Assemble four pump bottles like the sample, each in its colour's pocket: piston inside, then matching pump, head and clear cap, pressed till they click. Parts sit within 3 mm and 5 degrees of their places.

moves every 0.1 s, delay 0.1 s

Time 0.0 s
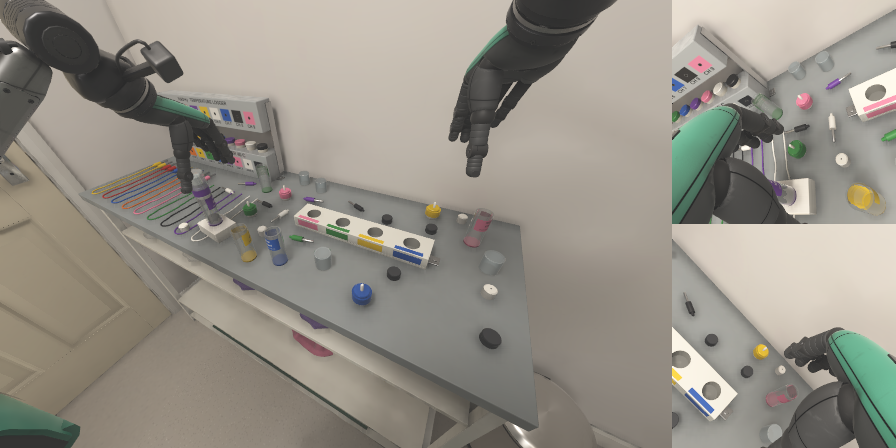C539 R541532324500600500524500597096t515488623i521606624m504606625r487607622l472604602e601514256 L438546346500600501476501403096t515512623i521394624m504394625r487393622l472396602e383549275

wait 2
Li501500500r500511501l500502501
Li502500500m501500500r500542494l502524507
Li502500500m502500500r502563467l506554496
Lr503550448l507561468
Ll505538455
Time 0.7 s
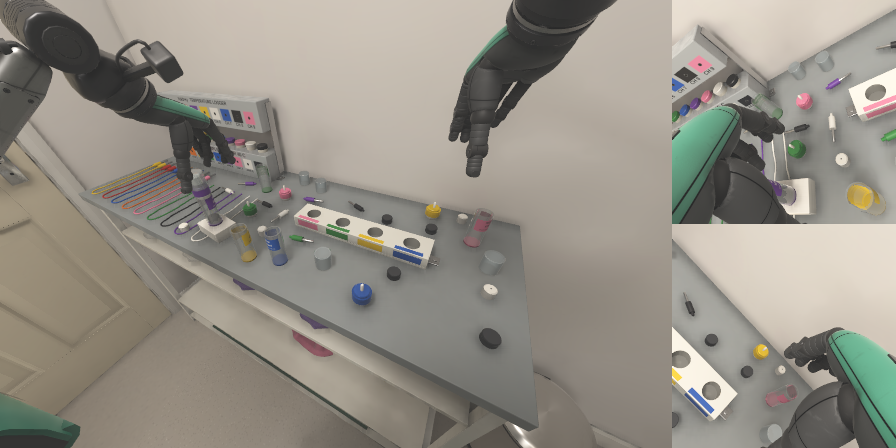C539 R541532324500600500524500597096t515488623i521606624m504606625r487607622l472604602e601514256 L438546346500600501476501403096t515512623i523394624m505394625r488450602l476438605e383549275

Ll501510466
Ll500499484
Lr500500495l500499494
hold
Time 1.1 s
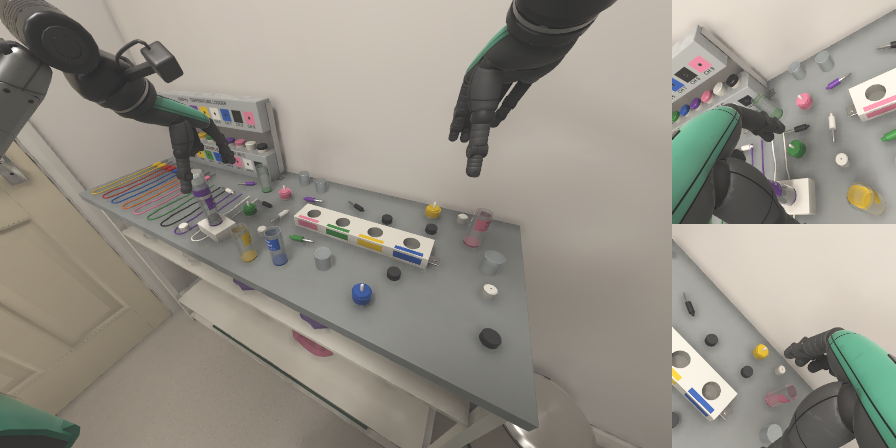C539 R541532324500600500524500597096t515488623i521606624m504606625r487607622l472604602e601514256 L438546346500600501476501403096t515512623i523394624m506394625r490460570l478461562e383549275

Ri501500500r500489501l500498501
Ri502500500m501500500r500458494l502476507
Ri502500500m502500500r502437467l506446496 Ll500500499
Rm502500500r503450448l507439468
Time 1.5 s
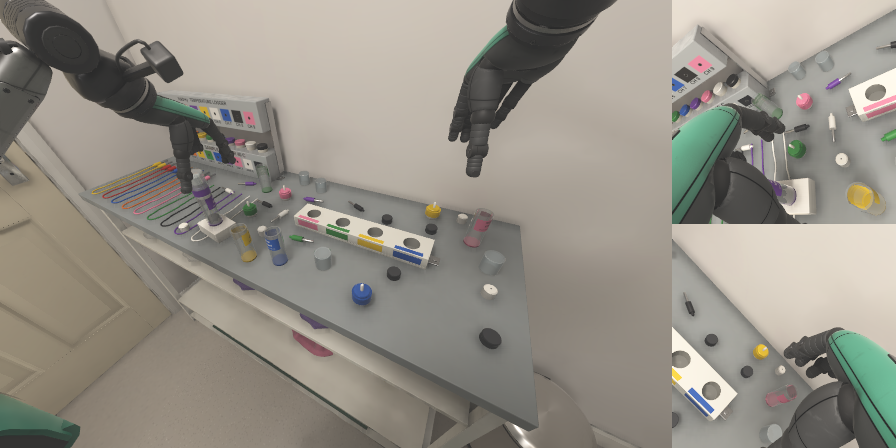C539 R541532324500600500524500597096t515488623i522605624m504606625r487589622l472597606e601514256 L438546346500600501476501403096t515512623i523394624m506394625r490460566l479461560e383549275

Rl505462455
Rl501489465
Rl500500486
Rr500501495l501500495
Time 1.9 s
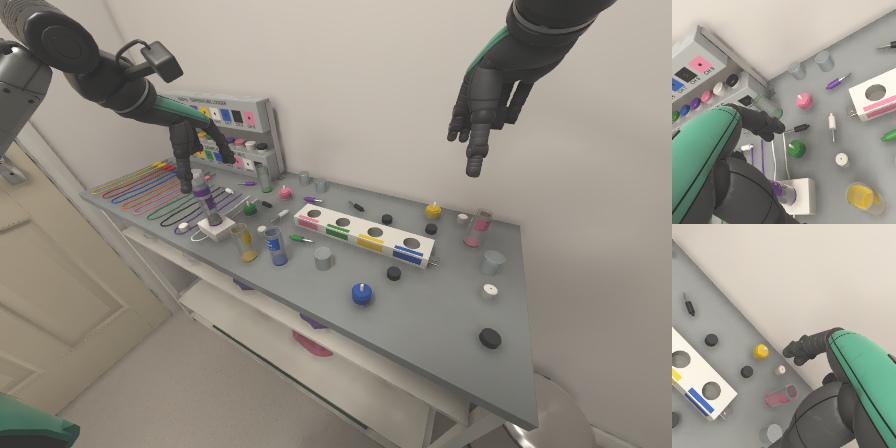C539 R541532324500600500524500597096t515488623i523606624m506606625r490539571l478538564e601514256 L438546346500600501476501403096t515512623i523394624m506394625r490460566l478461559e383549275

R500496499l501501497 L500496499
R500489498l500501497e498494499 L500489499e502493500
R499479498501500500500l500501499e497486498 L500480498501500500500e503485499
R499471498e496478496 L500472498e504479499
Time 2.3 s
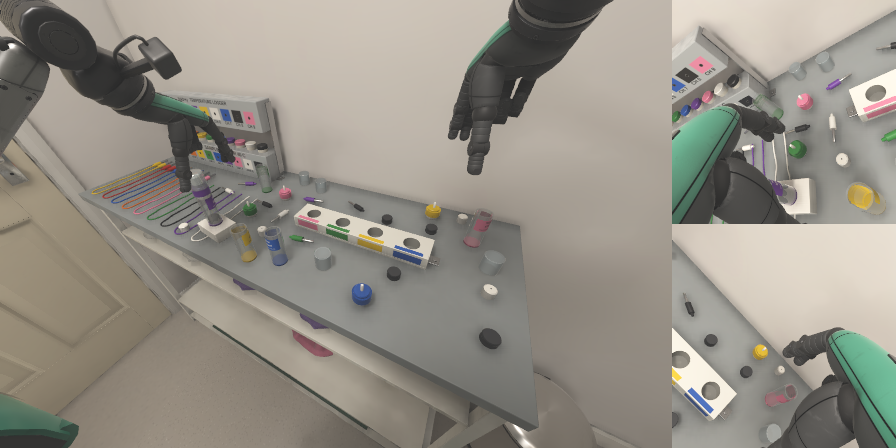C538 R541532324500600499524501597096t515488623i523606624m506606625r490540567l479539560e601514256 L438545346500600500476500403096t515512623i523394624m506394625r490460566l478461559e384549275

R499472498e495477497 L499471498e506480502
R500474499e496478497 L500473500e506480502
R501478501e497478496 L500477501e504479499
R501478502e497478496 L501478501e504478499
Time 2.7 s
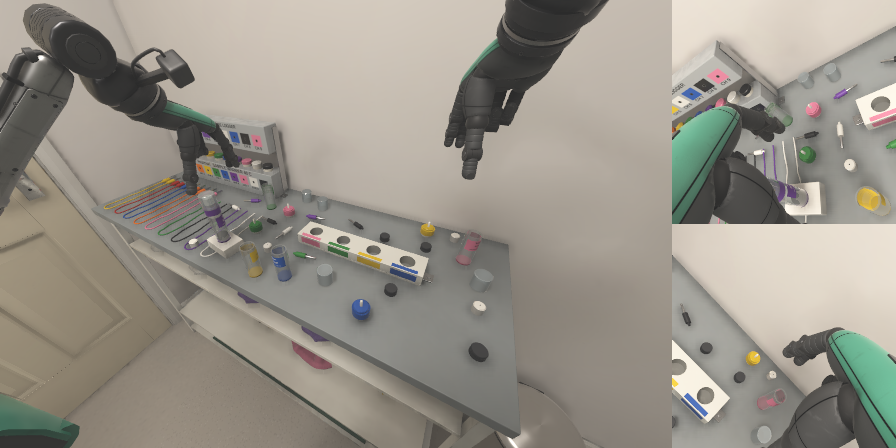C536 R542531329500600500524500597096t515488623i523606624m506606625r490541566l479539560e601516260 L439545350500600502476502403096t515512623i523394624m506394625r490460566l478461559e387552281

R500478501e497478497 L500478501e504479499
R500481500e497479497 L500481501e503480498
R500488501e499484497 L500489500499500500500e501484496
R500497502499500500500 L501497501e501493498
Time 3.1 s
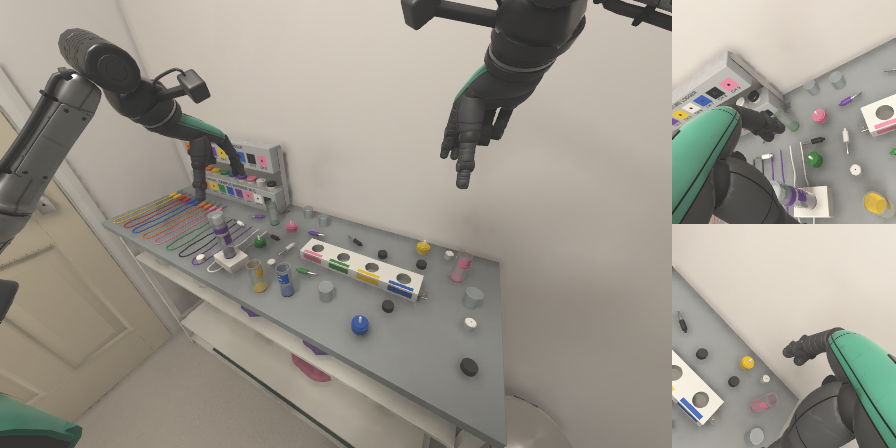C534 R543534333500600500525500597096t515488623i523606624m506606625r490541566l479539560e600518262 L440547355500600501476502403096t515512623i523394624m506394625r490460566l478461559e389555285

Le502500500
hold
hold
hold
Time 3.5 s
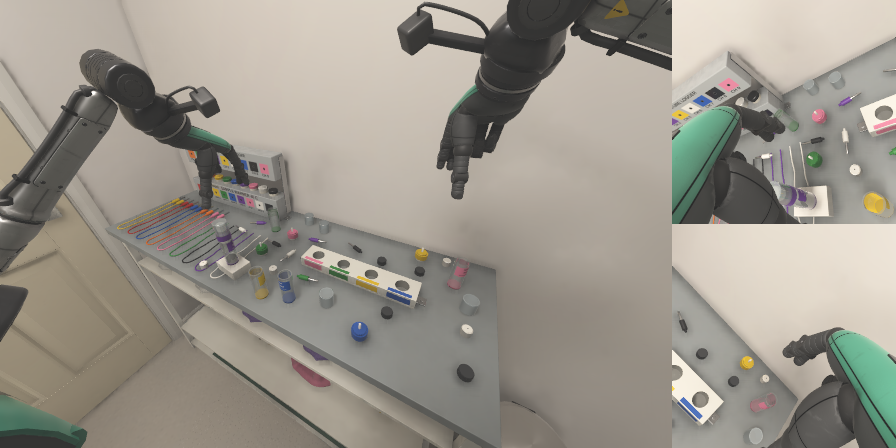C533 R543537335500600499525501597096t515488623i523606624m506606625r490541566l479539560e600520263 L441550356500600500476500403096t515512623i523394624m506394625r490460566l478461559e390557285

R500498498
B500504498
B501512492
B503524484
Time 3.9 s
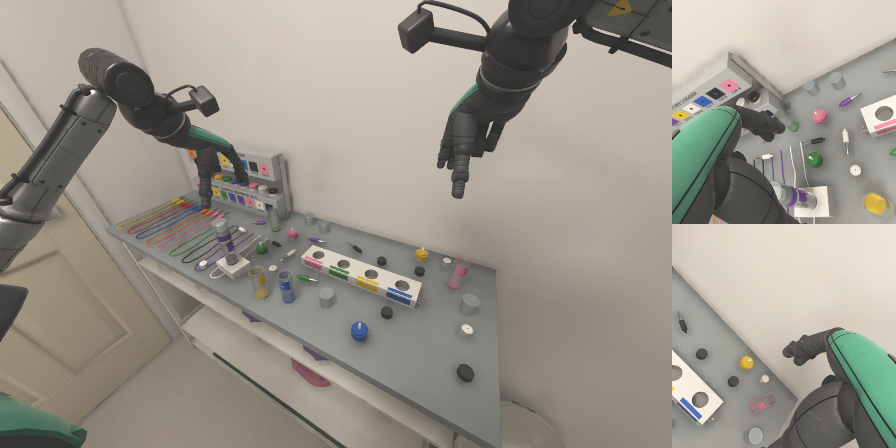C533 R543537334500600499525501597096t515488623i523606624m506606625r490541566l479539560e600520263 L441550356500600501476501403096t515512623i523394624m506394625r490460566l478461559e390557286

B505536476
B506546470
B507554465
B508558462
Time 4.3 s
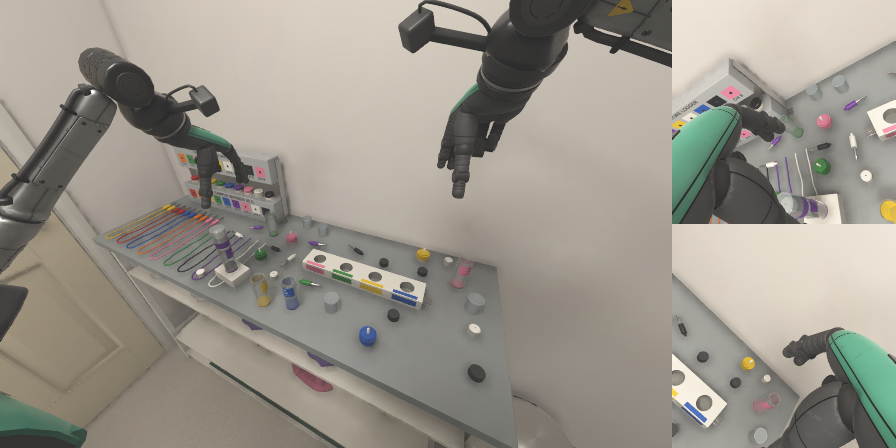C533 R543537334499600500525501597096t515488623i523606624m506606625r490541566l479539560e600520263 L441550356500600501476501403096t515512623i523394624m506394625r490460566l478461559e389557286

B508559460
B508558461
B507554464
B507549468
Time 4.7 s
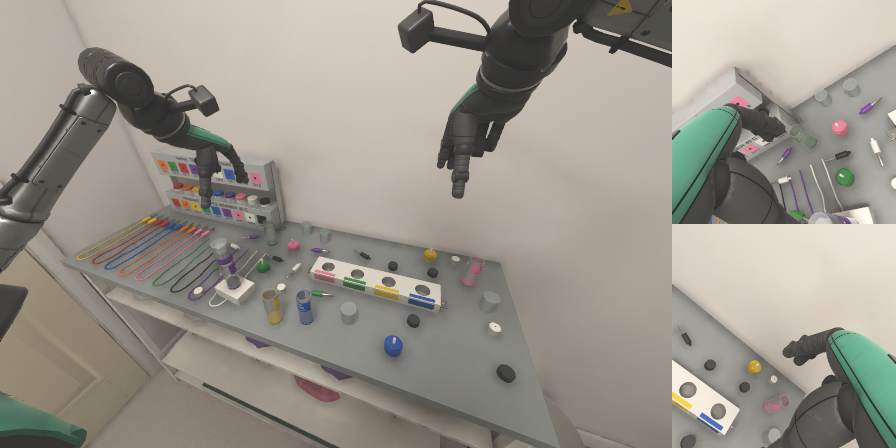C533 R543536334500600499525501597096t515488623i523606624m506606625r490541566l479539560e599520262 L441550356500600501476501403096t515512623i523394624m506394625r490460566l478461559e389557288

B505540473
B504530480
B502517488
hold
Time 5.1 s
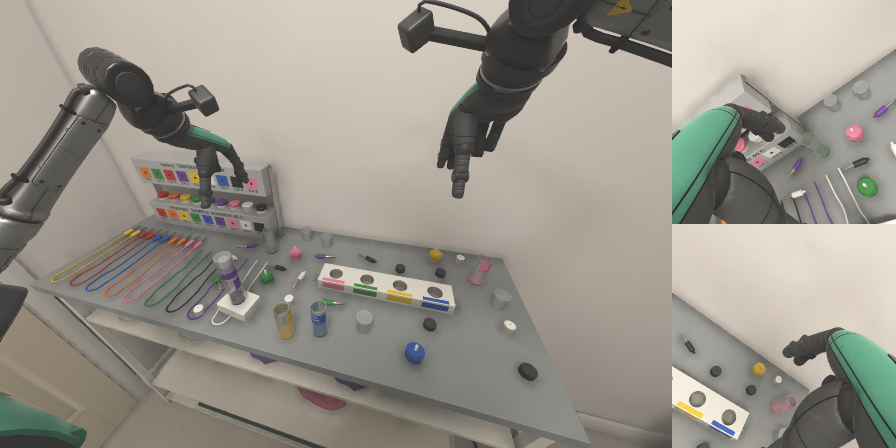C533 R544536334500600499525501597096t515488623i523606624m506606625r490541566l479539560e602520262 L441550356501600500476501403096t515512623i523394624m506394625r490460566l478461559e392556285

hold
hold
hold
hold
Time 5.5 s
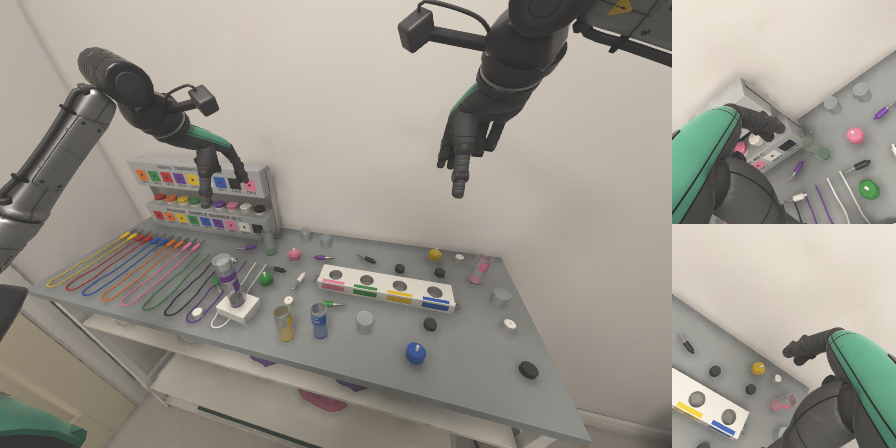C533 R543536334500600499525501597096t515488623i523606624m506606625r490541566l479539560e600520263 L441550356500600501476501403096t515512623i523394624m506394625r490460566l478461559e389557286

hold
hold
L501499499
hold
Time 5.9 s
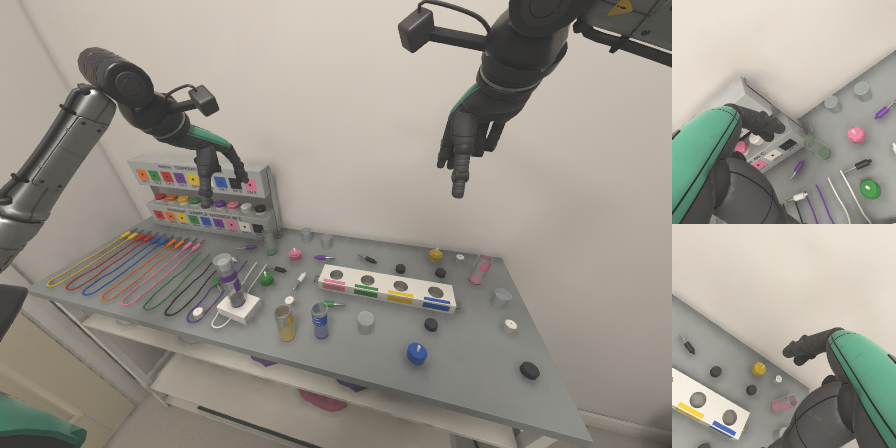C533 R543536334500600499525501597096t515488623i523606624m506606625r490541566l479539560e601520262 L441550356500600501476501403096t515512623i523394624m506394625r490460566l478461559e391556285

hold
R494506499t500502500i500495501m500498500 Lt500498500i501505501m500502500
R486513498500499500500t500507501i500490501m500493500 Lt500493501i501510501m500507500
R477524496500498500500t500512501i501486501m500488500 Lt500489501i500514501m500512500
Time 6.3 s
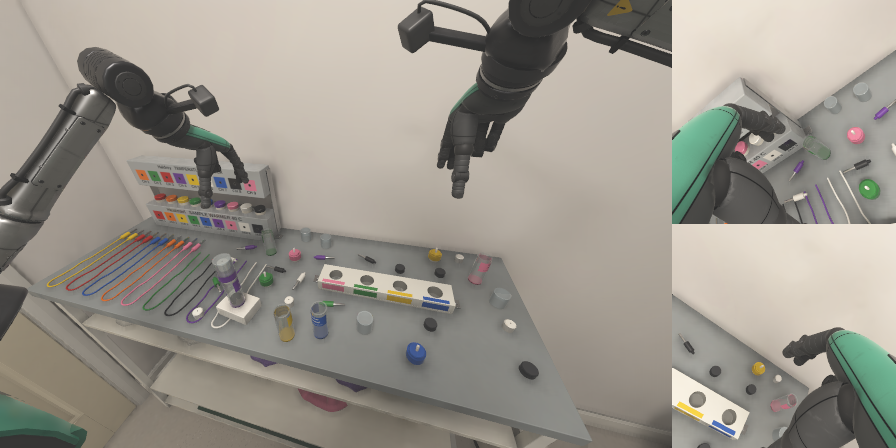C533 R542538334500600499525501597096t515489623i523602625m506605625r490541566l479539560e600520263 L441550356500600501476501403096t515511623i524398625m506395625r490460566l478461559e390557285

R470531494500498500500t500514501i501488500m500488500 Lt500486501i500512500m500512500
R465537493500498500500t500511500i500489500m500488500 Lt500488500i500511500m500512500
R462539492500497500500t500510500i500489500m500488500 Lt500490500i500511500m500512500
R462540493500497500500t500512500i500489500m500488500 Lt500488500i500511500m500512500
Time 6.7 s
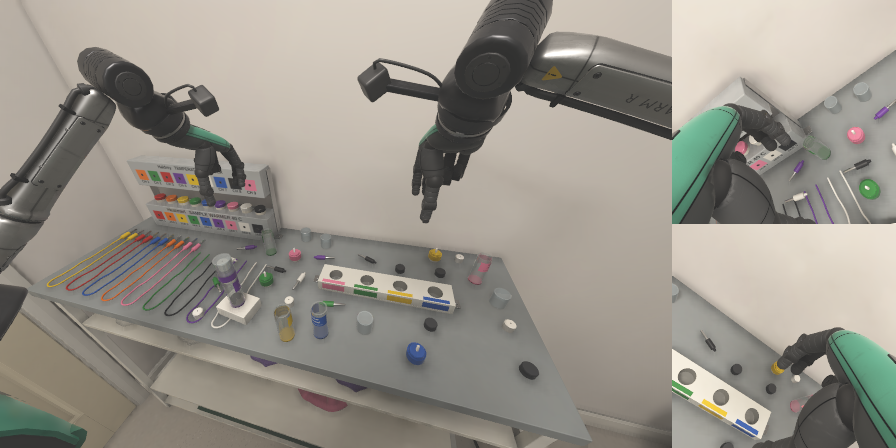C533 R532549332500600499522501598071t515504625i524588626m506592625r490541566l479539560e597523267 L441550356500600501476501403071t515496625i524412625m506409625r490460566l478461559e390557285

R461540493500497500500t500511500i500496500m500489500 Lt500494500i500504500m500511500
R461540493t500504500i500496500m500495500 Lt500496500i500504500m500505500
R462540492501498500500t500503500i500498500m500497500 Lt500497500i500502500m500503500
R462540492501497500500i500497500r500500499l500500499 Lt500496500
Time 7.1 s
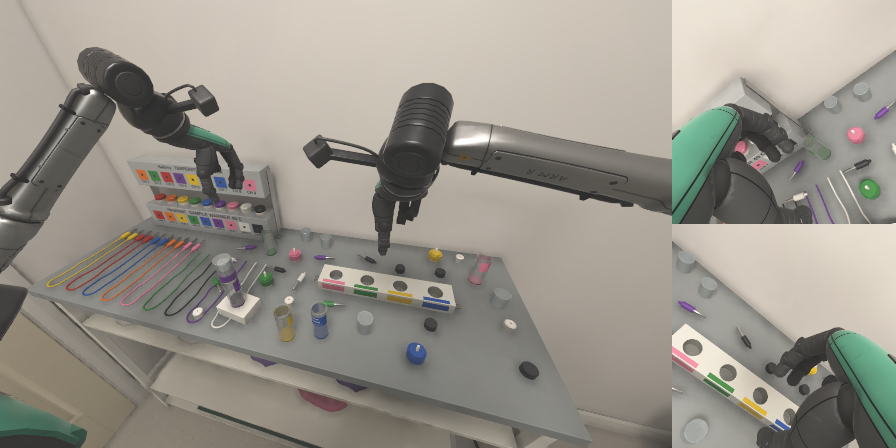C533 R516565330500600499519501598048t515515624i524579626m506578625r490541566l479539560e590528273 L441550356500600501476501403051t515487624i524421626m506422625r490460566l478461559e390556285

R462540492500497501500t500507499i500496499m500496499r500500498l500500498 Lt500498500i500502500m500502500
R462540493500497501500t500501500i500499500m500499500r500499500l500500499 Lt500494499i500504499m500504499r500499498l501500499
R462539493i500501500r500500501l500500501 Lt500499500i500499500m501500500r500499500l501500500
R465535493500498500500l500500501 Li500498500
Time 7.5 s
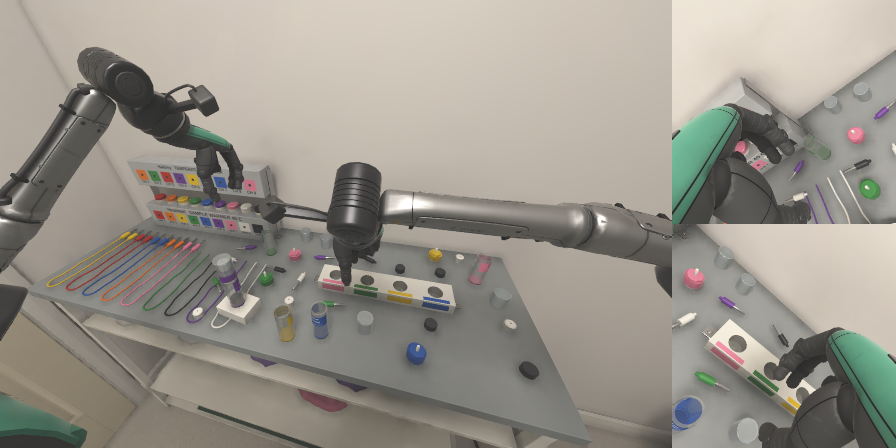C533 R501581327500600500515500599041t515519624i524575625m506576625r490540565l479539559e580534279 L441550356500600501476501403044t515483624i524425625m506424625r490460566l479461559e390556285

R470531494500498500500 Ll500500501
R478523496i500501500 Lm500499500
R485516497
R492507498501499501500
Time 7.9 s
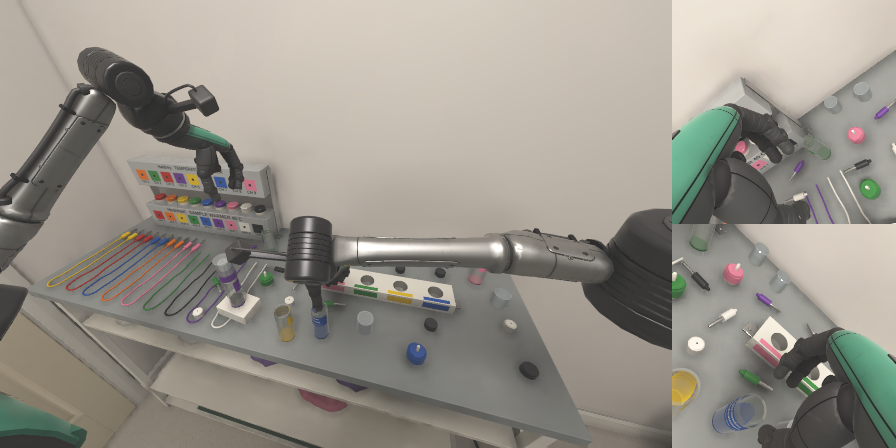C533 R489594324500600500512500599044t515517624i524576625m506576625r490540566l479539560e570540283 L441550356500600501476501403045t515483624i524423625m507423625r490459566l479461560e390557285

hold
R501500500
hold
hold
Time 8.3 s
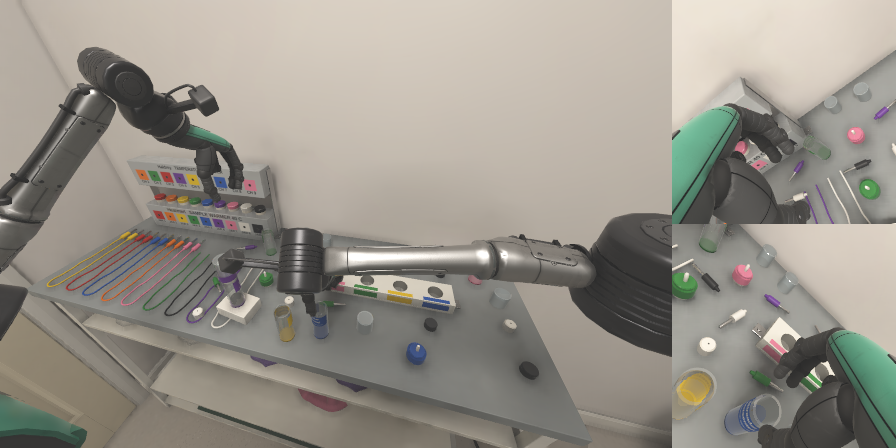C533 R487596324500600500511500599045t515517624i524577625m506576625r490540566l479539560e568541283 L441550356500600501476501403045t515483624i524423625m507423625r490459566l479461560e390556285

R502505498
R504510497
R504513498
R502512499
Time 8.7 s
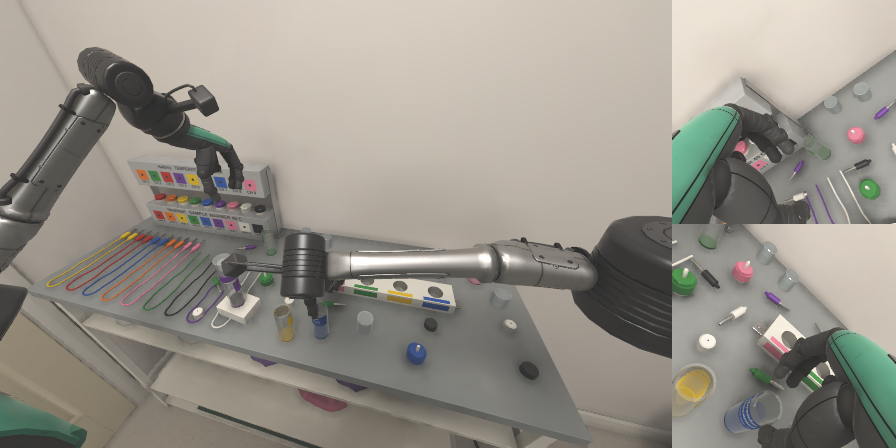C533 R488598324500600500511500599045t515517624i524577625m506576625r490540566l479539560e569542283 L441550356500600501476501403045t515483624i524423625m507423625r490459566l479461560e390557285

R501515500
R500519500
R500518500
R500514500
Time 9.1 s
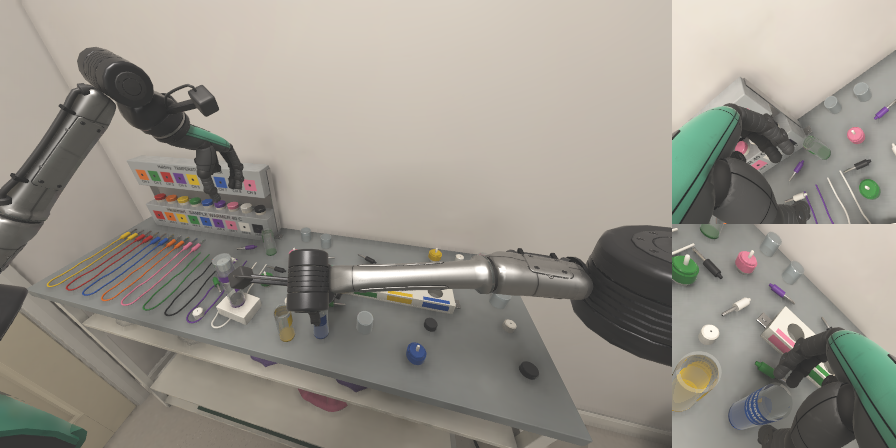C533 R488604323500600500511500599045t515517624i524577625m506576625r490540566l479539560e569544283 L441550356500600501476501403045t515483624i524423625m507423625r490459566l479461560e390556285

R500507500
hold
hold
hold
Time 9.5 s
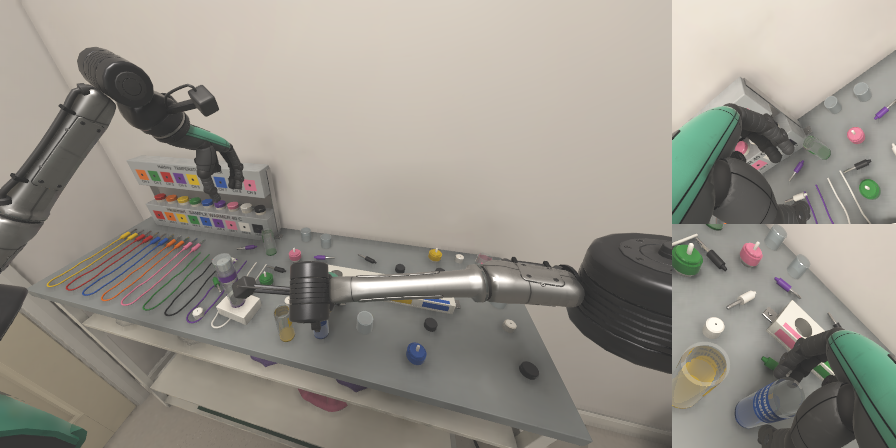C533 R488608323500600500511500599045t515517624i524577625m506576625r490540566l479539560e569546283 L441550356500600501476501403045t515483624i524423625m507423625r490459566l479461560e390556285

R500500499500501500500t500506500i500494500m500494500
R500500500500502500500t500511500i500489500m500490500
Rt500505500i500498500m500498500r500500499
R500499500i500499500m500499500
Rt500502499i500497499m500498499e500503500
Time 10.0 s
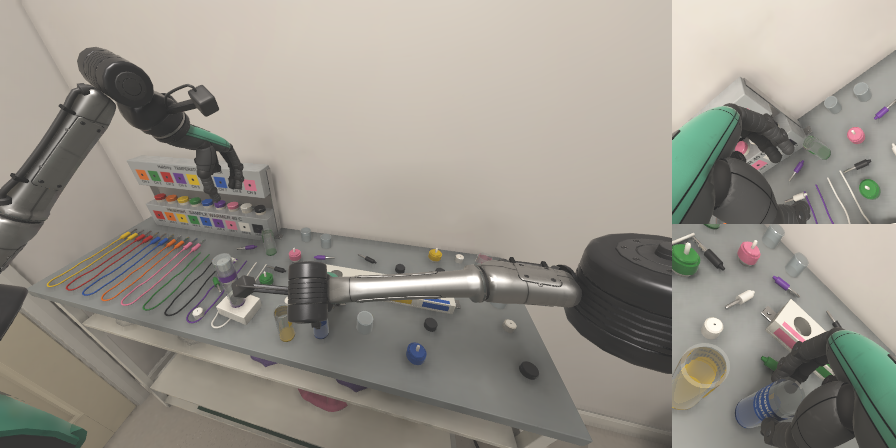C533 R488608323500600500513500599033t515523625i524572626m506571625r490540566l479539560e568546283 L441550356500600501476501403045t515483624i524423625m507423625r490459566l479461560e390557285

R501498500t501508498i499494499m500494499r500500499l500500499
R502491500t501512497i499493499m500493498r500500497l501500497
R504481501t501513497i499493499 L501500499
R514471504r500500497l501501497 L504505495500497500500
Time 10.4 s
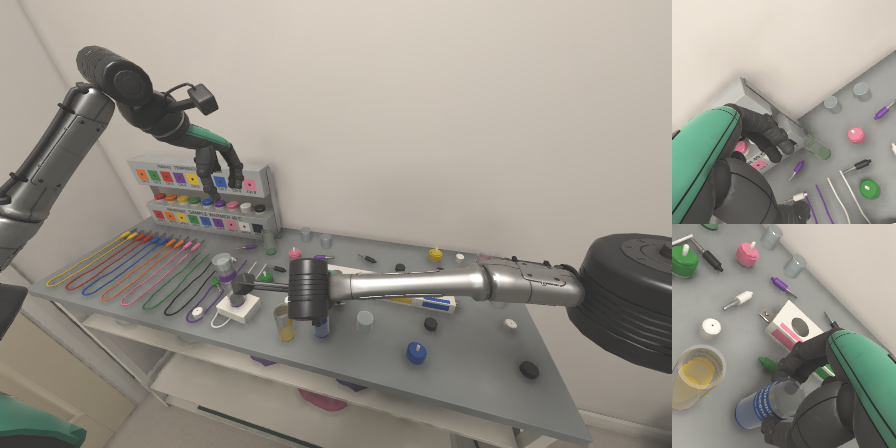C533 R489605323500600500513500599028t515525624i524569625m506568625r490540564l479539558e569546283 L441550356500600501476501403045t515483624i524423625m507423625r490459566l479461560e390556285

R527467508m500494498r500500497l501500497 L507512491500493500500
R540468512499500499500l500500498 L513521484500488500500
R548475514r500500497l500500498 L519528478500484500500
R552482516 L522533475500481500500
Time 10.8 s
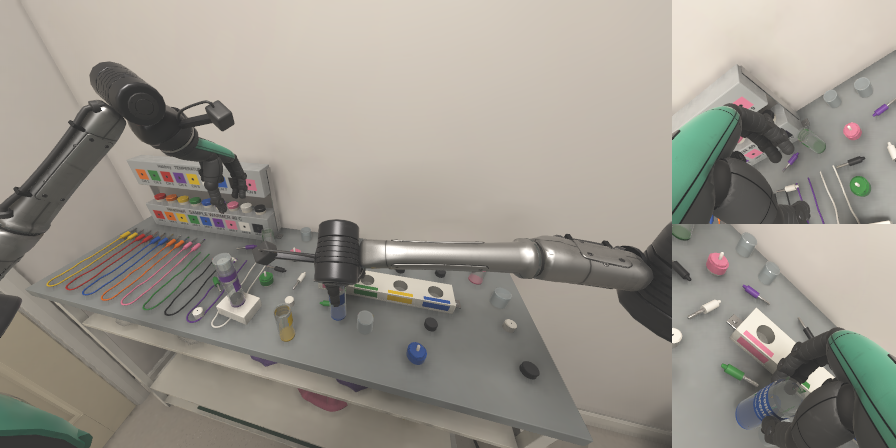C533 R500594327500600500513500599028t515525624i524568625m506568625r490540561l479539555e578540280 L444556352501600501487501401045t515483624i524423625m507423625r490459566l479461560e389558283

R554486516r500501497l500501498 L522535474500480501500
R554490516500499500500 L522535474499479500500e502504500
R555494517 L522535473499479500500e503499504
R555497517r499501499l500501499 L522535473499479500500e505497508
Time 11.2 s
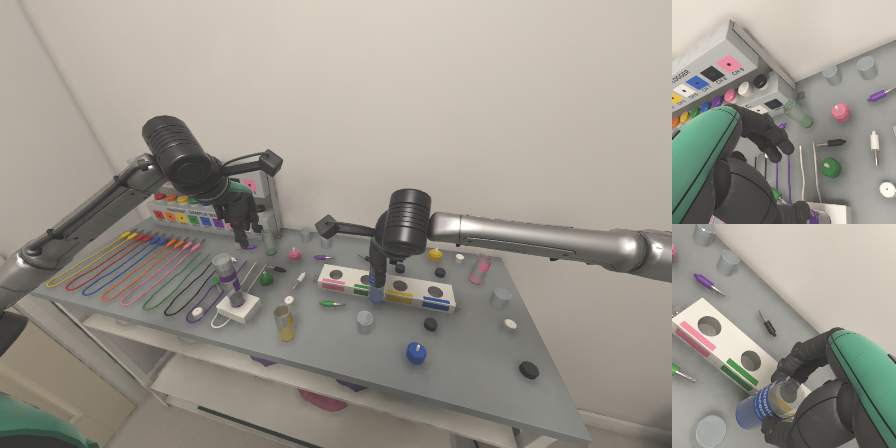C533 R521589333500600500512500599028t515525624i524568625m506568625r491541558l479540552e594537272 L453570342500600501515501401045t515483624i524423625m507423625r490459566l479461560e389562282

R555501516 L522536473499480500500e510500512
R553503516 L521533475500481500500e514502515
R550506516r500501499l500501499 L521531477500482500500e513493518
R545510514 L519530478499483500500e512479521
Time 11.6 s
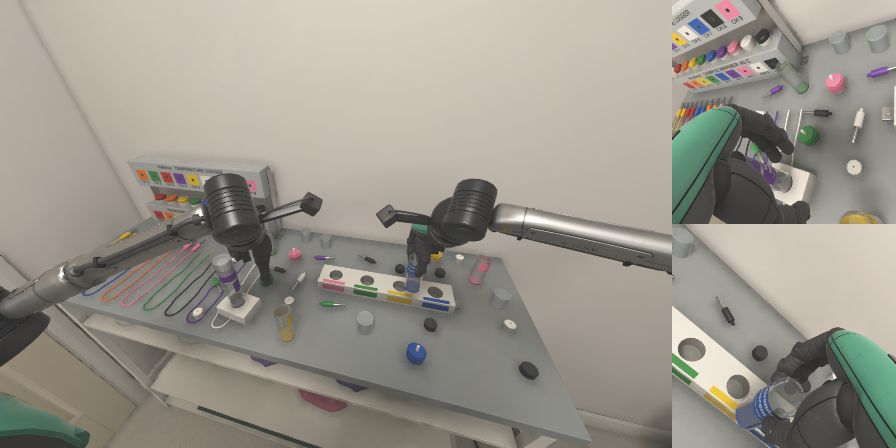C533 R543589340500600500512500599028t515525624i524568625m506568625r490542557l478541552e605537262 L461584331500600501541501409045t515483624i524423625m507423625r490459566l479461560e392561286

R541512513 L517528479499483500500e514469523
R530516509 L513525482499486500500e515474520
R518516505 L509518487500490501500e514482516
R508512502 L505511492499494500500e509491509
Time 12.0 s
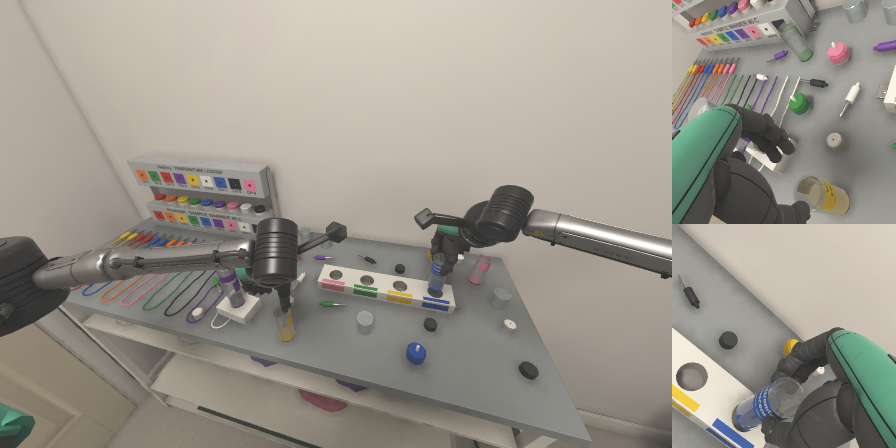C533 R557595344500600499512501599028t515525624i524568625m506568625r490542556l478542551e610540256 L468594324500600501559500419045t515483624i524423625m507423625r490459566l479461560e398552294

L501504497499497500500
hold
hold
hold
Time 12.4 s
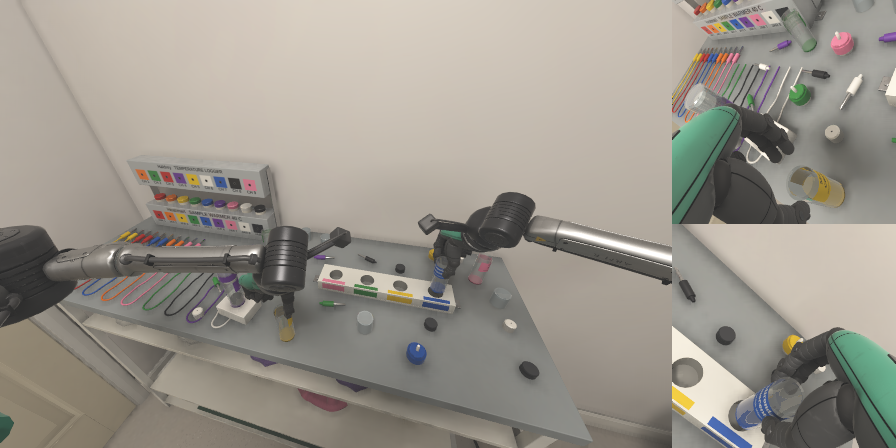C533 R559597345500600500512500599028t515525624i524568625m506568625r490542556l478542551e611541255 L469596322500600500562500422045t515483624i524423625m507423625r490459566l479461560e400550296

R499502499501499501500 L501505499
R499504498502499502500 L501512498e499500500
R499507498t500512497r500501500 L500518498e499498500
R499507499 L499520499e500499500
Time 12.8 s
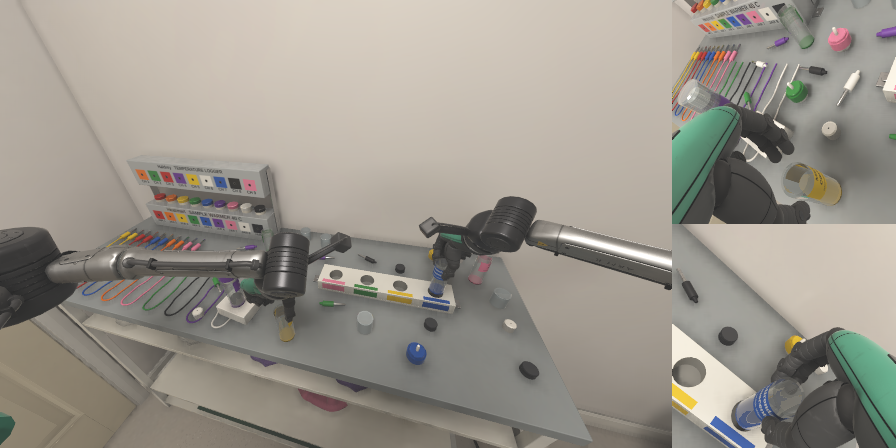C533 R559598344499600501511499599028t515525624i524568625m506568625r490542556l478542551e611542254 L469599322500600500562500422045t515483624i524423625m507423625r490459566l479461560e400550296

R499508499 L500519499e500503500
R500508500 L500515500
R500509500 L500508500
R500510500
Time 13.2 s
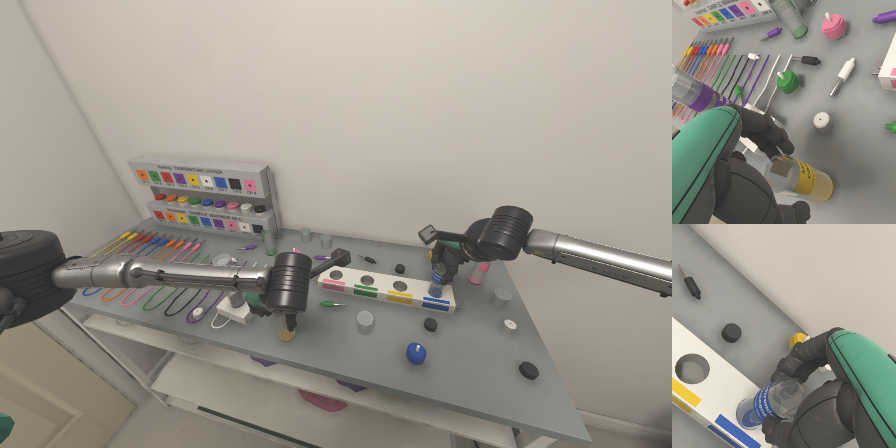C533 R559602344499600501511499599028t515525624i524568625m506568625r490543556l478542551e611543254 L469606322500600500562500422045t515483624i524423625m507423625r490459566l479461560e400551296

R500511499
R500511500
R500510500
R500507500
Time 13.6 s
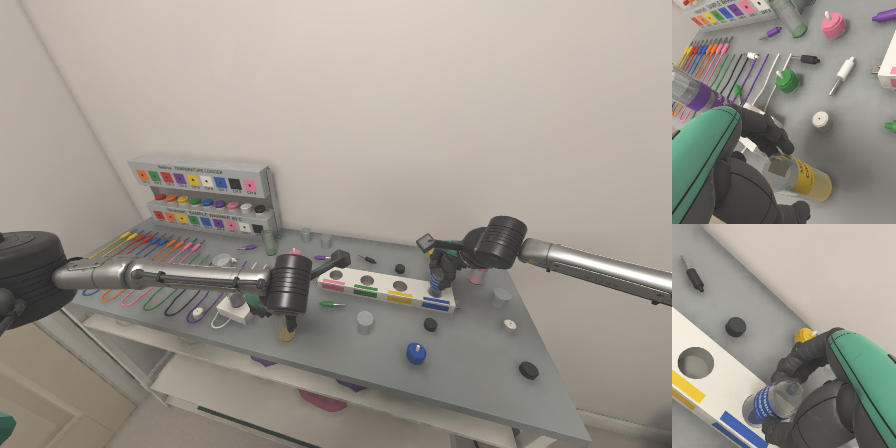C533 R558606344499600501511499599028t515525624i524568625m506568625r490543556l478542551e611545254 L469607322500600500562500422045t515483624i524423625m507423625r490459566l479461560e400551296

hold
hold
hold
R500502500
hold
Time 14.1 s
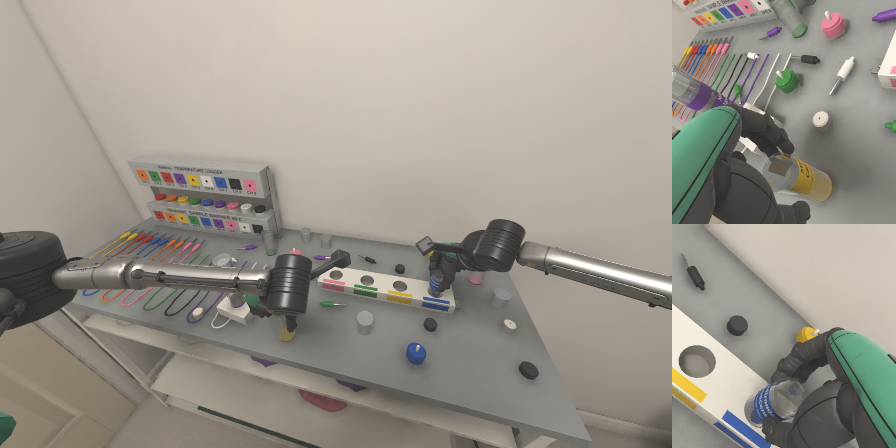C533 R558607344498600502511499599028t514525624i524568625m506568625r490543556l478542551e611545254 L469607322500600500562500422045t515483624i524423625m507423625r490459566l479461560e400551297

R500501500t500506499i500497499m500497499 L500500500500501500500t500494500i500506500m500506500
R500500500500499500500t501500500i500501500m500500501 L500500500500502500500t500489500i500511500m500511500
R500499500500498500500t500499500m500501500 Lt500496500i500502500m500502500l500500499
Rt500499500i500502500m500502500 Li500501500m500501500l500500499
Rt500498500i500502500m500502499 L500499500t500498499i500502499m500502499
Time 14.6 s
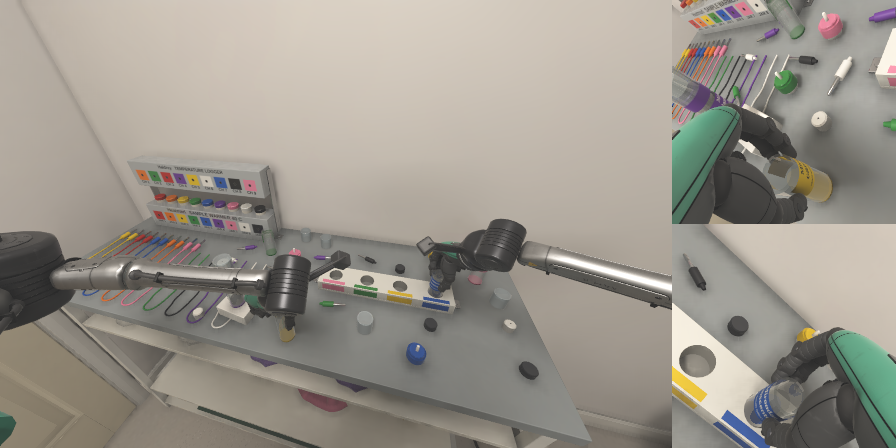C533 R558607344498600502510499600031t515523624i524570625m506569625r490543556l478542551e611545254 L469607322500600500561500421033t515477625i524429626m507429625r490459566l479461559e400551296

Rt500497500i500503500m500503500 Lt501492498i499506499m500506499r500500498l500500499
Rt500495500i500505500m500505500r500498503l501498502 L500495500500501500500t501488497i499508498m499507498r500500497l501500497
Rr500497504l500499503 L501487501500502500500t501488497i499507499
R500495500m500503500r500498507l501498506 L508478504500503500500r500500497
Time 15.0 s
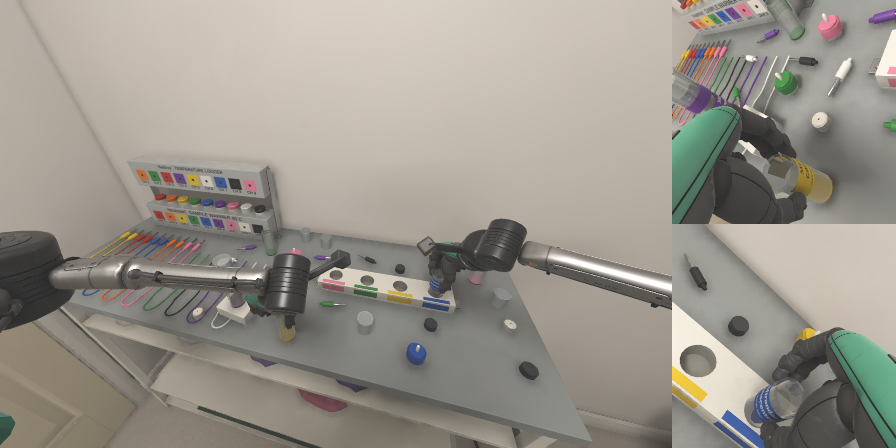C533 R558607344498600502510499600039t514520624i524574625m506574625r490542558l478541552e611545254 L469606322500600500560500420029t515475624i524431625m506432625r490459564l479461557e400551296

R500487500500499500500l500499504 L520470508500505500500t500489498r500500497l500500498e514484513
R503476497500497500500r500500504 L533470513500506500500l500500498e527474521
R507466491500496500500r500500502l500500502 L543475517500507500500r500500497l500499498e536466524
R514468481500495500500r500500502 L549483520500507500500e544464523
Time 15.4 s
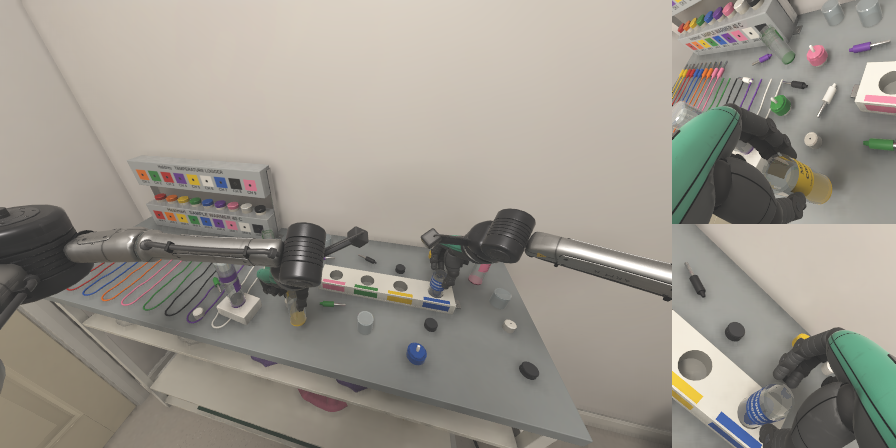C533 R559601343499600502507499600042t514518624i524575625m506576625r490540564l478540557e612543253 L478595326500600500555500416028t515475624i523432625m506432625r491460561l479461555e405545300

R523481468499495499500 L552488520500508500500r499500497l500499498e545469519
R530498459499494499500r500500501l500500501 L552492521501508500500e547484516
R532509456499494500500 L552495521501508499500e545493512
R532519457499494500500 L552500521500507499500r500499498l500499499
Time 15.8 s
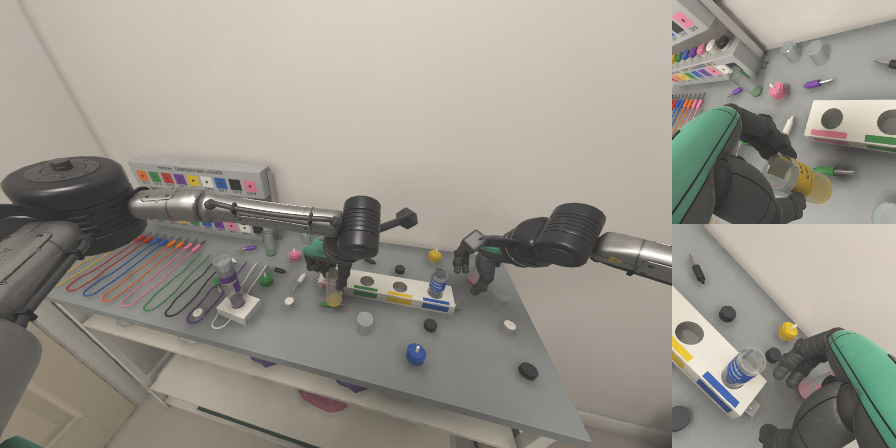C533 R568594331499600502500498600043t514518624i524575625m506576625r490540566l478540559e619540240 L498590334499600500545500411028t515475624i523432625m506432625r490460558l478460552e423533309

R530521460499494500500l501500501 L552500521501507499500
R529527460499494500500 L552505520501508500500
R528528461499494500500 L552506521501508499500r500498499l500499499
R527527464500495499500 L549507520500507499500
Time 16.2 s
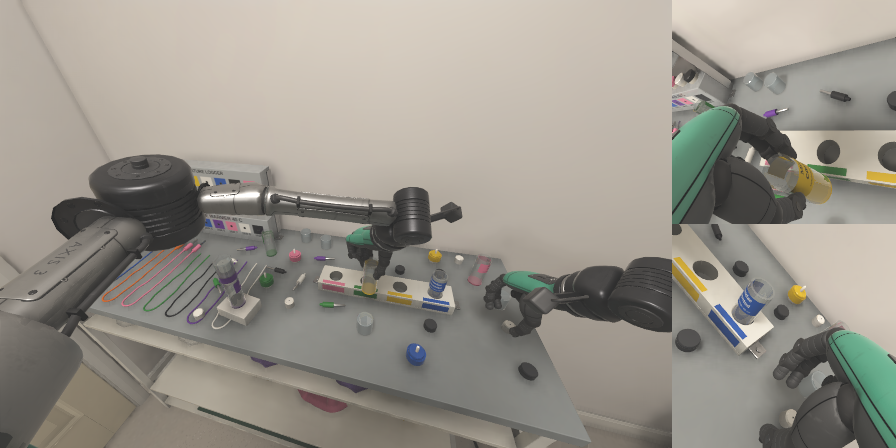C533 R580604315499600501491499600043t514518624i524575625m506576625r490540566l479540559e624542220 L519592342499600500536500407028t515475624i523432625m506432625r490459556l478459551e442534312

R523526469500496499500 L543508518501506499500
R517523476499496500500 L534509514501505499500
R511519484499497500500 L523510510501504499500
R506512492 L513509506
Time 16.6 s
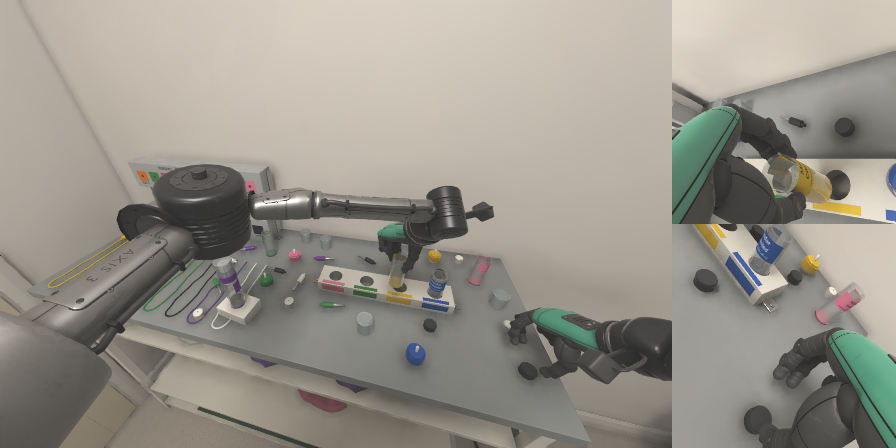C533 R588614303500600500485500599043t514518624i524575625m506576625r490540566l479540559e624543205 L535595349500600500529500404028t515475624i523432625m506432625r490457556l478458551e457537311

R502505497
hold
hold
hold
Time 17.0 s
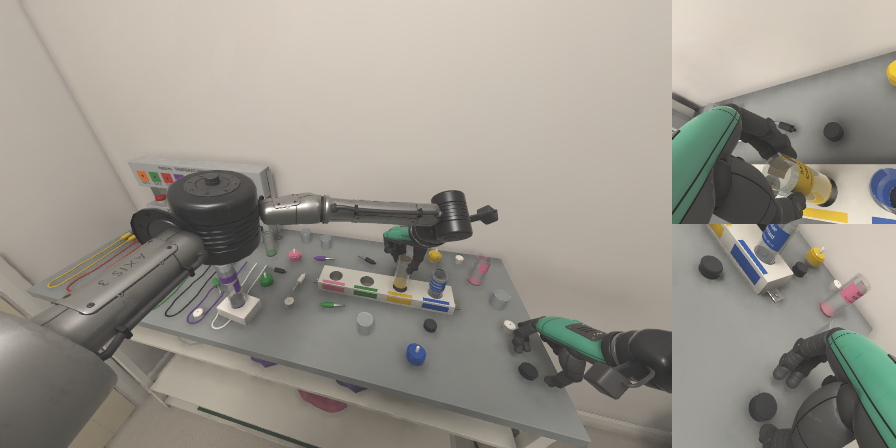C533 R590616302500600500485500599043t514518624i524575625m506576625r490540566l479540559e624543203 L538597350500600500528500404028t515475624i523432625m506432625r490457556l478458551e461539310

R500500500
hold
R500502499 L500501500
R499505499 L500503499
R499509498 L500505499
R499512499 L500506499
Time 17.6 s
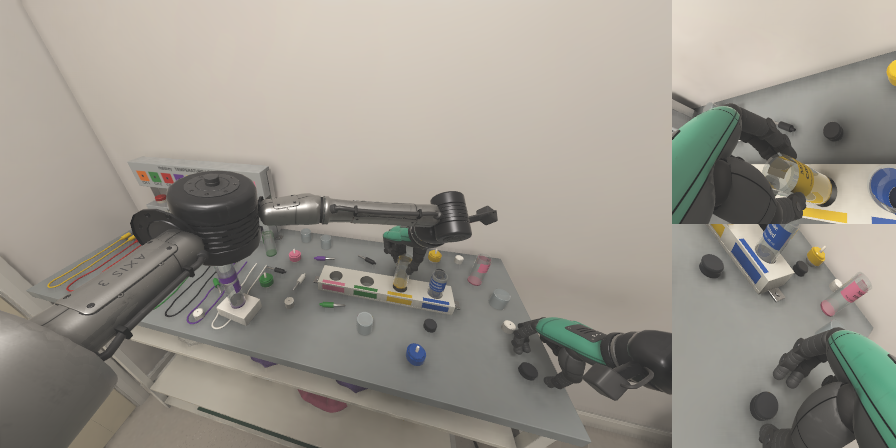C533 R590618301500600500485500599043t514518624i524575625m506576625r490540566l479540559e624543203 L538597350500600500528500404028t515475624i523432625m506432625r490457556l478458551e461540310

R500512499 L500506500
R500510500 L500506500
R500506500 L500508500
L500510499500501500500
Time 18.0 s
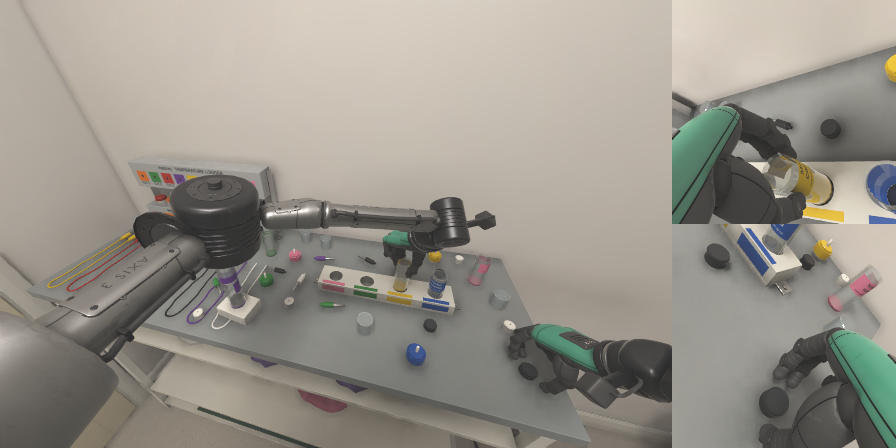C533 R589622301500600500485500599043t514518624i524575625m506576625r490540566l479540559e624544204 L538600350500600500528500404028t515475624i523432625m506432625r490457556l478458551e461541310

L500511499
L500511500
L500510500
L500509500
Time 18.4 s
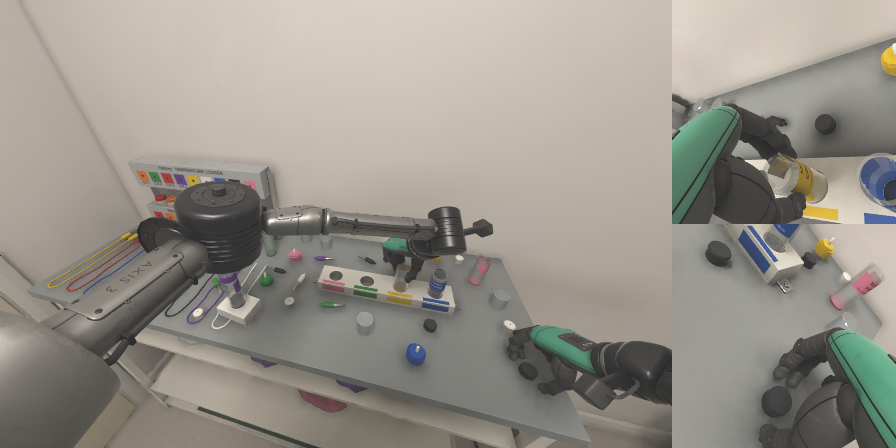C533 R589622301500600500485500599043t514518624i524575625m506576625r490540566l479540559e624544205 L538604350500600500527500404028t515475624i523432625m506432625r490457556l478458551e461543310

L500505500
hold
hold
L500502500
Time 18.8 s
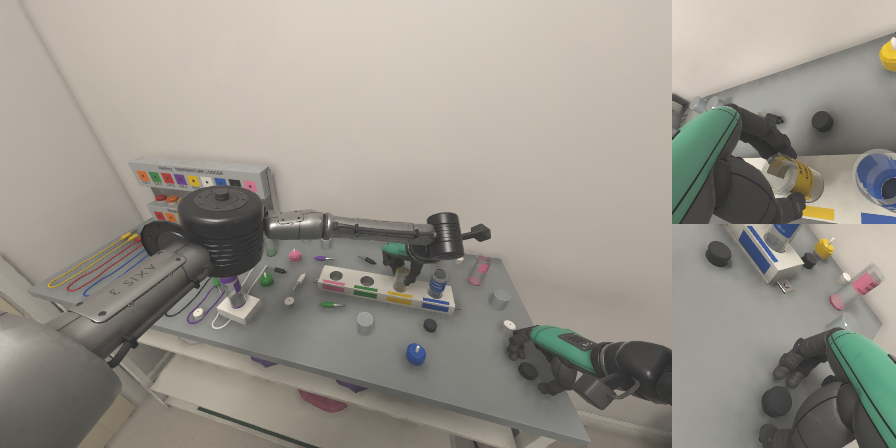C533 R589622301500600500485500599043t514518624i524575625m506576625r490540566l479540559e624544205 L538606350500600500527500404028t514475624i523432625m506432625r490457556l478458551e461544310

hold
Rt501502500i500497500m500498500 Lt500492498i499505499m501504499
R500500500500501500500t501508500i500492500m500492500 L500501500500499500500t500497500i500502500m500501500
Rt500511500i500488500m500488500 L500500500500498500500t500501500i500499500m500499500
R500500500500501500500t500511500i500495500m500490500 Lt500501500i500499500
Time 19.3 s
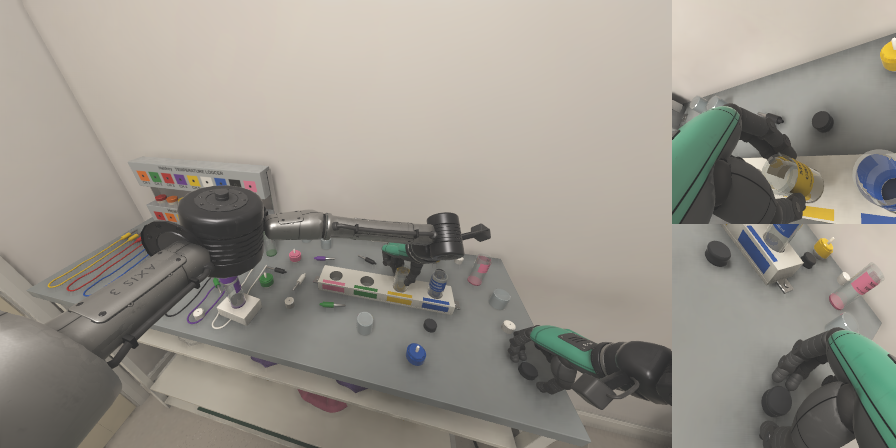C533 R589622301500600500486500599033t515522624i524570625m506571625r490540566l479540559e624544205 L538606350500600500528500404030t514476624i524431625m506431625r490457556l478458551e461544310

R500500500500501500500t500503500i500494500m500495500 Lt500502500i500498500m500498500
Rt500499500i499498500m500499500 Lt500502500i500497500m500497500
R500500500t500504499i499496499m500497499r500500499l500500499 Lt501505500i500494500m500494500r500501501l500501501
Rt501511497i499496498m500496497r500500497l500500497 Lt501505500i500494500r500501502l501503503
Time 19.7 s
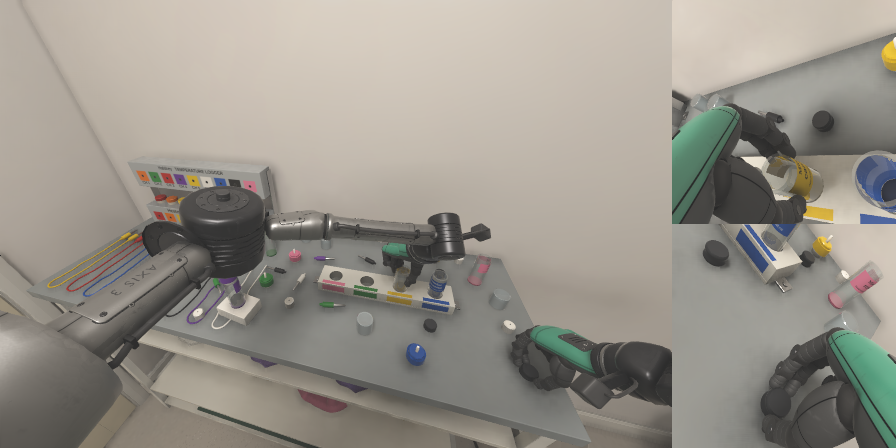C533 R589622301500600500487500599024t515526624i524564626m506565626r490540566l479540559e624544205 L538606350500600500529500404035t514478624i524428625m506428625r490457556l478458551e462544310

R500498501t501508498i500498499m500497498 L500497500500499500500t501504500r500502506l501503504
R499490502t501509498i500496499m500496499r500500497l501500497 L500490500500498500500m500498500r500501504l501501505
R496480505r500500497 L498481501500496500500l500500504
R489471514i499495499m500495499l500500498 L492470503500493500500t500501500r500502503l500500502e499485502
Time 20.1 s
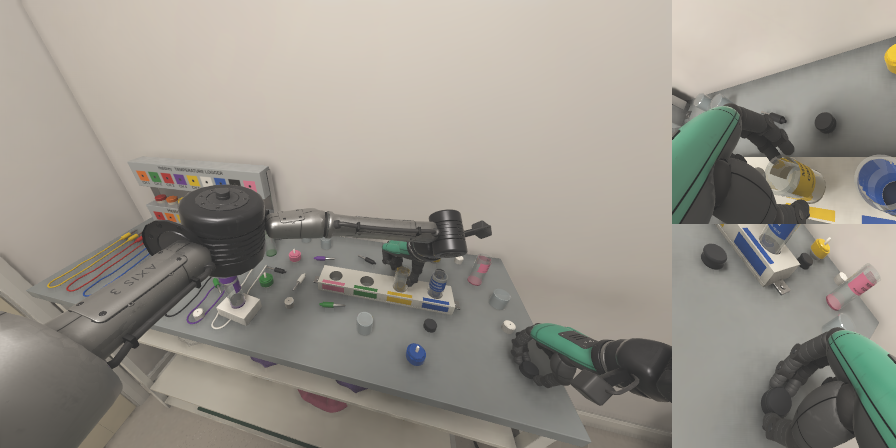C533 R589620302500600500487500599022t515528624i524564625m506565625r490540562l479540556e624544204 L538604350500600500530500405044t515482624i524423625m506423625r490459561l479461556e462544310

R482465525r500500497l500500498 L483463507500490500500r500502503l500500502e493481503
R474463535500499500500 L470465514500488500500r500501503e482482504
R471464541t500508498r500501497l500501498 L459472520499488500500l501500502e473487504
R469468543 L451482523499488500500r500499501e468491504
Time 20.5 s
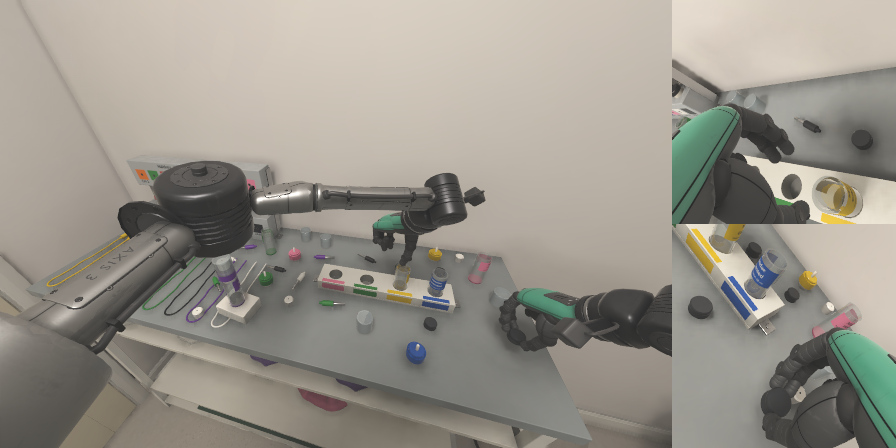C533 R580604314500600500486500599022t515528624i524564625m506564625r491540559l479540553e624543217 L527589355500600500545500411045t515483624i524423625m506423625r490461564l478461558e455535311

R468472544e491494554 L449488523499488500500r500499501
R467476544r499501498l500501498e486493556 L448492523500487501500r500499501
R467479545 L448493524500487501500
R469487543 L448497524500487501500
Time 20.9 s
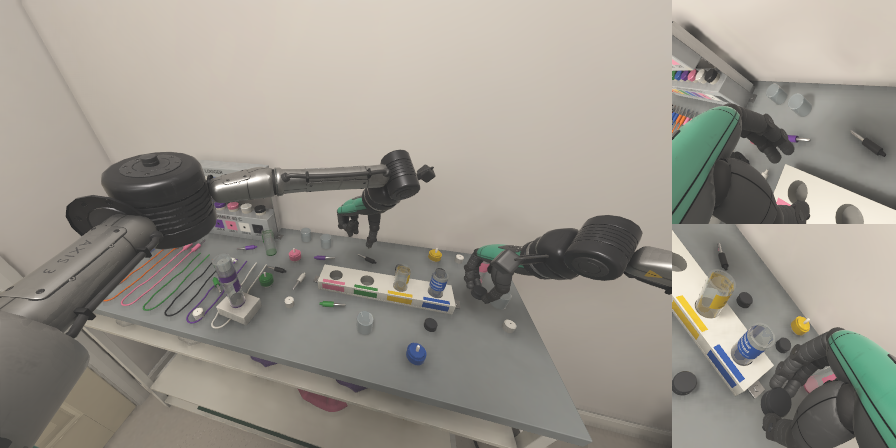C533 R569596330500600500486500599022t515527624i524564625m506564625r490541557l478541552e622541233 L510585363500600500558500419045t515483624i524423625m506423625r490460565l479461559e446534312

R472494539t500509498r500502499 L448498524500488500500
R480504527501499500500t500510498m500495498 L448500524500488500500
R489510515t500512497i499494499m500494498 L448501523500488500500e477499497
R496509505 L448502523500487501500
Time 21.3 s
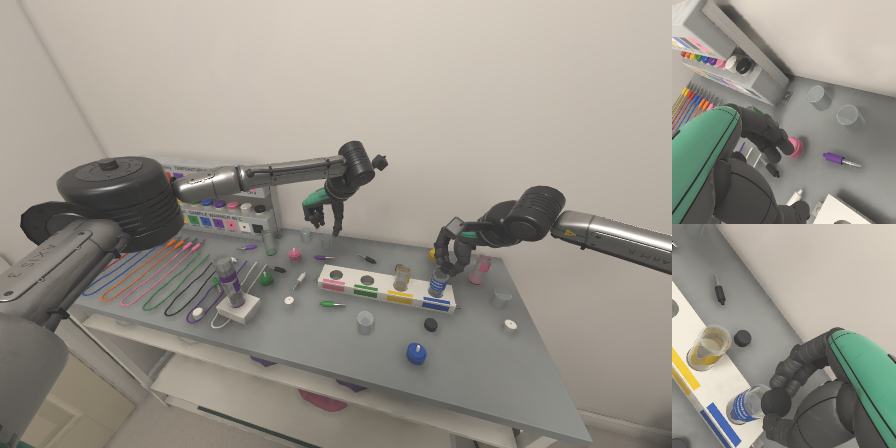C533 R559595344500600500485500599021t515528624i524564625m506564625r490543556l478542551e613541251 L486585373501600499573499431045t515483624i524423625m506423625r490460566l479461559e432534310

Rt500508498i500496499m500495498 L449502523500487501500
L449506523500487501500
L448507523501488500500
R500500500 L448509523501488500500e488502497
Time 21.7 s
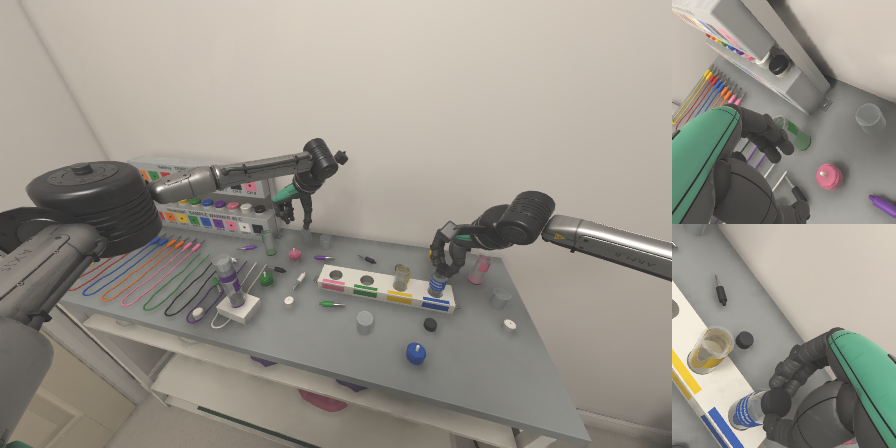C533 R559596344500600500485500599021t515527624i524563625m506564625r490543556l478542551e613542252 L468587382500600499582500443045t515483624i524423625m506423625r490460566l479461559e427535310

L450511523500488500500
L455513520500489501500
L463515517500490501500
L475516511501492500500
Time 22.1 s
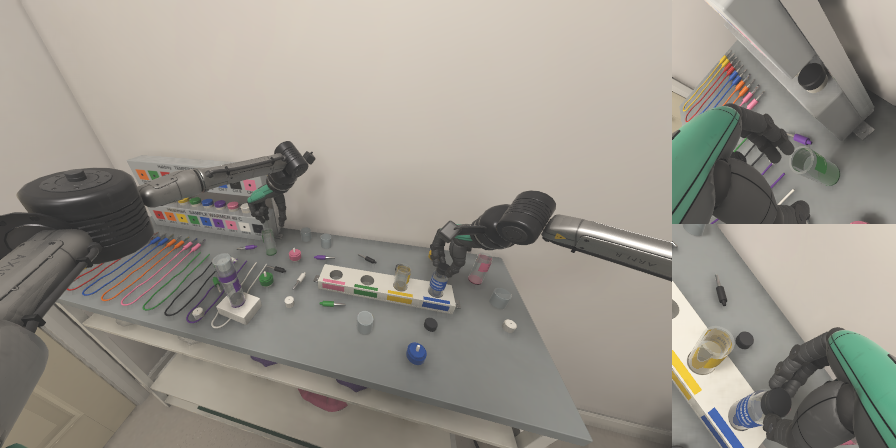C533 R559596344500600500485500599021t515527624i524563625m506564625r490543556l478542551e613542252 L447592391500600499591500459045t515483624i524423625m506423625r490460566l479461559e424538309

L486514507501495500500
L494509502
hold
hold
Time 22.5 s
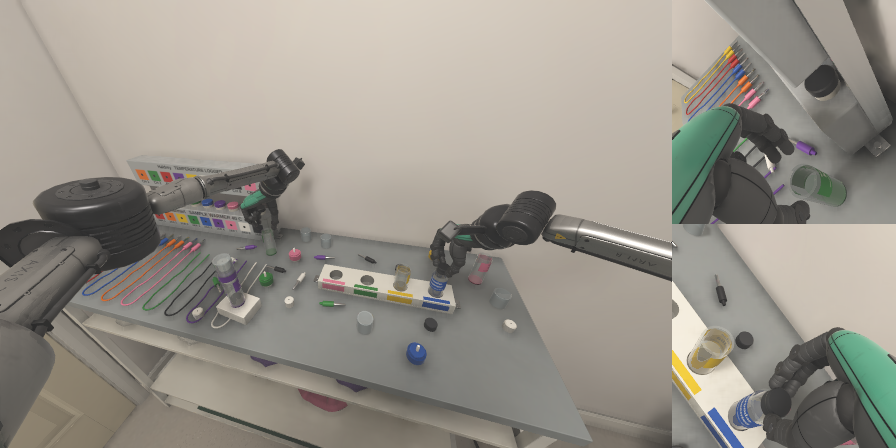C533 R559596344500600500485500599021t515527624i524563625m506564625r490543556l478542551e613542252 L444596393500600500593500463045t515483624i524423625m506423625r490460566l479461559e425540309

L500499500
hold
R499501500t502509498 L500503500
R499503500 L501508501
R499505500 L501514501
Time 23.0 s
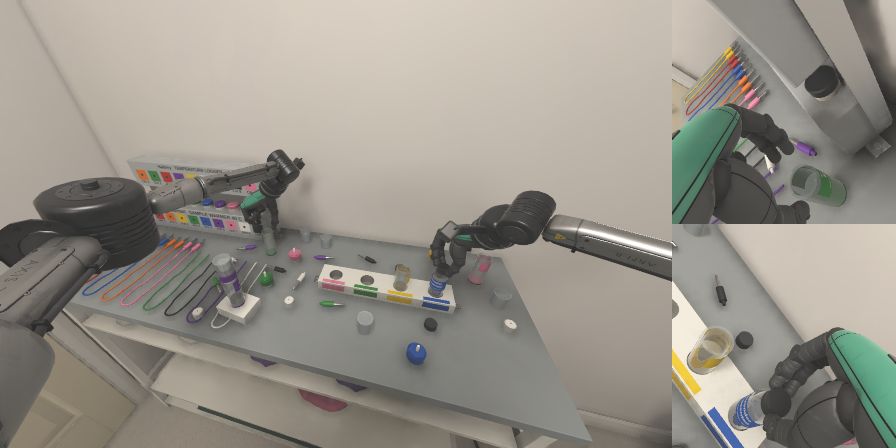C533 R559596344500600500485500599021t515527624i524563625m506564625r490543556l478542551e613542252 L444596393500600500593500463045t515483624i524423625m506423625r490460566l479461559e425540309

R499505500 L500519500
R499505500 L500520500
R500505500 L500517500
R500504500 L500510500
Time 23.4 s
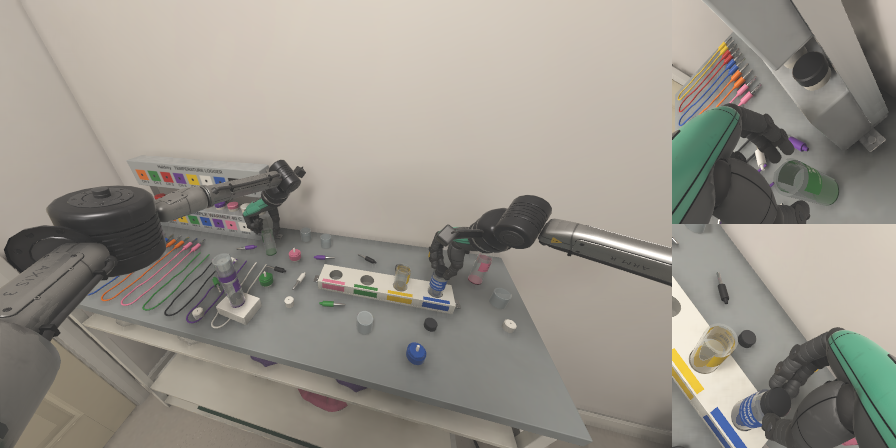C533 R558598344500600500485500599021t516527624i524564625m506564625r490543556l478542551e613543252 L444604394500600500593500463045t515483624i524423625m506423625r490460566l479461559e427544310

R500502500 L500504499
L500501499
hold
hold
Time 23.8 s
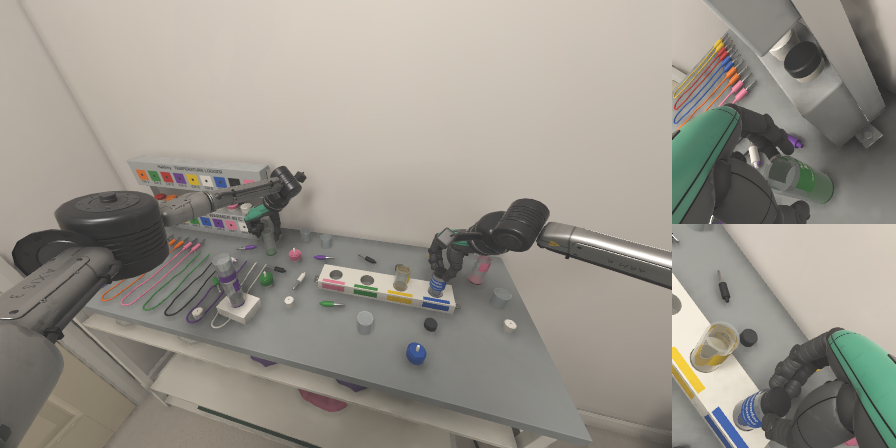C533 R558599344500600500485500599021t516527624i524564625m506564625r490543556l478542551e613543252 L444606393500600500593500463045t515483624i524423625m506423625r490460566l479461559e426545310

R500500500499499500500t500507498i499497499m500497499 Lt500497500i500503500m500502500
R500500500499498500500t500502500i500499500m500499500 Lt500492500i500509500m500508500
Rt500499500i500501500m500501500 Lt500499500i500502500m500502500
Rt500499500i500501500m500502500 Lt500495500i500502500m500502500r500500499l500500499
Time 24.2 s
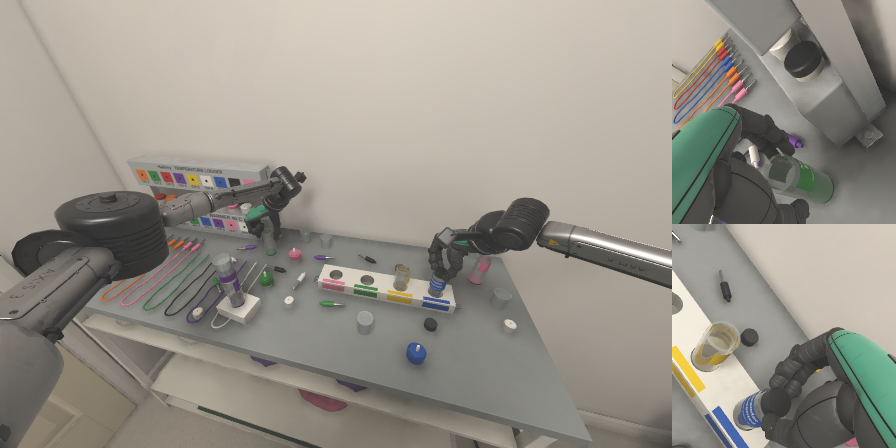C533 R558599345500600500483500599023t516526624i524564626m506564625r490543556l478542551e613543252 L444606393500600500593500463036t515479624i524429626m506428625r490460566l479461559e426545310

Rt500499500i500502500m500502500 Lt500499500i500503500m500502500r500500501l500500501
Rt500498500i500503500m500503500 Lt500496500i500506500m500504500r500500501
Rt500495500i500507500m500507500r500499501l500499501 Lt500496500i500505500m500504500l500500501
Rt500495500i500507500m500509501r500499502 Lt500501500i500501500m500504500
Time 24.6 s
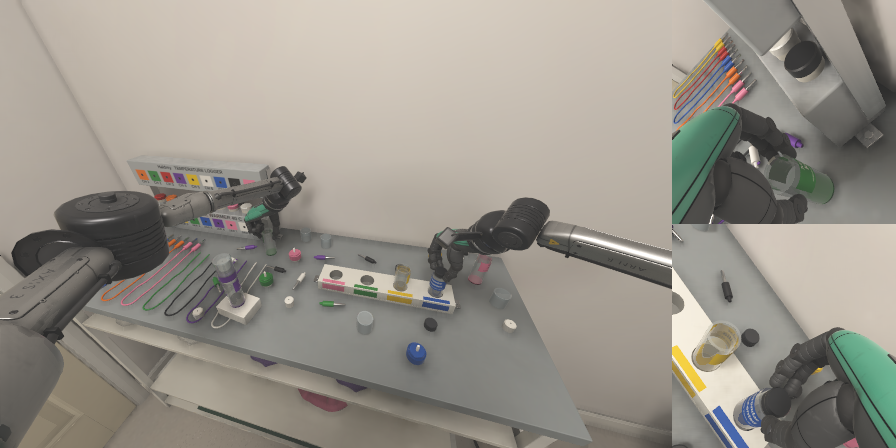C533 R558599344500600500483500599026t516525624i524566626m506566625r490543556l478542551e613543252 L444606393500600500593500463032t515477624i524431626m506429625r490460566l479461560e426545310

Rm500509501r500498506l501498505 Lt500497499i500503499m500501500r500500499l500500499
Rm500503501r500499504l501499504 Lt501491498i499505498m500502499r500500497l500500498
Ri499501500m500499500r500497504 Lt501488498i499506499m500502499l501500497
Rr500499505l500500502 Lt501491498i499505499r500500497
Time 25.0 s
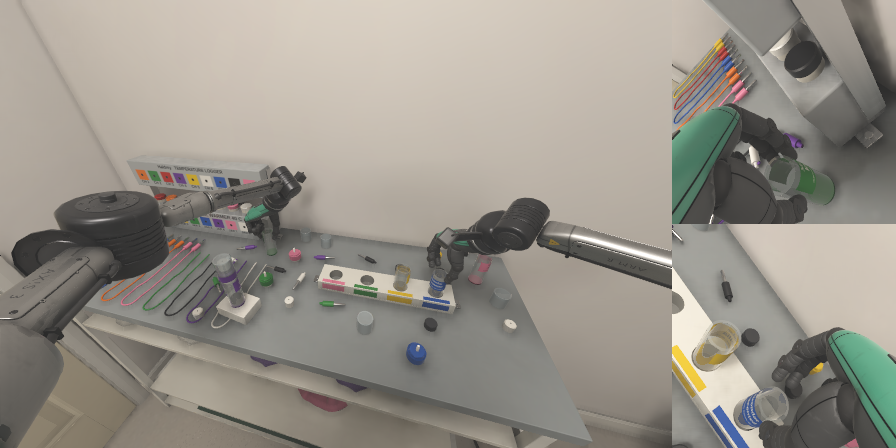C533 R558599344500600500483500599039t515520624i524573626m506575626r490541561l479540555e613543252 L444606393500600500593500463030t515476624i524432625m506432625r490460564l479461559e426545310

Li499506499r500500497l501499497
Rr500501503l500500502 Lm500503499r500500497
R501495500501501500500t500497500i500503500m500503500l500500502 L500494500500501500500t501492499r500500497l500500498
R503488500501503500500r500500501 L501485499500504500500t501491499r500500497l500500498
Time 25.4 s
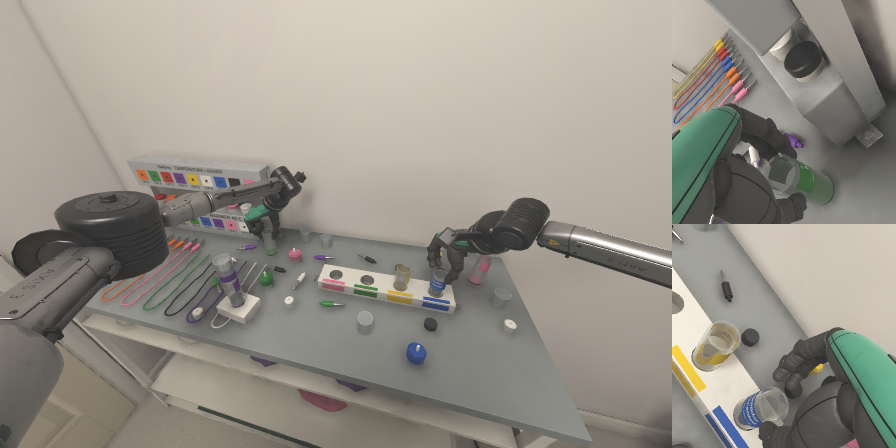C533 R558599344500600500483500599039t515520624i523573626m506574625r490540565l478540557e613543252 L444606393500600500593500463029t515476624i524432626m506432625r491460561l479460555e426545310

R511482504500506500500i500503500m500503500l500500502 L505472494500509500500l500500498e484482496
R523480510500509500500 L511463486500513500500r500499498l500499498e476479493
R536484516500512500500 L519461476500515500500t501490498i499507498r499499498l500499498e473479490
R544492519500514500500 L528467467499517500500t501489497m500504499
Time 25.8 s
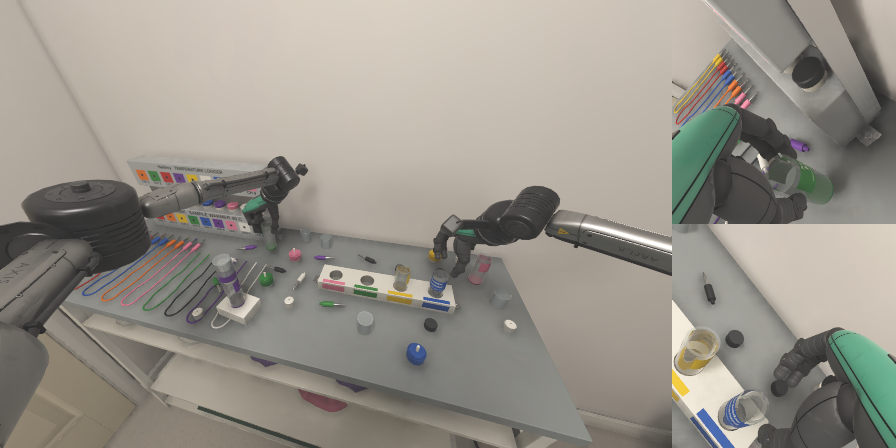C533 R563594346500600500491500600044t515517624i523577626m506577625r490540566l478540559e613541252 L446597391500600500588500453029t515476624i524432626m506432625r491460558l479460553e421539308

R547498521500514500500 L536475463499518500500t501488497i499508498r499499499
R547505521500514500500 L541485462499518500500l500499499
R543508520501513500500 L545491463499518499500r500498499
R537510518501511500500 L548496465499518499500e502497501
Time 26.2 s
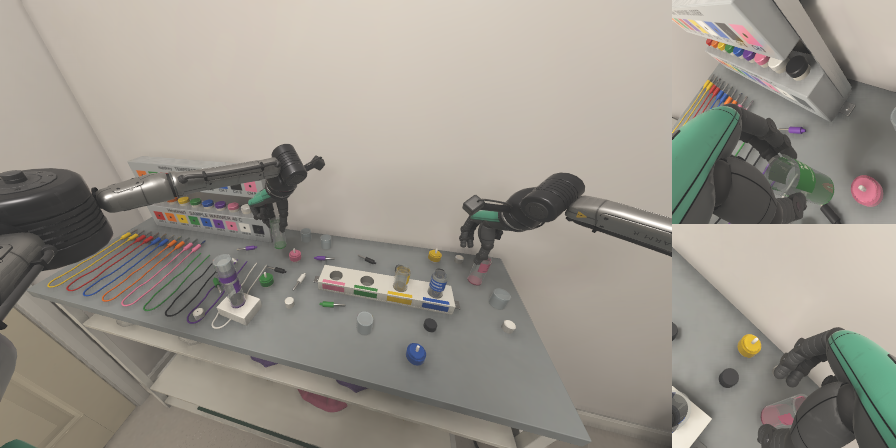C533 R583593356500600500512500599045t515517624i523577626m506577625r490540566l478540560e612541253 L461586376499600501573501431029t515475624i524432625m506432625r490459557l478458551e412535305

R528511513501509500500 L551500468499518500500e509496504
R518512508500507500500 L553503471499518500500e516497507
R509508504 L554505475499518500500e522500509
R504504501 L554508479499518499500e523503509
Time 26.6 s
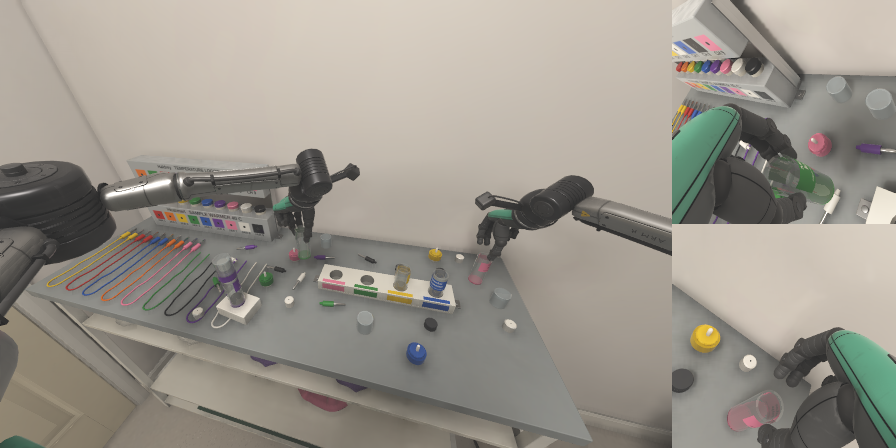C533 R593597360499600500523500597045t515517624i523577626m506577625r490540566l478540560e611542254 L478586364499600500556501417029t515475624i524432625m506432625r490457556l478458551e416534306

R501500500 L555510483500518499500e529504510
L556512486500517499500e530505509
L553514489500517500500e532505508
L548514493500515500500e530506506
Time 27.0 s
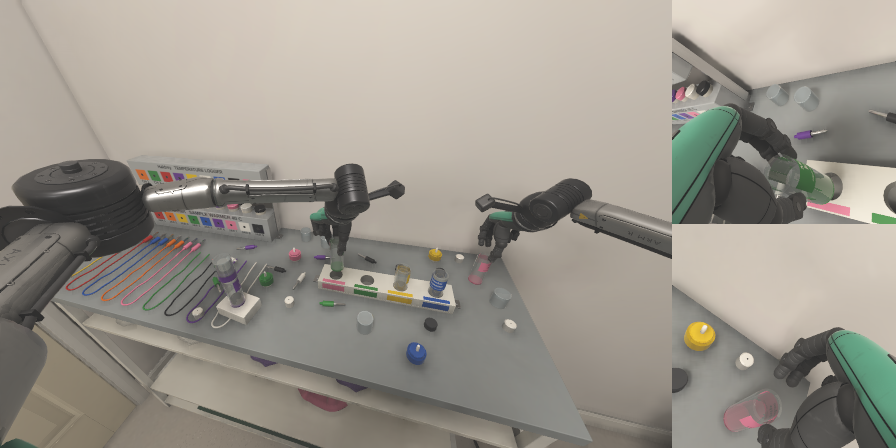C533 R594598360500600500524500597045t515517624i523577626m506577625r490540566l478540560e611543255 L503590357500600500531500405029t515475624i524432625m506432625r490457556l478458551e430536310

L537512496500512500500e524506504
L526511498500509499500e515505502
L513508499500505499500
L505503500
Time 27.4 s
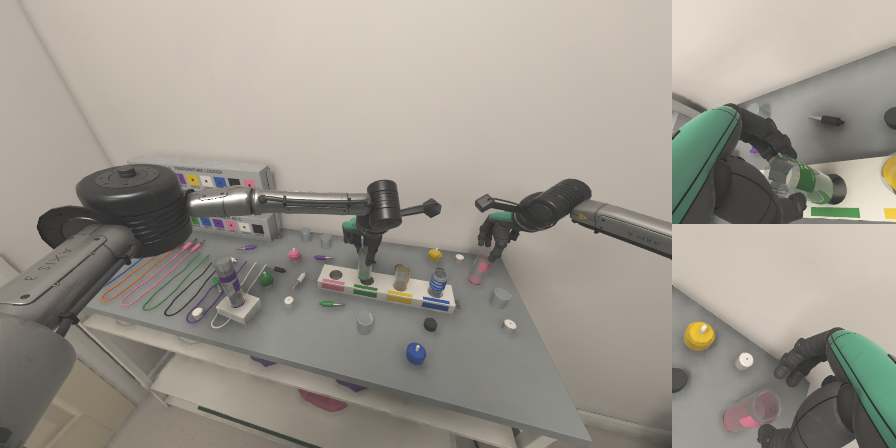C533 R593598360500600500524500597045t515517624i523577626m506577625r490540566l478540560e611543255 L516595355499600500517500401029t515475624i524432625m506432625r490457556l478458551e437537312

hold
hold
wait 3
L499499500
hold
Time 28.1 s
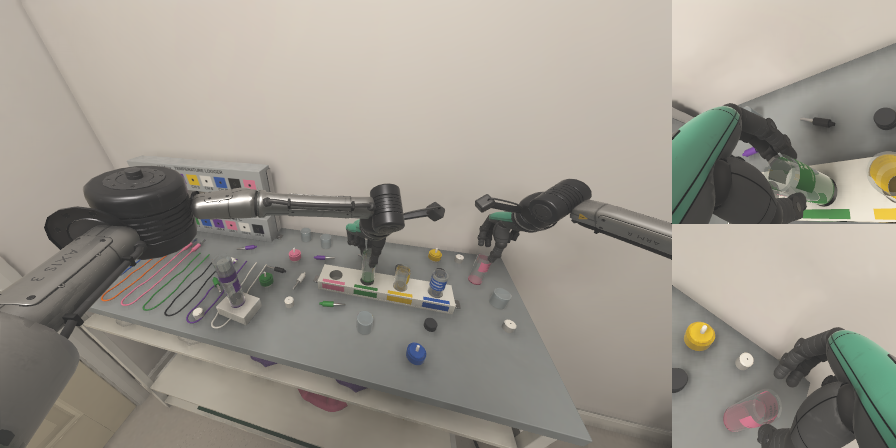C533 R594598360500600500524500597045t515517624i523577626m506577625r490540566l478540560e611543255 L517596355500600500516500401029t515475624i524432625m506432625r490457556l478458551e438538312

hold
hold
R500505499 L500501499
R500511499 L500503499
R500519499 L500505499500501500500
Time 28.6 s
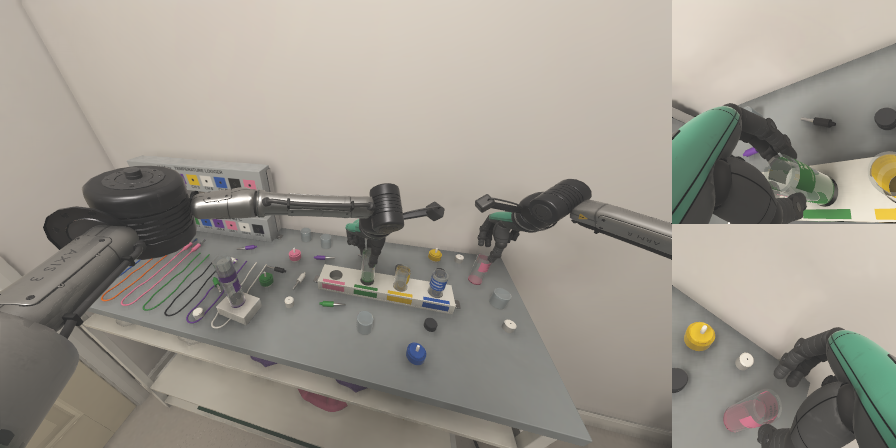C533 R594598360500600500524500597045t515517624i523577626m506577625r490540566l478540560e611543255 L517596355500600500516500401029t515475624i524432625m506432625r490457556l478458551e438538312

R500521500 L500505499
R500520500 L499506499
R500513500 L500507499
R500507500 L500509500
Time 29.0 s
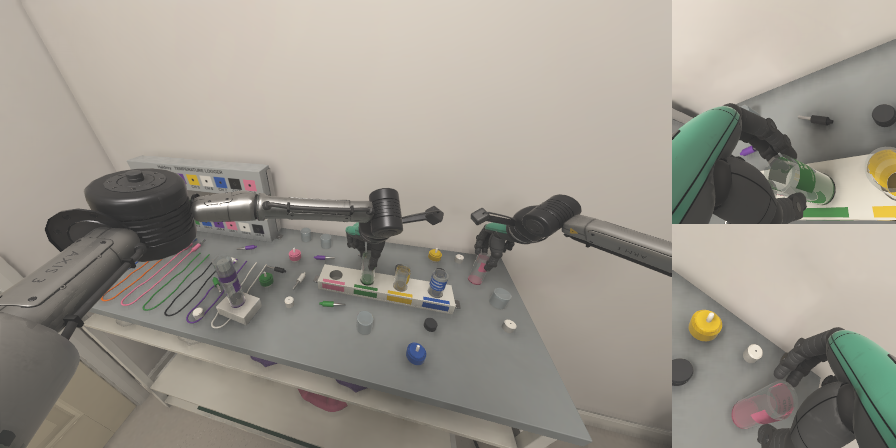C533 R594607360500600500524500597045t515517624i523577626m506577625r490540566l478540560e610546255 L517598355500600500515500401029t515475624i524432625m506432625r490457556l478458551e437539312

L500510500
R500500500 L499511500
L500511499
L500510499
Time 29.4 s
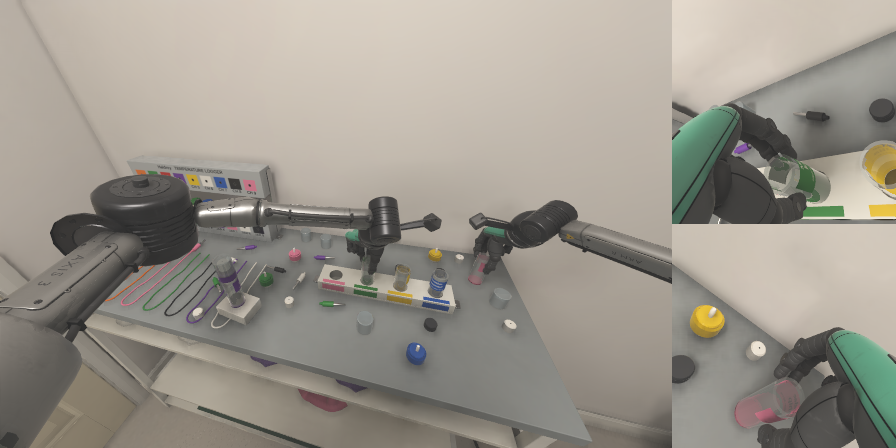C533 R594608360500600500524500597045t515517624i523577626m506577625r490540566l478540560e610547255 L517603355500600500515500401029t515475624i524432625m506432625r490457556l478458551e438541312

L500507500
hold
hold
hold
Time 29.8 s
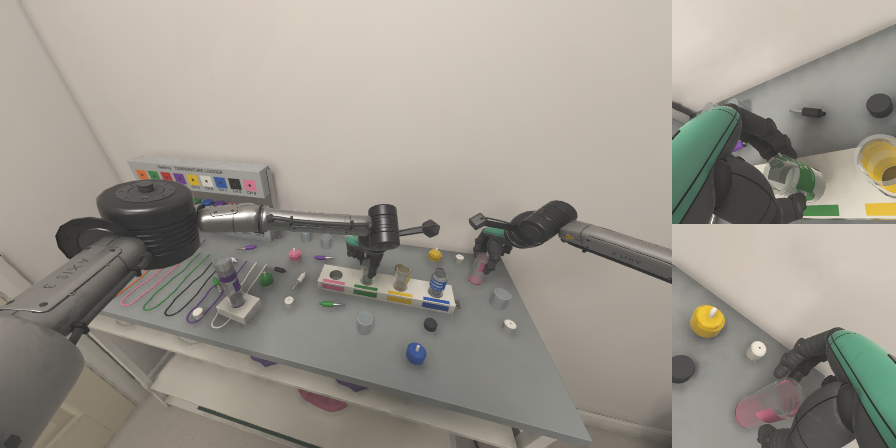C533 R594608360500600500524500597045t515517624i523577626m506577625r490540566l478540560e610547255 L517605355500600500515500401029t515475624i524432625m506432625r490457556l478458551e438542312

hold
R500500500500501500500t500506500i500494500m500494500 L500500500500501500500t500494499i500504499m500502499
R500499500500502500500t500511500i500489500m500489500 L500500500500502500500t500499500i500500501m500501500
Rt500505499i500498499m500498499r500500499 Lt500501500i500499500m500499500
Rt499500500i500498500m500499500r499500500 L499500500t500502500i500498500m500498500
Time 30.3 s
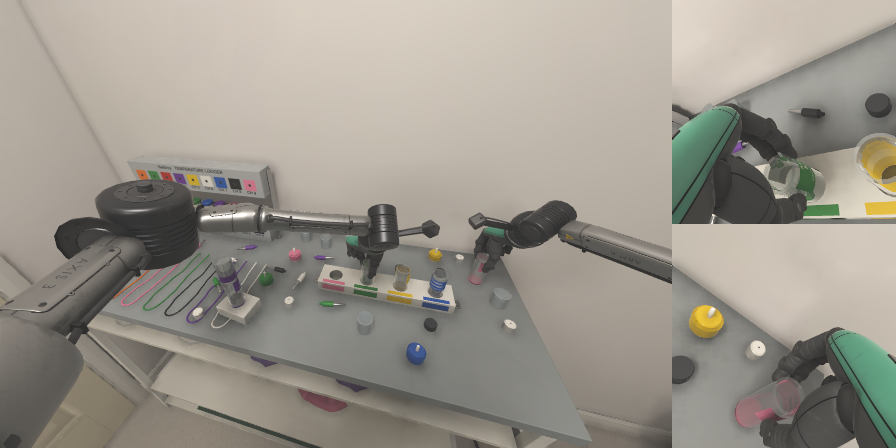C533 R594608360500600500525500597031t515524624i524570626m506570626r490540566l478540560e610547255 L517605355500600500513500401030t515476624i524431626m506431625r490457556l478458551e438542312

Rt500501500i500497500m500498500 Lt500502500i500498499m500497500
R500499500t500507499i500494499m500494499r500500499l501500499 Lt500502500i500497500m500497500
R500492498t501512498i499493499m500493498r501500497l501500497 Lt500504500i500494500m500495500r500500503l501502502
R502483495t501511498 L500498500r500501504l500501503
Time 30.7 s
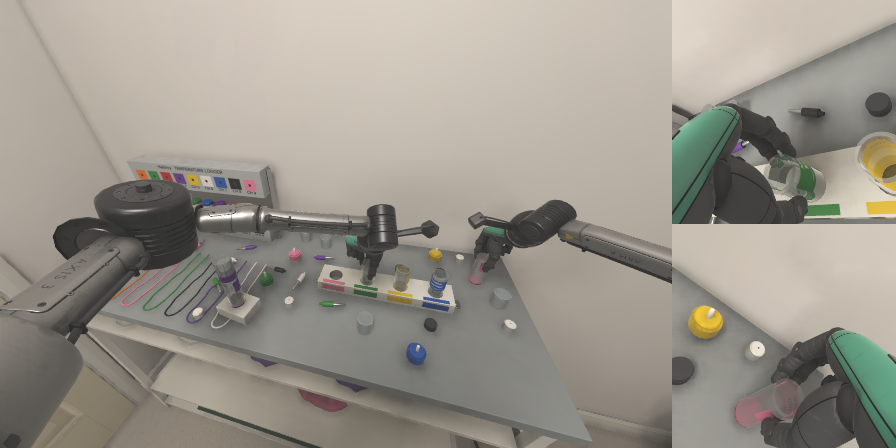C533 R594608360500600500525500597029t515524624i524568625m506568625r490540565l479540559e610546255 L517605355500600500513500401036t515479624i524428625m506428625r490457556l478458551e437542312

R507471488i499494499r500500497l501500497 L500491499r500503505l501502506
R512465481t501511498r500500497l501500498e514483480 L500482500r500502505l500501504
R514463477500499499500t501512497i500493498m500494498l500500498 L501470505r500500504e500485500
R514468476r500500497l500500498 L503465514m500499500r500499503l500500502e504482500
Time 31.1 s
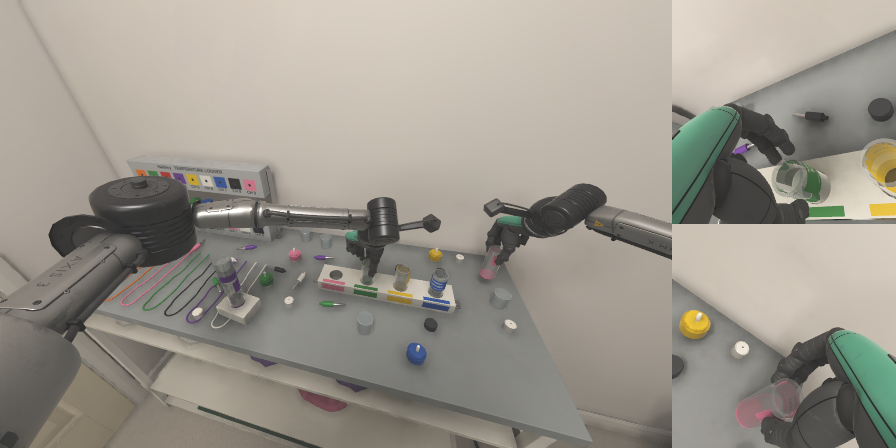C533 R597596355500600501525499597028t515525624i524568626m507568625r490540561l479540555e614542250 L517600355500600500513500401042t515482624i524424626m506425625r490460563l478460557e437541311

R511475481l500500498 L509474528r500500502
R508484487r500501497l500501498 L516493539500499500500r500500502
R504492495 L524514539l500500501
R502498499499499500500 L531526531r500500501
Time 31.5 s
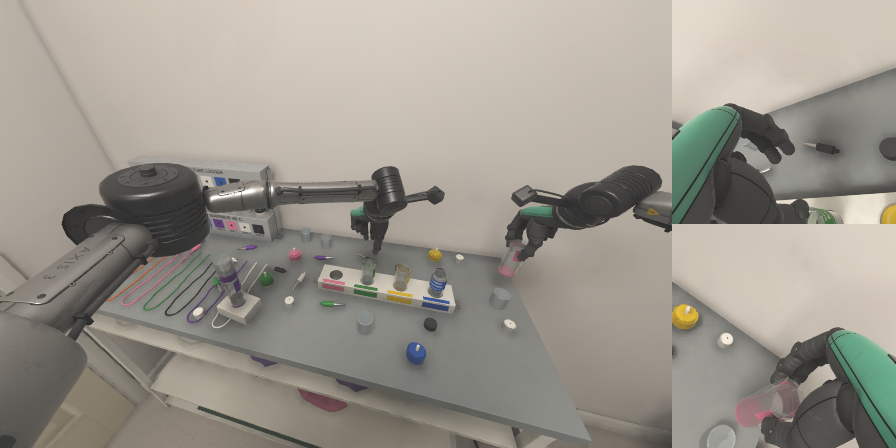C533 R601587348501600501525499597028t515525624i524568625m507568625r491540558l479540553e618538243 L521593367500600500514500401043t515482624i524424626m506424625r490459565l478460558e443537312

Rr499501499l500501498 L537534517501500500500
L539534506
L536532498
Rr500501499 L530528494
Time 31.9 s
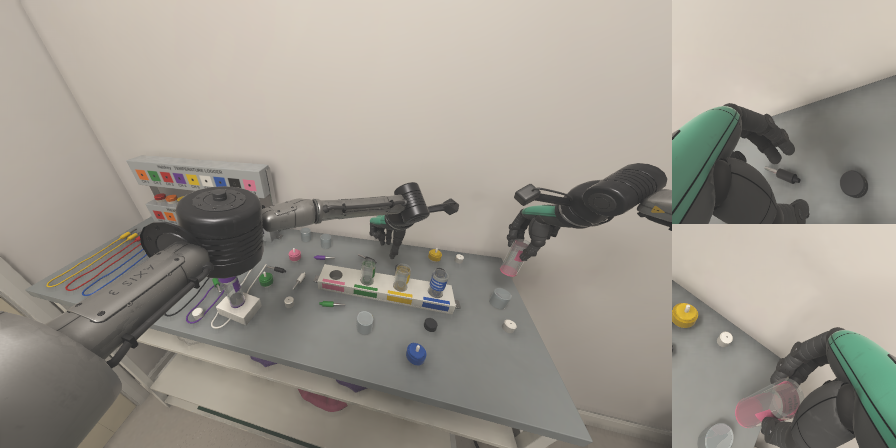C533 R601587348501600500524500597028t515525624i524568625m507568625r490541557l478541551e618538242 L535605373500600499514499401043t515482624i524424626m506424625r490459566l478460559e461544310

L521523494
L513518495
L506510498501500500500
hold
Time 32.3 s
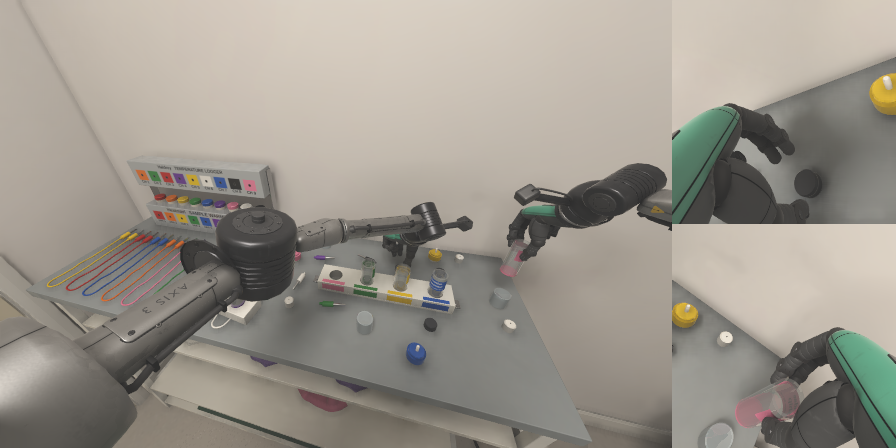C533 R601587348501600500524500597028t515525624i524568625m507568625r490542556l478542551e618538242 L543614371500600500514500401043t515482624i524424626m506424625r490459566l478460559e472550306

hold
hold
L500502499e499506500
L500506499e499510499
L500511498e500512498
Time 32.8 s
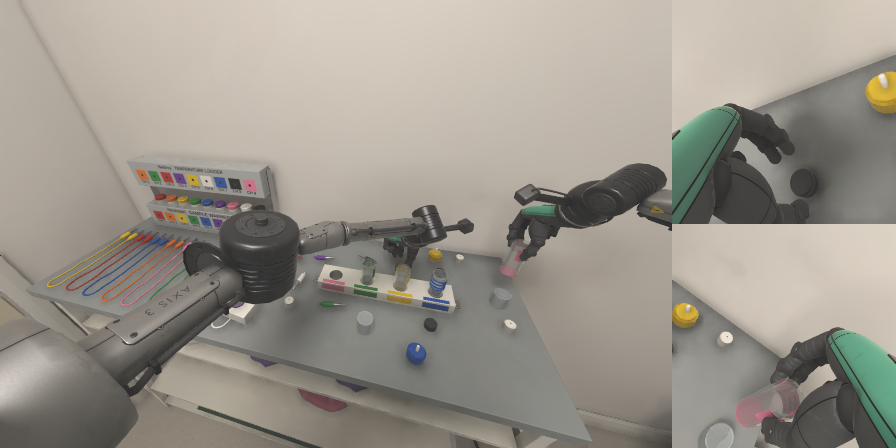C533 R601587348501600500524500597028t515525624i524568625m507568625r490542556l478542551e618538242 L544615371500600500514500401043t515482624i524424626m506424625r490459566l478460559e473551305

L499512499e501510497
L500511499
L500508500
hold
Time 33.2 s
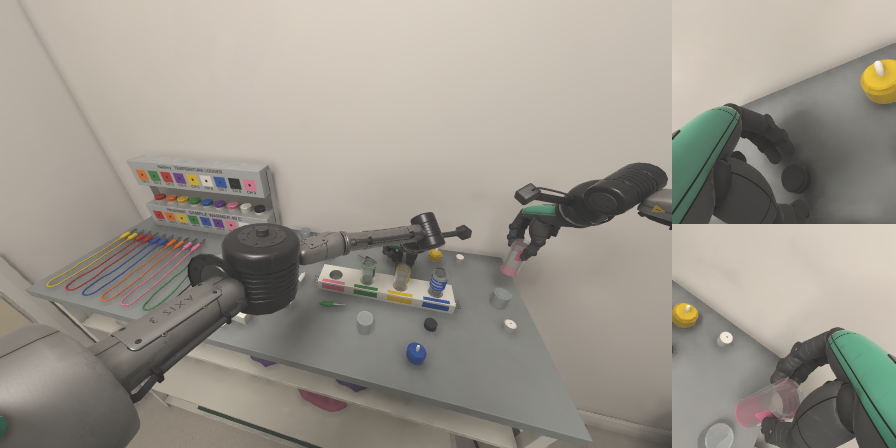C533 R601587348501600500524500597028t515525624i524568625m507568625r490542556l478542551e618538242 L544619371500600500514500401043t515482624i524424626m506424625r490459566l478460559e473556304

L499502500
hold
hold
hold
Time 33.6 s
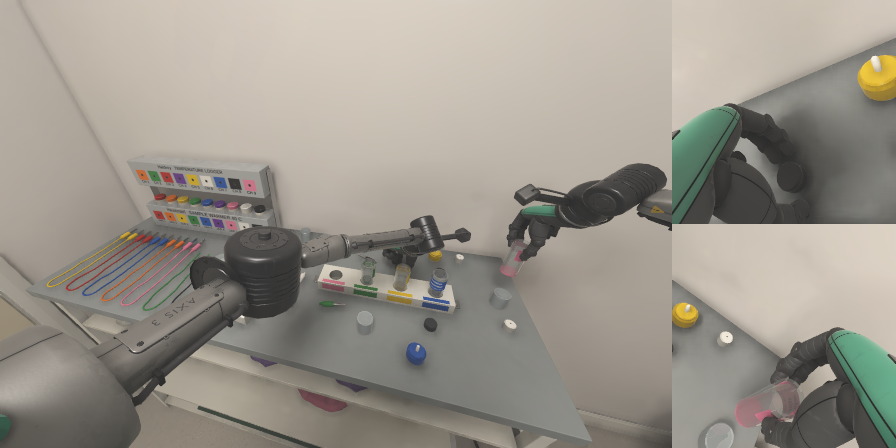C533 R601587348501600500524500597028t515525624i524568625m507568625r490542556l478542551e618538242 L543620371500600500514500401043t515482624i524424626m506424625r490459566l478460559e473556304

Rt502513497i498494499m499495499r500501499 L500499500500501500500t500495500i500506500m500505500
L500499500500502500500t500489500i500512500m500510500
Lt500488500i500513500m500511500
Lt500499500i499502500m501500500
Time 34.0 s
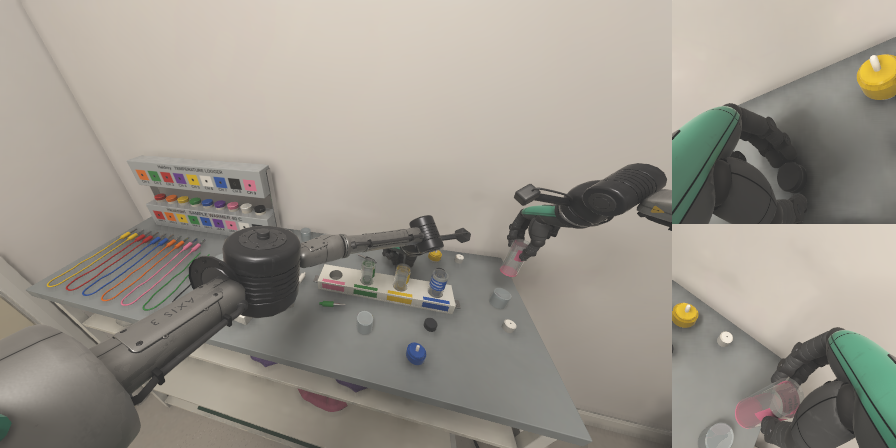C533 R601587348501600500524500597028t516525624i523568626m506568625r490543556l478542551e618538242 L543620371500600500512500401025t515473624i524434626m506433625r490459566l478460559e473556304

Lt501495499i499503499m500502500r500500499l501500499
Lt501490497i499505498m500504498r500500497l501500497
Lt501487497i499508498m500507498
L500499500r500500497
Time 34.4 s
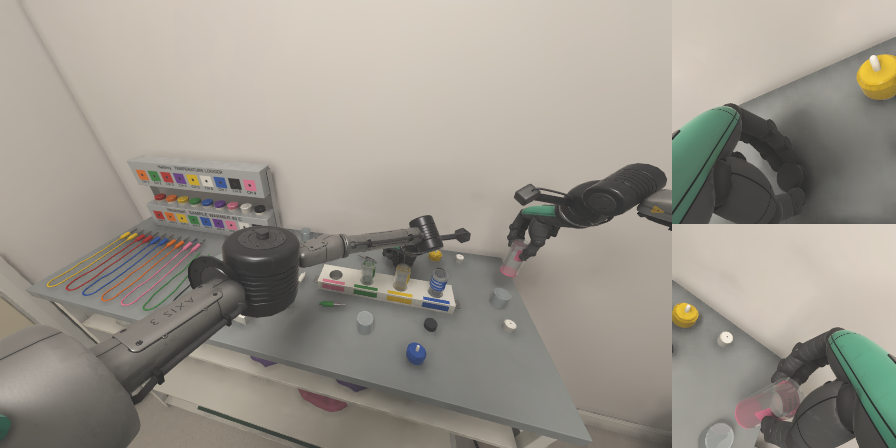C533 R601587348501600500524500597028t516525624i523568626m506568625r490543556l478542551e618538242 L543620371500600500512500401022t515471624i524435625m506434625r490459564l479460557e473556304

L497492501500501500500r500500497l501499498
R498499500 L493483503500502500500l501499498
R491496500t500512497i500492498 L483473507500504500500r500500497l500500498
R481492501 L474466512500506500500l500500498
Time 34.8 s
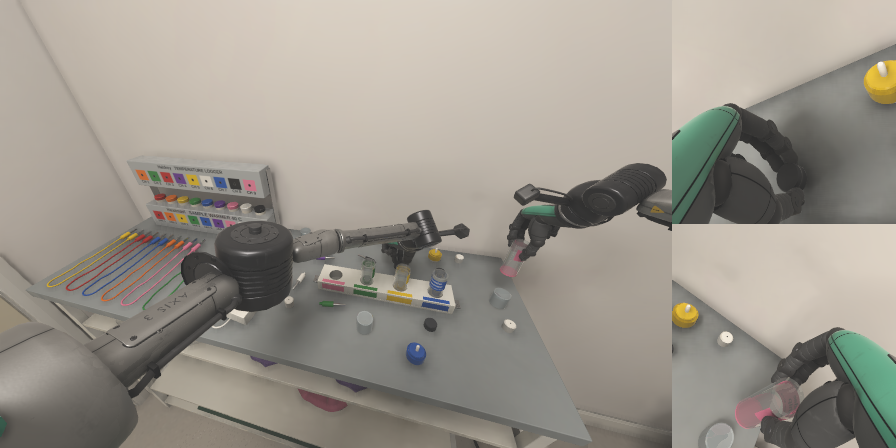C533 R600587348500600500524500597028t516525624i523568626m506568625r490543556l478542551e618538242 L542616371500600500510500401021t515471624i524435625m507434624r490459561l479460555e470555305

R467487503500499500500 L466461516500507500500r500499497l500500498
R455484505 L463459517499508500500
R447482506500498500500 L463459517499508500500r500499498l500499498e460480508
R445482506500498500500 L463460518499507500500e462480504
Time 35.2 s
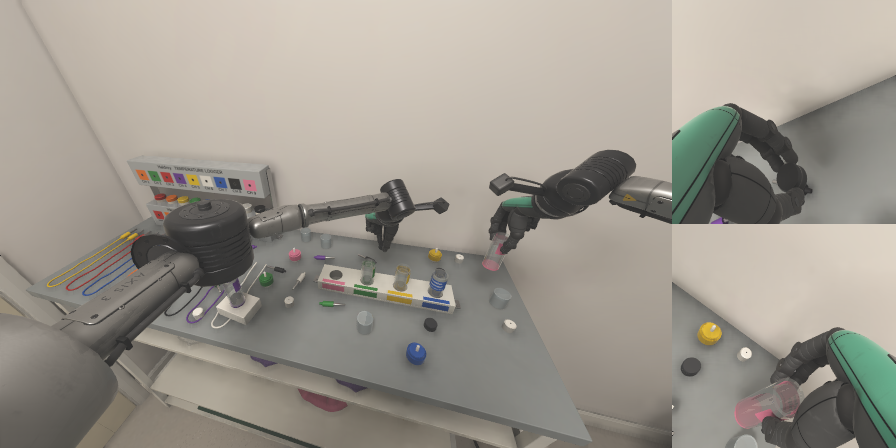C533 R584581350500600500522500597028t515525624i524568625m506568625r490543556l478542551e615536249 L527599378500600500499500400021t515471624i524435625m507434624r490459558l479459552e452547311

R444483506500498500500 L463461517500507500500r499499498e465482502
R444484506500498500500 L462460517500507500500e467484500
R443486506 L461461518500508500500e470485499
R443487506500498500500 L461461519499508500500
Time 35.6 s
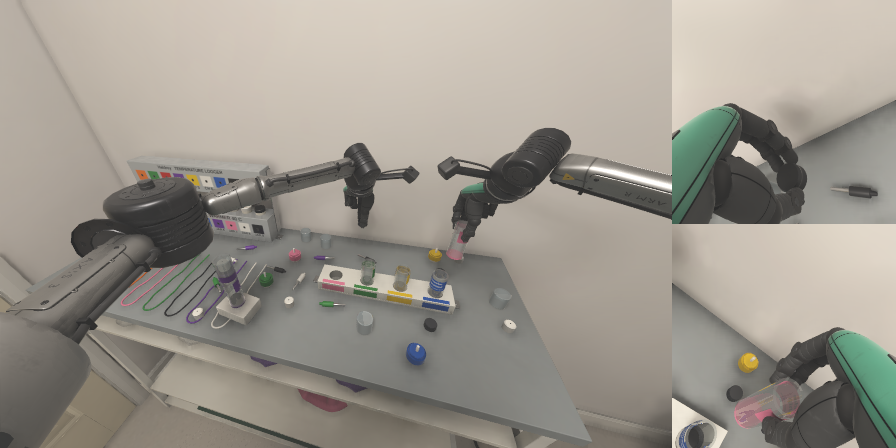C533 R565576352501600500520500598028t515525624i524568625m506568625r490543556l478542551e609533256 L514585384500600501490501400021t515471624i524435625m507434624r490458556l478459551e441542312

R442489506500498501500 L461462519499507500500
R442491506500498501500 L461463518499507500500
R442494506 L464467516500507500500
R442496506501498500500 L468473514500506500500
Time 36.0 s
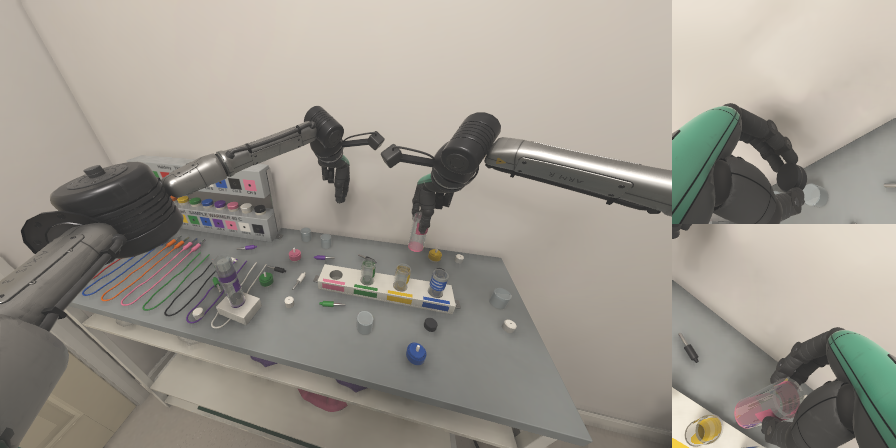C533 R542572355500600500518500598028t515525624i524568625m506568625r490543556l478542551e598530267 L498570392500600500480500402021t515471624i524435625m507434624r490458556l478459551e432536311

R442500506 L475482511500504500500
R442504506500498500500 L482489508500503500500
R444511506500498500500 L491496504
R446518506
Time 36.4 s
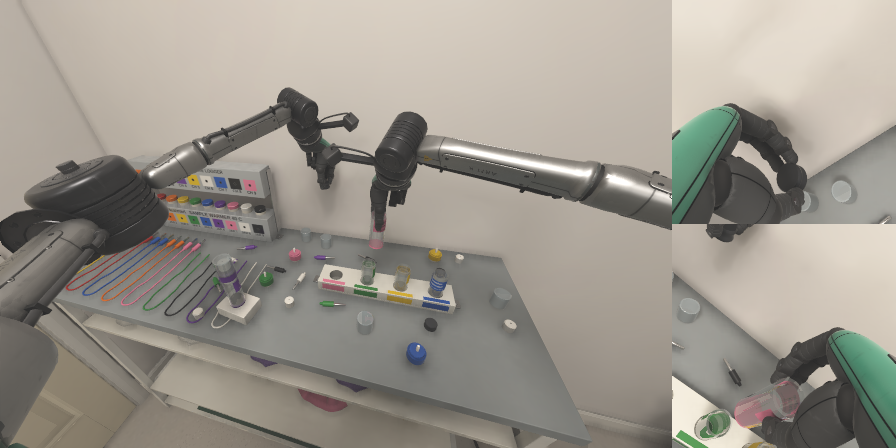C533 R516573358500600500515500599028t515525624i524568625m506568625r490543556l478542551e578529279 L489563396500600500474500403021t515471624i524435625m507434624r490458556l478459551e428534310

R452529505501498501500
R459537504
R471542503500498500500
R482541502
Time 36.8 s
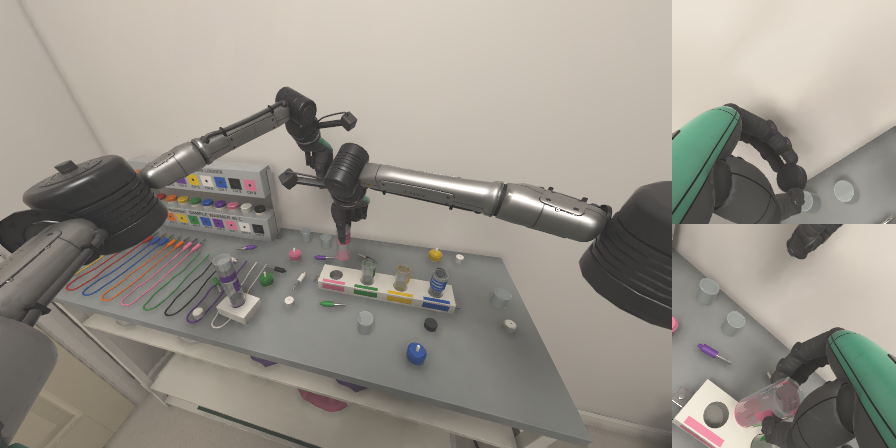C533 R500584360500600500513500599028t515525624i524568625m506568625r490543556l478542551e567533283 L489563396500600500474500403021t515471624i524435625m507434624r490458556l478459551e428534310

R492533501
R497524500501499501500 L500499500
R500512500
hold
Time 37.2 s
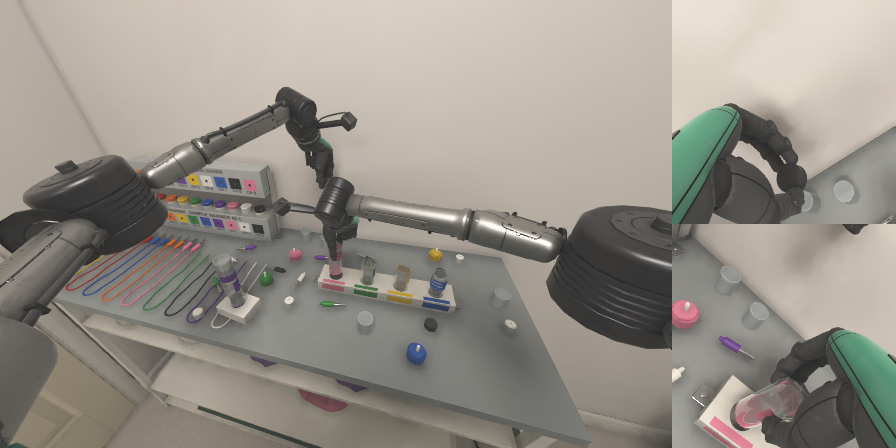C533 R497597360500600500511500599028t515525624i524568625m506568625r490543556l478542551e562539284 L489563396500600500474500403021t515471624i524435625m507434624r490458556l478459551e428534310

hold
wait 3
R502501500
R503504500
R502506500
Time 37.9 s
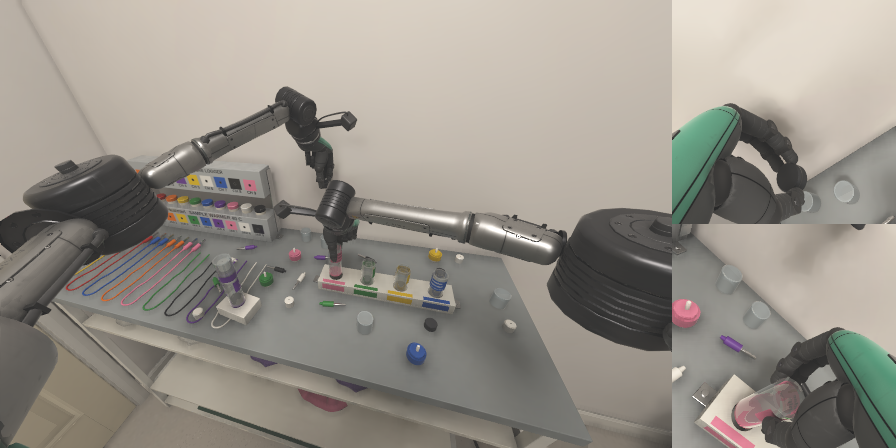C533 R497598360500600501511500599028t515525624i524568625m506568625r490543556l478542551e563540284 L489563396500600500474500403021t515471624i524435625m507434624r490458556l478459551e428534310

R501506500
R500506499
R500507499
R500509499
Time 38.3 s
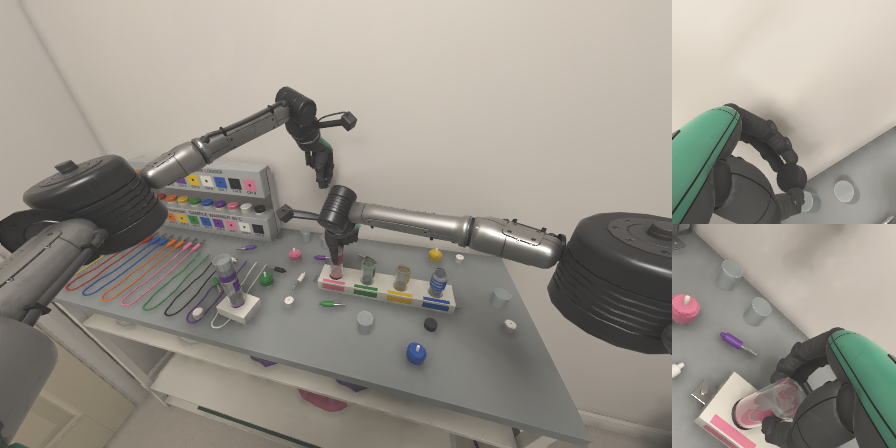C533 R497600360500600500511500599028t515525624i524568625m506568625r490543556l478542551e563541284 L489563396500600500474500403021t515471624i524435625m507434624r490458556l478459551e428534310

R500510500
R500511500
R500511500
R500510500
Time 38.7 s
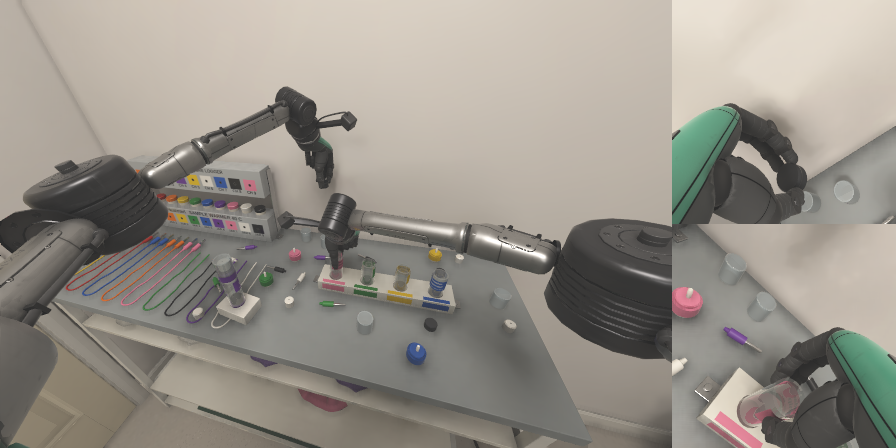C533 R497605360500600500511500599028t515525624i524568625m506568625r490543556l478542551e563543284 L489563396500600500474500403021t515471624i524435625m507434624r490458556l478459551e428534310

R500507500
hold
hold
hold
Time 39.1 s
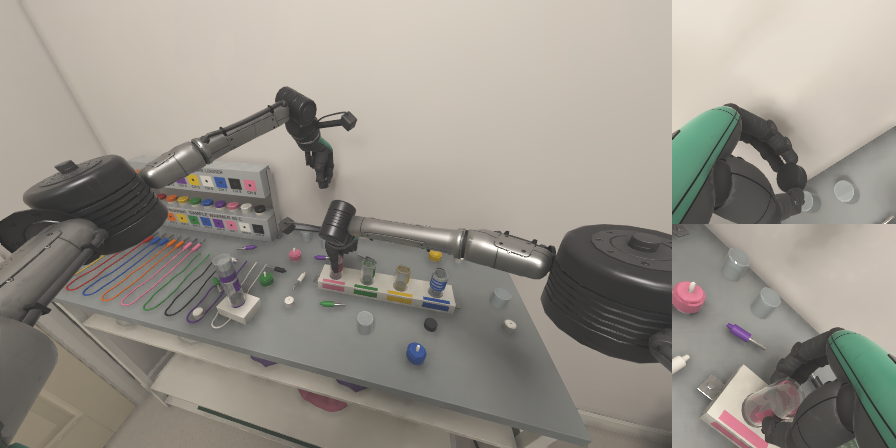C533 R497607360499600501511499599028t515525624i524568625m506568625r490543556l478542551e562544284 L489563396500600500474500403021t515471624i524435625m507434624r490458556l478459551e428534310

R500501500t501509498i498494499m501496499
R500499499t500503500i499498500m500499500
Rt500499500i500501500m500501500
Rt500499500i501501500m499501500
Rt500499500i501502500m500502500 Lt502489497m499504499r500499500
R500500500t500498500i500502500m500503500
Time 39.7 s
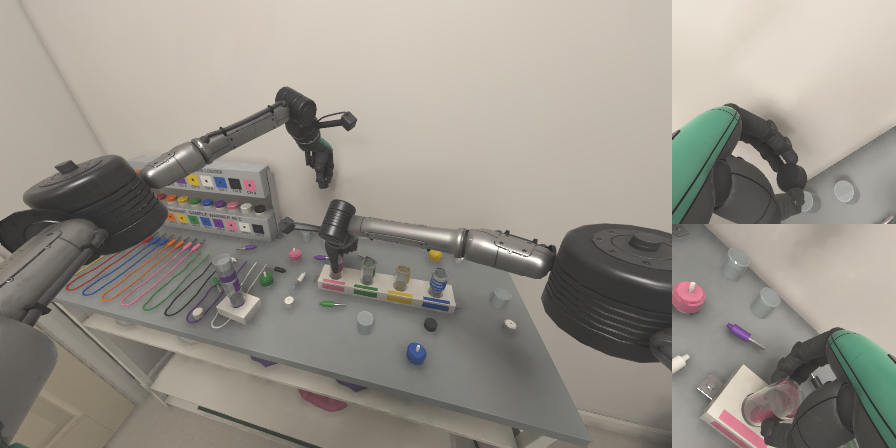C533 R497606360500600501511500599031t515523624i524569626m506569626r490543556l478542551e562544284 L489563396500600500474500403021t515471624i524435625m506434624r490458556l478459551e428534310

Rt500494500i500506500m500506500r500499501l500499501
R500498500500501500500t500495500r500499502
R500490500500503500500r500499505l500499504
R502481499500506500500i499501500r500499504
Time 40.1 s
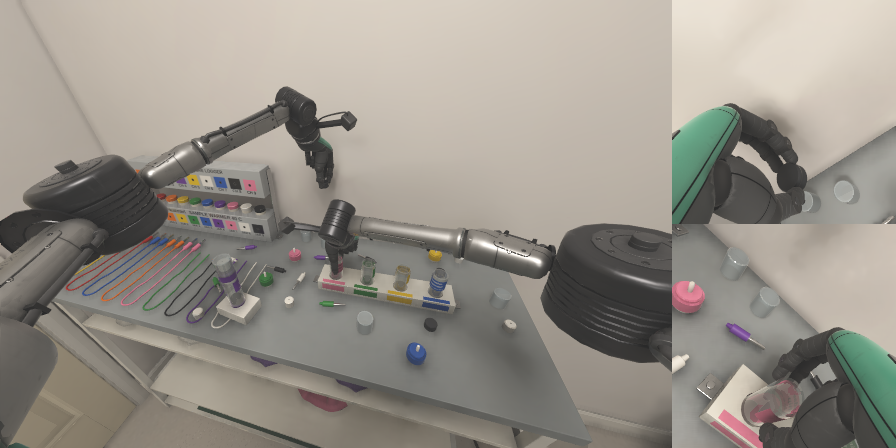C533 R497605360500600500513500599042t515518624i524575626m506575626r490542558l478540552e562544284 L489563396500600500474500403021t515471624i523435625m506434625r490457556l478459551e428534310

R512472494500510500500r500499507l501499506
R526468490500514500500
R541472487500517500500r500499504l501499504
R551480486499518500500r500500502l500500502
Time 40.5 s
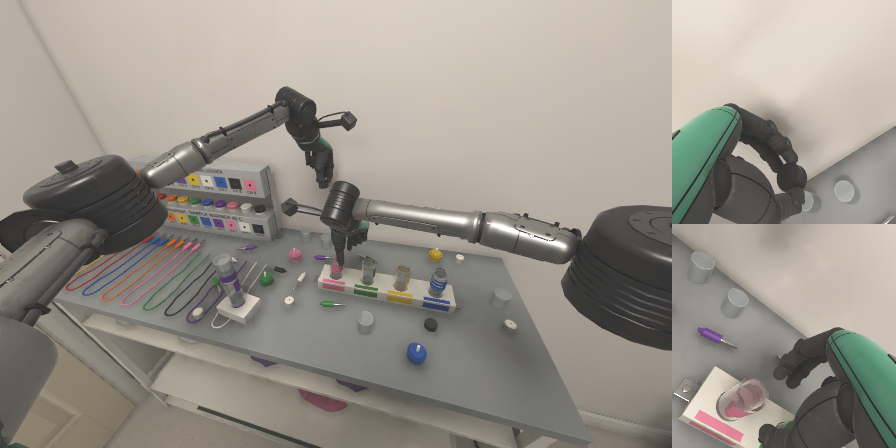C533 R506594357499600501530499595043t515518624i523576626m506576626r490540565l479539558e569537283 L489563396500600500474500403021t515471624i523435625m506434625r490457556l478459551e428534310

R557488487499518500500l500500501
R559491491499518500500 L501501499
R559496496499518499500 L501505494
R560500501499518499500 L503512486e489502498
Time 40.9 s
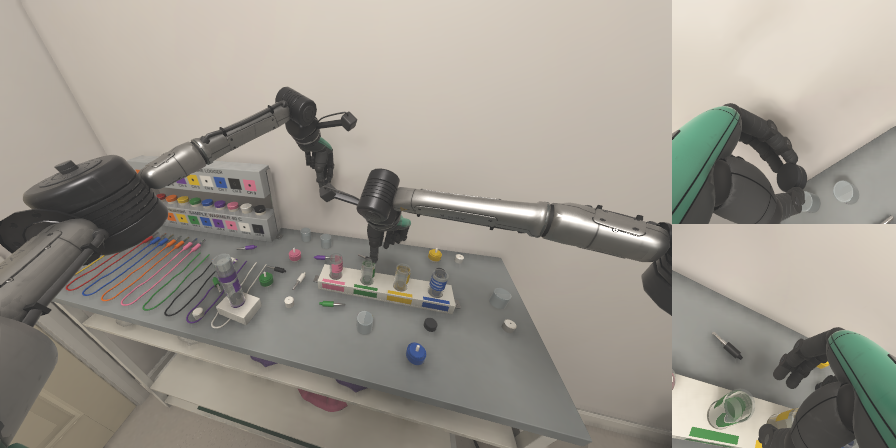C533 R526590353499600501550500587043t515518624i523576626m506576626r490540566l479539559e579535279 L489564396500600500474500403021t515471624i523435625m506434625r490457556l478459551e428534310

R559505505499518499500 L505521476
R557508510500518500500 L506527468500499500500
R555514514500518500500 L508533462t500489497
R552518518500518500500 L508535459
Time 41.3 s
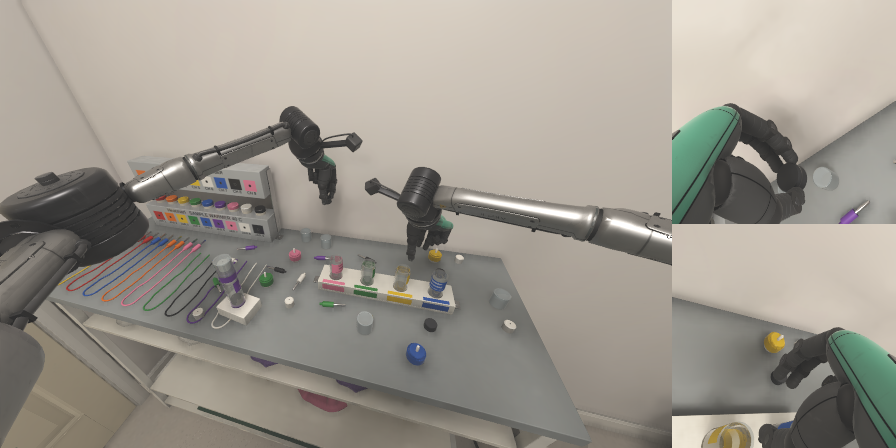C533 R551594357499600500572500570043t515518624i523576626m506576626r490540566l479539559e589536275 L492574384500600501475501403021t515471624i523435625m506434625r490457556l478459551e419539308

R548526520500518499500 L509536459
R541532520500518499500 L509535460
R531538517500517500500 L508533463499499500500e489509495
R520538512500514500500 L507528467
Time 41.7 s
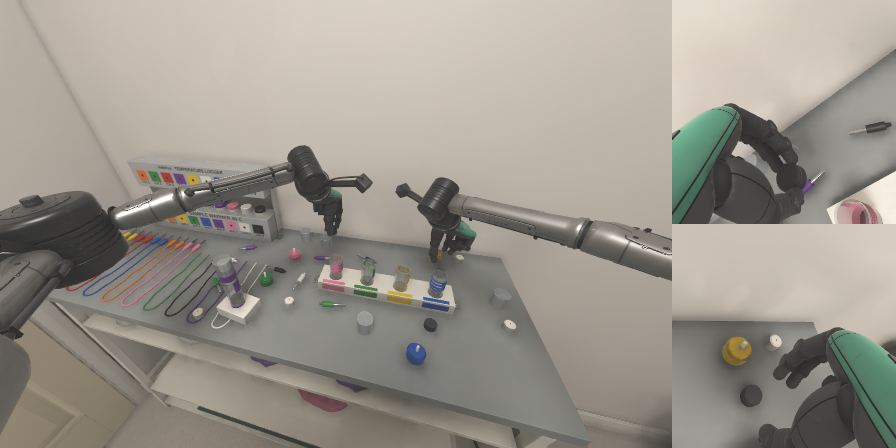C533 R569606364500600499587501550043t515518624i523576626m506576626r490540566l479539559e586543277 L495588368500600500475500403021t515471624i523435625m506434625r490457556l478459551e413544305

R510532507501511500500 L505520475
R504523503501507499500 L503513483
R501513501501504499500 L501508491
hold
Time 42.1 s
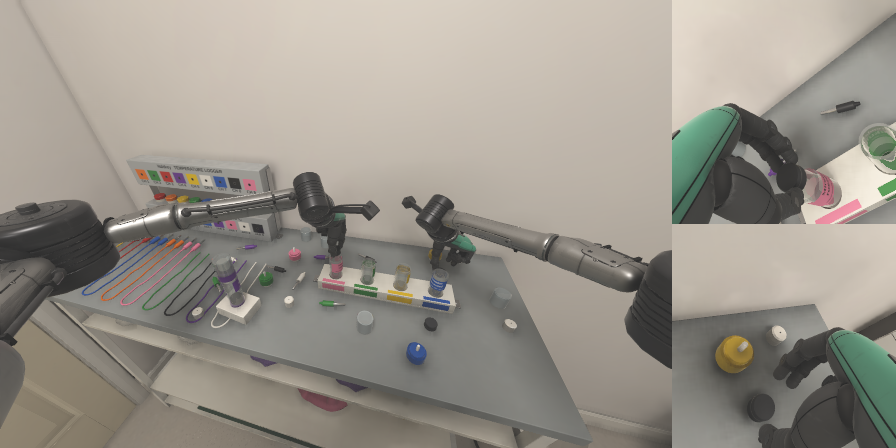C533 R571615366500600500592500540043t515518624i523576626m506576626r490540566l479539559e581547278 L496594361500600500476500403021t515471624i523435625m506434625r490457556l478459551e411545304

hold
hold
hold
R499503499 L501500499
R498506499 L501502498
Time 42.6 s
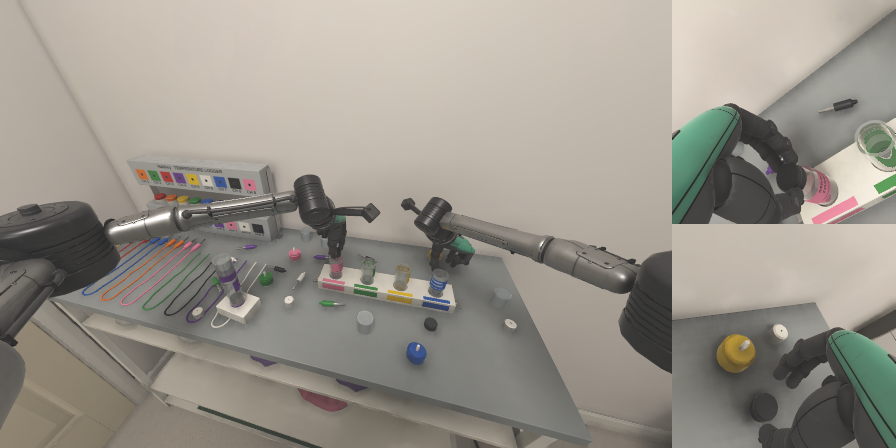C533 R571616366500600500592500540043t515518624i523576626m506576626r490540566l479539559e580548279 L497595360500600500476500403021t515471624i523435625m506434625r490457556l478459551e411546304

R499511499 L501503498
R500512499 L500504499
R500511499 L500504500
R499508500 L500505500
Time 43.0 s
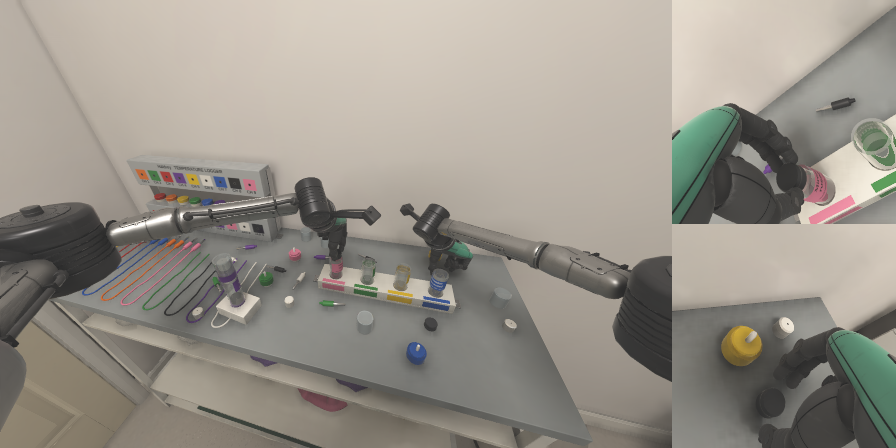C533 R571621366500600500592500540043t515518624i523576626m506576626r490540566l479539559e579550279 L497596360500600500476500403021t515471624i523435625m506434625r490457556l478459551e411546304

L500503500
hold
hold
hold
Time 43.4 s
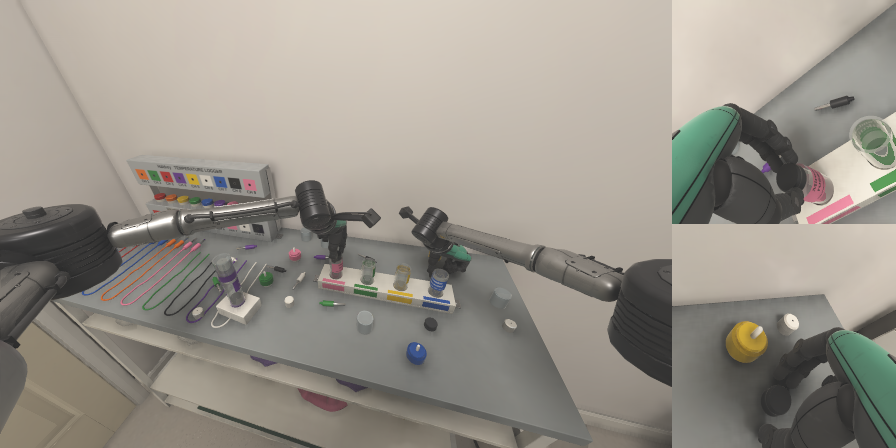C533 R571622366500600500592500540043t515518624i523576626m506576626r490540566l479539559e579551279 L497597360500600500476500403021t514471624i523435625m506434625r490457556l478459551e411547304

hold
Rt500506500i500493500m500494500 L500500500500499500500t500495499i500504499m500502500
R500500500t500511500i500488500m500488500 L500500500500498500500t501500500i500501500m500501500
Rt500512500i500488500m500488500 Lt500501500i500499500m500499500
Rt500506500m500494499 Lt500501500i500498500m500498500
Rt500499500i500498499 Lt500502500i500497500m500497500
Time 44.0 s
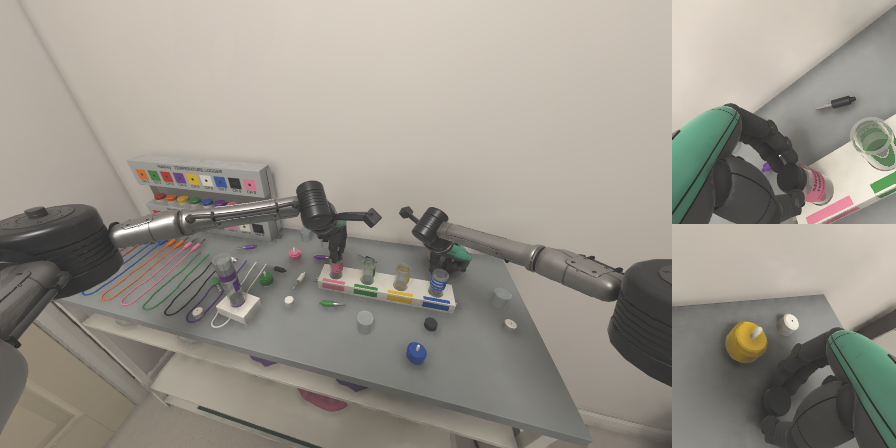C533 R571622366500600500592500540023t515527625i524565626m506565626r490540566l479539559e579551279 L497597360500600500478500403024t515473624i524434626m506433625r490457556l478459551e412547304

Rt501504499i500496499m500498499r500500499 Lt500502500i500497500m500497500
Rt501510497i499495498m500496498r500500497l500500497 Lt500506500i500494500m500495500r500501502l500500502
Rt502513496i499494498m500495498l501500497 Lr500502506l500501503
Ri499494498r500500497 Lr500501505l501502506
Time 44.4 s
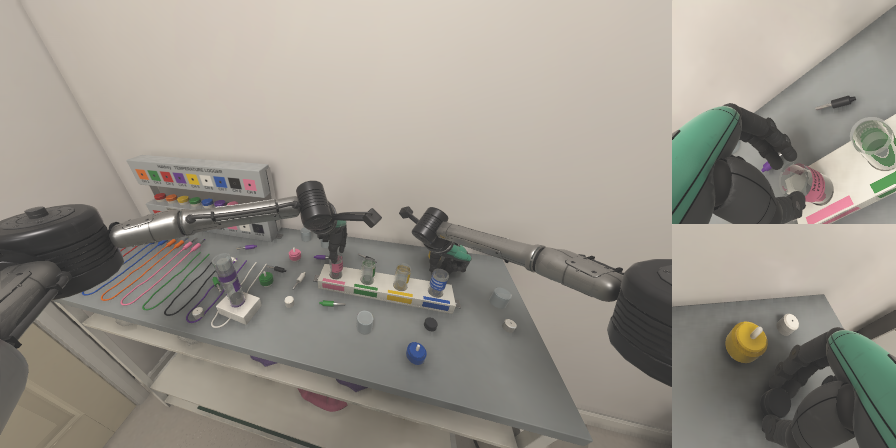C533 R571622366500600500592500540022t515527624i524564626m506564625r490540565l479539559e579551279 L497597360500600500478500403030t514475624i524430625m506429625r490457557l478459551e412547304

Rt501512497i499492498m500494498r500500497l501501498
Rl500500498 Lt501501500m501500500r500500502l500500503
R500495499r500500497l500500498 L499496500500498500500t501506500i500495500m501495500r500500502l500500502
R500488499500499500500r500500497l500500498 L497489502500496500500r500500502l500500502
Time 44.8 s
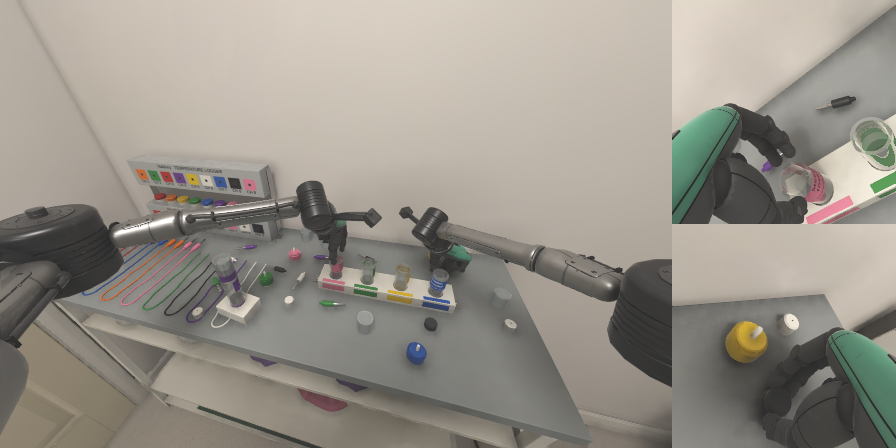C533 R571622366500600500592500540021t515527624i524563625m506563625r491540561l479540555e579551279 L497597360500600500478500403037t515479624i524427625m506427625r490459562l478460557e412547304

R497477498500497500500 L489486508501493500500t500504500m500496500r500500502
R492466496500495500500t501513497i499493498m500495499r499501498l500501498 L476491518501489500500
R484459492500493500500 L465501526500486500500r500501501e492497496
R477457488499493500500 L460511530500484500500r500501501e493500496
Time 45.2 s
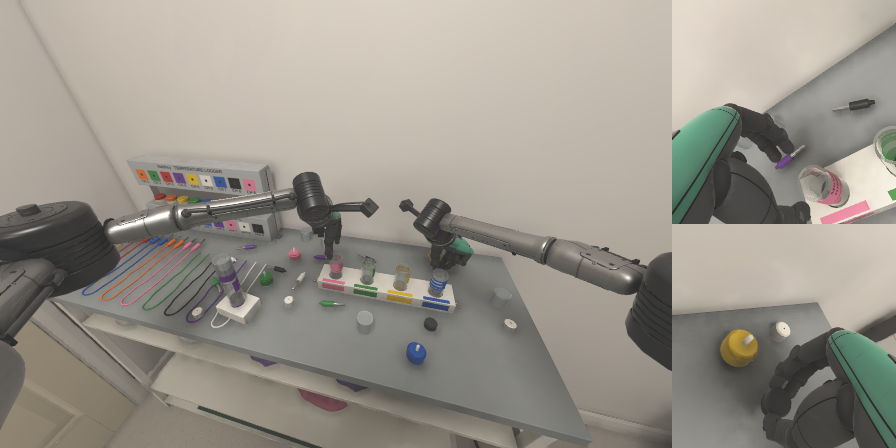C533 R570614365500600500590500543021t515527624i524563625m506563625r490541558l479540553e582547278 L492593363500600501487501401047t515484624i524422626m507422625r490459565l478461559e410545303

R470461485499493500500r500501498l500501499 L459517531500483500500e494503496
R464465482499493501500 L459521530500483500500r500500501e496507497
R461471480499493500500 L462522528500484500500l500500501e499507499
R458477478499493500500r500502499 L467521525501486501500
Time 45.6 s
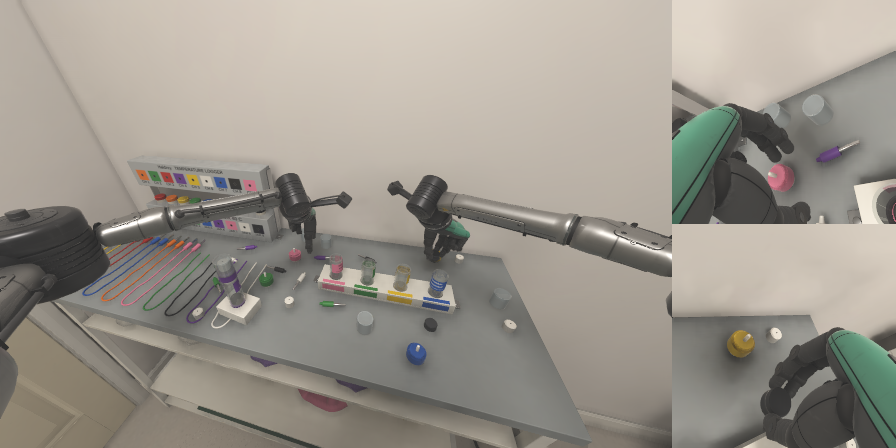C533 R557597359500600500585500553021t515528624i524563625m506563625r490542556l478541551e586537277 L475601377500600499512499401047t515484624i524422626m506422625r490460566l478461559e408547302

R458486479500493500500 L474516520501489501500
R462497481500494501500 L482512514501492500500
R472506486500495500500 L489507508501495500500
R484512491499496500500
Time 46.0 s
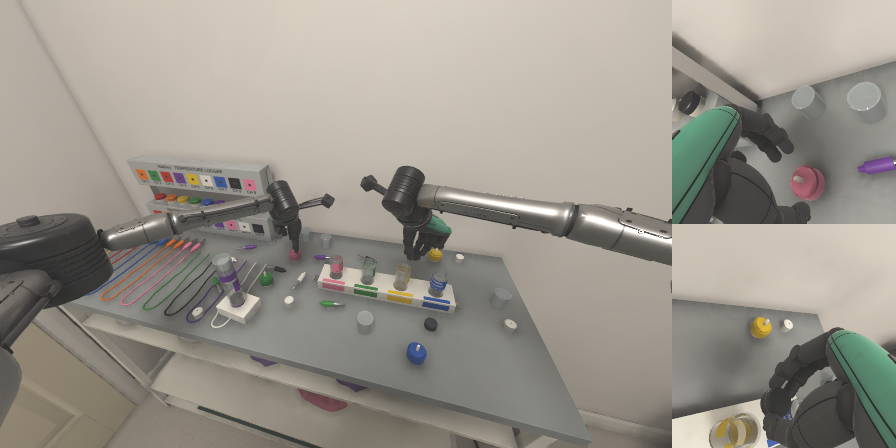C533 R543592352500600500581500559021t515528624i524563625m506563625r490543556l478541551e584535277 L466606384500600500525500403047t515484624i524422626m506422625r490460566l478461560e409549302

R494511496
hold
R500501500
R500500500
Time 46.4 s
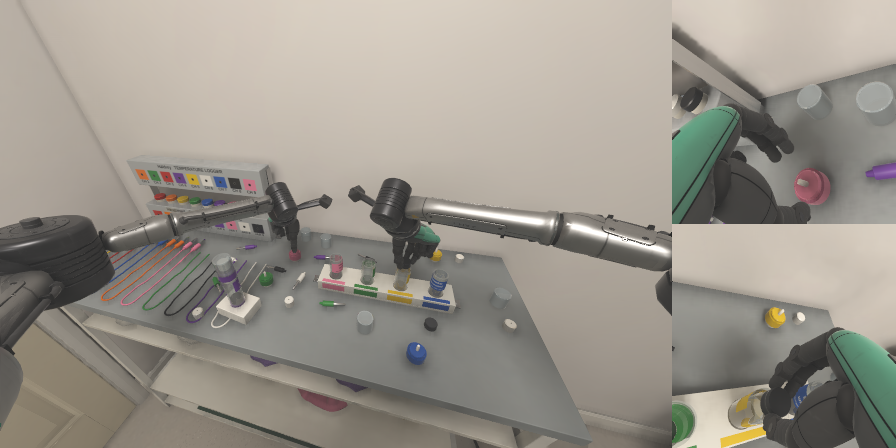C533 R538596349500600499578500562021t515528624i524563625m506563625r490543556l478541551e582537278 L464607385500600501527501404047t515484624i524422626m506422625r490459566l478461560e409549302

hold
L500501500
R500502501 L500506499
R500504501t502513497 L501512498
R500506501 L501519498
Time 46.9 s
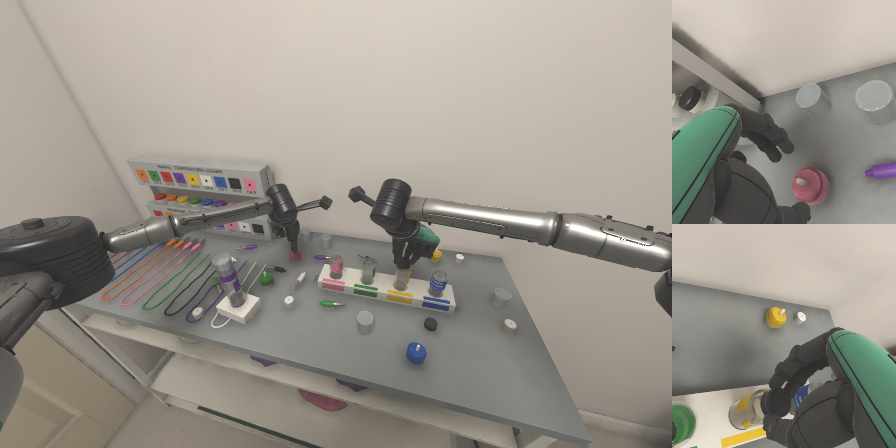C533 R538597350500600499578500562021t515528624i524563625m506563625r490543556l478541551e582537278 L464609385500600501527501404047t515484624i524422626m506422625r490459566l478461560e409550302

R500505500 L500522500
R500505500 L500520500
R500505500 L500515499
L500507500
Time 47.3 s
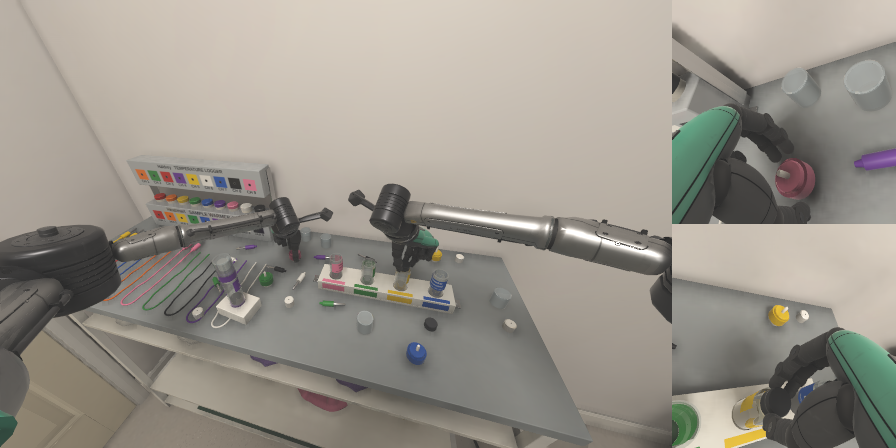C533 R538599350500600499578500562021t515528624i524563625m506563625r490543556l478541551e582538278 L465617385500600500527500404047t515484624i524422626m506422625r490459566l478461560e410553302

R500501499
L500499500
hold
hold
R500501500500499500500t501507499i499496499m500497499 L500500500t500495500i500506500m500506500
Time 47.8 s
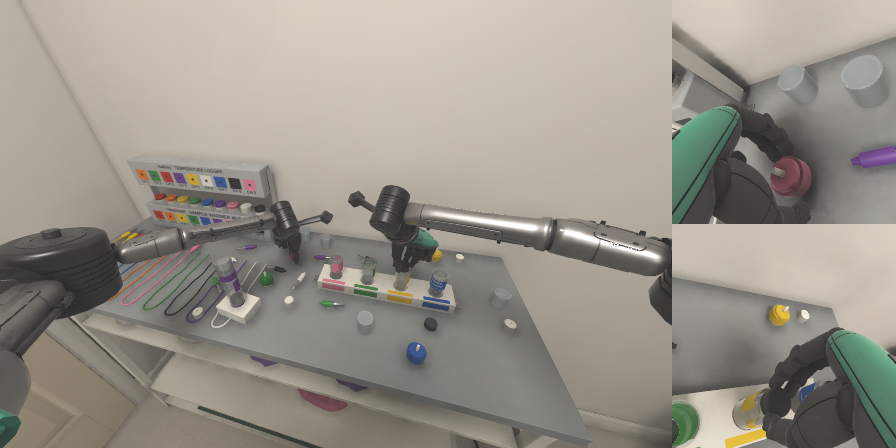C533 R538599350500600500578500562021t515528624i524563625m506563625r490543556l478541551e582538278 L465618385500600501527501404047t515484624i524422626m506422625r490459566l478461560e410554302

R500500499500498500500t500501500i500499500m500499500 Lt500489500i500511500m500511500
Rt500499500i500501500m500501500 Lt500496500i500502500m500502500l501500499
Rt500499500i500502500m500502500 Lt500501500i500502500m500501500l501500500
Rt500498500i500503500m500503500 Lt500499500i500503500m500502500
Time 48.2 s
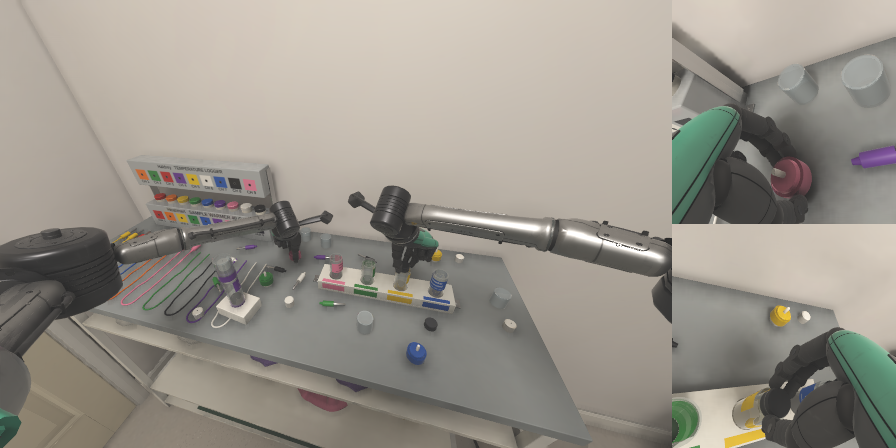C533 R538599350500600500577500563023t515526625i524564626m506563625r490543556l478541551e583538278 L465618385500600501527501404034t515478624i524429626m506429625r490460566l478461560e410554302

Rt500498500i500503500m500504500 Lt500493499i499507499m500506499r500500498l500500499
Rt500494500i500508500m500510500r500498504l500499502 Lt501488498i499507498m500507498r500500497l500500497
Rt500496500m500510500l501498505 Lt501487497i499506498
Rm500509500r500498507l500499504 Lt501487497i499507498m500506498r500500497l501500497
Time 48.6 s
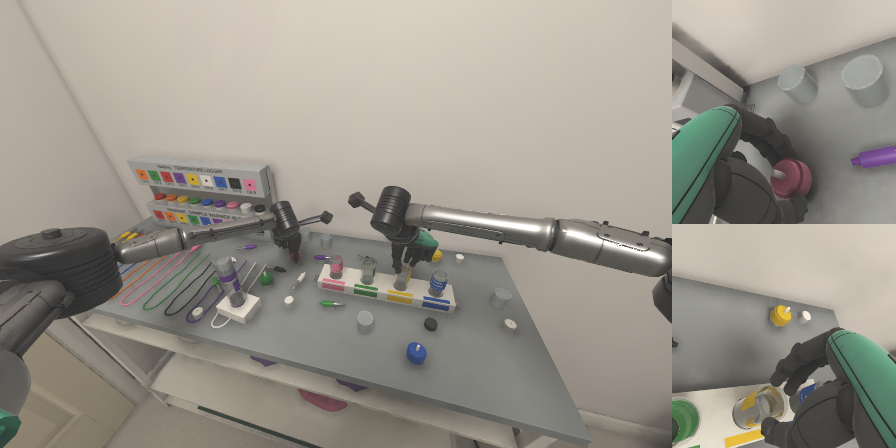C533 R538599349500600500577500563031t515523625i524569626m506569625r490543556l478541552e583538278 L465618385500600501527501404032t515478624i524431625m507431625r490460564l479461558e410554302

Rm500502500r500500504 Li499507499r500500497
Rm500498500r500500504l500500502 Ll501499498
Lr500500497l500500498
Rr500500502
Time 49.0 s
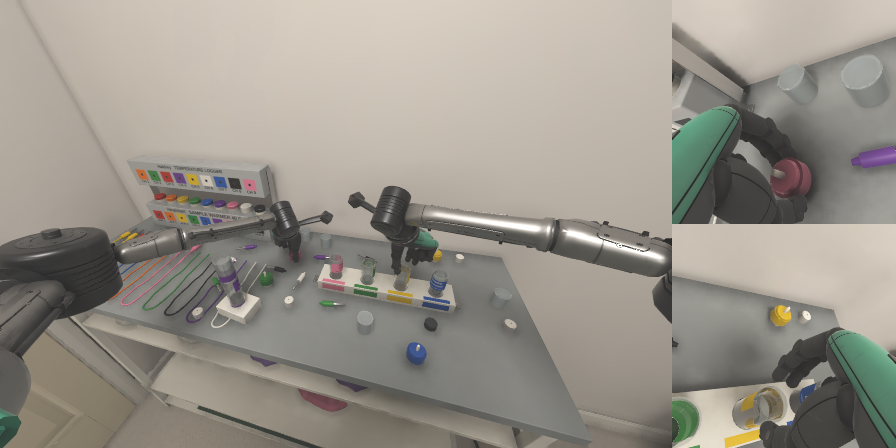C533 R538599349500600500577500563039t515520624i524573626m506575625r490541563l478540557e583538278 L465618385500600501527501404031t515477624i524431625m507431625r490460561l479460555e410554302

Rr500500502l500500502 Lr500499497l500500498
R502494502501501501500t500496500i500504500m500504500 L500494500
R505487504502502501500r500499501 L501486499e499492501
R515484513503504502500t500496500 L504474497r500499498l500499499e498487501
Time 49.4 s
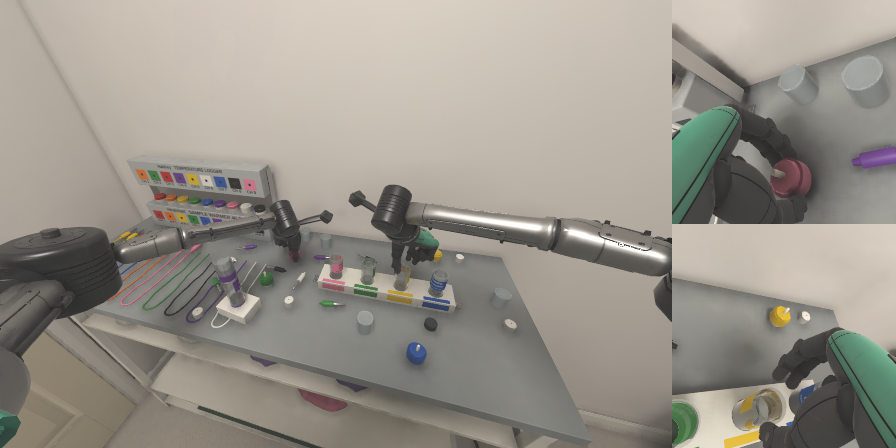C533 R539598350499600500578500563042t515518625i524576626m506576625r490541566l478540559e583538278 L465617385500600501527501404031t515477624i524431625m507431625r490459558l479460553e410554302

R528489524505506503500l501499501e507502497 L509464493499499500500
R539499534506508504500 L517458487
R543509538507509504500 L525458482r499499499l500499499
R543514539508509504500 L532461478
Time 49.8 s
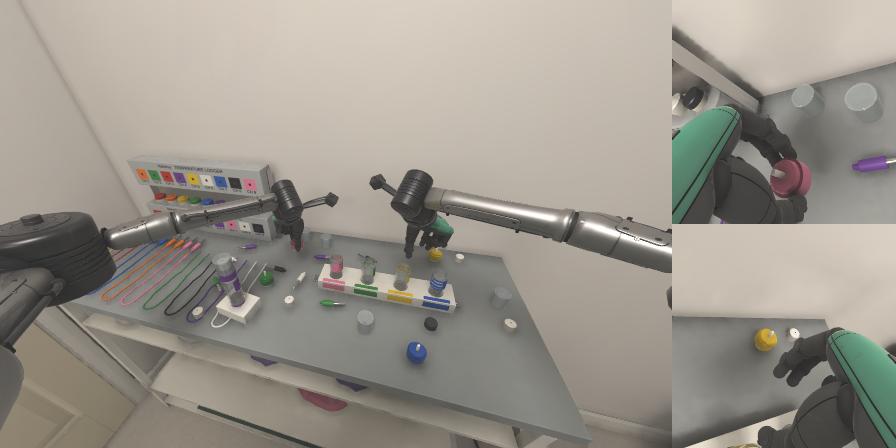C533 R550595360496600507583500556047t515516625i524577626m506578625r490540566l479539560e585538277 L469602381500600500528500404031t515477624i524431625m507431625r490458556l478459552e410548303

R543519538508509504500 L535466474e512487507
R540521536507508504500 L538472471e516489508
R535522532507508504500 L540478469e519491509
R526520524506506503500 L539489470e521496509
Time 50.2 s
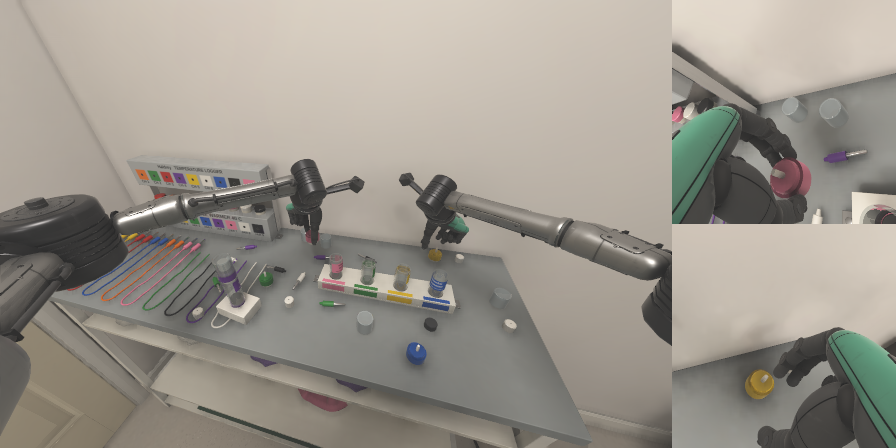C533 R566603376491598516589500546047t515516625i524577626m506578625r490540566l479539560e583543278 L483590370500600500528500404031t515477624i524431625m507431625r490458556l478458551e413544305

R518518516505505502500 L535498474
R509511509 L526507481
L515512488
L506511494
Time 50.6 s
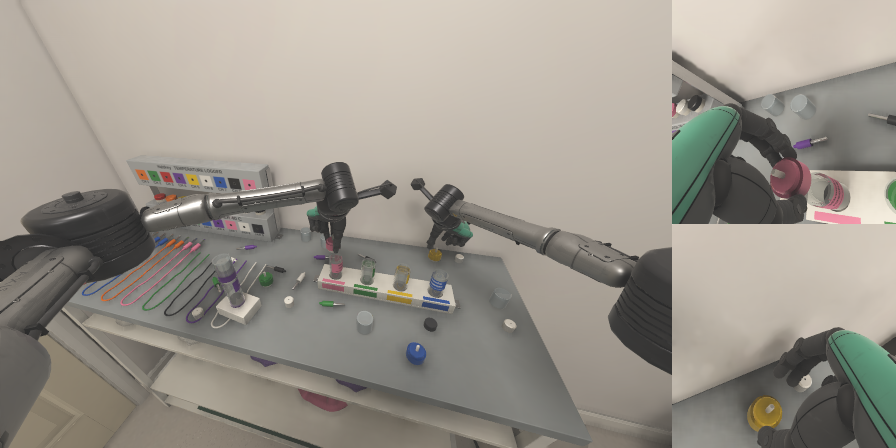C533 R573609382490597522591501540047t515516625i524577626m506578625r490540566l479539560e578548279 L495590361500600500528500404031t515477624i524431625m507431625r490458556l478458551e421544308

R500499500
hold
hold
hold
R499504499 L499502501t502484497i499508498m499507498
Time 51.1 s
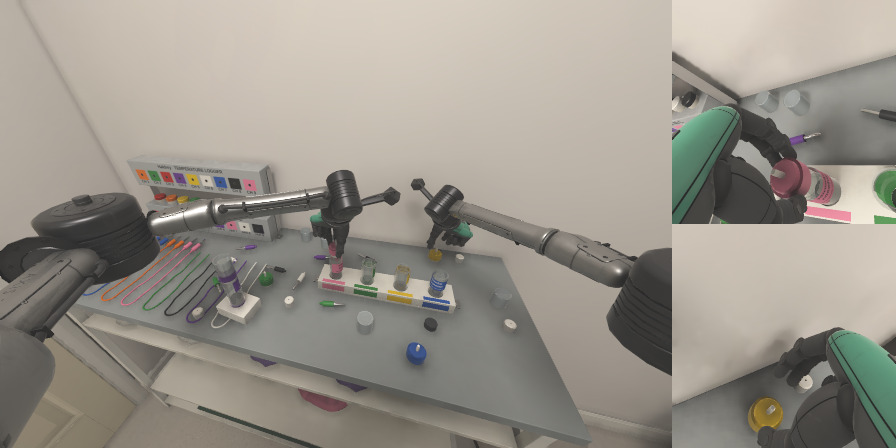C533 R573609382490597522591500540047t515516625i524577626m506578625r490540566l479539560e578548280 L497592360500600500528500404031t515477624i524431625m507431625r490458556l478458551e422545308

R498509498 L499504502t503475493i499513496m499512496r500500501
R498514498 L500506501t503470490i498516495m499514495
R499516500 L501506500t503469489m500515494r500499500
R500517500 L500506499m500515495
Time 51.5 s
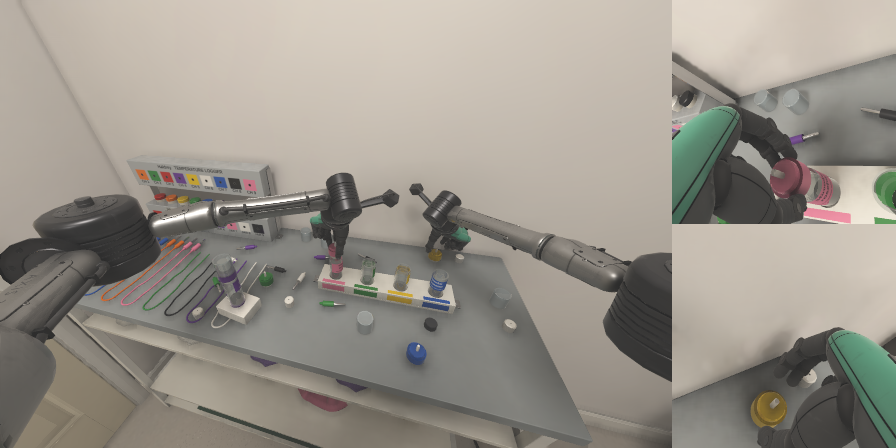C533 R572613381490597522592500540047t515516625i524577626m506578625r490540566l479539560e578549279 L497594361500600499528500404029t515476624i524432625m506432625r490458557l478458551e423546308

R500517500 L500507500
R500514500 L500510500
R500510500 L500512500
R500505499 L500514499
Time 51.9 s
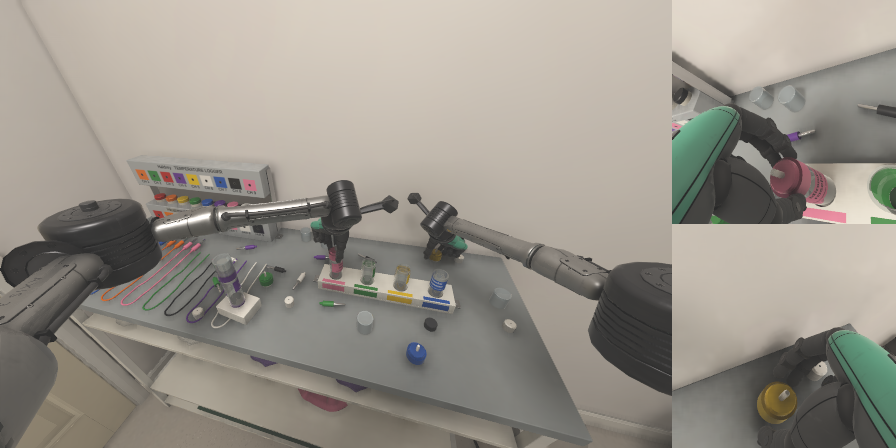C533 R572619381490597522591500540047t515516625i524577626m506578625r490540566l479539560e576553280 L497597361500600500528500404029t515476624i524432625m506432625r490457556l478458551e423547308

L499516499
R500501501 L499519499
L499521500
hold
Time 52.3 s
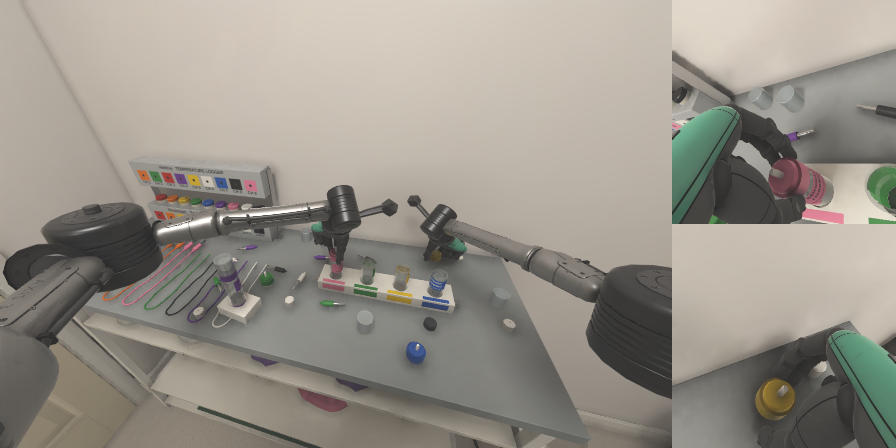C533 R573620382490597523591500540047t515516625i524577626m506578625r490540566l479539560e576554281 L497598362501600502528501404029t514476624i524433625m506432624r490457556l478458551e423549309

hold
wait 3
R500502504
R500502505
R500502505
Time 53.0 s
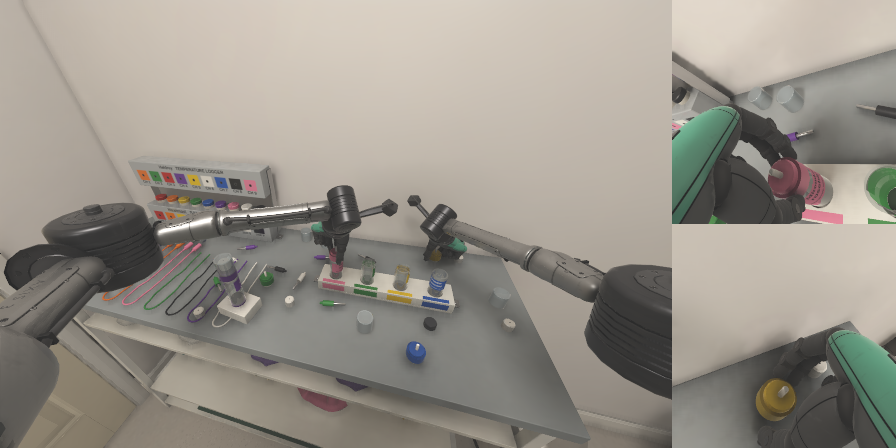C533 R573620382490597523591500540047t515516625i524577626m506578625r490540566l479539560e575553281 L497598362501600501528501404029t514476623i524433625m506432624r490457556l478458551e423549309

hold
R500502503
hold
Rt500503500i499497500m500498500 Lt503475493i498512497m499512496
R501502503500501500500t500509500i499494500m500493500 L499511499t501490498i499505499m500505499e499499500
R501502503500502500500t500507500i500494500m500490500 L499503499t500501500i500499500m501500500
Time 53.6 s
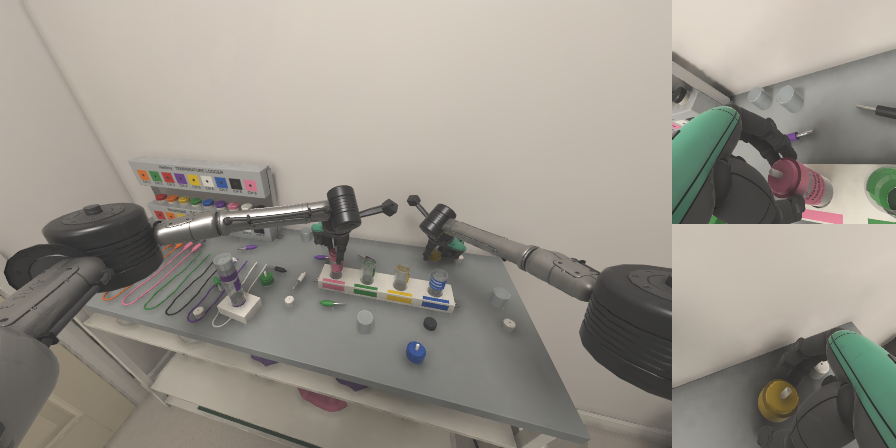C533 R572620383490597523591500540046t515516625i524577626m506577625r490540566l479539560e574554281 L497598362501600501528501404029t513476623i524433625m506432624r490457556l478458551e423549309

Rt500505500i500494500m500495500 L499501500i500499500m501499500
R500500501500501500500t500504500i500495500m500495500 L499501500t500501500i500498500m500498500
Rt500504499i500498499m500499499 Lt500501500i500498500m500498500
Rt501509498i500497499m500497499r500500498l500500498 Lt500504500i500495500m500495500r500501501l500500501
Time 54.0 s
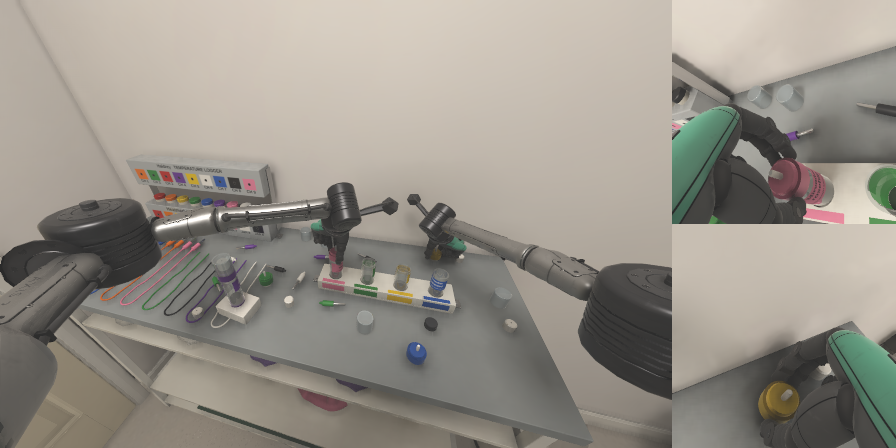C533 R573620382491597523592500539032t515522625i524569626m506570625r490540566l479539560e574553280 L497598360500600500528500404034t513479624i524431625m507430624r490457556l478458551e422547308

Rt501511497i499496498m500496498r500500497l501500497 Lt501505500i500494500m500493500r500502503l501502503
R499499500t501508498i499497499m500496499r500500497 L500499500t501503501m500495501r500503504l500501503
R497492498t500508498i499495499m500495499r500500497l501501497 L500491500t501501501i500497501r500501506l501502505
R495483495r500500497 L500480500500501500500r500501505l500501503
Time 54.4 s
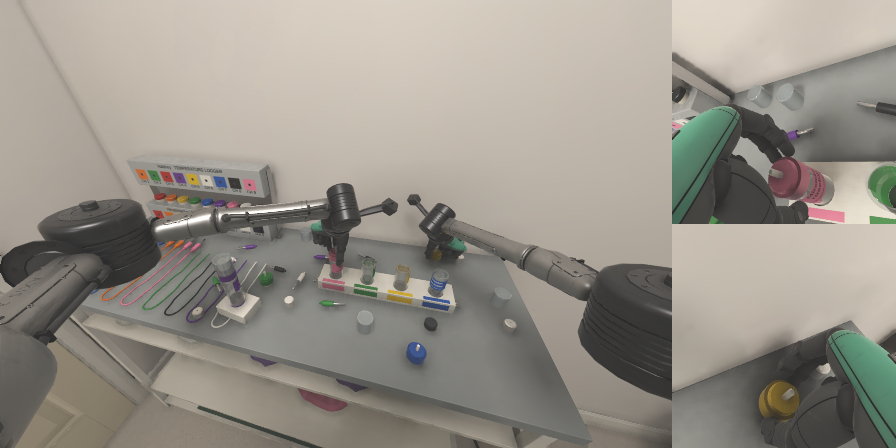C533 R572620382491597523592500538031t515524624i523569625m506570625r490540563l479539557e574553280 L496598361500600500528500404044t514483624i524425625m507424625r490459559l478460553e422547308

R487473487r500500497l500500498 L498464499500502500500t501500500i500499500r500500504
R478466479r500500497l500500498 L495452498500503500500l500500502
R471461473 L488445496500503500500r500500502e487477496
R469461470t501511498m500495498r500501497l500501498 L480445494500503500500l501500502e482475493
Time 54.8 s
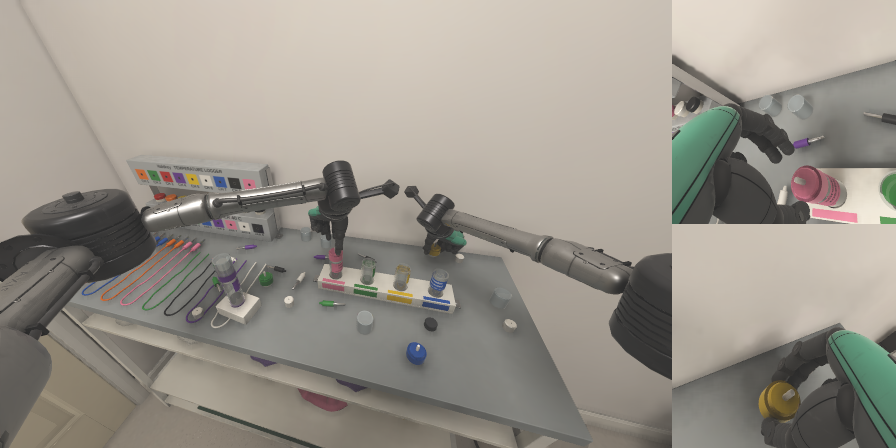C533 R566609376491597523592500538031t515524624i523569625m506570625r491540559l479540554e582546278 L495583360500600500525500403045t515483624i524423625m507423625r490460565l478461557e420540308

R466463468499499500500t501512498i500495499m500494498l500501498 L470448492500503499500
R464465466t501513497i500494499 L463455489499503500500l501500501
R463469465r499501499l500501499 L456462487499503500500
R462473464 L451469486500503500500
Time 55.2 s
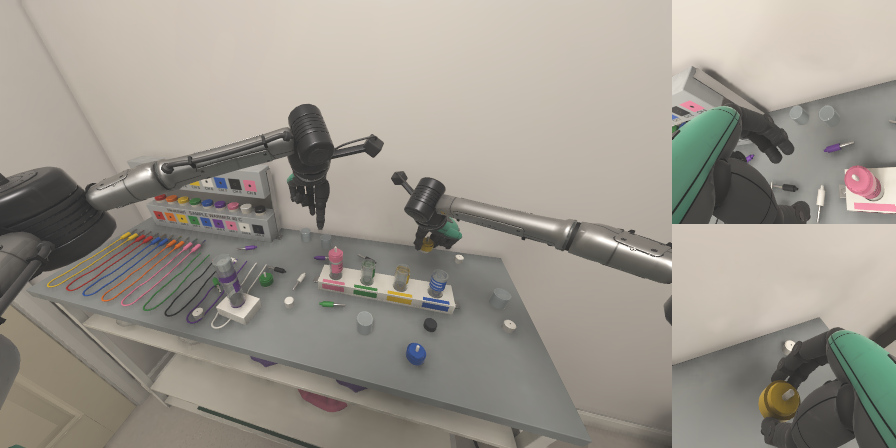C533 R555596366491597523592500539030t515524624i524569625m506570625r491541557l479541552e586541276 L485566357500600500522500402045t515483624i524423625m507423625r490460566l479461559e411535304

R464487466r499501499l500501499 L446478485500503500500
R468501470 L444486483500503500500
R479513481 L442496483499503500500
R490517491t500511498i499495499r500502499 L442503483499503500500
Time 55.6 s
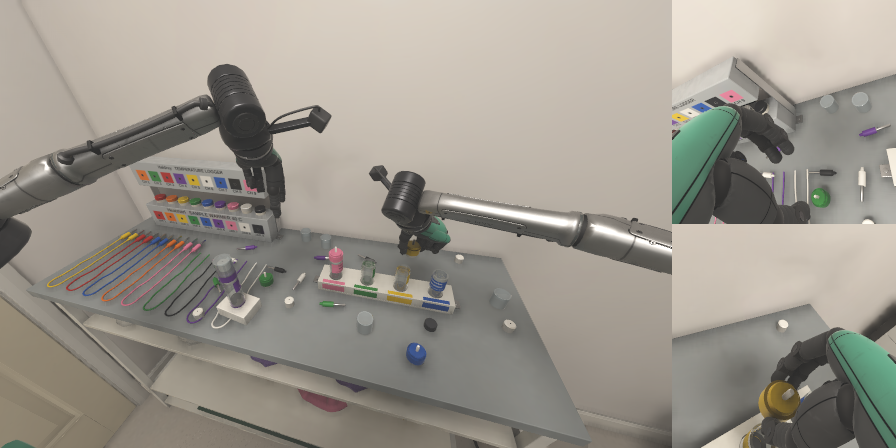C533 R541590353491597523592500539030t515524624i524569625m506570625r490542556l478542551e586538276 L464556351500600500517500402045t515483624i524423625m507423625r490460566l479461559e394534292

R497513497t500508499i499496500m500495499 L443511484499503500500
L446518484500503500500
Ri499496499 L449527484500503500500
R500499500499500500500 L451533485500503500500
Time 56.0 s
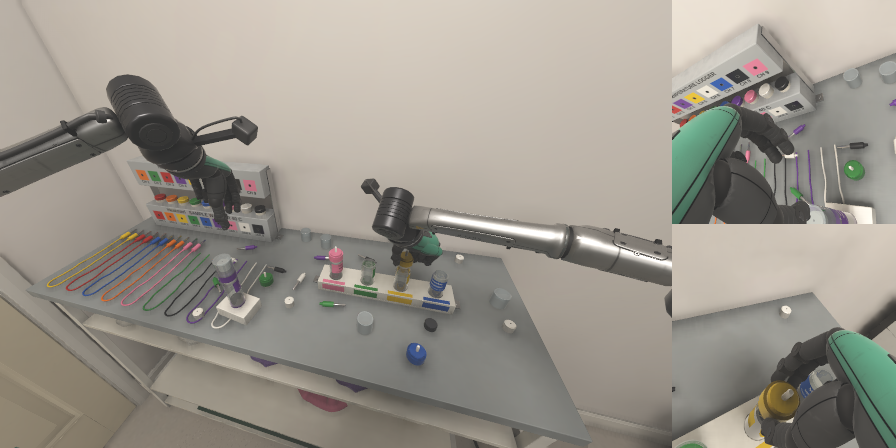C533 R538595350491597522592500539031t515523624i524569626m506570625r490543555l478542551e585540277 L439561344501600500513500401045t515483624i524423625m507423625r490460566l479461559e376537265

L456539486499503500500e484504447
L461544488499503500500
L467549490500503500500
L472553491
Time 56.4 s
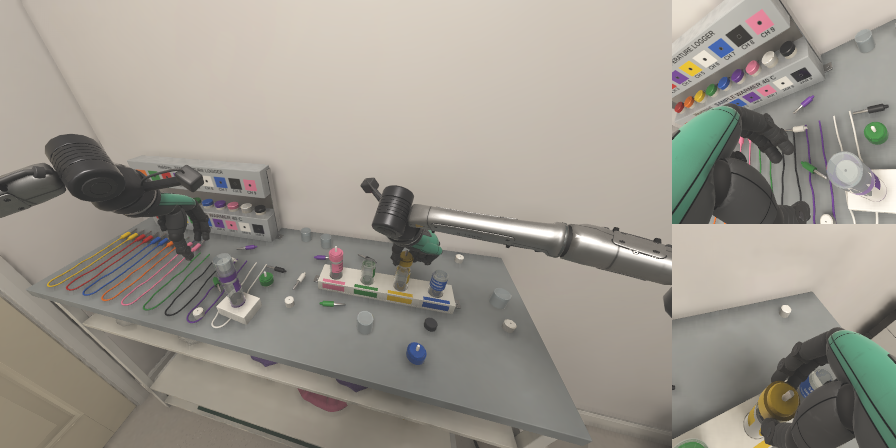C533 R538595350491597522592500539031t515523625i524569625m506570625r490543555l478542551e585540277 L424575339501600499509499400045t515483624i524423625m507423625r490460566l479461559e372538250

L478556493500503500500
L483557494500503500500e500501489
L488553496500503500500
L493547497501502500500
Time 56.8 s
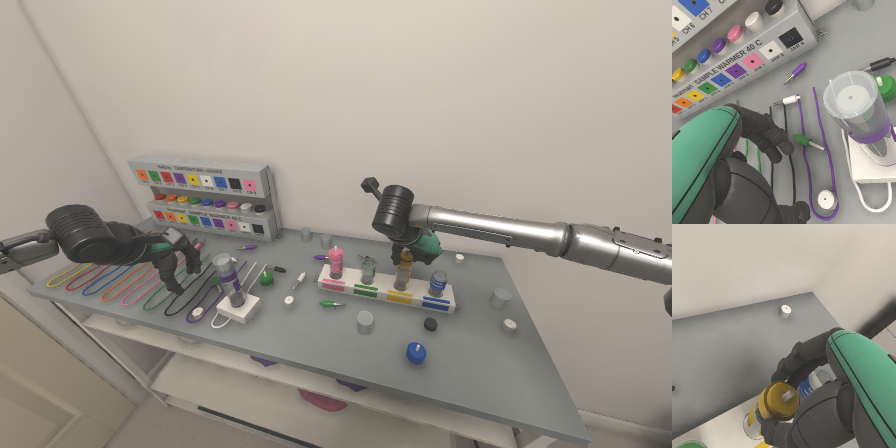C533 R538594350491597522592500539031t515523625i524569625m506570625r490543555l478542551e585540277 L414597337501600499505499400045t515483624i524423625m507423625r490460566l479461559e371537240

L496538498500502501500
L499528499
L500515500
hold
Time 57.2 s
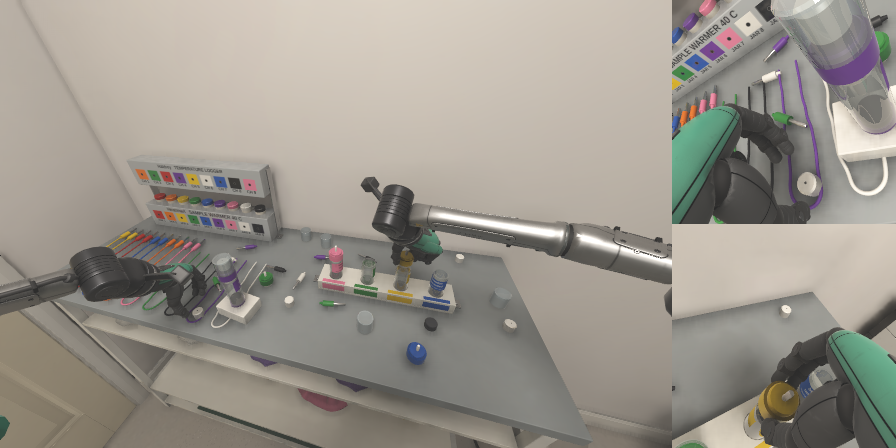C533 R538594350491597522592500539031t515523625i524569625m506570625r490543555l478542551e585539277 L412612336500600499502499400045t515483624i524423625m507423625r490460566l479461559e371538242

hold
hold
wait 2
R500500498 L500500500
R500499497
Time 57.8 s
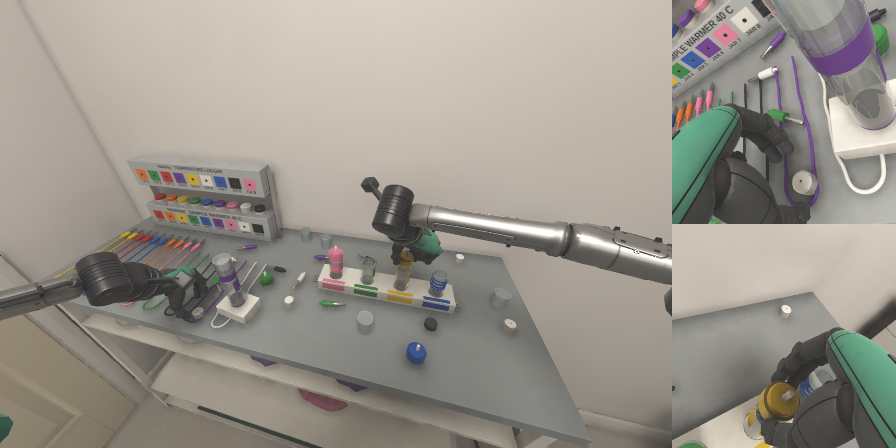C533 R538594350491597522592500539031t515523625i524569625m506570625r490543555l478542551e585539277 L412614336500600499502499400045t515483624i524423625m507423625r490460566l479461559e371538242

hold
hold
hold
R500501500t501512497m500494498r500500501 L501506499
R500503499t502519495i499492498m499491496l500500501 L501511498
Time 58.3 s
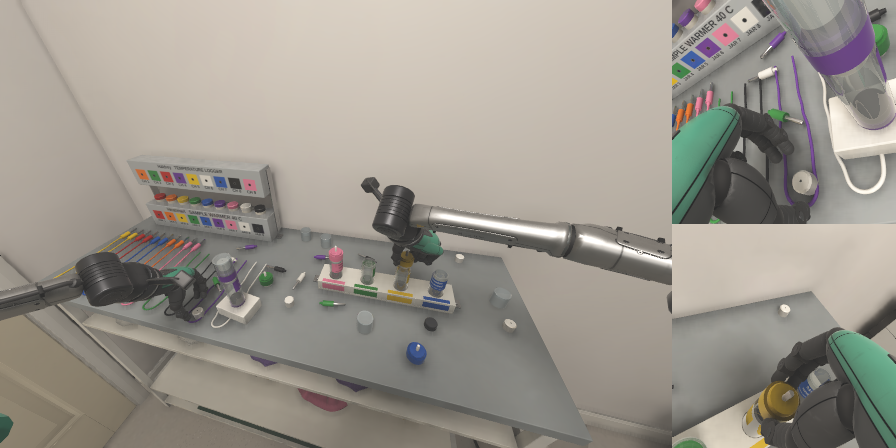C533 R538594349491597522592500539031t515523625i524569625m506570625r490543555l478542551e586539277 L412614336500600499502499400045t515483624i524423625m507423625r490460566l479461559e371538243

R500505499t502522494i499490498m499489496 L501514498
R500506500t502522494m499488496 L500512499
R500506500i499489497 L500508500
R500508500r500500499l501500499
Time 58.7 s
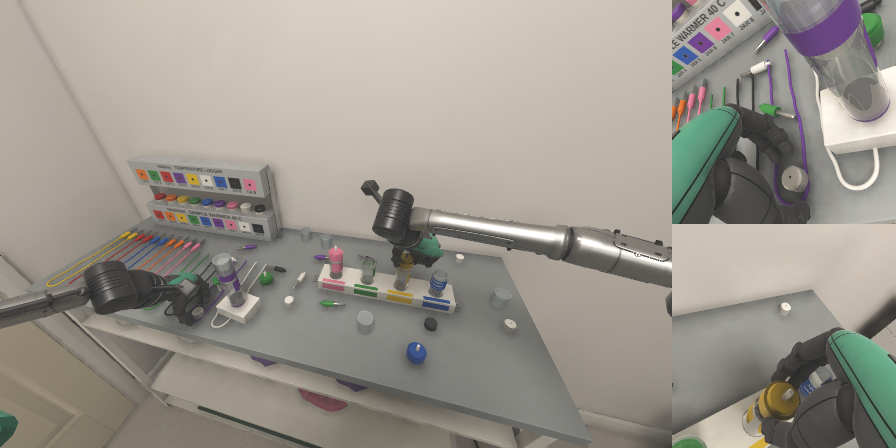C533 R538596349491597522592500539029t515524624i524568626m505569625r490543557l478542551e586540277 L413619335500600499502499400045t515483624i524423625m507423625r490460566l479461559e371538244

R500510500
R500513500
R500513499
R500515499t502524493
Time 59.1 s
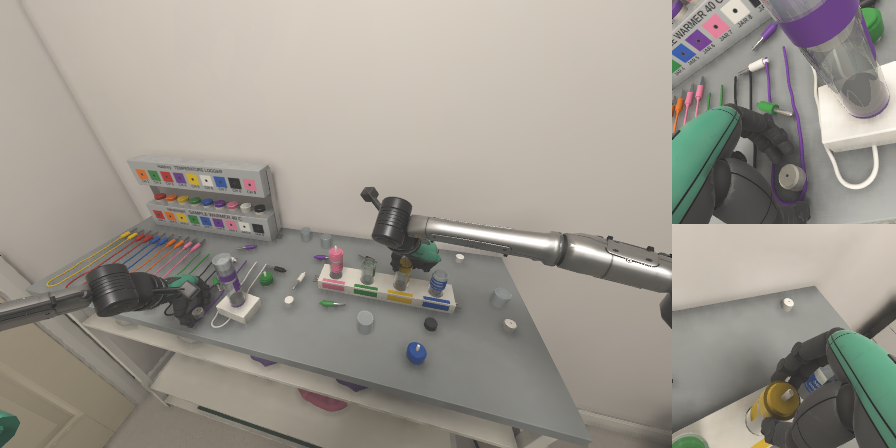C533 R538599349491597522592500539029t515524624i524568625m505568625r490543556l478542551e585542277 L413620335500600499502499400045t515483624i524423625m507423625r490460566l479461559e371538245

R500518499t502527491i498488497m500488496
R500519500t502530490i498486496m500487496
R501519500t502531489i498485496m500486496
hold
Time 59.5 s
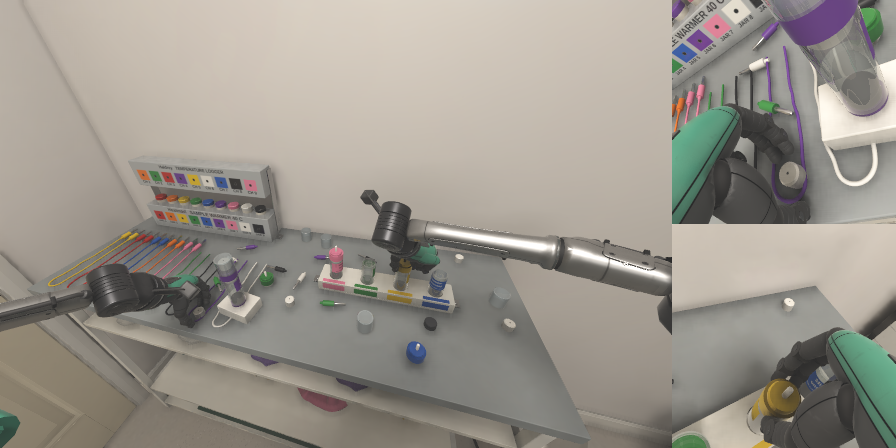C533 R538600350491597524592499539028t516525624i524568625m506568624r490543556l478542551e586543278 L413620336500600500502500400045t515483624i524423625m507423625r490460566l479461559e371538246

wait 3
L501501503
L502501505
hold
L501501504
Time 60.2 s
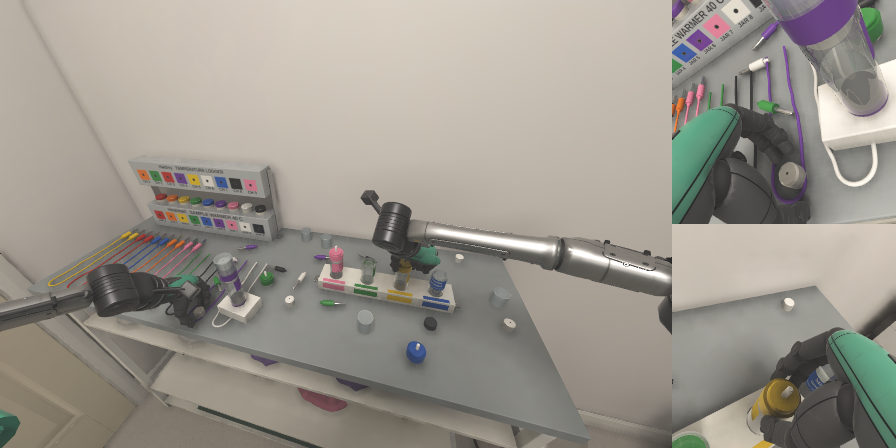C533 R538600350491597524592499539028t517525624i525568625m506568624r490543556l478542551e586543278 L413620336500600500502500400045t515483624i524423625m507423625r490460566l479461559e371538246

hold
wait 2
R500509500t501517496i498492498m500492498 L501501503500499500500t500495500i500505500m500505500
R500501500t500502500i500499500m500499500 Lt500489500i500510500m500511500
R500500501t500499500i500501500m500501500 L501500502500499500500t500488500i500511500m500512500
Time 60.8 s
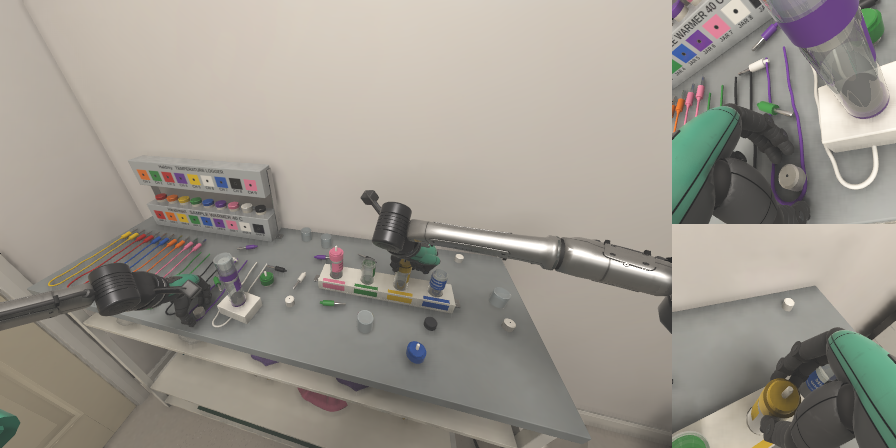C533 R538600350491597523592499539028t517525624i524568625m506569624r490543556l478542551e586542278 L413620336500600500503500400043t515483624i524424625m507425625r490460566l479461559e371538246

Rt500499500i500501500m500501500 Lt500489500i500512500m500511500
Rt500499500i500502500m500502500 Lt500497500i500505500m500506500
Rt500498500i500502500m500502500 L500500500t500497500i500505500m500504500
Rt499494500i500506500m500507500r500499502l500499501 Lt500497499i500501500m500502499
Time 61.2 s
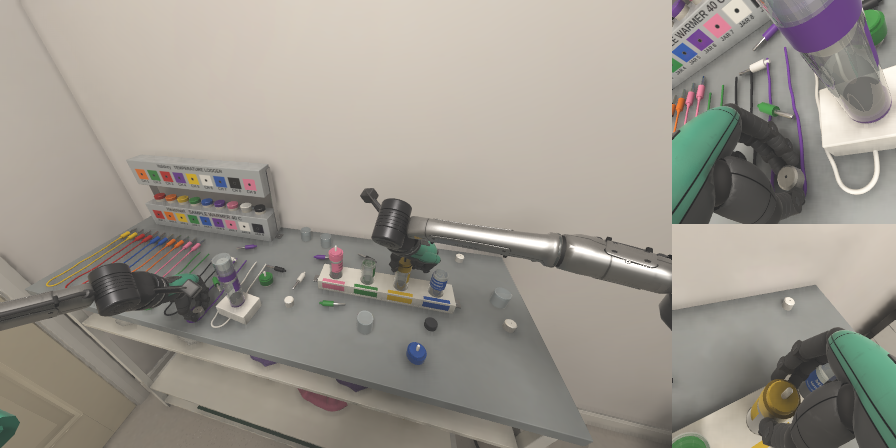C533 R538600349491597522592500539034t517522624i525571625m506571624r490543556l478542551e585542277 L413620336500600500503500400019t515471625i524437625m507438626r490460566l479461559e371538245

R501499500r500498506l500498505 Lt501492498i499503499m499503498r500500498l500500499
R501492500499500500500t499496500i499504500m500504501r500499504l500498504 Lt501487496i499504498m499505497r500500497l500500497
R501483498498500499500t499499500r500497504l500500504 L500498499
R507478488496500498500r500498504l501499504 L500490499t501488497i499506499m500507498r500500497l501499497
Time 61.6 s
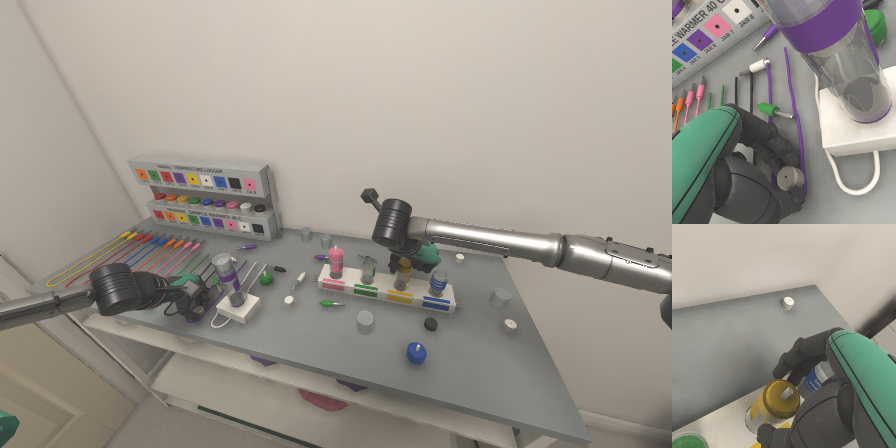C533 R538598349491597521592500539045t516517624i524576625m506577625r490541560l478540555e585540277 L413620336500600500503500400016t515469624i523438625m506438625r490460564l479461557e371538245

R514479475494499498500l501499504 L500480501t500489497r500500497
R523487463493500497500 L503466506i499507498l501499498
R527496456493500497500r500500502 L506455512m500507497r500500497l500500498
R528505454493500497500r500501501l500500501e529490478 L510450521
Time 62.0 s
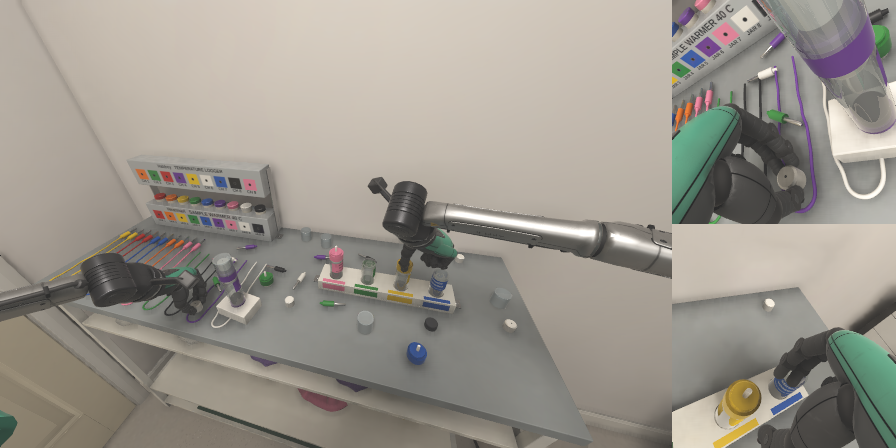C533 R544592338494599514592500539045t515517624i524577625m506577625r490539564l479539559e594537271 L414610338500600500503500400016t515469624i523439625m506438626r490460561l479460554e371537244

R527510455492500497500r500501501e527485477 L514452529i499505498r500499497l500500498
R524517461492500497500r500501501e520487481 L519457535
R519521469493500497500e514496486 L524463539
R512522480495500498500 L530470541r500499499l500499499
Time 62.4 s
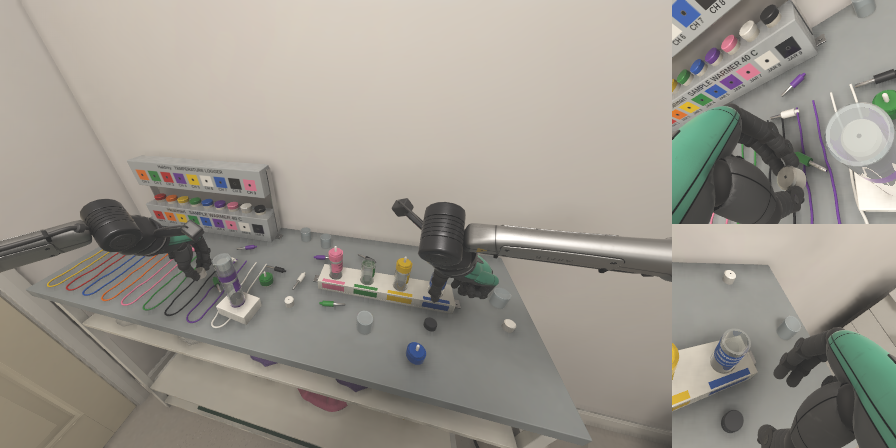C533 R554596321498600505592500540045t515517624i524577625m506577625r490540566l479539560e603533264 L420592349500600500503500400016t515469624i523439625m506439625r490459558l479460552e373539256

R506518490496500498500 L536475540
R503512496 L543482535
L549487528501500500500r499499499
R500500500 L554495517501501500500e525499541
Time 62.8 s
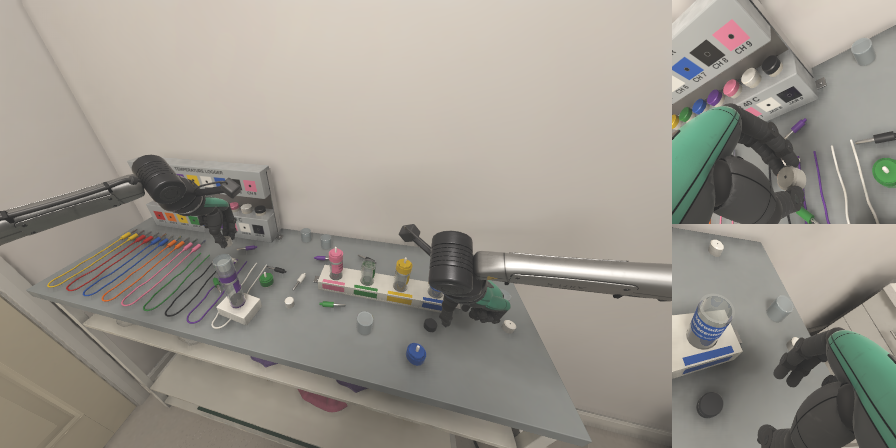C533 R557603317500600500592500540045t515517624i524577625m506577625r490540566l479539560e604535263 L435583364500600499503499400016t515469624i523439625m506439625r490458557l478459551e381541276

L557502505
L557508494
L555514485
L551519478
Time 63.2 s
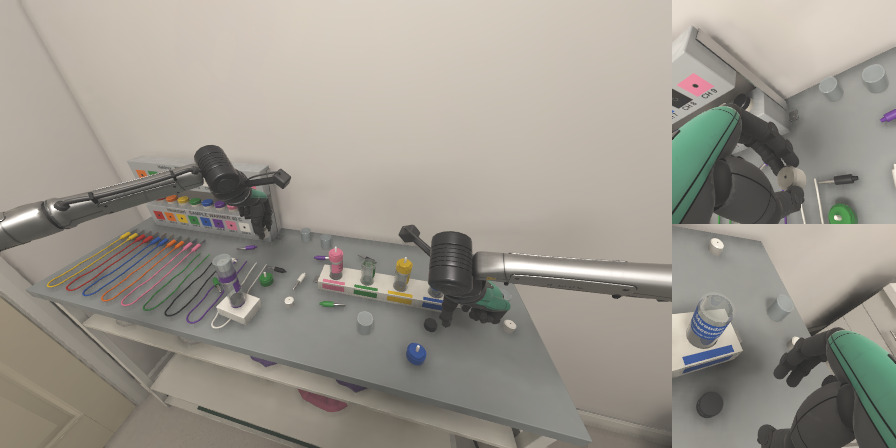C533 R557603317500600500592500540045t515517624i524577625m506577625r490540566l479539560e603535263 L457584365500600500502500400016t515469624i523439625m506439625r490458556l478459551e391541289

L547524475e518506518
L539527475
L530528479
L519526486500501500500
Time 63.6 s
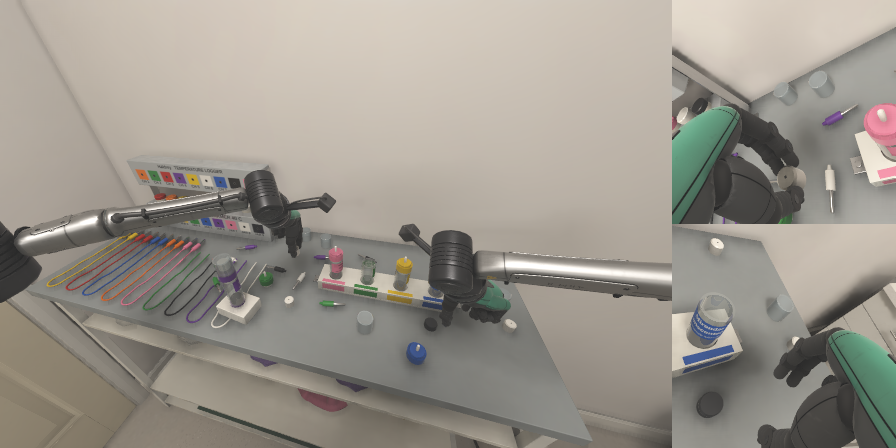C533 R557602317500600500592500540045t515517624i524577625m506577625r490540566l479539560e603535263 L474593356500600500503500400016t515469624i523439625m506439625r489458556l478459551e397544295

L509521492
L502512497
hold
hold
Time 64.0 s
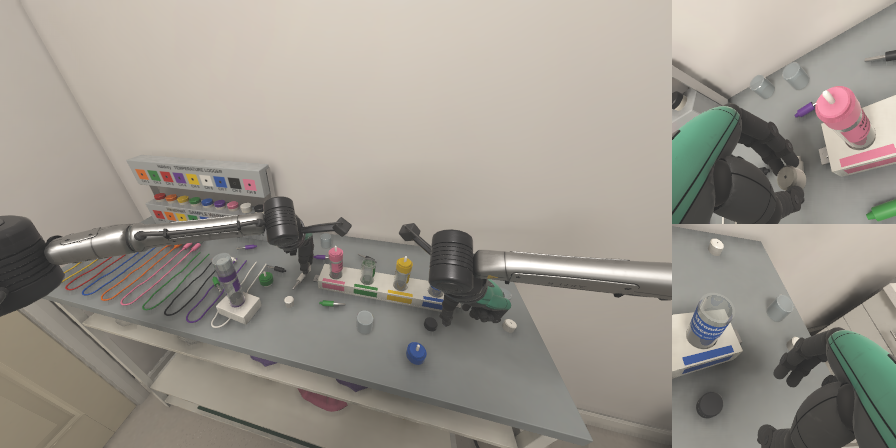C533 R557602317500600500592500540045t515517624i524577625m506577625r490540566l479539560e604535263 L478601353500600500502500400016t515469624i523439625m506439625r489458556l478459551e399546296

hold
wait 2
L500499498
L499499497
hold
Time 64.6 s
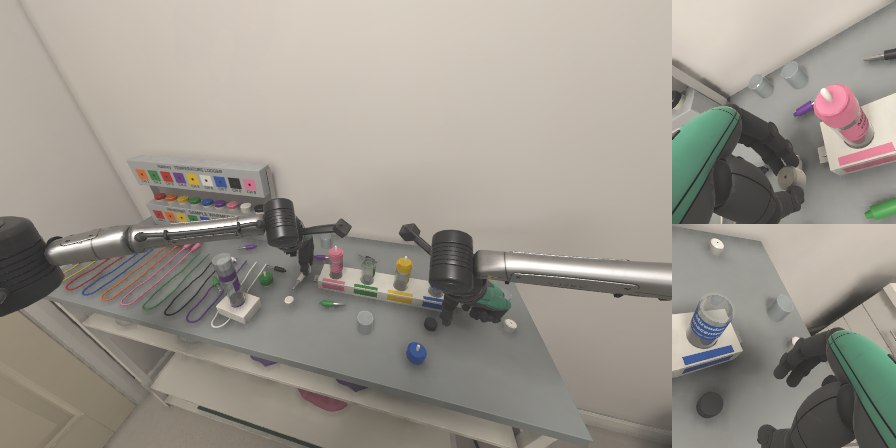C533 R557602317500600500592500540045t515517624i524577625m506577625r490540566l479539560e604535263 L478601353500600500502500400016t515469624i523439625m506439625r489458556l478459551e399546296

hold
hold
B501504500
B505516499
B510532499
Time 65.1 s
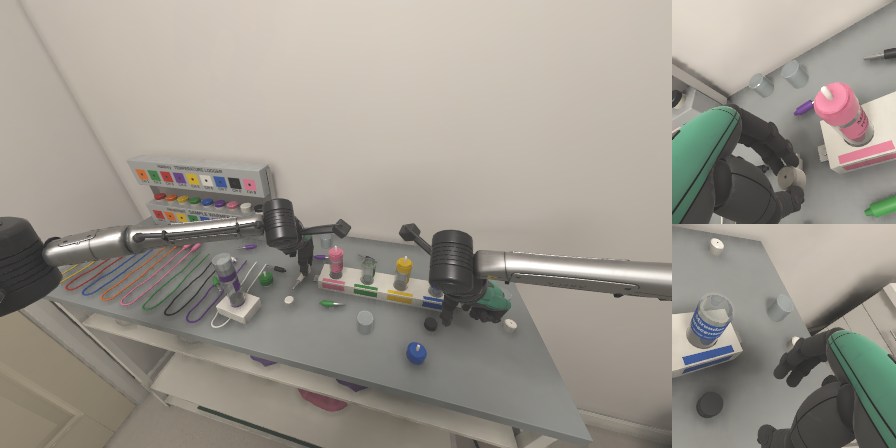C533 R557602317500600500592500540045t515517624i524577625m506577625r490540566l479539560e603535263 L478600352500600500502500400016t515469624i523439625m506439625r489458556l478459551e398546296

B514542499
B513541499
B510530499
Lt499488497r500499499
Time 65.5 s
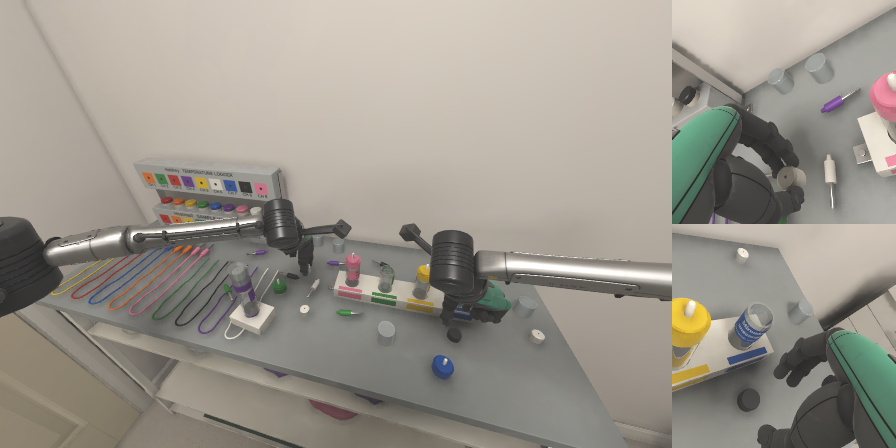C534 R557602317500600500592500540045t515517624i524577625m506577625r490540566l479539560e604535263 L478601352501600500502500400016t515469624i523439625m506439625r489458556l478459551e399546295

hold
hold
hold
L497501502
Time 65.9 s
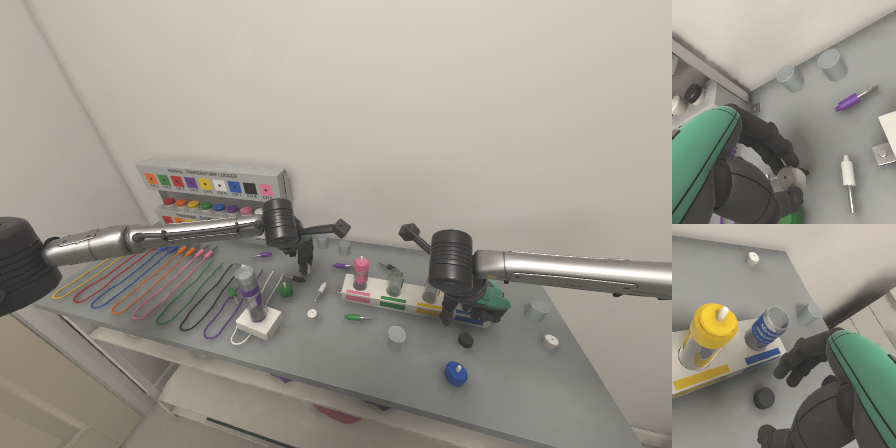C533 R556602317499600500592500540045t515517624i524577625m506577625r490540566l479539560e602535264 L477600353500600500502500400016t514470624i523439625m506439625r490457556l478459551e397546297

hold
hold
hold
hold
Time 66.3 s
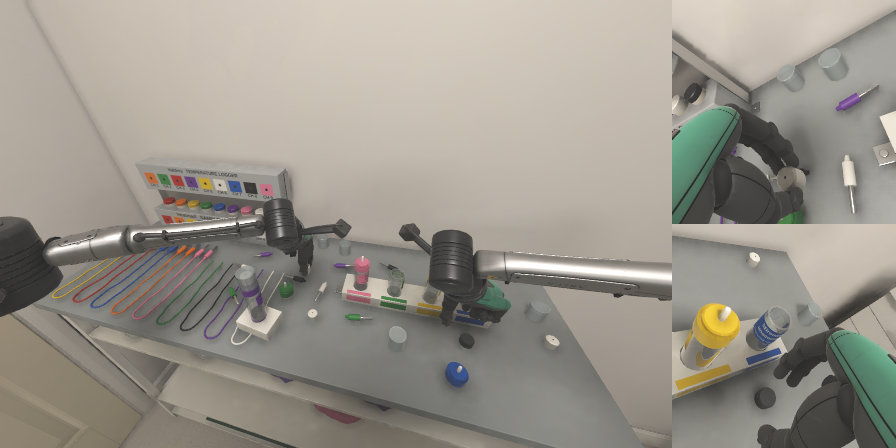C533 R557602317500600500592500540045t515517624i524577625m506577625r490540566l479539560e604535263 L478601352500600500502500400016t514470624i523439625m506439625r490457556l478459551e399546295

hold
R502504500500502500500t500501500i500499500m500499500 L507494500500498500500
R505509500500505500500t500502500 L515487500500496500500
R511517500500509500500t500506499i500497499m500497499r500500499l500500499 L529477499500493500500
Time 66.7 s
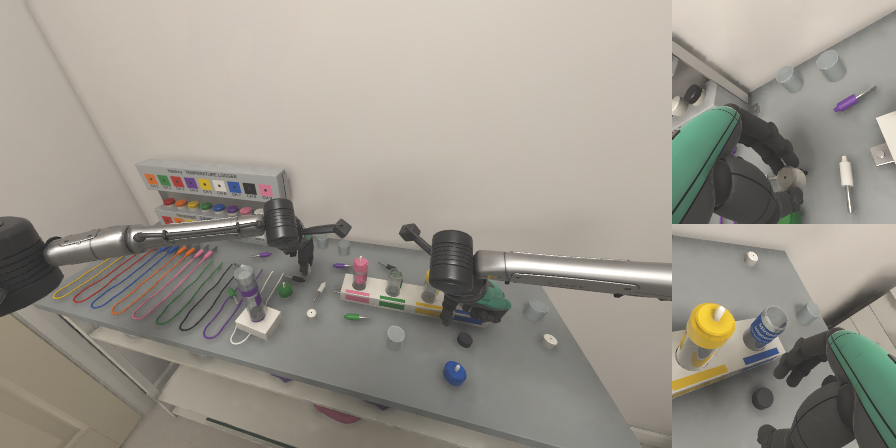C533 R557602317500600500592500539045t515517624i524576625m506577625r490540566l479539560e604535263 L479600352500600500503500400016t514470624i523439625m506439625r490457556l478459551e399546296

R516522499500512500500t499500500i500499500m501500500r499500500l501500500 L539471498500491500500t501488496i500504499
R517524498500513500500t500504500i500498500m500498500r500500499 L548467497500490500500
R515522499500513500500t500500501i500499501r500500501 L550468498500490501500e552487524
R511517499500510500500t500503500i500499500r501500500 L548475497500490501500e554487520
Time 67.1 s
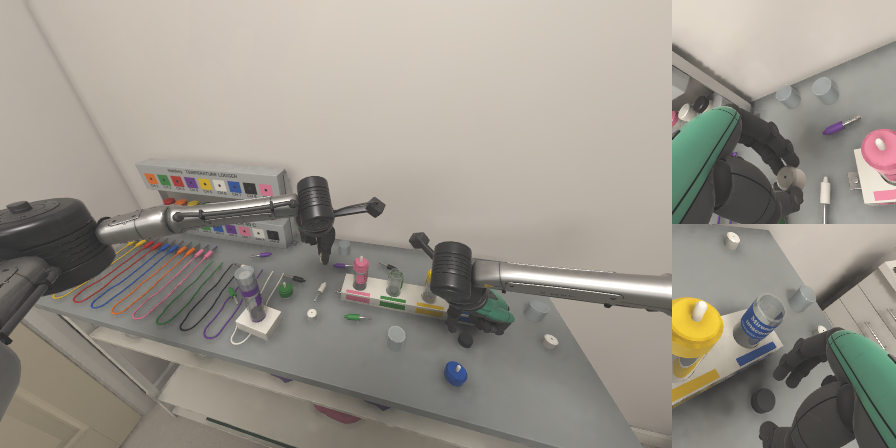C533 R563611317500600500597500523039t515521624i524574625m506575625r490540566l479539559e604540263 L495588351500600500515500401016t514469624i524439625m506438625r490457556l478459551e418543307

R507511500500506500500t500499500m500499500r500500501 L544483498501491500500e549490514
R504505499500503500500 L531497498501493500500
R501501500 L518506499501495500500
L506509499
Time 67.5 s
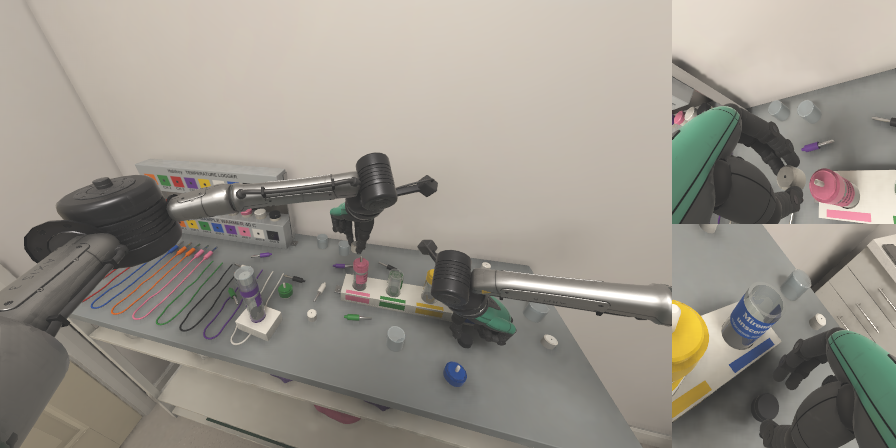C533 R566616317500600500599500515038t515521624i524573625m506574625r490540566l479539560e604542263 L510583351500600500526500403016t514469624i524439625m506438625r490457556l478459551e432540311

hold
L499501500
Lt502488497m499508497
hold
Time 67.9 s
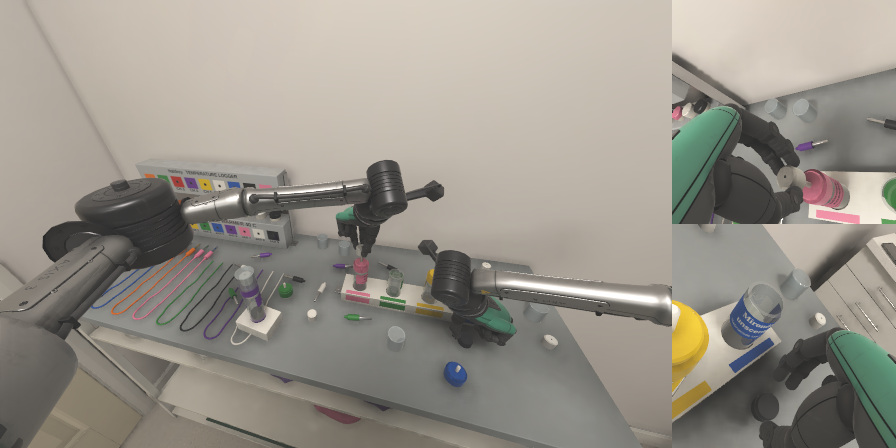C533 R566616317500600500599500515038t515520624i524573625m506574625r490540566l479539560e604542263 L512585351500600500528500404016t514469624i524439625m506438625r490457556l478459551e434541311

R500502499 L500501500
R500505498 L501503500
R500509498 L501505499
R500511499 L501506499
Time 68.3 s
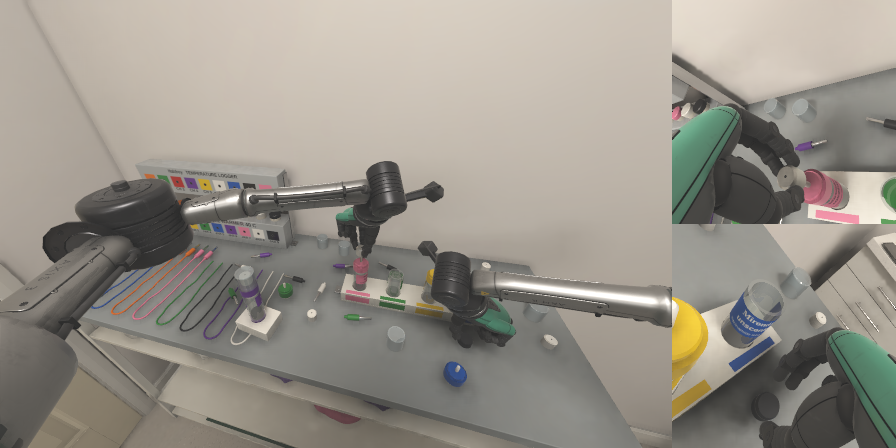C533 R566617316500600500599500515038t515520624i524573625m506574625r490540566l479539560e604543263 L512586351500600500528500404015t516469624i524439625m506439625r490457556l478459551e434542311

R500512500 L500505500
R500510500 L500504500
R500506500 L500503500
L500504499
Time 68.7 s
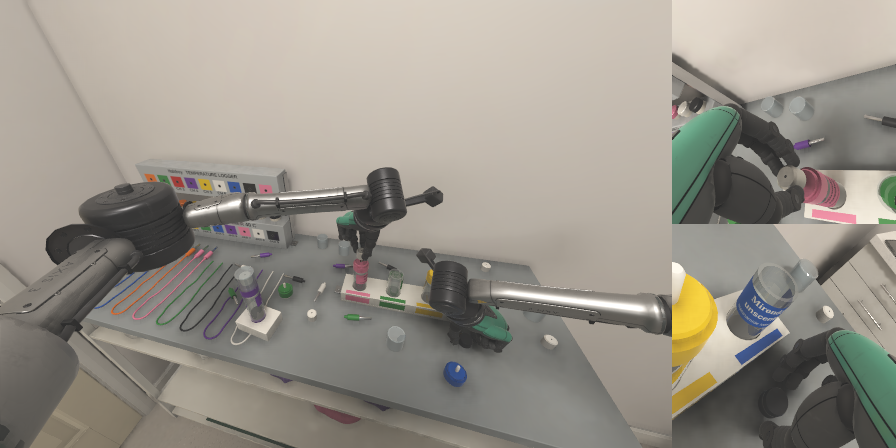C533 R566621316500600500599500515038t515520624i524573625m506574625r490540566l479539560e603544264 L512588351500600500528501404015t516469624i524439625m506439625r490457556l478459551e434543311

R499500500
hold
L500502500499500500500
R500500500 Lt500489497i498505499
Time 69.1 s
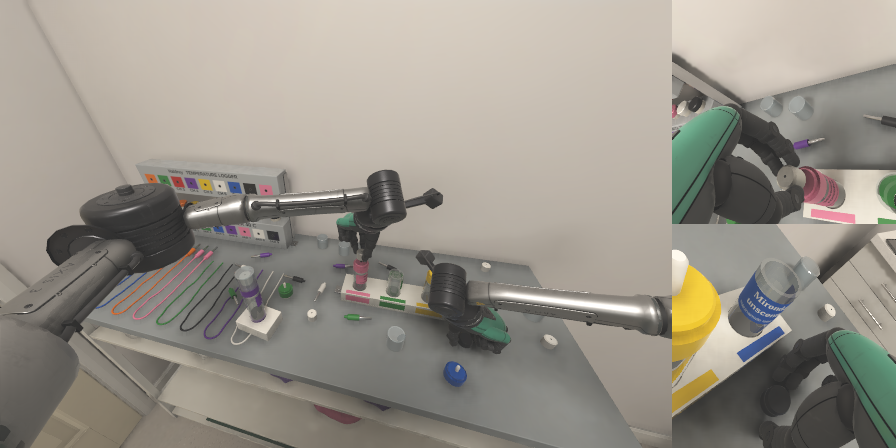C533 R566622316500600500599500515038t515520624i524573625m506574625r490540566l479539560e603545264 L512588351500600501528501404015t516469624i524439625m506439625r490457556l478459551e434543311

hold
L500503500t500485496i499507498m500509496
L500505500t501476491i498511496m500513494r500500501
L500507499t502471488i498514494m500515492
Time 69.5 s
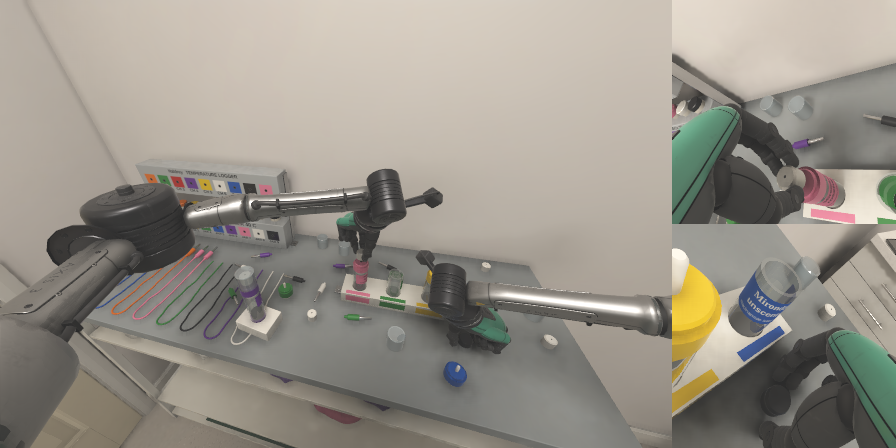C533 R566622316500600500599500515038t515520624i524573625m506574625r490540566l479539560e603545264 L512588351500600500528500404015t515469624i523439625m506439625r490457556l478459551e434543311

L500510499t502471488i498514495m500516493
L500513499i498513495r500500499
L499514500m499516493
L499515500t504471488i497513495m498516493
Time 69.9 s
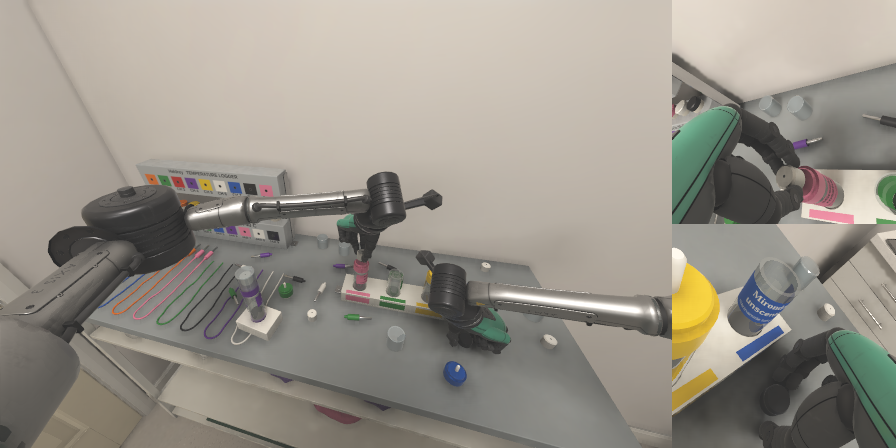C533 R566622316500600500599500515038t515520624i524573625m506574625r490540566l479539560e603545264 L512589351500600501528501404014t515468624i524440625m507439625r490457557l478459551e435544312

hold
hold
hold
Lt505468485i497515494m500517492
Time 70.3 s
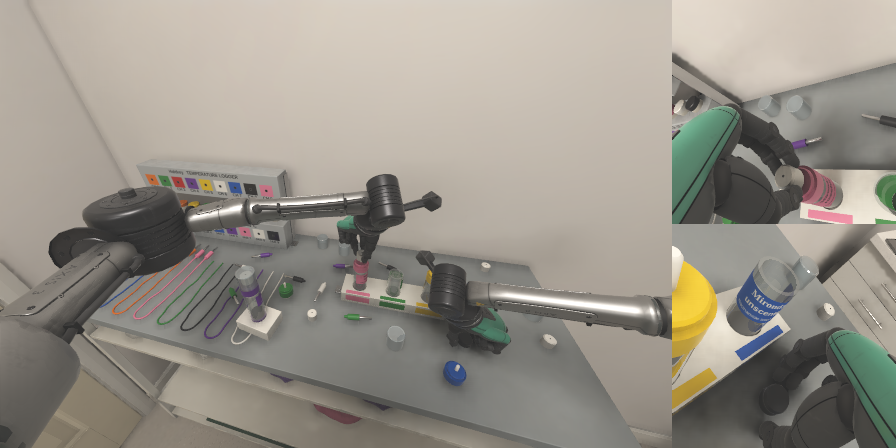C533 R566622316500600500599500515038t515520624i524573625m506574625r490540566l479539560e603545265 L512590351501600501528501404013t514468624i524440625m505439625r490457556l478459551e434544312

L499514500t505467485i497516494m500518492
L499515500
L499516499
L500516500
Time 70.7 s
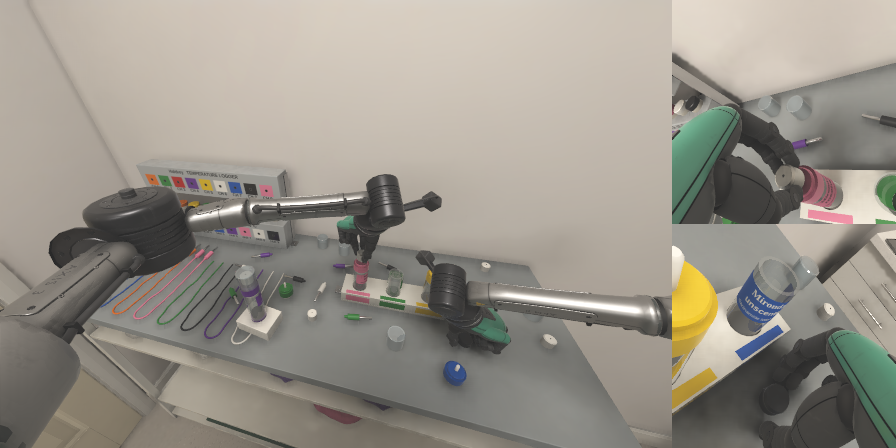C533 R566622316500600500599500515038t515520624i524573625m506574625r490540566l479539560e603545265 L512591351500600501528501404014t515468623i524440625m507439625r490457556l478459551e435545312

hold
hold
hold
R501501503t500503500i500498500m500498500 L499507500t503474490i498512496m499514494
R501501504t500508500i500492500m500492500 L499501500t501491498i499504499m499505499
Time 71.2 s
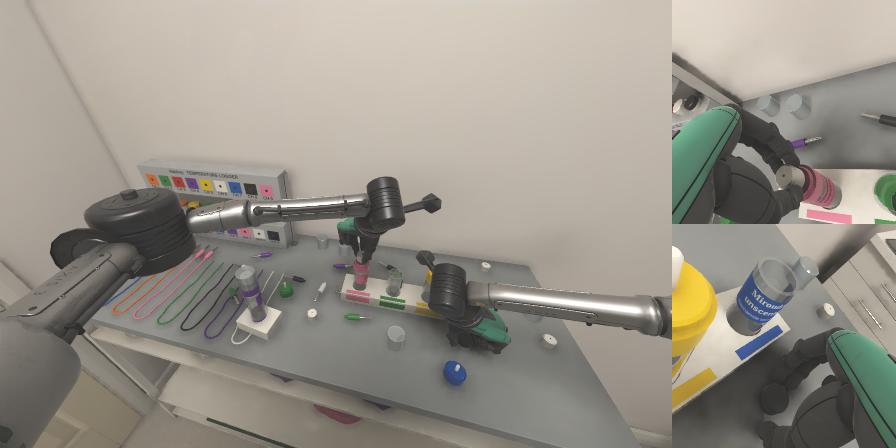C533 R566622316500600500599500515038t515520624i524573625m506574625r490540566l479539560e603545265 L512591351501600501528501404014t515468623i524440625m507439625r490457556l478459551e435545312

R501500504t500502500i500497500m500497500 L499500500t500501500i500499500m500499500
Rt500505499i500498500m500498500r500500499l500500499 L500501500t500501500
Rt500501500i500499500m500498500l499500500 Lt500501500i500498500m500498500
R500500499t500503500i500496500m500495500 Lt500501500i500498500m500498500
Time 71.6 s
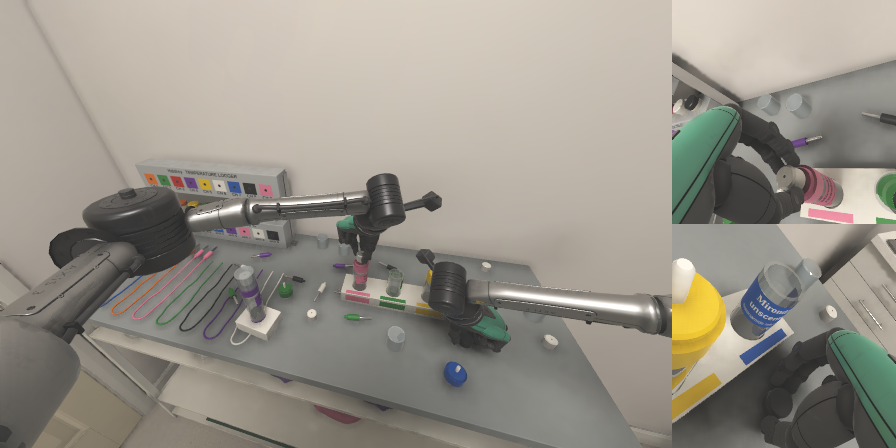C533 R566622317500600500599500515029t515525624i524569625m506569625r490540566l479539559e603545264 L512590350500600500528500404017t515470624i524439625m507437625r490457556l478459551e434544311

Rt500503500i500496500 Lt500505500i500494500m500494500r500501501l500501501
Rt500504500i500496500m500496500l501500500 L500499500t500512500i499487500m500487499r500503503l500501504
Rt500503499i500500499m500499499 L500492500500499500500t500513500i499486500m500487500r500502506l500501503
Rt500508498i499498499m500497498r500500498l501501498 L497486500500498500500t500509500r500501504l501501506
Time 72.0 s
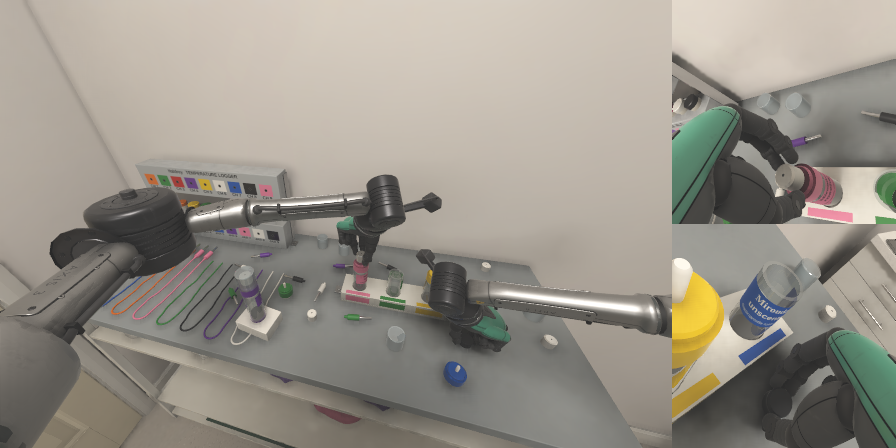C533 R566622317500600500599500515023t515527624i524565625m506566626r490540566l478539560e603545264 L512590350500600500528500404030t515476624i524432625m507430625r490459557l478460552e434545311

Rt501512497i499496499m500495498r500500497l501500497 L482492500500496500500m500497500r500500503e485494498
R500499500m500494498r500500497 L465503500500494500500t500501500r500500502l501501504e471498495
R498490500500499500500i500495499m500493498r500500497l500500497 L453514500500493500500r500500502l500500502e461505491
R495480500500498500500t500507498i500497499m500495498r500500497 L450519500500493500500r500500502e459508488
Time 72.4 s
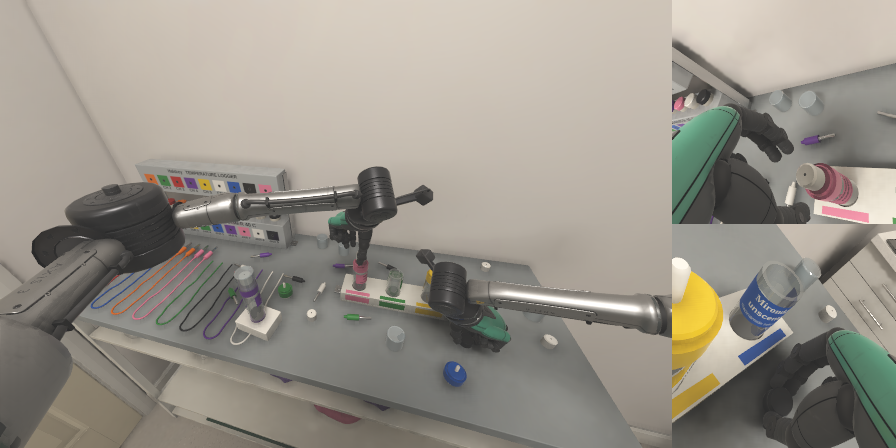C533 R566622317500600500599500515021t515529624i523565625m506566625r490540563l479539557e603544264 L505588351500600500532500405047t515485624i523422625m507422625r490460562l479461558e429543310

R487467500500496500500r500500497l500500498 L450522499499493500500r500500502e461507486
R477460501500494500500r500500497l501501498e492475508 L451523499499493500500r500500502
R465457504500493499500m500495499l501501498e479464517 L451524499500493500500
R457460509500493499500t500509498r500501498l500501498e469455521 L451524499500493500500
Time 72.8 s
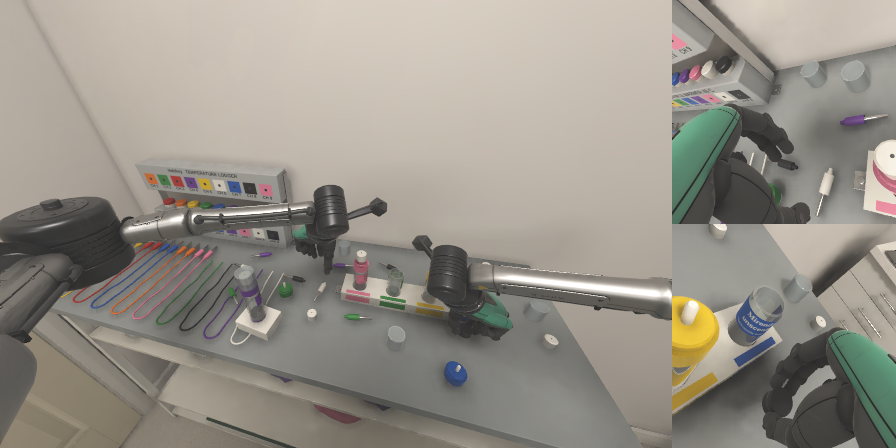C533 R559608317500600500598500521021t515528624i524564625m506565625r490540559l479540554e600535267 L483597350501600500543500409047t515485624i523422625m507422625r490460565l478461559e409546303

R454465517500493500500t500508499e461461523 L456522499500493500500
R456470525499494500500r499501498l500501499e461475522 L463520499499494501500
R461477535499493500500t500508498r499501499l500501499 L473515500499496501500
R467483544500493501500t501510497i499496499m500494498 L482508501500498500500
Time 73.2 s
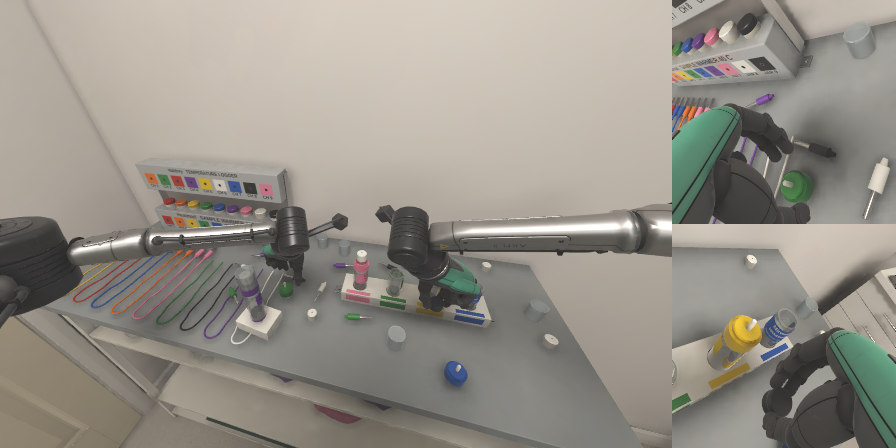C533 R544596323501600500596499529022t515528624i524565625m506566625r490541557l479541552e589524273 L469605350500600500550499413047t515484624i523422625m507422625r490460566l478461559e402548298

R477494547500493501500t501511497r500502499 L491505500500499500500
R485502544501494500500m499493497
R492510532501496500500i499495499
R497514519501497500500
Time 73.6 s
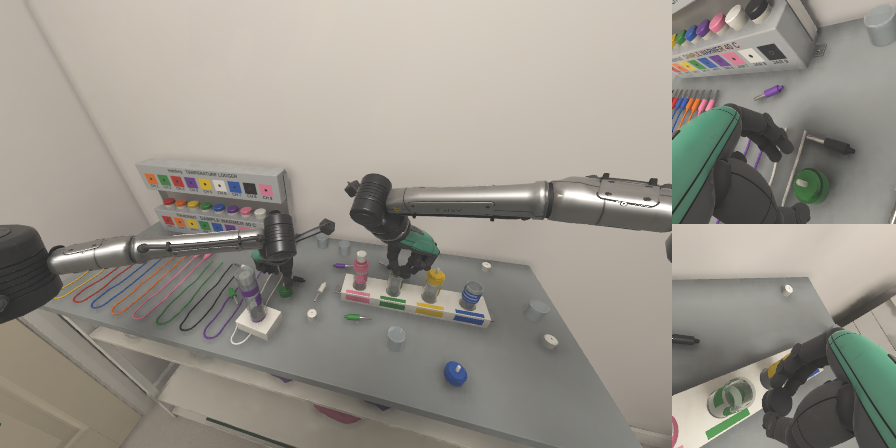C533 R534592341500600499593500538021t516529624i524565625m506565625r490543556l478542551e575525280 L463607350500600500551499414047t515484624i523422625m507422625r490460566l478461559e398548295

R500511508
Rt500507498i500498499m500496498
L500500499
Rm500496499
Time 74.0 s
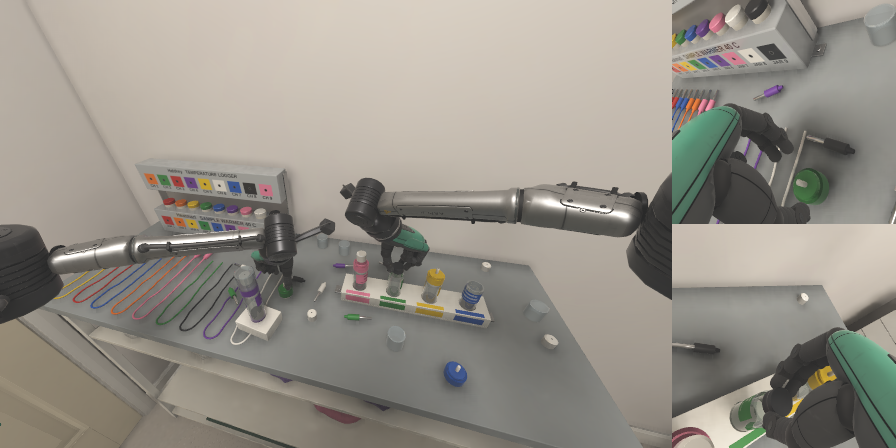C533 R533596346500600499592500540021t516529624i523564625m506565625r490543556l478541551e571527281 L463607350500600499552499414047t515484624i523422625m507422625r490460566l478461559e398548295

hold
hold
R500501499 L500505499
R500503499 L501512498
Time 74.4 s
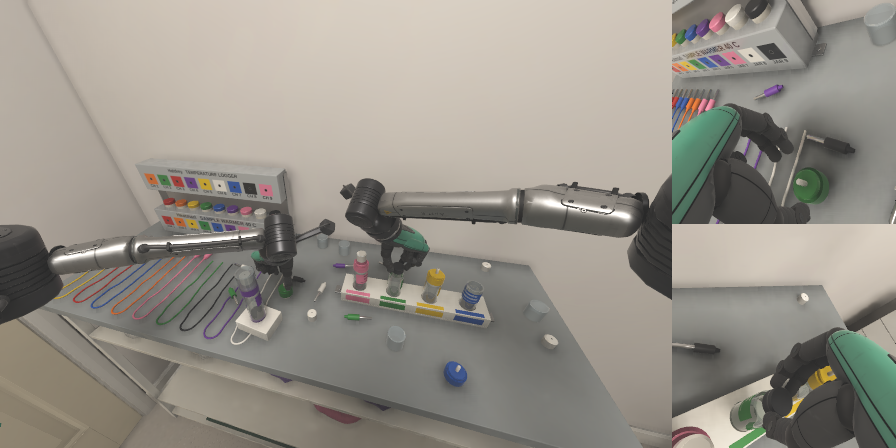C533 R533596346500600500592500540021t516529624i524565625m506566625r490543556l478541551e572527281 L463608350500600499552499414047t515484624i523422625m507422625r490460566l478461559e398548295

R500505499 L501519498
R500505500 L501521500
R499505500 L500519500
R500504500 L500514500
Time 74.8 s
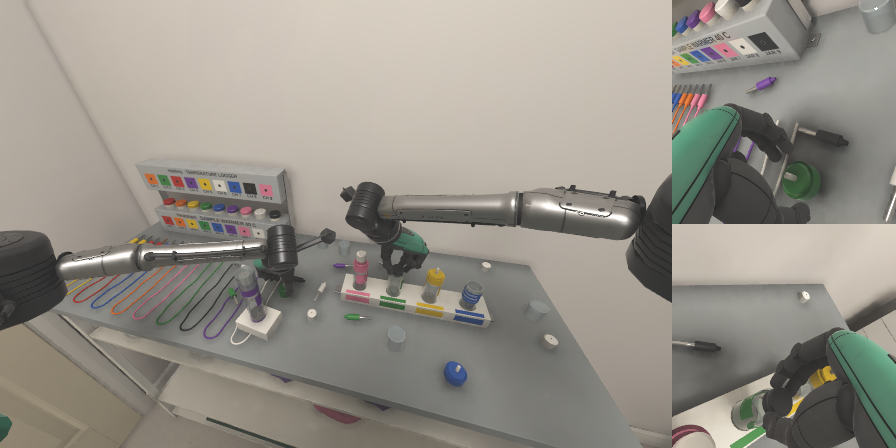C533 R533598345500600500592500540021t516529624i524565625m506566625r490543556l478541551e572528281 L464614350500600499552499414047t515484624i523422625m507422625r490460566l478461559e399551295

R500503499 L500508499
hold
hold
hold
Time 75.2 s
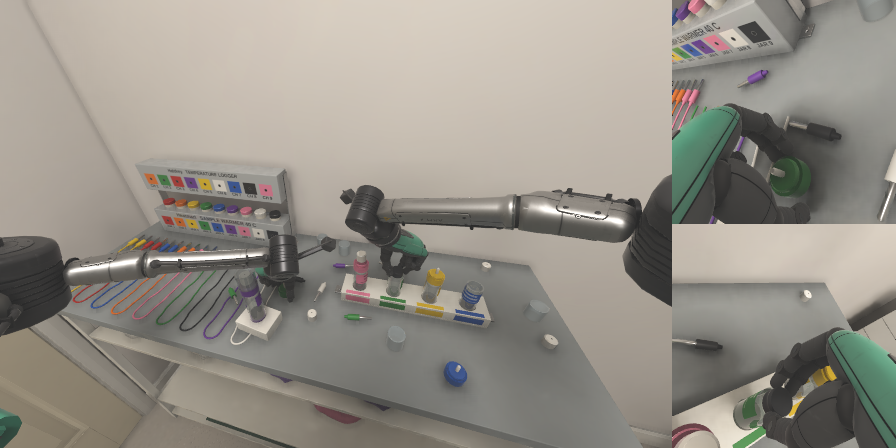C533 R532599345500600500592500540021t516529624i524565625m506566625r490543556l478541551e571529282 L464618350500600499552499414047t515484624i523422625m507422625r490460566l478461559e399552295

R500500500500499500500t499505499i500498500m500496499 Lt500497500i500502500m500502500
R500500500500498500500t500502500i500499500m500499500 Lt500492500i500508500m500508500
Rt500499500i500501500m500501500 Lt500499500i500502500m500502500
Rt500499500i500502500 Lt501495500i500502500m500502500r500500499l501500499
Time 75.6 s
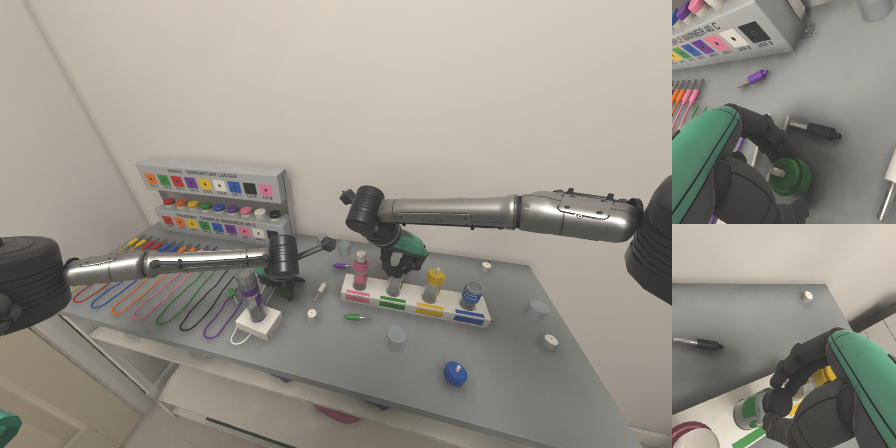C533 R532599345501600500591500542023t515528624i524565625m506566625r490543556l478541551e572529281 L464618350500600499552499414038t515480624i524427625m507427625r490460566l478461559e399552295

Rt500498500i500502500m500502500 Lt500499500i500501500m500502500r500500501l501500500
Rt500498500i500503500m500503500 Lt500497500i500504500m500505500r500500501
Rt500495500i500505500m500507500r500499501l500499501 Lt500497500i500504500
Rt500495500i500505500m500507500r500500503l500499504 Lt500496500i500504500m500504500
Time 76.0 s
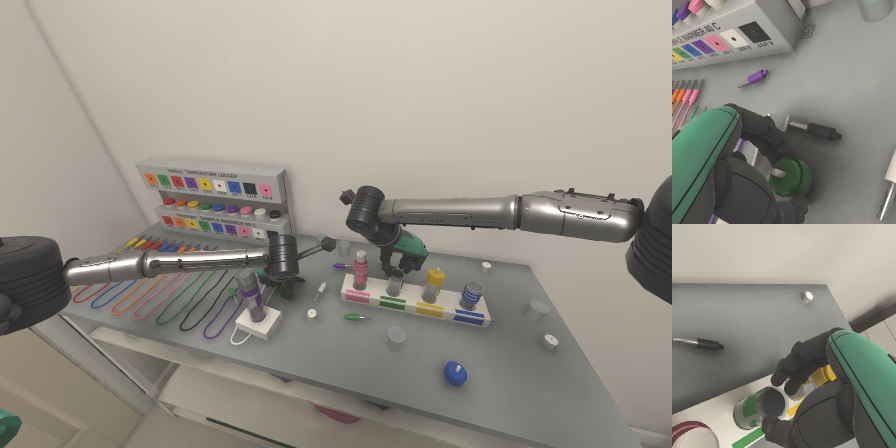C533 R532599345501600500591500542030t515525624i524569625m506570625r490543556l478541551e572529281 L464618350500600499552499414034t515478624i524429625m507430625r490460566l479461559e399552295

Rt500496500m500506500r500499504l500499503 Lt500499500i500499500m499500500
Rm501501500r500498507l501499506 Lt500495499i500501500m499502499r500500499l500500499
Ri500501500 Lt501490498i499504499m500504498r500500497l500500497
Rt500499500r500499505 Lt501488498i499506499m500506498
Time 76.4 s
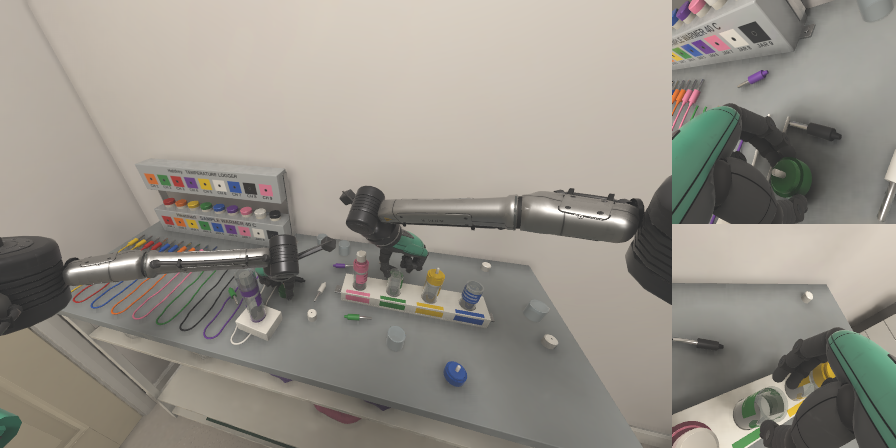C533 R532599345500600500591500542037t515521624i524572625m506574625r490541562l479540557e572529281 L464618350500600499552499414032t515477624i524429625m506430625r490460566l479461559e399552295

Rt500499500i500501500r500500502 Lr500500497
R499495498500499500500t500495500i500505500m500504500l500500501 Lt501489498i500506499m500507499r500500497l501499498
R499488494500498500500r500500501 Ll501499498
R497486482500497500500 Lm500507498r500500497l501499498
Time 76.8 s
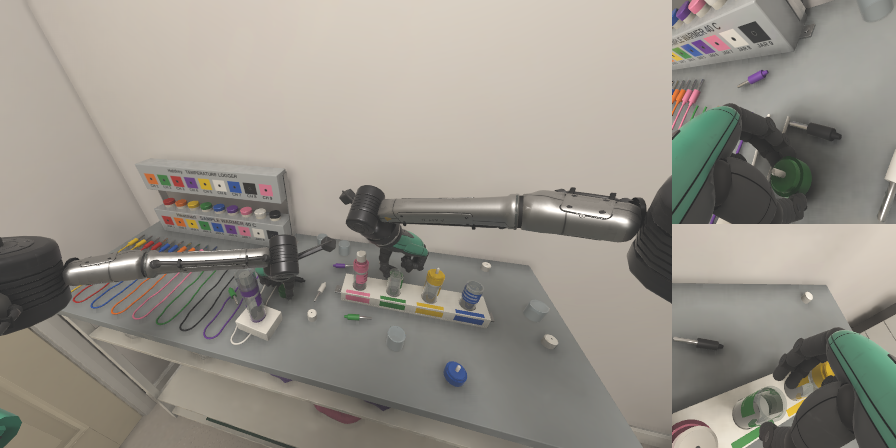C533 R532598345500600500591500542042t515518624i524576625m507576625r490540565l479540559e572528281 L464618350500600499552499414030t515476624i524430625m506431625r490460562l479460556e399552295

R495490466500496500500 Lt500488497i499506499r500500497l500500498
R496499453500494500500
R501506447500493500500 Lr500499497l500500498
R508513447499493500500 L501494500
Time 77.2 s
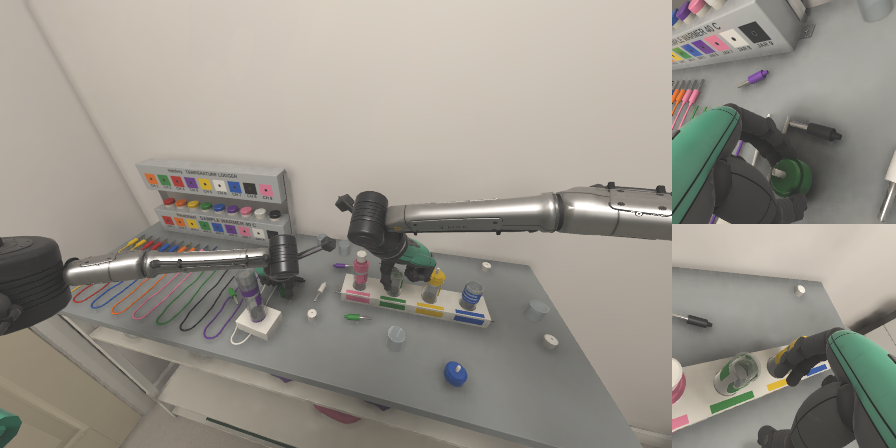C533 R531595331500600501588499548046t515516624i524578625m507578625r490540566l479540559e578524278 L464618350500600499552499414030t515476624i524431625m506431625r490460559l479460553e399552295

R516517449499494500500 L503485500500499500500
R524518453499494501500 L512472500r499499499l500499499
R531519456499494501500 L523462499500498500500e515489513
R534518463499494500500 L533455498500498500500e525486519
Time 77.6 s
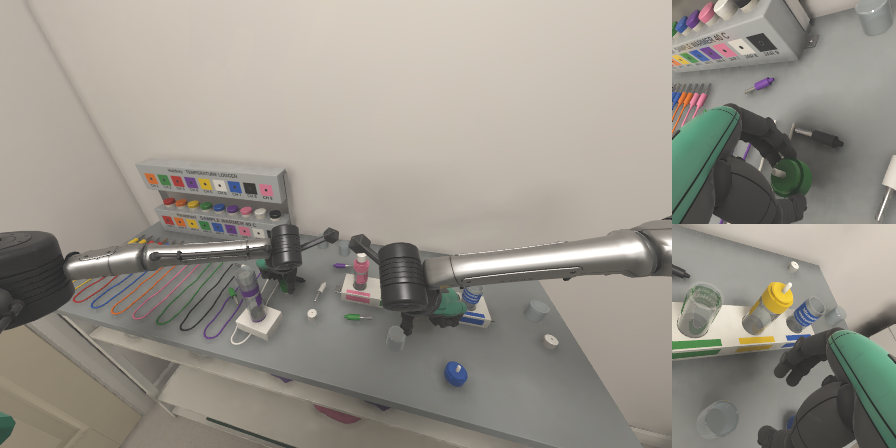C533 R538601311500600501583500556047t515516624i524578625m507578625r490540566l479540559e590524272 L467611350501600499552499415030t515476624i524431625m506431625r490459557l478459552e400551296

R534517471499494500500 L539454498500498500500r500498499
R528513479500495500500 L542456498500498500500
R521509486500497500500 L544458498500498500500e541485521
R512505492 L546461497500498500500e544474519
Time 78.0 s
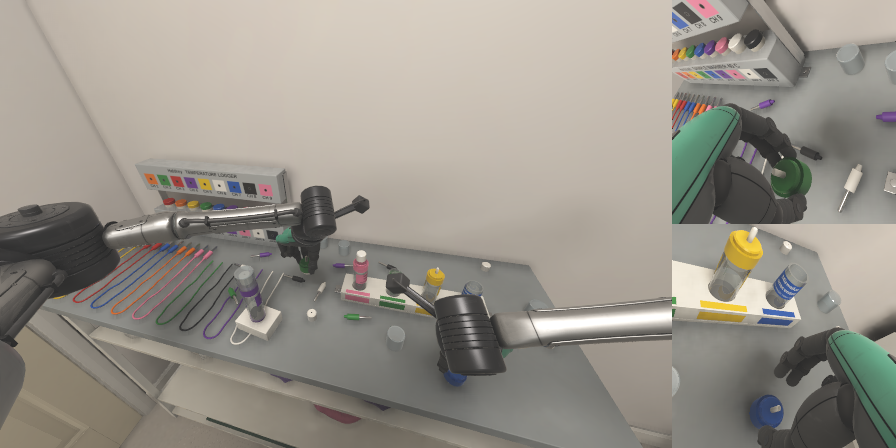C533 R550608300499600500578500562047t515516624i524578625m507578625r490540566l479540559e605526260 L484591349501600500555499417030t515476624i524431625m506431625r490457556l478458551e415544306

R505502497 L548463497500497500500e548463516
R501500499 L550465497e551457511
L552468497501498500500e553454505
Re500500501 L554474497501498500500e556457499
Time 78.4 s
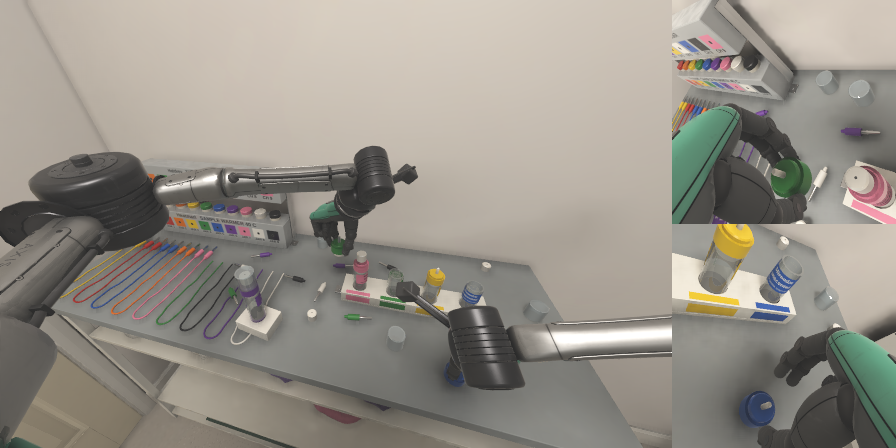C533 R552609299500600500578500562047t515516624i524578625m507578625r490540566l479540559e606526259 L504577347500600500558500418030t515476624i524431625m506431625r490457556l478458551e435528310

L556482496501497500500e560465494
L555498496e558486494
L551516497500498500500e554504494
L538533498500498500500
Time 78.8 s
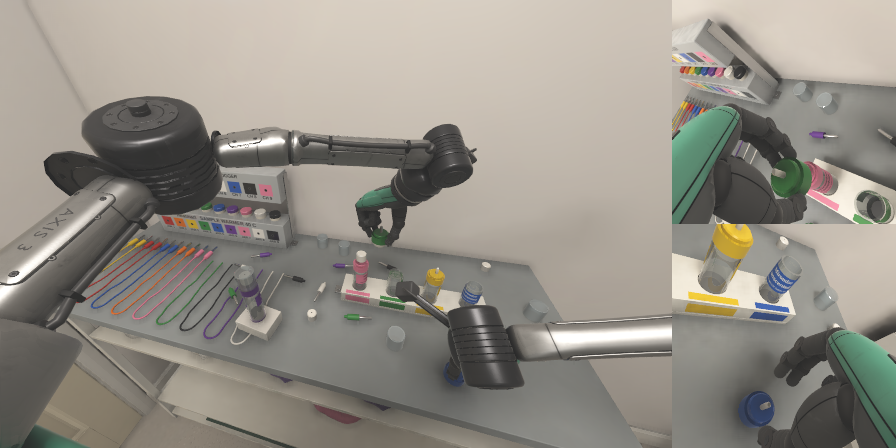C533 R552609299500600500578500562047t515516624i524578625m507578625r490540566l479540559e606527259 L523574346500600500560500420030t515476624i524431625m506431625r490457556l478458551e452520309

L523542498
L510540499501499499500
L504531499
L501518500
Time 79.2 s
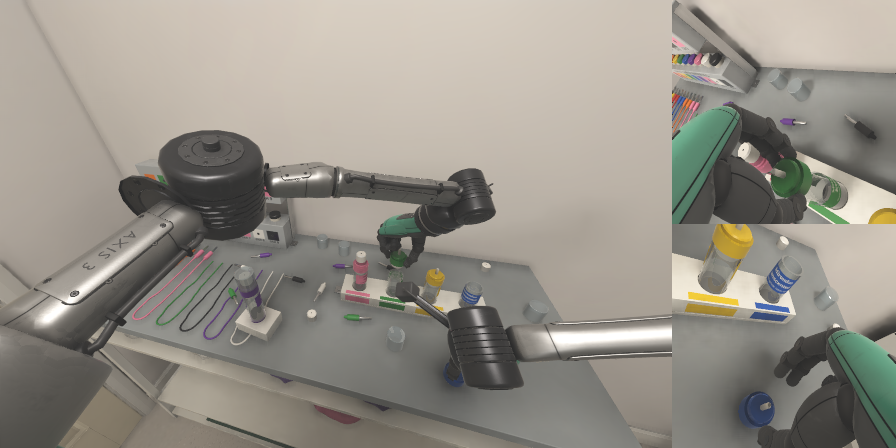C533 R552609299500600500578500562047t515516624i524578625m507578625r490540566l479540559e606527259 L532589345500600500562500422030t515476624i524431625m506431625r490457556l478458551e465528308

L500508500
hold
hold
R500501500 L499500499500499500500
R500506500 L499501499t501480495i499509498m500510497r500500501
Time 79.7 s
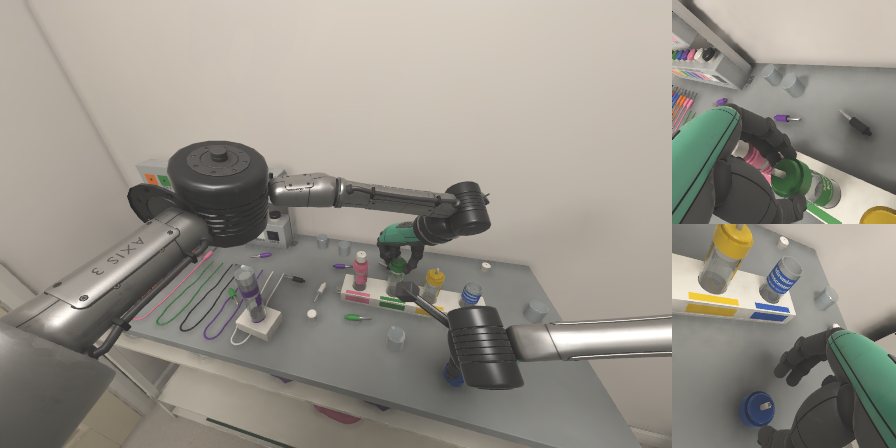C533 R552609299500600500578500562047t515516624i524578625m507578625r490540566l479540559e606527259 L532593345500600500562500422030t515476624i524431625m506431625r490457556l478458551e466530308

R499512499 L500502498t502471490i498514496m499514494
R499519499 L500504499t503470490m499515494
R500523500 L500505499t503470490i498516496m499516494r500500499
R501521500 L500506500
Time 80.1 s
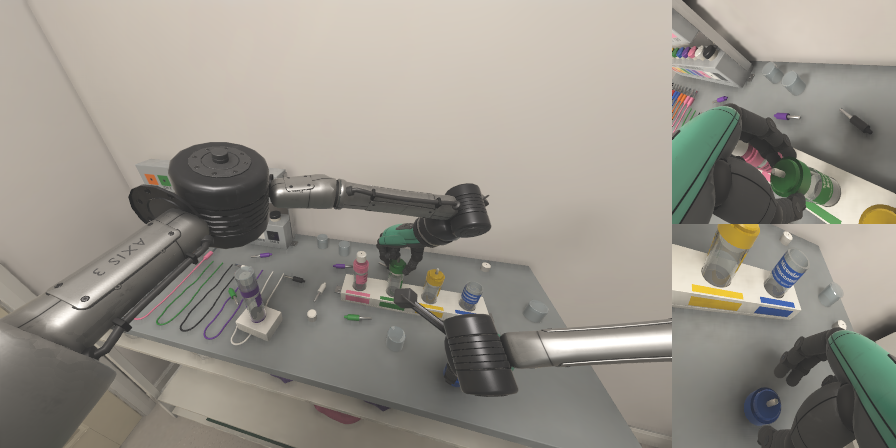C533 R552615299500600500578500562047t515516624i524578625m507578625r490540566l479540559e605530261 L532594345500600500563500422029t515475624i523431625m506432625r490457557l478458551e466531308

R500515500 L500507500
L500510500
R500503500 L500512499
L500513499
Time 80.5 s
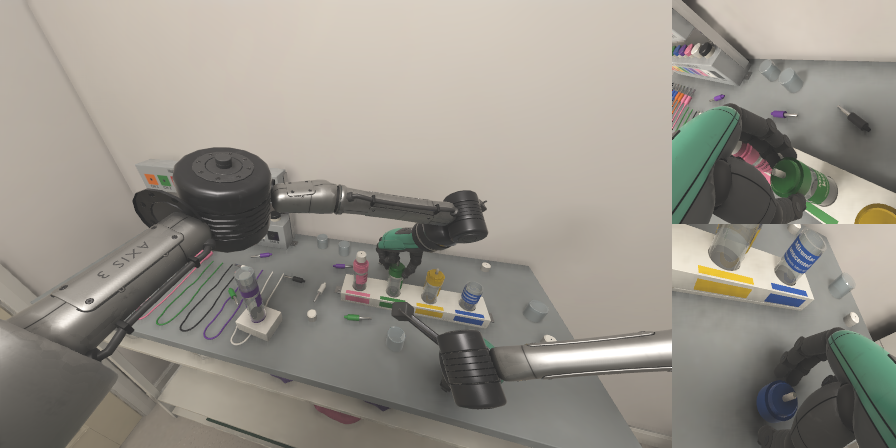C533 R552620299500600500578500562047t515516624i524578625m507578625r490540566l479540559e604532262 L532598345500600500563500422029t514476624i524432626m506432625r490457556l478459551e466533308

L500515499e502505500
Re499497501 L500517500e503505500
R500500501 L500519500
hold
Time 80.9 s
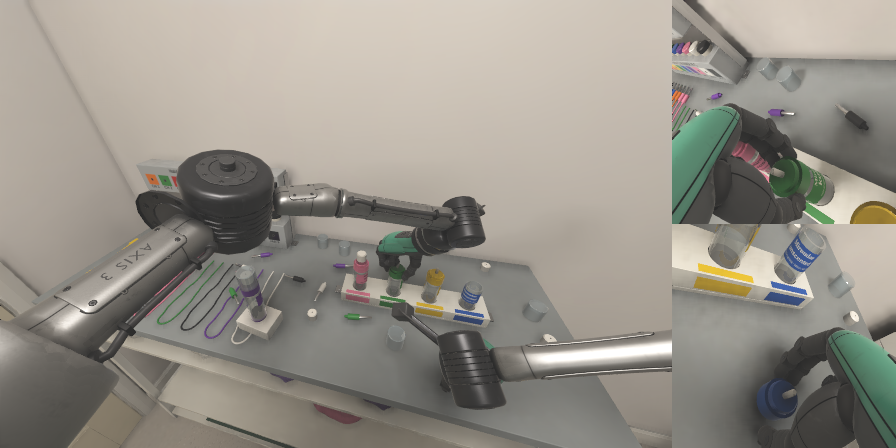C533 R552620299500600500578500562047t515516624i524578625m507578625r490540566l479540559e604531263 L533598346501600502563501422028t514475624i524432625m505432625r490457556l478459551e467533309

hold
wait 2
R501500503
R501501505
R502501506
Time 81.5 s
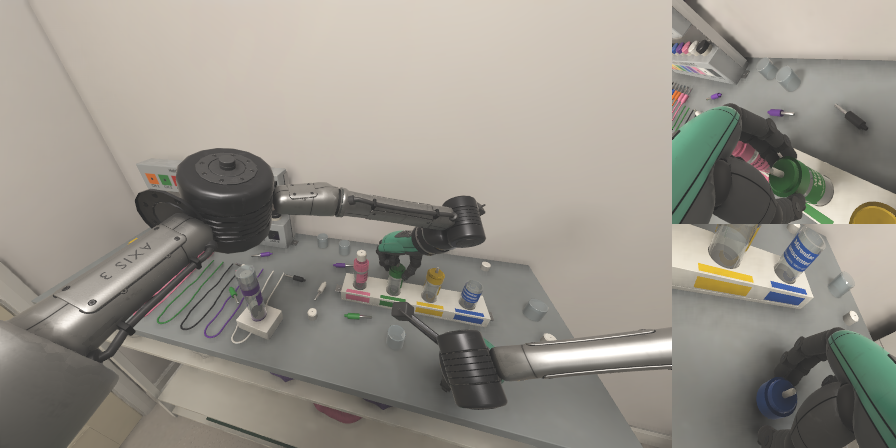C533 R552619299500600500578500562047t515516624i524578625m507578625r490540566l479540559e604531263 L533598346501600502563501422028t514475624i524432625m505432624r490457556l478459551e467533309

hold
hold
hold
R500500502500499500500t500504500i500498500m500497500 L499509499t503476493i499511497m500511497
R500501502500498500500t500506500i500492500m500492500 L499502500t501492498i500504499m500504499
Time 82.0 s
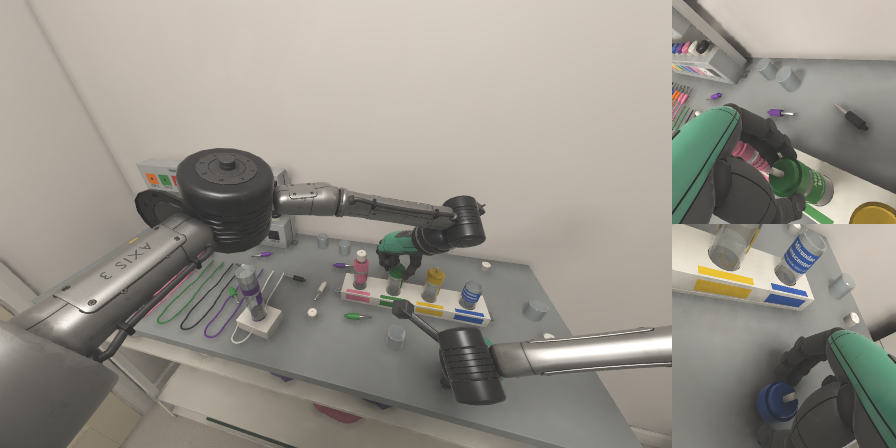C533 R552619300500600500578500562047t515516624i524578625m507578625r490540566l479540559e604531263 L533598346501600502563501422028t514475624i524432625m505432624r490457556l478459551e467533309

R500501502499498500500i500490500m500490500 L500501500t500501500i500499500m500500499
Rt500504500i500496500m500495500 L500501500t500501500m500499500
Rt500504500i500496500m500496500 Lt500501500i499498500m500498500
Ri499500500m500499499 Lt500501500i500498500m500498500
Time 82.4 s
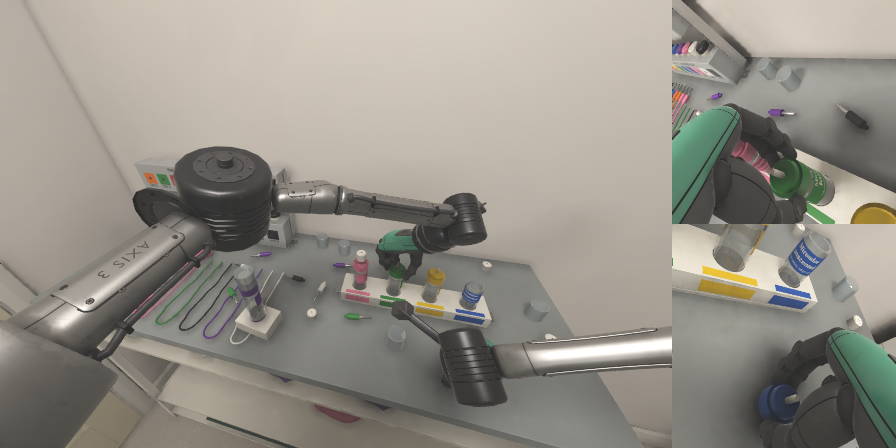C533 R552619299500600500577501564033t515521624i524569625m507570625r490540566l479540559e604531262 L532597345500600500563500422032t514478624i524431625m505431624r490457556l478459551e466532308

Rt500508498i499498499m499496498r500500497l500500498 Lt500505500i500494500m500495500r500501501l500501501
Rt501512497i499496499m499494498 L500499500t500506500i500493500m500493500r500503503l500501504
Rr500500497l501500497 L500490500i500495500m501495501r500502506l500501503
Rt501511498i500494499m500492498r500500497 L499479500t501502501r500501504l501501506
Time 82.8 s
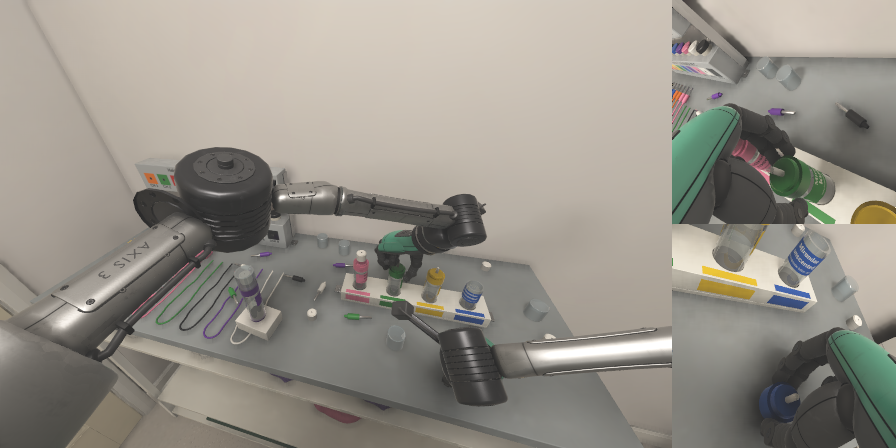C533 R552619299500600500577501564031t515523624i523569625m506570625r490540564l478540558e604531262 L532598345500600500563500422042t514482624i524425626m506426625r490459557l478459553e466532308

Rt500511498r500500497l501501498 L495463501t501500500r500500503
R500498499r500500497l500500498 L487453501r500500502l501501504e484474500
R500491500m500493498r500500497l500500498 L471456503r500500502l500500502e469474503
R501482502 L456469504r500500502l500500501e455479503
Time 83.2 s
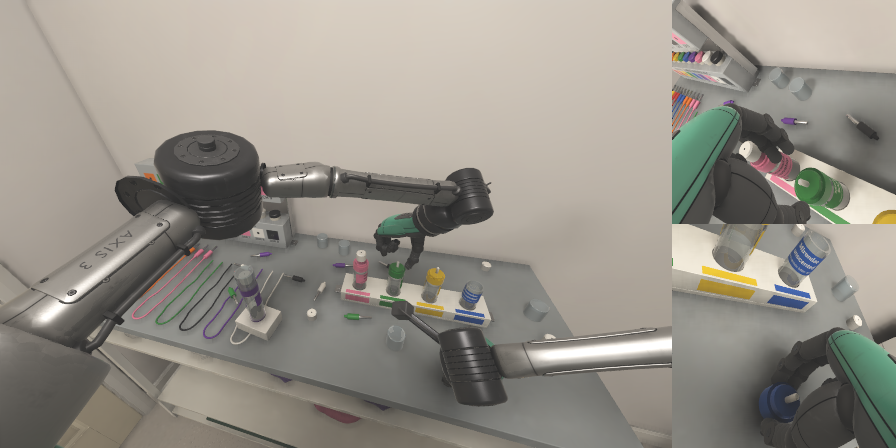C533 R552619299500600499577501564030t515523624i524568625m506569625r490540560l479540555e604530262 L529583345500600501563500422045t515483624i524423626m506423625r490460563l479461559e460524308

R504470507i499496499r500501497l500501498 L444488506499500500500r500500502e447489504
R508461514 L440504506r500500502
R514455523 L441514507
R518459530r499501499l500501498 L443523506
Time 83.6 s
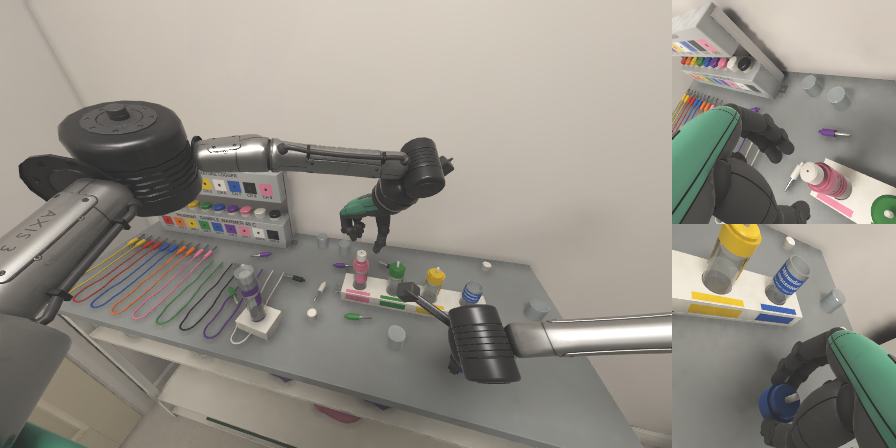C533 R554606303500600500577501564030t515523624i523568625m506569625r490541557l479541553e608523256 L507579347501600501563500422045t515483624i524423626m506423625r490460565l479461559e438522309

R522465536500501500500 L446529505499500501500
R524470540 L449533505e457512492
R526476543r500502499 L456536504e464510491
R527482544 L464535503
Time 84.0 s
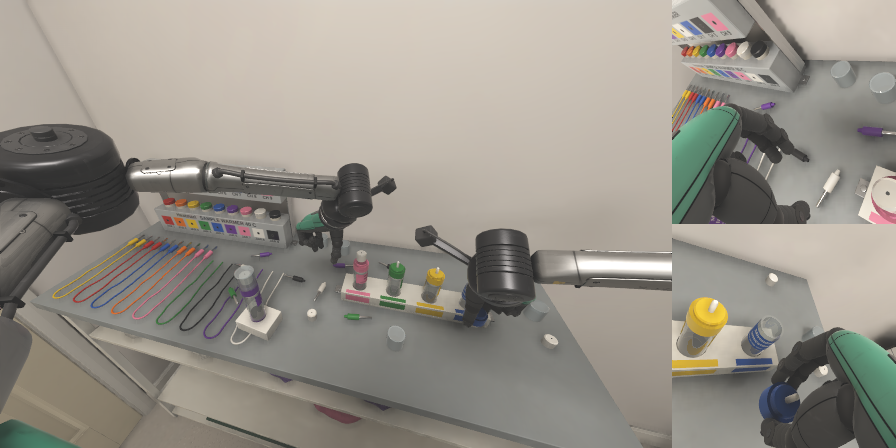C533 R562595316499600499577501563030t515523624i523568625m506569625r490542556l478542551e609520253 L488589350500600500563500422045t515483624i524423626m506423625r490460566l479461559e423526308

R525493540 L476530502
R522502535 L487522501
R515510524501501499500 L496513500
R508513513 L499505500
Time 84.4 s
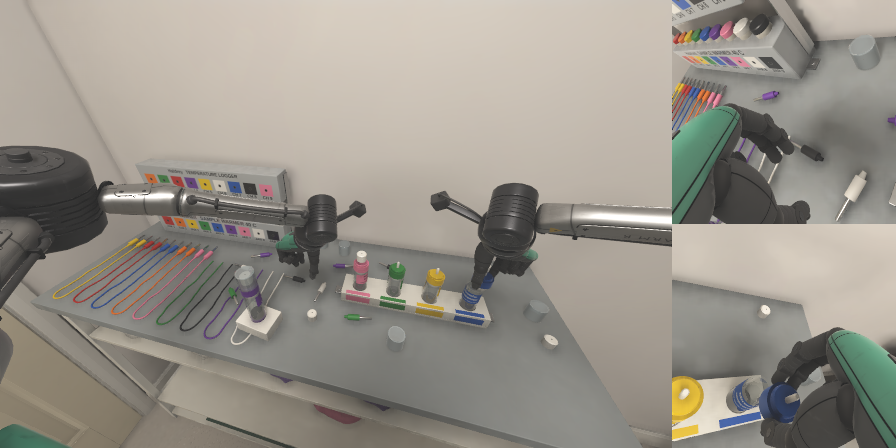C533 R572591332499600499577501563030t515523624i523568625m506569625r490543556l478542551e608520254 L478601351500600500563500422045t515483624i524423626m506423625r490460566l479461559e415530305

R502510504
hold
hold
hold
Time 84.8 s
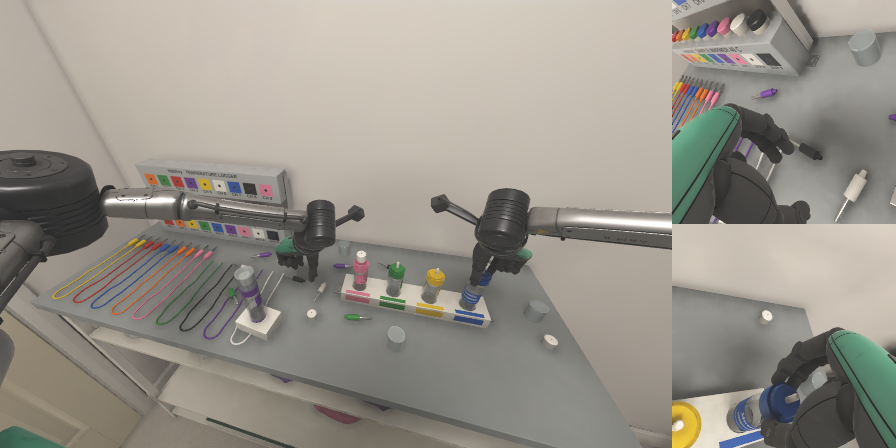C533 R574594335500600500578500562030t515523624i523568625m506569625r490543556l478542551e607522256 L477602351500600500563500422045t515483624i524423626m506423625r490460566l479461559e415531305

hold
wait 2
R499499498
R499499497
hold
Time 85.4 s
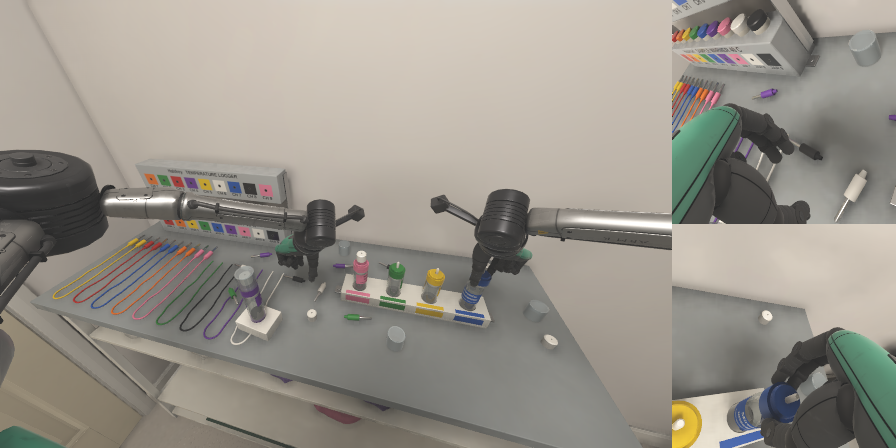C533 R574594335500600500578500563030t515523624i523568625m506569625r490543556l478542551e607522256 L477602351500600500563500422045t515483624i524423626m506423625r490460566l479461559e415531305

hold
Rt499512498
hold
Rt500515496i500494499m500491497
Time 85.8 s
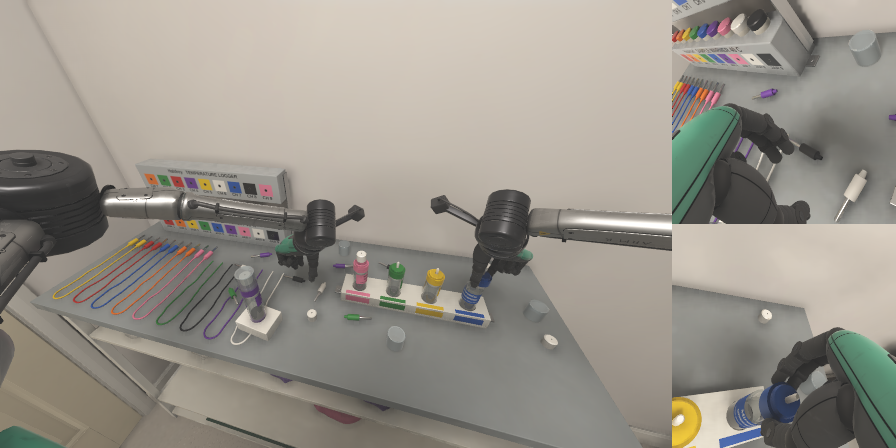C533 R574594334500600500578500563030t514523624i523568625m506569625r490543556l478542551e607522256 L477602351500600500563500422045t515483624i524423626m506423625r490460566l479461559e415531305

R499501501t502525492i499490497m500487495r500500501l500500501
R498503503t503529490i499487497m499484494
R498505503t503530490i498486496m499483494
R499506501r500500499
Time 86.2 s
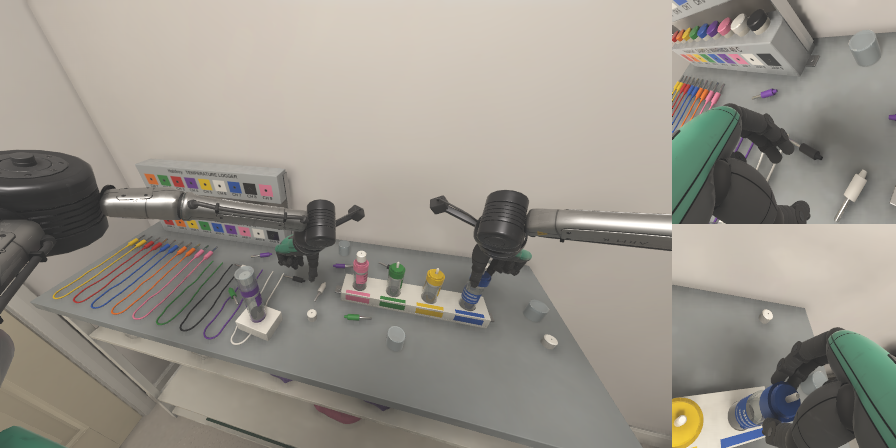C533 R573595335500600500578500563029t514525624i524567625m506569625r490543557l478542551e607522257 L477602351500600500563500422045t515483624i524423626m506423625r490460566l479461559e415531306

R500507499l500500499
R500507499m500483493
R500509500
R500511500
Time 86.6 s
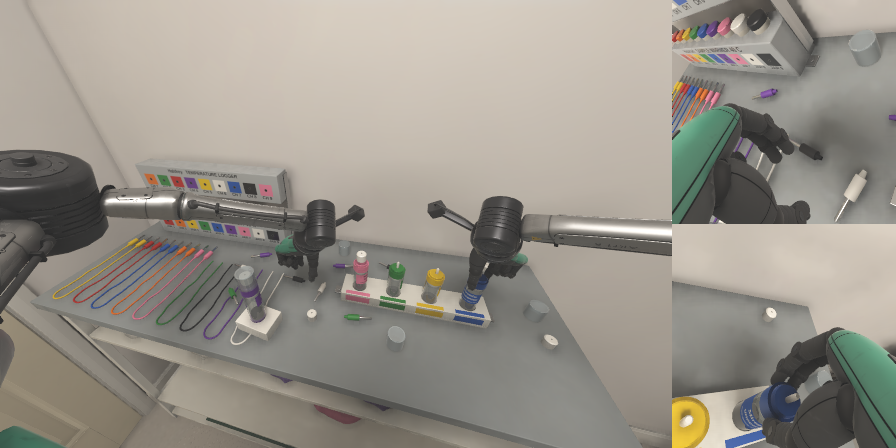C533 R573598335500600500578500563029t514524624i524567625m506569625r490543556l478542551e606524258 L477602351500600500563500422045t515483624i524423626m506423625r490460566l479461559e415531305

R500513500
R500514499
R500516499
R501518499
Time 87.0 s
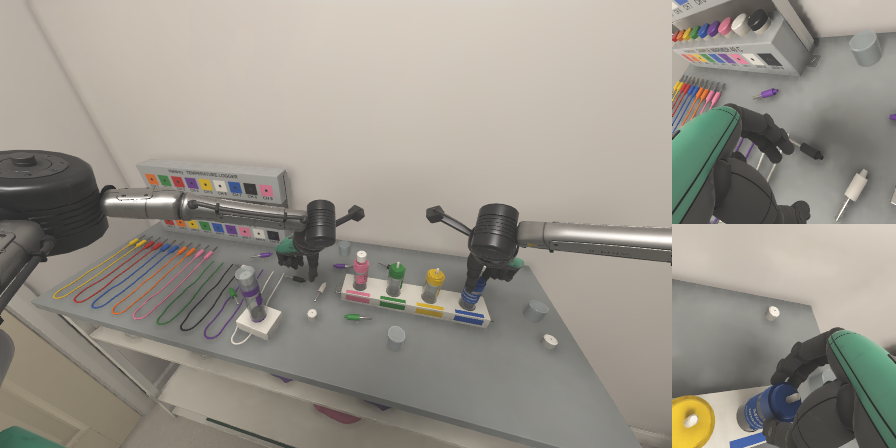C533 R573600336500600501578499562028t514524624i524567625m506568625r490543556l478542551e607525259 L478602351500600500563500422045t515483624i524423626m506423625r490460566l479461559e416531306

hold
hold
hold
R500509499t502516497i499493499m500492498 L503504497500498500500t500495500i500505500m500505500
R500502499t501500500i500500501m500499500 L505508491500495500500
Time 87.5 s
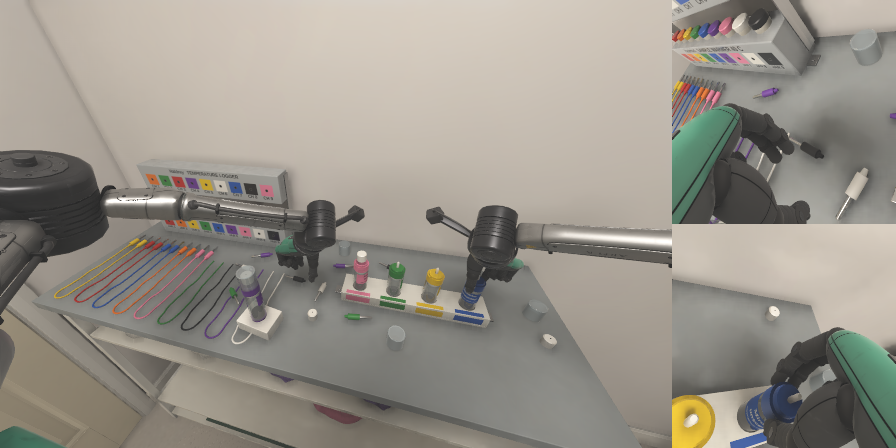C533 R574600337500600501578499562028t513524624i524566624m506568624r490543556l478542551e607525259 L478602351500600500563500422045t515483624i524423626m506423625r490460566l479461559e416531307

R501501499t500499500i500501500m500501500 L507515481500491500500i500505500m500505500
R500501499t500499500i500501500m500501500 L508518473500488500500t500499500i500501500m500501500
Rt500499500i500502500m500502500 L508519469500487500500t500495499i500503499m500503499r500500499l500500499e517509507
Rt500498500i500503500m500502500e499496500 L508517472500488500500t500501500i500501500m500501500r500500501l500500501
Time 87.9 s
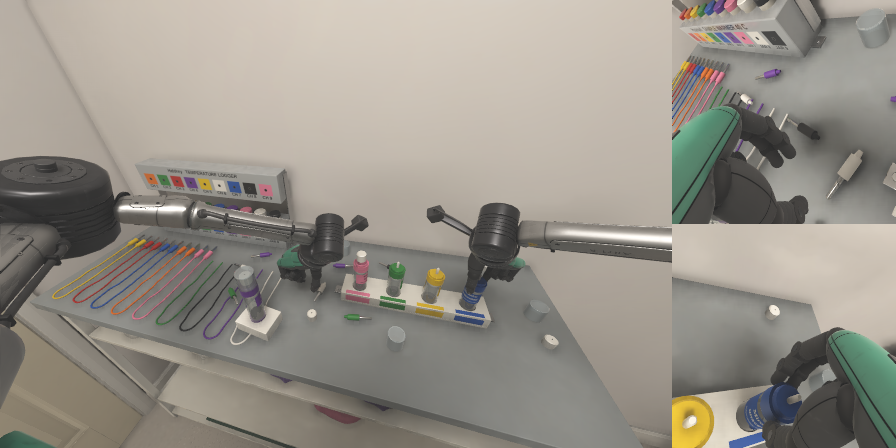C533 R573600335500600500578500562033t513521624i524568625m506571625r490543556l478542551e606525258 L480608342500600500572500431035t515479624i524428625m506429625r490460566l479461559e420534307

Rt501494500i500508500m500507500r500499504l501499503 L506514479500491500500t500497500i500503500m500503500r500499500l501500500
R500497501t502495500m500506500 L504510486499493500500t500501500i500500501m500499500r500500501l500500501
R500492500500502500500t502497500m500503500r500498507l501498506 L501506492t500500501
R501482499500504500500l500499504 Li500499500
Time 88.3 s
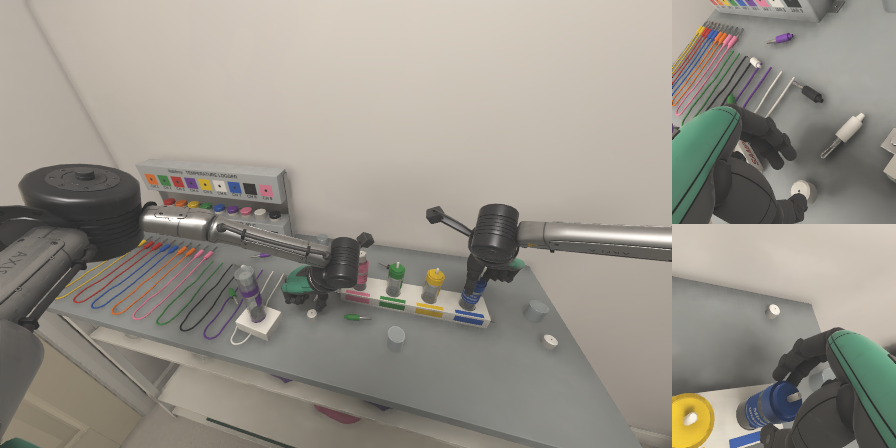C533 R573600335500600500578500563044t514517624i524575625m506576625r490542559l478541553e606524258 L482613335500600500580500440031t515476624i524430625m506431625r490460566l479461560e423537309

R505470497500507500500r500501503l500500503
R511464493500509500500r500500502l500500502 L500500500
R525469486500511500500r500500502
R538484479499511500500
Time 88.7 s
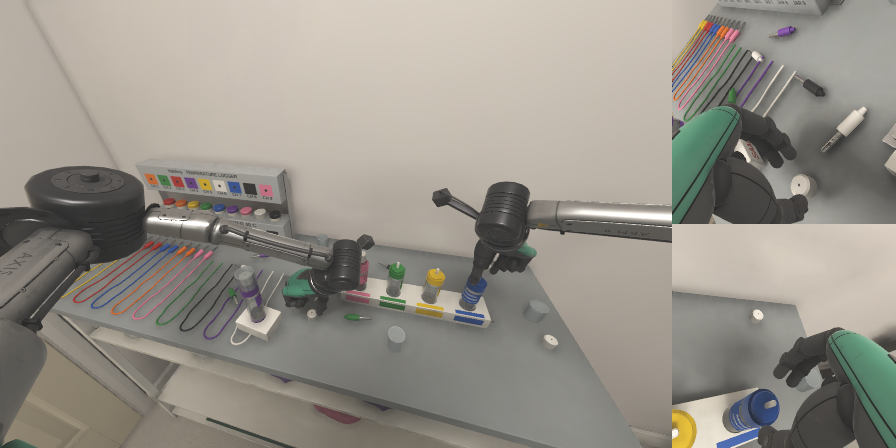C533 R575590334500600500583500556045t515516624i524577625m506577625r490542564l478540557e607520256 L482614334500600500580500441033t515477625i524430626m506429625r490460566l478461560e424537309

R545502475499512500500r500499501l501500501
R545515475500512500500r500499501
R542525477500512500500
R539531479500512500500
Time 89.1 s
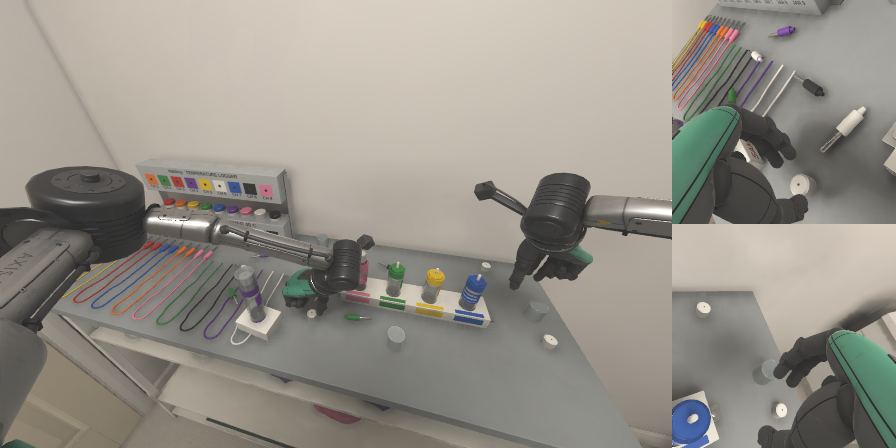C533 R593590324500600500592500540045t515516624i524577625m506577625r490540566l479540559e616523243 L482614334500600499580500441033t515477625i524429626m506429625r490460566l478461560e424537309

R534537481500512500500l500499501e509513486
R530540483500512500500e506514492
R523540488500511500500e505518498
R516537491500509500500e502521501
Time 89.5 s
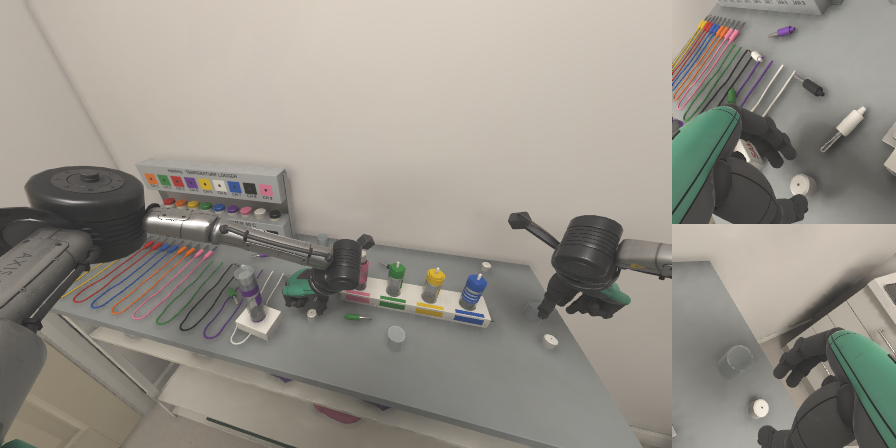C533 R605602317499600500596501526045t515516624i524577625m506577625r490540566l479539560e619527239 L482614334500600499580500441033t515477625i524429626m506429625r490460566l478461560e424537309

R508530495500507500500
R503520498500505499500
R500511500
hold
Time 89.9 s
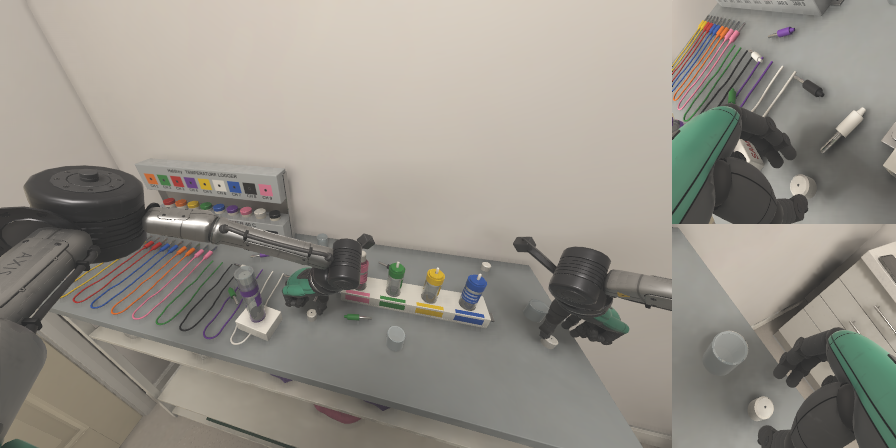C533 R609614315499600500599501516045t515516624i524577625m506577625r490540566l479539560e619533240 L482614334500600499580500441033t515477625i524429626m506429625r490460566l478461560e424537309

hold
hold
R498505499 L501502497
R497511499 L501505495
R498514499 L501508496
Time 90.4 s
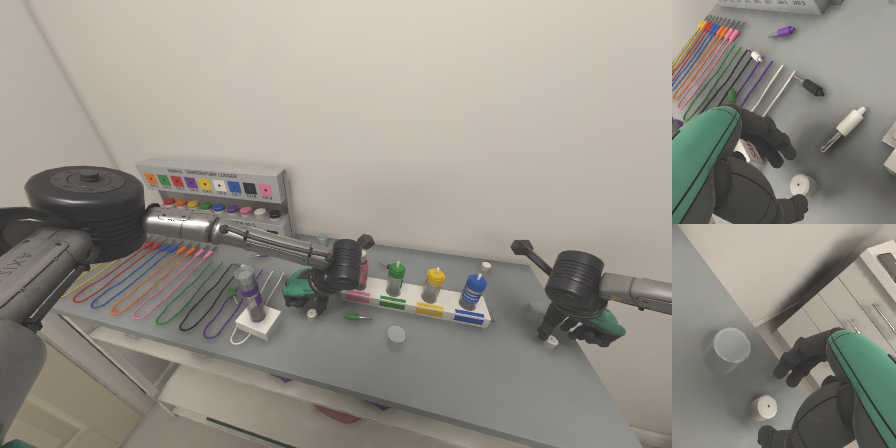C533 R609616315500600500599500515045t515516624i524577625m506577625r490540566l479539560e619534241 L482614334500600500580500441033t515477625i524429626m506429625r490460566l478461560e424537309

R499512499 L500509498
R500508499 L500511500
L500511500
L500507500
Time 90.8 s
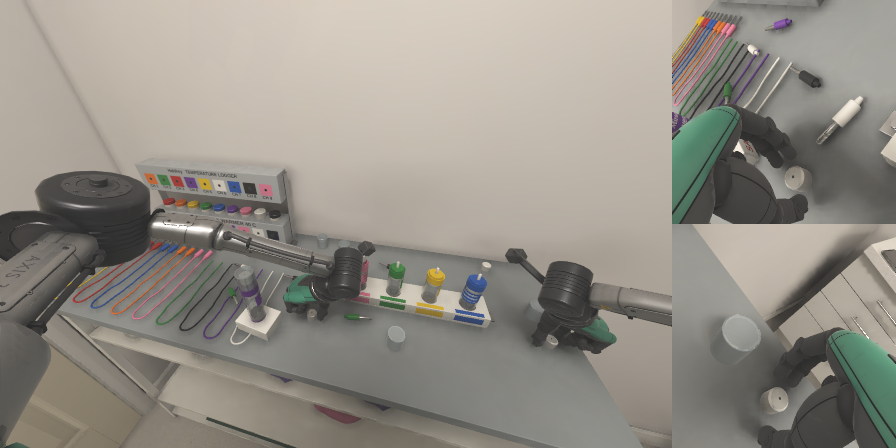C533 R609621314500600500599500515045t515516624i524577625m506577625r490540566l479539560e618535242 L482617332500600499580500441033t515477625i524429626m506429625r490460566l478461560e425539309

R500499500
hold
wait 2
R500500500500499500500t500505500i500495500m500495500 L500500500500499500500t500493500i500506500m500505500
R501500501500498500500t500511500i500489500m500489500 L500500500500498500500i500511500m500511500
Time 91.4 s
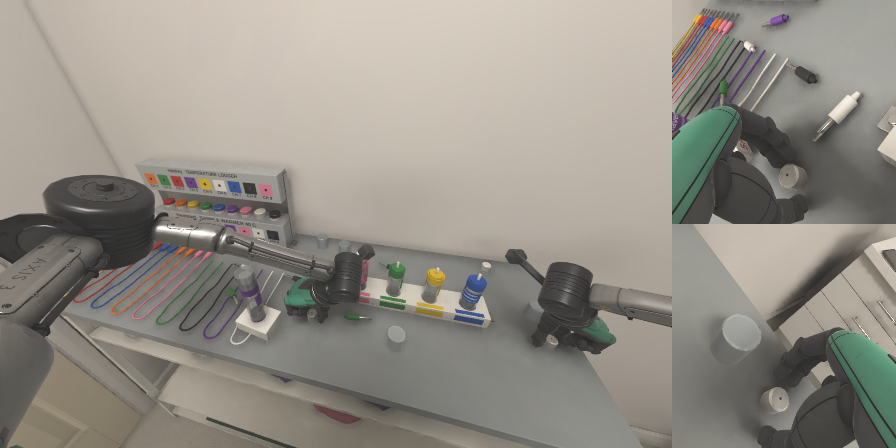C533 R609621314500600500599500515045t515516624i524576625m506576625r490540566l479539560e618536242 L482619333500600499580500441033t515477625i524430626m506429625r490460566l478461560e425540309

Rt500512500i500489500m500489500 Lt500493500i500506500
Rt500510500i499488500m500489500 Lt500494500i500505500m500505500
Rt500508500i499495500m500496500 Lt500496498i500502499m500500499
Rt500502500i500496500m500496500 L500498500t500492497i499504498m500502498r500500498l501500498
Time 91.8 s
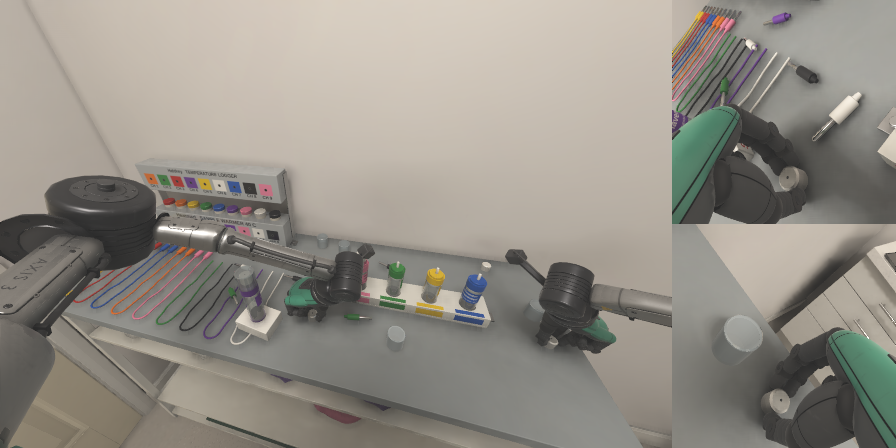C533 R609621315500600500599500517019t515529624i524563625m506563625r490540566l479539560e618536242 L483619333500600499582500442018t515471625i524438626m507438626r490460566l478461560e425540309

Ri500499500m500499500 L501491502t501488496i499506498m499505498r500500497
Rt501505498i499496499m500497499r500500498l500501498 L503482505t501492498i499504499m500503499l501500497
Rt501511497i499495498m499495498r500500497l501500497 L509471513501500500500m500503499r500500497
R500498499t501511497i499494498l501500497 L515463522501501500500r500500497l501500497e511483502
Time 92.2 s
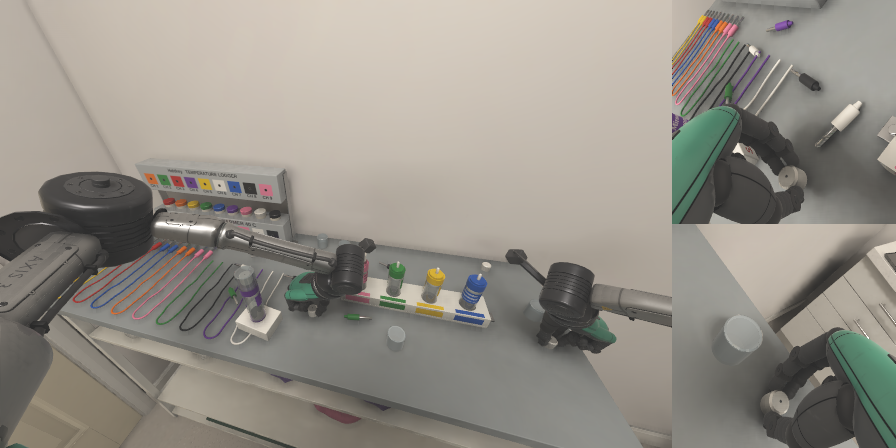C533 R609621315500600500599500517017t515530624i523562625m506562625r490540564l479539558e618536242 L484613335500600500581500442017t515469624i524438625m506437625r490460563l479461557e426538310

R499491500500499500500t501512497i499493498m500493498r500500497l501501497 L518462527r500500497e514481502
R498481501500498500500m500494498r500500497l501500497 L518468527
R493467504500496500500r500500497l500500498 L515480522r500500497l500500498
R486457507500495500500r500500497l500500498 L510492515
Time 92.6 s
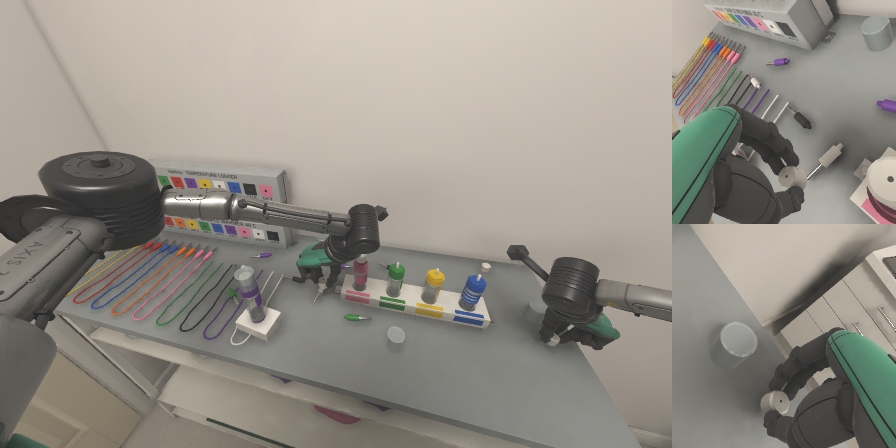C533 R609617315500600500598500519016t515530624i523561625m506561625r491540561l479539555e619535241 L490602344500600500581500441017t515469624i524438625m506437625r491460560l480461555e430533310

R477452512500494500500 L505498508
R471453516500494500500r500501497l500501498 L501500503501501500500r499499498l500499498
R465458519500493500500
R462461521500493500500
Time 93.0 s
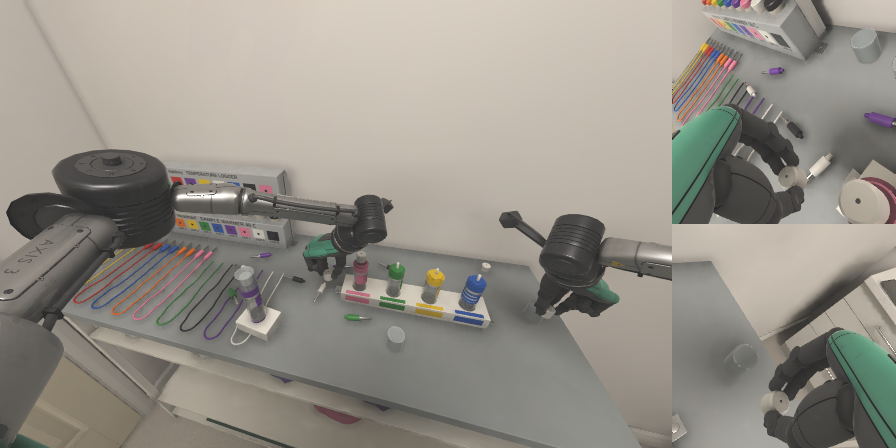C533 R600598320500600500596500527016t515530624i523561625m506561625r491540558l479540553e618529242 L492601347500600500580500441017t515469624i524438625m506437625r490460558l479460552e433533311

R459466522500493500500r499501499l500501499
R457470523500494500500e479483527 Lr500498499l500499499
R458480523500494501500e476487529
R462490521500495501500r500502499l500501499e476490527
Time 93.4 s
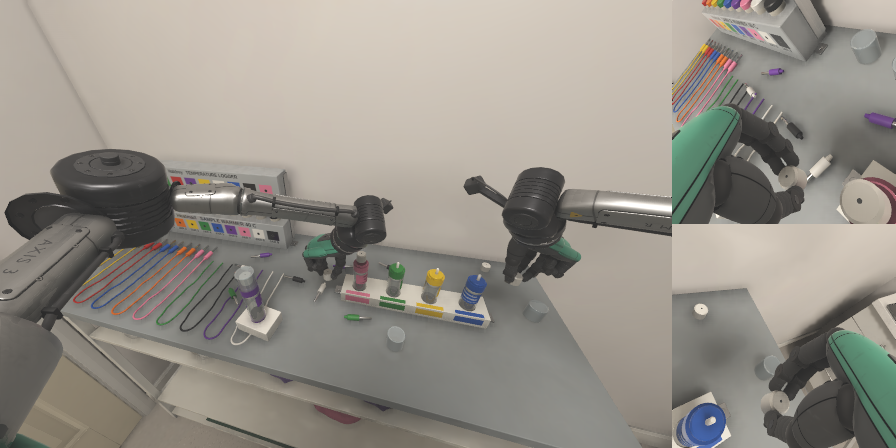C533 R583585329500600500594500535016t515530624i523561625m506561625r490541557l478541551e611522251 L492600347500600501580501441017t515469624i524438625m506437625r490459556l478459551e433532311

R474502515500496500500e483498520
R485509508
R495509502500499500500
R499504500
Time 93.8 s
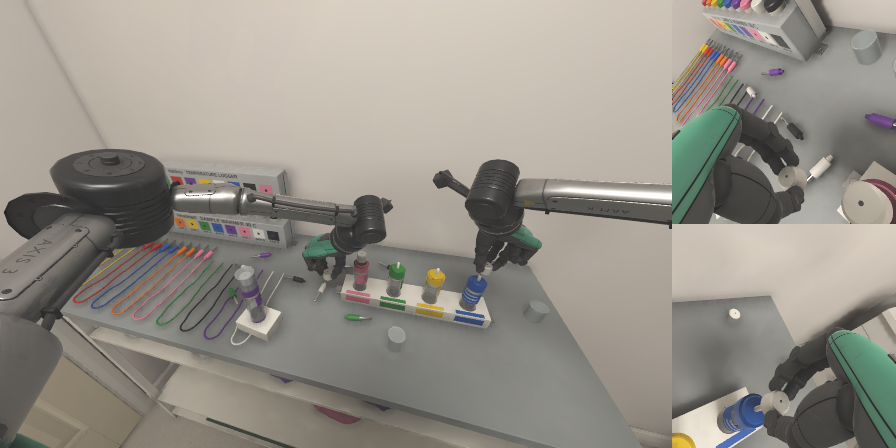C533 R574586335500600500592500540016t515530624i523561625m506561625r490543556l478542551e604521260 L492601347500600501580500441017t515469624i524438625m506437625r490458556l478459551e433533311

hold
hold
hold
R500502501
R500503501
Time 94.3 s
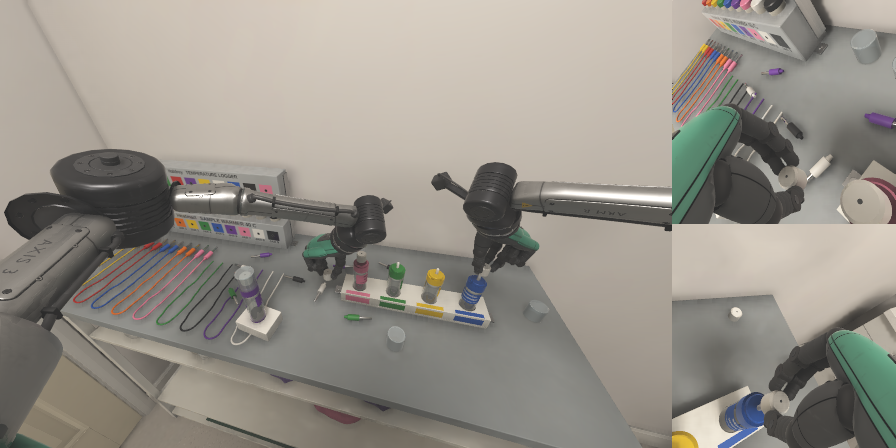C533 R574587335500600500592500540016t515530624i523561625m506561625r490543556l478542551e604521260 L492601347500600501580501441017t515469624i524438625m506437625r490458556l478459551e433533311

R500505501
R500505500
R500506500
R500505500
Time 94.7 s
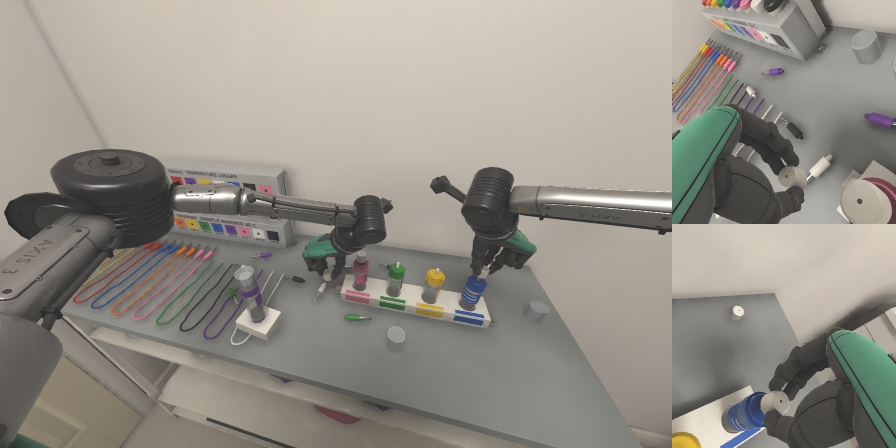C533 R574589335500600500592500540016t515530624i523561625m506561625r490543556l478542551e603522260 L492601347500600501580501441017t515469624i524438625m506437625r490458556l478459551e433533311

R500503500
hold
hold
R500504500t501520493i499490497m500490496r500500501l500499501
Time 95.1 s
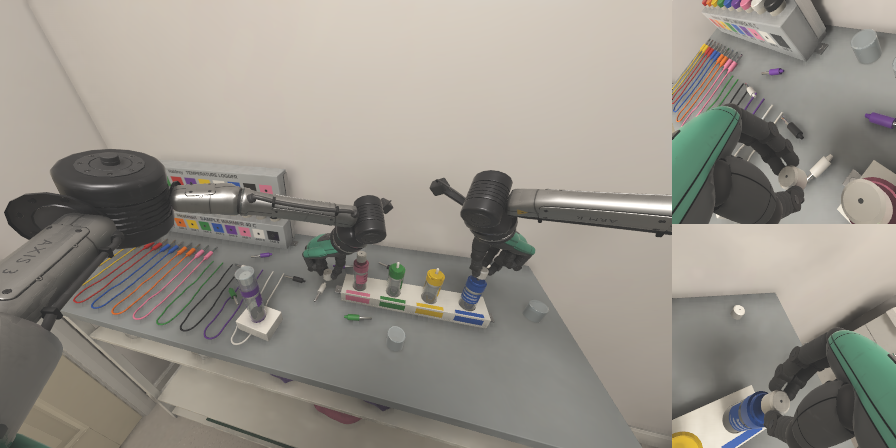C533 R574590335500600500592500540016t515530624i523561625m506561625r490543556l478542551e603522261 L492601347500600501580501441017t515469624i524438625m506437625r490458556l478459551e433533311

R500508500t503532487i498484494m499485493
R500511499t503534485i497483493m499484492
R500514499t504534485m499483492r500500499l501500500
R501515500i496483493
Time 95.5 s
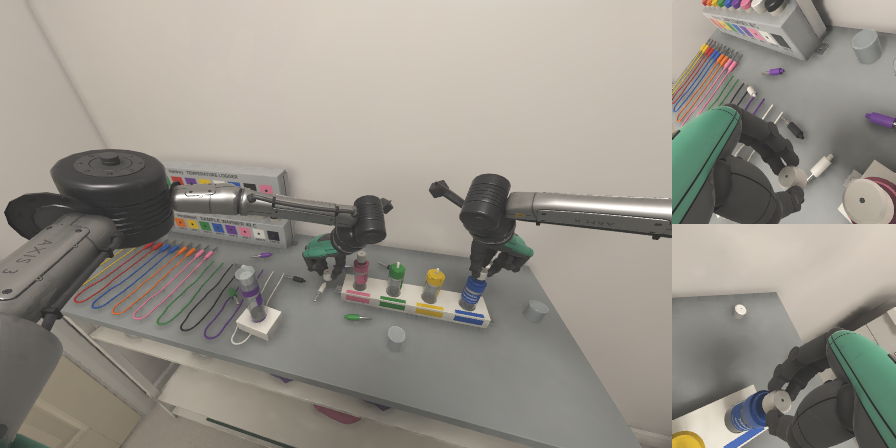C533 R574591336500600501592500540013t514532624i524560625m505560624r490543557l478541552e604523262 L492600347500600501580501441017t515469624i524438625m506437625r490458556l478459551e433533311

R501514500
R501513499t506533485
hold
hold
R501507499t502518494i499491497m501491497
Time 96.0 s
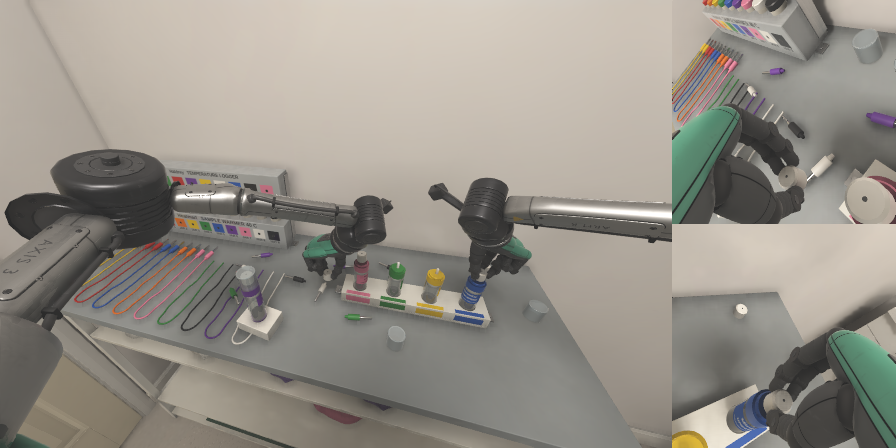C533 R574592336500600501592499540013t514532623i523560625m504560624r490543556l478541551e604524262 L492600347500600501580501441017t515469624i524438625m506437625r490458556l478459551e434533311

R501501499t499500500i500499500m500499500
R501501500t500499500i500501500m500501500
Rt500499500i499502500m500501500
R500501499t500499500m500502500
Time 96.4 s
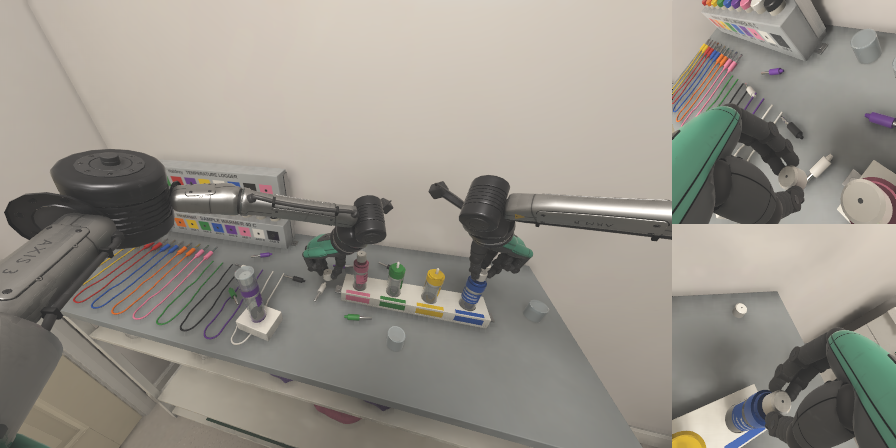C533 R573591335500600500592500540017t513529624i523561625m504561625r490543556l478541551e603523261 L492601347500600501580501441017t515469624i524438625m506437625r490458556l478459551e433533311

Rt500499500i500503500m500503500
Rt501493500i500508500m500509500r500500503l500500502
R501499500t501494500i501508500m501508500r500499504l500499503
R501492500501500501500i501505500m502505500r500498507l501497504
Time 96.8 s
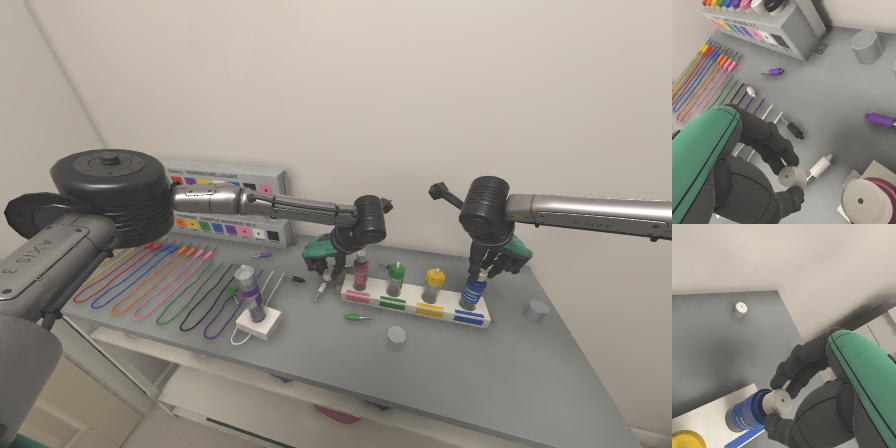C533 R574592335500600500592500540027t514525624i523567625m504568625r490543558l478541552e603523261 L492600347500600501580501441017t515469624i524438625m506437625r490458556l478459551e433533311

R501484501502501501500t501499500l501498505 L500499500
R508477507503502501500r499500503l500500503 L501492499500502500500
R516476516504502501500r500500502l500500503 L503484497500506500500
R525490526505502502500r500500502 L510474491499510500500
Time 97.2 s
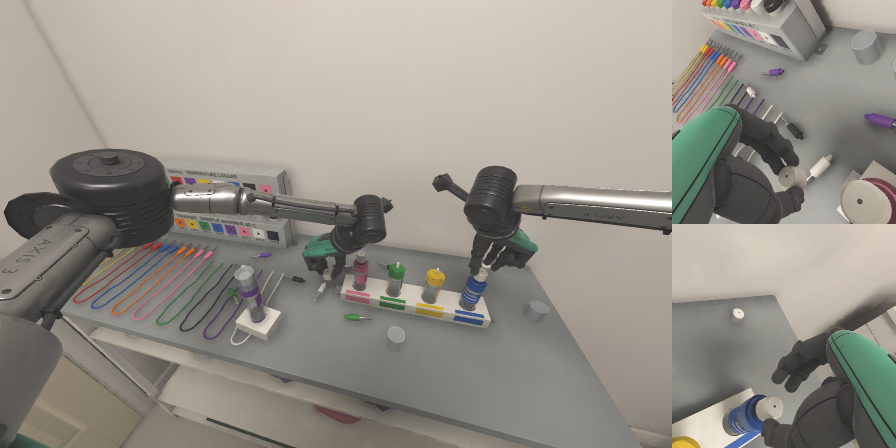C533 R576585337499600503592500538033t515523624i524570625m506571625r490541563l479539557e604521259 L492599347500600501579501439017t515469624i524438625m506437625r490458556l478459551e432531311

R530509533505503502500 L518469485499514500500e503483498
R533524534505503502500l500500501 L528469480500516500500e510479498
R532530534506503502500r500499501 L537473478500517500500e518474497
R531533532506503502500 L544479482499518500500e527479498
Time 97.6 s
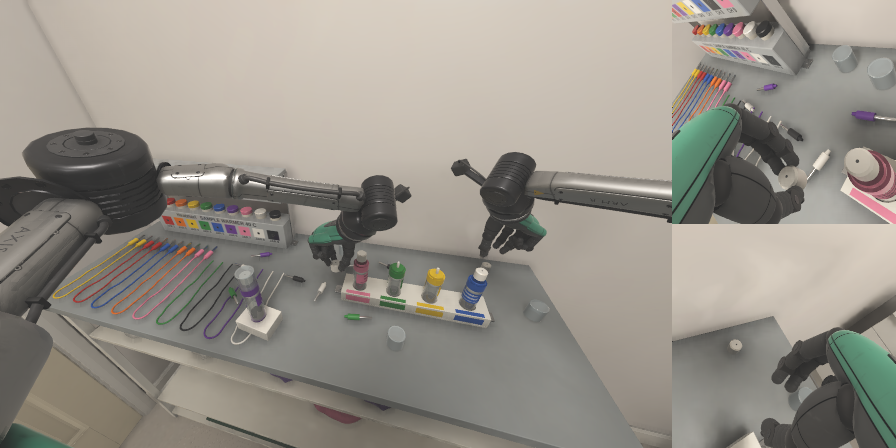C533 R587588350496600509594501535033t515523624i524570625m506571625r490541565l478539559e604526262 L500587341500600501566500425017t515469624i524438625m506437625r490458556l478459551e436523309

R529535530506503501500 L549485489499518500500e533487499
R528536529506503501500 L550493501499518500500e534497500
R526536528507503501500 L549498511500517500500i499505498m500504498r500499500e534500499
R523537525506502502500 L541504518500516500500t501492498i499506498m500505498e528510501
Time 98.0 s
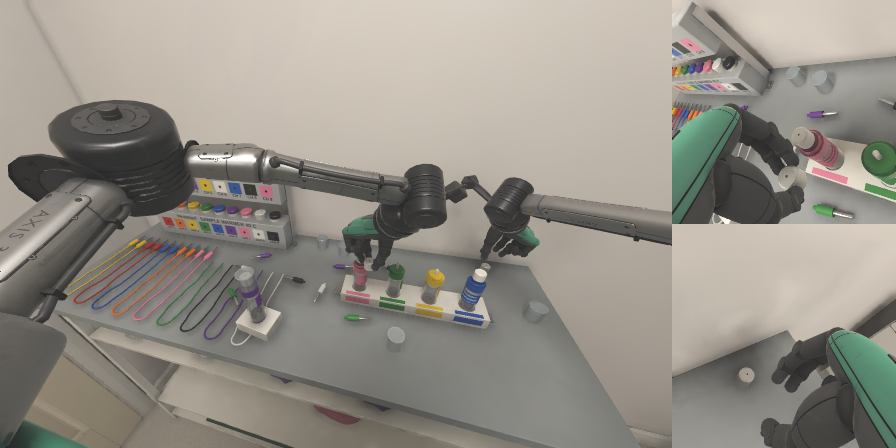C533 R597601361495599516595500531033t515523624i524570625m506571625r490540566l478539559e601533266 L517582338500600500548500412017t515469624i524438625m506437625r490458556l478459551e446520310

R519531521505502501500 L534504520500514499500t501490497
R513525514504502501500 L522508517500510499500t501489497m499505498
R506518508 L513508512501507499500
R502509504 L505506506
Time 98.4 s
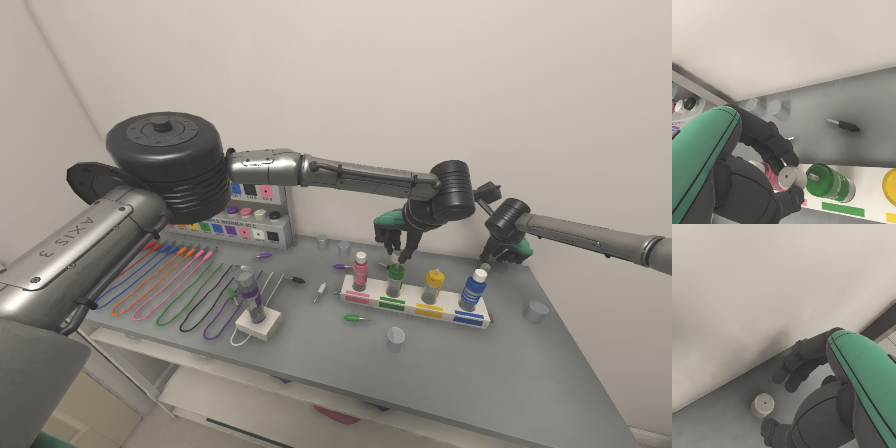C533 R606615370493597522596501528033t515523624i524570625m506571625r490540566l478539559e595543270 L532585345499600499530499405016t515469624i524439625m506438624r490457556l478459551e456524309

Lt500494499i499504499m500503499
R500501500
hold
Lt501492498i500505499m500504499
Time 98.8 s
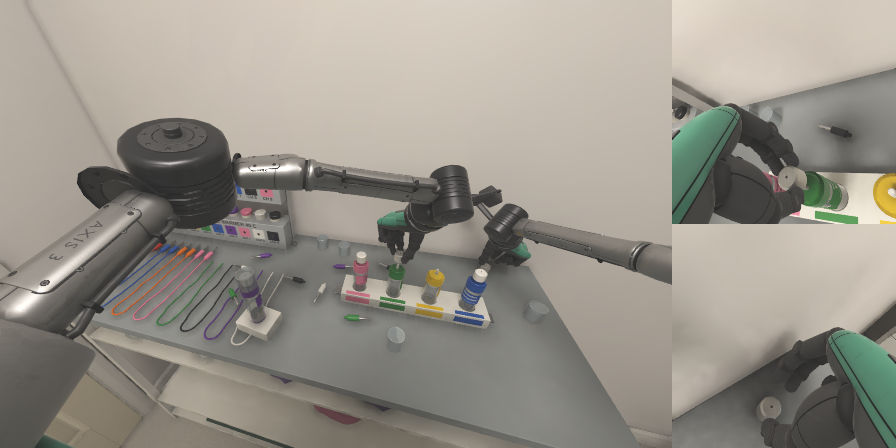C533 R606616370493597523596500528033t515523624i524570625m506571625r490540566l478539559e595543271 L533586346500600500528500404017t515470624i523439625m506438624r490457556l478459551e456525309

R499501500
R499505499 L499501498
R499509499 L499503497
R500512499 L499503498
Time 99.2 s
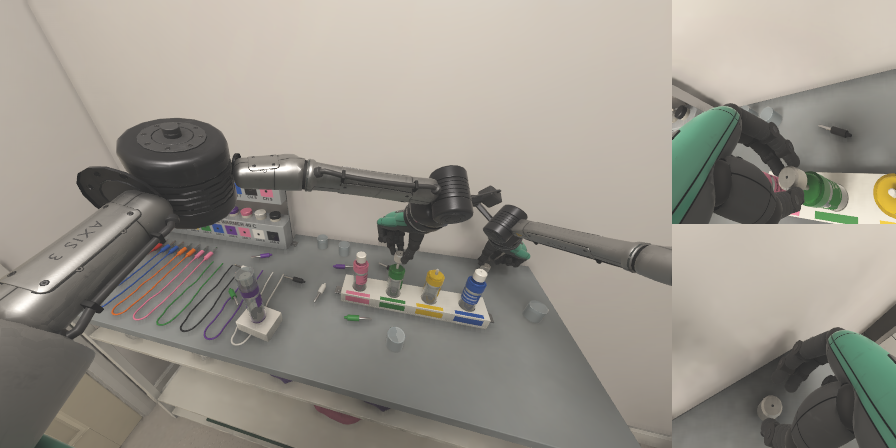C533 R606618370493597523596500528033t515523624i524570625m506571625r490540566l478539559e594544271 L533586345500600500528500404016t515470624i524439625m506438625r490457556l478459551e456525310

R500512500 L499503500
R500510500 L500503500
R499506500 L500504500
R500502500 L500505499
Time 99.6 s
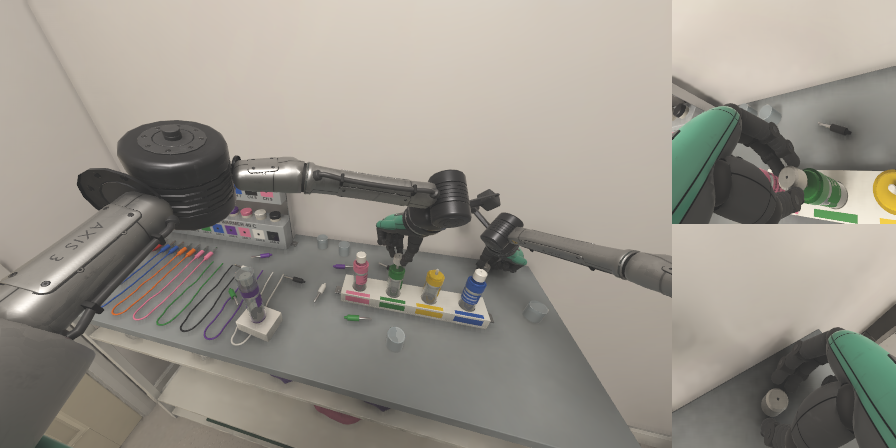C533 R606622370493597523596500528033t515523624i524570625m506571625r490540566l478539559e593546272 L532587345500600500528500404016t515470624i524439625m506438625r490457556l478459551e456525310

L499504500
hold
L500502500t501490497m500504498
Lt501489497i499506498m500505498
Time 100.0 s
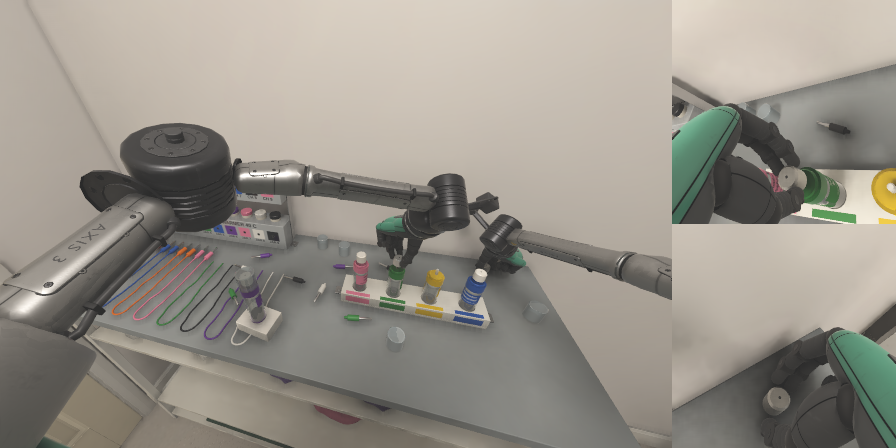C533 R606622370493597523596500528033t515523624i524570625m506571625r490540566l478539559e593547272 L532588345500600500528500404016t515470624i524439625m506438625r490457556l478459551e456526310

Lt501488497i498506498
R500500500 Lt502484495i498508497m500507497
L500505500t503473490i497513495m500512495r500500501l500500501
L500508500t505466485i497517493m499515493
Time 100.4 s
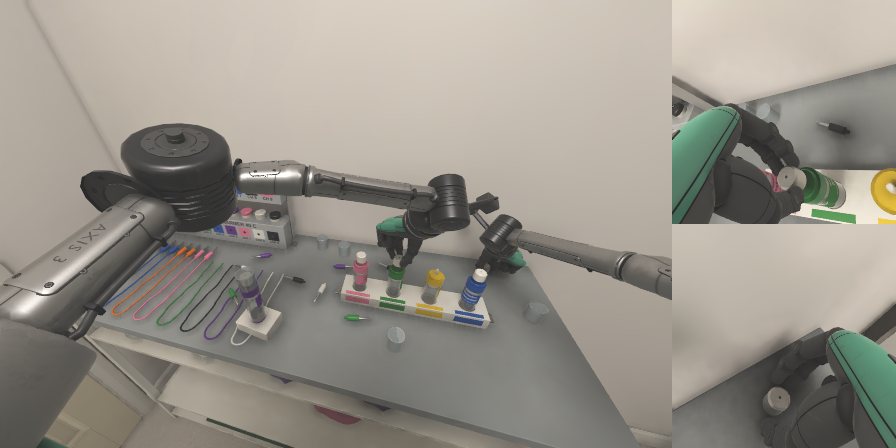C533 R606622370493597523596500528033t515523624i524570625m506571625r490540566l478539559e593547272 L533588345500600500528500404015t515469624i524440625m506439624r490457556l478459551e456526310

L499512499i497517493m499515493r499500500
L499515499m499515493l500500499
L499516499i498518493
L499517500t504466485i498517494
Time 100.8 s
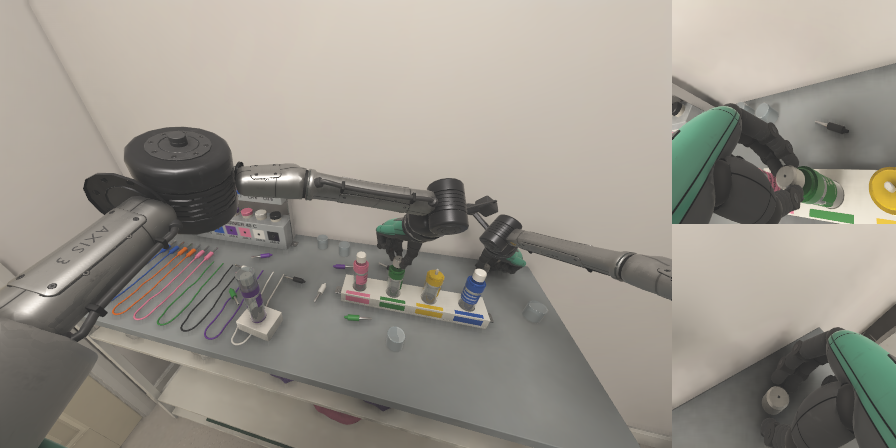C533 R606622371493597523596500528033t515523624i524570625m506571625r490540566l478539559e593547273 L533590346500600501528501404014t515468624i523440625m505439624r489457557l478458551e456528311

hold
hold
hold
L499510500500500498500
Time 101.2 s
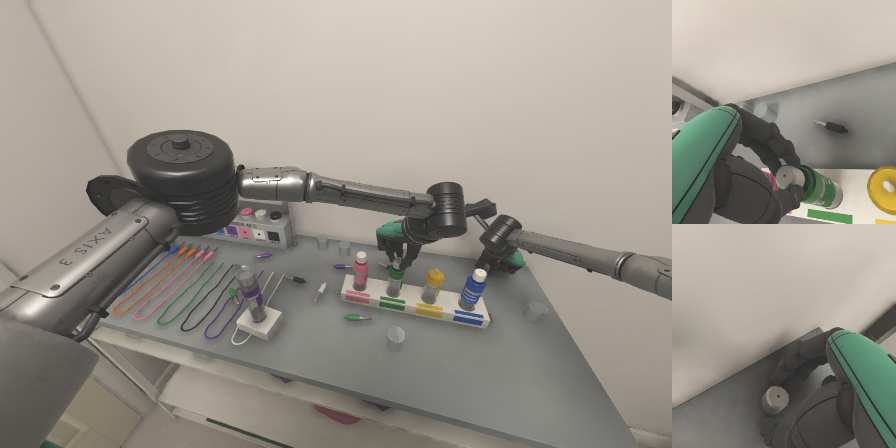C533 R606622371493597523596500528033t515523624i524570625m506571625r490540566l478539559e593547273 L533591346501600501528501404013t515468624i525440625m505439624r489457556l478459551e456528311

L498506500501500495500
L497503500502500492500
L498501499502500492500
L499501499501500495500
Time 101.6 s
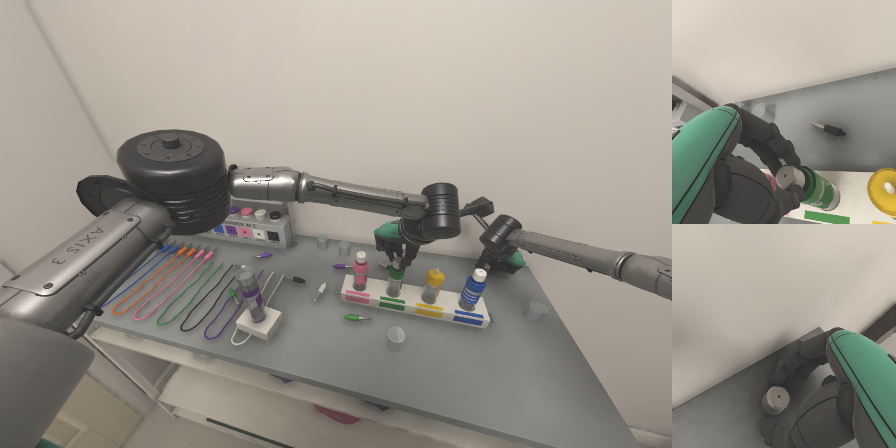C533 R606622370493597523596500528033t515523624i524570625m506571625r490540566l478539559e593547272 L532590346508600504528501404013t515468624i525440625m505439624r489457556l478459551e451528311

hold
L500501500
hold
hold
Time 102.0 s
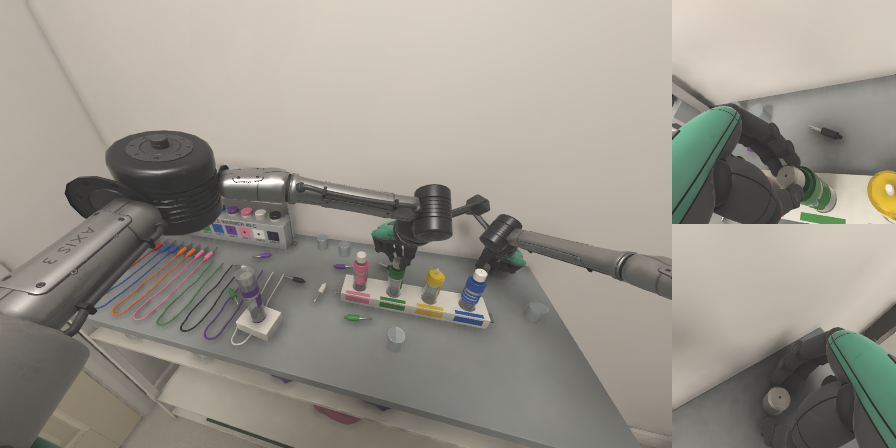C533 R606622370493597523596500528033t515523624i524570625m506571625r490540566l478539559e593546272 L532590345511599504528501404013t515468624i525440625m505439624r489457556l478459551e450528311

R500500500500499500500t500504500i500495500m500495500 L500501500500499500500t502482494i498509497m500508497
R500500500500498500500t500510500i500490500m500490500 L500500500500498500500t500501500i500501500m500501500
Rt500502500i500499500m500499500 Li500499500m500499500
Rt501507499i499497499m500498499r500501498l501501498 Lt500501500i500498500m500498500
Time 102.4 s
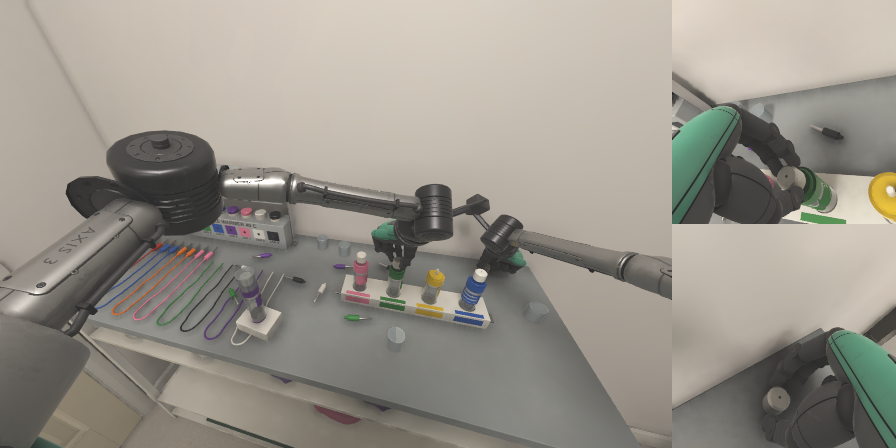C533 R606622370493597523595500530020t515529624i524564625m506564625r490540566l478539559e594546272 L532590345511599504530501405016t515470624i525439626m505439624r489457556l478459551e451528311

Rt500502500i500496500m500496500r500501500l501500500 Lt500500499i500498500m500498500
Ri500496500m500496500r500500501 Lt500502500i500497500m500497500
Rt500497501i500502501m500496501 Lt500508500i500491500m500490501r500500502l501501503
R499499500t500503499i500500499m500501499 L500498500t500513501i499486500m501485501r501503504
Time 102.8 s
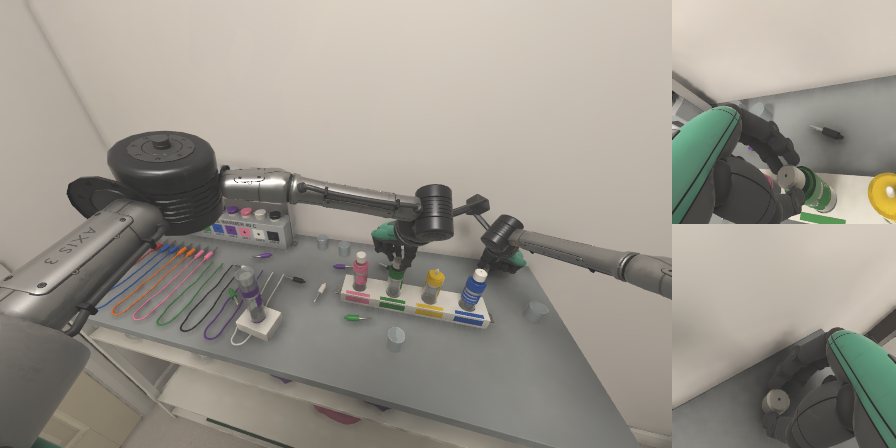C533 R606622370493597523595500530018t515529624i524563626m506562625r490540566l479539559e594546272 L532590345511599504530501405021t515472624i525436626m505435624r489457556l478459551e451528311

R498491499t501509498i499496499m500499499r500500497l500501498 L500491500501498499500t500511500r501502506l501502506
R495482497500499500500t501510498l500500497 L498482502501496499500i499493500m501495500r500501503
R486470491t500506498i499497499m500498499r500500497 L489476512501493499500r500500502l500500503e494487499
R474464484500498500500t500506499i499495499m500497499r500500497l501500498 L479477524501490498500r500500502l500500502e487489499
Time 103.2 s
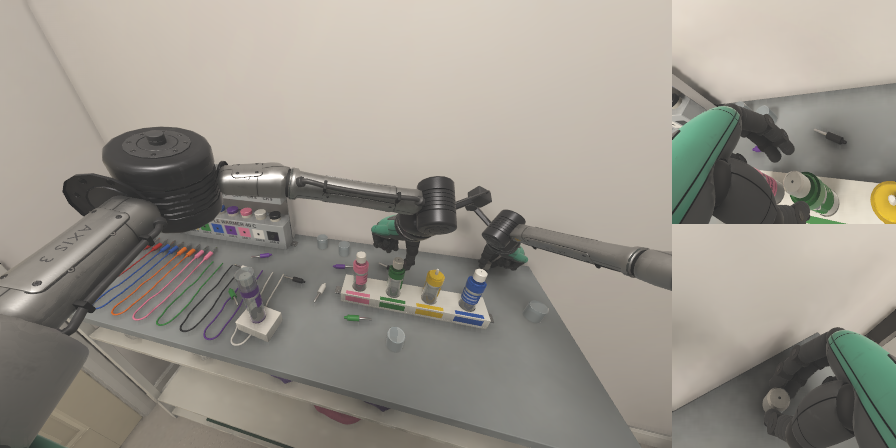C533 R605618369493597523595500531017t515532624i524564626m506563625r490540564l479539557e595544271 L532586346512599506533501406046t515484624i524423626m506422625r490459562l479461557e450527310

R465461479500497500500t501507498m500496498r500500497l501501498 L469489535501488498500e483496501
R460461477500497500500t501508498i500495499r500500497l501501498 L464502541501488498500r500500502l500500502e481503501
R457468475t501510497i500494498m500496499r500500497l500500498 L462516543501488498500r500500502l501500501
R456467475500498500500t501511497i499494498l500500498 L464518543501488498500r500500502
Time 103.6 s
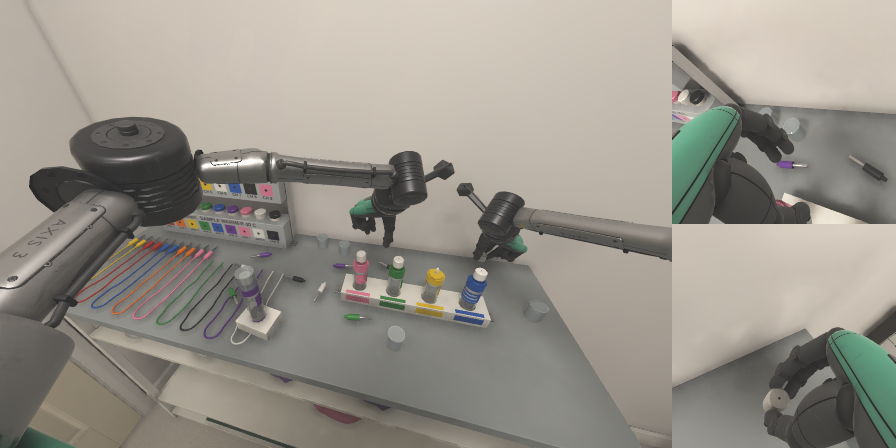C533 R591603361492597523594500533016t515531624i524563626m506562624r490540560l479540555e601535266 L520583360513599509548501412047t515484624i524422626m506422625r490460564l478461559e445525311

R455471474499497500500t501512497i499493498m500495499r500501497l500500498 L464522541501488498500
R455471473499497500500m500494498l500501498 L465523540502488498500
R453474473499497501500 L466524539502488498500e496515502
R452477472499497501500t502511497r499501499l500501499e494483501 L466526539502487498500e501515502
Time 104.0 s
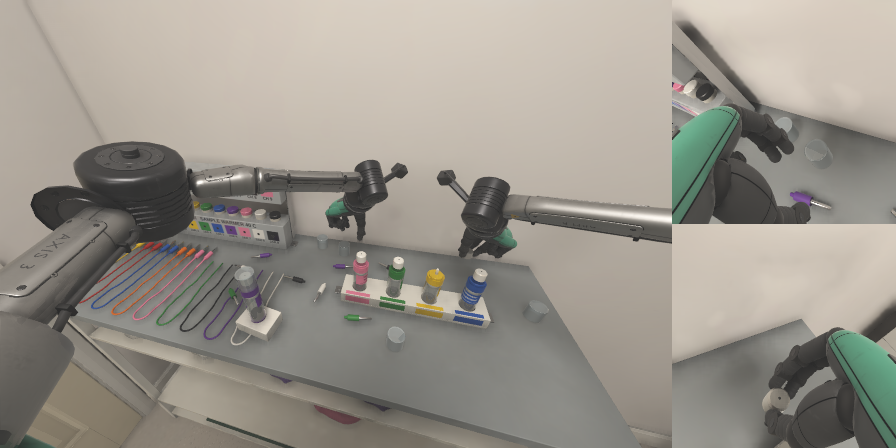C533 R573591351492597523593499536016t515532624i524562625m507562625r491541557l479540552e602528263 L506592377515598512562501421047t515484624i524422626m506422625r490460566l479461559e440531311

R455484474 L466526539502487498500e504516502
R460490477500498500500 L467526538502488498500e506517501
R470501483m499495498r500501499l500501499 L470525535502489499500
R482507490 L474522531502490499500
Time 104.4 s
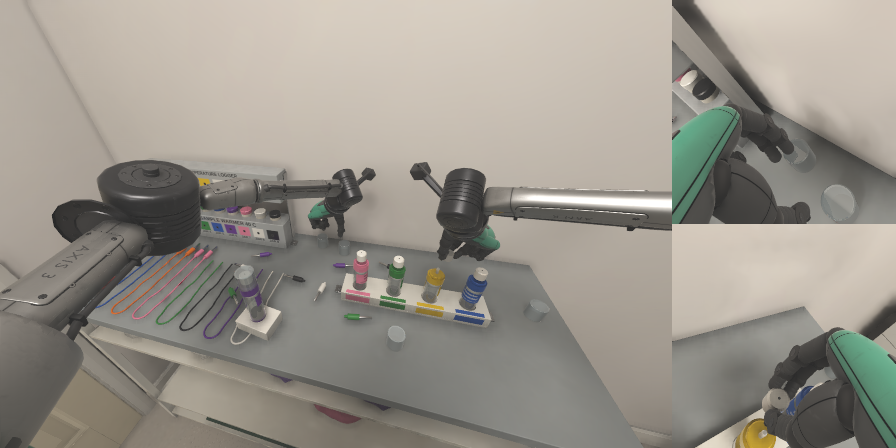C533 R556585341491597523592499539016t515531624i524562625m507562625r490542557l478541551e600522264 L492602392515598516574500433047t515484624i524422626m506422625r490460566l479461559e441537312

R492508495499499500500 L482517523502493499500
R498504498 L488512516501495499500
L494506508
hold
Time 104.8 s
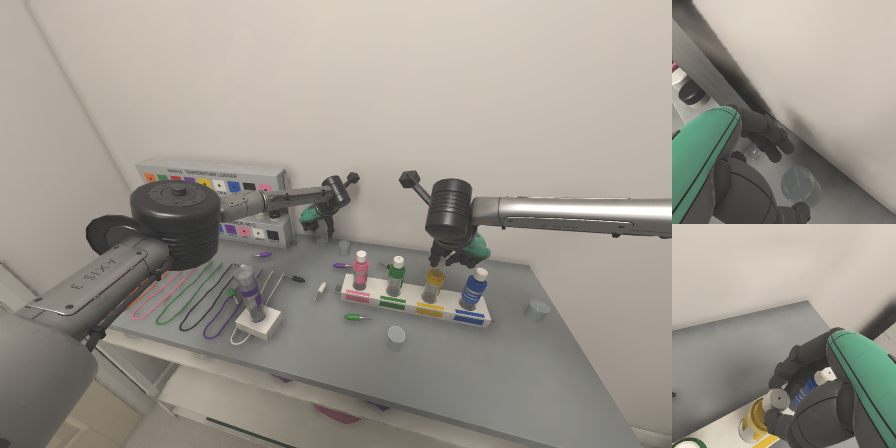C533 R553587340491597523592500540016t515531624i524562625m506562625r490542556l478542551e598522265 L485609401514597518580499441047t515484624i524422626m506422625r490460566l479461559e446543312

hold
hold
R500501499 L501504498
R499502498 L503509497
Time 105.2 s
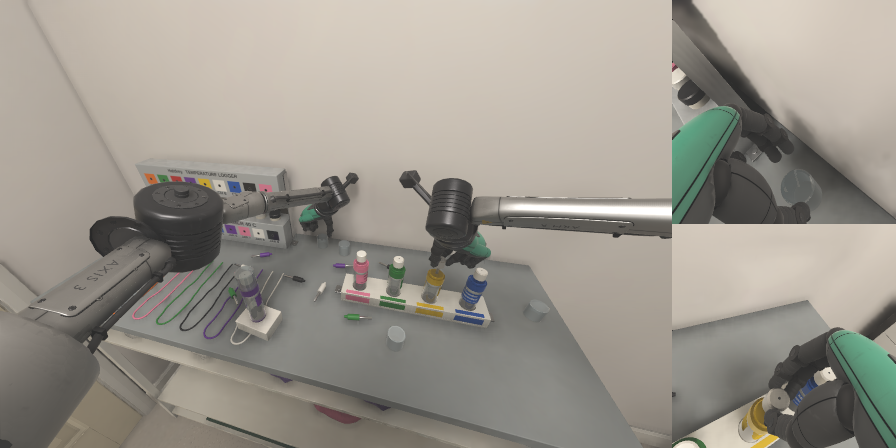C533 R553587340490597523592500540016t515531624i524562625m506562625r490542556l478542551e598522266 L485609402514597519580500441047t515484624i524422626m506422625r490460566l479461559e446544312

R499503498 L502515497
R500502499 L501516498
R500502499 L500515499
R500502499 L500511500
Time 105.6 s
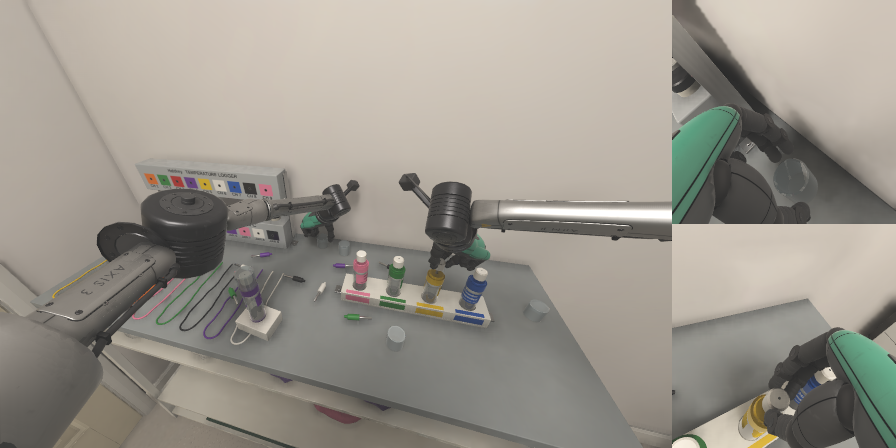C533 R553588339490597523592500540016t515531624i524562625m506562625r490542556l478542551e598523266 L486614401514597519580500441047t515484624i524422626m506422625r490460566l479461559e447546312

R500504500 L500506500
R500505500
R500504500
hold
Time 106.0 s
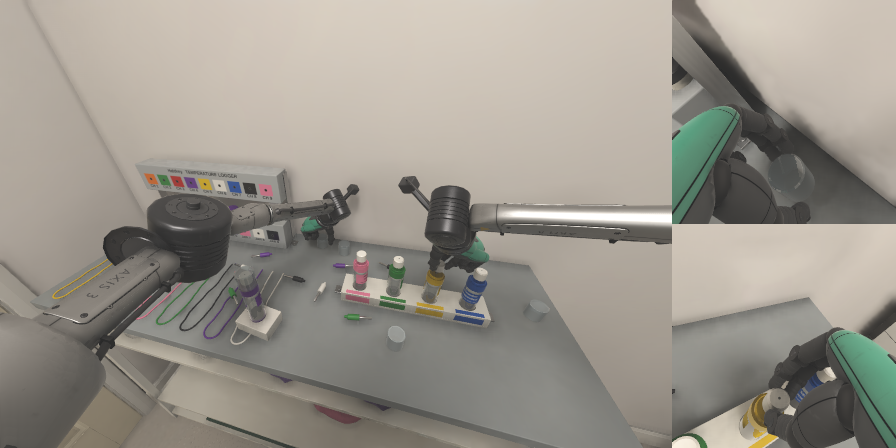C533 R553589339490597523592500540015t515531624i524562625m506561625r490542556l478542551e598523266 L486617401514597519581500441047t515484624i524422626m506422625r490460566l479461559e448548311

hold
R500504500t503521492i498489496m500492496r500500501l500500501
R500508500t504532486i497483494m500486494
R500511500t504533484i497482493m499485493r500501500
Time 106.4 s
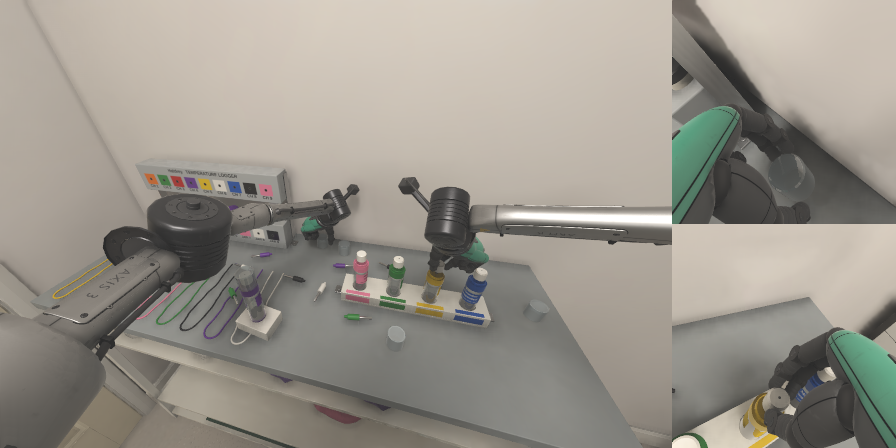C533 R553590339490597523592500540014t516532624i524562625m506561624r490542556l478542551e598523266 L486617401514597519580500441047t515484624i524422626m506422625r490460566l479461559e448548311

R500514499t504533484i496481492
R501515499t504532485
R501516500i496479492
Rm501485493
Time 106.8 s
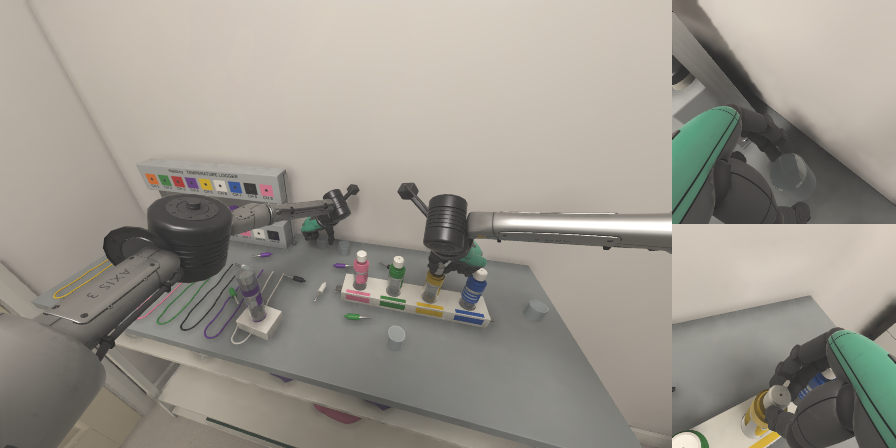C533 R553592340491597524592499540013t516534623i524563625m504561624r490543556l478542551e599525267 L486616401514597519580500441047t515484624i524422626m506422625r490460566l479461559e448548312

Ri497480493
hold
R501512500
hold
R500510500499500499500
R500507500500500498500
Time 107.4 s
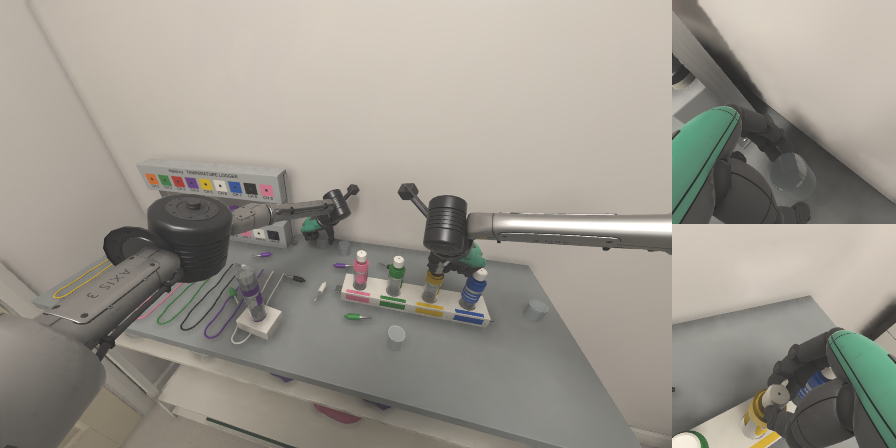C533 R553592340491597524592499540013t518534623i526563625m506561624r490543556l478542551e598525267 L486616401514597519580500441047t515484624i524422626m506422625r490460566l479461559e448548312

R499504500502501496500
R499501500503501495500
R498500500502500496500
hold
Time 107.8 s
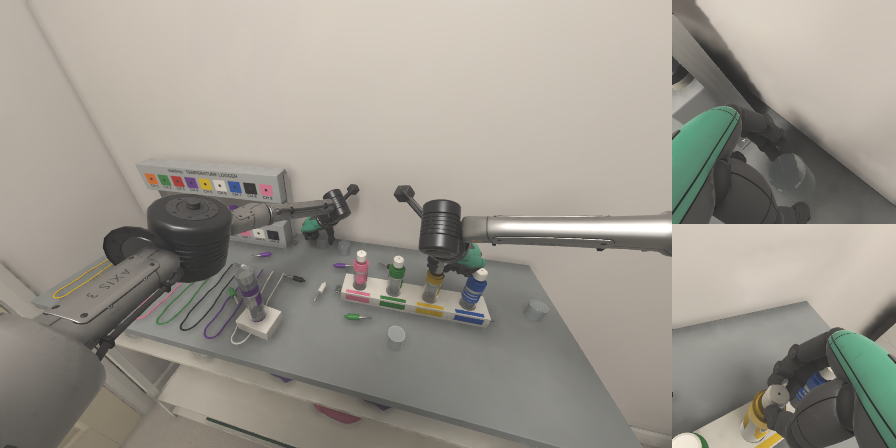C533 R553592339495596527592493539013t517535623i526564626m506561625r490543556l478542551e597524267 L486617401514597519580500441047t515484624i524422626m506422625r490460566l479461559e448548312

R500501499500500499500
hold
hold
hold
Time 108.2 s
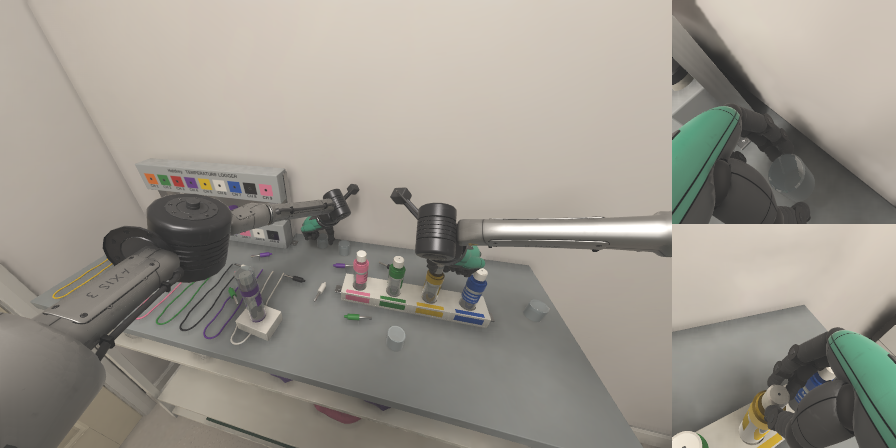C533 R553592339497596528592491539013t517535623i526564626m506561625r490543556l478542551e596524268 L486616401514597519580500441047t515484624i524422626m506422625r490460566l479461559e448548311

hold
R500500501500499500500t502524490i496485495m499488494 L500500500500501500500t500497500i500504499m500503500
R500500500500498500500t501508498i498495499m500496499 L500500500500502500500t500492500i500509499m500508500
R500500500t500499500i500501500m500501500 Lt500499500i500501500m500501500
Rt500499500 Lt500494499i500502500m500502499r500500499l500500499
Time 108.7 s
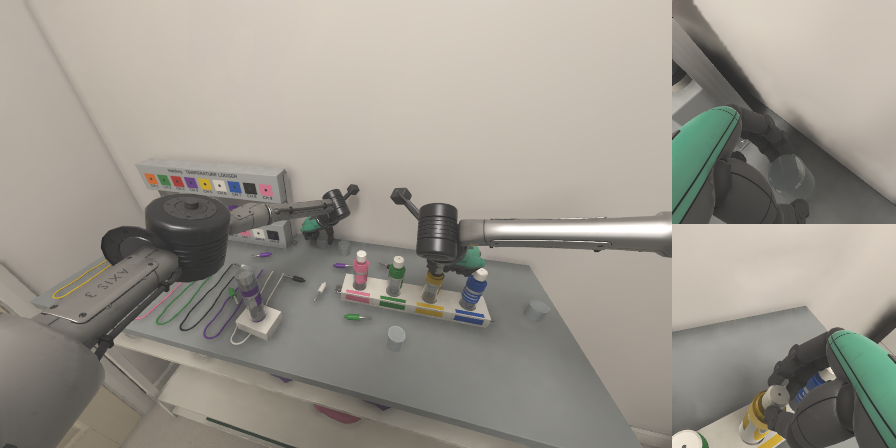C533 R553592339497596528591491541015t517533623i526565626m506562625r490543556l478542551e597524267 L486617401515597519579500439037t515479624i524428625m506427625r490460566l479461559e447548311

Rt500499500i500501500m500502500 Lt500498500i500503500m500504500r500500501l500500501
Rt500498500i500502500m500502500 Lt500497500m500505500r500500501l500500501
Rt500494500i500505499m500506500r500499501l500499501 Lt500498500i500504500m500504500r500500501
R500498500500499500500t499487500i499510499m500513500r500500503 L500499500500501500500t500499500i500499500m500500499
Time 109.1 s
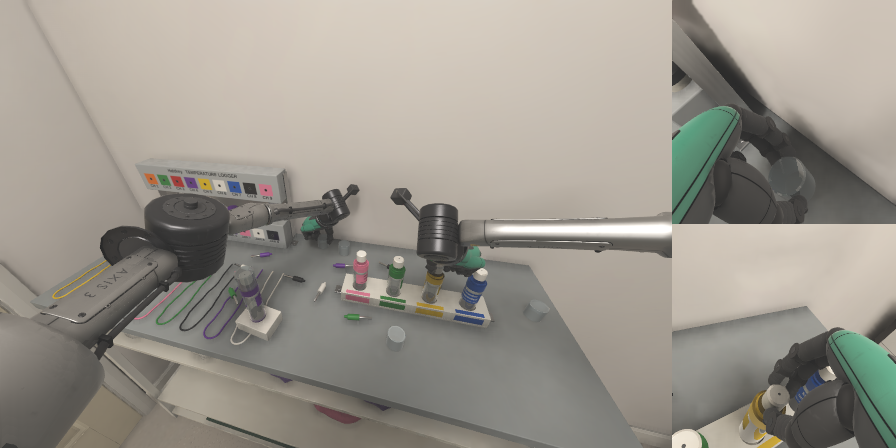C533 R553592339497596528591491541019t517531623i526567626m506564625r490543556l478542551e597524267 L486617401515597519579500439033t515478624i524430625m506430625r490460566l479461560e447548311

R500493500499497500500t499486501i498511500m500513500r500498506l500499503 L500492499500503500500t501493499i500501499m500502499r500500498l500500498
R499486499498495499500t499490501i498507500m500508500r500499503l501498506 L501482497500506500500t501489498i499504499m500504499r500500497e486485501
R492481492497491498500r500497504 L506470492500511500500t501488498i499506499m500505499l501500497
R482480484496487497500t499498500r500498503l500500503 L512464485500516500500m500506498r500500497
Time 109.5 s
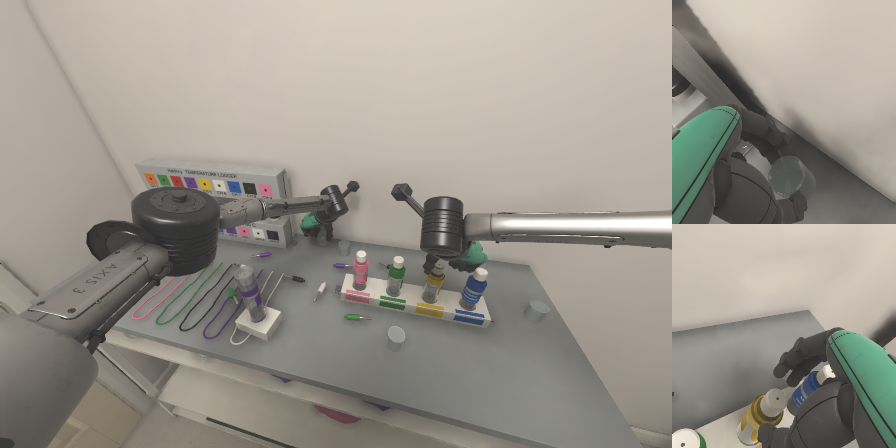C533 R552588339496597526589491545045t516517624i524578626m506578625r490541561l478540556e597523266 L486612400516597518576500435031t515476624i524430625m506430625r490460564l479461558e445545312

R474487476495484497500r500499504l500500502 L519462477500519499500i500507499m500507498r500500497l501499497
R470494472494483497500r500500502 L523463471500520499500t500489498
R470504471494483497500 L527466468499520500500r500500497l500500498e480478496
R470511473494483497500r500501501l501500501 L528470467499520500500i499505499l500500498e485479496
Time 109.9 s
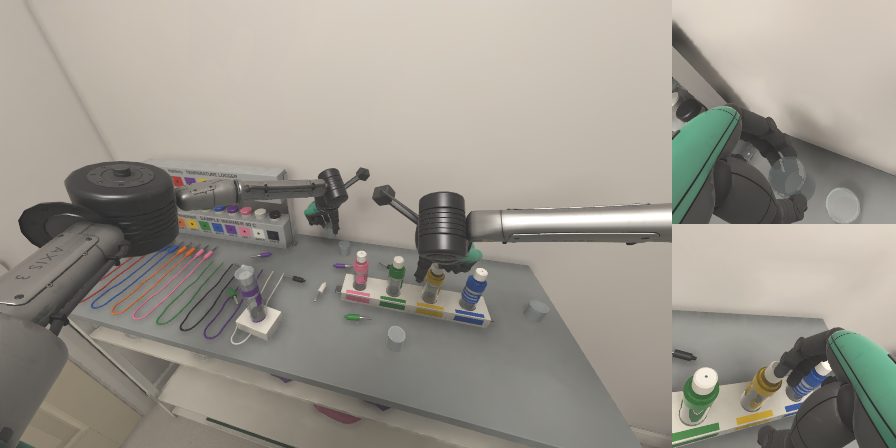C533 R541584328496598517575492566047t515516624i524578625m506578625r490540565l478539559e597518265 L495596389521597513554500416030t515476624i524431625m507431625r491460561l479460555e432534311

R473521476494482497500 L530473466499520500500t501488497m499505499r500500497l500500498
R476528479493482497500 L530475465499520500500
R481534483493483497500 L531476464500520500500r499499498l500499498
R486537488494483497500 L531479463500520499500
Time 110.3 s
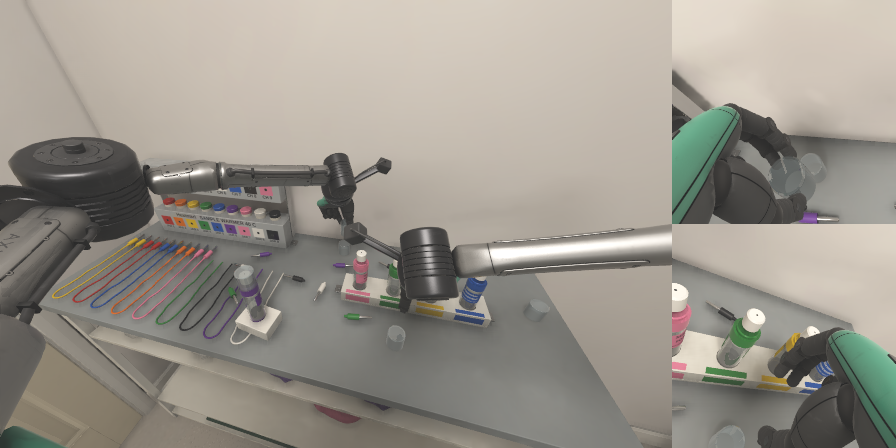C533 R532593319497600509558495581047t515516624i524578625m506578625r490540566l479539560e595520267 L506586377523597508532500405030t515476624i524431625m506430625r491460558l479460553e428529309

R491537492495485498500 L532481462499520499500
R495533496496487498500e498509505 L533482462499520500500i499506499m500506498r500499499l500499499e500490499
R498525498497490499500 L534485462500520500500e504490499
R500517500498493499500 L533488462500519500500e507492500
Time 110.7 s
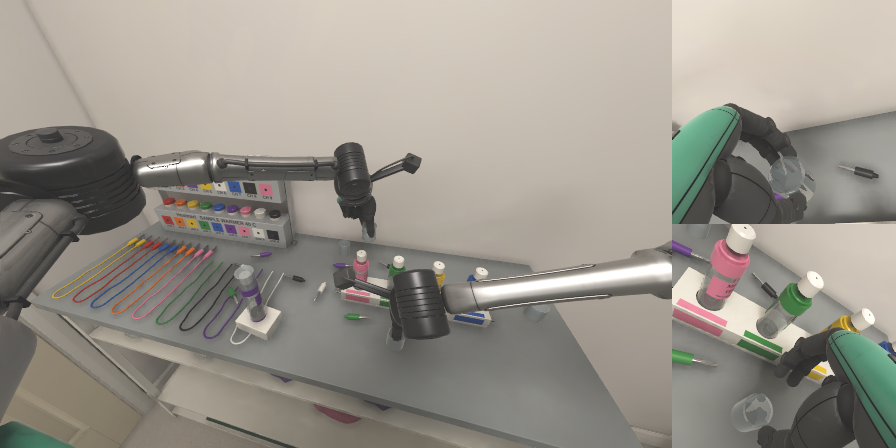C533 R528608316499600501540499592047t515516624i524578625m506578625r490540566l479539560e593525270 L520578359524597501502501400030t515476624i524431625m506431625r490458556l478458551e427525308

R500509500 L531494463499518499500r500498499e507497501
R500503500 L527498468499516499500
R500500500500500500500 L519505478500512500500
R500500500 L511510487500508500500
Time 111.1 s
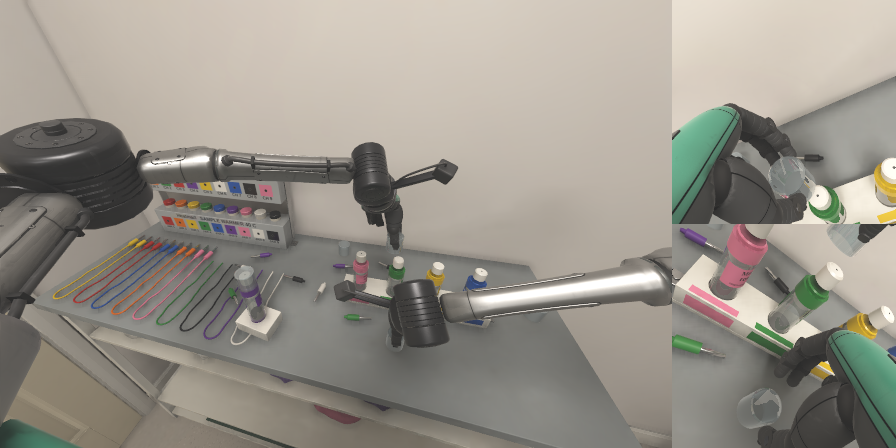C533 R528611316500600500537500593047t515516624i524578625m506578625r490540566l479539560e593526271 L531577347524597495480500402030t515476624i524431625m506431625r490457556l478458551e430524309

L505508494
L501504498499502499500
hold
hold
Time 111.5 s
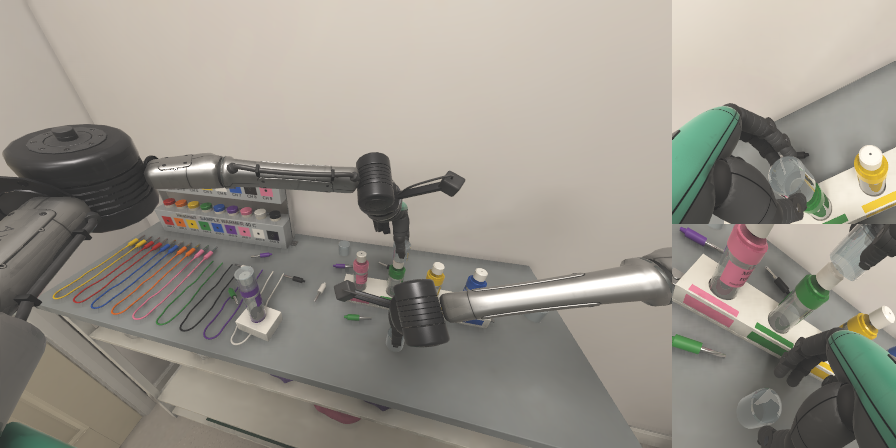C533 R528611316500600500537500593047t515516624i524578625m506578625r490540566l479539560e593526270 L532580345524597494476500403030t515476624i524431625m506431625r490457556l478458551e430526309

L500499500
R500502499 L500500501t501481495i499510497m500510497r500500501
R499506499 L499501501t502472491i498515496m500514495
R499511499 L499503501t502471490
R499515500 L499503500t502470490i498515496m500515495
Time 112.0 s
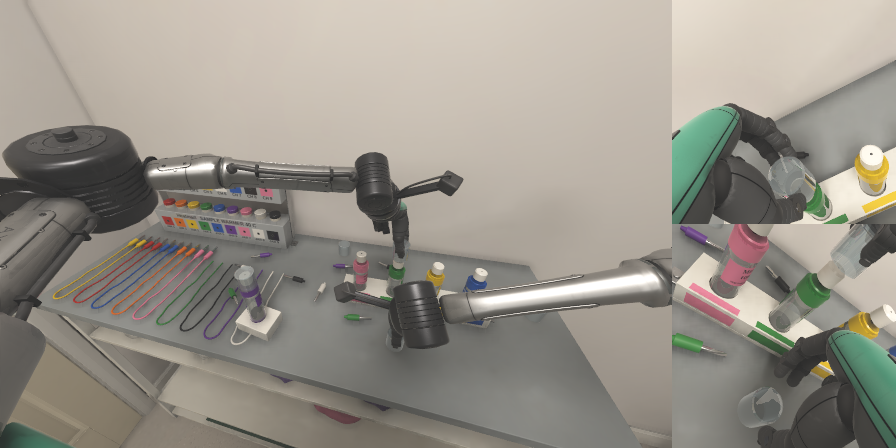C533 R528612316500600500537500593047t515516624i524578625m506578625r490540566l479539560e593527271 L532580345524597494476500403029t515476624i524431625m506431625r490457556l478458551e430526309

R500516499 L500505500r499500499
R500514499 L500508500t503470490
R500508500 L500511500
L500513499
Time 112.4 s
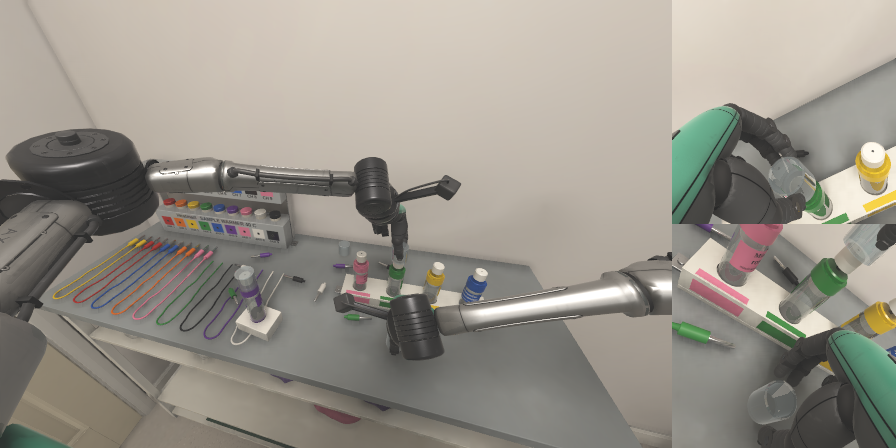C533 R528618316500600500537500593047t515516624i524578625m506578625r490540566l479539560e592531272 L532583346524597494476500403029t514475624i524432625m506431625r489457556l478458551e430528309

R500501500 L500512499
L500510499
L500507500
L500506500
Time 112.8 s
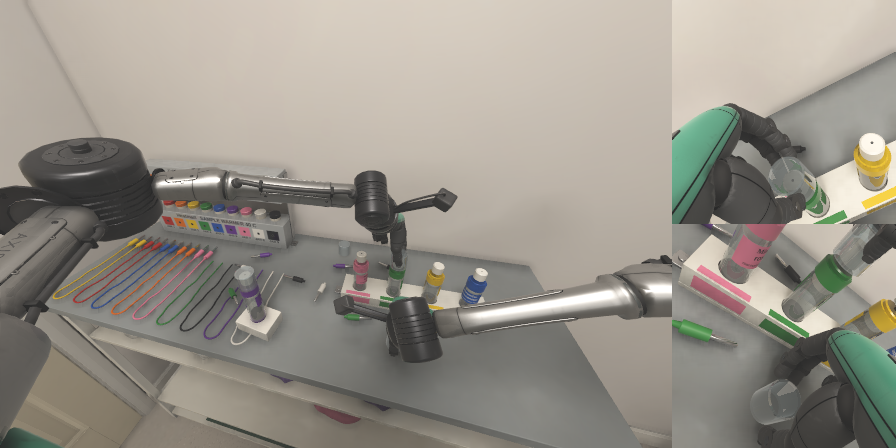C533 R528618316500600500537500593047t515516624i524578625m506578625r490540566l479539560e592531272 L532587345524597494476500403029t514475624i524432625m506431625r489457556l478458551e430529310

L500506500
L500508500e501499500
L500510500e503501501
L499513499500500501500
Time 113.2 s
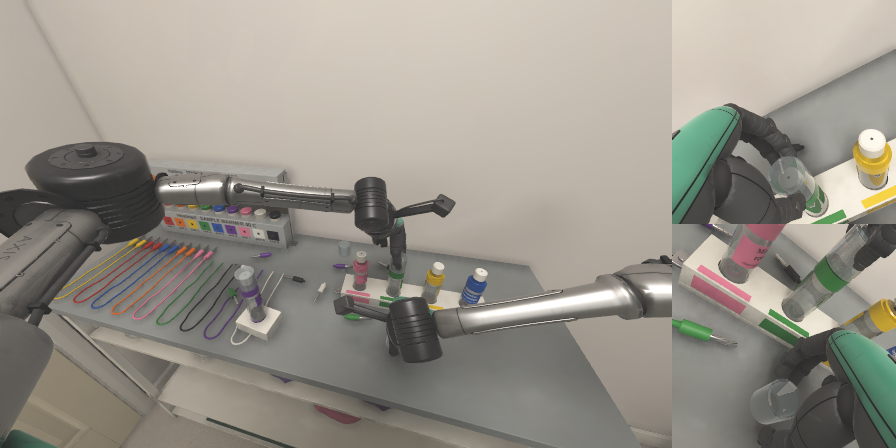C533 R528619316500600500537500593047t515516624i524578625m506578625r490540566l479539560e592531273 L532589346525597494476500403029t515475624i524432625m506431625r489457556l478458551e430530310

L499516500
L499516500
L499517500
hold
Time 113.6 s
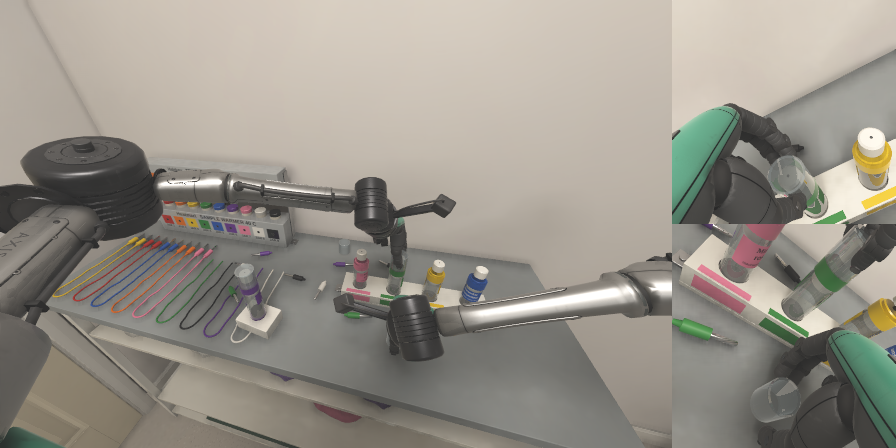C533 R528617316500600500537500593047t515516624i524578625m506578625r490540566l479539560e592530273 L532588346525597495476501403029t515475624i524432625m506432625r489457556l478458551e431529310

hold
hold
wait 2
R501501503
R501501504
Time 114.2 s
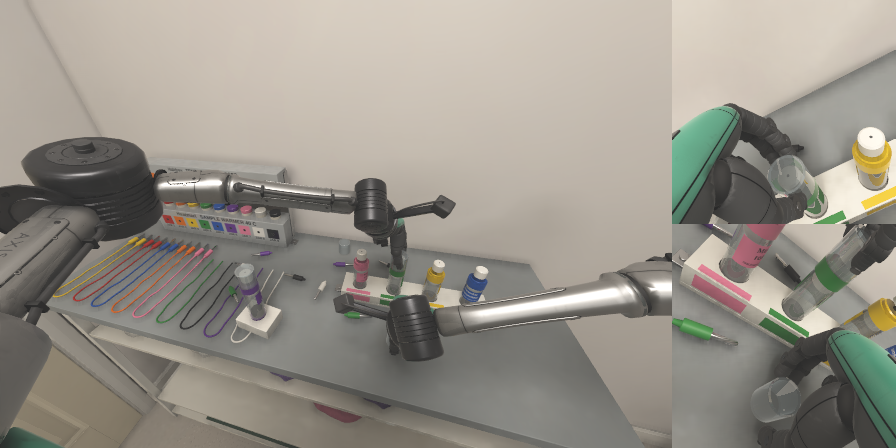C533 R528617316500600500537500593047t515516624i524578625m506578625r490540566l479539560e592530273 L532589346525597495476502403029t516475624i524432625m506432625r489457556l478458551e431529311

hold
hold
hold
R501500502500499500500t500504500i500496500m500496500 L499508500t501481495i499509498m499509497
R501500502500498500500t500510500i500490500m500490500 L499501500t500497500i500502500m500502500
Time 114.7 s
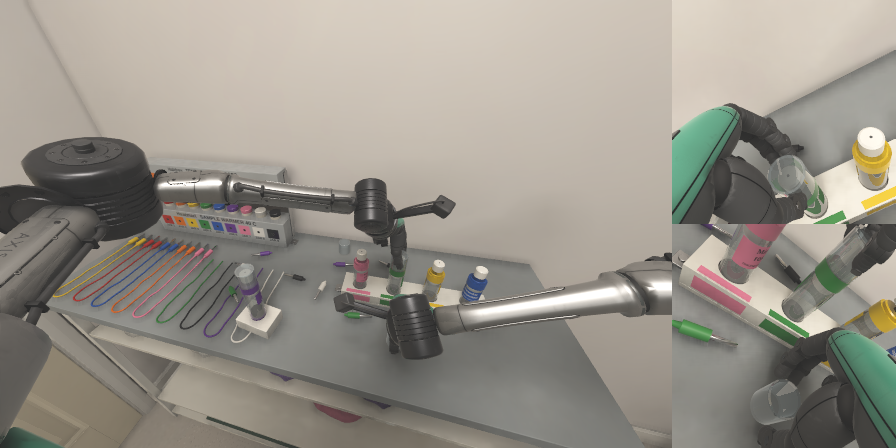C533 R528617317500600500537500593046t515516624i524578625m506577625r490540566l479539560e592530273 L532589346525597495476502403029t516475624i524432625m506432625r489457556l478458551e431529311

Rt500503500i500499500m500499500 L499500500t500501500i500499500m500499500
Rt501507499i499497499m500497499r500500498l500500498 L500501500t500501500i500498500m500499500
Rt500502500i500496500m500496500r499500500l500499500 Lt500501500i500498500m500498500
Rt500503500i500496500m500496500 Lt500502500i500497500m500497500
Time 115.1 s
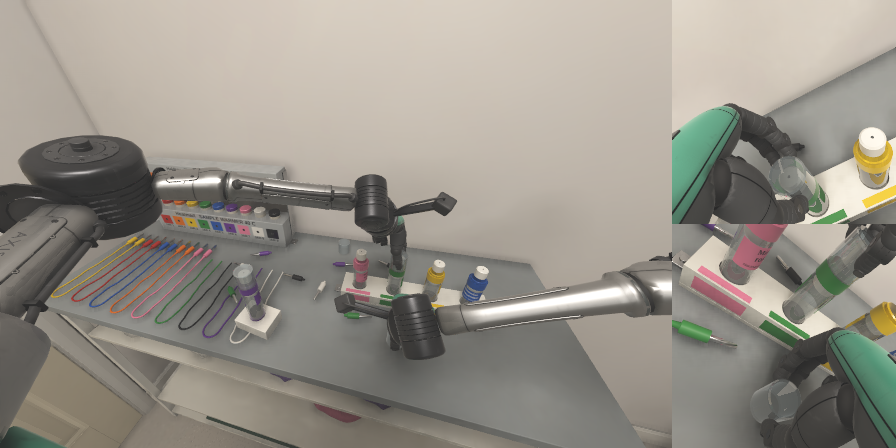C534 R528617316500600500535500594034t515523624i523572625m506572625r490540565l479539559e592530272 L532588345524597494476500403033t516478624i524430625m506430625r489457556l478458551e430529310

Rt500499500i500501500m500501500r500500501l500500501 Lt500507500i500493500m500492500r500502502l500501502
Rt501506499i500501500m500500499r500500499l500501499 L500499500r501503504l500501503
Rt501511498i499498500m500497499r500500497l501500497 L500491500500497501500t499504500r500502507l501502506
R500499500t501512498i499495499m500495499l501500497 L499481502500494502500l500501504
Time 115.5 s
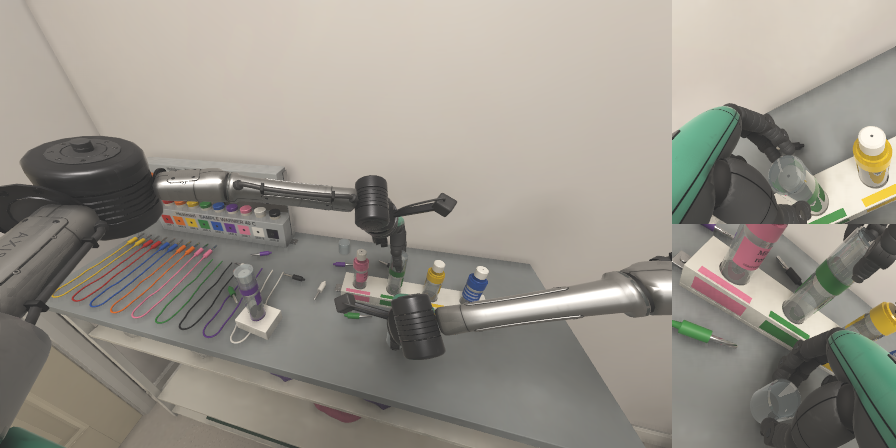C534 R528617316500600500535500594032t515524624i524572625m506571625r490540565l479539559e592530272 L532588345524597494476500403046t516484624i524423625m506423625r490459559l478459553e430529310

R500491499t500510498i499494499r500500497 L495472510500490503500r500500504l500500503e506482498
R501480500t500511498i500492498m500492498r500500497l501500497 L488470520500486504500l500500502
R503465503 L480484533499483506500r500500502
R506456505r500500497l500500498 L474505541499483506500r500500502
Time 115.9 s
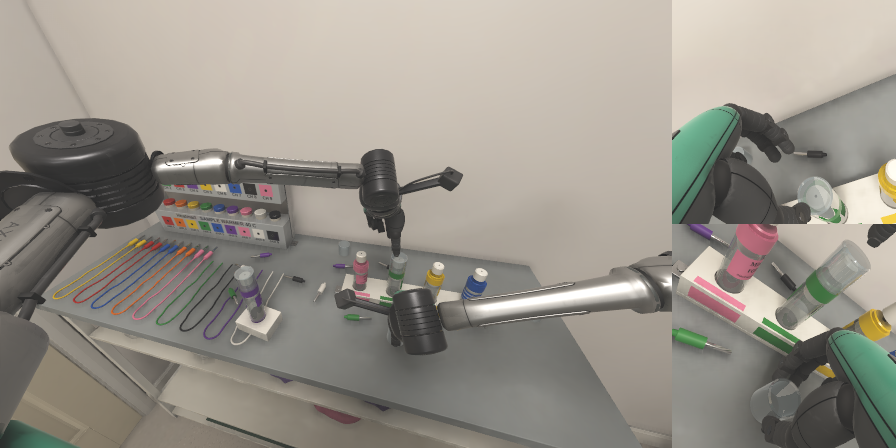C533 R528613317500600500535500594030t515525624i524570625m506570625r490540561l479539555e593529271 L529579351520598497491499400047t515485624i524423625m506422625r490460564l478460558e433524309

R511448510t501512497i499494499m500494498r500501497l500500498 L472519545499483506500l501500501
R515447515 L473525544500482506500
R521450520t501513497i499495499r500501498l500501498 L475529542500482506500e518511504
R526454524 L475531541500482506500l500501501
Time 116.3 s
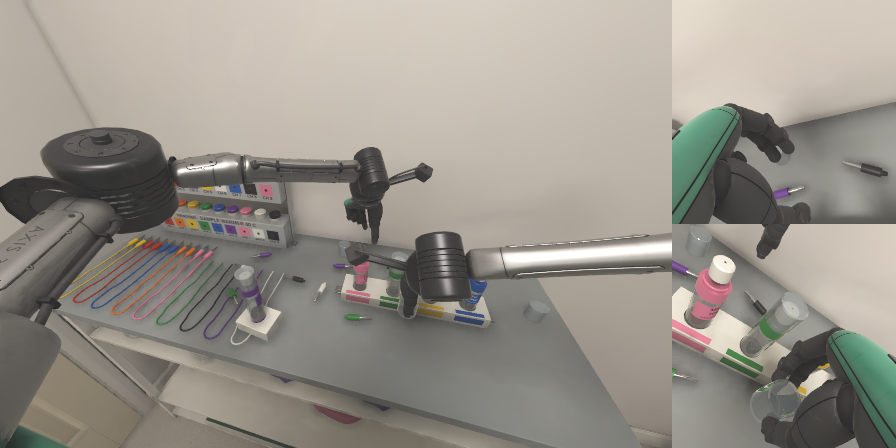C533 R533593321500600500535500594030t515525624i524570625m506570625r490541558l479539553e598519265 L518586368512599499516497401047t515485624i524423625m506422625r490460566l479460559e436527310

R531461528 L476532540500483506500
R534468532499501500500r500501499l500501499 L477533538500483506500
R534481533 L479533534500484506500
R531494530 L483530530500486505500
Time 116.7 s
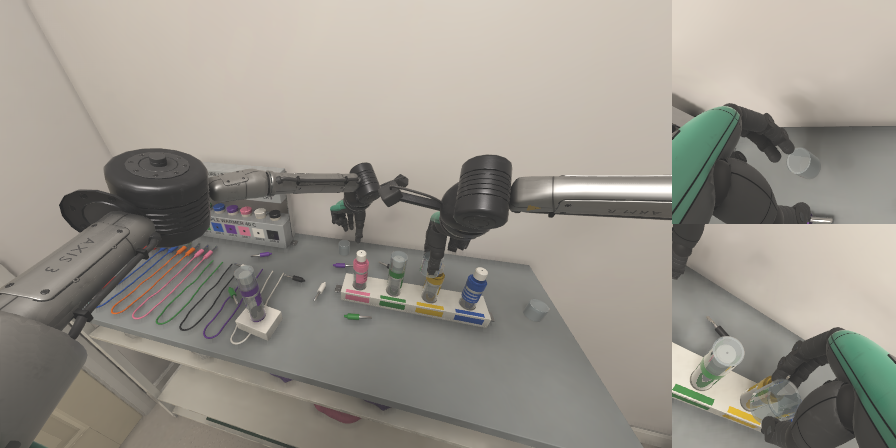C533 R545578333499600499536501593030t515525624i524570625m506570625r490541557l478541552e603515258 L508599384505600500539498408047t515485624i524423625m506422625r490460566l478461560e445533312

R522507520r499501499l500501499 L488524521501489504500
R512513510e501504501 L493518512501493503500
R504510503 L497509505
hold
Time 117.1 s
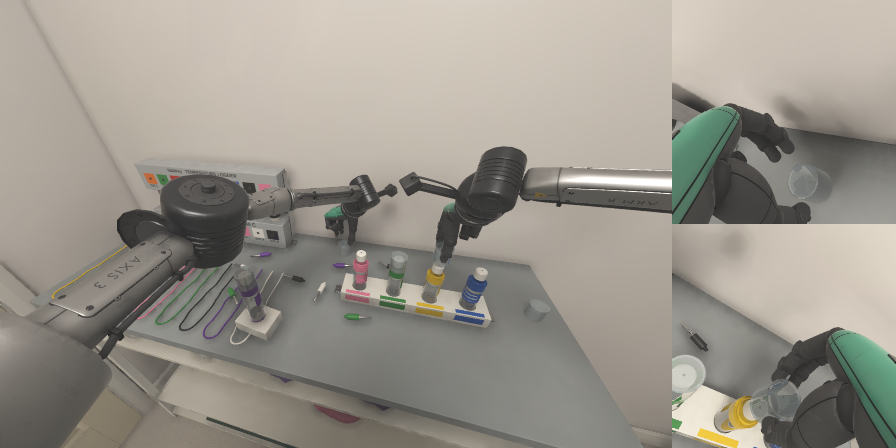C533 R553581340499600499536501593030t515525624i524570625m506570625r489542556l478542551e604517257 L503609392499600500551500414047t515485624i524423625m506422625r490460566l478461560e456542311

R499500499 L500500500
R499500499501500500500 L500501499500499500500
hold
hold
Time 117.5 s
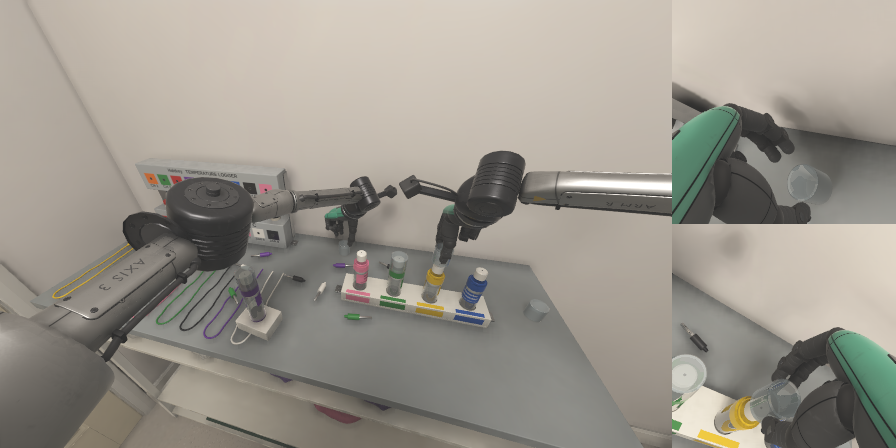C533 R553581340500600500536500593030t515525624i524570625m506570625r489542556l478542551e604517257 L503609392499600500552500415047t515485624i524423625m506422625r490460566l478461560e457542311

R499501499t502520494i499490498m500490497l501500501 L502504500
R499503499t503530489i498486496m500486495 L502508499
R499505499i498485496 L501514499
R500506500t503530489i498484496m499484495r500501500 L500516500
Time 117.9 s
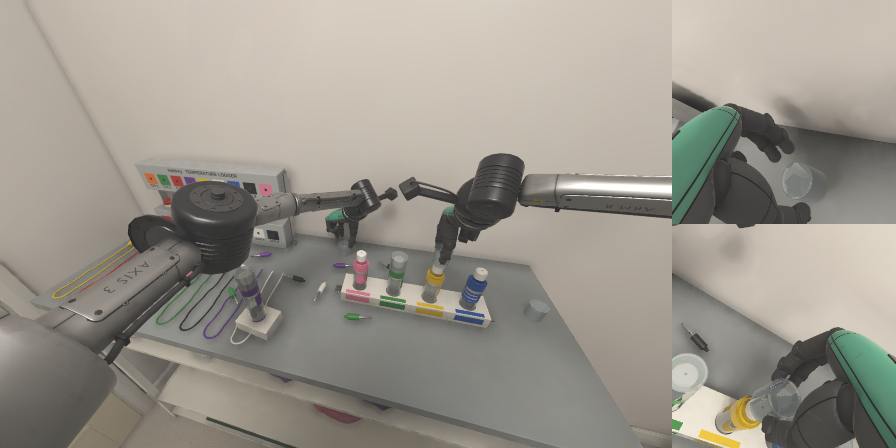C533 R553582340500600500536500593029t515526624i524570625m506570625r489542556l478542551e604518257 L504612392499600500552500415047t515485624i524423625m506422625r490460566l478461560e458544310

R499507500 L500515500
R500510500 L500511500
R500512500 L500505500
R500513499
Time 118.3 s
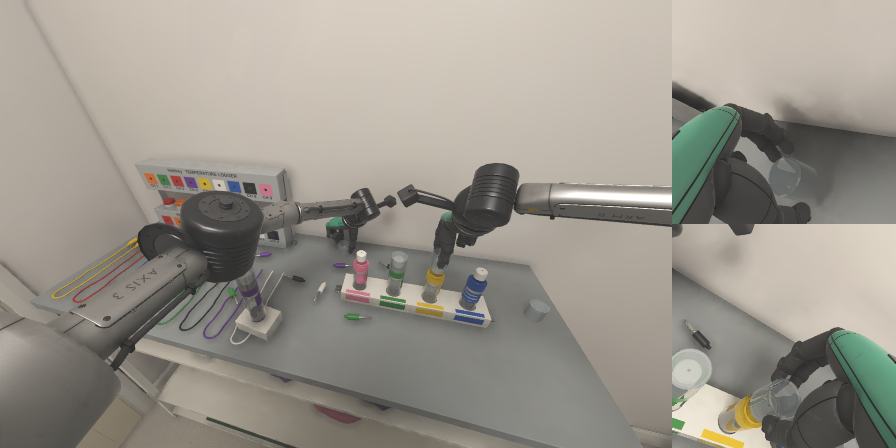C533 R553586340500600500536500593028t515526624i524570625m505569625r490543556l478542551e604519258 L504617392499600500552500415047t515485624i524423625m506422625r490460566l478461560e460547310

R500510500
R500509499
R500507500
R500506500
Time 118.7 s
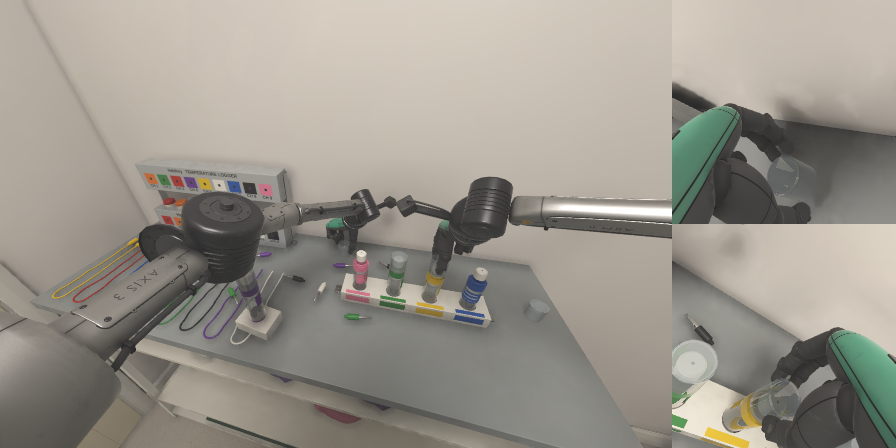C533 R553590340500600500536500593028t515526624i524570625m505569625r490543556l478542551e604521259 L504617392499600500552500415047t515485624i524423625m506422625r490460566l478461560e460547310

R500506500
R500509499
R500513499
R500516500
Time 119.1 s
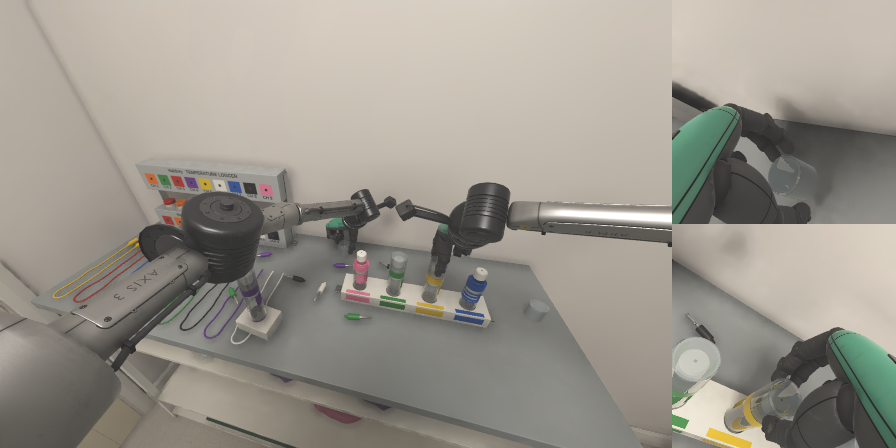C533 R553591340500600501536499593028t515526624i524569625m505569625r490543556l478542551e605521260 L504617392499600500552500415047t515485624i524423625m506422625r490460566l478461560e460547310

R501517500
R501518499
hold
hold
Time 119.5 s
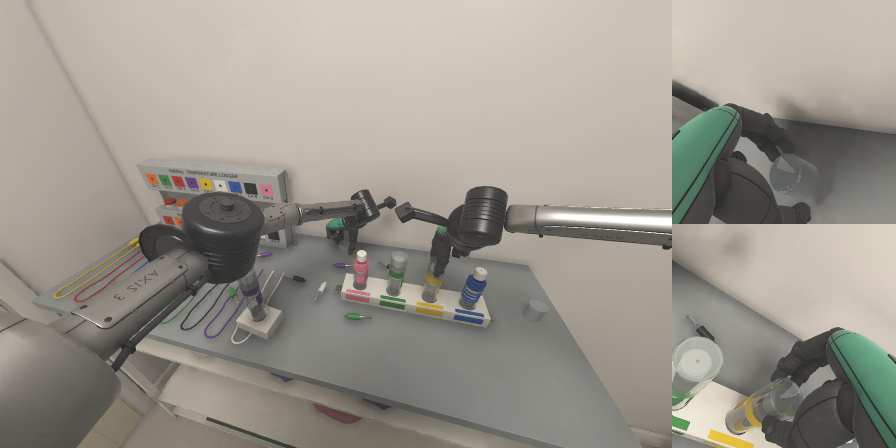C533 R553592341500600502536498593028t515526624i524569625m505568625r490543556l478542551e605522260 L504616392499600500552500415047t515485624i524423625m506422625r490460566l478461560e460547311

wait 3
L501502503
L501503504
hold
hold
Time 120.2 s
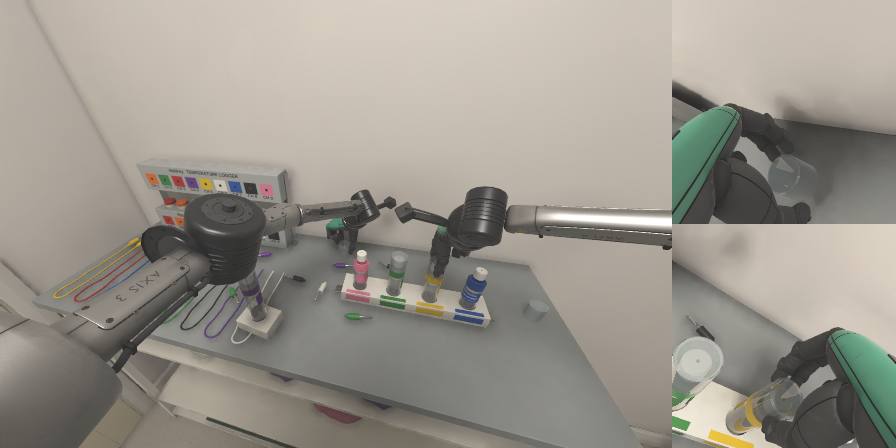C533 R553592341500600502536498593028t515525624i524569625m505568624r490543556l478542551e605522260 L504617392499600500552500415047t515485624i524423625m506422625r490460566l478461560e461548311

hold
R501509499t502522494i498490498m500490497 L501501502500502500500t500496500i499504500m500503501
R501502499t500507499i500497500m500497500 Lt500491500i499509500m500508501
R501501499t500499500i500501500m500501500 L501501502500502500500t500498500i500501500m500501500
Rt500499500i500501500m500501500 Lt500493499i500503500m500503499r500500499l501500499
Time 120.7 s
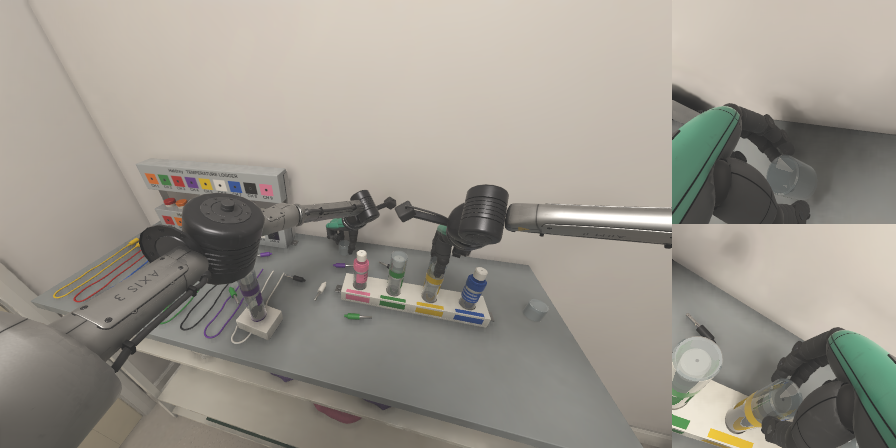C533 R553591341500600501536499593029t515525624i524569625m505569625r490543556l478542551e604522260 L504617392499600500551500414040t515481625i524427625m506425626r490460566l478461560e460547310

Rt500499500i500502500m500502500 Lt500497500i500504500m500505500r500500501l501500500
Rt500499500i500502500m500502500 L500498499t500496500m500505500
Rt500494500i500507500m500506500r500499502l500499501 L500492499t500501500i500501500m500499500e498491500
R500499500t500492500i500507500m501507500r500498503l500498504 L500484497500501500500t501494499i500501499m500500499r500500499l500500499
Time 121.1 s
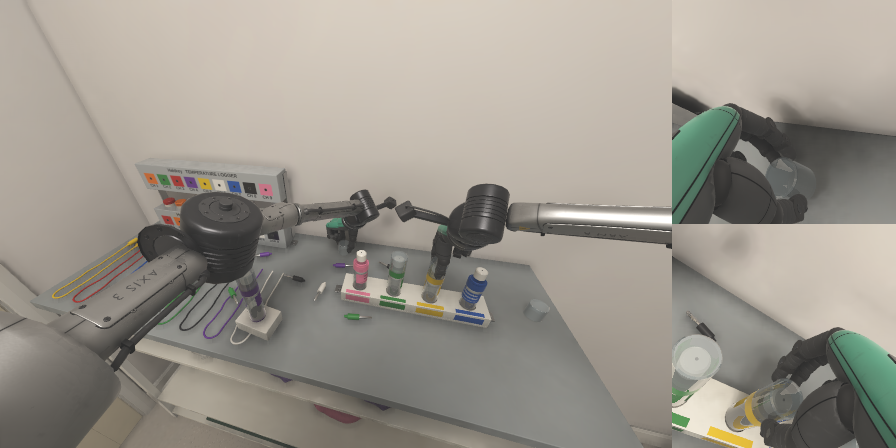C533 R553592340500600500536500593034t515522624i524571625m505571625r490543556l478542551e604522259 L504617392499600500550500413032t515477625i524431626m506429626r490460566l479461559e459547310

R500491500t500494500i500504500m501505500r501497504l501498505 L501471491500503500500t501489498i500503499m500503499r500500497l500500498
R502482500t500498500i500501500r501497504l500500503 L503463483499505500500m500505499l501500497
R513473498r500499505l500500503 L505456476500505500500t500493498r500500497
R528470496r499501504 L506456470499505500500t500492498i499505499m500505498r500500497l501500497
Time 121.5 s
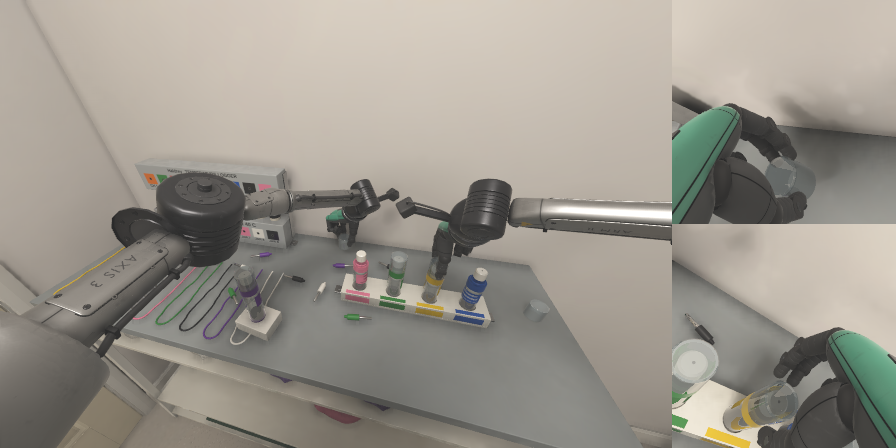C533 R553588340500600500536500593047t515516624i524577625m506578625r491539561l478540556e606520257 L505605388499600500546500411031t515475624i524431625m506428625r490460564l479461557e451537311

R543477493r500501503e520495471 L507457467499506500500t500491498m500506498r500500497e475469498
R552487493r500500502l501500501 L507458465499506500500t501490498i499505499r500500497l500500498
R557498492 L508460463499506500500t501488498i499506499m500507499r500500497l500500498
R557504492r500500501 L508462462499505500500l500500498
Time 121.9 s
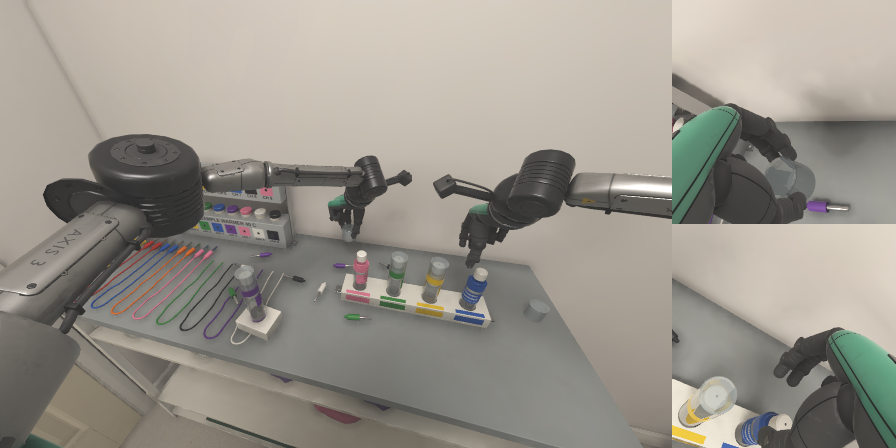C533 R571580338499600500536500593047t515516624i524577625m506578625r490540565l478540558e614520245 L507588375500600501539501408030t515475624i524431625m506429625r490460560l479461554e441526311

R556510493500501499500l500499501 L508465459499505500500m500507498r500499497l500499498
R555515493 L508471458499505500500e487482494
R553521493 L508485460499506500500e492485495
R550527493 L507500466499505500500e495495498
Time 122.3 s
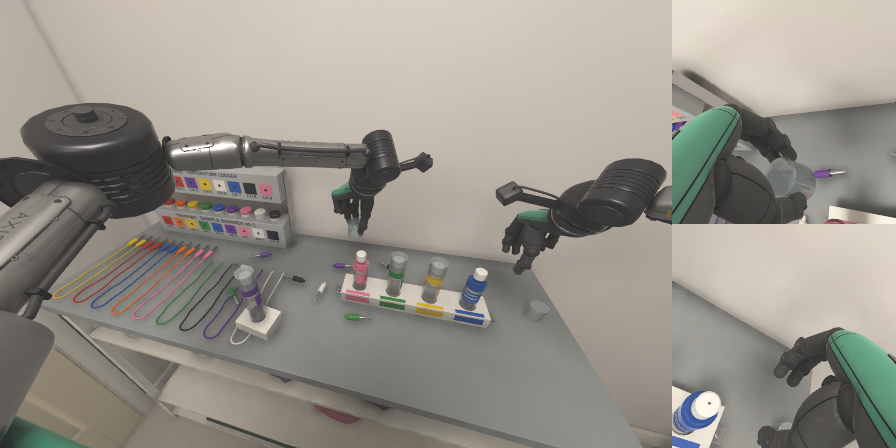C533 R590583335500600500537500593047t515516624i524577625m506578625r490540566l479539559e619525236 L510576361500600501533501405030t515475624i524432625m506429625r490460557l479460552e437520309

R545534495 L505512478m500506498r499499499l500499499e498501500
R538541496 L502515490499502500500e499504501
R527543497 L500511498e500503501
R517541498 Lt500488497r500498499l500499500e500503501
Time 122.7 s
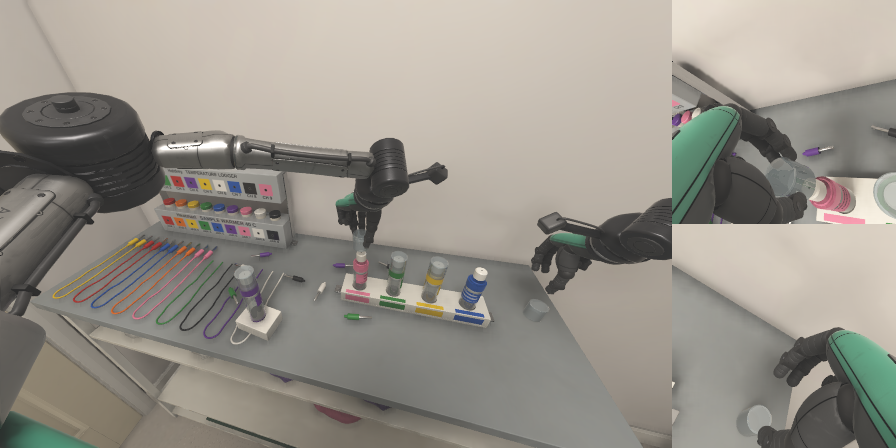C533 R608596333500600500537500593047t515516624i524577625m506578625r490540566l478539559e622531229 L512578351500600500528500404030t515475624i524432625m506429625r490459557l478459551e436519308

R508531499
R503524499
R501512500 L500499500
hold
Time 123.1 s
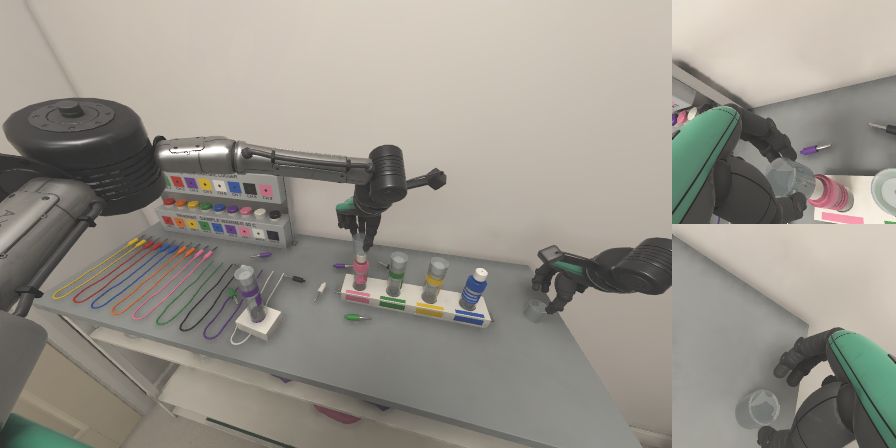C533 R613611332500600500537500593047t515516624i524577625m506578625r490540566l478539559e622535231 L512580351500600500527500404030t515475624i524432625m506429625r490457556l478458551e436520309

hold
L500500500
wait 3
R499499498 L499499498
hold
hold
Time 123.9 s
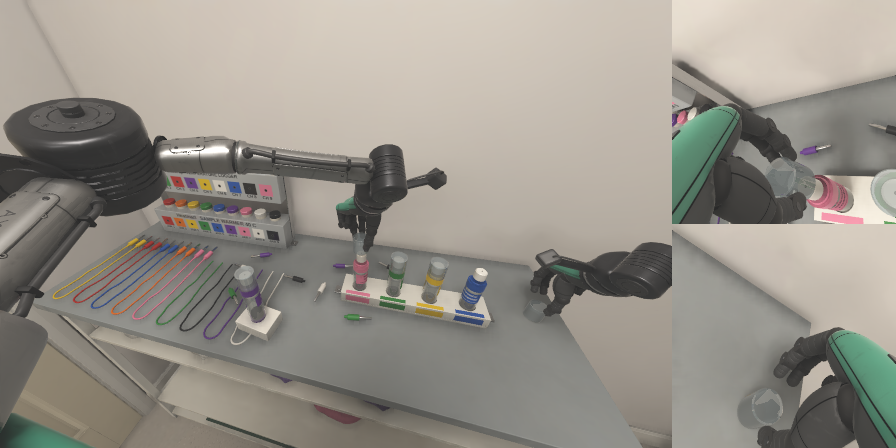C533 R613611332500600500537500593047t515516624i524577625m506578625r490540566l478539559e622535230 L512580351500600500527500404030t515475624i524432625m506429625r490457556l478458551e436520309

hold
R500499500
hold
R500501500 Lt502483495i499507498m499509497
R500505500 L502501499t503473491i499512497m499513495r500500501
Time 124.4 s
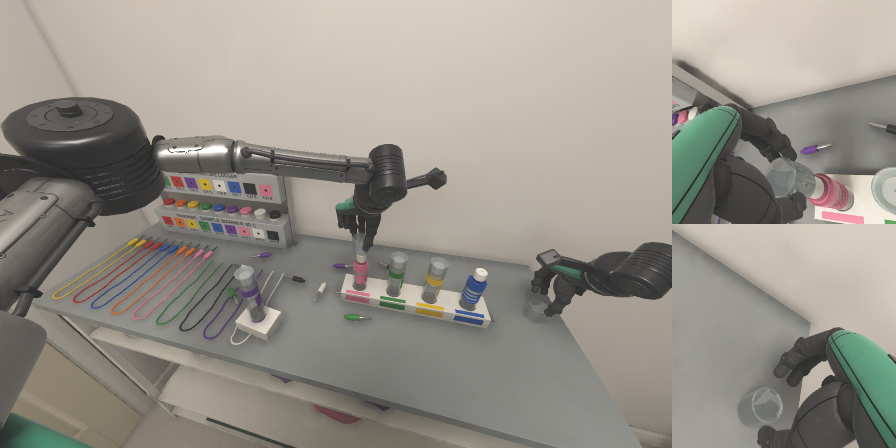C533 R613611332500600500537500593047t515516624i524577625m506578625r490540566l478539559e622535230 L512580351500600500527500404030t515475624i524432625m506429625r490457556l478458551e435520309

R500510500 L503503499t503470489i498514496m499515494
R500514500 L503505499t503470489i498515496m500516494r499500500
R500515500 L501507500r500500499
R500513500 L500509500
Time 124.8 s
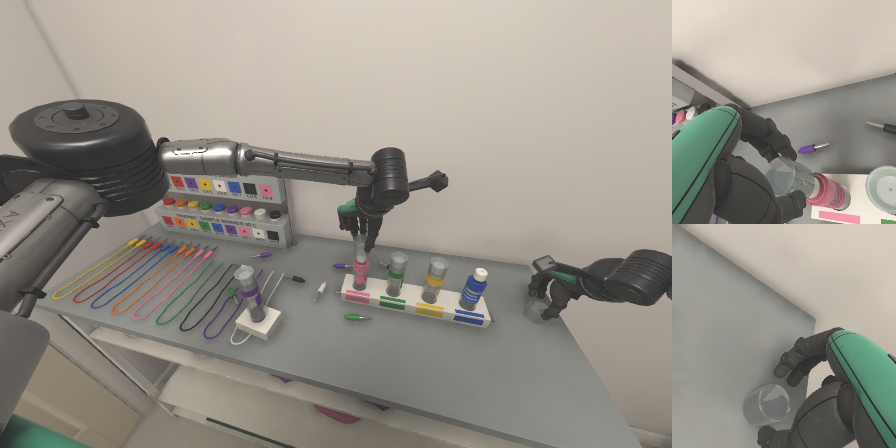C533 R613615332500600500537500593047t515516624i524577625m506578625r490540566l478539559e622536231 L513581350500600500527500404028t515474624i523432625m506429625r490457556l478458551e436520309

R500509500 L499511500
R499505500 L500512499
L500512499
L500510499
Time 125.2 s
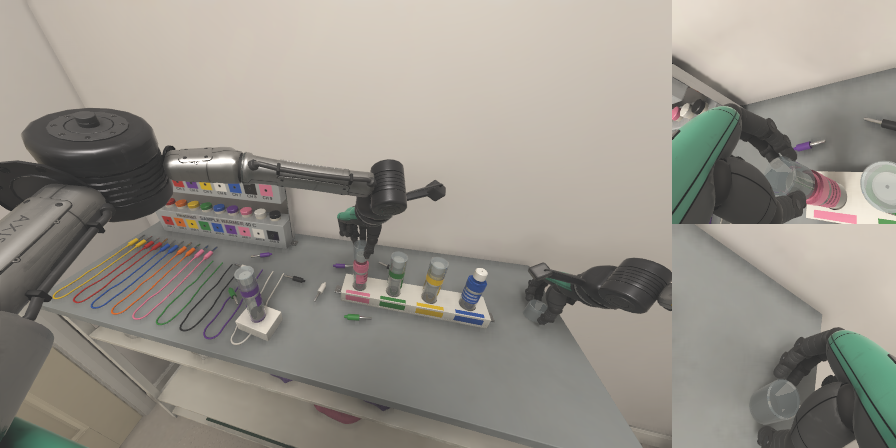C533 R613618332500600500537500593047t515516624i524577625m506578625r490540566l478539559e622537232 L513586350500600500527500404028t515474624i524432625m506429625r490457556l478458551e437522309

L500508500
L500506500
L500506500
L499508500
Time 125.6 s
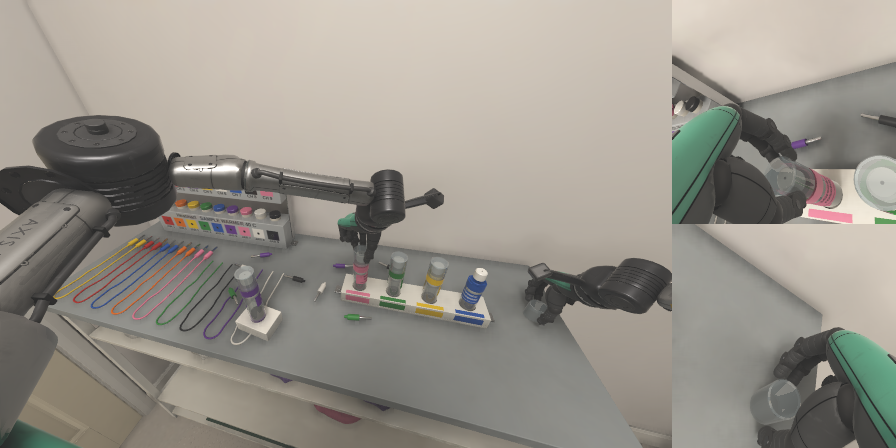C533 R613618332500600500537500593047t515516624i524577625m506578625r490540566l478539559e622537232 L513589350500600500527500404028t515474624i524432625m506429625r490457556l478458551e437524310

L499509500
L499512499
L499515500
L499516500
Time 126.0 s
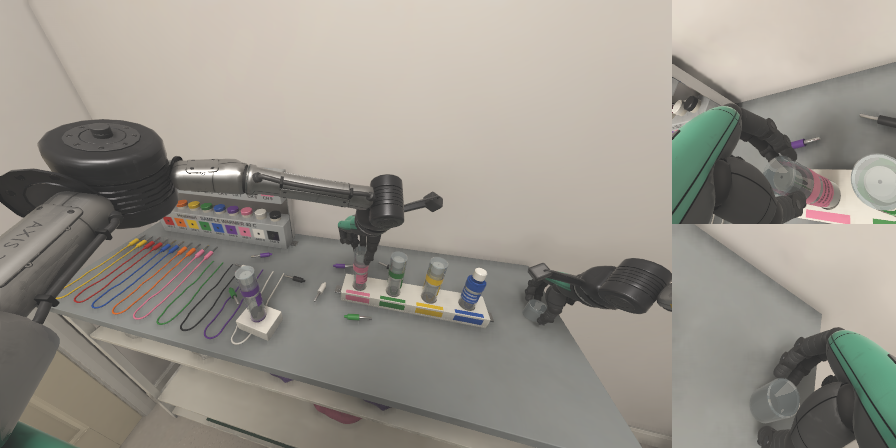C533 R613618332500600500537500593047t515516624i524577625m506578625r490540566l478539559e622537233 L513590351501600501527501404028t515474624i524433625m506430624r490457556l478458551e437525311

L498517500
hold
hold
hold
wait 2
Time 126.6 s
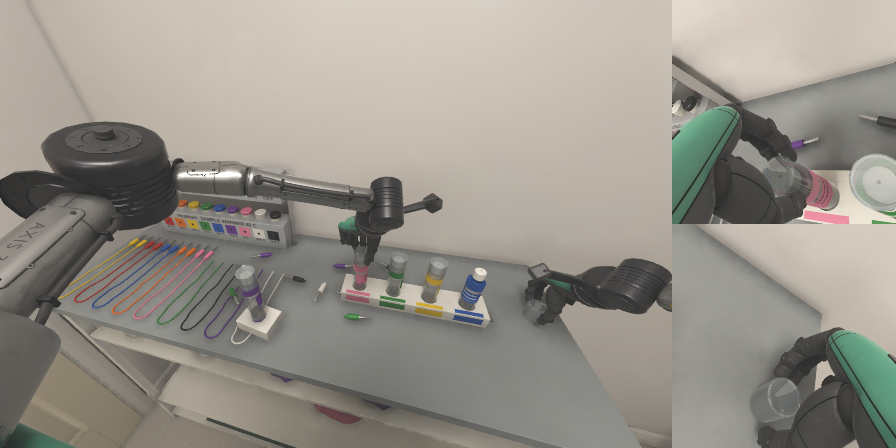C533 R613618332500600500537500593047t515516624i524577625m506578625r490540566l478539559e622537233 L513591351501600502527501404028t516474624i524433625m506430624r490457556l478458551e437526311

R501501504
hold
hold
R500501502
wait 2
R500501502500499500500t500506500i500494500m500495500 L498508500t501484496i499507498m500508498e501498500
R500501502500498500500t500511500i500489500m500490500e500497500 L498501500t499500500i500501500m500501500
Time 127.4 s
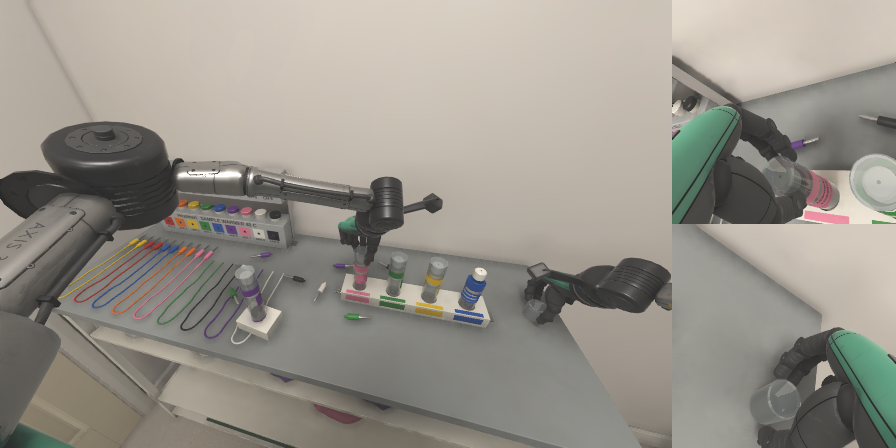C533 R613618333500600500537500593047t515516624i524577625m506578625r490540566l478539559e622537234 L513591351501600502527501404028t516474624i524433625m506430624r490457556l478458551e437526311

Rt500504500i499499500m500499500 L499501500t500501500i500499500m500499500
Rt501508498i499497499m500497499r500500498l501500499 Lt500501500i500498500m500498500
Rt501512498i499495499m500496499r500500497l501500497 Lt500501500i500497500m500498500
R500498499t501512498i500493499m500493499 L499500499t500502500i500497500m500497500
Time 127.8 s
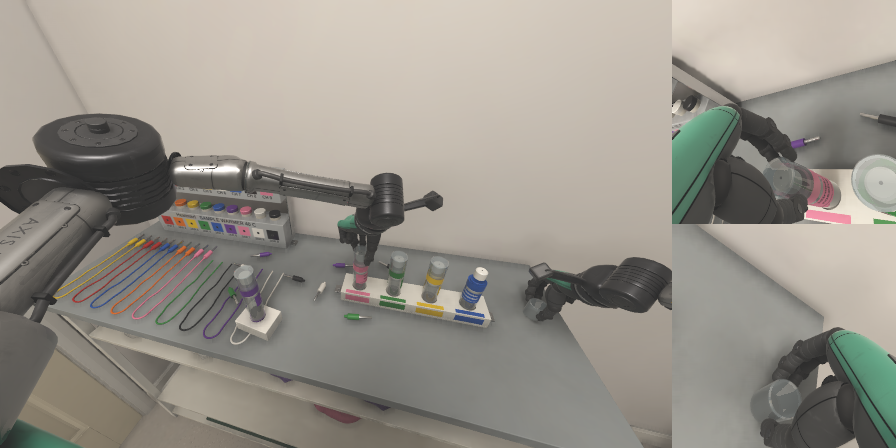C533 R613618332500600500535500594034t515523624i523572625m506573625r490540566l479539559e622536232 L513590350500600500527500404032t516477624i524432625m506429624r490457556l478458551e437524310

R499490500r500500497l501500497 Lt500507500i500493501m500493501r500500503l501502502
R496480500t501511498i499493499m500494499r500500497 L500498500t500506500i500494500r500501504l500501503
R487466501t501512497m500494498r500500497l500500498 L500492500m500497501r500503505l501502506
R479456501r500500497l500500498 L499484500i500498500m500501500r500502505
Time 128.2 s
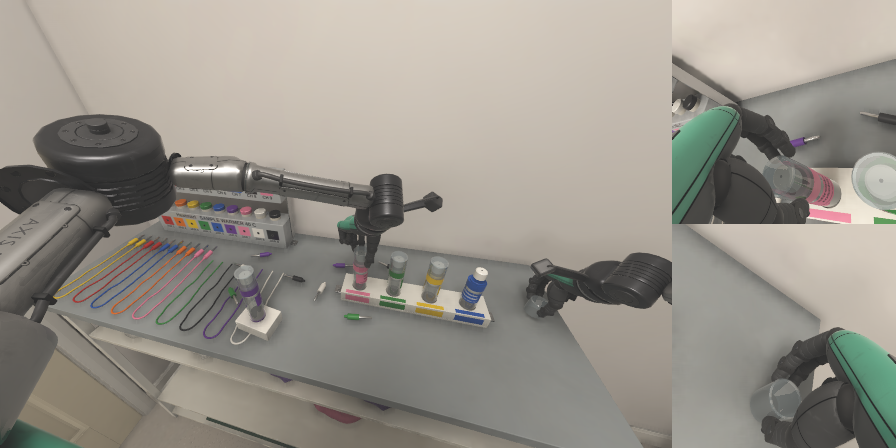C533 R612613332500600500535500594030t515525624i524570625m506571625r490540561l479539555e622534231 L512590350500600500527500404045t515483624i524425625m506422625r490458559l478460554e437523310

R470450502 L495474501r500500504l500500503
R466450502r500501497l500501498 L488469503r500499503l500500502
R461452502e494481510 L474476506r500500502l500500502
R459455502499501500500 L461490509r500500502
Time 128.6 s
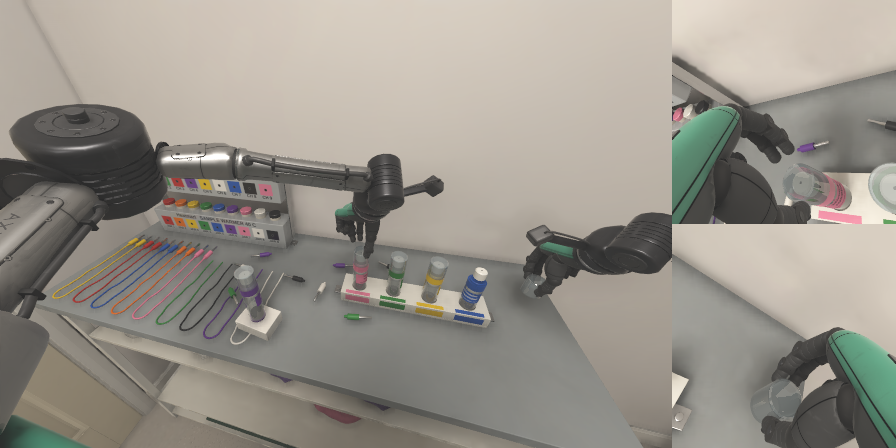C533 R601594333500600501535499594030t515525624i524570625m506571625r491540558l479540553e621529232 L510580351500600500527500404046t515484624i524423626m506423625r490459564l478460558e432520308

R456458503r499501499l500501499 L459505510r500501501e465502492
R454462504 L466512508e473503493
R455476503 L479514505r500500501
R459493502r500501499l500501499 L488513502
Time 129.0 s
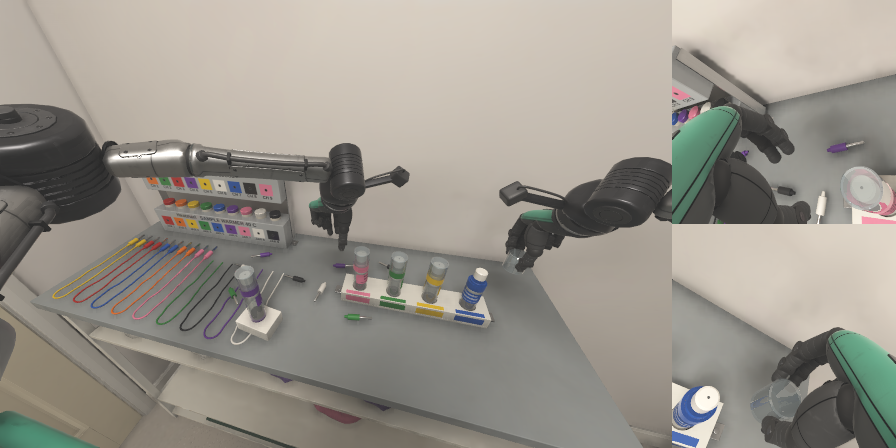C533 R586579334501600500536500593030t515525624i524570625m506571625r490541557l478541552e619522237 L497581355500600500527500404046t515484624i524423626m506423625r490460566l478461559e422521306

R473509502 L496508501
R488515502500500501500
R497513500
hold
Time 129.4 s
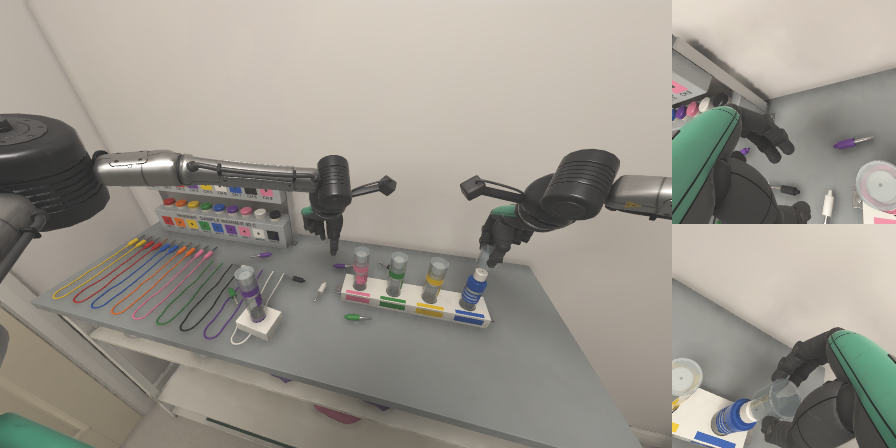C533 R574581335500600500536500593030t515525624i524570625m506571625r490542556l478542551e615521243 L493585355500600500527500404046t515484624i524423626m506423625r490459566l478461559e419522305

hold
hold
hold
hold
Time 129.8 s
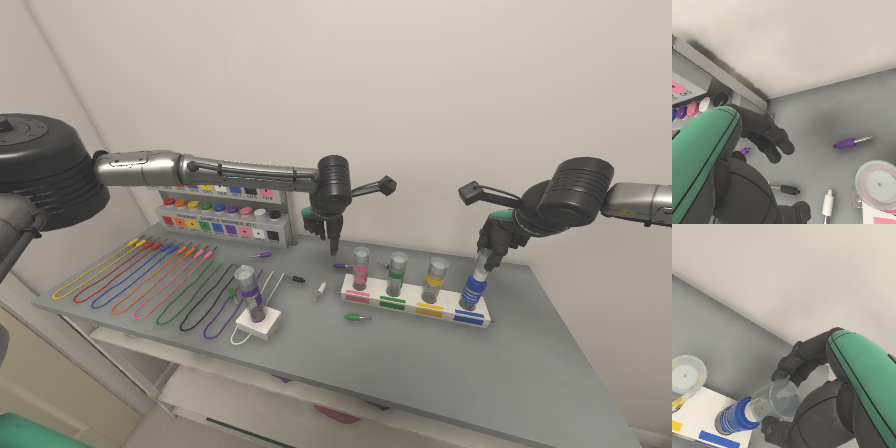C533 R574582335500600500536500593030t515525624i524570625m506571625r490542556l478542551e615521243 L493585355500600500527500404046t515484624i524423626m506423625r490459566l478461559e419522305

hold
R501499498
hold
R500499498
hold
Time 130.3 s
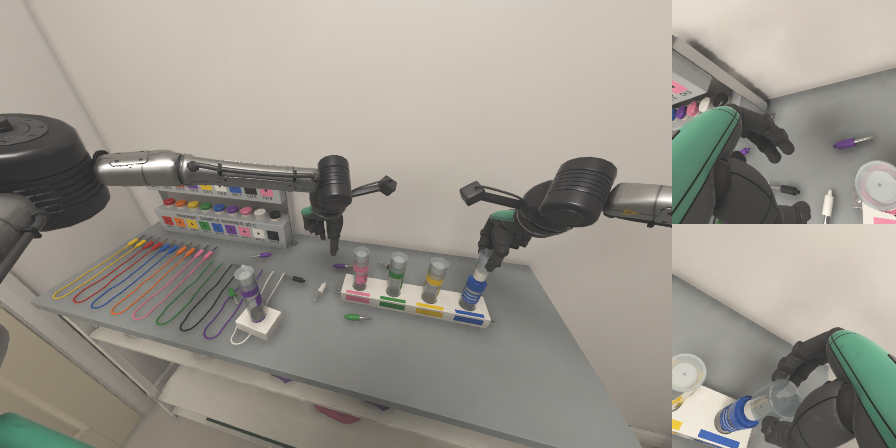C533 R574581335500600500536500593030t515525624i524570625m506571625r490542556l478542551e615521243 L493585355500600500527500404046t515484624i524423626m506423625r490459566l478461559e419522305

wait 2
R500502501t501515496i499492498m500493498r500501500
R499504501t502525492i499487496m500488496l500500501
R499505501t502529490i498484496m499486495
R499506500t503530490i498484496m499485495
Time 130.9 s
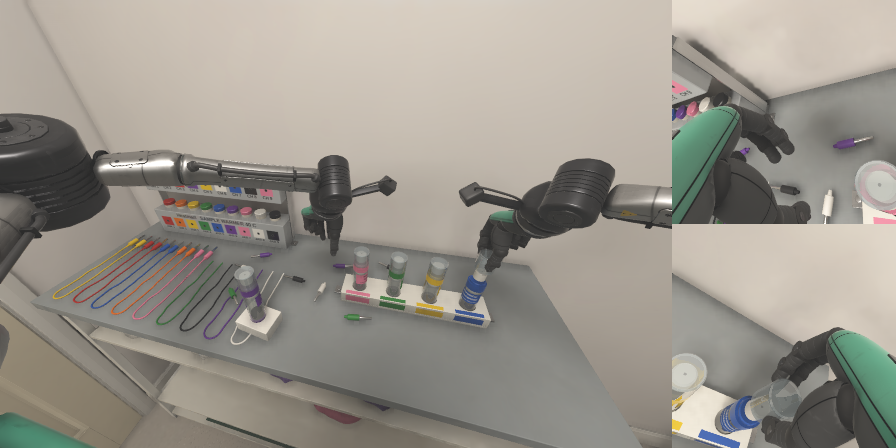C533 R574582335500600500536500593029t515526624i524570625m506570625r490543556l478542551e615521243 L493585355500600500527500404046t515484624i524423626m506423625r490459566l478461559e419522305

R500508500t503530489l501500500
R500510499t504530489
R500512500
R500513500
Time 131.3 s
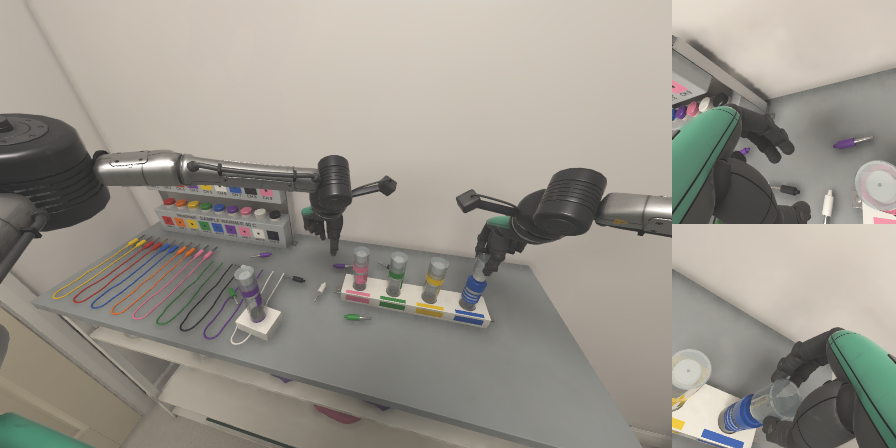C533 R573586335500600500536500593028t515526624i524569625m506570625r490543556l478542551e615523244 L493585355500600500527500404046t515484624i524423626m506423625r490459566l478461559e419522305

R500512500
R500508500
R499506500
R499506500
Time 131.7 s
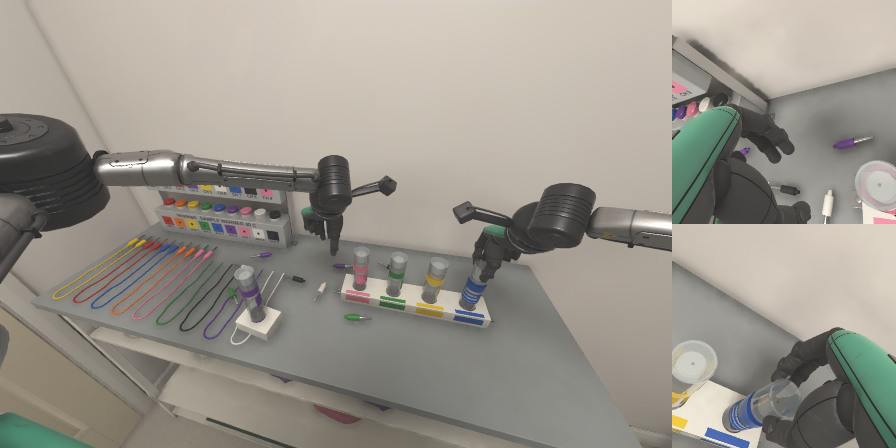C533 R573590335500600500536500593028t515526624i524569626m506570625r490543556l478542551e615524245 L493585355500600500527500404046t515484624i524423626m506423625r490459566l478461559e419522305

R500507500
R500509499
R500512499
R501515499
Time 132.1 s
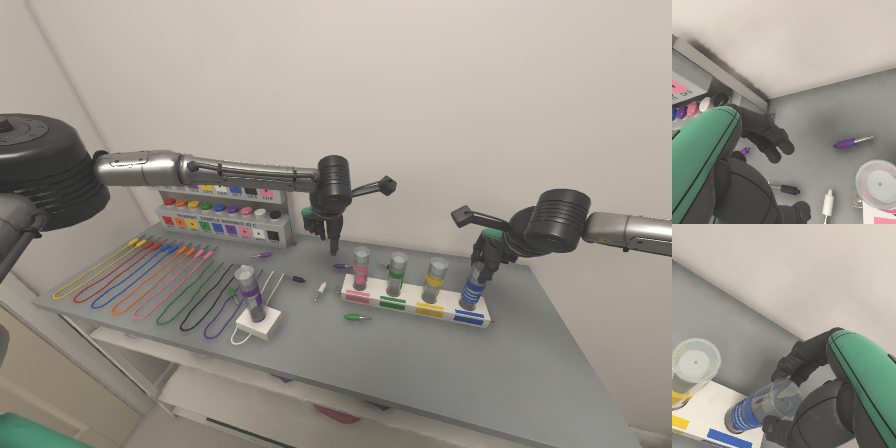C533 R573591335500600501536499593028t515526624i524569625m506570625r490543556l478542551e615525245 L493585355500600500527500404046t515484624i524423626m506423625r490459566l478461559e420522306

R501517500
R502518499
hold
hold
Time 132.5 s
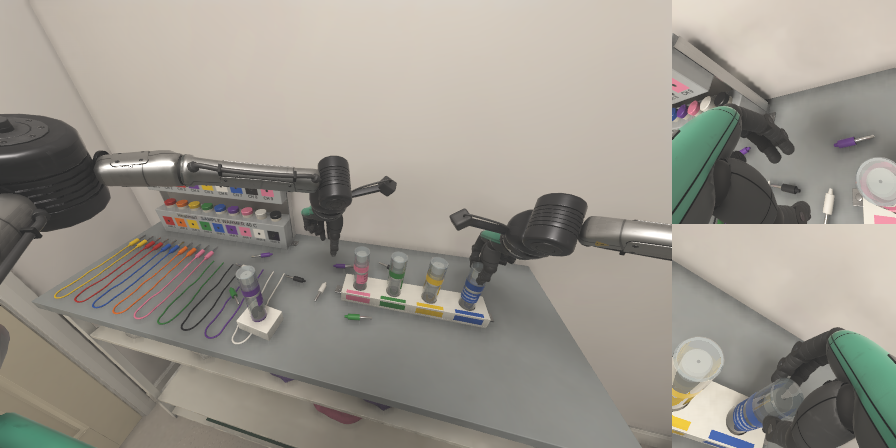C533 R573592336500600502536498593028t515526624i524569625m506569624r490543556l478542551e616526246 L493585355500600500527500404046t515484624i524423626m506423625r490459566l478461559e420523306

R501516499
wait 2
R502508499t502516496i499492498m500493498 L498497508
R502502499t500501500i500499500m500499500e499497500 L494494514
R501501499t500499500i500501500m500501500e499496500 L488488524
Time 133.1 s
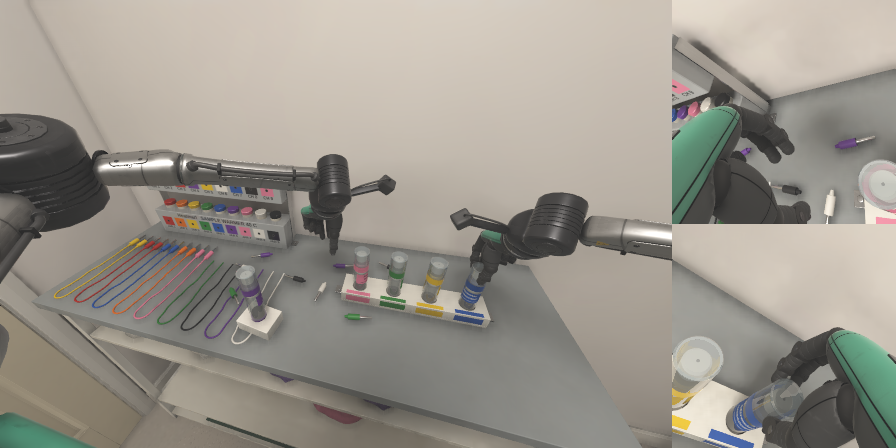C533 R574592336500600501536499593029t515525624i524569625m506569624r490543556l478542551e616525246 L493584357500600500527500404046t515484624i524423626m506423625r490459566l478461559e420522306

Rt500499500i500502500m500502500 L484484529
R500501499t500499500i500503500m500502500 L480479534
Rt500498500i500503500m500503500 L477482535
Rt500493500i500506500m500507501r500499502l500498502 L479484534
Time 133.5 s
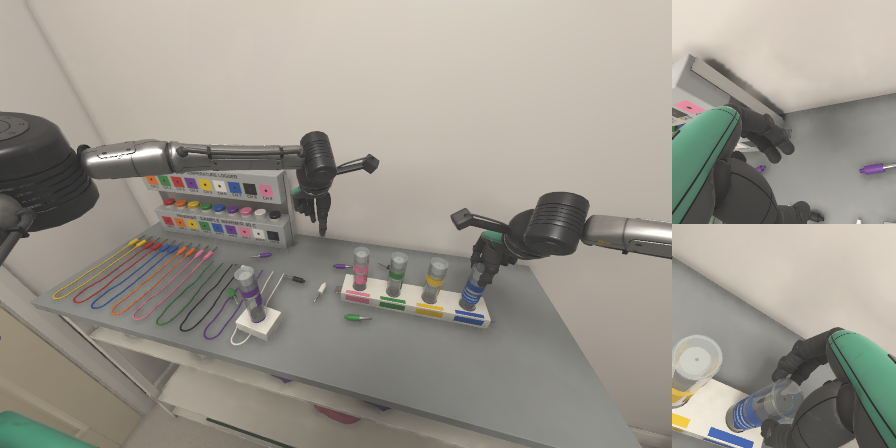C533 R573592335500600500536500593034t514522624i524572625m506572624r490543556l478542551e615525245 L486578368500600500527500404046t515484624i524423626m506423625r490459566l478461559e417522304

R500498500t500494500r500498506l500499503 L482489529
R500491500m501503501r500499505l500498506 L488496521
R501481499t501499500r500499503 L492501514
R507470492r500500502l500500503 L496502506
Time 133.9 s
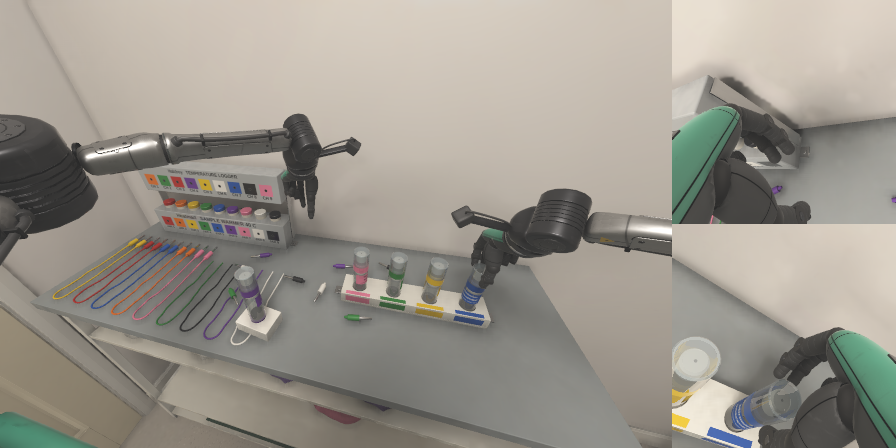C533 R573590335500600500536500593046t514517624i524577625m506578625r490541561l478540556e615524245 L479574378500600499527499404046t515484624i524423626m506423625r490459566l478461559e416522304

R516463482r500500502l501500502
R526466471r500500502
R533474463r500500502
R537483459r500500502l500500501
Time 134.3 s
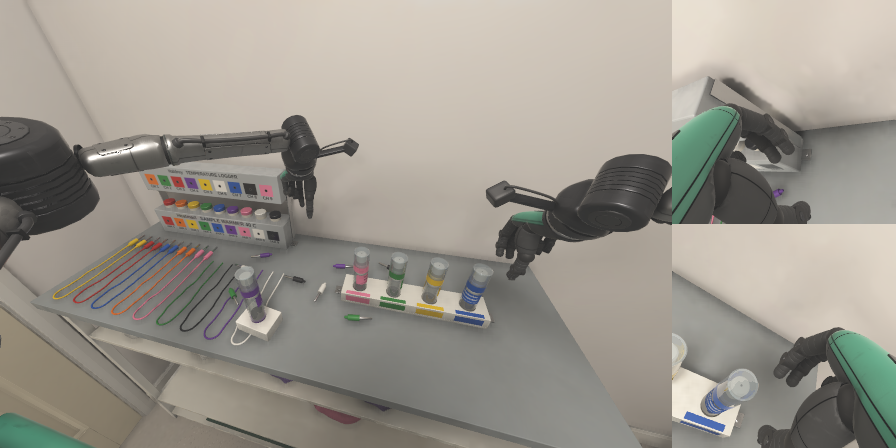C533 R581577327500600500536500593046t515516624i524577625m506577625r490541564l479539559e619523235 L479575380500600500527500404046t515484624i524423626m506423625r490459566l478461559e416523304

R539488458
R536494461r500499501
R531498466
R523504475
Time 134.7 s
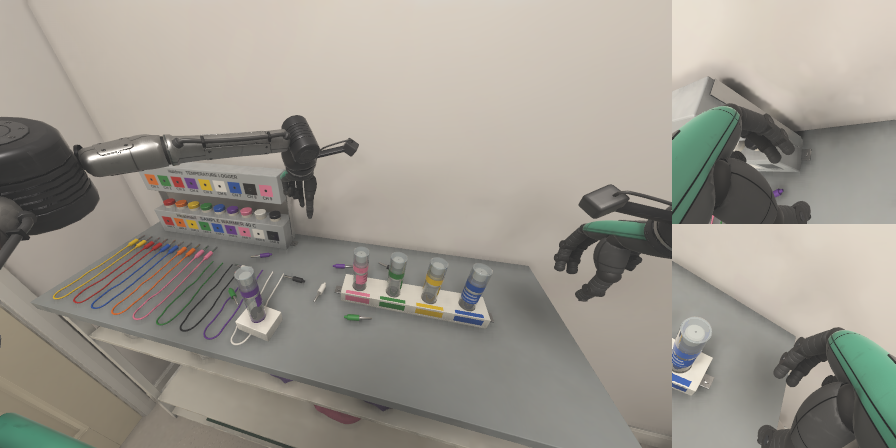C533 R595573311499600501536500593046t515516624i524577625m506577625r490540566l479539559e624531214 L479575380500600500527500404046t515484624i524423626m506423625r490459566l478461559e416523304

R515506483
R507505492
hold
R500501500
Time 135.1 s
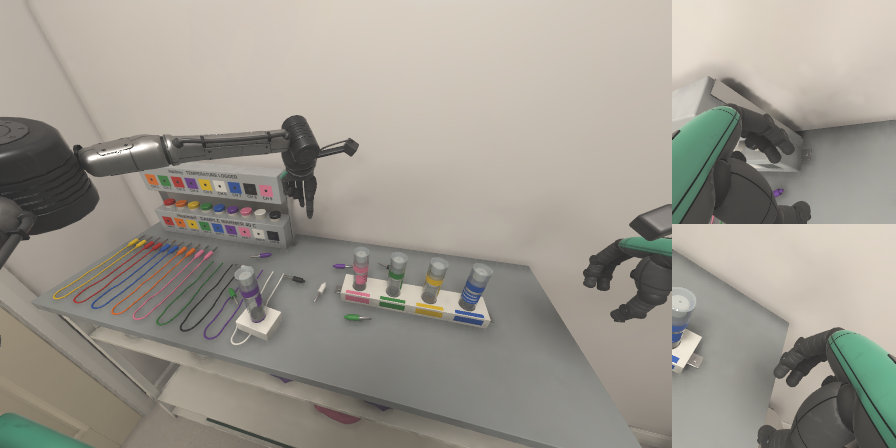C533 R600575305499600500536500593046t515516624i524577625m506577625r490540566l479539559e624537204 L479575380500600500527500404046t515484624i524423626m506423625r490459566l478461559e416523304

hold
R500500500
hold
hold
hold
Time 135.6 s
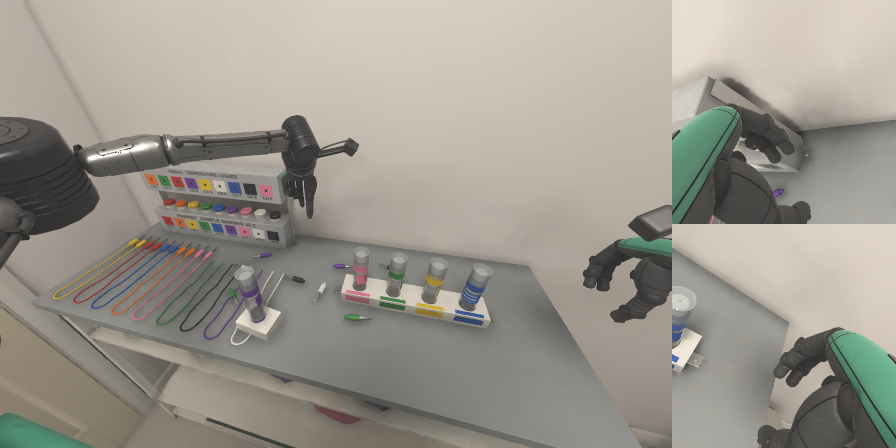C533 R600575305500600500536500593046t515516624i524577625m506577625r490540566l479539559e624537204 L479575380500600500527500404046t515484624i524423626m506423625r490459566l478461559e416523304

hold
hold
hold
hold
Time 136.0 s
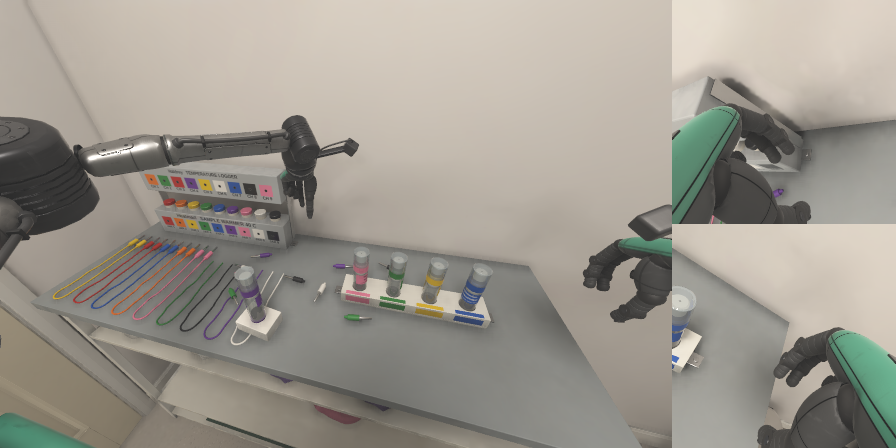C533 R600575305500600500536500593046t515516624i524577625m506577625r490540566l479539559e624537204 L479575379500600500527500404046t515484624i524423626m506423625r490459566l478461559e416523304

done
